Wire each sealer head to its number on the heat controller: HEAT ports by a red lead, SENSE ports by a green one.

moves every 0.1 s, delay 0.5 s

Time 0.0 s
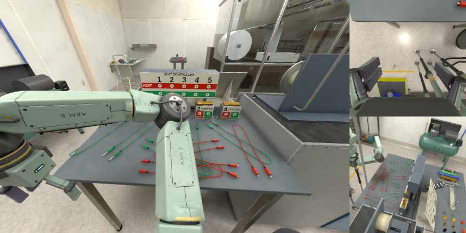C533 R417585284500600500600500495120e494547326

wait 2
R501500500499501500500
R502500499497503501500e507500500
R502500498494505502500e512500500
R503499497492506503500e516500500
R503498497491508503500e520500500
R504497497489510504500e524500499
R504495496486513505500e528501498
R503492496484515506500e532501497
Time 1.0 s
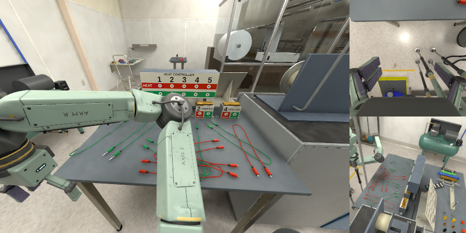C533 R418585284498600496600501491120e497547326

R502489497482517507500e535501494
R501485498481519507500e539501492
R500481500480521508500e540501489
R498476503478523509500e543500486
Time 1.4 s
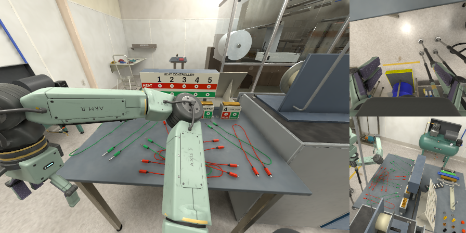C533 R420584282491598480597504476120e507547326

R498471508476526511500e546501482
R497466514475528512500e547503479
R498461520475529512500e547503475
R500456528474530513500e546501470
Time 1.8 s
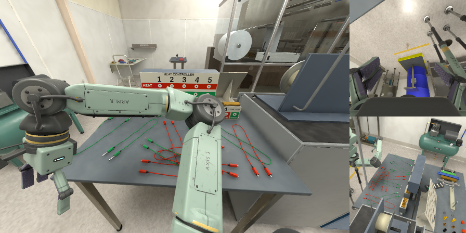C533 R420578281473587460586503449120e523547322

R504454535474531514500e545501466
R509452545473534516500e545502461
R516451552472534517500e542503458
R524452558473534518500e538503456
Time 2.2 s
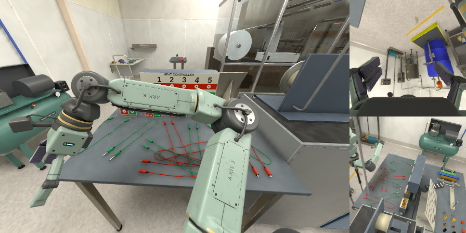C533 R419563287441563450558491419120e543548313

R533454562474534518500e534502454
R544457566474535519500e531502450
R554462565475535520500e526502449
R562468562477534520500e522502449
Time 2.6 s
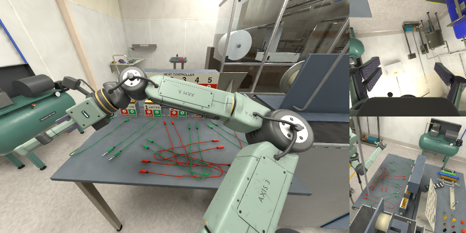C533 R423543305410530469520465409120e561548297

R571474559478533521500e518502449
R577480552480531521500e513501450
R584486546480531521500
R586492537482530520500
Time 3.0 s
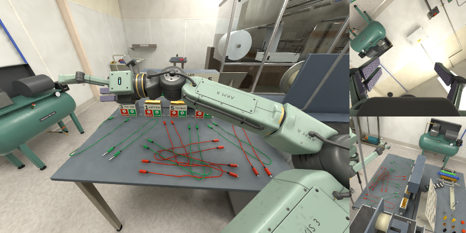C533 R441525333401499513491433426120e574548276

R583497527485528519500
R581501520486526518500
R578504512487524518500
R570507505489522516500e497501466
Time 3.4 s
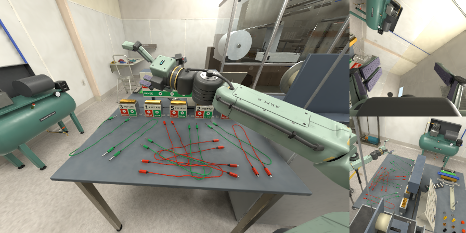C533 R474516356422483560488410458120e580548254

R565509501490521514500e497503470
R556509497492518512500e496501474
R549509495493515511500
R539508494495512509500
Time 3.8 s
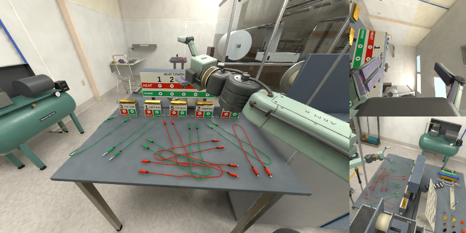C533 R509516365455482588502402481120e580548235

R530507495496510507500
R521506495497507505500
R511503497498504503500
R504501499
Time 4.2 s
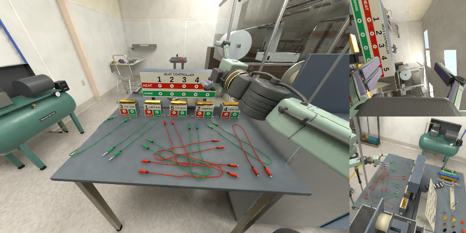C533 R534520364483488598518402491120e579549223

R501500500
hold
hold
hold
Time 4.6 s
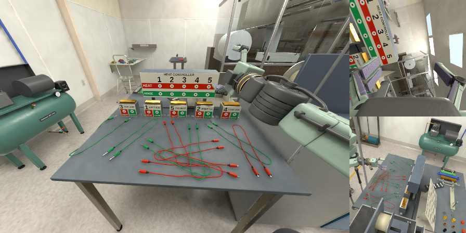C533 R544522362495492600525403493120e577549219

Re505509505
Re510518509
Re510518509
hold
hold
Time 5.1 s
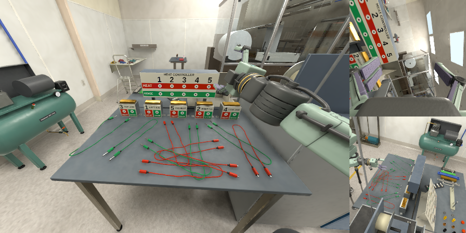C533 R544522362495492600525403493120e577548218

hold
B503499500
B512494500
B526487500
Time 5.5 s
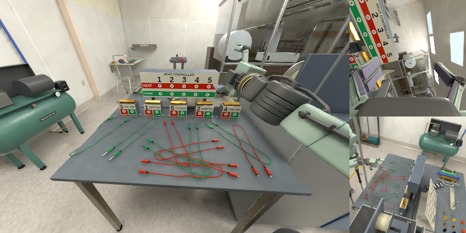C533 R544522362495492600525403493120e580554221

B539482500
B546479500
B545479500
B535483500
B520491500
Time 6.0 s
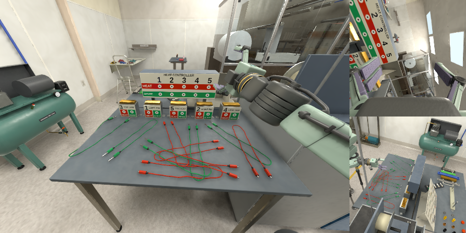C533 R544522362495492600525403493120e582554224

hold
hold
hold
hold
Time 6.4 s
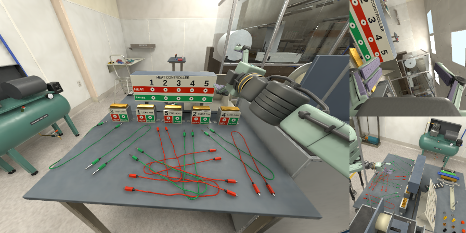C533 R544522362495492600525403493120e581554222

hold
hold
R507504505498502503460
R516510511495505506460
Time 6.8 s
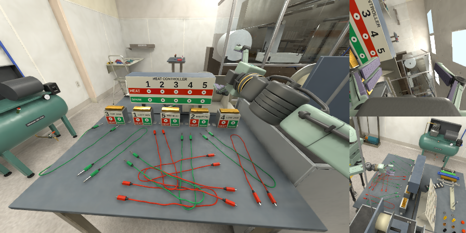C533 R544522362495492600525403493120e581554222

R525519517490508510460
R532527521486511514460e499488516
R534535522484513516460e504497524
R532543522481513516460e507504531
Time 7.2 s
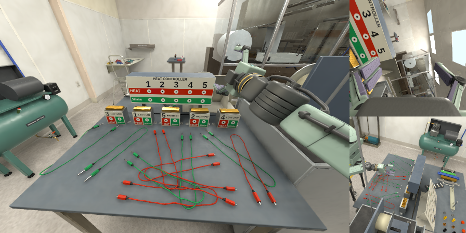C533 R545522362496492600525403493120e581554222

R527548519478512516460e505502532
R522551515477512516460e505505535
R515555512475511516460
R509557509473510515500
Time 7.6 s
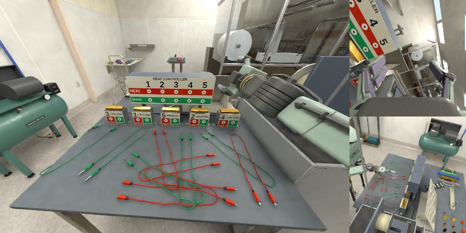C533 R556531370509508599541409504093e581551229

R502557504471509515500e498503542
R494558499469508515500e497506546
R485557496466506514500e492501548
R477553493464505514500e486496553
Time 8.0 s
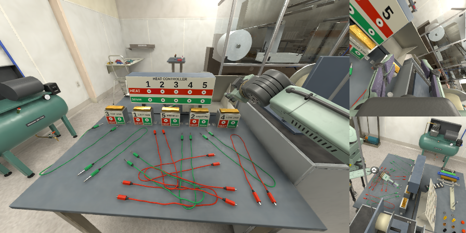C533 R567553378519543588564426522056e583553244

R471544494465503513500e481497556
R468536497467502511500
R473523502476501507500
R482513505486501504500
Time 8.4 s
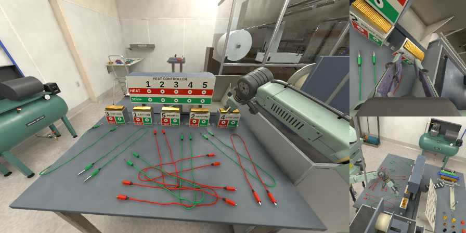C533 R567578379514580558581456540030e581553262

R492505504
R498502502
R500500500500500500500
R500500500
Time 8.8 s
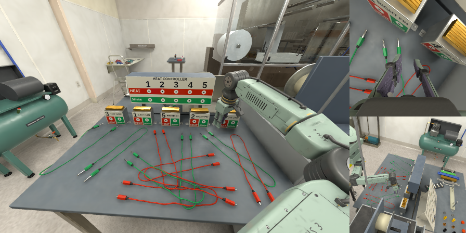C533 R554595377500599513587494549030e573554285

hold
hold
hold
R501507499500499500500
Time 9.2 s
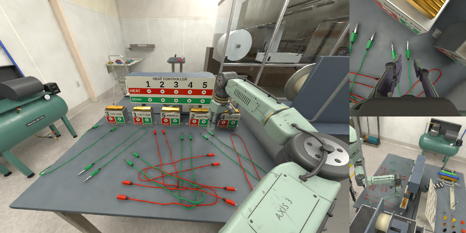C533 R551597378497600504587500548030e570555289

R502515497500498500500
R503521496500498500500
R502523496500497500500e506507494
R502522497e505507495
R501519498
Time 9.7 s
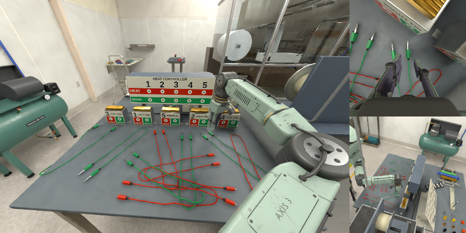C533 R551598378497600504587500549030e571555289

R501515499
R500511500
R500508500
R500505500
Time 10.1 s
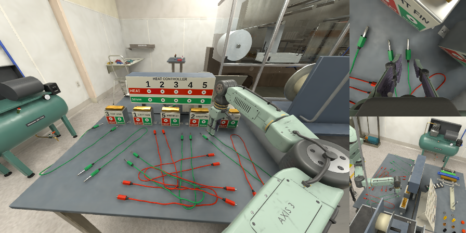C533 R552608377497600504585500552030e573559287

R500502500
hold
hold
R500502500500499500470
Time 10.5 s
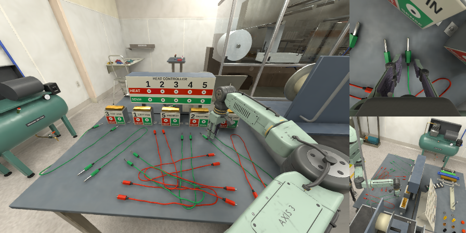C533 R552613377497600504585500552030e574562287

hold
hold
hold
hold
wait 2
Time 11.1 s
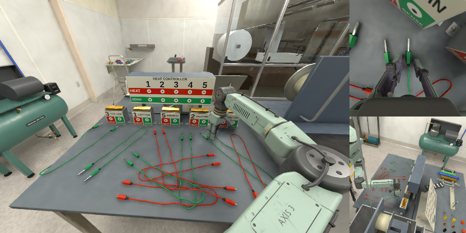C533 R552613377497600504585501553024e574562287

hold
hold
hold
R501493498
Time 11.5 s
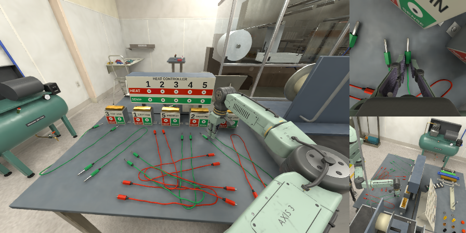C533 R552613377497600504585501553013e574562287

R501484494501501499500
R505472489501503500500e501483490
R512468487500507500500
R530476488500515500500
R546490489499523500500e505494484
R554498491499527501500e505497486
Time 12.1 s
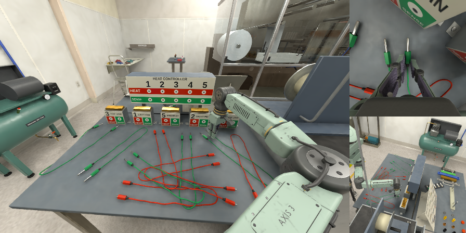C533 R552611376497600504585500553013e575561285

R553501493500527500500e504499490
R546503498500523499500e502502497
R537505505500518499500e499504506
R521506513500511499500e495504514
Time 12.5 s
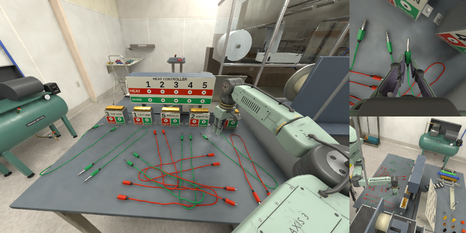C533 R561601371498600505593499538013e576556279

R510507517e493504517
R502504514
R500502508
hold
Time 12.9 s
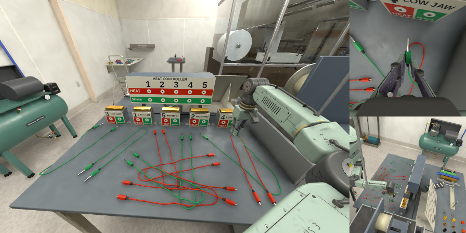C533 R582601369499600505600501502013e577556278

hold
hold
hold
hold
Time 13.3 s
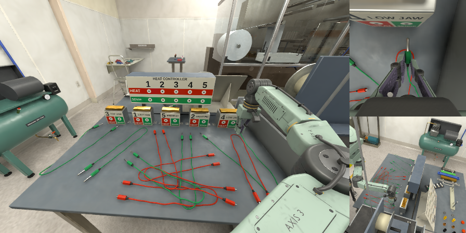C533 R586603375500600505600500495013e575558283

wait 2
R499500501
R498499504501500500500
R498499505
R499500505
R500500505
R501500506
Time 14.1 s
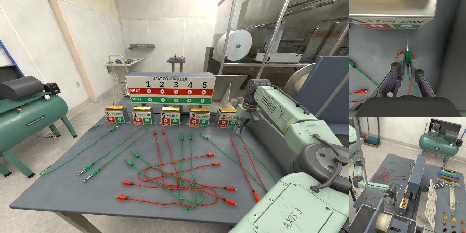C533 R586604375501600505600500496013e575558284

R501500506
R500501505
R500500505
R501500505
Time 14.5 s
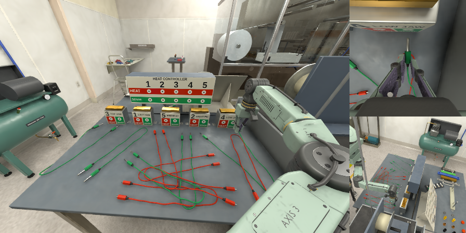C533 R586603377500600506600500496013e574558286

R501500505
R500500506
R500500506
R499500505
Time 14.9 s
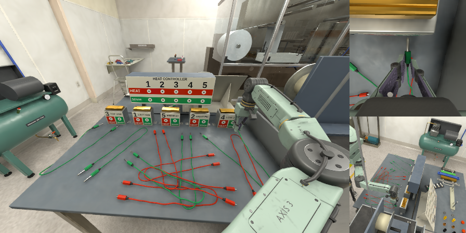C533 R586604379500600506600500496013e572559288

R499500505501500500500
R499500506
R499500507
R498500507501500500500
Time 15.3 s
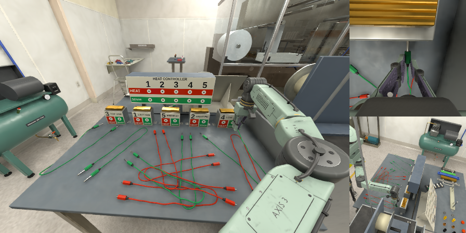C533 R586603382500600506600500496013e571559291

R498500506
R498499507
R498499508502499500500
R498500509502499500500
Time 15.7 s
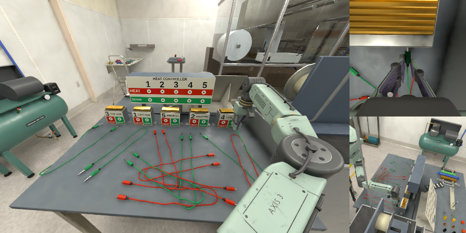C533 R586604384500600506600500495013e569560293

R498500510
R498500510
R498500511
R497500511
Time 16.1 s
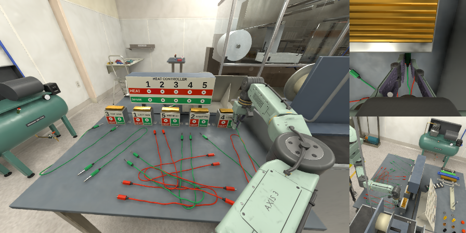C533 R586604386501600506600500495013e568560295

R497500511503499500500
R496500513
R495500515
R495500516505500500500
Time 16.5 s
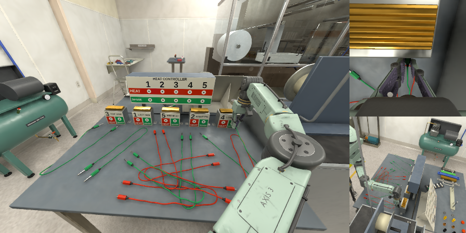C533 R586604387501600506600500496013e566560298

R495500514
R496500511
R497500509503499501500e499497499
R498500507
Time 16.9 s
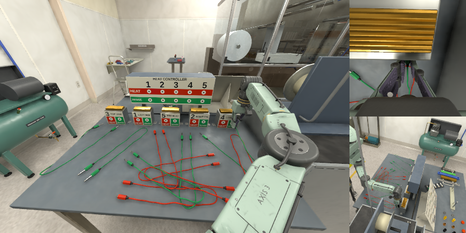C533 R586604388501600505600500496013e565561300

R498500505502500500500
R499500503
R500500500501500500500
R501500498
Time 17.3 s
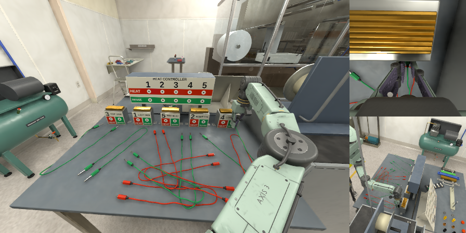C533 R586604388501600506600499495013e566560299

R501500498500500500500
hold
hold
hold
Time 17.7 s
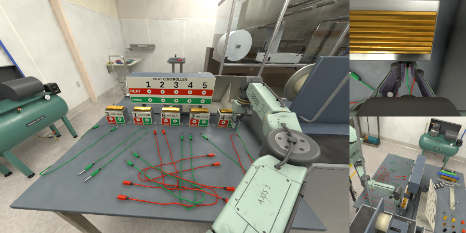C533 R586604388501600506600500495013e566560298

hold
R500500499499501500500
R500500500499501500517
hold
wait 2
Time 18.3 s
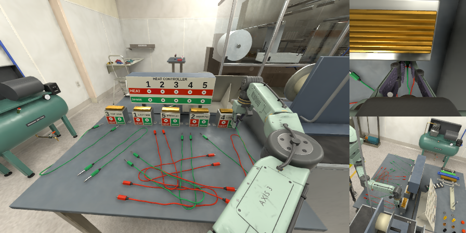C533 R586604388501600506600500496013e567560297

hold
hold
hold
hold
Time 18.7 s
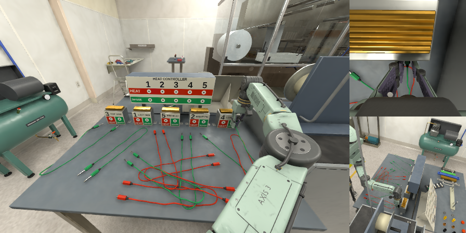C533 R586604388501600506600500495026e566560298

R499492495
R495485490
R480483487
R464487487500500501500e508487481
R450492487e507487481
R442495487e505489485
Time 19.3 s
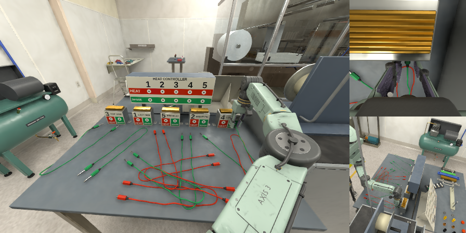C533 R586604388501600505600500495030e566559297

R439497487e502490490
R439498487499501501500e499491495
R438497487e496491499
R439497487e495493503
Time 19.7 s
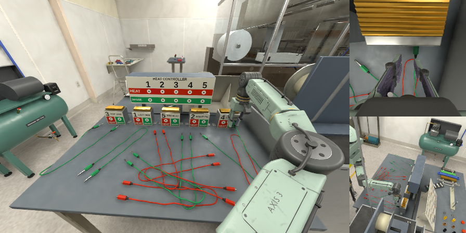C533 R576597382500600506600500495030e570554289

R439498488e496504509
R444499489e495506513
R455505491
R468510494
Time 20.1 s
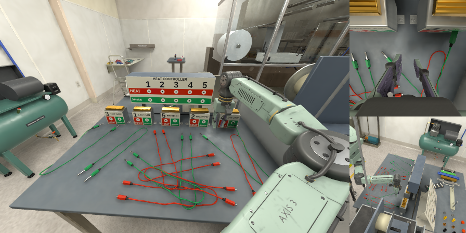C533 R550596377501600506600500494030e570550286

R482511497500501501500
R493508499
hold
R500501500
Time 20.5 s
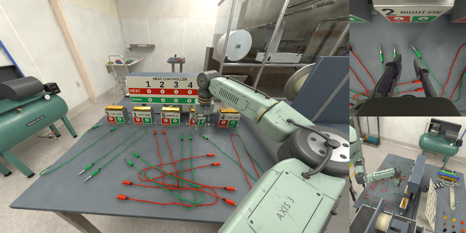C533 R526595371501600505600500494030e568550290

hold
hold
hold
R500508498
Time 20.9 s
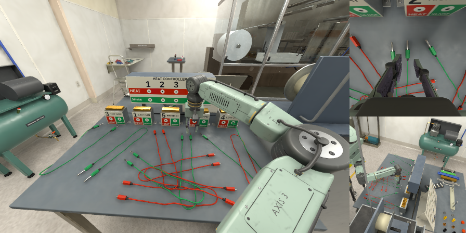C533 R519599370500600505600500493030e567552292

R500517496
R500523496
R500523496e504506498
R500521497
R500516499
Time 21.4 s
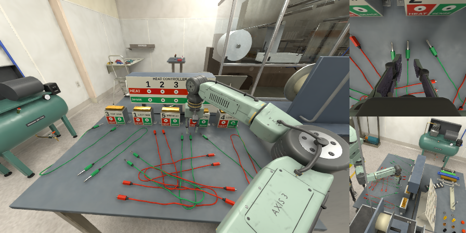C533 R519601370500600505600500493030e568553291

R499512500
R499507500
hold
hold
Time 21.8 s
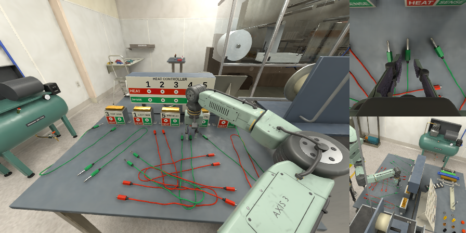C533 R519610368500600505600500493030e570556290

R500501500500500499470
hold
hold
hold
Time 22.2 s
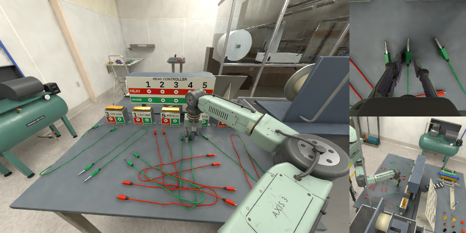C533 R519613368500600505600501493030e571558291

R501501500
hold
hold
hold
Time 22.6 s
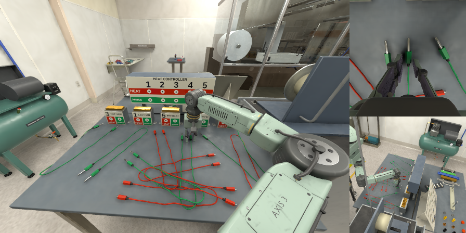C533 R519613368500600505600500493017e570558291

hold
hold
R501492500
R502482500
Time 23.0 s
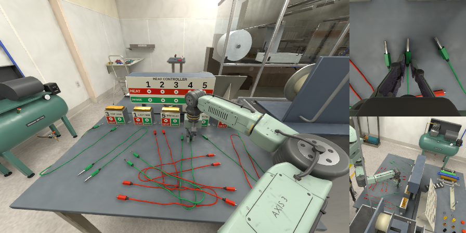C533 R519613368500600506600500493013e570558291

R507471501
R516468503e498486494
R531477507500499500500e502492491
R542492509e506503492
R542502514500499500500e505507497
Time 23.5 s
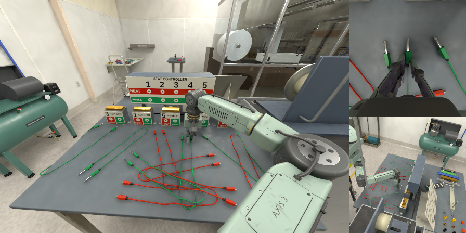C533 R519611368501600505600500493013e570556290

R533505518500499500500e500506504
R519506520e496505510
R509506519e494505513
R502504513e494502511
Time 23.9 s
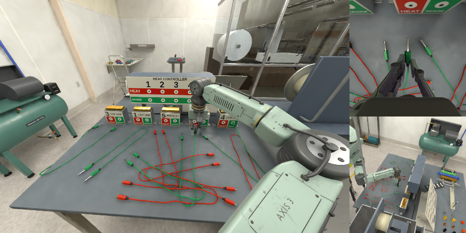C533 R529600370501600506600500494013e571554288

R500503507
hold
R500500501
hold
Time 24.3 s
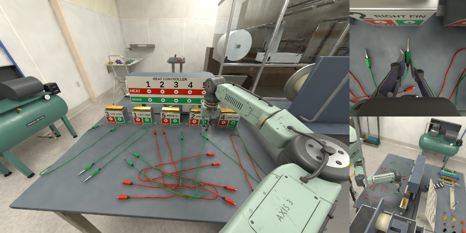C533 R541603377500600505600501495013e570557291

hold
hold
hold
hold
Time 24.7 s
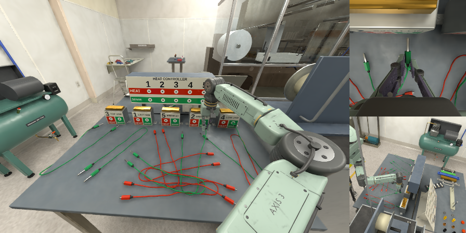C533 R541603380500600505600500495013e569557292

R500500501
R500500503501499500500
R500500505501498500500
R500500505
R500500505
R501500505
R501500505
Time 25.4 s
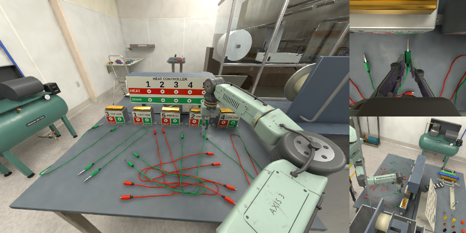C533 R541603381500600506600500495013e569557293

R500500506
R499500506501500500500
R499500505
R499500505
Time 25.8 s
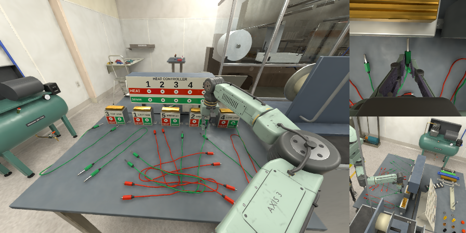C533 R541603383500600506600500497013e568557294

R500500506
R499500507501499500500
R499500506502499500500
R499500506
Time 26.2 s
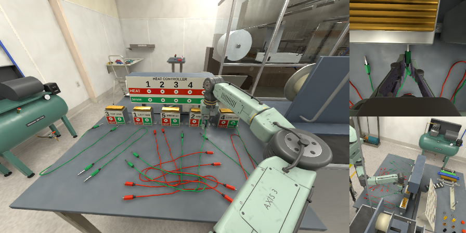C533 R541603385500600507600500496013e567558296

R499500507
R499500508
R499500509
R499500509
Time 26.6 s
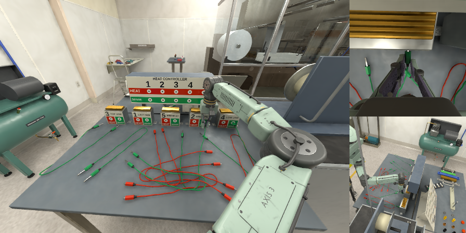C533 R541604387500600507600500496013e566558297

R499500509
R499500509502500500500
R498500510503500500500
R498500512e497496501
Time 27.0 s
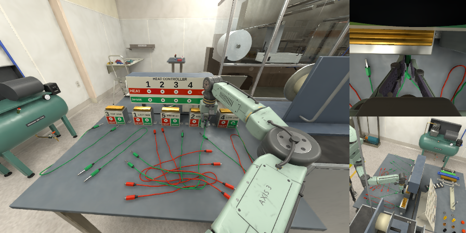C533 R541604389500600507600500497013e564559299

R498500512504500501500e498497501
hold
R499501509
R499500507503500500500
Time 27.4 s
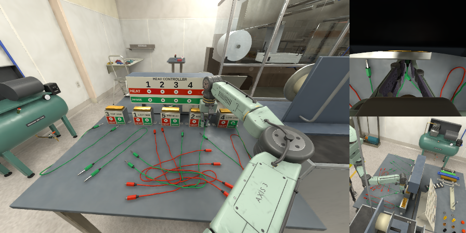C533 R541604390501600506600500497013e563559301

R499500505
R500500502502500500500
R500500500501500500500
R500500499500500500500
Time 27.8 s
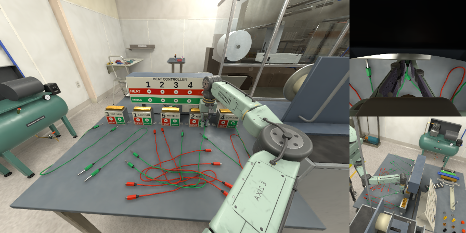C533 R541603391500600506600500497013e563558301

R500500499
hold
hold
hold
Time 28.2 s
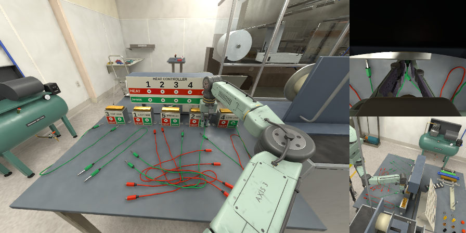C533 R541603390500600506600500496013e564558300

hold
R500500500
R500500500499500500517
hold
R500500500500500500500
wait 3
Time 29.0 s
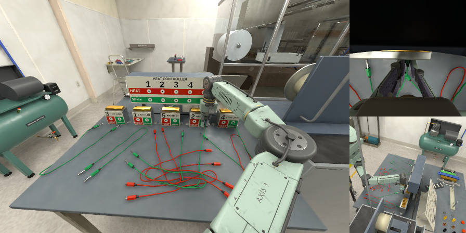C533 R541603390500600506600500496013e564558300

hold
hold
R500492495
R501484488500497500500
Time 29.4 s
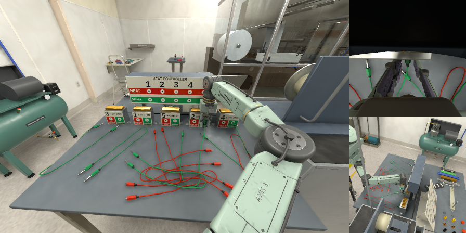C533 R541603390500600506600500496030e564558300

R504484478500487500500
R507489470500476501500e518497475
R510495465500467501500e521501471
R511497464500464500500e520504471
R511499464499463500500e519508471
R511499463499462500500e518509470
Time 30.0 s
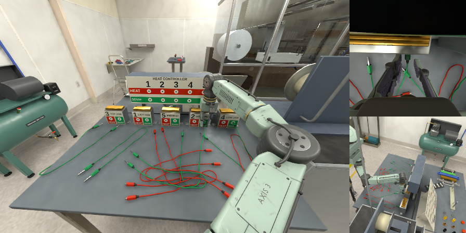C533 R542599387500600506600500500030e566556296

R512499462499461500500e516510471
R512499463499462500500e514508471
R511499463499462500500e511498467
R511499464499462500500e509498468
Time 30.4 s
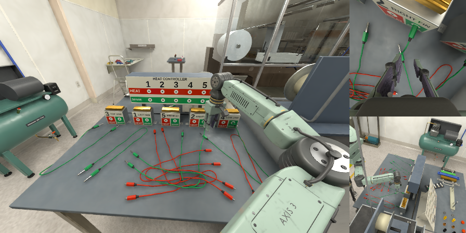C533 R546597372498600506589499546030e575558283

R511499464499463500500e506494468
R512499463499462500500e506497466
R512498462499461500500e503491464
R511499463499462501500e503496466
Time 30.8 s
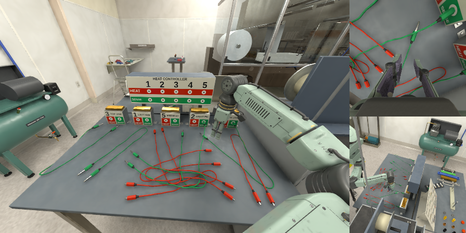C533 R551597356495600504549499587030e581560269

R512499463499462500500e501494464
R512499463500462500500e500498465
R512498463500462500500e497495464
R511499464499462500500e497498466
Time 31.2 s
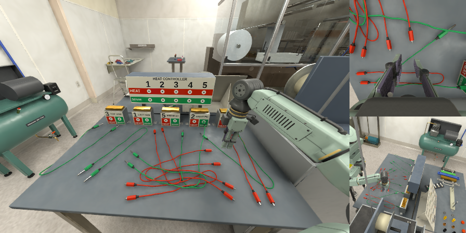C533 R556596340495600500496499600030e584558254

R512499463499462500500e495496464
R512499463500462500500e495502465
R512499464500463500500e493502465
R510500466499465500500e493504467
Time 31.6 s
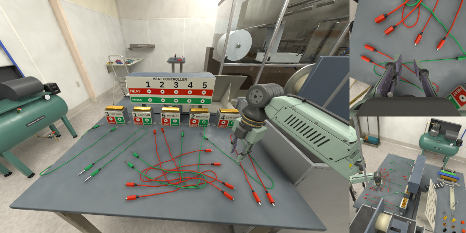C533 R561595324495600498443499582030e584556239

R509505472499470500500e495508475
R507511479500477500500e498515481
R504512488500487500500
R501509495499495500500
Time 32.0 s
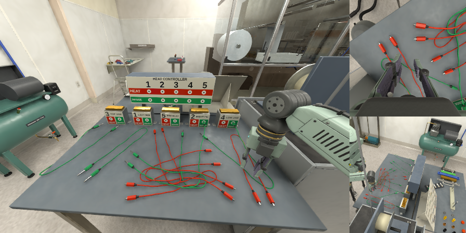C533 R566595308498600496408500540030e582557223

hold
R500502500
hold
hold
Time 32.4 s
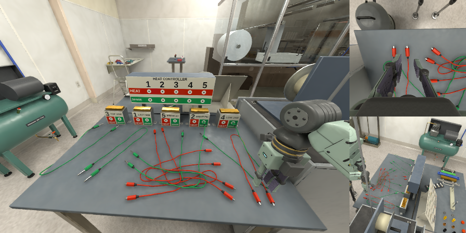C533 R569598297500600495400500501030e580562214

hold
R500508503
R500516506
R499522507500501500500
R499523505e503510502
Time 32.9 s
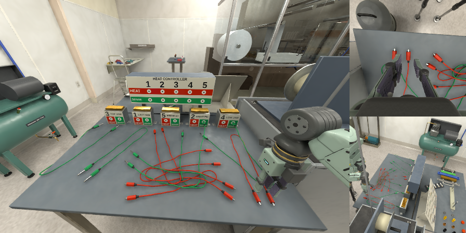C533 R569600297500600495400500499030e581562214

R500521503e501506499
R500517501
R500511500
R500507500
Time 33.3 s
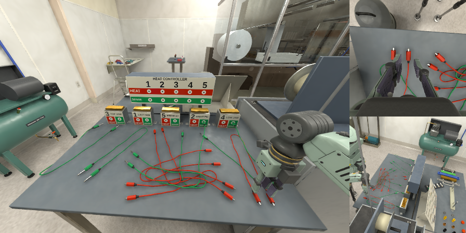C533 R569605299500600494400500500030e582565215

hold
hold
hold
R500501500500500501470
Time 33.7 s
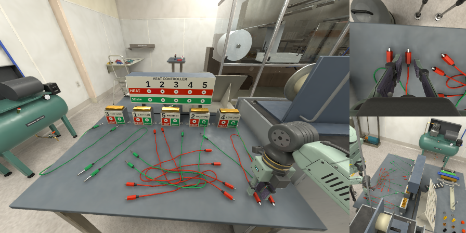C533 R569613300500600494400500500030e582568215

hold
hold
hold
hold
hold
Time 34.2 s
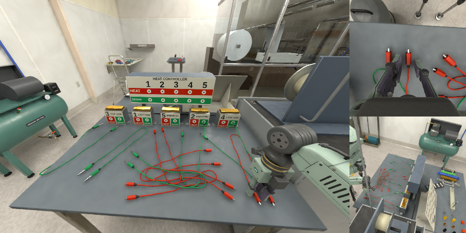C533 R569613300500600495400500501029e582569215

hold
hold
hold
hold
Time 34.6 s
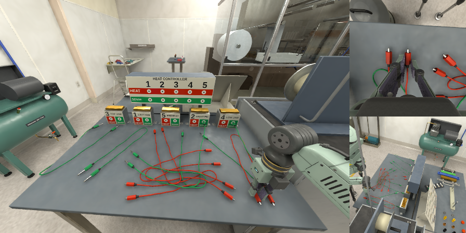C533 R569613300500600495400500501013e582569215

R500492500
R500481500
R500468501500501500500e497480504
R500461504500504500500
R501467512500514500500
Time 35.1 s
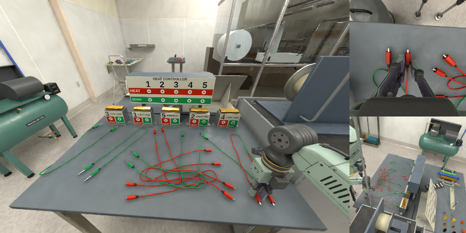C533 R569613300500600495400500501013e582569215

R501482520500523500500e499478518
R501494524500529500500e498478520
R500499526500531500500e499483520
R501501526500531500500e499486521
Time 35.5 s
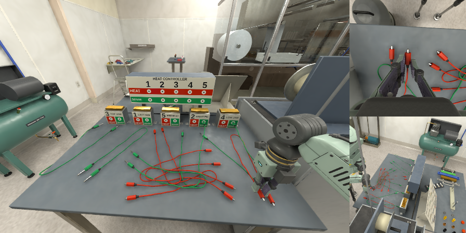C533 R569601300500600495400500503013e582562217

R501501527500531499500e499487520
R501501527501532499500e499489521
R501501527501532500500e504502522
R501501527501532500500
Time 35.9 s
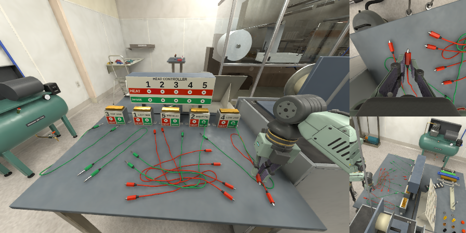C533 R570596310497600495409500542013e581553225

R501502527500532500500
R500501526500532499500
R500501526500532499500e501502522
R501501526500531500500
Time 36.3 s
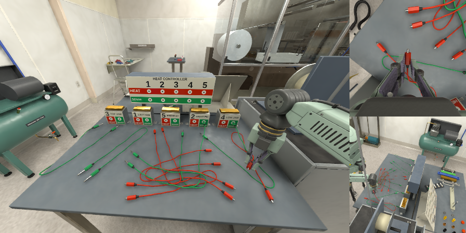C533 R570597321496600497437500578013e581550235

R501501526501531500500
R501500526501532499500e499500521
R501501526500532500500e500506523
R501502527500531500500e498502522
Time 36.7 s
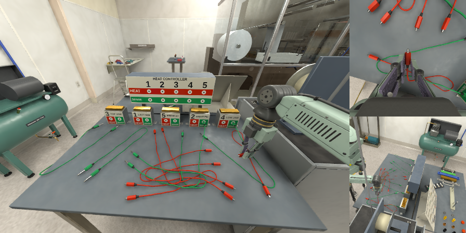C533 R570597333495600499481500598013e582549245

R501502527501531500500e496498521
R501500526501531499500e498505522
R501501526500532500500
R500502526500531500500
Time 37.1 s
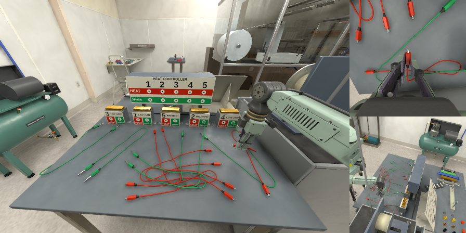C533 R571598344495600501527501596013e581550255

R500501526500532499500
R501500526501531499500e491495521
R501500527501532500500e492501523
R501501525501530500500e494507523
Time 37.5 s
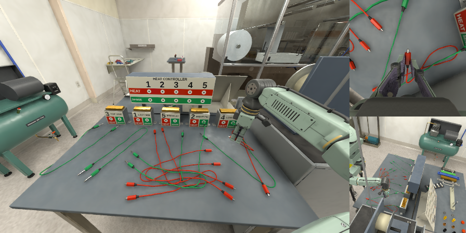C533 R571598356495600503568501574013e580552265

R501503524500528500500
R501504525500523500500
R501507526500518499500
R501509524500510499500
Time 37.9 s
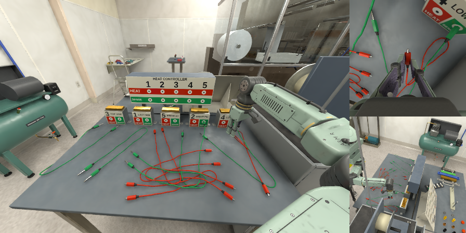C533 R571598367498600505594500535013e576551275

R501510520501504500500
R501507513501501500500
R501504507
hold
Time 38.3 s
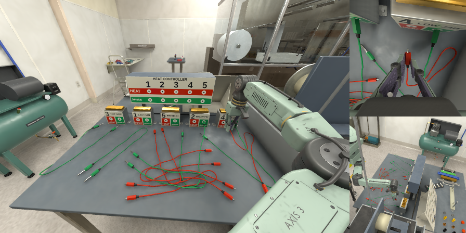C533 R572600378500600505600500500013e572554286

hold
hold
hold
hold
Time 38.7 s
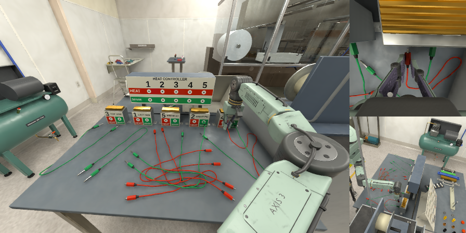C533 R572603384500600505600500496013e569556292

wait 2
R500500501501500500500
R499500504502500500500
R499500505502500500500
R500500506
R500500505
R500500505e496497504
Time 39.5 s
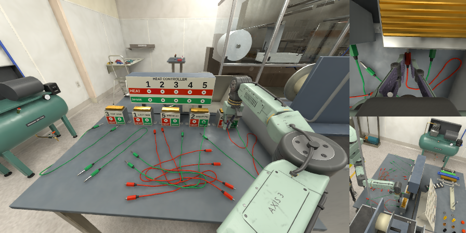C533 R572604384500600505600500497013e570556291

R499500506
R499500506501500499500
R498500507502500500500
R498500508502499500500
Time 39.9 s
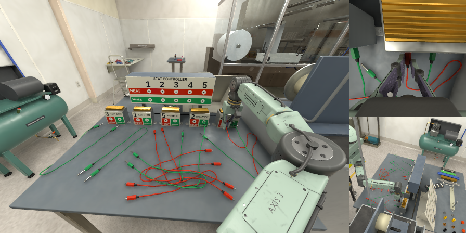C533 R572604386500600508600500497013e569557293

R497500509
R497500509
R497500510503499500500
R496500512
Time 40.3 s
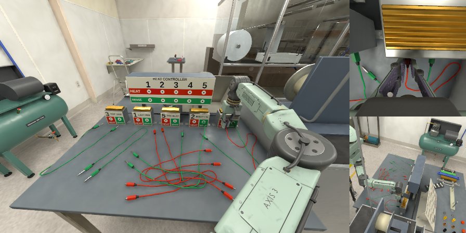C533 R572604388501600507600500496013e568557295

R496500514505499501500
R496500515
R496501513
R497501511504500500500
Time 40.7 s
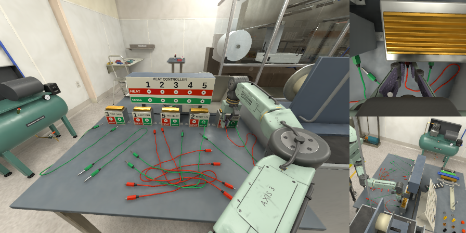C533 R572604390501600507600499497013e566557297

R497501509
R498501506503500500500
R499501504
R499501502501500500500
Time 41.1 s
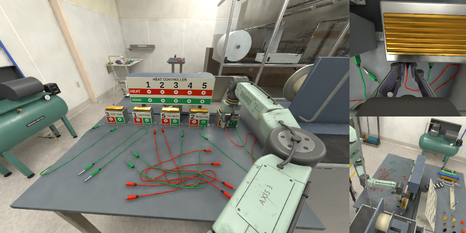C533 R572604390500600506600500497013e566558297

R500500500
R500500499
R500500499500500501500
hold
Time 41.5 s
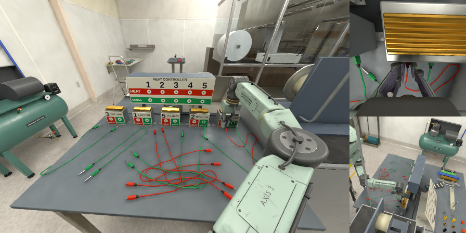C533 R572604389501600507600500496013e567557296

hold
hold
hold
R501500500
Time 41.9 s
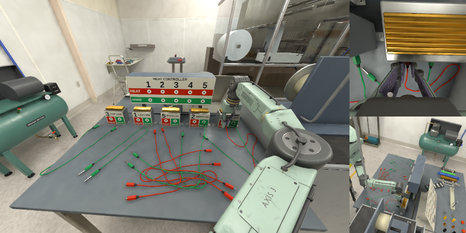C533 R572604389501600508600500497013e567557295

R501501500499500500517
R500501501
hold
R500500500
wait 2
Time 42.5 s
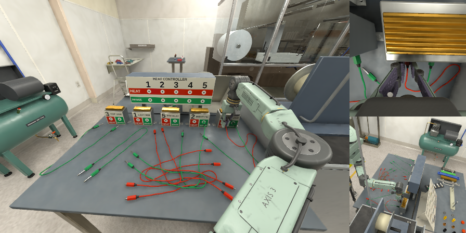C533 R572604389500600507600500497013e567558296

hold
hold
R499491495
R496484488e503487488
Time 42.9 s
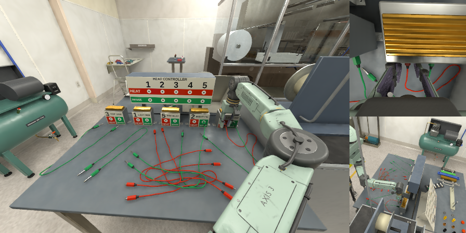C533 R572604389500600507600500496030e567558296

R484481478500499499500
R470484471500498500500
R458487468500497500500
R450490469499496501500e510496479
R443493475499496501500e505500491
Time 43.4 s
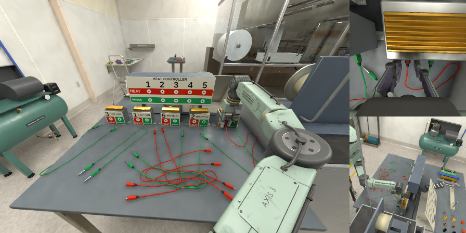C533 R571600387500600507600500497030e567555294

R437495482499496501500e498497501
R436497491499496501500e490493512
R435498498499496501500e487501524
R434499503499496501500e484508532
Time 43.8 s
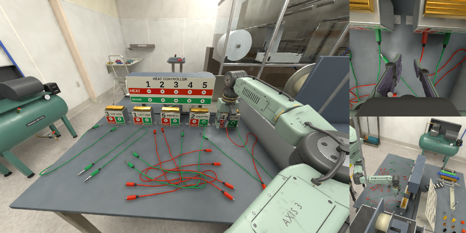C533 R555595374501600507600499501030e572550283

R434500504499496501500
R434499504499496500500
R435499504500496500500e471494531
R436500506500496501500e468494530
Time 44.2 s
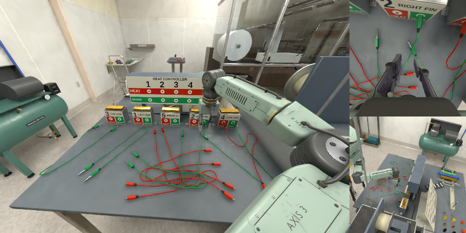C533 R528593369500600507600499506030e569548286

R437501509500496501500e463496532
R442502517500496500500e460500532
R446504523500496500500e456502532
R460508523500497501500e464505525
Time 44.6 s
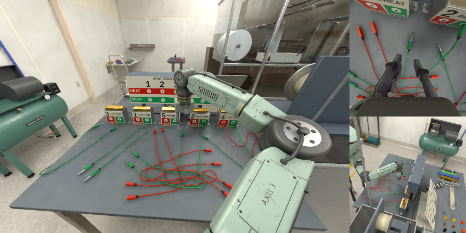C533 R500593371500600506599499512030e559549300

R471510520500497501500
R484509513
R494507506501499500500
R500504502
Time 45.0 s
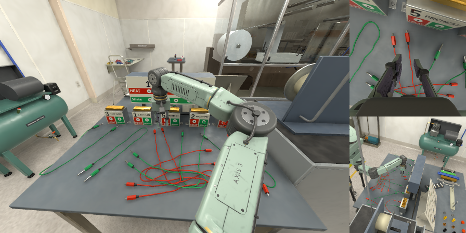C533 R475593377500600505598499518030e541548314

hold
hold
R500500500
hold
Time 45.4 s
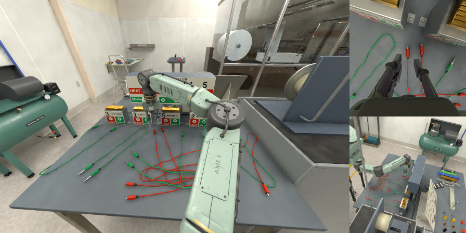C533 R466597383499600505598500521030e533550320

hold
R500507499
R501515497
R501521497
R501522497
R501521497e506507500
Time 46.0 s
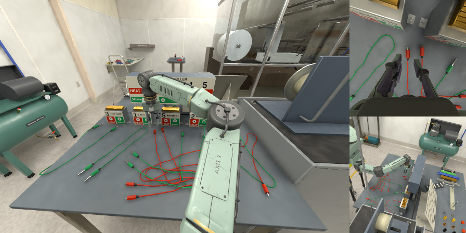C533 R466597383499600505598500521030e533551320

R501519498e504505500
R500516499
R500512499
R500508500
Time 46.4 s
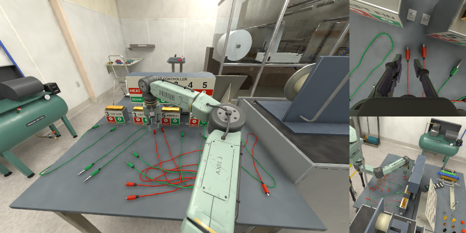C533 R467605382499600505598500521030e535554320

R500505500
hold
R500502500500500500470
hold
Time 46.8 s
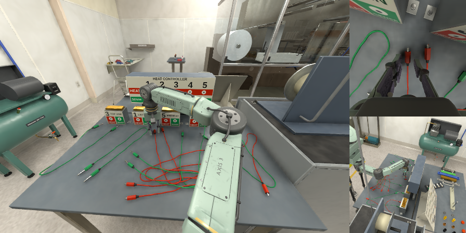C533 R467612381499600505598500521030e537557320

hold
hold
hold
hold
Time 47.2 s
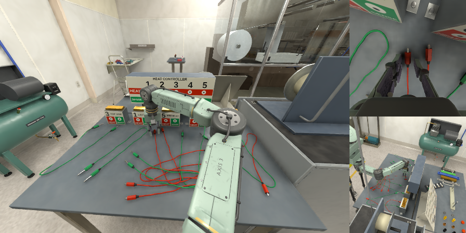C533 R467613381499600505598500521029e537558321

hold
hold
hold
hold
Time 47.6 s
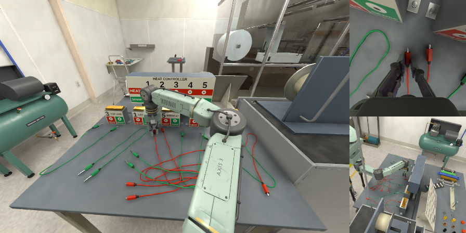C533 R467613381499600505598500521013e537558321

R501493498
R500484495500501500500
R495473492
R487469492500503500500e490482498
R471476498499507500500e474484506
R456488505500511500500e460490513
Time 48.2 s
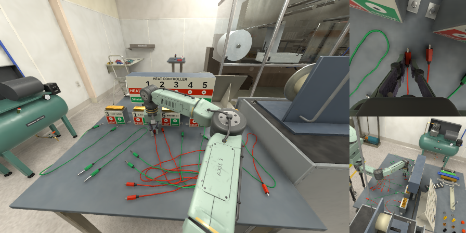C533 R467613381499600505598500521013e537557320

R449498509500512500500
R450501511501512500500
R460503515501509500500
R472505519501507500500
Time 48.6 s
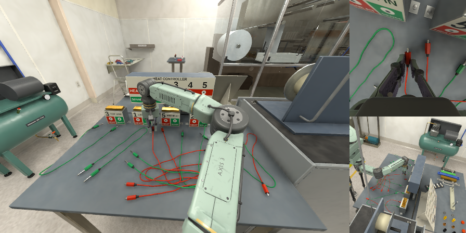C533 R463602378499600506599500517013e532551321

R485506520
R495506518e485504503
R499504512
R500502507
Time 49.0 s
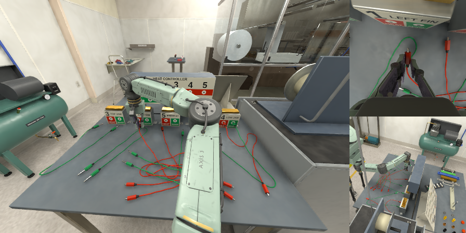C533 R442601382500600505600500500013e512552327

hold
hold
hold
hold
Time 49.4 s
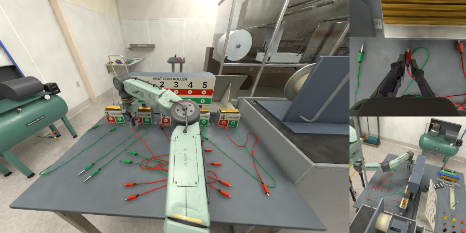C533 R437603390501600505600499496013e504554329

hold
hold
hold
R500500501500501500500
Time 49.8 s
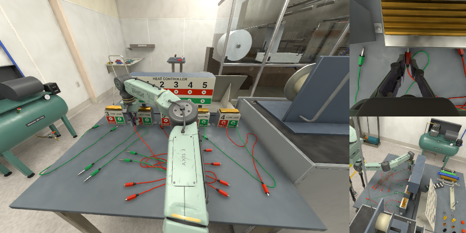C533 R437603391501600506600500496013e504554329

R500500503
R500500504500501501500
R501500505
R501500505
R500500505
R500500505
R502500505
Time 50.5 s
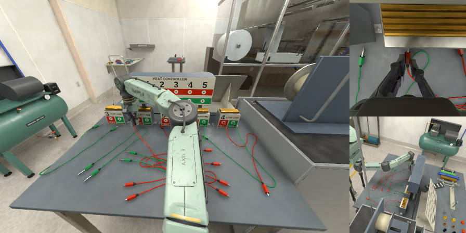C533 R437603392500600506600500495013e503555329

R503500505501500500500
R503501506
R503501507502501499500
R504501508
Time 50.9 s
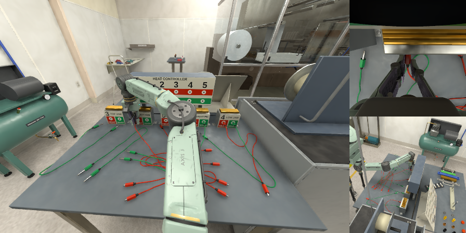C533 R437603394500600505600501495013e502555329

R504501509
R505501509
R505501510502502500500
R506501512
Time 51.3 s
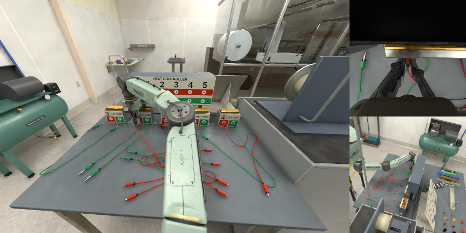C533 R437603395499600505600501495013e501556330

R507501513504502499500
R507501514504503499500
R507501513
R505501511504502500500
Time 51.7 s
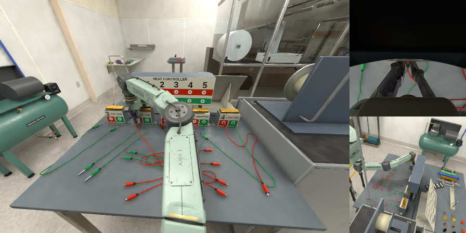C533 R437603396500600505600501496013e500556330

R504501509503502500500
R504501507
R503501505502501499500
R502501503
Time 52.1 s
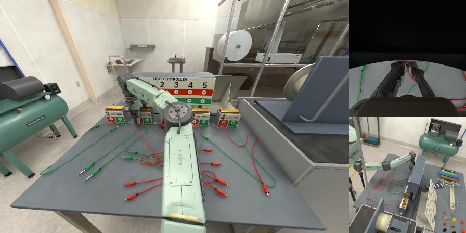C533 R437603397500600505600501495013e500557330

R501500501501501499500
R500500499500501500500e500496499
R500500499
R500500499500500500500
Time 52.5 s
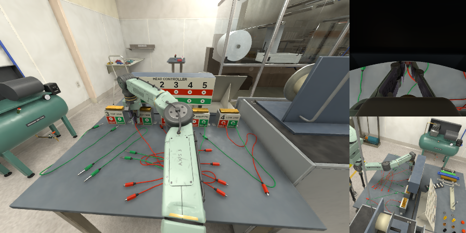C533 R437603396499600505600501495013e500557330

hold
hold
hold
R500500499
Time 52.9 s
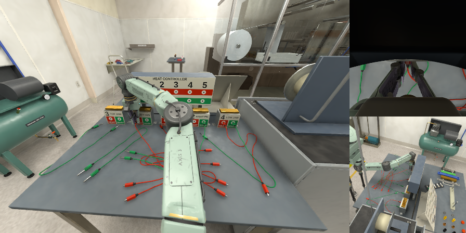C533 R437603396500600505600501495013e500556329

R500500500499500500517
hold
hold
hold
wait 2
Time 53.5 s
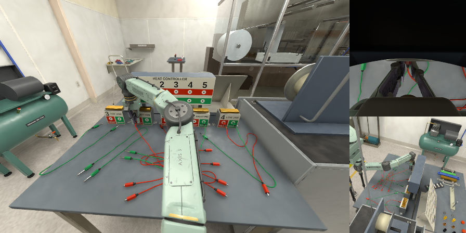C533 R437603396500600505600500495014e500556329

hold
hold
R499492495
R494484490500503499500
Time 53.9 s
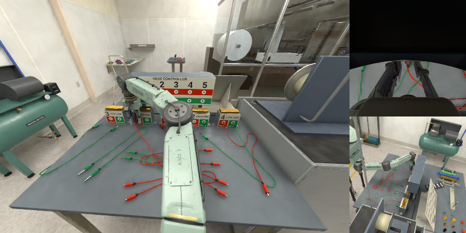C533 R437603396500600505600500495030e500556329

R479482487501514499500
R462486486500525500500
R450491487500532500500e453495495
R449495489500533500500e447498492
R454498490501530500500
R465502493501523500500
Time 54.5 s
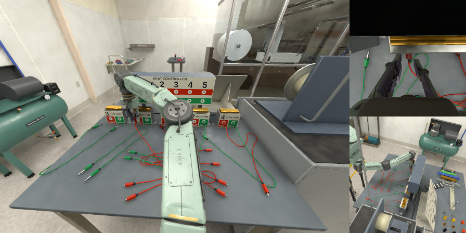C533 R433598393501600505599500487030e497553329

R479505497501514500500
R491506499500506500500
R498504500
hold
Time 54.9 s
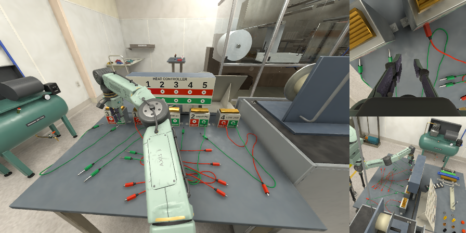C533 R413595387503600504583500444030e477553326

R500500500
hold
hold
hold
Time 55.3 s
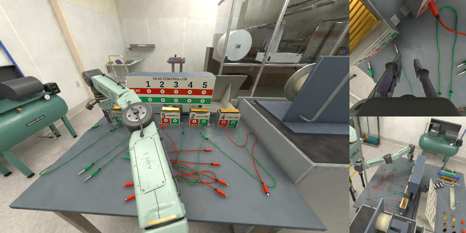C533 R407597386504600504575500433030e470555324

B500502500
B500507500
B501515500
B503523500
B504530500
B504534500
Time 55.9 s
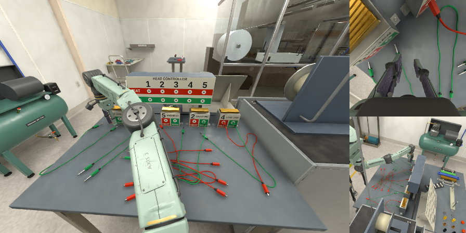C533 R407597386504600504575500434030e470555324

B504538500
B504540500
B505539500
B504536499
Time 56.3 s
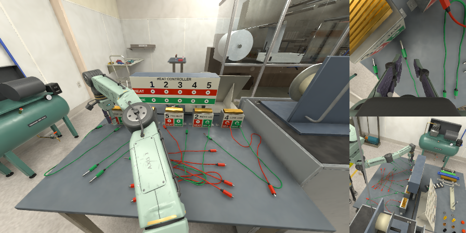C533 R407597386504600504575500434030e470555324

B504532499
B503526500
B502520501
B501512500
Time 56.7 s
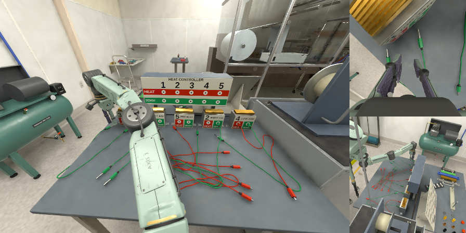C533 R407598386504600504575500434030e470555324

hold
hold
hold
hold
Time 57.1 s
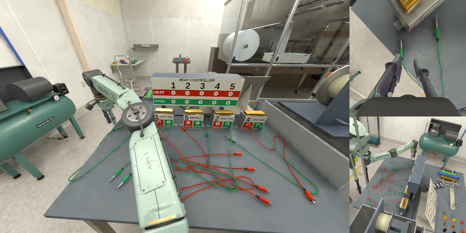C533 R407598386504600504575500434030e470555324

hold
hold
R500501500
R499507501
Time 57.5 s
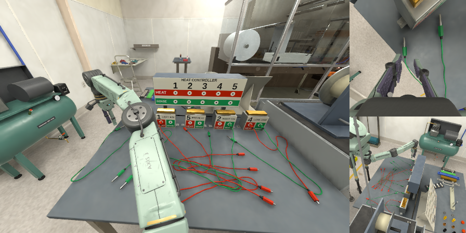C533 R407597386504600504575500434030e470555324

R498514503500499500500
R497520504500498500500
R497523504
R497522503500499500500
R499519502
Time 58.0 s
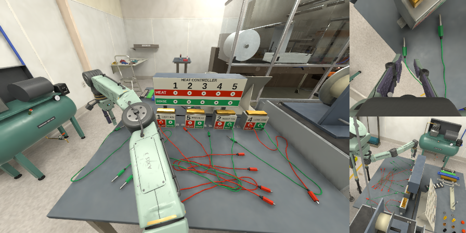C533 R407598386504600504575500434030e470555325

R499514501500499501500
R500512501
R500508500
R500505500
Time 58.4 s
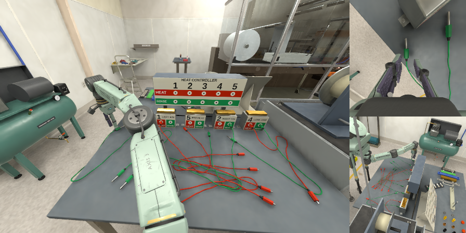C533 R406607388504600504576500435030e470560326

hold
hold
R500501500500500499470
hold
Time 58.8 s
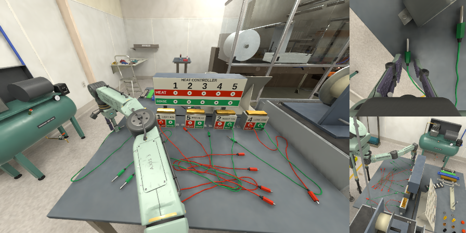C533 R405613388503600504577500436030e471562327

hold
hold
hold
hold
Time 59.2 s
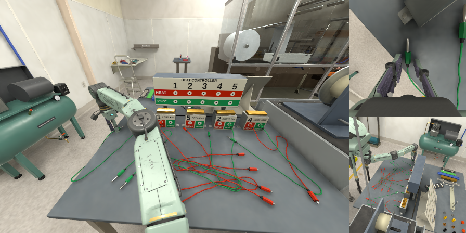C533 R405613388503600504577500436030e471562327

hold
hold
hold
hold
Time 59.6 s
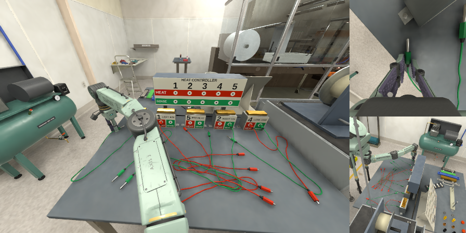C533 R405613388503600504577500436014e471562327

R500494495
R500485488e508487499
R501474480e515479498
R505468474500498501500e523476499
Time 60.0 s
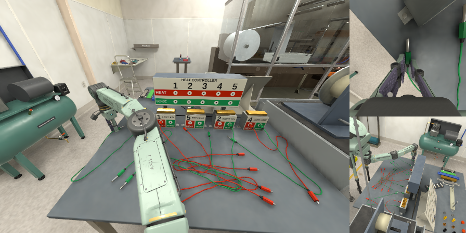C533 R405613388503600504577500436013e471562327

R519472471499493500500e540477499
R535479471499488500500e554479500
R550489477499484500500e564484499
R559496484499482500500e567499500
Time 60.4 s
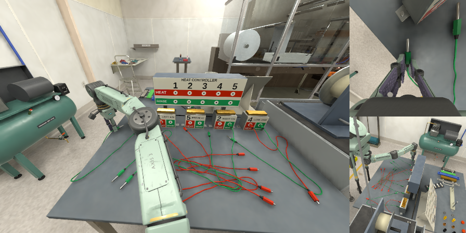C533 R405607383504600504577500436013e475558327

R563499491499483499500e566509498
R564500495499483499500e561509493
R565501497499483499500e559506488
R565501497499483500500e557506484
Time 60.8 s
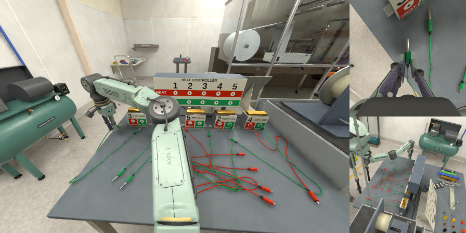C533 R419598372502600506586501449013e496548327

R565502498499484500500e555507480
R563502499499486499500e549508478
R561503502499489499500e543509478
R558505506500492499500e537510479
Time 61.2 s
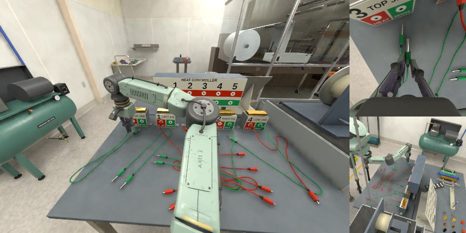C533 R445598369501600506596501472013e523551324

R547507511e526505483
R537508516e515501489
R522508519e503501498
R511507520500500500500e497504504
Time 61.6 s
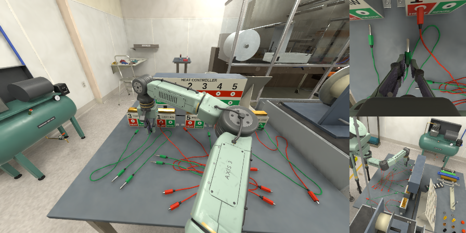C533 R472599369500600506600500492013e545554315

R503505515e495503505
R500502508
R500501503
hold
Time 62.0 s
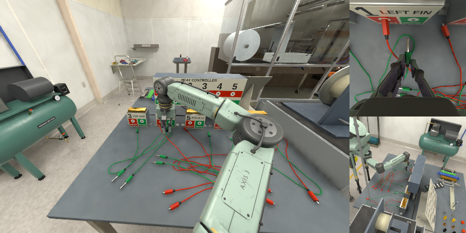C533 R488602375500600506600500495013e553556310

R500500500
hold
hold
hold
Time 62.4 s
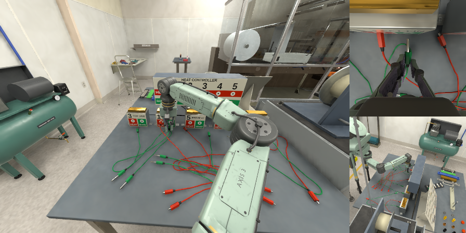C533 R489603379500600506600500495013e551557312

hold
R500500501
R500500503500499500500
R501500505
R501500505
R500500505
R500500505
R500500506
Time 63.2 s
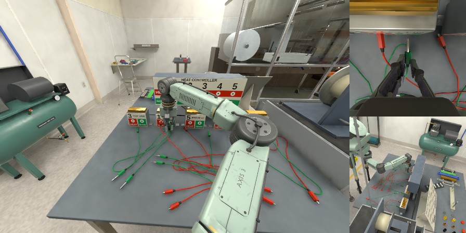C533 R489603380500600506600500496013e551557312

R500500505
R500500505
R501500505
R501500506501500500500
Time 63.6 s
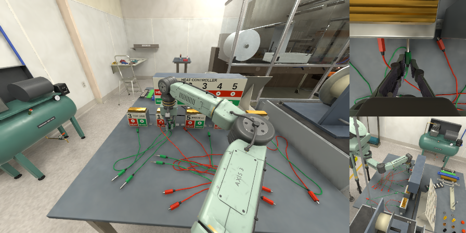C533 R489603382500600506600500496013e550558313

R501500506
R500500506
R500500506501500500500
R501500506
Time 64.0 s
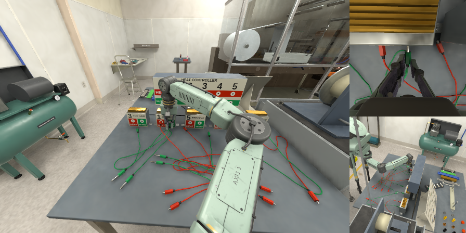C533 R489603384500600506600500496013e548558314

R501500507
R501500508
R501500508
R501500509
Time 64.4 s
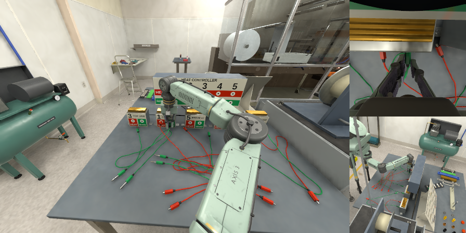C533 R489603386500600506600500496013e547558315

R501500509
R501500509503501500500
R501501510
R502501511504501500500
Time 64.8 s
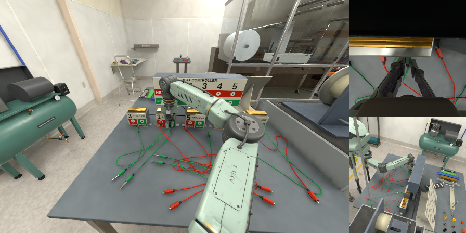C533 R489603388500600506600500496013e546559316

R502501512
R502501511e500496499
R501501508503501500500
R501501506
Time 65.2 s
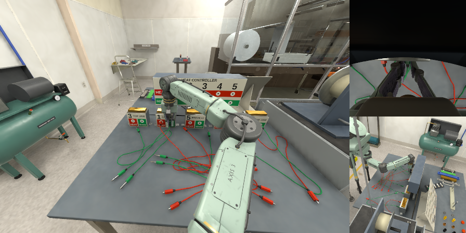C533 R489603389500600505600500496013e545559317

R500500504502500500500
R500500501
R500500499501500500500
R500500499500500500500
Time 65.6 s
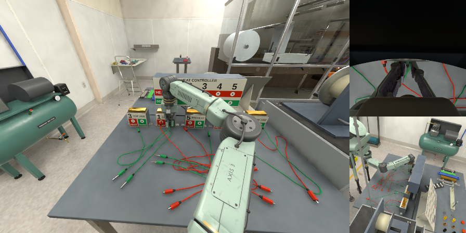C533 R489603389500600505600500496013e545558317

hold
R499500499
hold
hold
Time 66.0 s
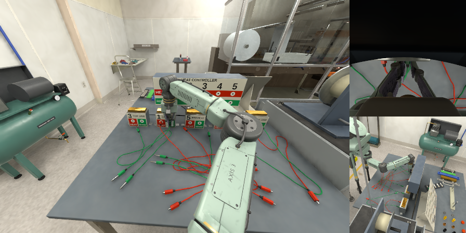C533 R489603388500600506600500497013e546558316

R500500500
R500500500500500500517
hold
hold
R501500500
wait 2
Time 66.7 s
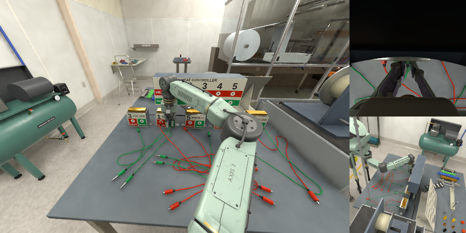C533 R489603389500600506600500496014e545558316

hold
hold
R498491495
R493483491500498500500
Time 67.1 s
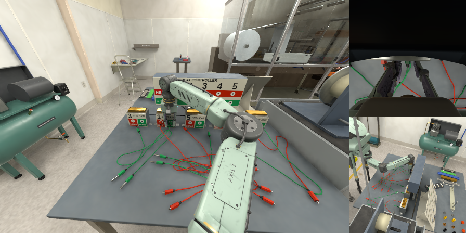C533 R490603389500600506600500496030e545558316

R476483491501492500500e490490503
R457487494501485500500e479492510
R443493496502481500500e470496516
R437495497502479500500e464499518
R435496498502478501500e460500518
R438497499502479501500e459501516
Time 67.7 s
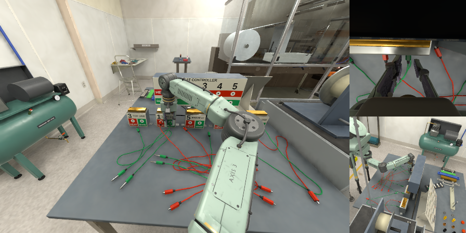C533 R487599386500600506600500499030e544556316

R448500499502482501500e466502512
R460502499502486501500e475503508
R477504499501492501500
R490506500
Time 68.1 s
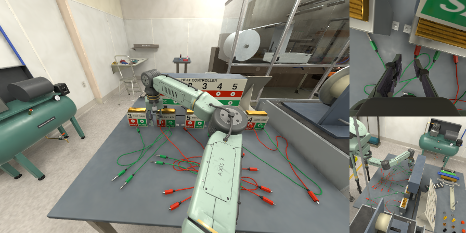C533 R463596384498600508596500527030e529555323

hold
R500501500
hold
hold
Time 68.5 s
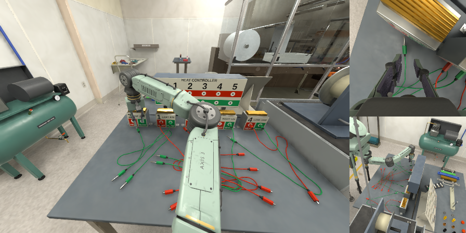C533 R442596384495599510587500550030e517556327

R500500500500499500500
hold
hold
R501507500
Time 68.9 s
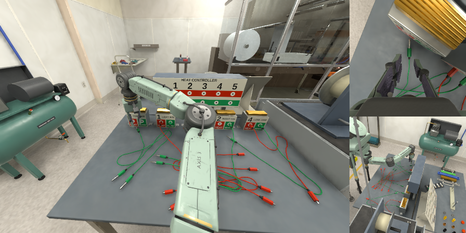C533 R441597384494599509586500551030e517556328

R502515501
R503521501
R503522500
R502521500e505508501
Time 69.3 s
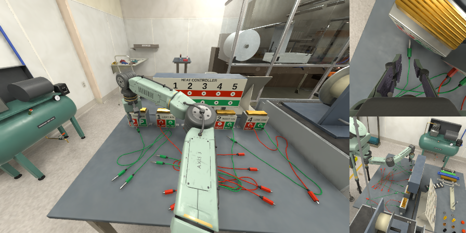C533 R441597384494599509586500551030e517557328

R501519501e505506500
R500516500
R500512500
R501508500
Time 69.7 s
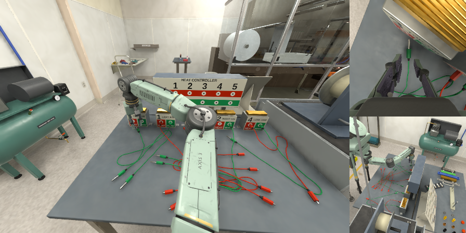C533 R442604384494599509586500551030e519561328

R501504500
R500502500
R500502500500500500470
hold
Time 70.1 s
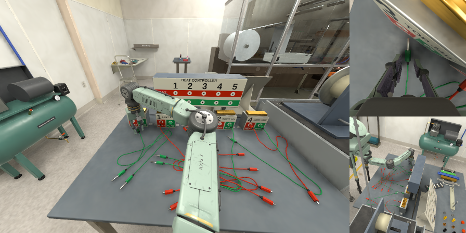C533 R442611384494599509586500551030e520564329

hold
hold
hold
hold
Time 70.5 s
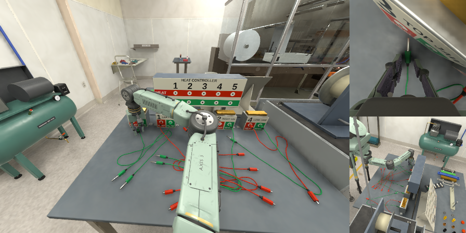C533 R442613384494599509586500551030e520564329

hold
hold
hold
hold
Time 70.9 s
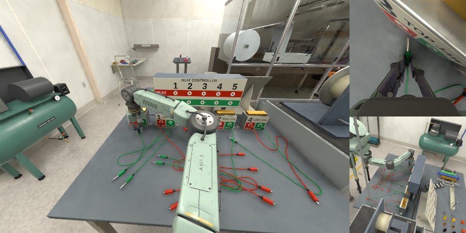C533 R442613384494599509586500551014e520564329

R500493495
R500484489
R501472482500501500500
R504465477500503500500e509479491
R516463474500506500500e519476486
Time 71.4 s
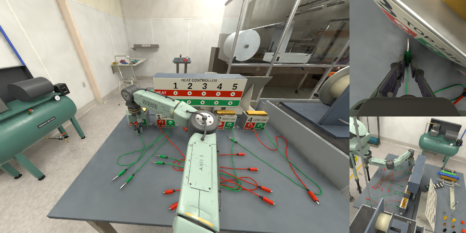C533 R442613384494599509586500551013e520564329

R529463473499510500500e528478482
R540463478499513500500e532480479
R546462483499514500500e533480476
R549462487499514500500e531482475
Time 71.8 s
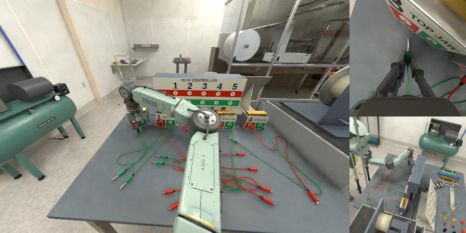C533 R443605378494599510586500550013e523559326

R551461490499514500500e529482473
R552463494499514500500e525484474
R551467499499514499500e520486477
R550476511499515499500e514491483
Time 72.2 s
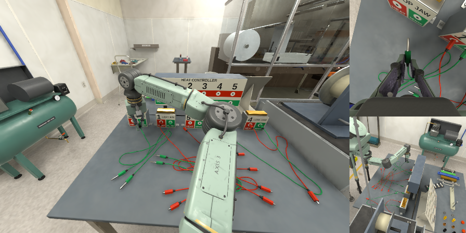C533 R456589368496599511593500537013e537549318

R547486523499515499500e507496491
R535499531499511500500e499501501
R524505533500508500500
R511507528501504499500
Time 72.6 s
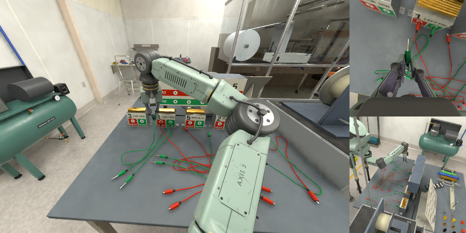C533 R477573365497599511598501517013e548543307

R506506523501502499500
R501505515
R500503509
hold
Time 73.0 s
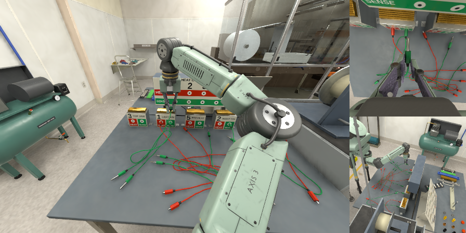C533 R494568374499600510600501499013e549542306

R500501501
hold
hold
hold
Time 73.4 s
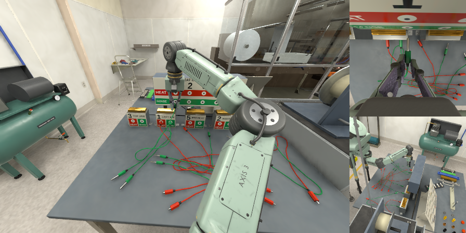C533 R497570383500599510600500496013e546544309

hold
hold
R500499501
R500499503501500500500
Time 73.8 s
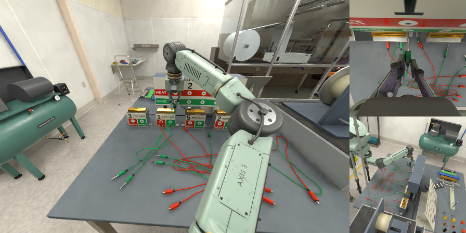C533 R497571383500599510600500496013e546544309

R500500505
R500500506
R500500505
R500500505
R500500505
R501500506
R501500506
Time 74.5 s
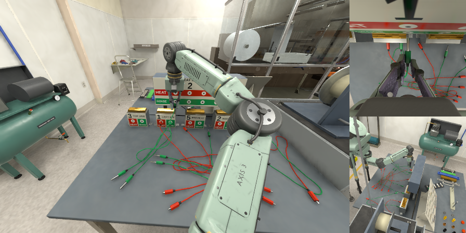C533 R497571385500599511600500496013e545544310

R500500505
R500501505501500500500
R501501506
R501501506
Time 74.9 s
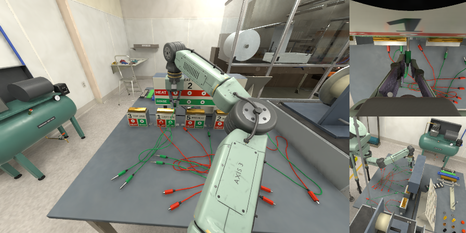C533 R497571387500599511600500496013e543545311

R501501506
R501500506e497497500
R501501507
R501501507504501500500
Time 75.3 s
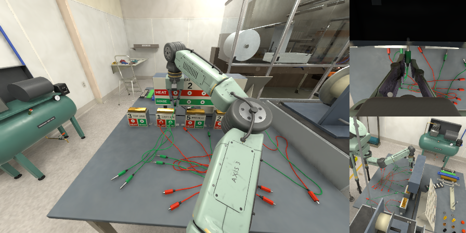C533 R497571389500599512600500496013e542545312

R501501505508501500500
R501502505511501500500
R501502506512501500500
R501502506508500500500
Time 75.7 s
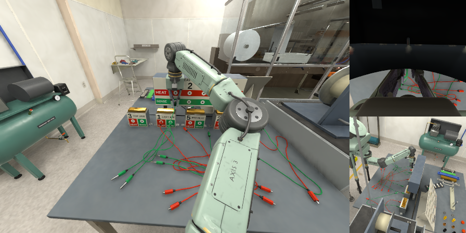C533 R497571391500599511600500496013e540545313

R501501508503500500500
R501501510500501500500
R501501509
R501502509
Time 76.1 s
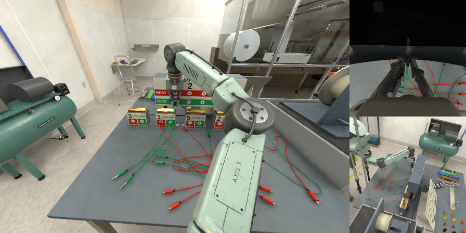C533 R497571392501598520600500496013e545545310

R502502509
R502502509
R502503509
R502504510
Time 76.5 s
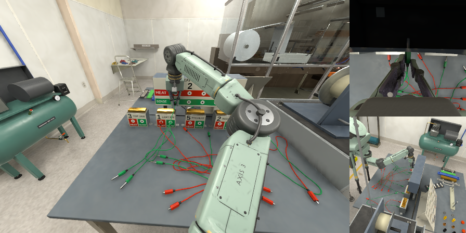C533 R497571393501598522600500496013e544545311

R502504511503501500500
R502504510
R502503508
R501502505502501500500
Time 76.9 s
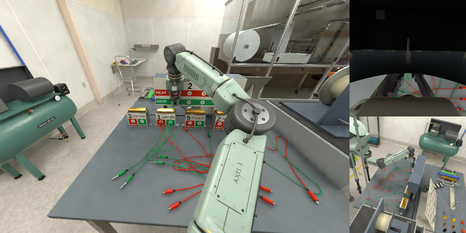C533 R497571394501598522600500496012e543546312

R501502503501501500500
R501501501500501500500
R500500499e501496497
R500500498
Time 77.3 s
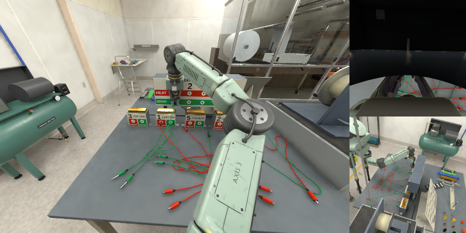C533 R497571395501598522600500497012e544546312

R500500498499500500500
hold
hold
hold
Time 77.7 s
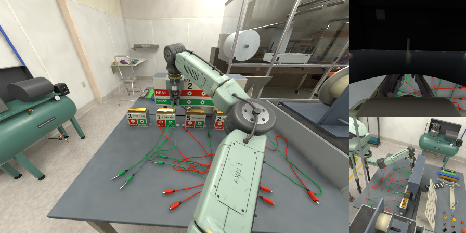C533 R497571394501598522600500496012e544545311

R500500499
R500500499499500500518
hold
R500500500
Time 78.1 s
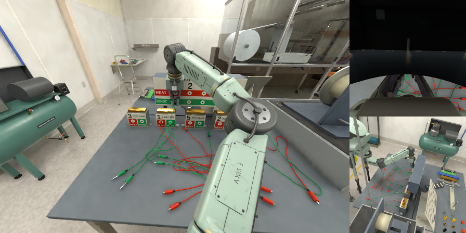C533 R497571394501598522600500496012e544545311

hold
hold
hold
hold
hold
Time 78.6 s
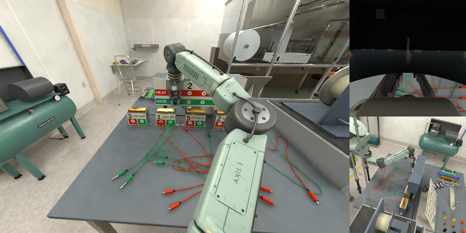C533 R497571394501598521600500496027e543545311

R500493495
R500486488
R501483474
R502486461e522491476
R505493450e529493470
R508502446500499500500e533499467
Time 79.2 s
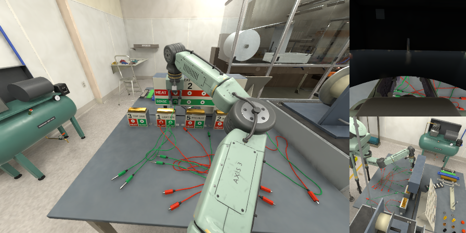C533 R497570393501598521600500496030e543544311

R517519455499497500500e536511470
R525534474497495500500e533522478
R528544499497493500500e524529491
R526544521497492500500e512529504
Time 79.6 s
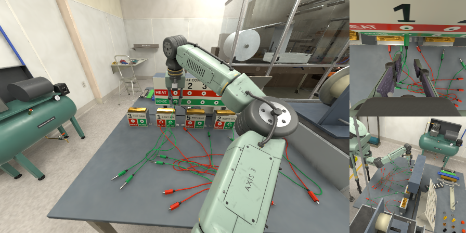C533 R498564378501598522600500496030e552541302

R519538534497492500500e501524515
R513532539498492500500e493520521
R507528529499493500500e493515517
R504526517499495500500
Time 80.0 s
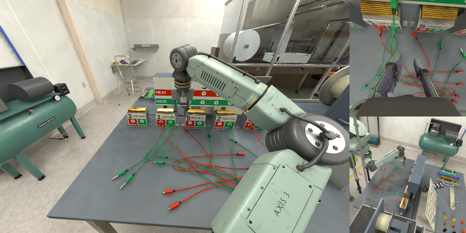C533 R507577367500598521600500503030e565548292

R502518508500497500500
R500510502
R499504500
R500501500
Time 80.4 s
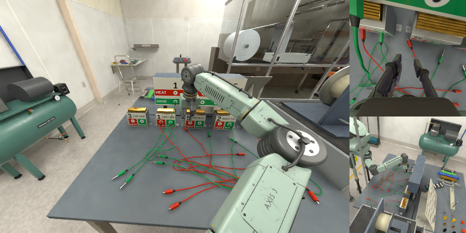C533 R513591380497599517599500515030e564557299

hold
hold
hold
R501507502500499499500
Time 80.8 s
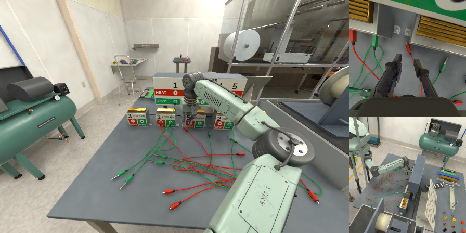C533 R514597382497599516598500517030e564561300

R502514505
R503521507500499500500
R503523507
R503521506500499500500
R501519504e501507501
R501516501
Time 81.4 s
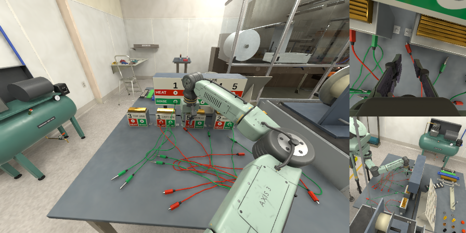C533 R514599383497599517598499518030e564562301

R500512500
R500508500
R500505500
hold
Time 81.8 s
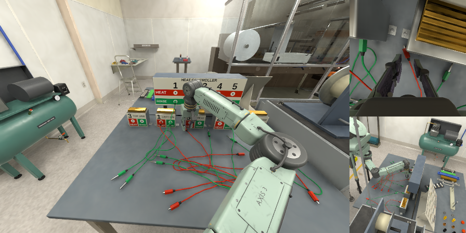C533 R515608386497599516598500519030e565567302

R500502500499500500470
hold
hold
hold
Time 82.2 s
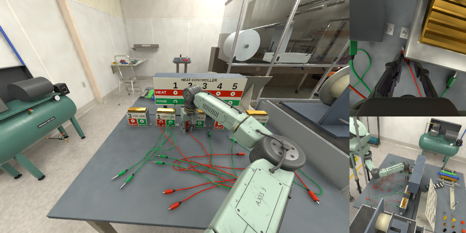C533 R515612386497599516598500519030e566568302

hold
hold
hold
hold
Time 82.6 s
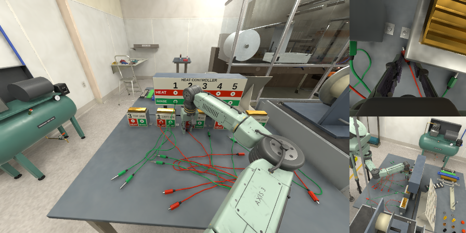C533 R515612386497599516598500519022e565569302

hold
hold
R503502498
R504502494
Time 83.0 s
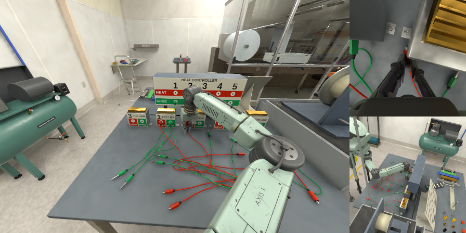C533 R515612386496599516598500520013e565569302

R504502488
R504502485
R502502486
R501502489
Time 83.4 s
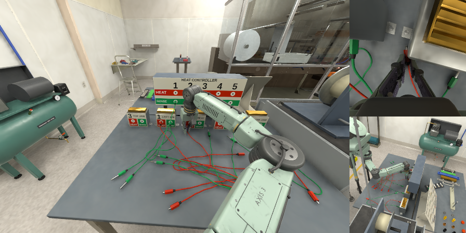C533 R515612386496599516598500521012e566569302

hold
R500502499
R499502507e495497506
R497502513500500500511
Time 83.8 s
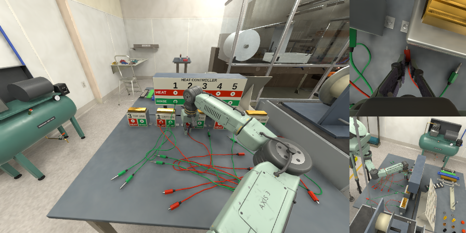C533 R516612381497599517598500519011e569569298

R497502511
hold
R500502501
hold
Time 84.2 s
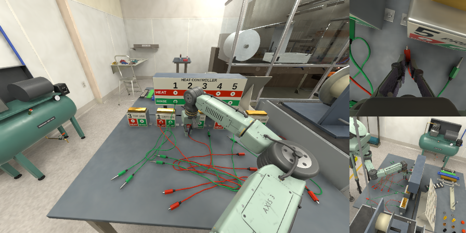C533 R516612380497599516598500519011e568569298

R501501498499500500500
R501501496497500499500
R501502496496500499500
R501502496497500499500
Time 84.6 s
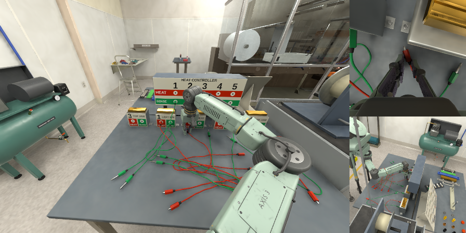C533 R515612383497599516598500519022e567569300

R501502497
R500502498499500500500
hold
R500502500500500500478
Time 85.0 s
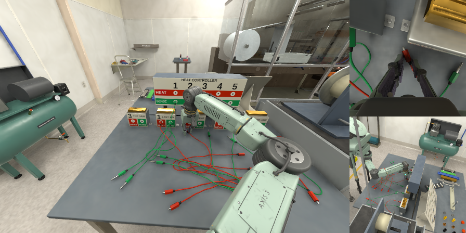C533 R515612382498599514598500519022e567568300

hold
hold
hold
hold
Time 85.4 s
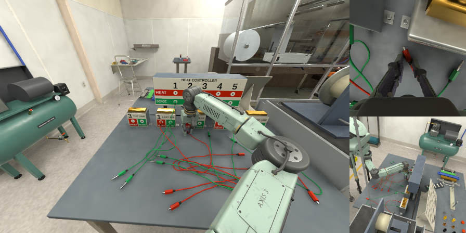C533 R515613381498599511598500519022e567568300

hold
hold
hold
hold
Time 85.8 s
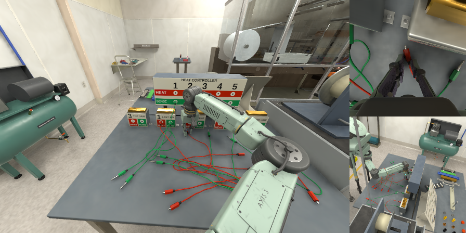C533 R515613381498599512598500519015e567568300

hold
R500493495
R499484488
R498471480e504482489
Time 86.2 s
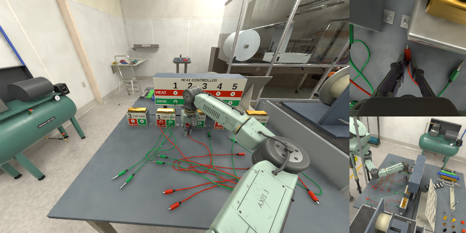C533 R515613381498599512598500519013e567568300

R496462475499501500500
R490455472499504500500
R484452472500506500500
R479445478500507500500e489466496
R478441487499508500500e481462502
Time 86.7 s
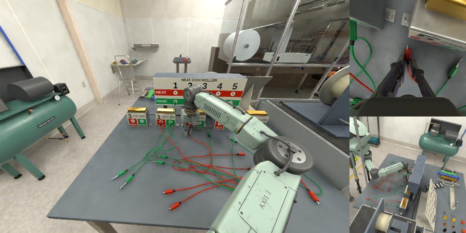C533 R515608378498599512598500519013e568565297

R476438495499509500500e474462507
R476441502500509500500e470465510
R479452518500508500500e464472517
R483462534501508500500e458479524
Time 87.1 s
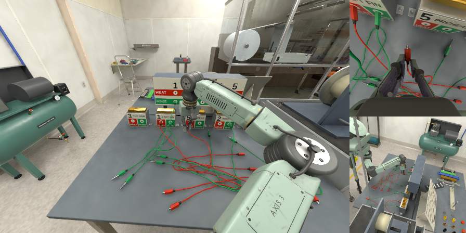C533 R510589366499599512599499513013e567553293

R489479543501507500500e460489526
R494492543501505500500e466497524
R498501536501503500500e476502519
R500505528e483504514
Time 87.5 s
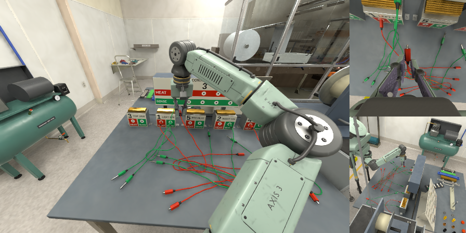C533 R501564365500599512600500501013e554539298

R501506518
R501504510
R501502504
hold
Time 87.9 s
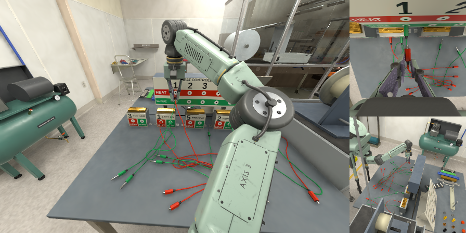C533 R497555382501599511600500492013e539536308

hold
hold
hold
hold
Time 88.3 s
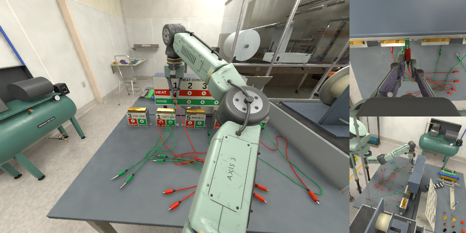C533 R497557388501599512600500491013e536537311

hold
R499500501
R499499503
R499499505
R500499505
R500500505
R501500505
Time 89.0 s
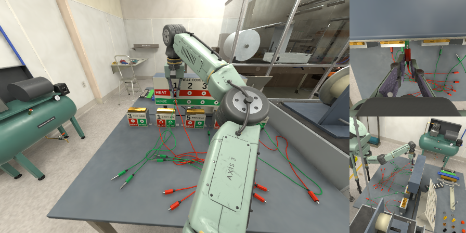C533 R497557388501599512600500491013e536537311

R500501505
R500501506
R500502506501500500500
R501502507
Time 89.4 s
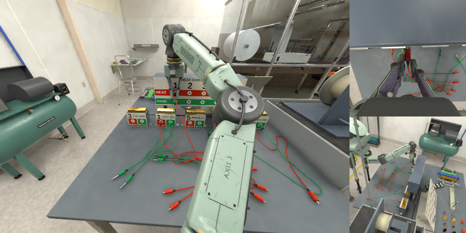C533 R497557390501599512600500491013e534537312

R501502508502501500500
R501502509
R501502509
R502503510
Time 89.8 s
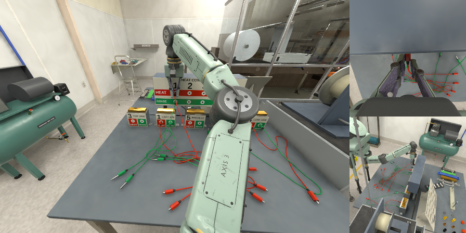C533 R497557392501599511600500491013e532538313

R502504512503500500500
hold
R502504511504501500500
R501503509
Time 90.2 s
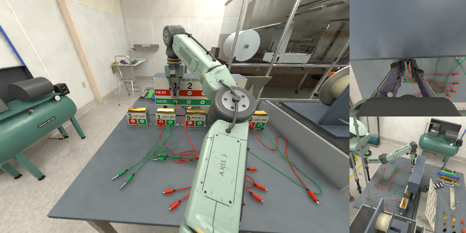C533 R497557393501599511600500491013e531538315

R501502507503501500500
R501501504
R501501502502500500500
R500499500501500500500
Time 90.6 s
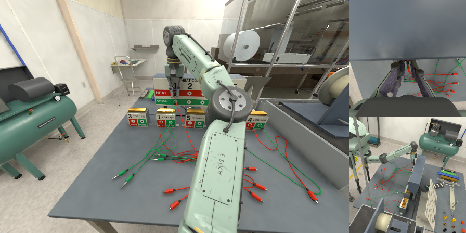C533 R497557394501599511600500491013e530539315

R500499499
R500498498500500500500
hold
hold
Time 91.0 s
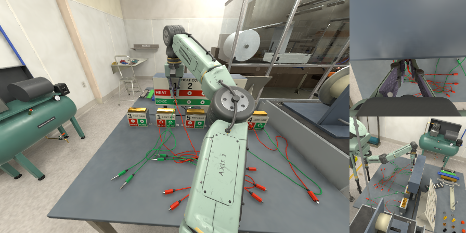C533 R497557393501599512600500491013e531538314

hold
hold
R500499499
R500501501500500500517
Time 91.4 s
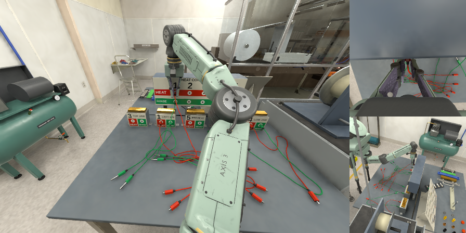C533 R497557393501599512600500492013e532538314

hold
hold
hold
hold
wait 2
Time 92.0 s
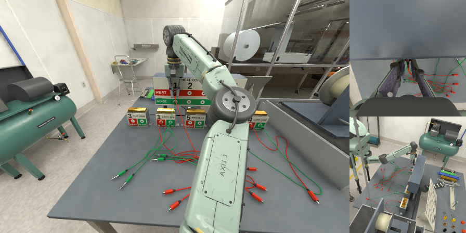C533 R497557393501599512600500492021e532538314

hold
R500492495e499493496
R499486488500498500500e503490492
R497487473500490500500e517492486
R495494460499481500500e529497482
R494503450498473500500e536503479
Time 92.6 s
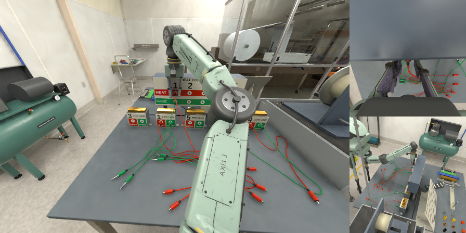C533 R497558393501599512600500492030e532538314

R492512445498468500500e539511480
R490523445497465500500e537519485
R489531450497465499500e531525491
R487540456497465499500e526530496
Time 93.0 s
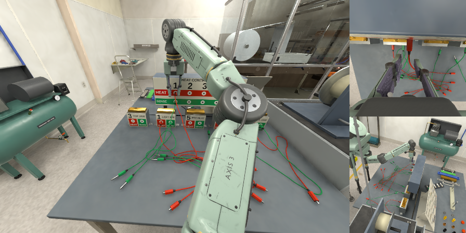C533 R495553383500599512600500506030e538535308

R486545461497465500500e522531498
R486548466498466500500e518522495
R487550469498466499500e515523497
R490547476498469499500e511519498
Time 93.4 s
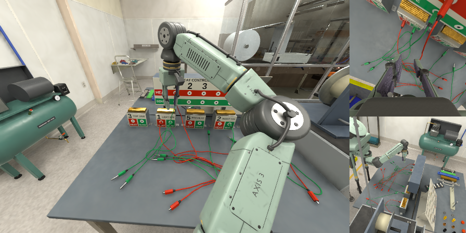C533 R491562360496600509586499552030e554542301

R493545483498471499500e509516498
R497535491499477499500e506514500
R498526496499483500500e504517503
R499516499499489500500e502512503
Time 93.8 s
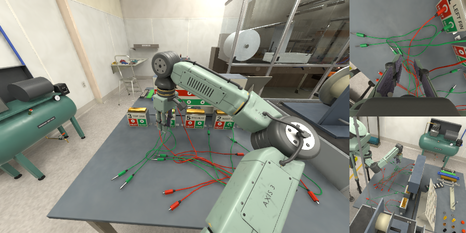C533 R486582345495600504551499586030e562553300

R500508500500495500500
R500502500500498500500
hold
hold
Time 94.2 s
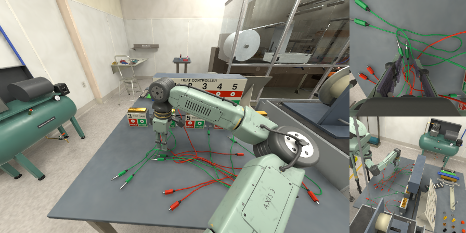C533 R484597340495600501518500598030e564560300

hold
hold
R493504496500501499494
R485507491
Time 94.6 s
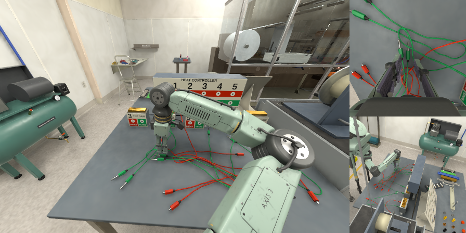C533 R484599340495600500512500599030e565561300

R479511486500500498500
R478513485500500498500
R483516489e491498508
R490518494500501499500
R496518497
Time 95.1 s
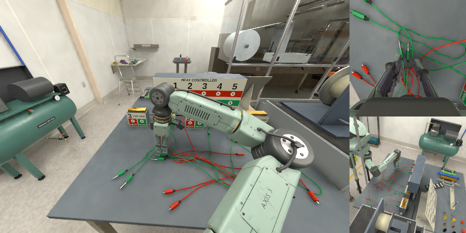C533 R482600339496600500513500599029e563561302

R499516498
R499511493
R499504488
R499500489
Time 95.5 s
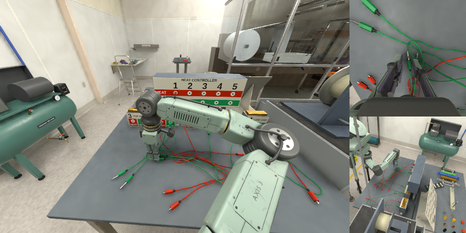C533 R474606334498600501513500599024e559560306

R499498493
R502494497
R506490501
R514493507e508498491
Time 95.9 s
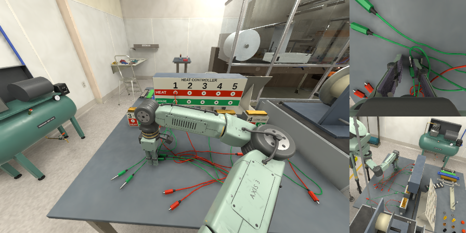C533 R473612332499600501514500599024e560562306

R520498512
R523500514
R523500514
R517500515
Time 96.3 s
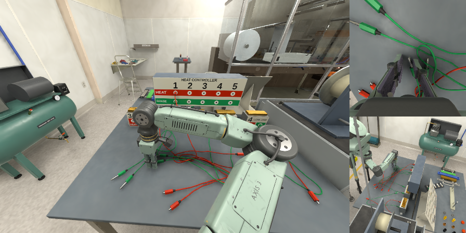C533 R474610329499600501514500599024e561562305

R510500514
R505500511
R502500506
R501500503
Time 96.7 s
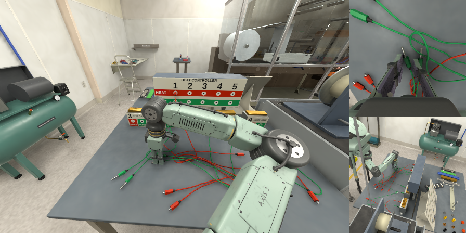C533 R482609334498600500514500599024e566564300

hold
hold
hold
hold
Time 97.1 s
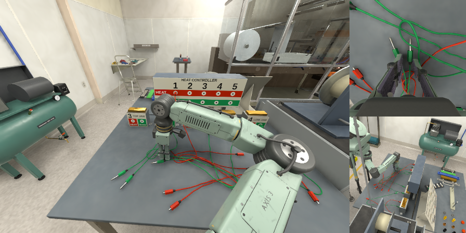C533 R486609339498600500514500599024e566565300

R499500501500500499495
R499501501
R500503501499499498500
R500504500499499498500e497496502
R500506500
R500508500
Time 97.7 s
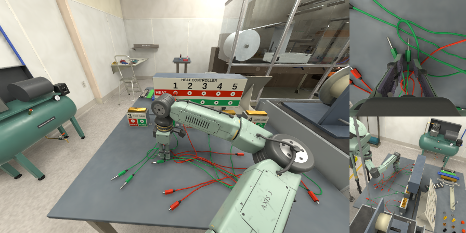C533 R486609340499600500514500599024e566565300

R500507500
R500505500500500500481
hold
R500501499
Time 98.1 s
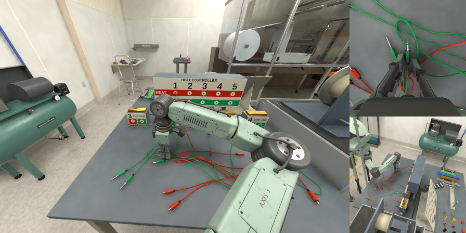C533 R486610340501600499513500599019e565564301

hold
R500501500
hold
hold
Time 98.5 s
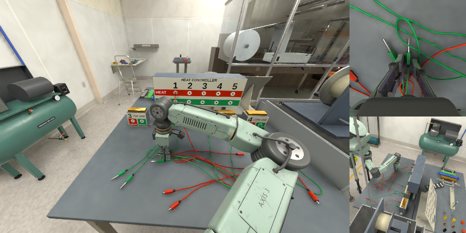C533 R486613340501600499513500599018e565565301

hold
hold
R507497499
R514492498
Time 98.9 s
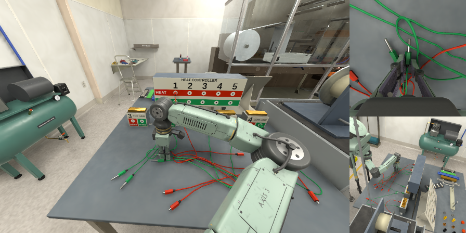C533 R486613340502600499513500599013e565565301

R520482498
R523473498500501500500e510477477
R528466500500504500500e510466470
R533463501500509500500e510473470
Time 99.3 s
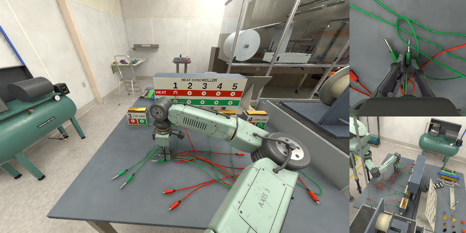C533 R487612340502600499513500599013e566565300

R539475505500518500500e512488472
R544488508500527501500e513495471
R546496509500532501500e513497471
R546499510501533501500e511497473
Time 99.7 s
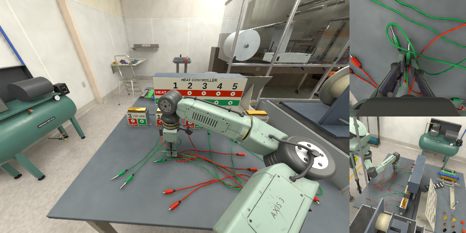C533 R497602339501600500515500599013e571558290

R542500513501533500500e507496479
R538502517501533500500e504496486
R528505524502533500500e501502500
R518507531502533501500
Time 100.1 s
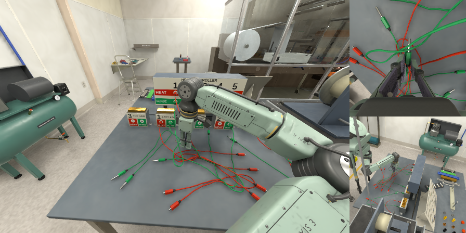C533 R515595342499600500549501587013e576554278

R509510536502531500500
R504511539502530500500
R502511539502525500500
R501511536502520500500e487499524
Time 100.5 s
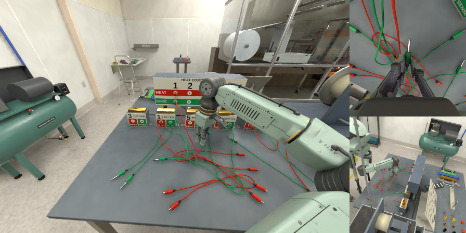C533 R531596350498600502585500553013e578554273

R501510531502512499500e488500521
R500508525501505499500e490503518
R499506516501501500500e494503512
R499503509
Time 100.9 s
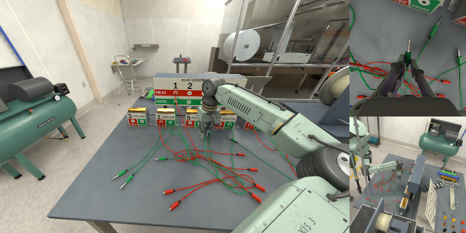C533 R534600365499600504599501512013e574555283

R500501504
hold
hold
hold
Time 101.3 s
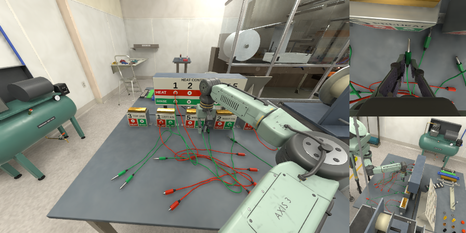C533 R534603376500600505600500501013e570555290

hold
hold
hold
R499499501
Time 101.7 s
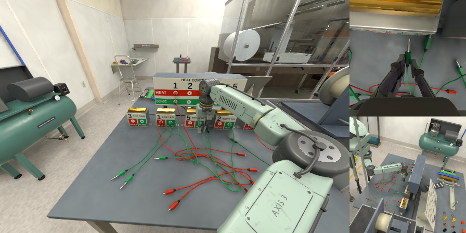C533 R534604377500600506600500501013e569555291

R498499503499500500500
R498498504
R500499505
R501499505
R500500505
R500500505
R500500506
R499500506
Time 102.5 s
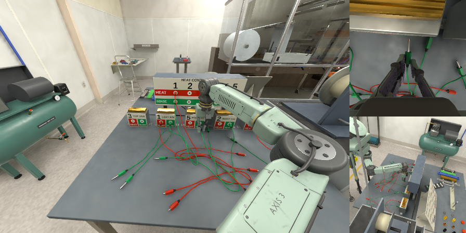C533 R534603378500600505600500501013e568555293

R499500505
R499500505
R499500506
R499500506501499500500
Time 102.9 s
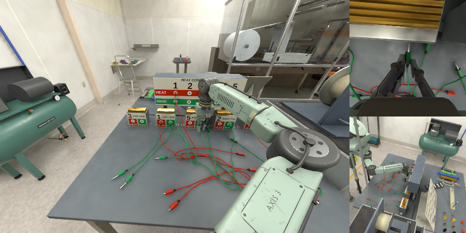C533 R534603380500600505600500501013e567556295

R499500506
R499500506
R499500507502500500500
R499500508
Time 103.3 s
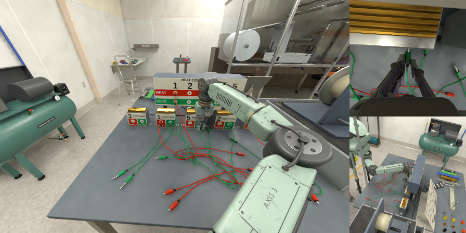C533 R534603382500600504600500500013e566556297

R499500509
R499500508
R499500508
R499500508
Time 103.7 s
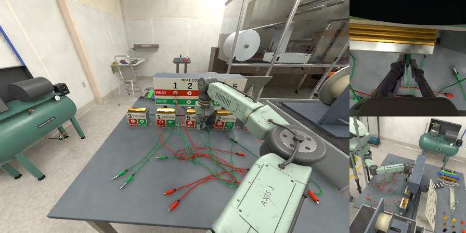C533 R534603384500600505600500501013e565556298

R498500509502499501500
R498500510
R498500511
hold
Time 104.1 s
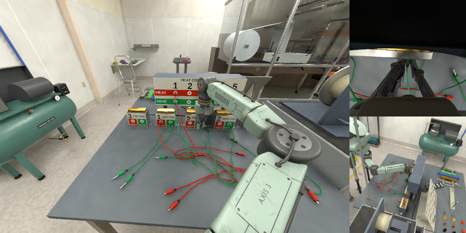C533 R534603386501600506600499500013e564557299

R498500508
R499500506503500500500e501496496
R499499503502500500500
R499499501501500500500
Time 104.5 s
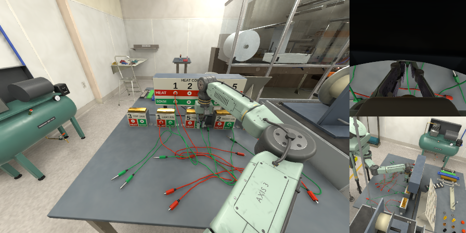C533 R534604387500600504600500501013e563558301

R499499499
R499499498500499500500
R499499498
hold
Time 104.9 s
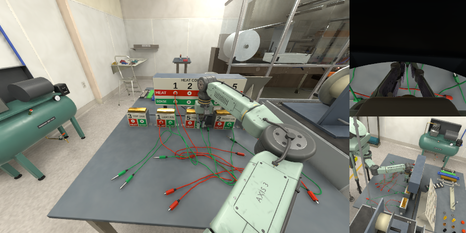C533 R534604387500600504600500501013e563556300

hold
hold
hold
R500500498
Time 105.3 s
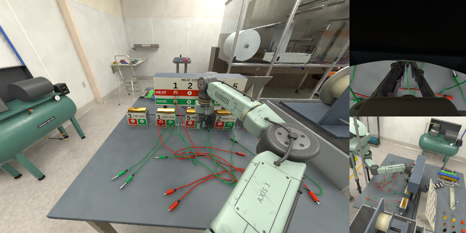C533 R534603386500600504600500501013e564556299

R501500499499500500517
hold
hold
R500500500
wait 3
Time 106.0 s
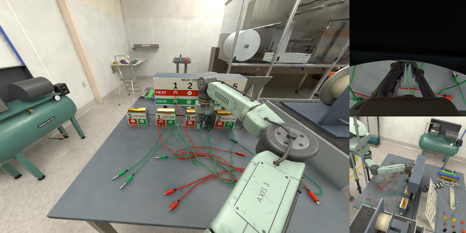C533 R535603386500600504600500501018e563556299

hold
R500493495
R501485490500502501500
R509482483501512501500
R518485477500522500500e512486475
R524489474500529500500e513485471
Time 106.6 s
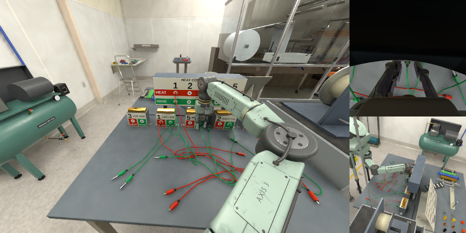C533 R535603386500600504600500501030e563556299

R526493474500533500500e513488471
R528494473500536500500
R528494473500535500500e514501474
R528494473500535500500
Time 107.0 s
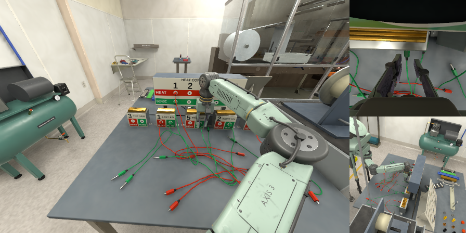C533 R537598381500600504599500489030e567552293

R528494473499535501500
R528493473499535500500
R528494473500536500500
R529494473500537500500e508499474
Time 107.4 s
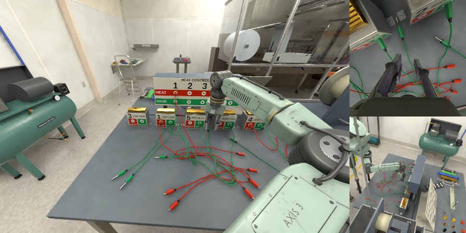C533 R549594369503600504582500443030e573549280

R528495474499535500500e507501477
R527500474499534500500
R524507477500530499500
R517517484500521500500
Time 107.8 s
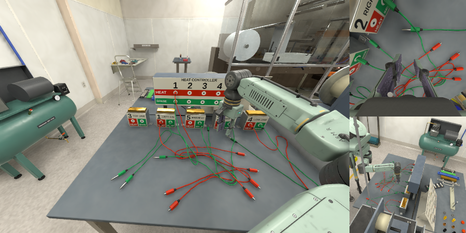C533 R561591358504600502543500410030e577547268

R509524492499512500500
R504520497499505500500
R501511499e501502498
hold
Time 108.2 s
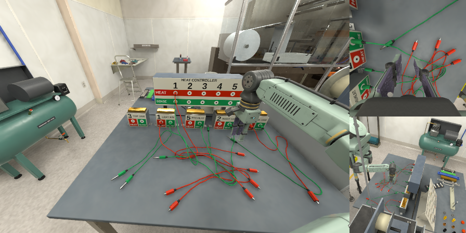C533 R572591347505600500493501400030e579547257

R500501500
hold
hold
hold
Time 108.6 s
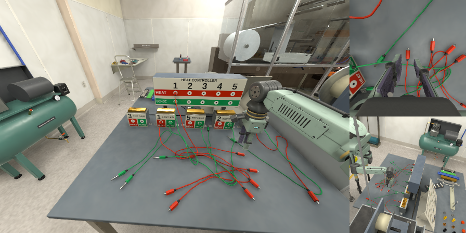C533 R576599343505600499477500403030e581550254

R497508501500502500500
R495517502500504500500
R495523502500504500500
R497523501500503500500
R498520501500502500500e502505500
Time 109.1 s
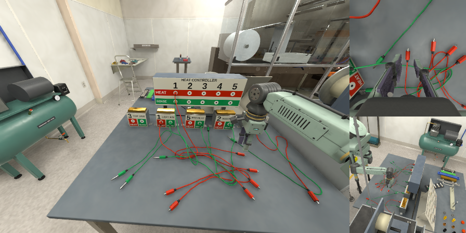C533 R576600343505600499477500403030e581550255

R499516501
R499511500
R500506500
R500503500
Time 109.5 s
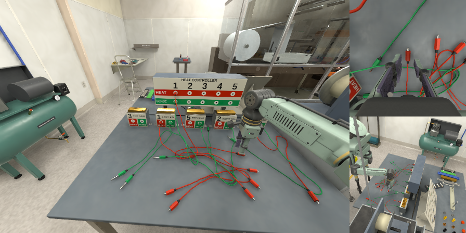C533 R574608344505600498472500404030e582554255

hold
hold
R500502500500500500470
hold
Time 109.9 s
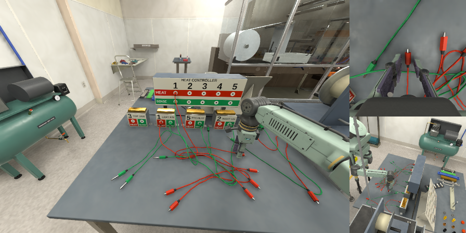C533 R574613344505600499471500404030e583555255

hold
hold
hold
R500501499
hold
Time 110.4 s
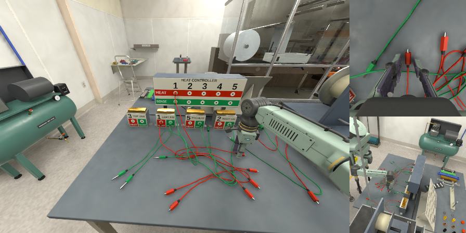C533 R574613344505600500471501404029e583555255

hold
hold
hold
R499492499
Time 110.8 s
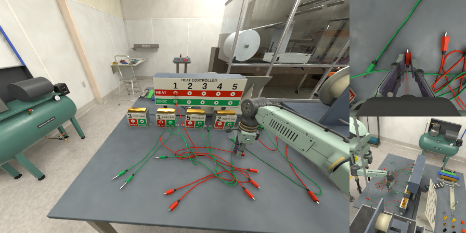C533 R574613344505600500471501404013e583555255

R496483500499499500500
R489474503499494500500
R481471506500487500500
R473475509500479500500e494489511
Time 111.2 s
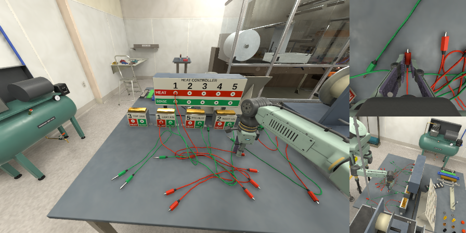C533 R574613344505600499471501404013e583555255

R468483510500473499500e494493515
R465488513500470500500e495498518
R464489513500469500500e495500520
R464490513500469500500e495501522
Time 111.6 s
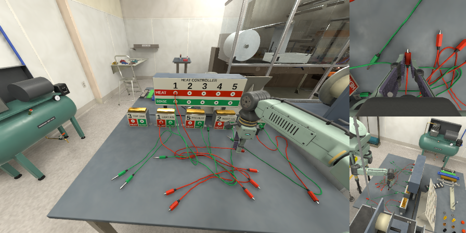C533 R569604345505600499480500402013e581552257

R463492515500469500500e494502524
R464497516500470500500e494504525
R464500517500469500500e493506526
R463502517500468501500e492507527
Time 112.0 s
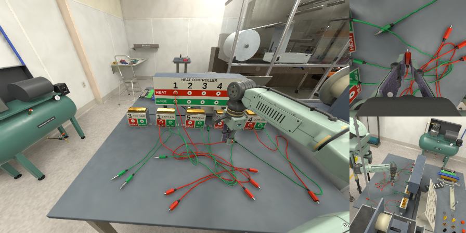C533 R555597350505600501522500403013e579549264

R465503517500470501500e491508527
R466503519500470500500e489508528
R469504520501469500500e488508528
R476507522501470500500e489510526
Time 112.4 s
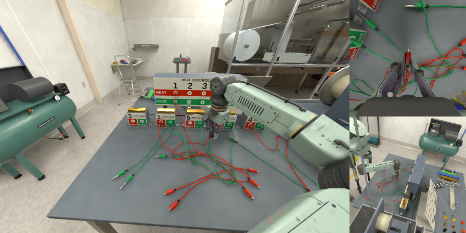C533 R539595357505600504564500423013e576551275

R484510524501473500500e489512525
R490512528500477500500e488512524
R494511529500482500500e487510522
R497509524501490500500e489507517
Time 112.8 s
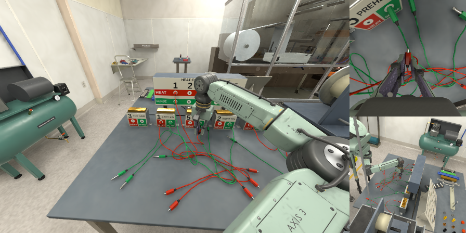C533 R525596365502600505591500460013e571554287

R499508520501496500500e492506512
R501505513e494503509
R501503507e497501504
R501501503
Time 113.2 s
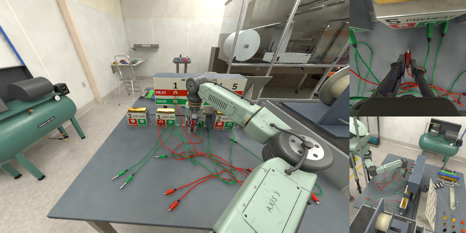C533 R520601376500600505600500493013e566559298

hold
hold
hold
hold
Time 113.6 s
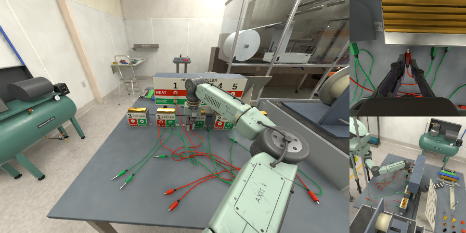C533 R520604382500600505600500496013e563561302

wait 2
R500500501500499500500
R500500503501498500500
R500500505501498500500
R500500505
R500500505
R500500505
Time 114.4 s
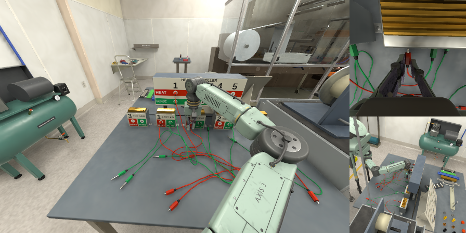C533 R520604383500600506600500497013e563561302

R500500505
R500500505
R500500507501500500500
R500501507502500500500
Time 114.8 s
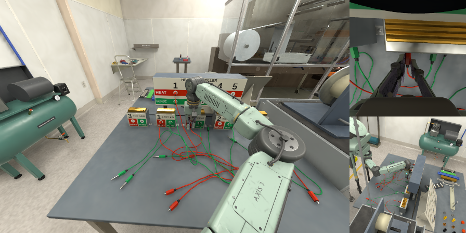C533 R520604385500600507600500499013e562561303

R500501508
R500501509
R500501509
R499501510503500500500
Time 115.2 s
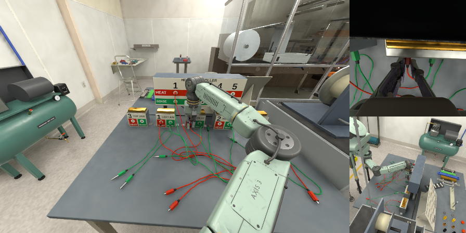C533 R520603387500600506600500499013e561561305

R499501511
R500501512
R500501511
R500501508
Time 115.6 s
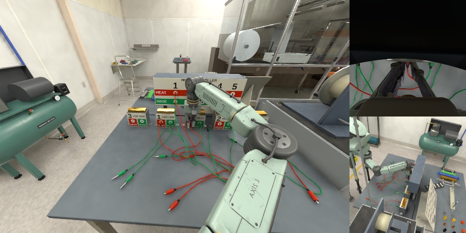C533 R520603388500600506600500498013e560562306

R500501506503500500500
R500501504502500500500
R500501501501500500500
R500501499
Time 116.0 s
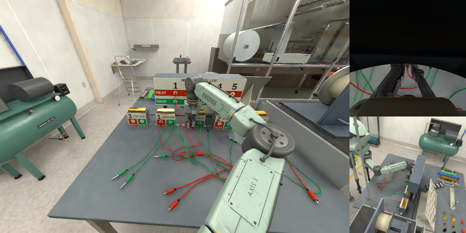C533 R520603388500600505600500499013e559562307

hold
hold
R500501499499500500500
hold
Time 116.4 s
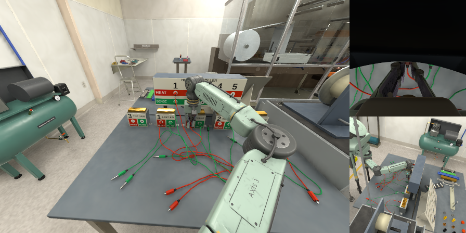C533 R520603388500600506600500499013e560562306

hold
R500500500
R500500501499500500517
hold
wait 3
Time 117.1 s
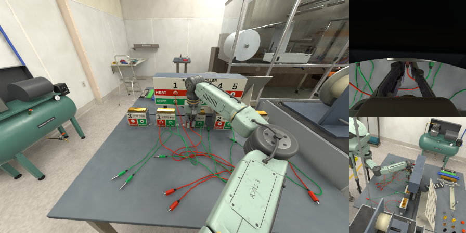C533 R520603387500600507600500499013e560562305

hold
hold
hold
R501491495e502492495
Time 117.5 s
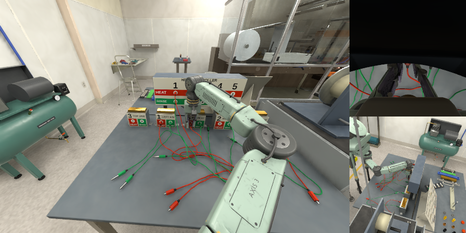C533 R520603388500600506600500499030e560562306

R505482490500499500500
R520477489501497501500
R537478491502494501500
R551481494503493500500e517495477
R554486495503493500500e516497477
R543500496502494500500e514504482
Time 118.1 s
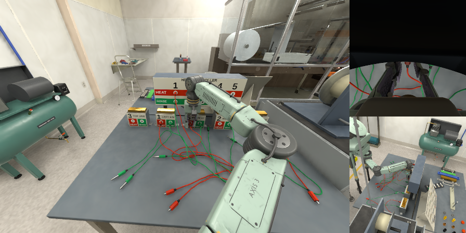C533 R520601386501600506600500499030e561559303

R531513497502496500500
R516516499
R505511500500499500500
hold
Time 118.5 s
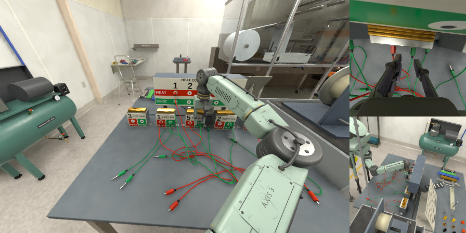C533 R537592383499600509600500507030e567557295

hold
hold
hold
hold
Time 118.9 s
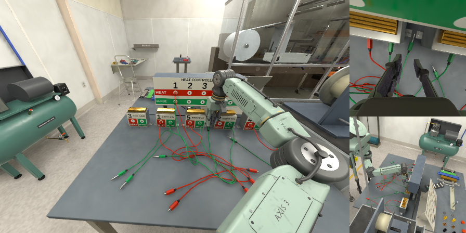C533 R548596382498599512599501512030e571561291

R500507505
R500513510500499499500
R500519512
R500521511
R500521507e500508503
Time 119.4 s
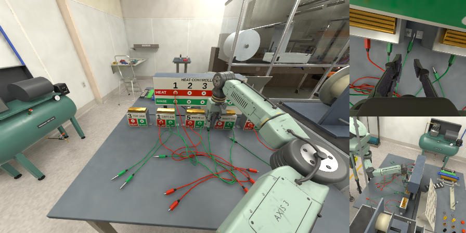C533 R548597382498599511599500513030e571561291

R500518503
R500516500
R500515500
R500511500
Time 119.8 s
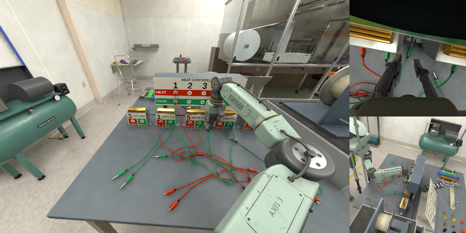C533 R548604386499599511599500514030e570565295

R500506500
R500503500
R500502500500500500470
hold
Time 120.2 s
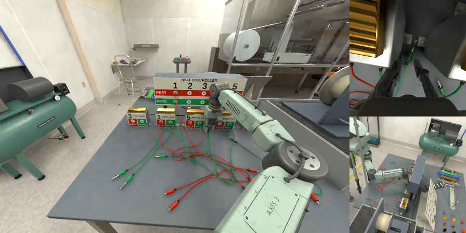C533 R548611387499599511599500514030e571568295

hold
hold
hold
hold
hold
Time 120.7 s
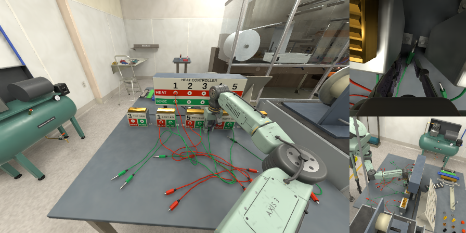C533 R548613387499599511599500513029e571569295

hold
hold
hold
R500494494
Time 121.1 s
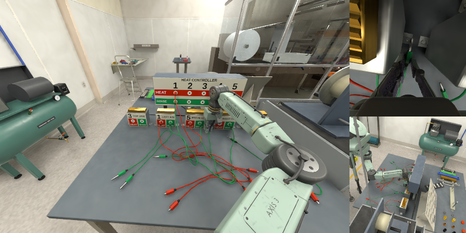C533 R548613387499599511599500513015e571569295

R500486486
R499475477e508486483
R498469469e510482476
R495473459e513486470
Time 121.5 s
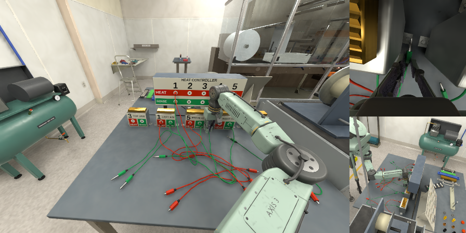C533 R548613387499599511599500513014e571569295

R493480449e516491462
R491485441e517494456
R490488438498500501500e515495455
R487487439e512495456
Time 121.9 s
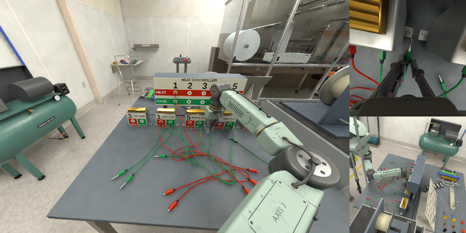C533 R548605380499599512599499513014e575564287

R483482442e507493462
R475471451e501486474
R469461464498500501500e494476490
R464454480e487468507
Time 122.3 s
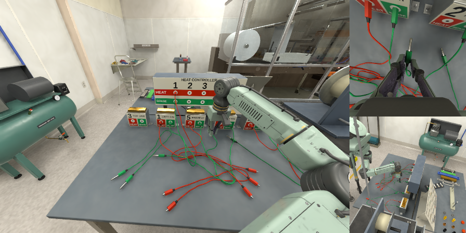C533 R544597358500599512599499513014e582561269

R463452497498500500500e481464521
R466459521e476467536
R471469541499500501500e473473546
R482486555499501501500e474484549
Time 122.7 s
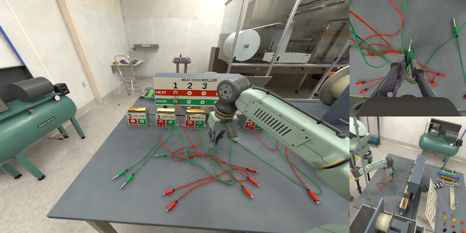C533 R536587335499599512599499513014e583555257

R490497561e475493547
R494502564e473498547
R495504561e473501543
R497504552501500499500e475503537
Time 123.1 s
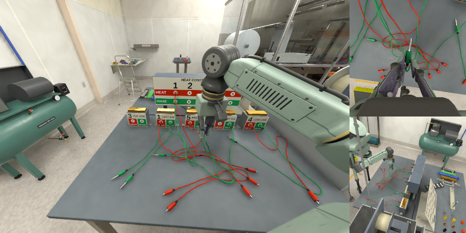C533 R521569338499600509599499513014e573541270

R499505544e478504531
R500506534e484505522
R501507526e488505516
R501506516
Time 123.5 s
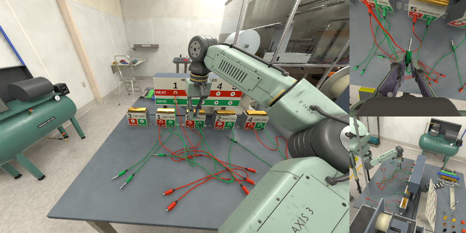C533 R517567363498600507599501512014e562540290

R501503509
R501501504
hold
hold
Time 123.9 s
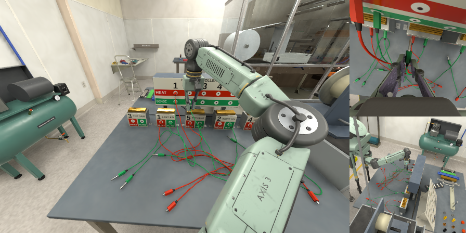C533 R516569380499600507599500512014e553542301

hold
hold
hold
hold
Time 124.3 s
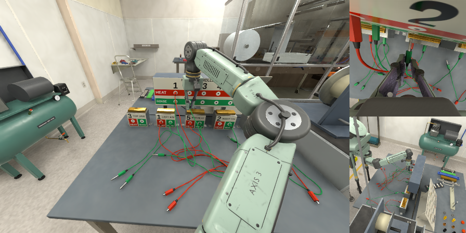C533 R516570383499600508599500512014e552542302

R499500501501501500500
R499501503503504501500
R499502504504505501500
R500501505
R500500505
R500500505
R501500505
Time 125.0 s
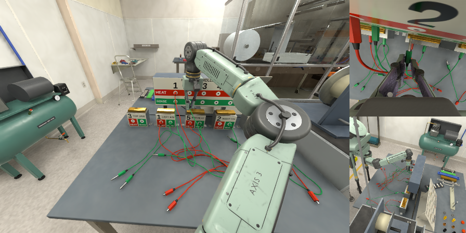C533 R516570384499600510599500510014e553542302

R501500505
R500500505
R499500506
R500501506501500500500
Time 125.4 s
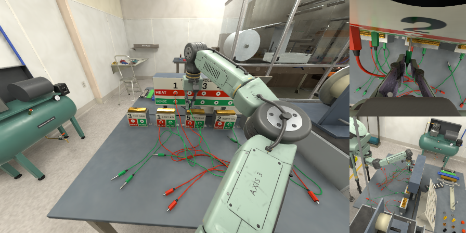C533 R516571386499599512600500508014e553543302

R500501505
R500501505
R499501507
R499501507
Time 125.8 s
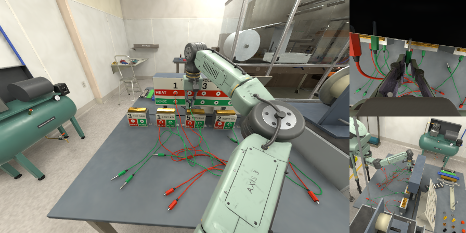C533 R516571388499599512600500507014e551543304

R499501507
R499502507504499500500
R499502506507499501500e509499491
R499503506510499501500e514500488
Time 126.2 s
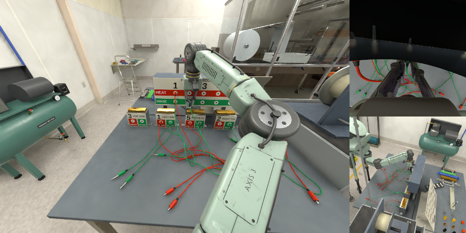C533 R517571390499599512600500507013e550543305

R499503506511499501500e516505489
R499502507509499501500e512508495
R499502508503499501500e503510504
R499502510499500500500e494507510
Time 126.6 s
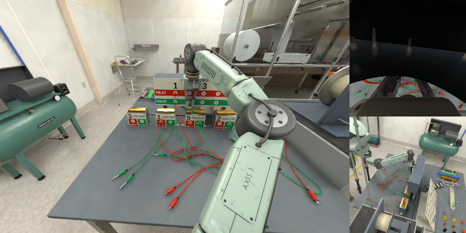C533 R517571391499599515600500507013e551543305

R499502510
R499502510
R499503510
R499503511503499501500
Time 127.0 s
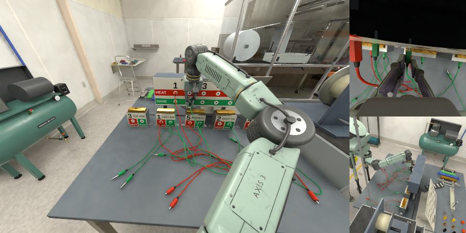C533 R517571392498597524600500507013e555546303

R499503512
hold
R499503510
R499502507503499500500
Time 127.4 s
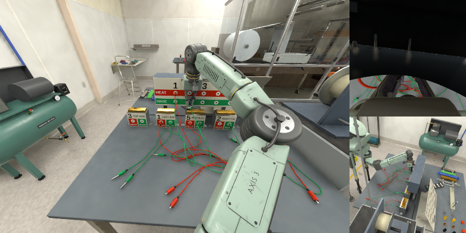C533 R517571394499598521600500506013e552546306

R499502505502499500500
R499501503
R499500500501499500500
R499500499500499500500
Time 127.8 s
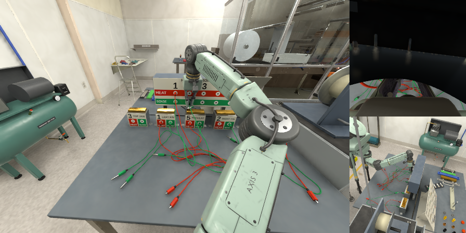C533 R517571394498598521600500507013e552547306

hold
R499500499
hold
hold
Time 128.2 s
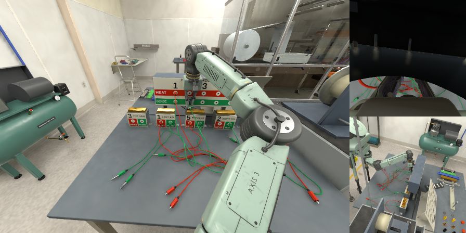C533 R517571393499598521600500507013e553546305

hold
R500500499
R500500500500499500517
hold
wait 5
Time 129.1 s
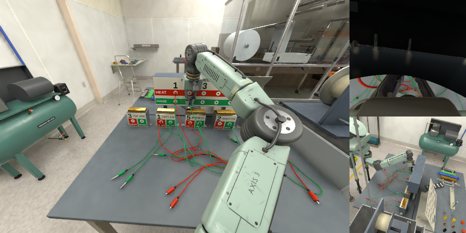C533 R517571393499598521600500508015e553546304

hold
R500493495
R501485488499503500500
R506483476499512500500e508486483
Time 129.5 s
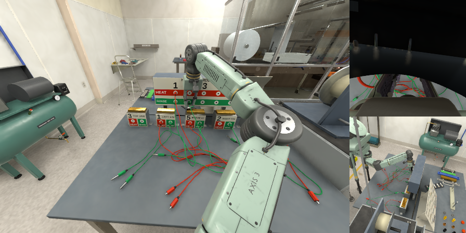C533 R517571393498598521600500508031e553546304

R511487465499521500500e515484474
R515491456498529500500e519485467
R517495453498534501500e518486465
R520499454498536501500e517487463
R523503454497536502500e518496467
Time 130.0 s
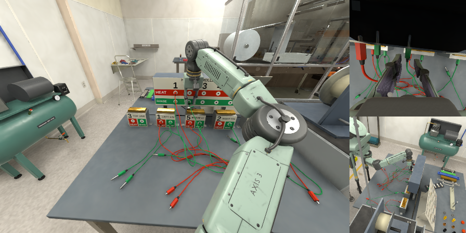C533 R518566388500598521600500501030e555543301

R526507454497537502500e521505470
R529511457497537502500e520505468
R531514459497537502500e518504464
R533517460498536502500e519510465
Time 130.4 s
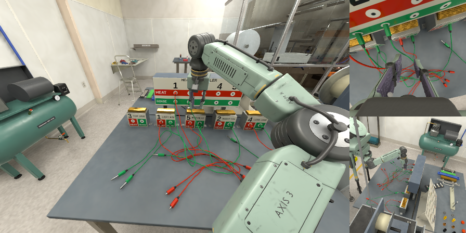C533 R525564369508598517590500456030e563537286

R534519461498536502500e520518467
R536520461499537502500e519520465
R535519461499537502500
R535518461499537503500
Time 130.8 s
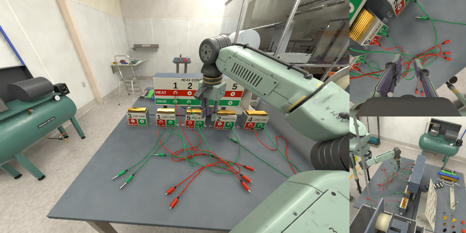C533 R537568350513599508553500415030e571539271

R535519460500537503500
R534519462500536502500
R533521463500537502500e500505454
R529521467500535502500e497504458
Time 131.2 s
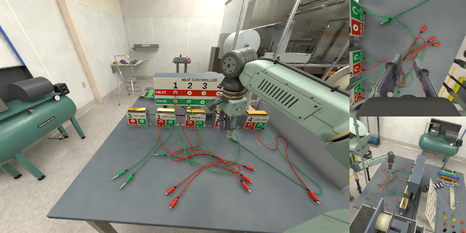C533 R551576334512599501503501400030e579546255

R522524474501534501500e497505467
R514527484501532501500e498506477
R507526492501526501500
R502521497500519500500
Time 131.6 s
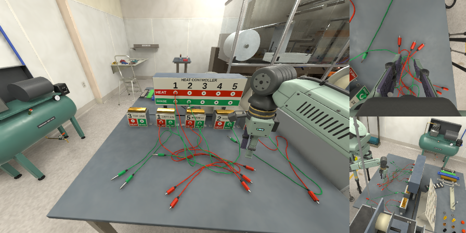C533 R566585317507600496451500413030e581550235

R500512500500511500500
R500506501500506500500
R500502500
R500501500
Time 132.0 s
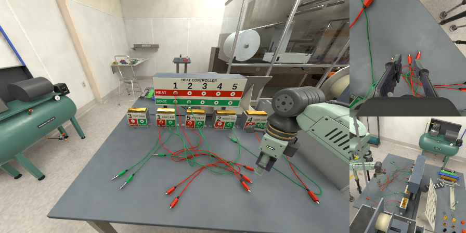C533 R573596309503600495417500444030e580552224

hold
hold
hold
R496502503502495501486
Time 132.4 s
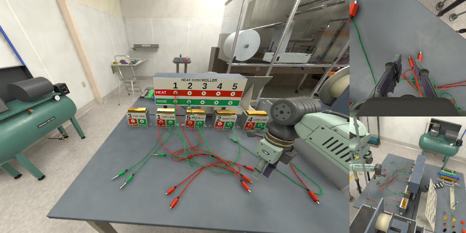C533 R573599309502600495411500454030e580553224

R491504506504490502500
R487506509505485503500
R486508511505484503500
R488512509504486503500
R492515506503490503500e503511501
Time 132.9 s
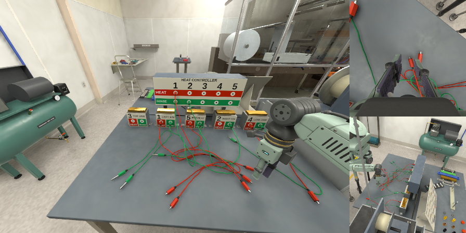C533 R573600310502600496413500452030e581554224

R495517503e502509499
R498516501
R500514500
R501513500
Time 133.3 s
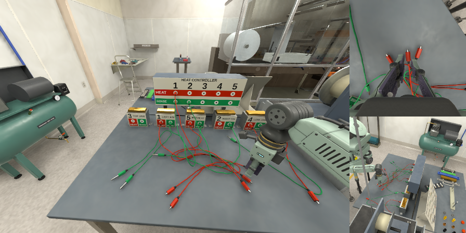C533 R567603314498600502425500434016e583560225

R500509500
R500505500
R500503500
hold
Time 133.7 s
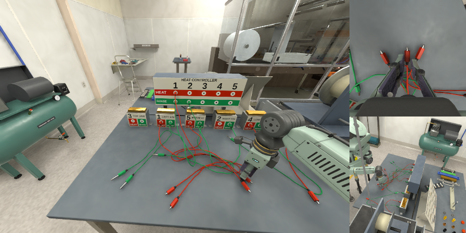C533 R566610314496600504428500431016e584564224

hold
hold
hold
R500500500500500500484
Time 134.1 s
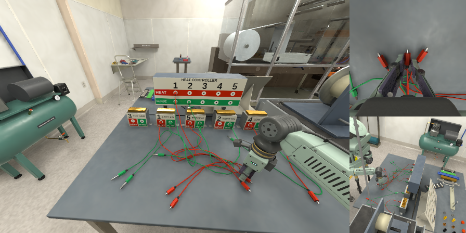C533 R566613314496600504428500431016e584565224

hold
hold
hold
hold
hold
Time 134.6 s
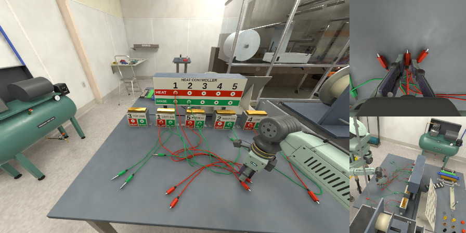C533 R566613314496600504428500431016e584565224

hold
hold
R500493500
R500484500
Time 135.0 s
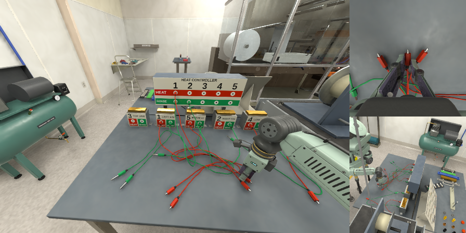C533 R566613314496600504428500431013e584565224

R500477500
R500471500
R500468500500499500500
R500469501500498500500e496483505
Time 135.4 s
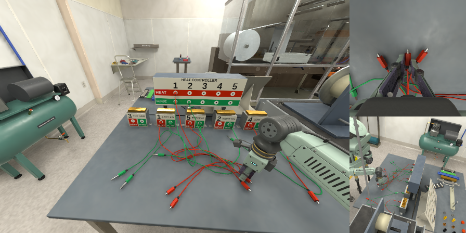C533 R566611314496600504428500431013e584565224

R500472506499493500500
R499477512499487499500
R499488518499480499500
R500499522499474499500
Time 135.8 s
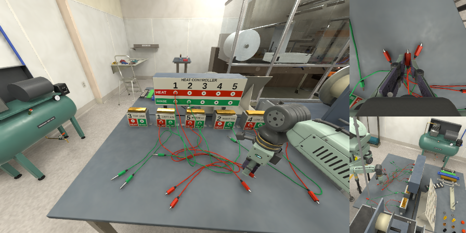C533 R566600314496600504428500431013e583560225

R500504526500470499500e502498527
R499505527500469498500e498490525
R499504527500469498500e499496527
R499505528500468498500e501505530
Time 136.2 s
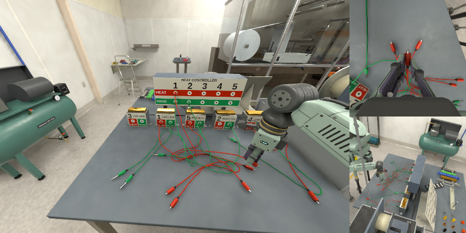C533 R566590319496600502442500419013e583556232

R500505528501468498500e502510528
R499505527501468498500e500508529
R499505527501468498500e497499524
R499505528501468498500e494493522
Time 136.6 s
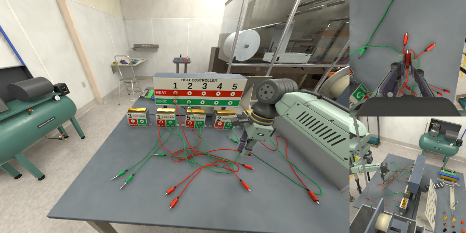C533 R566592330498600500483499401013e584555245

R500504528501468498500e495498523
R500504527502468499500e497506523
R499504528502468499500e497508524
R499505528502468498500e496509524
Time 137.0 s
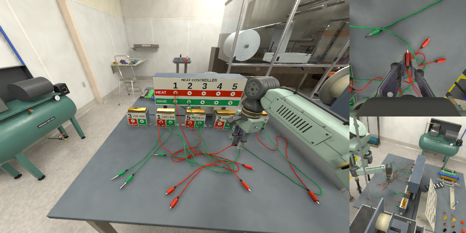C533 R565594342500600500530500405013e583557257

R499505527502468498500e495508523
R499505527502468499500e494506522
R499504526502470499500
R499504525502472499500
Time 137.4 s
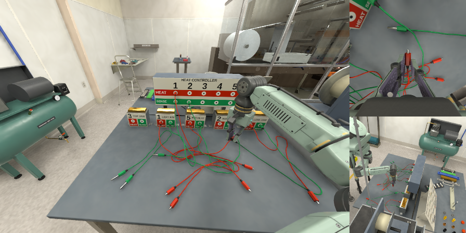C533 R565596354501600502571500429013e581558267

R500506526501477500500
R500509527501483500500
R500511524501490499500
R501510520501495499500
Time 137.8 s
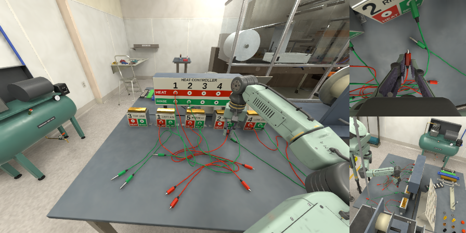C533 R564598366501600505595500468013e579561277

R501506513
R500504507e497498505
R500502503
hold
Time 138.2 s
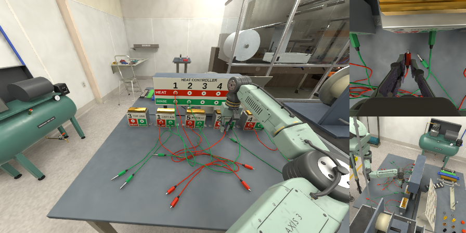C533 R564602377500600506600500495013e575565287

hold
hold
hold
hold
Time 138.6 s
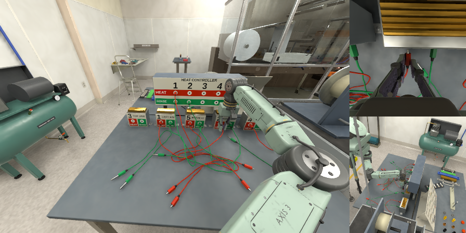C533 R565604381500600506600500496013e573565290

hold
R500500501501500500500
R500500503502499500500
R500500505502498500500
R500500506
R500500506
R501500505
R501500505
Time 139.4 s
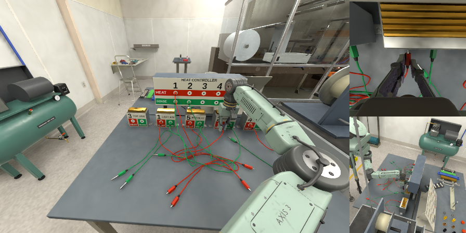C533 R565604381500600508600500496013e574565289

R499500506501500500500
R499500507498500500500
R499500507492500500500
R498500507492500500500
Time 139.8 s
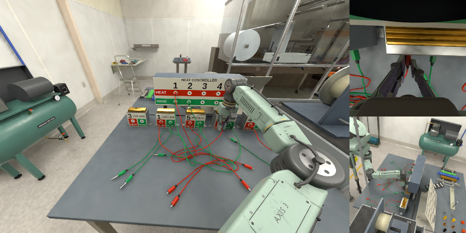C533 R565604383500600508600500498013e573565291

R498501506498500500500
R498502506502499500500
R498502508
R497502510502499500500
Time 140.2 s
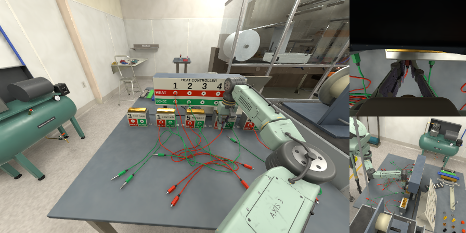C533 R565603385500600503600500497013e569565296

R497502512503499500500
R497502513
R496501513
R497501512
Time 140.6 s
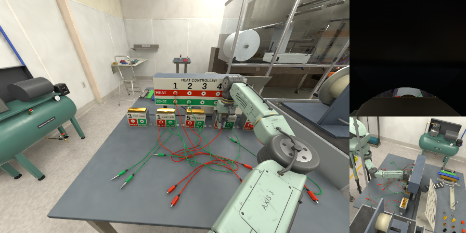C533 R565603386500600501600500497013e567565299

R497501510
R498501507504500501500
R498501505503500501500
R499501503502500500500
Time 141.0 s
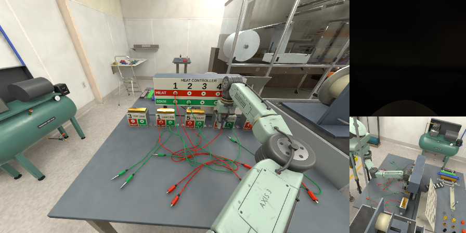C533 R565604387500600500600500498013e567565300

R499501501501500500500
R500501499500500500500
hold
R500500499
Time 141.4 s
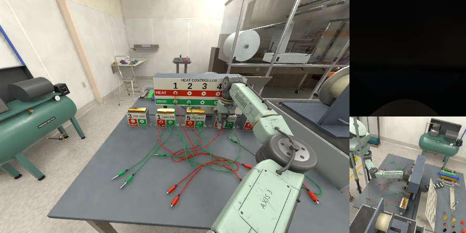C533 R565604386500600500600500497013e567565299

hold
hold
hold
R500500499
R500501500499500500517
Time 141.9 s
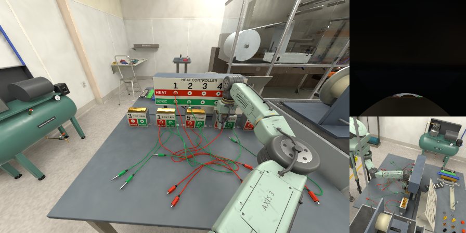C533 R565603386500600501600500497013e568565298

hold
hold
hold
hold
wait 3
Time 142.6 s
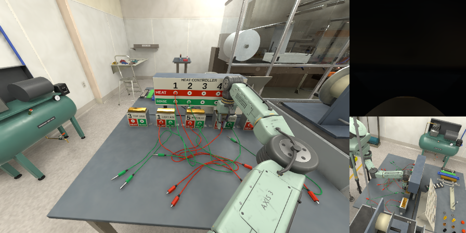C533 R565604386500600500600500497024e567565298

R500493496e501493496
R501486491501498500500
R507480484502492500500
R513480477503485501500
R520480473504478501500
R524483470505473501500e519497466
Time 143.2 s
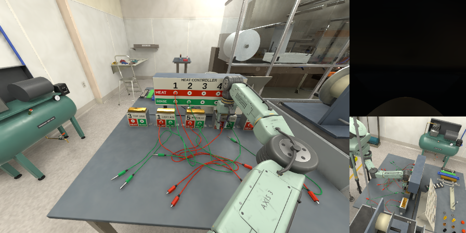C533 R565604386500600500600500497030e568564298

R524491471505472502500e518501466
R521501475504475502500e515502468
R514513484502483502500e510501476
R507519491501491501500
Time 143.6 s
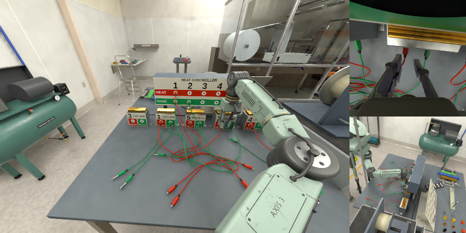C533 R568595378500600504599500512030e573561288

R502516497
R501509499500499500500
R500504500
R500501500
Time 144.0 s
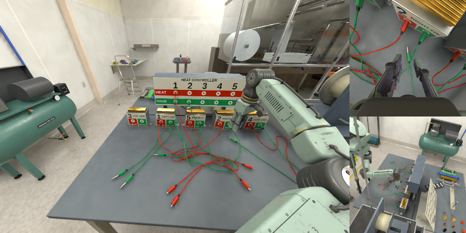C533 R578593367495599510588500548030e580561274

hold
hold
hold
R494502495500501500494
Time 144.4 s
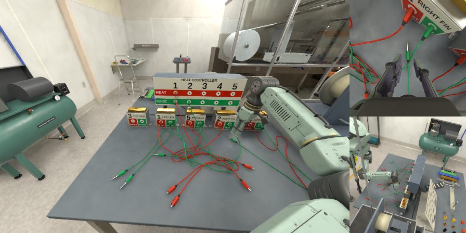C533 R579599365494599510585500553030e581564272

R489504491500502500500
R487509489500502500500
R487514491500502500500
R492518495e504508491
R499519498e503508496
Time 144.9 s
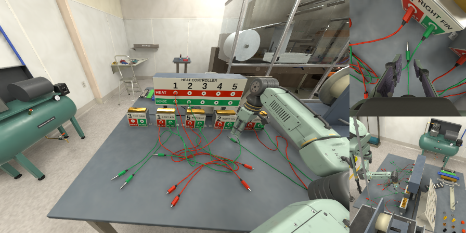C533 R578599364494599510585500553030e582564272

R506515502e501506500
R511508505
R515503506
R516502506
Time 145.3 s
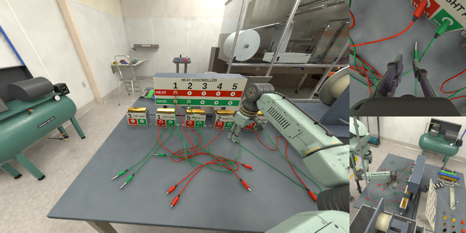C533 R573605361495599510586499550024e584567267

R510506504
R503510502
R501510500
R500506500
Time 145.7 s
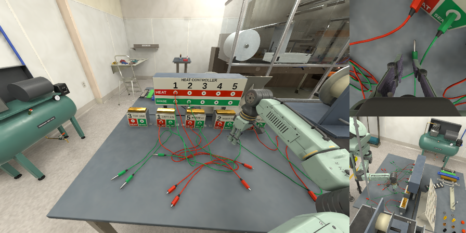C533 R577609362494599510586500550024e584569268

R500503500
hold
hold
hold
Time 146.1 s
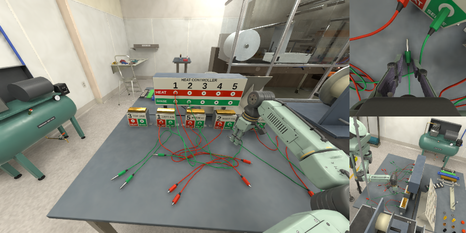C533 R580612363494599510586500550024e584571269

hold
R500502500500500500476
hold
hold
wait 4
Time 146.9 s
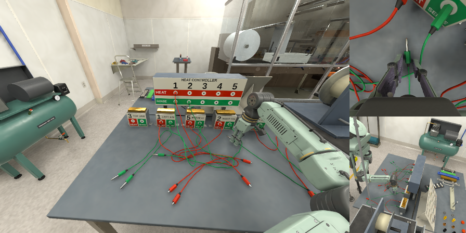C533 R580612363494599510586500550022e584571269

hold
hold
hold
R497492501
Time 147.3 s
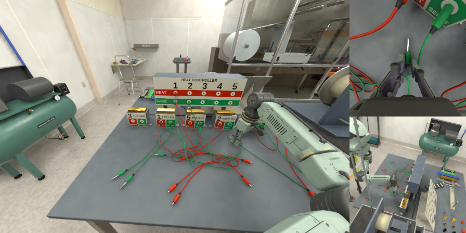C533 R580613363494599510586500550014e584571269

R493483501e498489501
R488472501500501500500e496482503
R485466501500503500500e494479506
R482462501500507500500e493478506
R479458502500511500500e491476507
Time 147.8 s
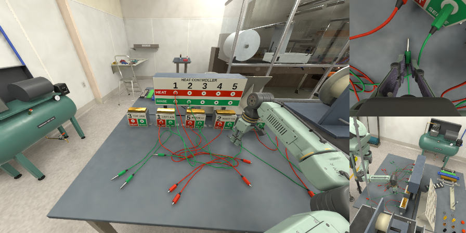C533 R580612363494599510586500550013e584571269

R476454503500516501500e489473508
R474454504499519501500e486471511
R473455508499521500500e482469515
R474459513499521500500e479472520
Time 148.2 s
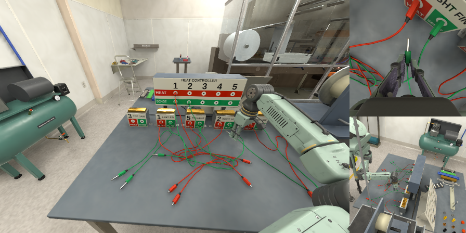C533 R575600364495599510588500547013e581563271

R477468523500520500500e476478526
R483481530500516500500e475484531
R490494530500510500500
R496502525
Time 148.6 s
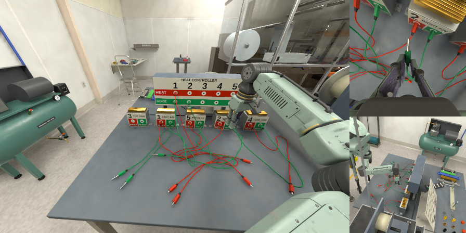C533 R564581365497599511597500524013e575550276

R501505516501501499500
R501503509
hold
R500501501
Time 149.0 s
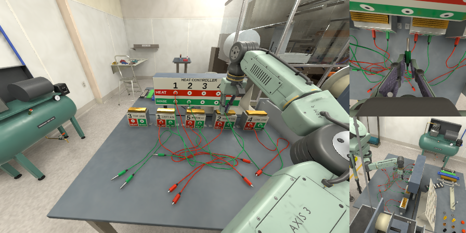C533 R555569375500600510600501498013e565543288

hold
hold
hold
hold
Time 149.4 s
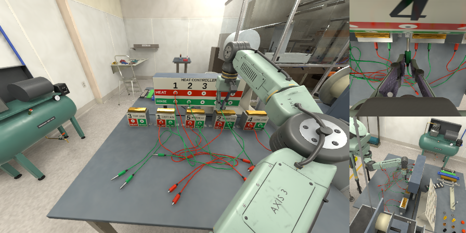C533 R555570381501599511600500496013e563544292

hold
R500500501
R500500503
R500501505
R500500506
R500500506
R501500505
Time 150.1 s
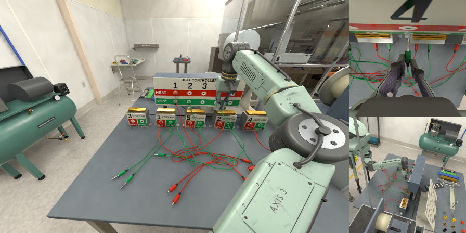C533 R555570382501599511600500496013e563544292

R500500505
R500500506501500500500
R500500506
R500500505
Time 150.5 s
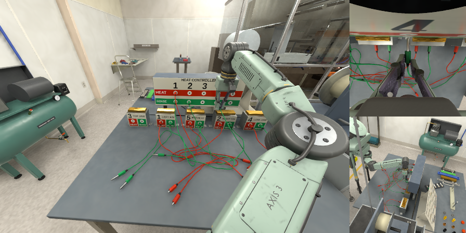C533 R555571384501599511600500496013e561545294

R499500505
R499501506501500500500
R499501507
R499500507
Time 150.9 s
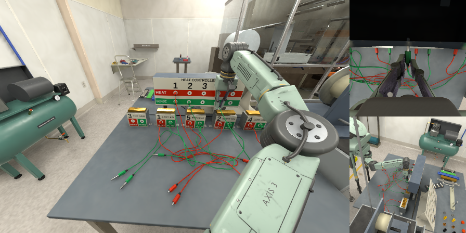C533 R555571386500599511600500496013e560545296

R499500506503500500500
R499501505508500500500
R499501505512500500500e518501479
R499501505512500500500e518502477
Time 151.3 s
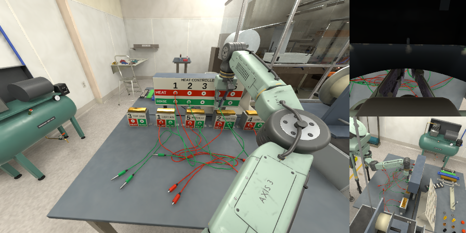C533 R555571388500599511600500496013e559545298

R499501506509500500500e511502487
R499501508503500501500e501501500
R499501510500500501500
R499501510
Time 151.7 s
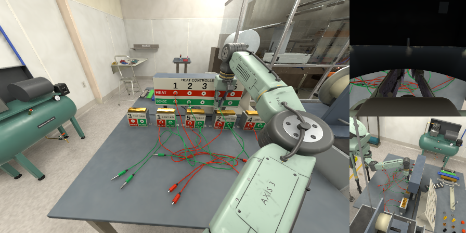C533 R555571389501598519600500496013e562546295

R499502509
R499502509
R499502510
R498503511502500500500
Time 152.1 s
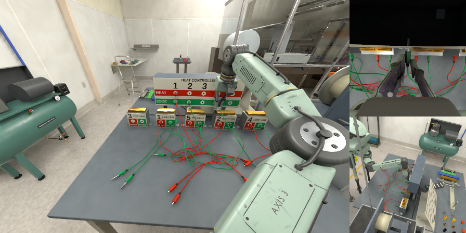C533 R555571390500597523600501496013e564546293

R498503512503500500500
R498503513
R498503512
R499503510
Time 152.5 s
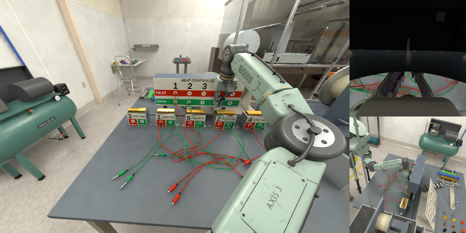C533 R555571392501598522600500496012e562546295

R499502507503501500500
R499502505502501500500
R500501503
R501501501501500501500
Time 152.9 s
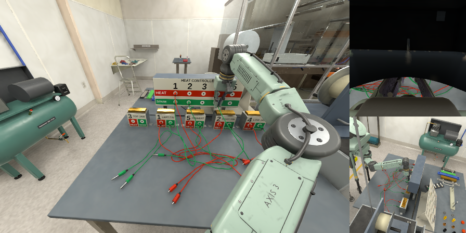C533 R555571392501598521600500497012e562546296

R501500499
R501500498500501500500
hold
hold
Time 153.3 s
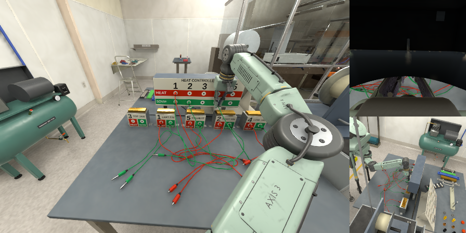C533 R555571391501598522600500496012e562546295

hold
hold
R500500499
R500500500499500500518
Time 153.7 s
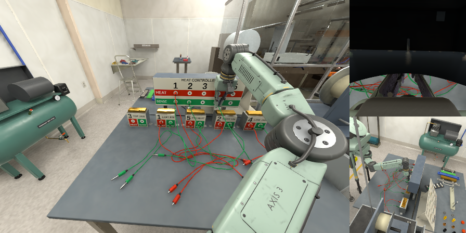C533 R555571391501597523600500496012e563546294

hold
hold
hold
hold
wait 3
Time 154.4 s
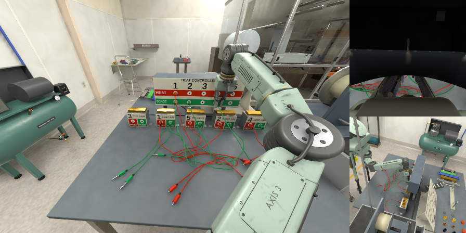C533 R555571391500598522600500497020e562546295

R500492495
R500485488500498500500
R501483474500488500500e510492480
R503487462499477500500e518497470
R506492454498469500500e522503466
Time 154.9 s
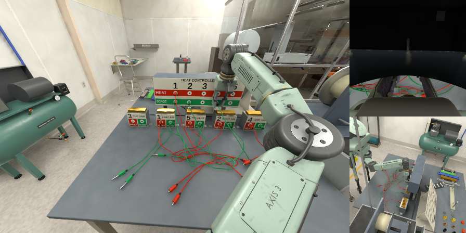C533 R555571391501598522600500496030e562546295

R507497451498465500500e523508466
R509503450497463499500e522513467
R512508452497462499500e520516471
R516516456497462499500e519520472
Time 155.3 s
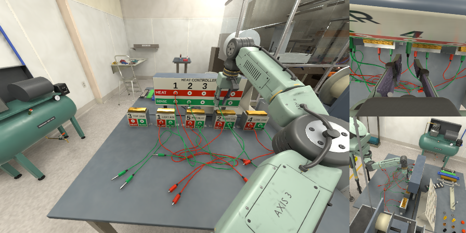C533 R556565381497598521599500513030e566544287

R519522459498462499500e516515468
R522528461498462499500e513509465
R524531462498462499500e510507465
R524532464499463498500e508506466
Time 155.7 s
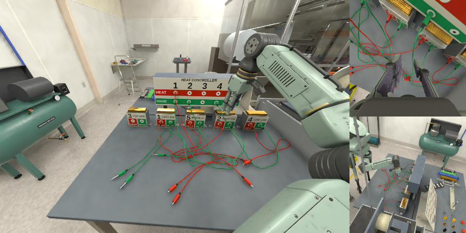C533 R560565360489598515579499561030e576548273

R524533465499462498500e505504466
R519531471499464498500e504505474
R514530479499467498500e503506481
R508525489500473498500e501502489
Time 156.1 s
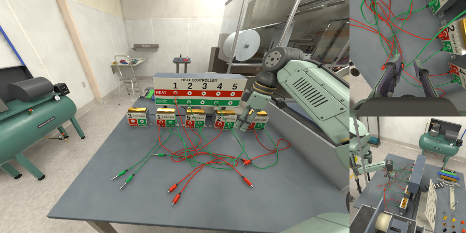C533 R569576344486599506535499594030e582554258

R504521494500479499500e501503494
R501512498500488500500e501503499
R500506500500494500500
hold
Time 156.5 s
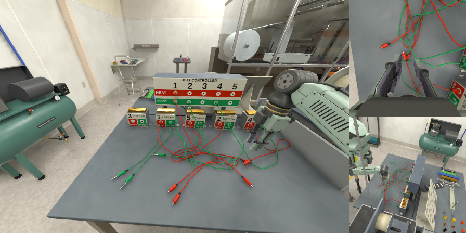C533 R577590331488599498484500599030e584556246

hold
R500500500
hold
hold
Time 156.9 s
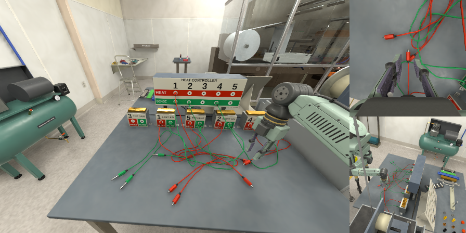C533 R578596330489599496463500593030e584557245

R502508501502500495491
R504516502504500490500
R505522502504501489500
R505522502504501491500
R503521501502501494500e501504493
R501517500501500497500e501504496
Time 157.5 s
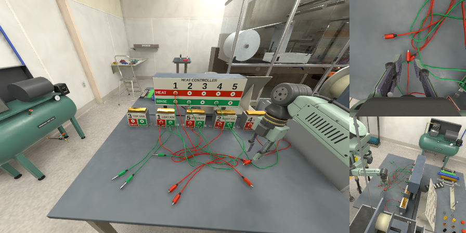C533 R578597330492600497463500593030e584558244

R500511500e501504498
R500507500e501504499
Re500501499
hold
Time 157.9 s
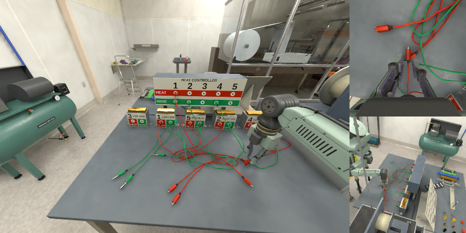C533 R580606331505600502464500593021e585560241

hold
hold
hold
R500501500500500500490
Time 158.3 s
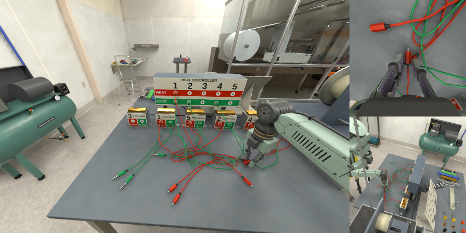C533 R580610331506600502463500593021e585561240

R500501500500500500490
R500501500500500500490
R501501499500500500492
R501501499499500500493
R500501500499500500493
R500501500500500500493
hold
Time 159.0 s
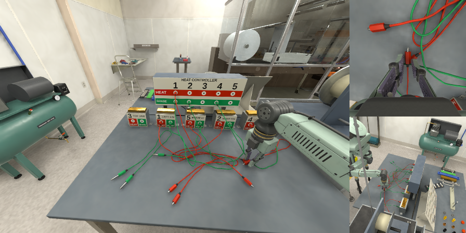C533 R580609331506600503463500593014e585561240

hold
hold
R500492500
R500481500
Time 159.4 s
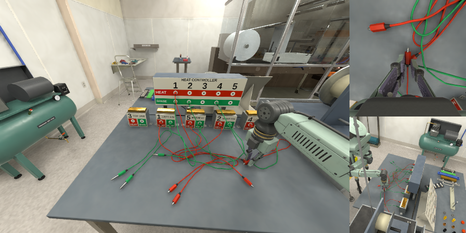C533 R580610331506600502463500593013e585561240

R500469500e495482503
R500463500
R500464500
R500470500
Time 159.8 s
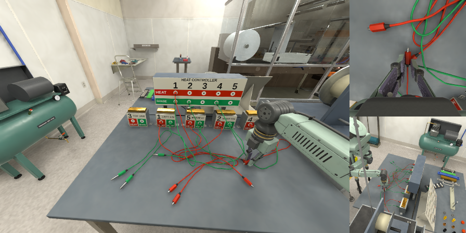C533 R580609331506600503463499593013e585561240

R500479500
R500489500
R500496500
hold
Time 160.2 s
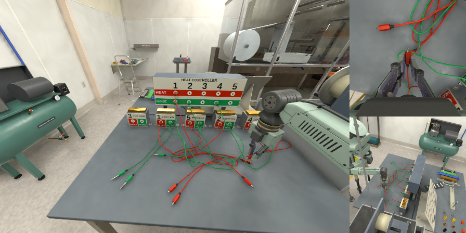C533 R580596331506600503463500593013e583554241

hold
hold
B500499500
R498500500e498495499 B500498500
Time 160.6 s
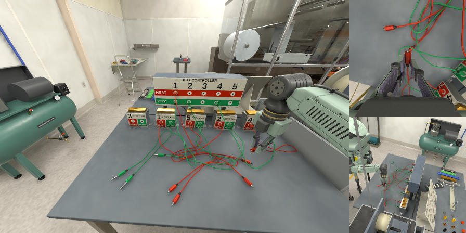C533 R580589331506600503463500593013e583552242

R496500500e498495499 B501496500
R493500499 B501493500
R491501499 B501491500
R490500499 B501490500
R487499499 B502488500
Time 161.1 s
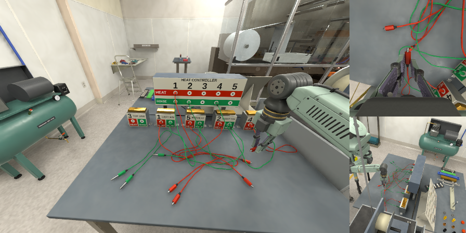C533 R580588331506600503463500593013e582551242

R486500499 B502487500
R486501499 B502485500
R485500498 B502485500
R484500498e498495500 B502484500
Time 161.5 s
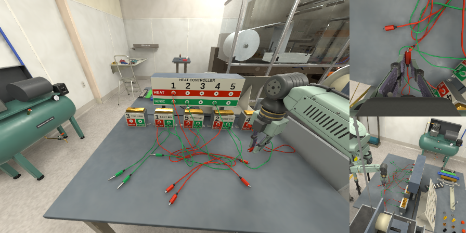C533 R576588330506600503463500593013e582551242

R484500499 B503484500
R485500499 B503484500
R485500499 B502485500
R485500499 B502486500
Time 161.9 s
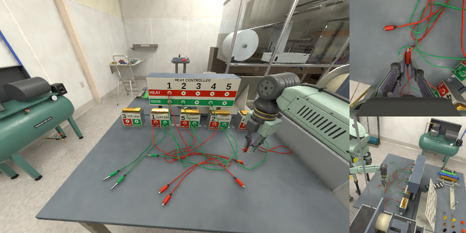C533 R570589330506600503463500593013e582550242

R487499498 B502487500
R489500499e498495501 B502489500
R491500499 B501490500
R492500499 B501492500
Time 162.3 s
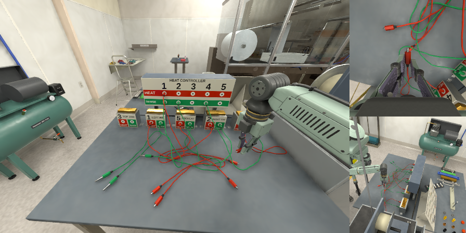C533 R563589329506600503463500593013e581549242

R494500499 B501494500
hold
R498500500
hold
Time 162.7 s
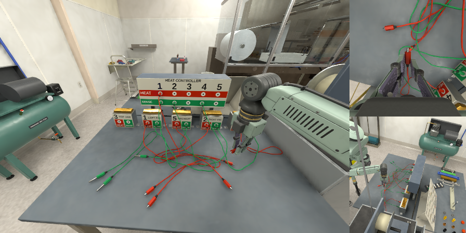C533 R558589329506600503463500593013e581547243

hold
hold
R497496503500505500500e502504508
R494491508500510500500e502505516
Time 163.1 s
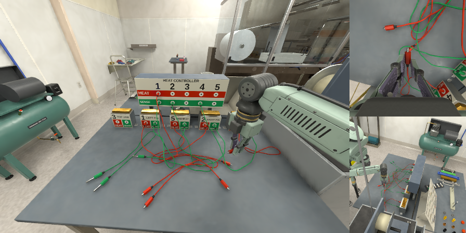C533 R557589329506600503463500593013e581547243

R491486513499517501500e499500523
R488482517499523501500e495493526
R485479520500527501500e493491529
R484477522500530501500e492492531
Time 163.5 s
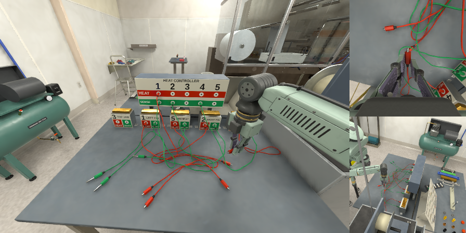C533 R556588329506600503466500594013e581548244

R484477522500530502500e490491529
R483476522501530502500e487487526
R483476522501530501500e487490527
R483476523501532501500e485488526
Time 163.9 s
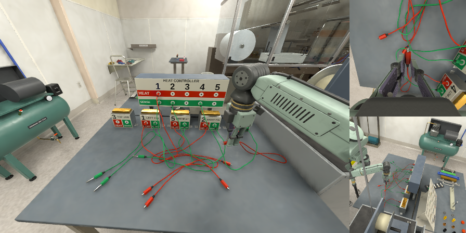C533 R551581336505600500497500600013e579547255

R484478523501531501500e482484521
R485479523502530501500e480481518
R487481525502530501500
R488484527502531501500e484494525
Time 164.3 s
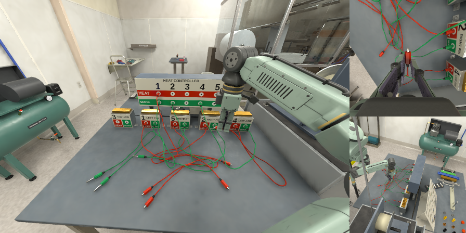C533 R544570345502600499541500591013e574542268

R490488530502531501500
R491492531502531501500
R493493530502529500500e482500525
R494494530502528500500e482503527
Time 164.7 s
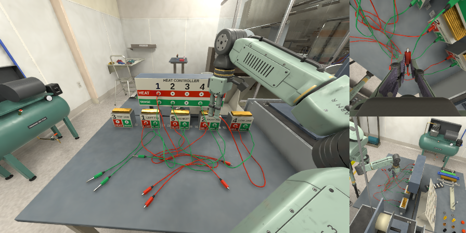C533 R538561356500600500577500564013e566535277

R496498531502524500500
R497501530502518499500
R498504526501510499500
R500505522
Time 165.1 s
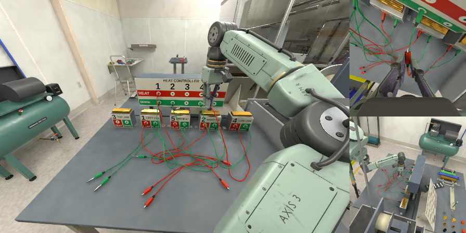C533 R534557368499600502597500524013e558534289

R501504514501501500500
R501502508
hold
hold
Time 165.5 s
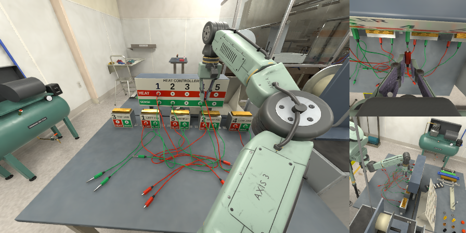C533 R532557381500600504600500496013e550535299

hold
hold
hold
hold
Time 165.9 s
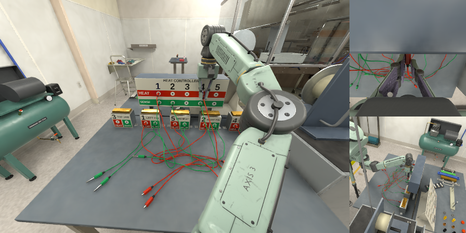C533 R532558385500600504600500495013e547536303

hold
R499500501
R498499503499500500500
R498498504498499500500
R500499505
R501500505
R501500505
R499501505
R499501505501501500500
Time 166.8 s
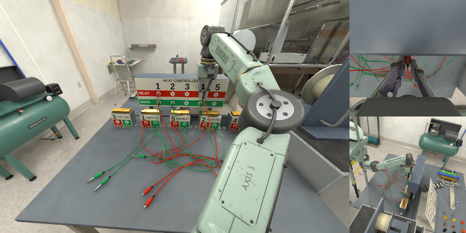C533 R532558386500600504600500496013e545537304

R499501506
R499502507502500500500
R499502508
R499502508
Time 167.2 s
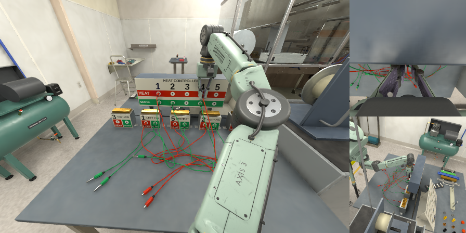C533 R532557388500600503600500496013e543537306

R499502509
R499503510
R499504511503500501500
R498504512
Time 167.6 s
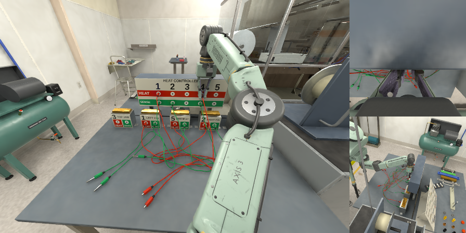C533 R532558389500600503600500495013e542537308

hold
R499503510503500500500
R499503508
R499502505502500500500
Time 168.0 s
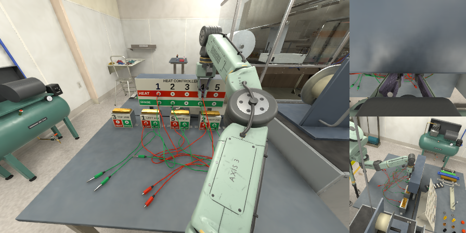C533 R532558390500600502600500496013e540538310

R499501503e502496496
R499500501501500500500
R500499499
R500499498500500500500
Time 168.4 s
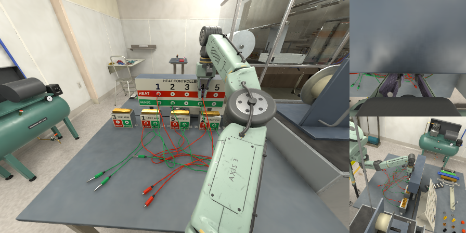C533 R532558390500600502600500496013e540538309

hold
hold
hold
hold
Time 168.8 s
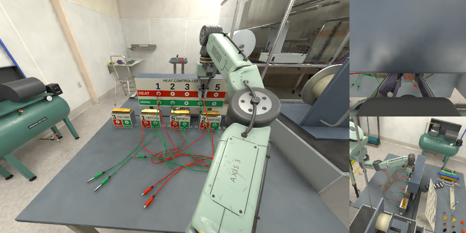C533 R532557390500600502600500496013e541537307

R500499499
R500500500499500500517
hold
R500500501500500500500
hold
R500500500
hold
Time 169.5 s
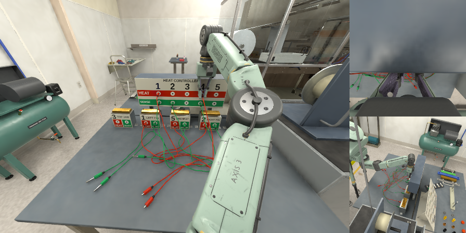C533 R532557389500600503600500496013e540537308

hold
hold
R499493495
R498486488500498500500
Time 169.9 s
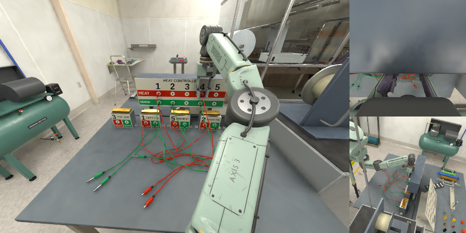C533 R532557390500600502600500496030e540537308

R491486475501492500500
R483493463501486500500e530491469
R476500453501481501500e535494463
R470506449501477501500e533499464
R464512451500474501500e528505472
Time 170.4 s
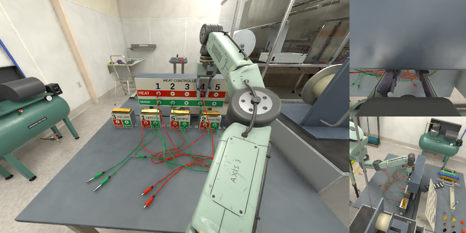C533 R532555387500600502600500497030e541535306

R459517457500473501500e521508483
R454522464500473502500e514512494
R451526472500474502500e507514505
R448529479500475502500e501515514
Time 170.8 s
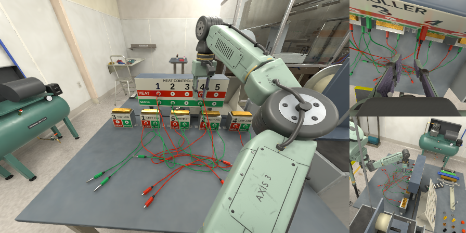C533 R522554369500600505597499523030e555533292

R446530482500475501500e496515520
R447531483500476501500e492515523
R448530484500476502500e489514525
R447530484500476502500e486514527
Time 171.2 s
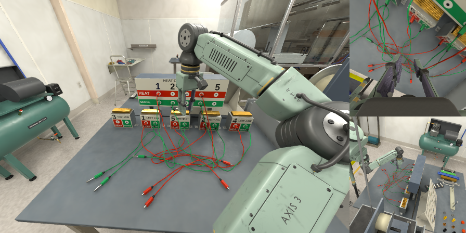C533 R504563354497600506582499557030e561537288

R449530484500477502500e484515527
R455534486500476502500e484518526
R465535489500477502500
R477533493500480502500
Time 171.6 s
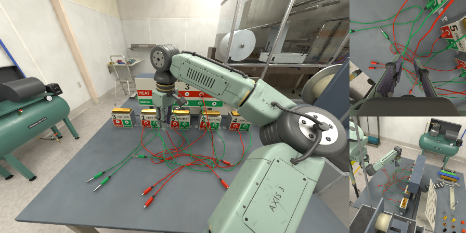C533 R481576346494600505556499583030e558543297

R488528496500484502500
R495521498500489502500
R498511500500494501500
R500504500
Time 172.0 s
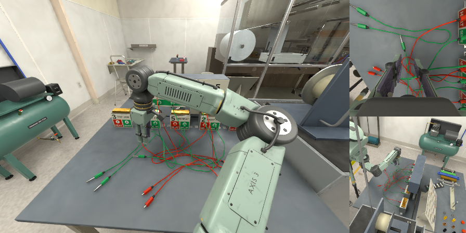C533 R462590340491600502524500597030e551550309

R500501500
hold
hold
hold
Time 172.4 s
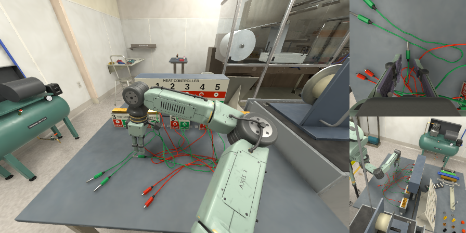C533 R459599339489599500507500600030e550557312

R503508500e504500497
R505517500501500500500
R506522500
R504523499
R503521499
R501517500
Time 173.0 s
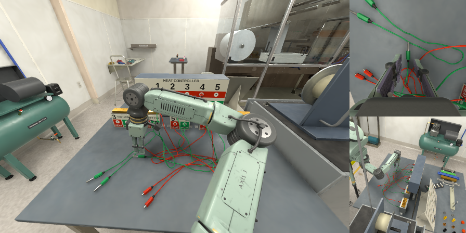C533 R459600339489599500507500600030e551557312

R500511500
R500506500
hold
hold
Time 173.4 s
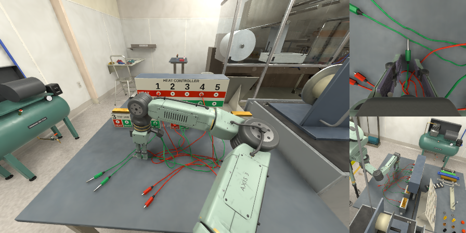C533 R461610339489599501507499600030e553562311

R500502500500500500470
hold
hold
hold
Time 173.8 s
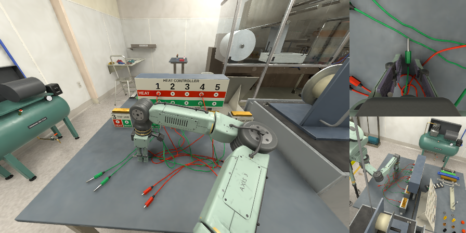C533 R461613339489599501507499600030e554564312

hold
hold
hold
hold
hold
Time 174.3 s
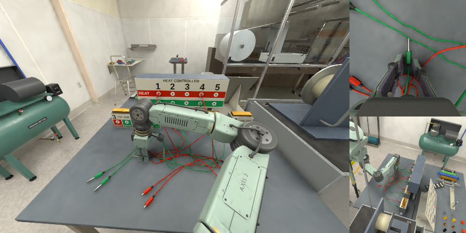C533 R461613339489599501507500600015e554564312

hold
hold
hold
hold
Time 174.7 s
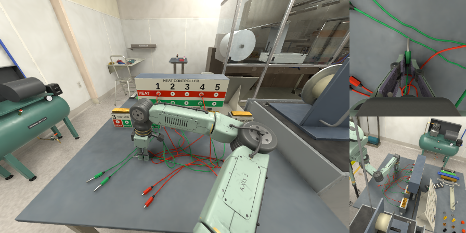C533 R461613339489599501507500600013e554564312

hold
hold
R503492500e501494497
R506481500e503489494
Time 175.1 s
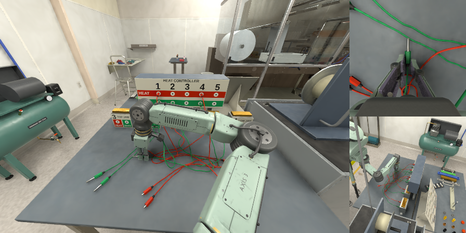C533 R461613339489599501507500600013e554564312

R508469499e504486492
R511463498e504485491
R516460498499502500500e506483488
R522461499499505500500e510484484
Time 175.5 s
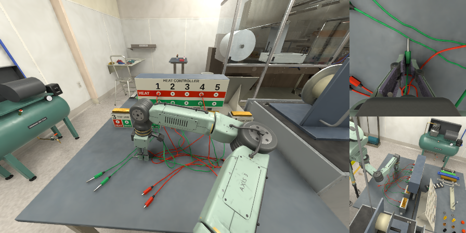C533 R461613339489599501507500600013e554563311

R532465500500511500500e516487477
R540473501500515500500e522491471
R547478502500519500500e524493467
R550482502499520500500e524495465
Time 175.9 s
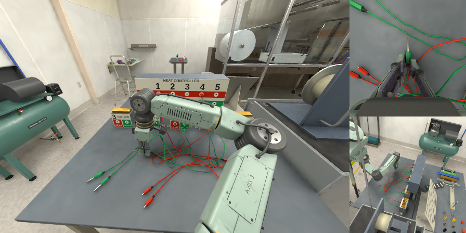C533 R465599338488599502507499600013e556557307

R551484502499521499500e522496465
R550485502500521499500e518496467
R550485503500521499500e516496467
R551485504500521500500e514496468
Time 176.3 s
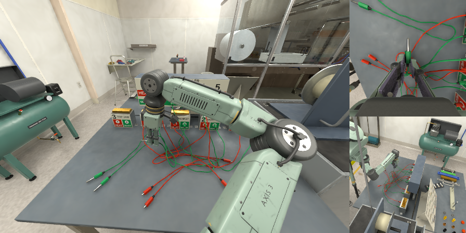C533 R480585338488599503524500597013e565552295

R550486506500521500500e511496471
R550488507500521499500e508496475
R549490509500520499500e505496479
R549491510500521500500e504496482
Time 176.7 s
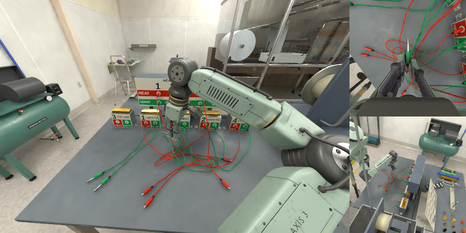C533 R502578339490599507553500585013e574551280

R549491511500521500500e502495485
R547491513500521499500e500493490
R543493522500523499500e496491500
R533495531501524499500e492489512
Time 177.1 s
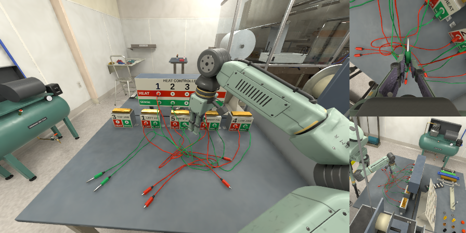C533 R523573342492599509576500565013e578550270

R520498541501524499500e486488525
R507500547501522499500e482490533
R501503546501518499500e482495536
R499505540501512499500e484498532
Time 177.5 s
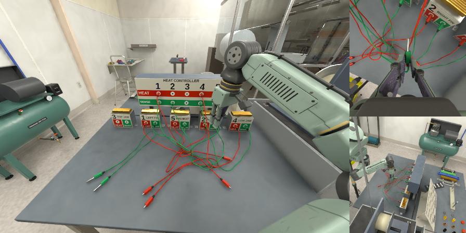C533 R544569347494599511593501537013e577547266

R499506532501506499500e487500525
R499506526501503499500e489502520
R498506517e493502513
R499504509
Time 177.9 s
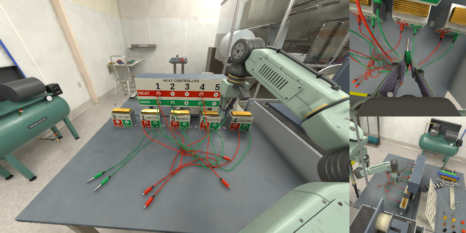C533 R552568365499599512600501504013e571543279

R499501503
R499500501
hold
hold
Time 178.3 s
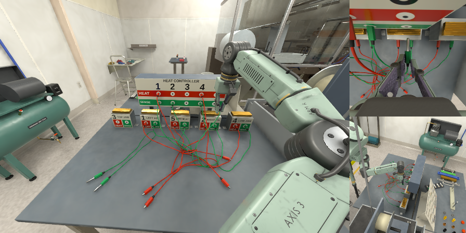C533 R552570377501599512600500495013e566544288

hold
hold
hold
hold
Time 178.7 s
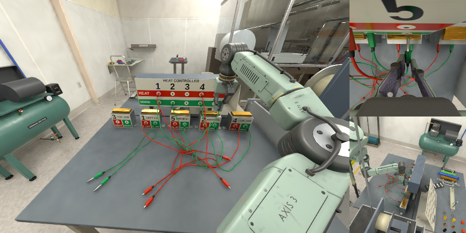C533 R551571378501599513600500495013e566544288

hold
hold
hold
hold
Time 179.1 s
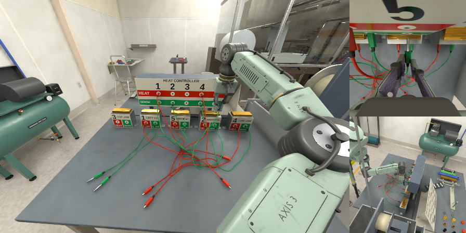C533 R551571378501599513600500495013e566544288

R500500501
R499500503
R498499504499499501500
R499499505
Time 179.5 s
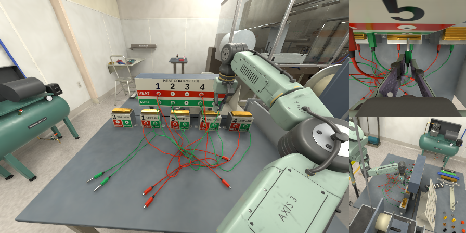C533 R551571378501599513600500495013e566544288

R500500505500500500500
R501501506
R500500506
R500500506
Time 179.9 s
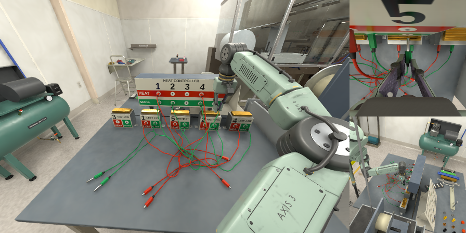C533 R551571379500599512600500496013e565544289

R500500505
R500500505
R499500506
R499500506501500500500
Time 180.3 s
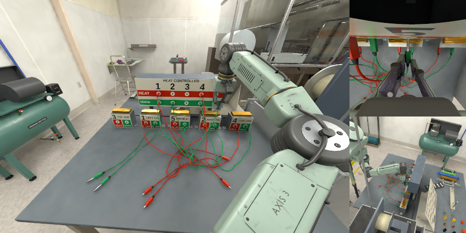C533 R551571382500599512600500496013e563545292

R499500507
R499501508
R499501507503499500500
R499501506506499500500
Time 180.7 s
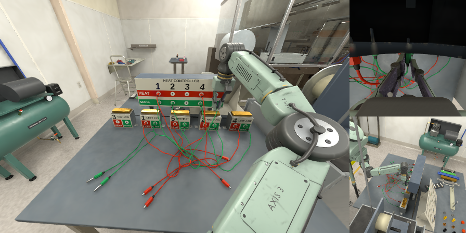C533 R551571384500599512600500496013e562545294

R499502506510500500500
R499502506512500500500
R499502507511500500500e512501485
R499501508505500500500
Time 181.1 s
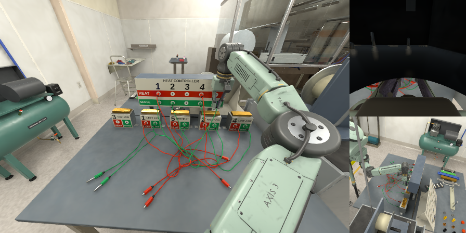C533 R551571386500599512600500496013e561545296

R498501510500500501500
R499502510
R499502511501500500500
R498502511
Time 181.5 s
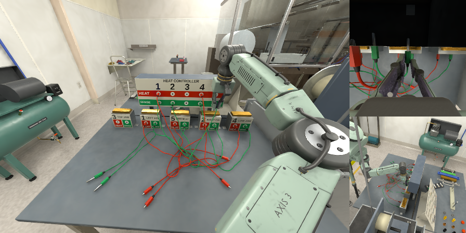C533 R551571386501597524600500496013e566546289

R498503510
R498503510
R497503512503500501500
R497503513
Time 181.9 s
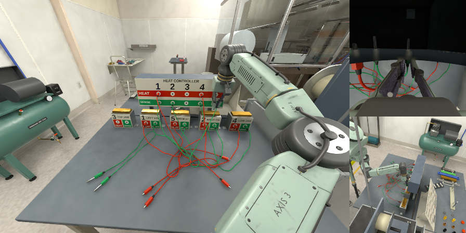C533 R551571388501597523600500496012e564546292

hold
R498503510
R498503508503500500500
R498502506
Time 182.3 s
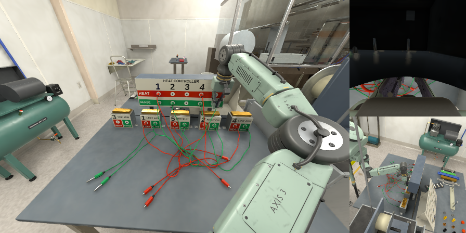C533 R551571389501598522600500496012e564546293

R499502503502500500500
R499501501501500501500
R500501499500500501500
R500501498
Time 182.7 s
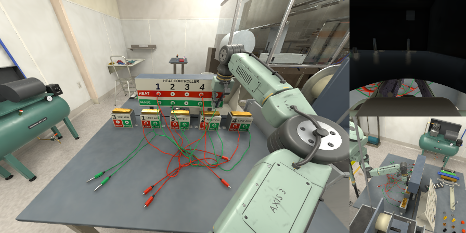C533 R551571388501598522600500496012e564546293

hold
hold
hold
hold
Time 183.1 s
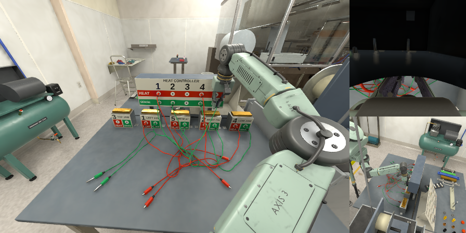C533 R551571388501598522600500496012e564546292

R500500499
R500500500499501500518
hold
hold
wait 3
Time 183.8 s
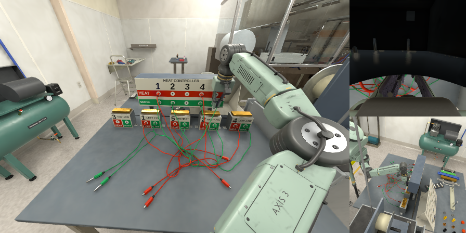C533 R551571388500598522600500496012e564546292

hold
hold
R500492495
R500484487500502500500e501489489
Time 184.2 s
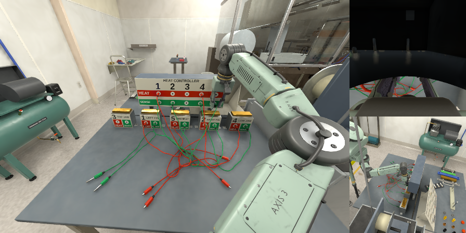C533 R551571388501598522600500495030e564546292

R499483475500512500500e505484479
R499487465499524500500e508485472
R500493458498532500500e512494473
R500497455497536501500e512496472
R501501456498537502500e510493470
R501506458498538502500e510498474
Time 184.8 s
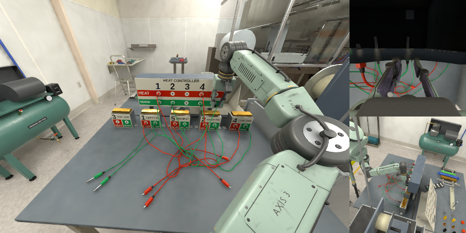C533 R552567384501598522600500492030e565542287

R502515462498538502500e512506480
R503523465498538502500e513512482
R505530468498539502500e512512481
R505535472498538503500e511511482
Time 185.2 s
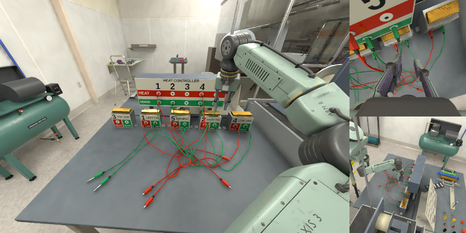C533 R551564366510598517585500448030e570539274

R505538475499538503500e512514483
R504538478499537502500e510513484
R503536483499535502500e506508487
R501535489500534502500e504506491
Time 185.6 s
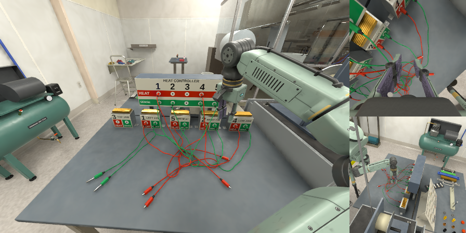C533 R552571350515599508545501411030e575542265

R501528495500528502500e503505496
R500520499500521502500e502503499
R500512500501512501500
R500506500501506500500
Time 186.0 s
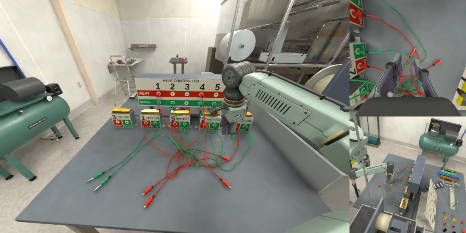C533 R554587340514599499491500400030e579547259

R500502500
hold
hold
hold
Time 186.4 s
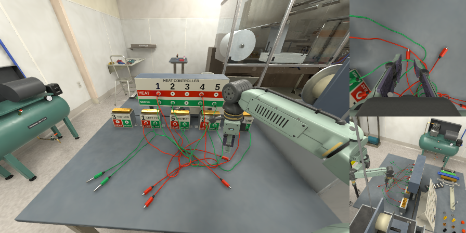C533 R555598338510599495455500411030e580549257

hold
R505502497499500500494
R510505494
R511511494
R508516495
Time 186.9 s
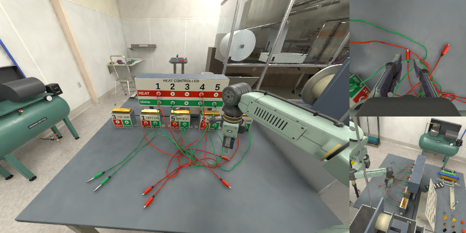C533 R555599338510599495452500412030e580549257

R504519497
R501519499
R498518501
R496515503
R491509505e499500506
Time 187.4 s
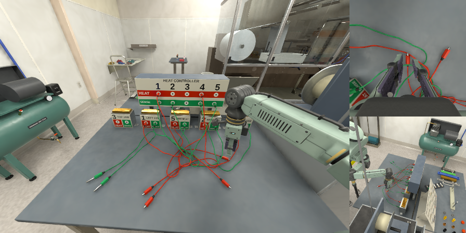C533 R558603336510599494452500412024e582552255

R487503506
R487501507
R490502506
R495503503
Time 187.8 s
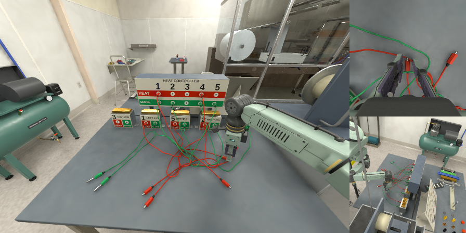C533 R558610336510599494452500412024e583555255

R498503501
hold
hold
hold
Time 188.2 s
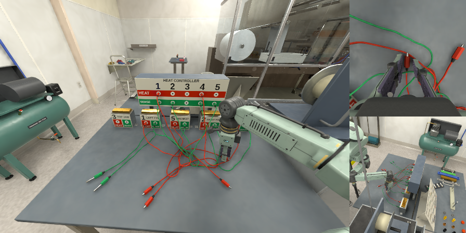C533 R554612339510599494452500412024e582554259

hold
hold
R499502501
R498502501
hold
R497502501
R498502501500500501476
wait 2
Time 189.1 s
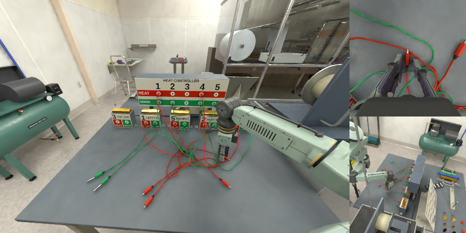C533 R553613339510599494452500412024e582555260

hold
hold
hold
hold
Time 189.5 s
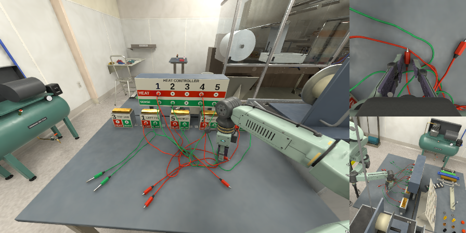C533 R552613340510599495452500412022e582555260

hold
R499493500
R499484500
R500475500
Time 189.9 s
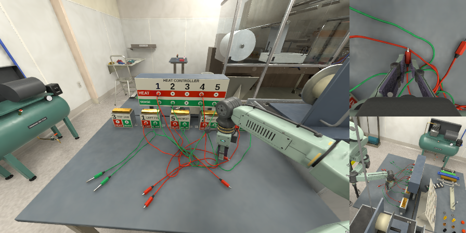C533 R552613340510599495452500412014e582555260

R501471499
R501468500e493482499
R500467500500499499500
R500467500500496499500
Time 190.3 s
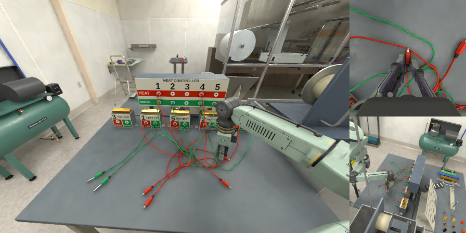C533 R552611340509599495452500412013e582554260

R500467500500491500500
R500468501500484500500
R500471501499477500500
R500470501499472500500
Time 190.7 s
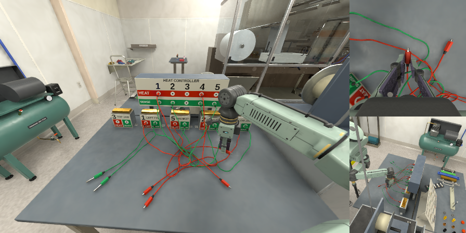C533 R552598340510599495452500412013e579547259

R500469501500470500500e498496502
R499470503500469500500e497496505
R499471507500467500500e496497510
R498474513500467500500
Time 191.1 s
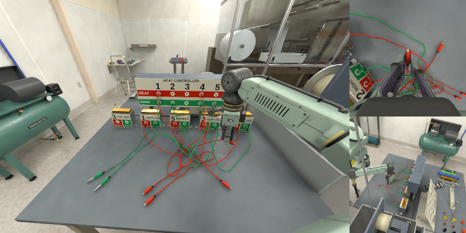C533 R552585340511599497469500405013e578545260

R497475518500468499500
R498478521500468499500
R498481525500467500500e492499523
R499487528500467500500e491499523
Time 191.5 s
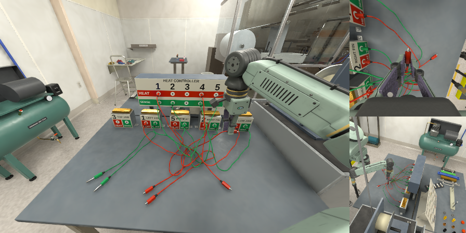C533 R552572341511599502513500401013e577544263

R500490530501467499500e490500524
R501494532501468499500e489502524
R501495532501470500500e488502525
R500495531501471500500e487501525
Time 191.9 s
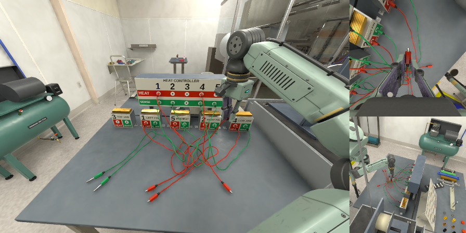C533 R551561348509599506557500418013e574544272

R500496530501472499500e486500524
R501499530501476499500e484500524
R501501530501481500500e483500523
R501503527501488500500
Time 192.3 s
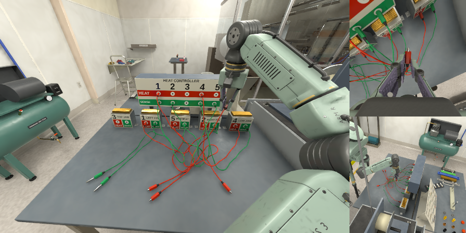C533 R551557362505599510589500454013e569544283

R501504522501495499500
R501504515
R501502508
R501501503500500500500
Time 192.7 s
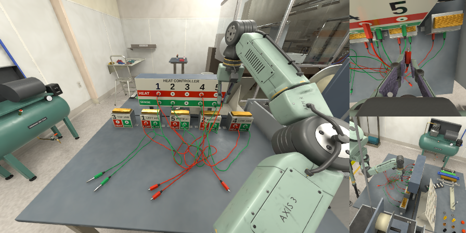C533 R551556375501599511599500490013e561544294

hold
hold
hold
hold
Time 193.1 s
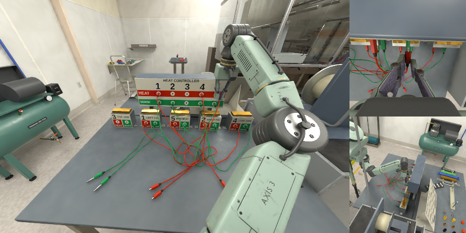C533 R551558383500599512600500498013e557544299

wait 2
R500499501500499500500
R499498503499498500500
R499498505
R500499505
R501499505
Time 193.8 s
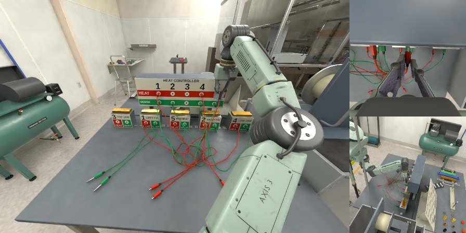C533 R551558383500599512600500498013e557545299

R500500505
R499501506
R500501506501499500500
R499501507
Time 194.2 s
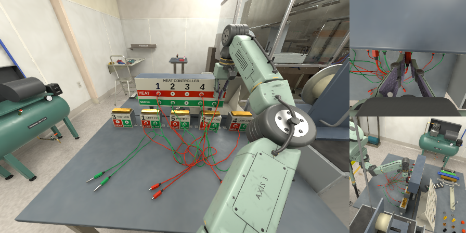C533 R551558385500599511600500499013e554544302

R498501507
R498502508501500500500
R498502508
R498502509502499500500
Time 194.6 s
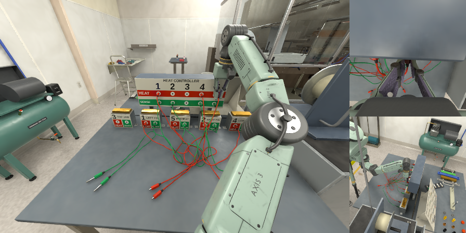C533 R551558387500599511600500499013e552544304

R497503511
R497503513
R497504514504499501500
R497504513
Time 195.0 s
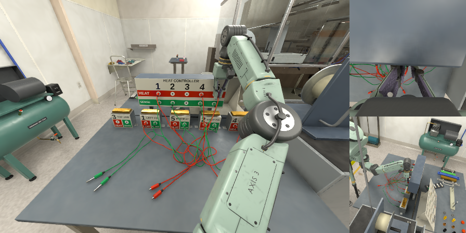C533 R551558389500599510600500499013e551544305

R498503511
R498503509503500500500
R498502506
R499501504502499500500
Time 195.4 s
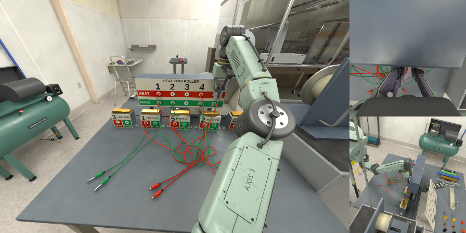C533 R551558389500600509600500500013e549544307

R499500502
R499500500501500500500
R499499499
hold
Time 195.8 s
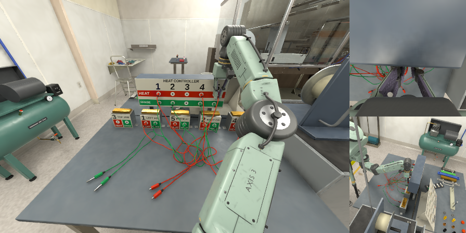C533 R552557389501600510600500499013e550544306

R500499499
hold
hold
hold
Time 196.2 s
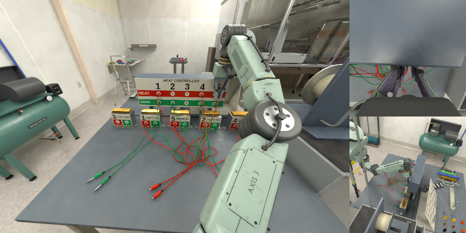C533 R552557388501599511600499499013e551544304

R500499500
R500500501499500500517
hold
hold
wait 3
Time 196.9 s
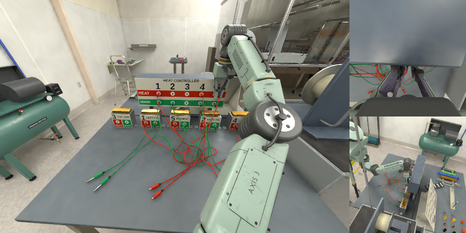C533 R552557388500599510600500499015e551544305

hold
hold
R500493495e501493495
R500486488500502501500e503488489
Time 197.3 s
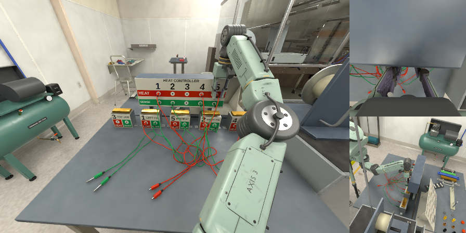C533 R552557388500599510600500499030e550544305

R500486476500512501500e514489479
R500493465500522500500e527494468
R501499458500530500500e532498461
R501504454500534500500e531499458
R501508455500535501500e526500460
R502511456499536501500e521498461
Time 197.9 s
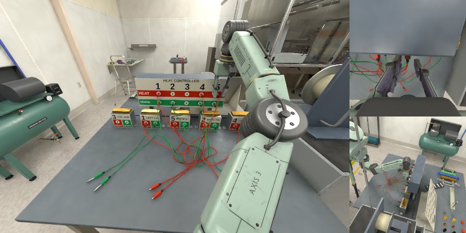C533 R552553383501599510600500492030e553540300

R503516457499537501500
R503520458499537501500
R504525460499537501500e517509465
R504529461499537501500e517515469
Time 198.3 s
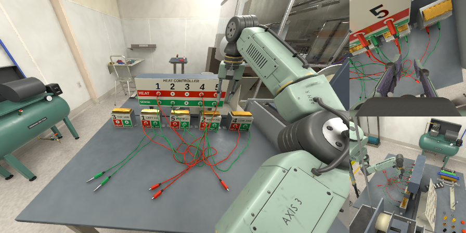C533 R552555365506599510585500448030e566539283

R505531462500537500500e516515468
R505531463500536500500e514515468
R505531462499537501500e511513466
R505532462499537501500
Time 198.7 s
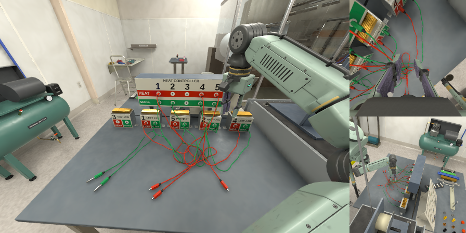C533 R553563347510599505546500411030e574541266

R505532464499537501500
R504532468499536500500
R503531478499534500500e499499475
R501530487500531500500
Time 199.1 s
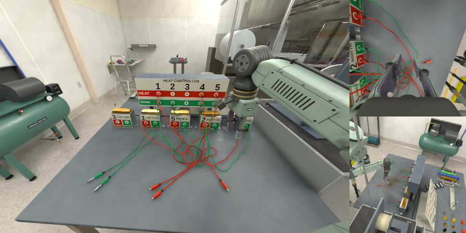C533 R555576331511599500494501400030e580547252

R500526493500526500500
R500519498500519500500
R500511500500512500500
R500506500500506501500
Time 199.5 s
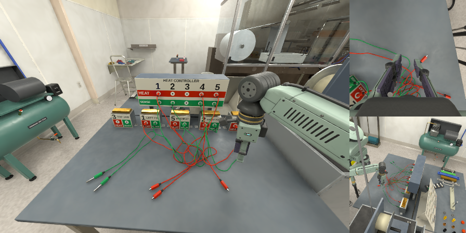C533 R557590318509599494445500417030e581549238

hold
R501500500500500500500
hold
hold
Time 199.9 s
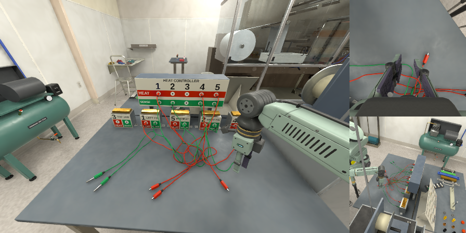C533 R557599316507599491422500437030e581549236

hold
Re503507502
Re506514504
hold
hold
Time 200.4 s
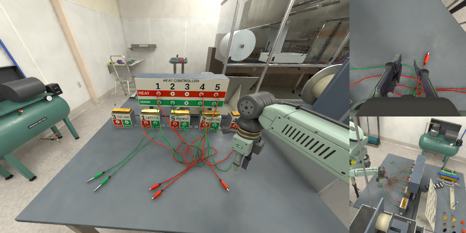C533 R557599316507599491421500439030e581549236

hold
B499502500
B496508500
R499500500 B490517500
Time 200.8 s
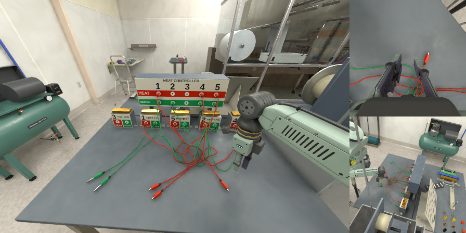C533 R557599316507599491421500439030e582553237

B486524500
B484527500
B487522500
B493512500
hold
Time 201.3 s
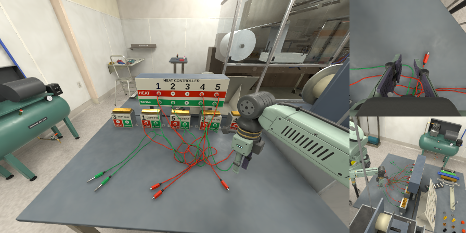C533 R557599316507599491421500439030e581552236

hold
hold
hold
hold
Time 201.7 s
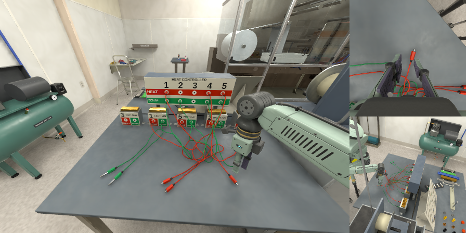C533 R557599316507599491421500438030e583552237

R498508501500501500500
R496516501500503500500
R495522501500503500500
R496523501500502500500
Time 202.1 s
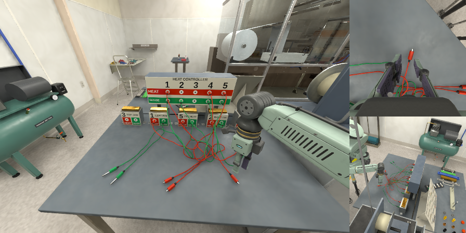C533 R557599316507599491421500439030e583552237

R498520501
R499516500500501500500
R499511500
R500507500
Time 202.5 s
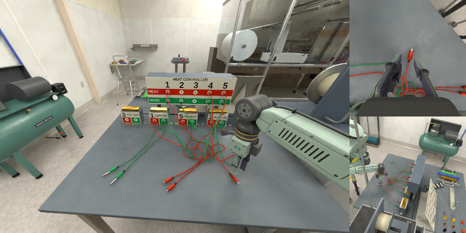C533 R556604316507599491420500441030e583555238

R500503500
hold
hold
R500502500500500500470
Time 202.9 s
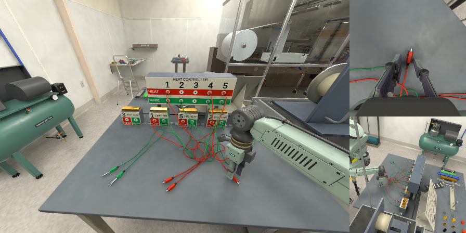C533 R555612317507599491418500442030e584558238

hold
hold
hold
hold
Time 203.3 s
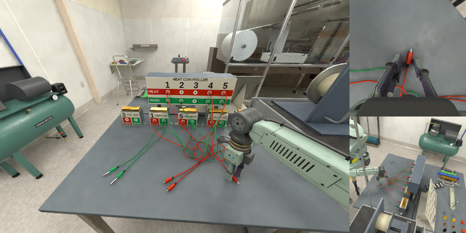C533 R555613317507599491418500442030e584558238

hold
hold
hold
hold
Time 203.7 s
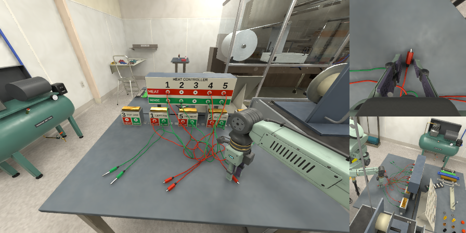C533 R555613317507599492418501442027e584558238

hold
hold
hold
R499494499499495500500
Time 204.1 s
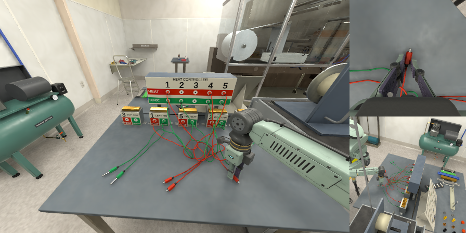C533 R555613317507599492418501442014e584558238

R498486500499489500500
R496475500500483500500e497491502
R494467501500478500500e493479500
R491462502500474500500e490473501
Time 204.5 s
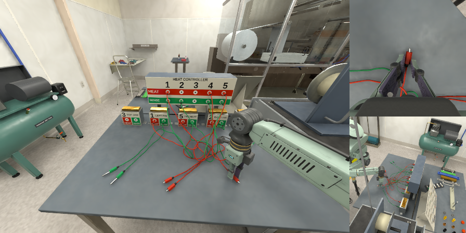C533 R555613317507599492418501442014e584558238

R486461505499471500500e492479507
R477465510499470500500e496488519
R470468514500469501500e497493528
R465470517500468501500e496493533
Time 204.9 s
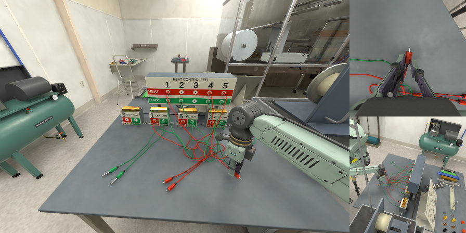C533 R554604317509599493434501425014e583554238

R464471518500469500500e493491536
R464471520500469500500e491491539
R465472523500468500500e489492540
R468475527500468500500
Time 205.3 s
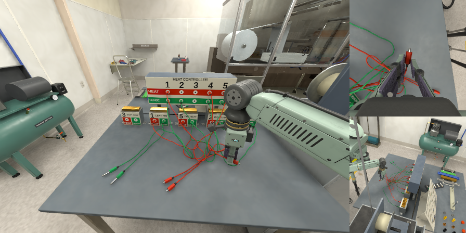C533 R545588320511599497472500404014e580547245

R470477531500469500500
R471478534500470501500
R473479536500470501500
R474480536501470500500
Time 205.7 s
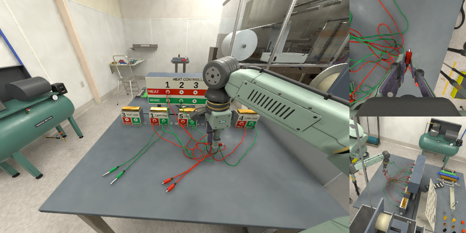C533 R529576329511599502519500402014e577543261

R474480537501470500500e475496537
R476482538501470500500e474496534
R479483540501469500500e473498533
R486487542501468500500e474501530
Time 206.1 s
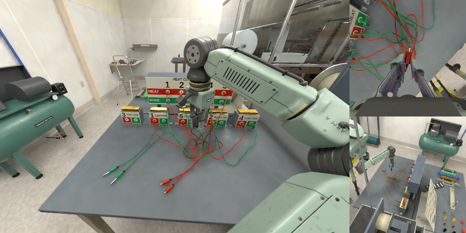C533 R517566343508599506560499420014e569542280

R492491544501468500500e475502527
R498495544501470500500e476503524
R502498544502472500500e477503521
R504502541502478500500e478503519
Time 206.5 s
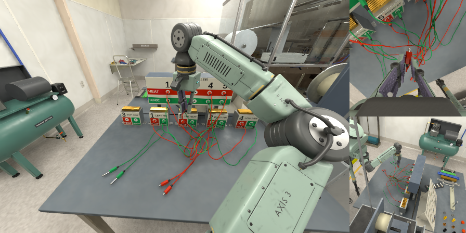C533 R507558359505600509589500454014e558541296

R504504538501484500500e478503517
R503505530501491500500
R502506523501496499500
R502505515
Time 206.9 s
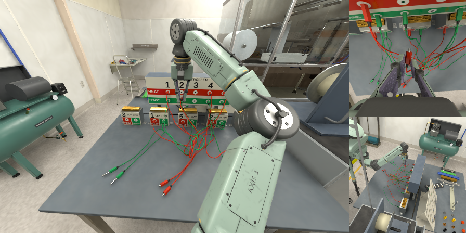C533 R505555377500600510600500497014e546542307

R502504508
hold
hold
hold
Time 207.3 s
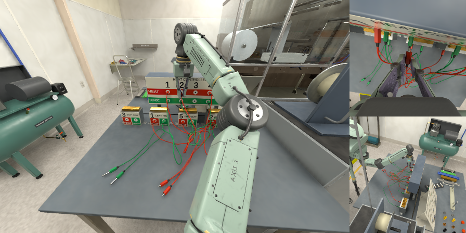C533 R505557391498599510599500514014e537543314

hold
hold
hold
hold
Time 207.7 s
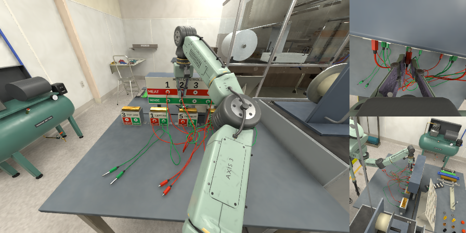C533 R506558393499599511599500514014e536543315

R499499502500501501500
R499498504500504501500
R499498505500505500500
R499499505
R500500505
R500500505
R500500505
R500501505501500500500
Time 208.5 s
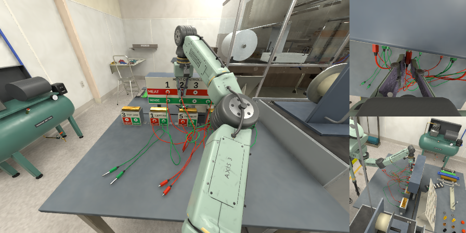C533 R506557394498599510600501509014e534543315

R500502506
R500502507
R500502508
R500502508502500500500
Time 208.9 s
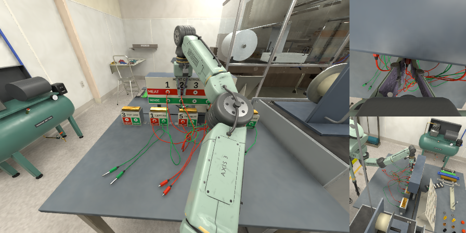C533 R506557396499599510600500509014e532543317

R500502508
R500503510
R500504512503500501500
hold
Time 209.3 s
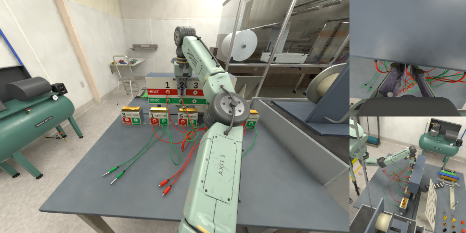C533 R506558398499599510600500508013e530543318

hold
R500503509503500500500
R499502507
R499501505502499500500
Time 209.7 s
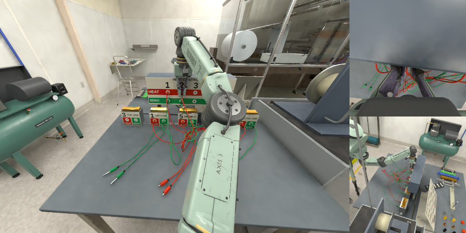C533 R506558399499600510600501508013e529543319

R499500502
R499499500501499500500
R499498499
R499498498
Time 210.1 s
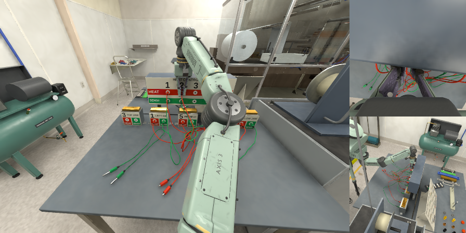C533 R506558398499600510600501508013e529543318

hold
R499498499500499500500
hold
hold
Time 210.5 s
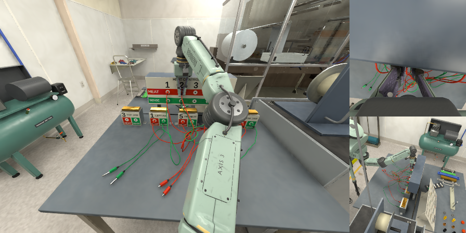C533 R506558397499599510600500508013e530543317

R500499499
R501500500500499500517
R501500501
R501501501500500500500
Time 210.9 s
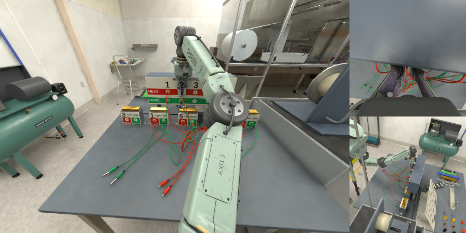C533 R506558398499599510600500509013e530543317

R500501500
hold
hold
hold
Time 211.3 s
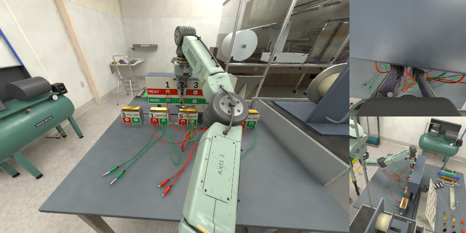C533 R506558398499599510600500509020e530543318

hold
R500492495
R498485488500498500500e503489492
R490486475500490500500e516490486
R482493462499481500500e527495483
R476501453499474500500e532502483
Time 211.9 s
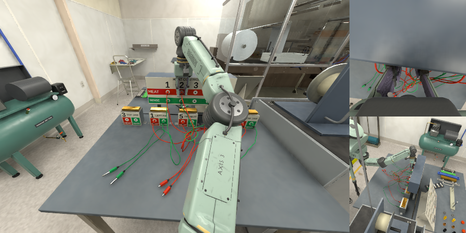C533 R506558398499599510600500509031e530543317

R471506449499469500500e529507486
R466511449499467500500e522512492
R462515451498466500500e514514499
R459518457498467500500e506510502
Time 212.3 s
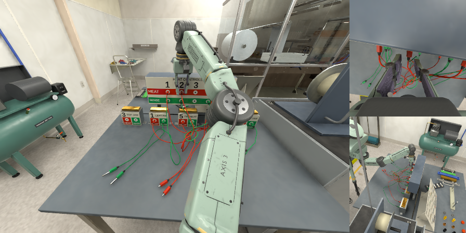C533 R503553390498599510598500519030e537540312

R456522460498467500500e501503502
R454525463498468500500e495506507
R453526465499468500500e489512515
R452526466499468500500e484516520
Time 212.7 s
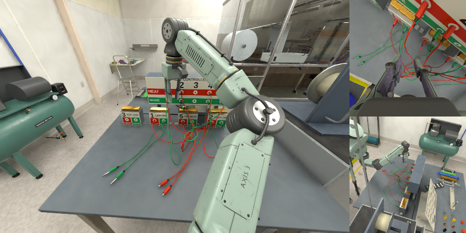C533 R490556369495599509580499560030e547544308

R452526466499468500500e479515521
R452526466499468500500e474515522
R452526466499469500500e471515522
R452527466499468500500e467515522
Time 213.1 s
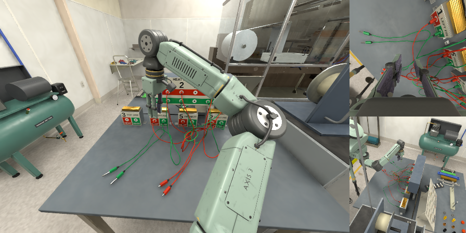C533 R472566352493600504544499590030e545547311

R455528468500468500500e468506516
R463530474500469500500e475501510
R473533480500470500500e479509510
R485531489500476500500e488516509
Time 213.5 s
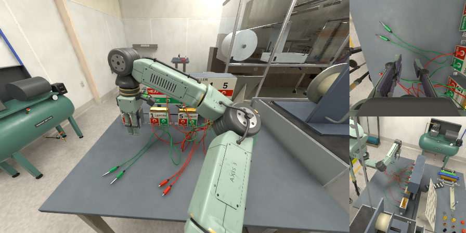C533 R452577338493600500499500600030e535553320

R493525495500482500500
R498516498500489501500
R500508500500494501500
R500503501500498500500
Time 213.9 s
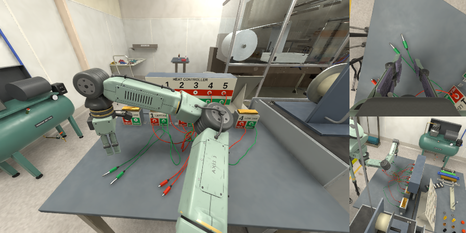C533 R435590325495600498454500589030e523556326

hold
R500500500
hold
hold
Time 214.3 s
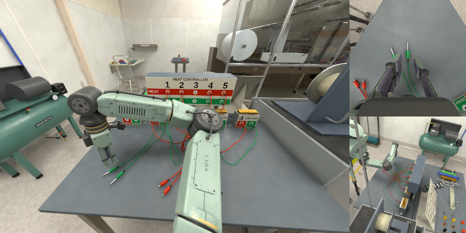C533 R432599323496600496434500575030e522561328

hold
R502508501
R504517502
R504523503
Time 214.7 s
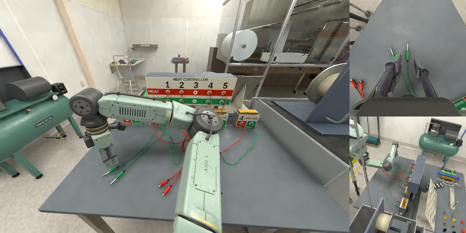C533 R432599323496600496434500575030e522561328

R503523503500501500500
R502520501e505508500
R502517500
R501512500
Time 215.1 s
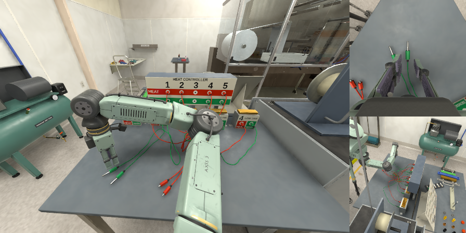C533 R433603323496600496434500575030e523564328

R500507500
hold
hold
R500501500500500500470
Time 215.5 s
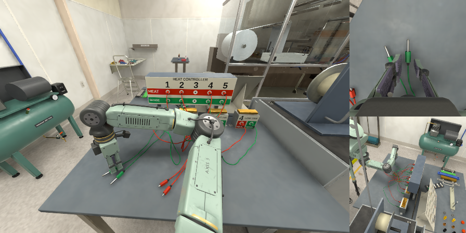C533 R434611324496600496434500575030e525568328

hold
hold
hold
hold
hold
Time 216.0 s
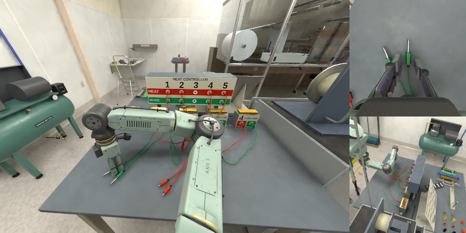C533 R434613324496600496434500575030e525568328

hold
hold
hold
hold
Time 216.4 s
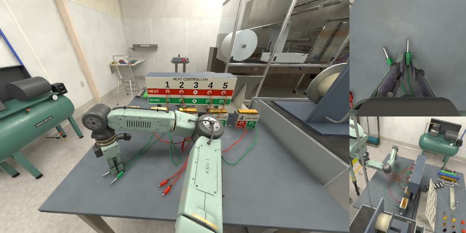C533 R434613324496600496434500575014e525569328

R500491500
R500480500
R500468500
R500460501500501500500e495477496
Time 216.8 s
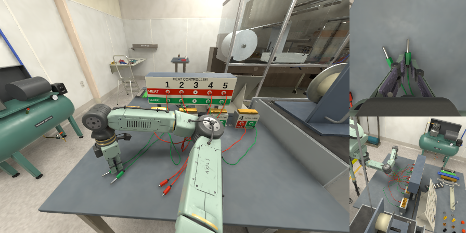C533 R434613324496600496434500575013e525569328

R499458505500506500500e496474495
R500461510500513500500e496476494
R500479517500521500500e499483495
R500496523500527500500e502490496
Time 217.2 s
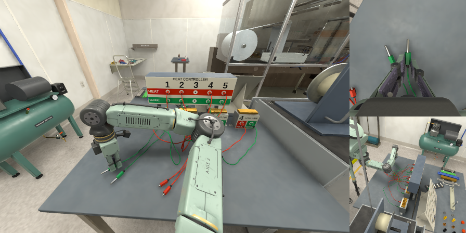C533 R434605324496600496434500575013e524565328

R500504526500531500500e502493497
R500505525500532500500e502494497
R500504525501532500500e500492497
R500505525501531500500e499492497
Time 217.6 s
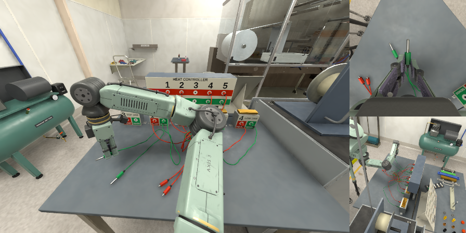C533 R434591328495600497449500586013e523556326

R500505526500532500500e498491497
R499504525500531500500
R499504525501532500500
R500505525501532500500
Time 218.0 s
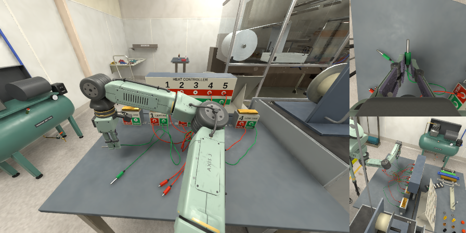C533 R434592339495600499493500600013e523553325

R500504525501531501500
R500504526501532501500e494506504
R500504525500531500500e491507505
R500505525500532500500
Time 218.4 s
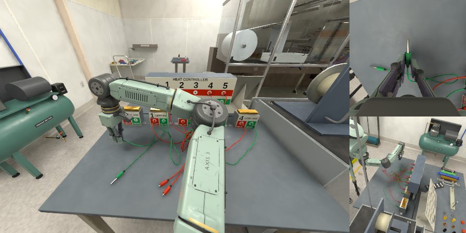C533 R433594350495600502540500592013e521550324

R500504525501532500500
R500504525501531500500
R500504523500530500500e488497501
R500505523500529500500e486497502
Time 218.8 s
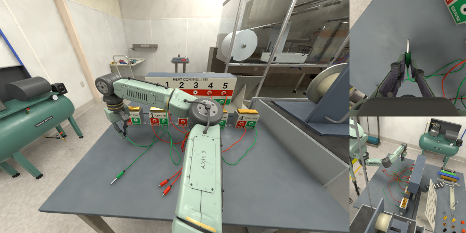C533 R433596361496600504577501564013e518551325

R500506525501524500500e486501503
R500509526501518500500e486505504
R501511524501510500500
R501510520
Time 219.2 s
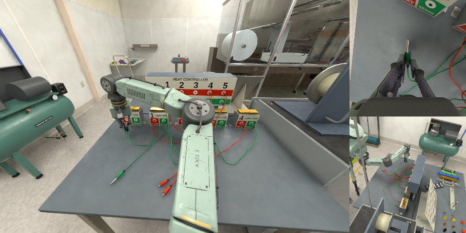C533 R433598371499600505597500523013e513551326

R501507512
R501504507500500500500
hold
R500500501
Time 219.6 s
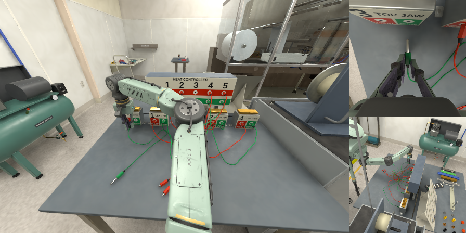C533 R433602382500600506600500495013e507553328

hold
hold
hold
hold
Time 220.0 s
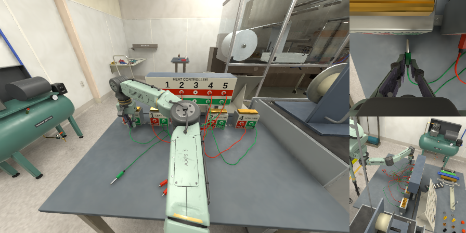C533 R434604386500600506600500495013e505555329

hold
R499500501
R499499503501499500500
R499499505
R499500505
R500500505
R500500505
R500500505
R501500505
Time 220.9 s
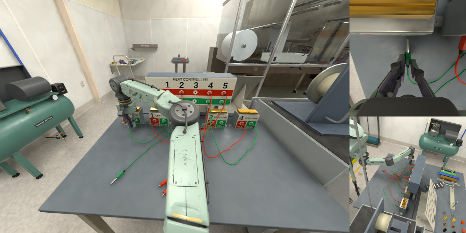C533 R433603387500600507600500496013e504555329

R501500505
R501500505
R502500506
R502500506501501500500
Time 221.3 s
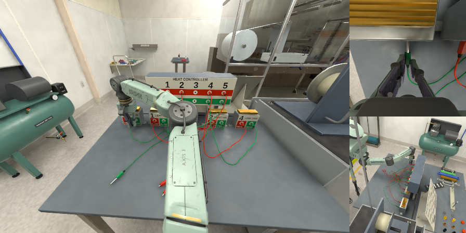C533 R433603389500600506600500496013e503556329

R502500506
R502500506
R503500506501501499500
R503500506
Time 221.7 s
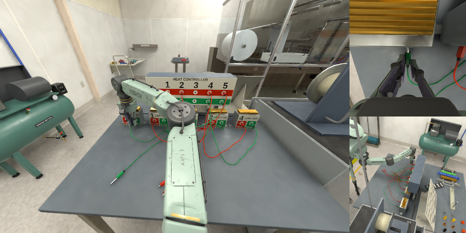C533 R434603391500600506600500496013e502556329

R504500508
R504500509502501500500
R503500509
R503500509
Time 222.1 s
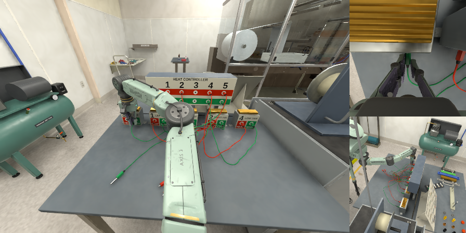C533 R434604393500600507600500496013e500557330

R504500509
R504500509e498497499
R505500510
R506500512503502499500
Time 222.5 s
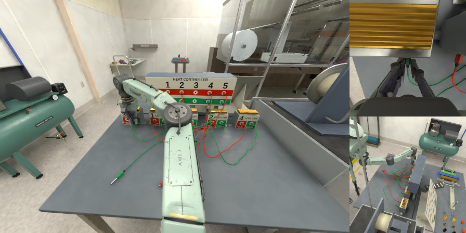C533 R434604394500600507600500496013e499557330

R506501513
R507501514505502500500
R506501513
R505501511504502499500
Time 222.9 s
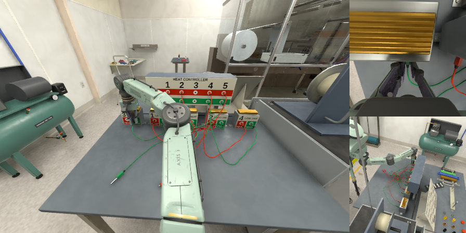C533 R434604396500600506600500496013e497557330

R504501509503502499500
R503500507
R503500505502501500500
R502500503
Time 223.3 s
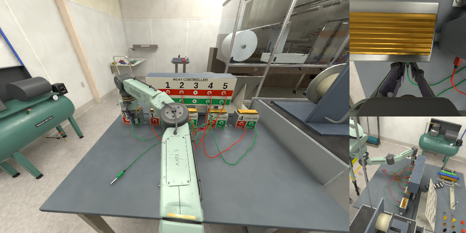C533 R434604396500600506600501496013e498557330

R501500501
R499500499501501499500
hold
R500499498500500500500
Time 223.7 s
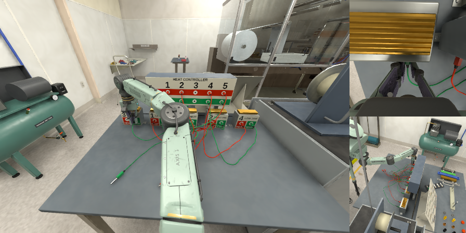C533 R434603396500600506600500496013e498557330

hold
hold
R499499498
hold
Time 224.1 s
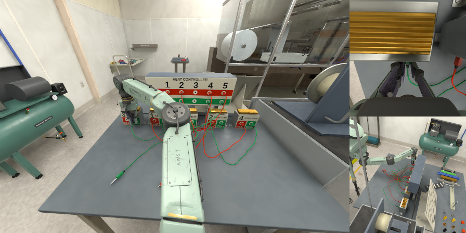C533 R433603395501600507600500496013e498557330

hold
R500500499
R501501501499500500517
hold
hold
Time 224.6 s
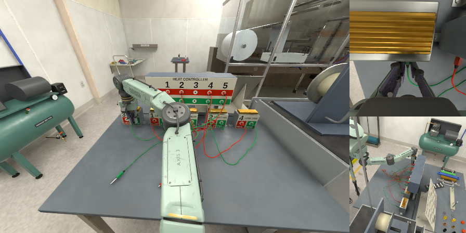C533 R433603395500600507600500496013e498557330

hold
hold
hold
hold
hold
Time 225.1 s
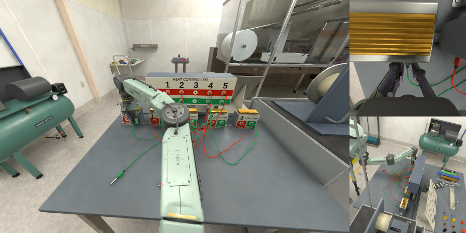C533 R434604396500600506600500496026e497557330

R500492495500499500500
R500484488500497500500
R501482479500488500500e517486494
R502486472500478500500
R503491469500471500500
R503494466500466500500
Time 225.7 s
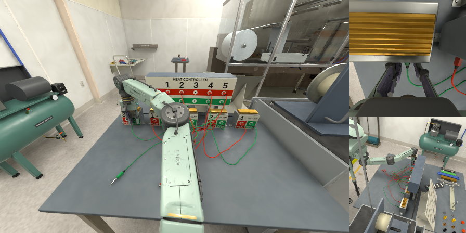C533 R434603395500600506600500496030e498557330

R504496466500464501500e528498495
R504496465500463501500e527498494
R504496464500463500500e523501495
R503496465500464500500e519504497
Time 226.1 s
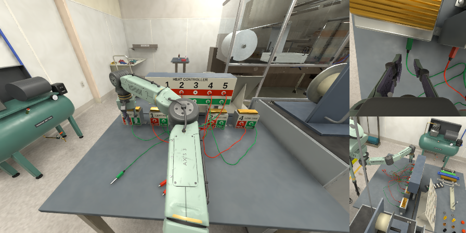C533 R434597384499600507597500524030e507552328

R503496465500463501500e518507498
R503495465499463501500e516507498
R504496464499463500500e514507498
R504496464499463500500e511508499
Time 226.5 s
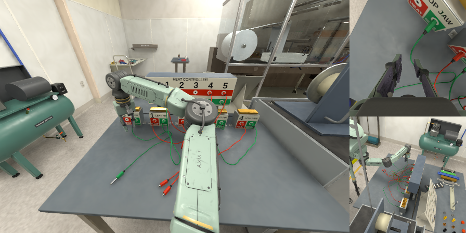C533 R436595369495600506571499570030e518552325

R503496464499463501500e510510500
R503495466499464501500e507510501
R504495465499463500500e505510501
R504496465499464500500e505501498
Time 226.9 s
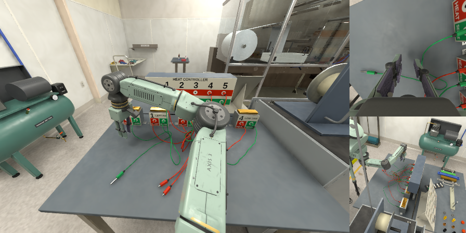C533 R438593354491600503525499597030e526554324

R503496465499464500500e505494496
R503496464499464501500e503499499
R504500467499466501500e503501499
R504506471499469500500e503498498
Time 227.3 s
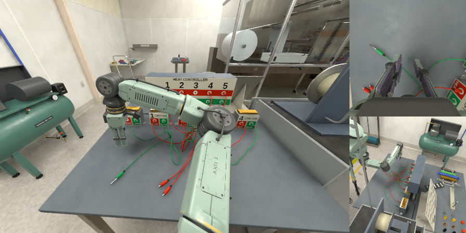C533 R439591339490600498470499596030e530558324

R502517479499477500500e502504500
R501524488499487500500e502512503
R501521495499495500500
R500512498
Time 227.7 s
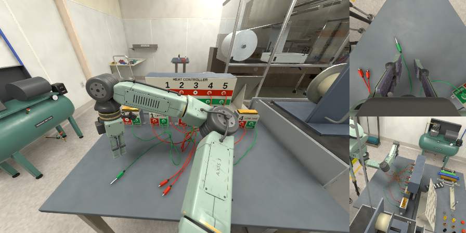C533 R441590324492599493427499568030e532558323

R500505500
hold
R500500500
hold
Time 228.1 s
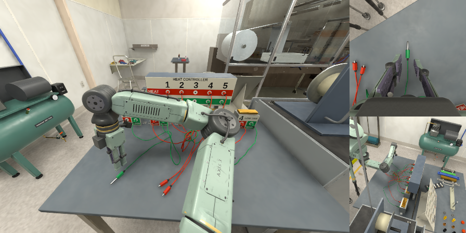C533 R442598317494599490413500549030e533561324

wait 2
R501508502
R502517504500501500500
R502522504500502500500
R502523503e505510500
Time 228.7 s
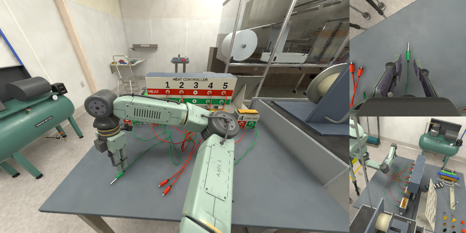C533 R442599317494599490413500549030e533562324

R501521502500501500500e503508500
R501516501e502506500
R500511500
R500507500
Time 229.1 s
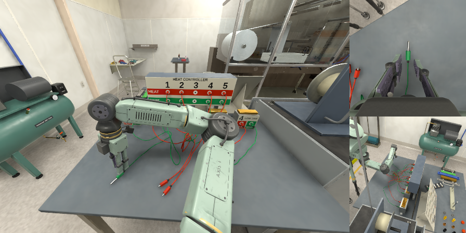C533 R442605319494599490414500550030e534565324

hold
hold
R500502500500500500470
hold
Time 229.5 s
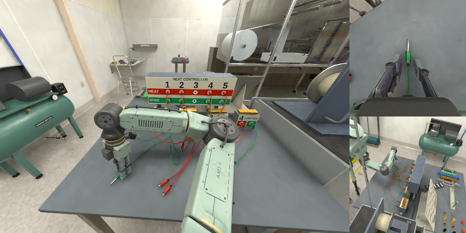C533 R443612319494599490414500551030e535568324

hold
hold
hold
hold
hold
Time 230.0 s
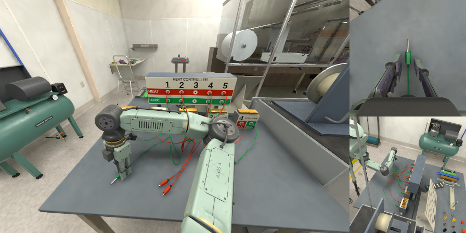C533 R443613319494599490414500551028e535568325

hold
hold
hold
R501494501500505500500
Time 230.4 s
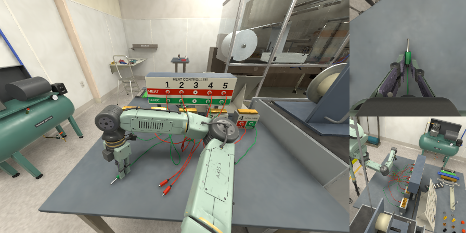C533 R443613319494599490414500551014e535568324

R502487501500511500500
R504476501500518500500
R506468502500524500500e509475489
R510464504500529500500e513471485
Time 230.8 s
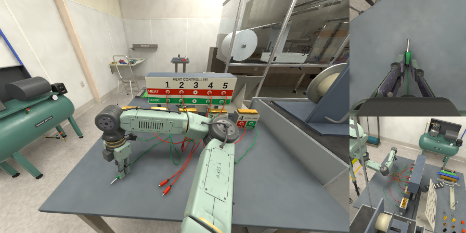C533 R443613319494599490414500551013e535568324

R515465506500531500500e517474482
R525469509500532500500e524476476
R534473511500532500500e530480471
R537476512499532500500e531484469
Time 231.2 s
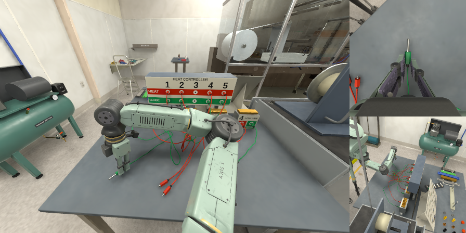C533 R444604320492599492430500571013e538561321

R538477513499532500500e528485468
R539476514500533499500e526484467
R539477514500532499500e522484467
R539478514500532499500e519485467
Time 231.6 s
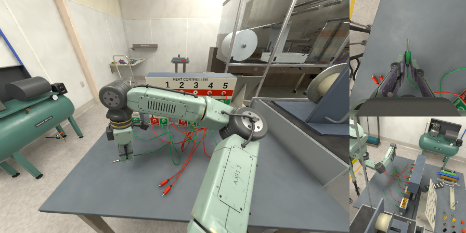C533 R454590323489599497469499595013e548551312

R540479516500532500500e516494475
R538481518500532500500e513501483
R539483520500532499500
R539485522500533499500
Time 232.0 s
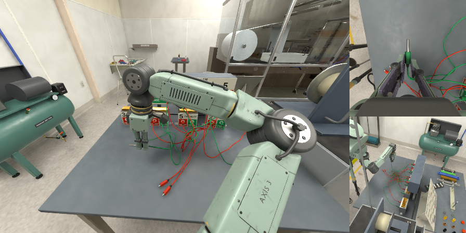C533 R471580329489599502517500599013e559545298

R538486524500532499500
R538487525500532500500
R538488525500532500500e502497493
R538488525501532499500e500497497
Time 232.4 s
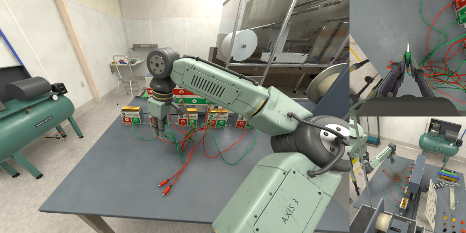C533 R488572337491599507561500580013e565543288

R537489526501531499500e497492497
R536493533500528499500e493490502
R532499540500523499500e489494512
R524507547501515499500e487501522
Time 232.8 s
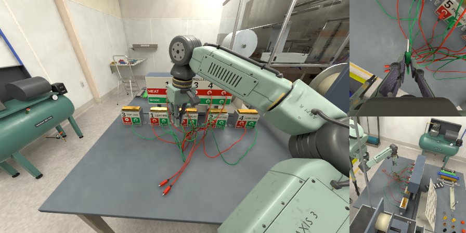C533 R504566347494599510591501542013e567540282

R514512547501506499500e486507527
R508514544e485509528
R505514538e486509525
R502512531e488508520
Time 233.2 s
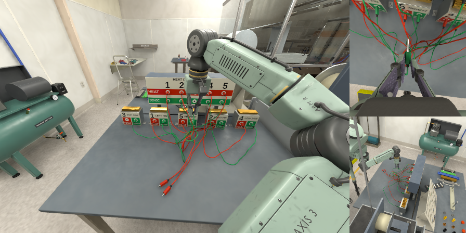C533 R520563361499599510600500501013e564537284

R500509523e490506515
R499506515e493504509
R499503509
R500501504
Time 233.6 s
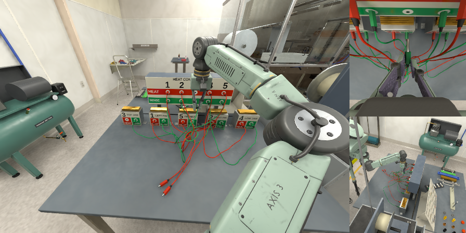C533 R525568379501599510600500495013e557540296

hold
hold
hold
hold
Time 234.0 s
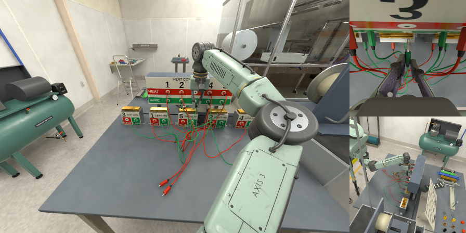C533 R525571387501599511600500496013e554542301

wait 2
R499500501
R499500503
R499500505501499500500
R499500505
R500499505
R500500505
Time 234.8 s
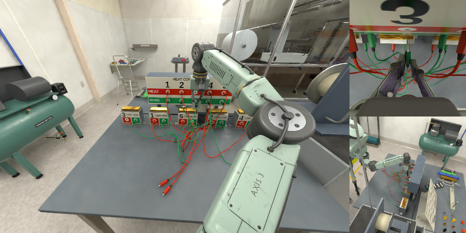C533 R525571387501599511600500496013e554542301

R501500505
R500500505
R500500506
R500500506
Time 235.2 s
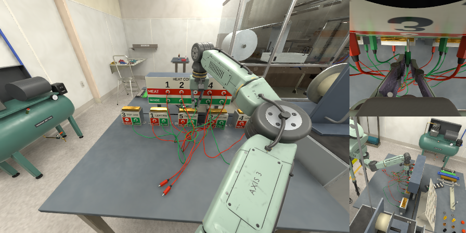C533 R524571389501599512600500497013e552542303

R500501505501500501500
R500501505
R500501506501500500500
R499501507
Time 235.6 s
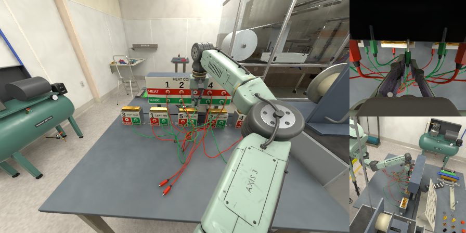C533 R525571391501599512600500497013e551543304

R499501505503500500500
R499501504507500500500
R500502503511500500500
R500502504513500500500e522508485
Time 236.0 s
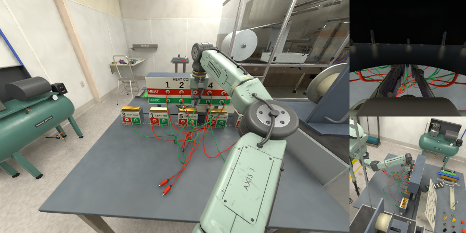C533 R525571393500599512600501497013e550544306

R500501505509500500500e514510493
R499501507503500501500
R499501509500500501500
R500502510
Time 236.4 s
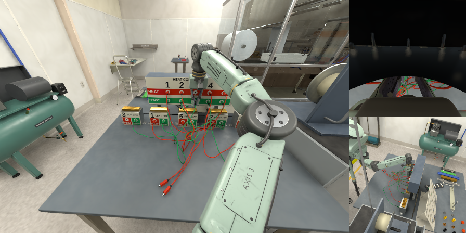C533 R525571394501599517600500496013e553544303

R500502510501500500500
R500502509
R500502509
R499503510
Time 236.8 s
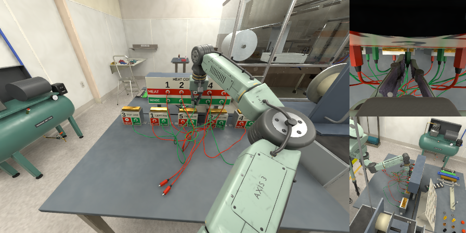C533 R525571395500597525600500497013e555546303

R499503511503500500500
R499503512
R500503511
R500503509
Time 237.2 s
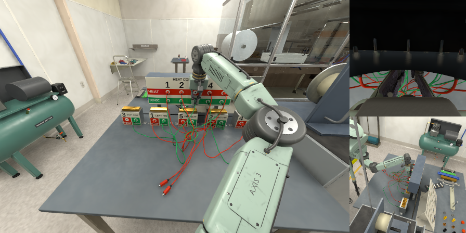C533 R525571397500597524600500497012e554546304

R500502506502501501500
R500501504
R500501501501500500500
R500500499
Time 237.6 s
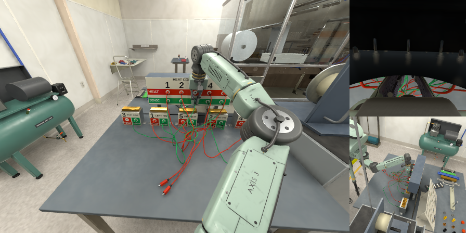C533 R525571397501597523600500497012e553547305

R500500498500500500500
hold
hold
hold
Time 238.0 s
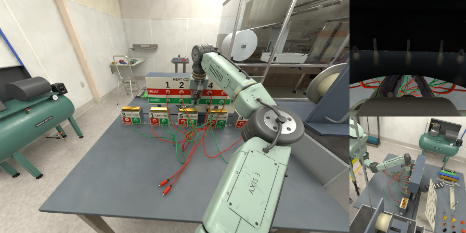C533 R525571396500597523600500497012e554547304

hold
R500500499
R500500500499500500518
hold
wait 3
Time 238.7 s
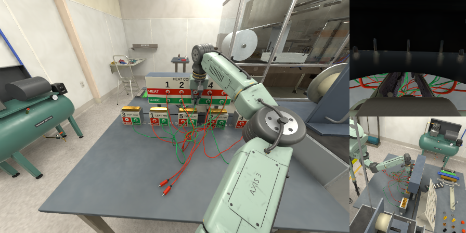C533 R525571396500597524600500497012e554547304

hold
hold
hold
R500492495
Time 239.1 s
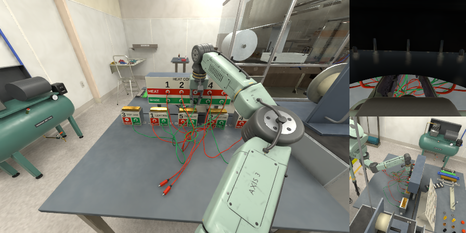C533 R525571396500597523600500497030e554547304

R498485488500498500500
R494483473499489500500e510490484
R490487459498479499500
R486492450498471499500
R483498445497466500500e525509476
R480504442496463499500e522512480
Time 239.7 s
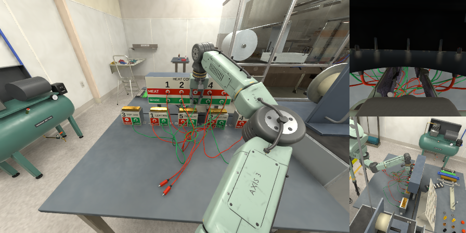C533 R525568394500597523600500498030e554545303

R478508443496463498500e519515484
R475515443496462498500e517517487
R473519445496463498500e514509484
R472522447497464498500e511508487
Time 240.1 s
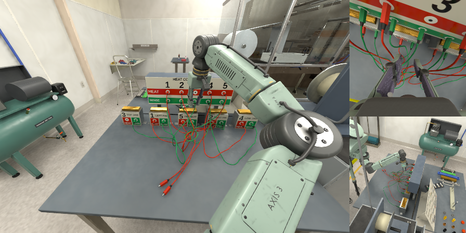C533 R519564374493598520593499537030e564546292

R472523447497464498500e509505488
R472525447497463498500e507504490
R472525447498463498500e505510498
R472525448499463497500e502515507
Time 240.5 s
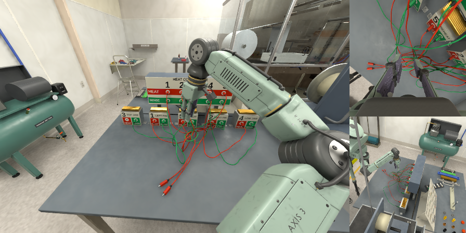C533 R509570350488599511561498579030e571551285

R474526451499464497500e500505504
R479529460499465497500e499505506
R485531471499467498500e499514512
R491529485499474499500e499519514
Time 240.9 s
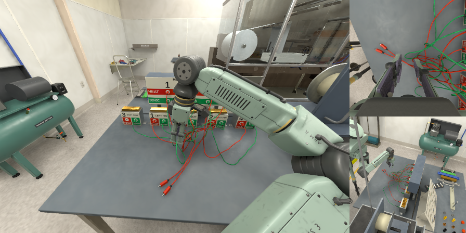C533 R497580328489599503512499599030e574554281

R496525493500480499500e500512507
R499515498500488499500e501501499
R500508499500494500500e501495495
Re501496496
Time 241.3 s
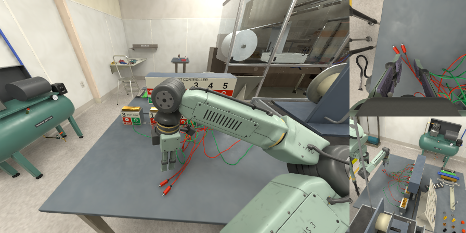C533 R488592311494600499463499593030e574557285

R500501500500499500500
hold
hold
hold
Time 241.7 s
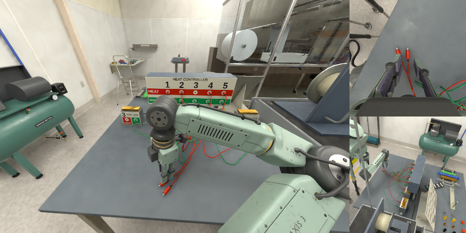C533 R487599309496600497445500583030e574559286

R502507502500500499492
R503516503501500498500
R503521503502499498500
R503522503502499498500e502506499
R502520502
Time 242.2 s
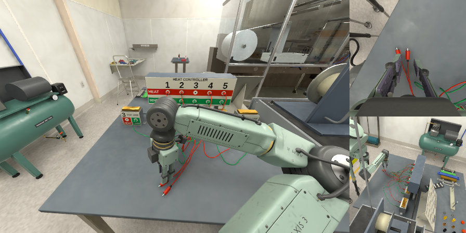C533 R487600309496600497444500583030e574559285

R501516501
R500511500
R500507500
R500503500
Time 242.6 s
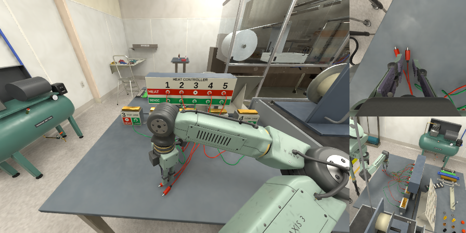C533 R488607310498600499443500582022e575562286

hold
hold
hold
hold
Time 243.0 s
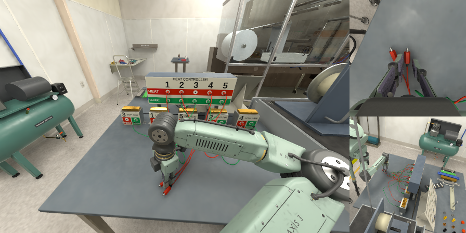C533 R489612311499600499443500582022e575564286

R500502500500500500478
hold
hold
hold
hold
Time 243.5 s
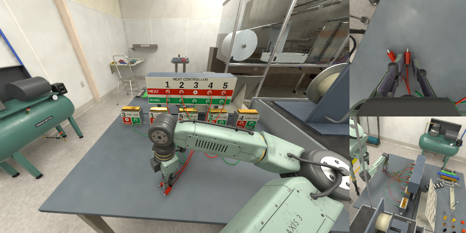C533 R489613311499600500443500582022e575564286

hold
hold
hold
hold
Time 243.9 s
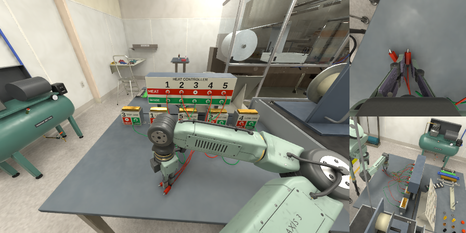C533 R489613310500600499443500582014e575563286

hold
R500491500
R500480500
R500466501e497483497
R500458500e495478497
R500457500e494479498
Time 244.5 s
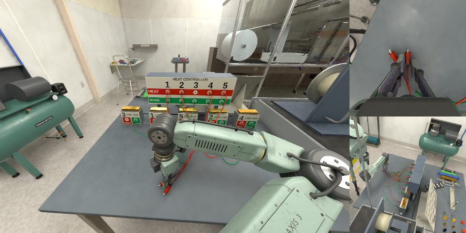C533 R489613310500600499443500582013e575563286

R500464500e495484499
R500476500
R499487500
R500495500
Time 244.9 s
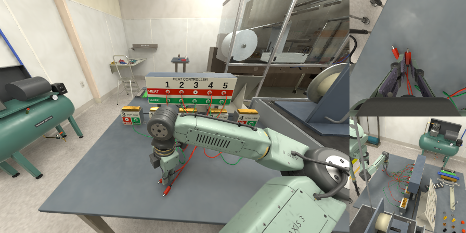C533 R489602311499600500443500582013e574558285

hold
hold
hold
B503500500
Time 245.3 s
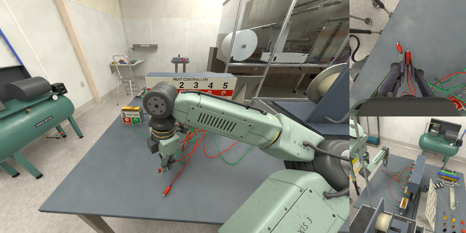C533 R489589310499600500443500582013e572553285

B509500500
B513500500
B509500500
hold
hold
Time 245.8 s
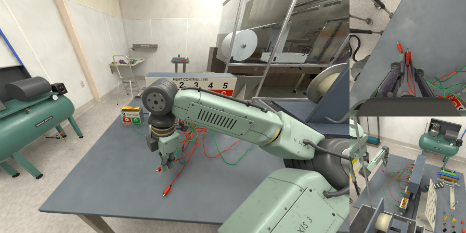C533 R489589310499600500443500582013e572553285

hold
hold
hold
hold
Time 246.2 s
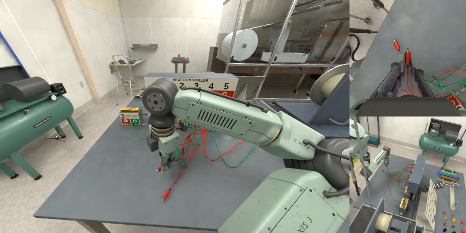C533 R489589310499600499443500582013e572552284

R495499504500505500500
R490499509500512500500
R483499516500519500500
R477500520500525500500
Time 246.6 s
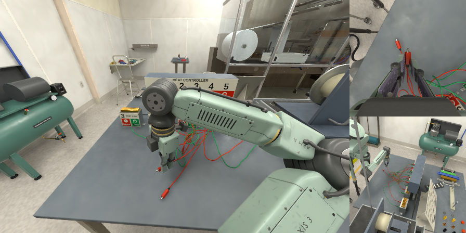C533 R489589310499600500443500582013e572553285

R474499524500530500500e477486522
R472499525501532501500e477500531
R471500526501532501500e476505533
R471500525501532500500e474502530
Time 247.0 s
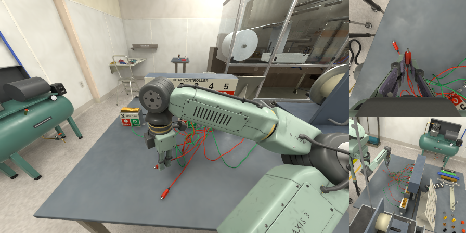C533 R485588314500600499457500590013e569548287

R471499525501533500500e473504529
R472499526501533501500e473500524
R472500526500533501500e472502523
R471499526501533500500e470500521
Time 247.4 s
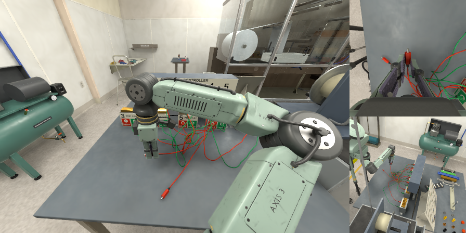C533 R473588325499600499502501600013e558545299

R471499526501532500500e470504521
R471499526501532501500e470501518
R471500526501533501500e469496514
R471500526501534500500e467501515
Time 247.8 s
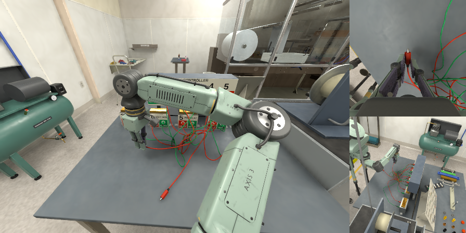C533 R461588336499600500549500587013e546545310

R470500526501533500500e466503515
R469501528501532501500e464499512
R466506535501529500500e459500511
R463513542501525500500e452505512
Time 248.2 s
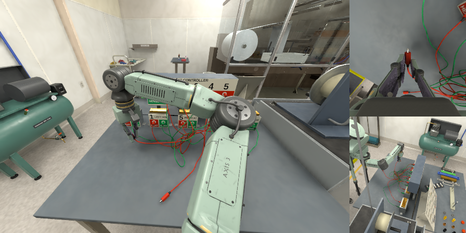C533 R448588347500600501584500554013e532545318

R463520545501516500500e451512512
R468524543502507501500e455517511
R476523538e463518508
R485520534e471516505
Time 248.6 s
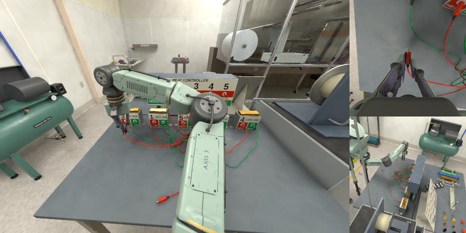C533 R435588360500600501599500511013e515546324

R493516528
R498513522
R500508515
R501505508
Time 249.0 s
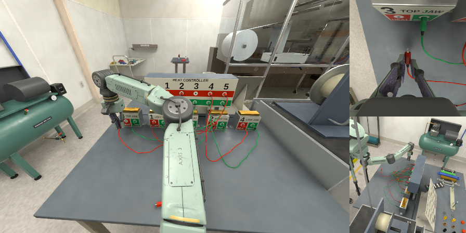C533 R421597377500600501600500495013e495552328

R500502503
hold
hold
hold
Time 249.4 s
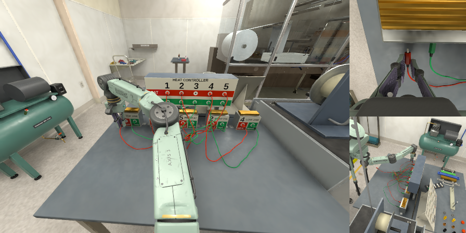C533 R419603387500600502600500496013e488557329

hold
hold
hold
hold
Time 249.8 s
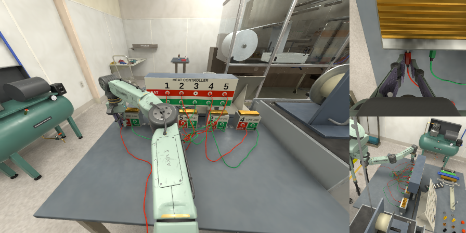C533 R419603388500600502600500496013e488558329

hold
hold
hold
hold
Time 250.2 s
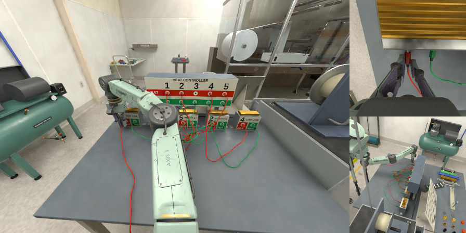C533 R419603388500600502600500496013e488558329

hold
hold
hold
hold
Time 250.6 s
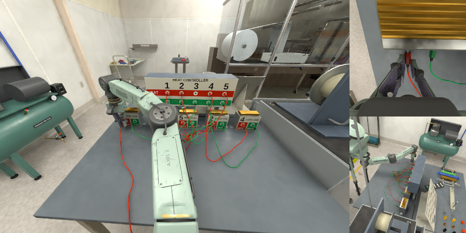C533 R419603388500600502600500496013e488558329

hold
hold
hold
R500499501
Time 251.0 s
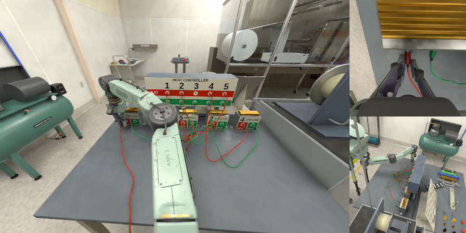C533 R419603388500600502600500496013e488558329

R500498503498500500500
R499498504
R499499504
R500499504
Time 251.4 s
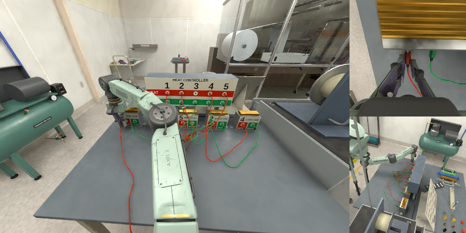C533 R419603388500600502600500496013e488558329

R501499505500500500500
R501500505
R501501505
R502500505
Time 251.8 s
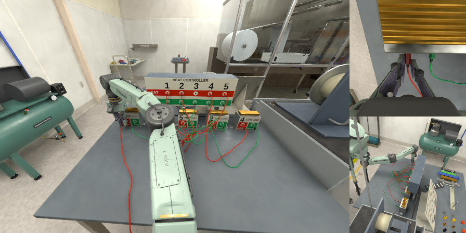C533 R419603389500600500600500496013e485558329

R503500507501501500500
R504500508
R504500508502501499500
R505500509
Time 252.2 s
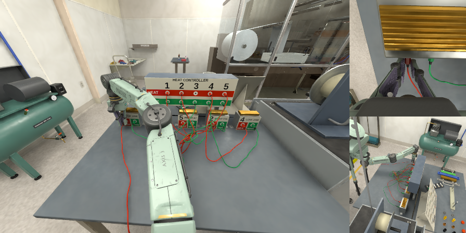C533 R419603391500600500600500496013e483559329

R505500509502502499500
R506500510
R507500512503502499500
R508500513504502499500
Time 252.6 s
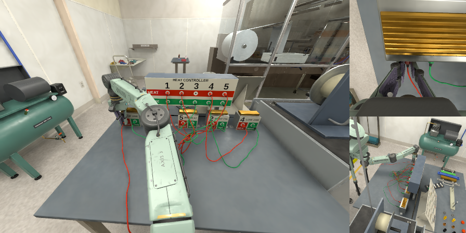C533 R419603392499600499600501497013e481559329

R509500514
R509500515
R508500513
R507500511
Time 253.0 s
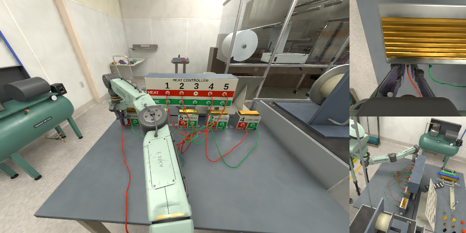C533 R419603393500600499600500496013e480560329

R506500509503502499500
R505500507
R504499505502501499500
R503499503
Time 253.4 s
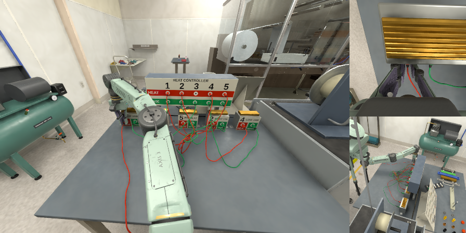C533 R419603393500600499600500497013e480560329

R502499501501501500500
R501499499500500500500
R500499498
hold
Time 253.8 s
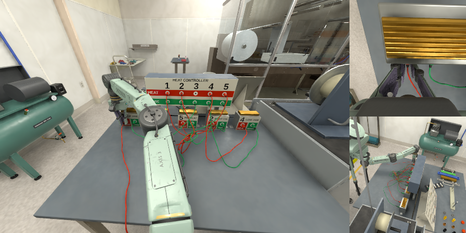C533 R419603393500600499600500497013e480560329

hold
hold
hold
hold
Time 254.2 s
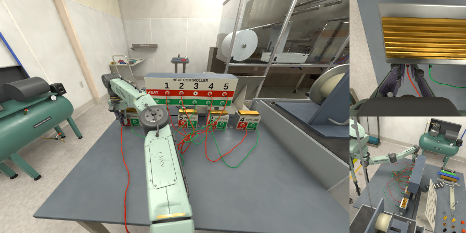C533 R419603392500600500600500497013e481560329

R500499499
R501500500499500500517
hold
hold
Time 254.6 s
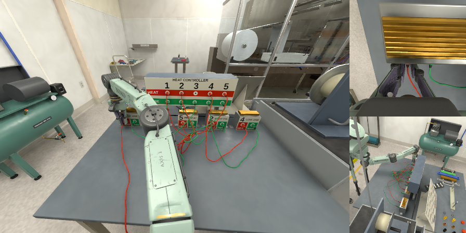C533 R419603392500600500600500497013e481559329

hold
hold
hold
hold
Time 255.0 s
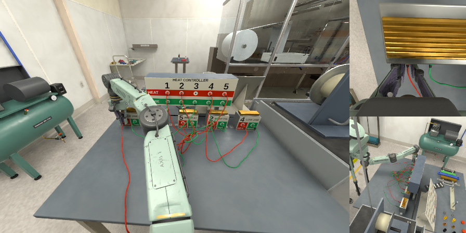C533 R419603393500600499600500497017e480560329

hold
hold
hold
hold
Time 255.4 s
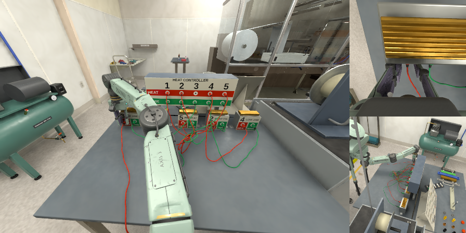C533 R419603393500600499600500497030e480560329

hold
hold
hold
hold
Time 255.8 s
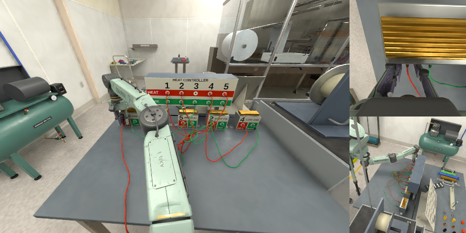C533 R419603393500600499600500497030e480560329

hold
hold
hold
hold
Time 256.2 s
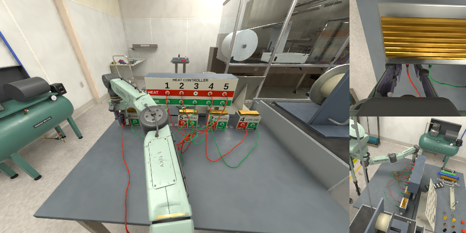C533 R419603393500600499600500497030e480560329

hold
hold
hold
hold
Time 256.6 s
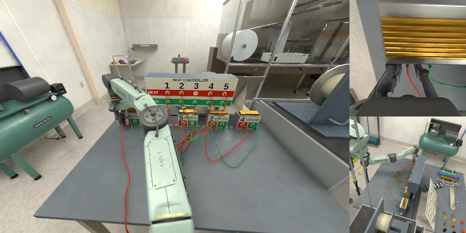C533 R419603393500600499600500497030e480560329

hold
hold
hold
hold
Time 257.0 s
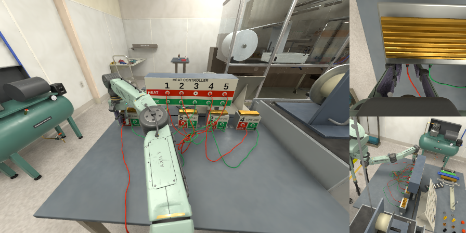C533 R419603393500600499600500497030e480560329

hold
hold
hold
hold
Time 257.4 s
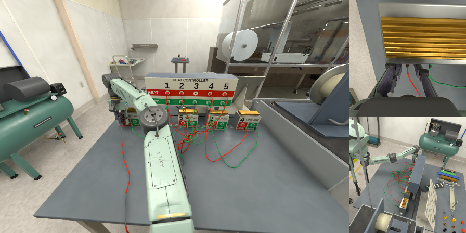C533 R419603393500600499600500497030e480560329

hold
hold
hold
hold
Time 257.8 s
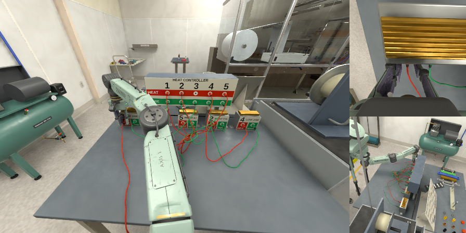C533 R419603393500600499600500497030e480560329

R500492495e502492499
R500484489500498499500e507486496
R502479481501489499500
R504478473500478500500
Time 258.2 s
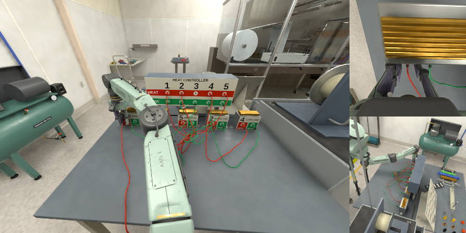C533 R419603393500600499600500497030e480560329

R506480469500471501500
R507482467500466500500
R508485465500464500500e529489497
R508488463499463500500
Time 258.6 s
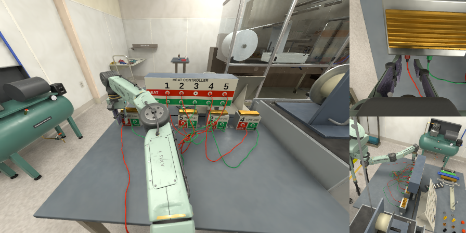C533 R419598388501600500600499504030e484555328

R508491461499463500500
R508495460500463500500e526499498
R508498460500464501500e525501498
R509499458499463501500e523504499
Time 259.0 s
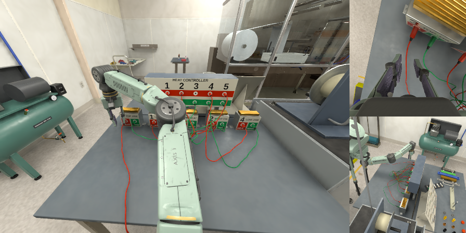C533 R422590374500600501588499548030e497550327

R509500457499463500500e520506499
R508501458499464500500e516507500
R508501457499464500500e514509501
R508501457499463500500e512509501
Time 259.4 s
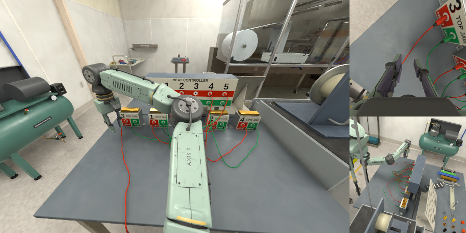C533 R426587357499600502550499587030e508549326

R508501457498463500500
R508500457498463500500e508510502
R508500458499464501500e509498497
R508501457499463501500e508498497
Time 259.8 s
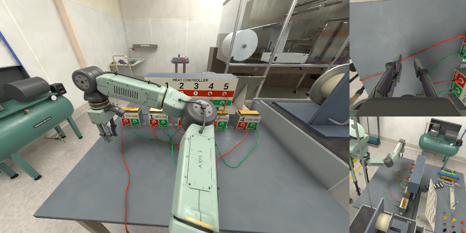C533 R429588339498600501499499600030e516552326

R509501458499464500500e503503500
R508500458498464500500e502497498
R508500456498463500500e499497499
R508501458499464500500e493505504
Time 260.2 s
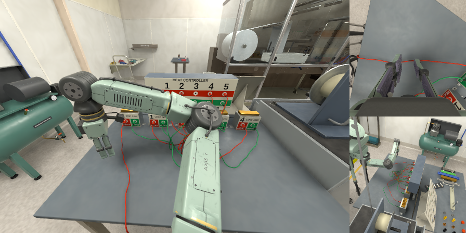C533 R433588321497600499447499585030e521554326

R507504463499464500500e493505504
R506509468498464500500e494502502
R504515478498466499500e495508505
R502520489498469499500e497506503
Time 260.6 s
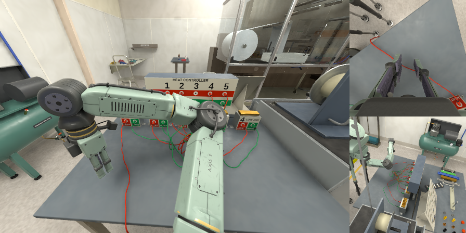C533 R437588302498600497411500546030e522553325

R501521496499474500500e499509503
R500517499499481500500e498511504
R500510500499489500500
R500505500500494500500
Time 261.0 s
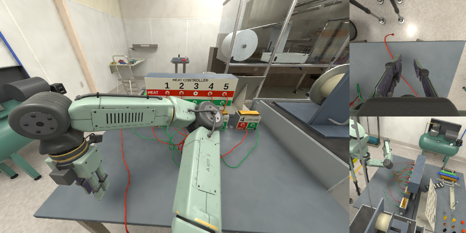C533 R440592289500600496400500495030e519555327

hold
R500500500
hold
hold
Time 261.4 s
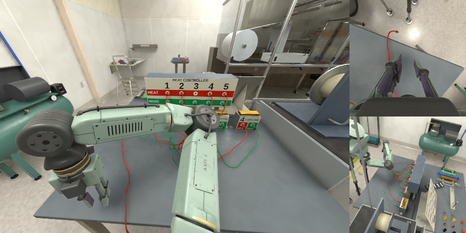C533 R440599288502600495406500466030e518559328

B500497500
B499490500
B498481500
B498473500
B498469500
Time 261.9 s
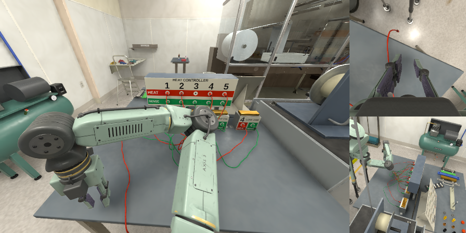C533 R440599288502600495407500464030e518560328

B497470500
B498476500
B499485500
hold
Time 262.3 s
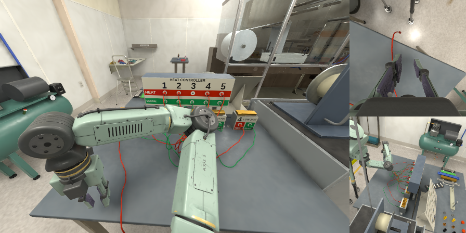C533 R440600288502600495407501464030e518560328

hold
hold
hold
hold
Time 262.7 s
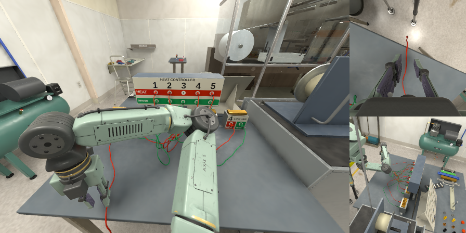C533 R440599288502600495407500464030e518560328

hold
R500506502501500501487
R500513503502500501500
R500518504503500501500
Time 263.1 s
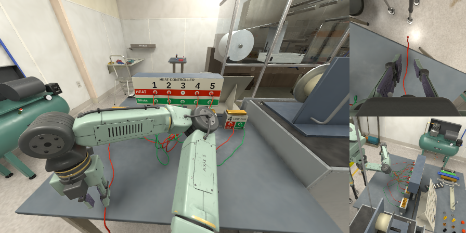C533 R440599288502600495407500464030e518560328

R499519504503500501500
R499518503502500501500
R500516501e503504500
R501514500e503504500
R500511500
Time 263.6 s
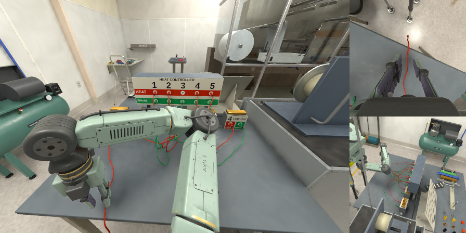C533 R440603289501600497407500464023e519562329

R500508500
R500505500
hold
hold
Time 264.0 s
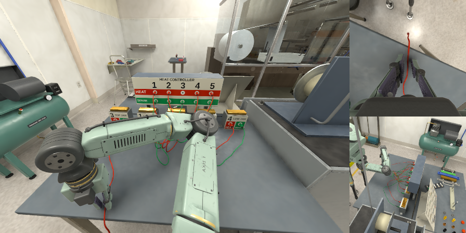C533 R440611290500600500407500464017e520565329

hold
hold
hold
R500501500500500500491
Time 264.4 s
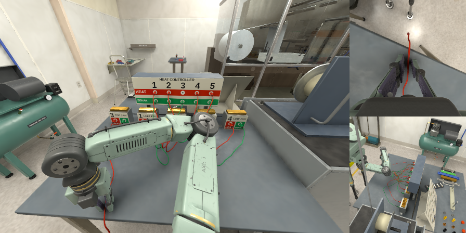C533 R440613290500600500407500464017e520566330

R500501500500500500491
R500501500500500500491
R500501500500500500486
hold
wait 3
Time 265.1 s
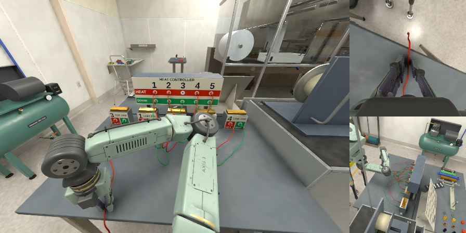C533 R440614290500600500407500464010e520566329

hold
hold
R500495504
R500490510
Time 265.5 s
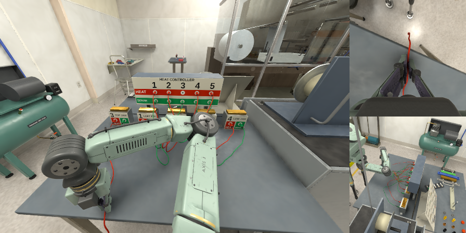C533 R440614290500600500407500464002e520566329

R500487518
R500487523e512488494
R501488529e516480490
R502488534e515487492
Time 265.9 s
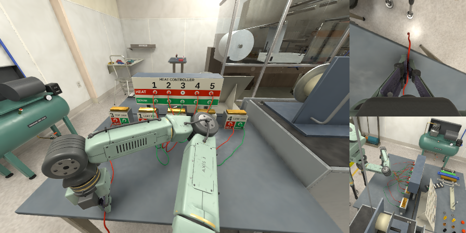C533 R440614290500600500407500464002e520566329

R502488536e511498496
R502488535e507501498
R502488535e506494496
R501489534e506484493
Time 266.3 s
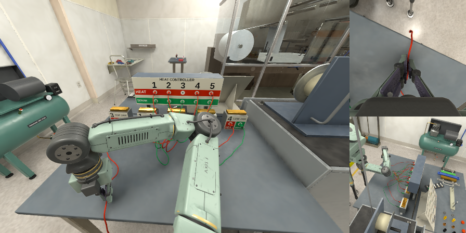C533 R440608298500600500407500464002e524562327

R501490534e506484493
R501492532
R501495529
R501498526
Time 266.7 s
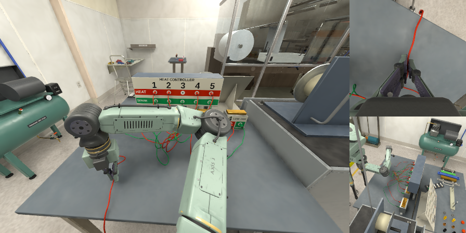C533 R441603313500600499407500464002e528561325

R501499524e499501501
R501500523e498500501
R500501523e498501501
R500502524
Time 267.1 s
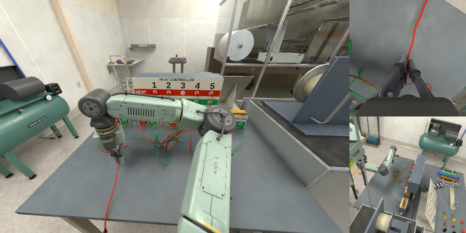C533 R441599327500600499407500464002e529558324

R500504524501499500500
R501506525501498500500
R500508525501496500500
R500510526500495500500e494506504
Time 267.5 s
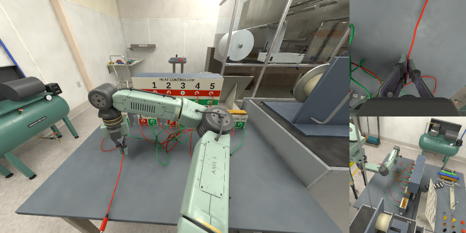C533 R441599337500600500407500464002e528559325

R499512528500495500500e493506504
R500513528501495500500e493507504
R500512524501495500500e494509504
R499510520500496500500e494506503
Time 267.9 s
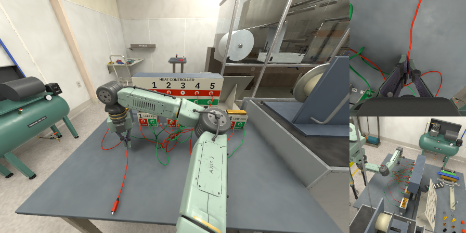C533 R442601348500600500407500462002e526561326

R499507514500497500500
R500503508
R500501503
hold
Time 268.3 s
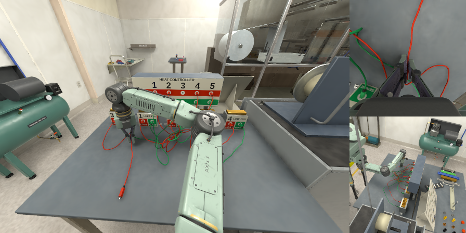C533 R441606359500600500411500455002e523564328

hold
R500500500
hold
hold
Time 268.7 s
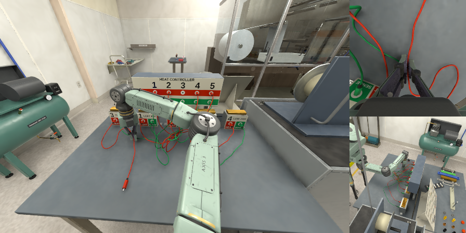C533 R441608365500600500412500452002e522565329

R500500500500500500528
hold
hold
hold
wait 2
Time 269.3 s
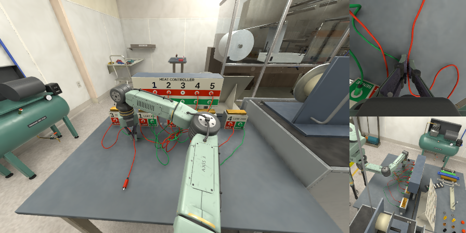C533 R441608365500600500412500452003e522565329

hold
hold
R501493499
R501486497
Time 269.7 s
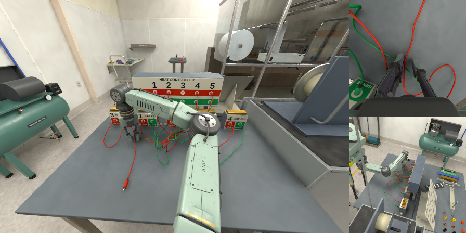C533 R441608365500600500412500452029e522565329

R502479494
R503477491
R504477483499503500500e505486495
R505481473499506500500e510486493
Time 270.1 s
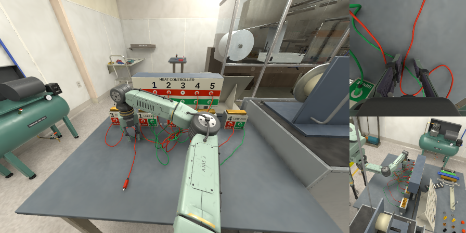C533 R441608365500600500412500452030e522565329

R506487463498508499500e514489492
R506493456497510499500e515492492
R507495451497512499500e516493492
R507497448497513499500e515491491
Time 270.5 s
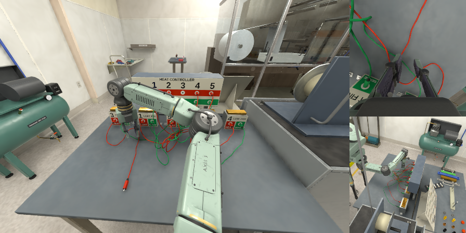C533 R442598360500600500411500454030e523561327

R507501450496514499500e514492491
R507505450496515499500e514495492
R507508454496514499500e512497493
R506510458496513500500e513497492
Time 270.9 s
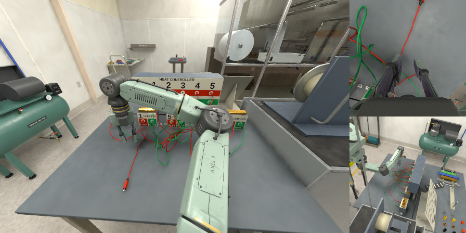C533 R445594342501600497406500467030e529556324

R505510464496512500500e511498493
R504507473497509500500e508498495
R502505483497506500500
R501503491498503500500
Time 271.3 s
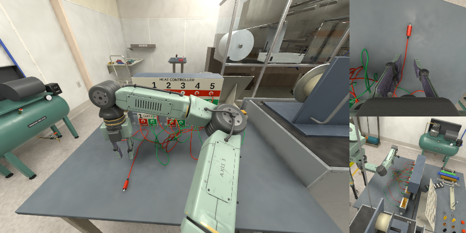C533 R448596322501600493401500487030e535554320

hold
hold
hold
hold
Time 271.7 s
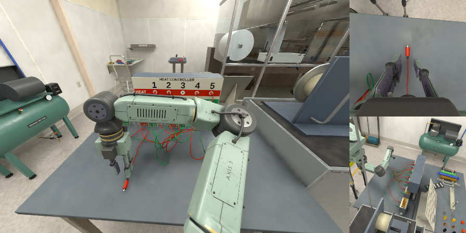C533 R450599310500599489400500500030e539552318

hold
R500508502
R500517503500499500500
R500522503500498500500
R500523503501498500500e502510503
R500520502e502508502
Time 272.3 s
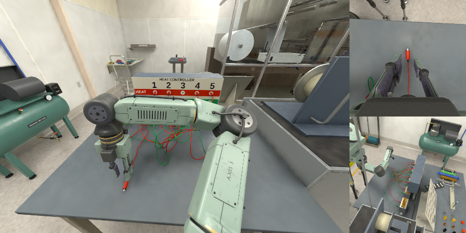C533 R450599309500599488400500501030e539553318

R500517501e502506501
R501512500e501505501
R501506500e501502500
R500503500e501501500
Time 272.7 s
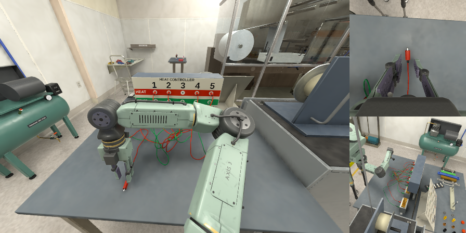C533 R450606310500599488400500499030e540557319

Re500501500
R500501500499500500470
hold
hold
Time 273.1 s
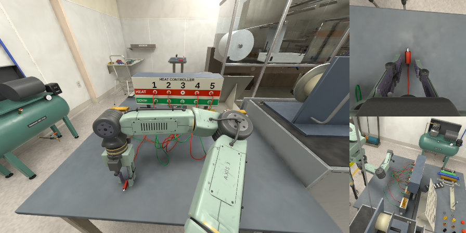C533 R450613310500599489400500499030e540559320

hold
R499501500
hold
hold
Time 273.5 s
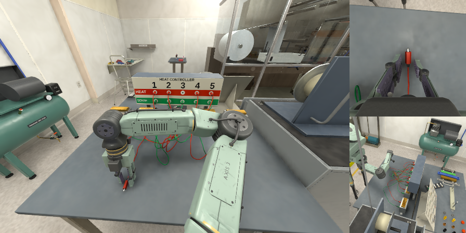C533 R450613310501599489400501499029e540559320

hold
hold
hold
R500496500500504501500
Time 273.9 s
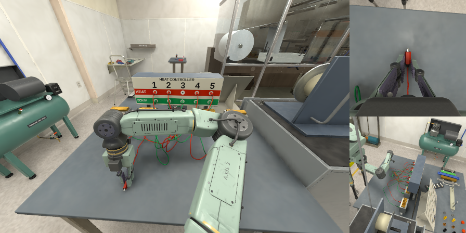C533 R450613310501599489400500499014e540559320

R501490500500510501500
R503481501500518500500e507483490
R503475501500523500500e507477487
R503470501500528500500e507486490
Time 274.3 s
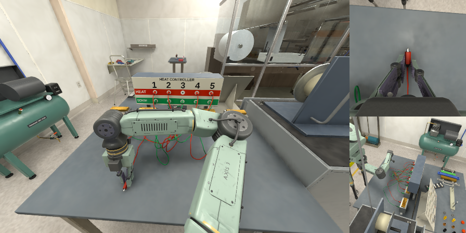C533 R450613310501599489400500499013e540559320

R504468501500531500500e507492492
R507468503499531500500e508490489
R509469505499531500500e510494490
R514471508500532500500e513493486
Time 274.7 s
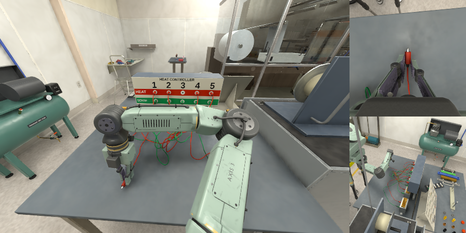C533 R451606310497599489403500522013e543554316

R518474512500532500500e516487480
R521475514499532500500e518484476
R520475514499531500500e514494484
R521476514500531499500e512495485
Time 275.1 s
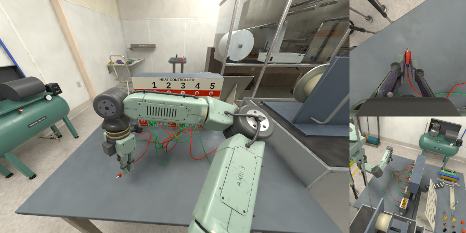C533 R454592312492599491423499564013e547550312

R521476514500531499500e512487479
R521476514500531500500e510489482
R522477515500532500500e508495487
R522479518500532500500e507491484
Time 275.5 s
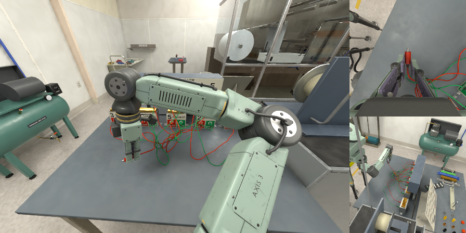C533 R462581317488599495461500592013e554546303

R522480520500532499500e505486482
R522482522500532499500e503493490
R523485524500532500500e502495492
R523486526500532500500
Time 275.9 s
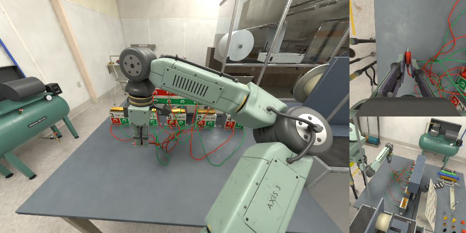C533 R471571323487599501507500600013e559543296

R523486525501531499500e499491493
R522486525501531499500e498496498
R522487526501532500500
R523487526500532500500e495493499
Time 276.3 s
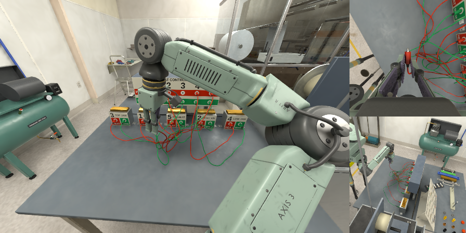C533 R481563333489599506552501585013e560539291

R523486525501531500500e494495504
R523487528501531500500
R521490531500528499500
R519495537500522499500e486498514
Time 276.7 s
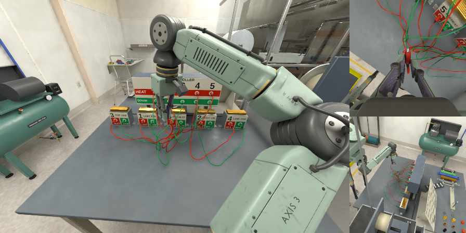C533 R491556344493599510585501552013e559535288

R516501544501515499500e485508525
R512508547501507500500e484511527
R509510547e481509526
R506511543501500499500e481507523
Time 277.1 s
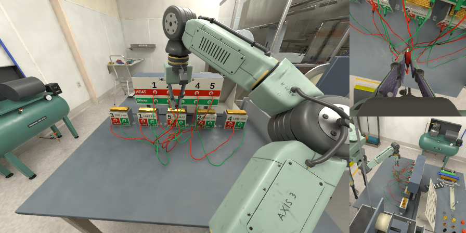C533 R500551356498599512600501510013e556532290

R504510537e482506520
R503510530e485506516
R501508522
R500505514
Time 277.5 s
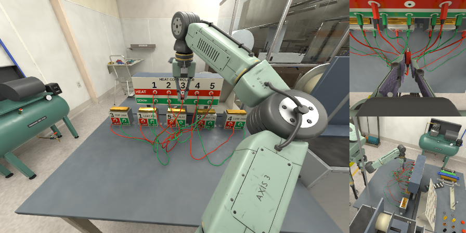C533 R506553375500599511600501495013e548536301

R500503508
hold
hold
R500500501
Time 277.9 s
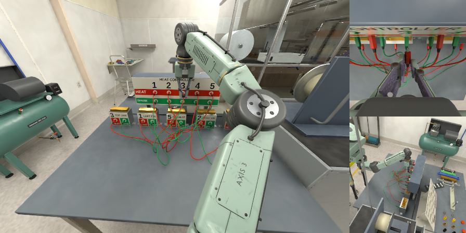C533 R508557388501599512600500494013e541538308

hold
hold
hold
hold
R499500501
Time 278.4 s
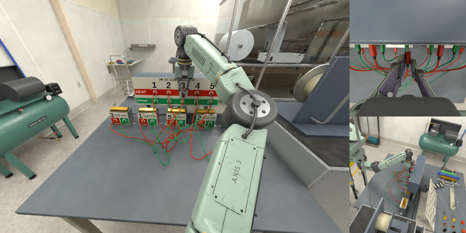C533 R508558390501599512600500495013e540539310

R498499503500499500500
R498499504
R499499505
R500500505
R500501505
R501501506501500500500
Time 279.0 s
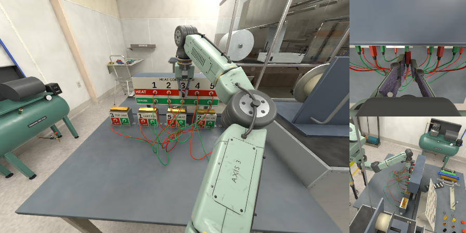C533 R507558391501599512600500495013e539539310

R501501506
R500501506
R500502507501500500500
R500502508
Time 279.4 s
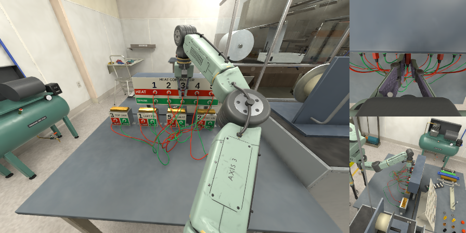C533 R507558393501599512600500496013e537539312

R500503508
R500503509502500500500
R501504510
R501504512503501501500
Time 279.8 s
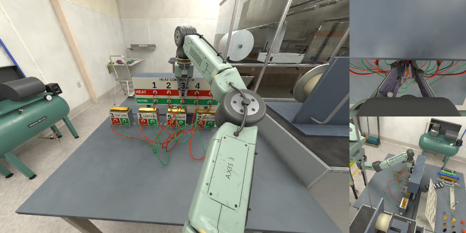C533 R507558395501599512600500496013e536540313

R501505513
R500505512
R500504510
R500503507503500500500
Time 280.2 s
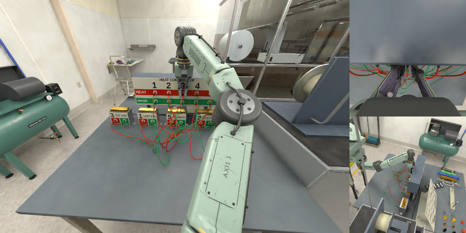C533 R507558396501599512600500496013e534540314

R500502505502500500500
R500501503
R500500501501500500500
R500499499
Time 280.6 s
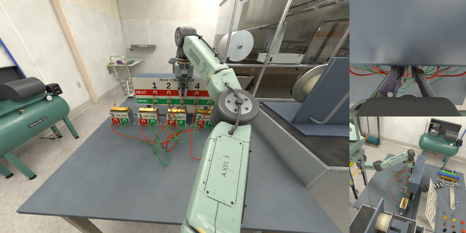C533 R507558396500599512600500496013e534540315

hold
hold
hold
hold
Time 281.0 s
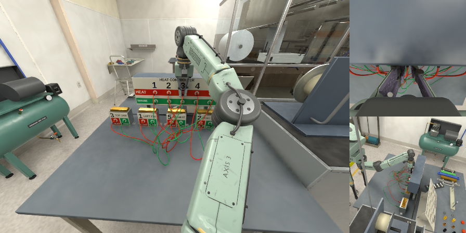C533 R507558395500599512600500496013e535540313

hold
R500500500
R500500501500500500517
hold
hold
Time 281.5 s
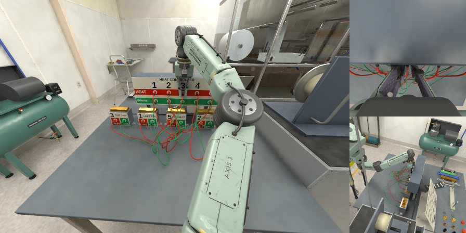C533 R507558395500599513600500496013e535540313

hold
hold
hold
hold
hold
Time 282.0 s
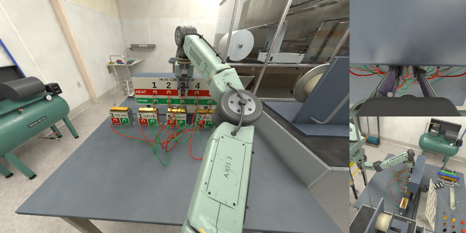C533 R507558395500599513600500496028e535540313

R500493495500500499515e499493496
R501486487e503489491
R507486473499500500500e519491483
R515492460e536495474
R522501452e546500465
R527506447498500500500e548504460
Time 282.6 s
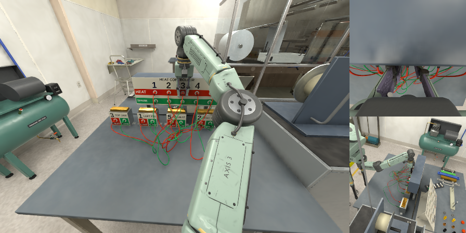C533 R507557395500599512600500496032e535539312

R533507447e545506458
R539507451497500501500e540509458
R546507458497500501500e534511461
R552507464e531514462
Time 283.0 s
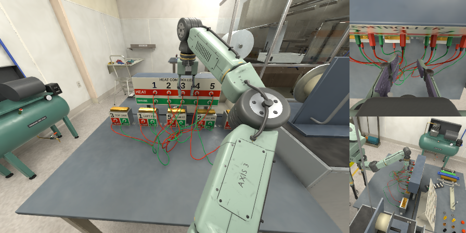C533 R513553380501599512600500496045e548536302

R555507469497500500500e526513465
R556506472e521511466
R557506474498500500500e516506465
R558506473498500500500e513505464
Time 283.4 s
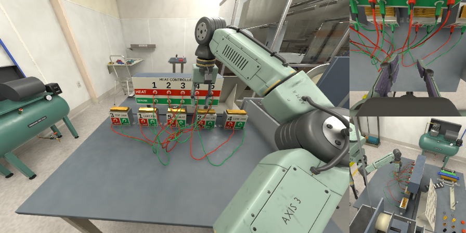C533 R529556359501599510600500496045e566540284

R555506474498500500500e510503467
R550506477e507502471
R539505482e504500479
R530503486499500499500e503501486
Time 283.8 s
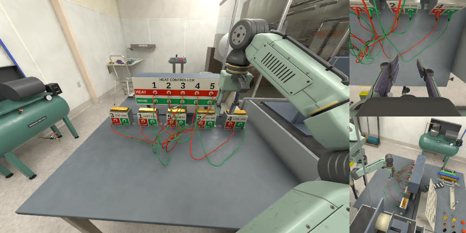C533 R552559347500600508600500496045e575545268

R517501492e501499493
R508501497e500499497
R503501499e500499500
Re500499500
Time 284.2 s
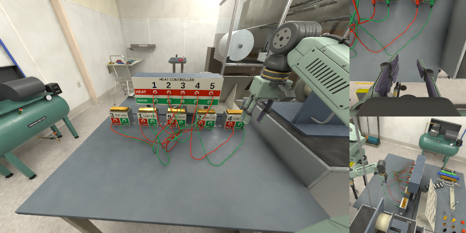C533 R574561337500600506600501497045e579546255

R500500500
hold
hold
hold
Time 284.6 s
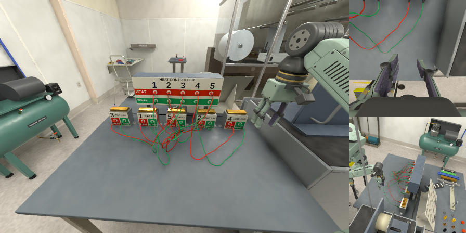C533 R579562335500600505600500497045e579546253

hold
hold
hold
hold
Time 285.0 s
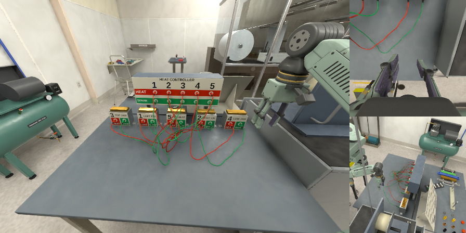C533 R579562335501600505600500497045e579546253

hold
hold
hold
hold
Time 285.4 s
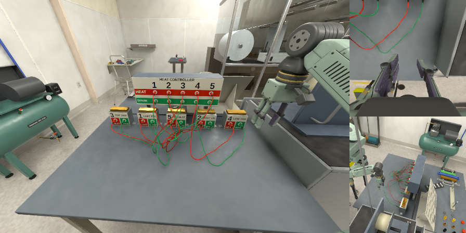C533 R579562335501600505600499497045e579546253

done
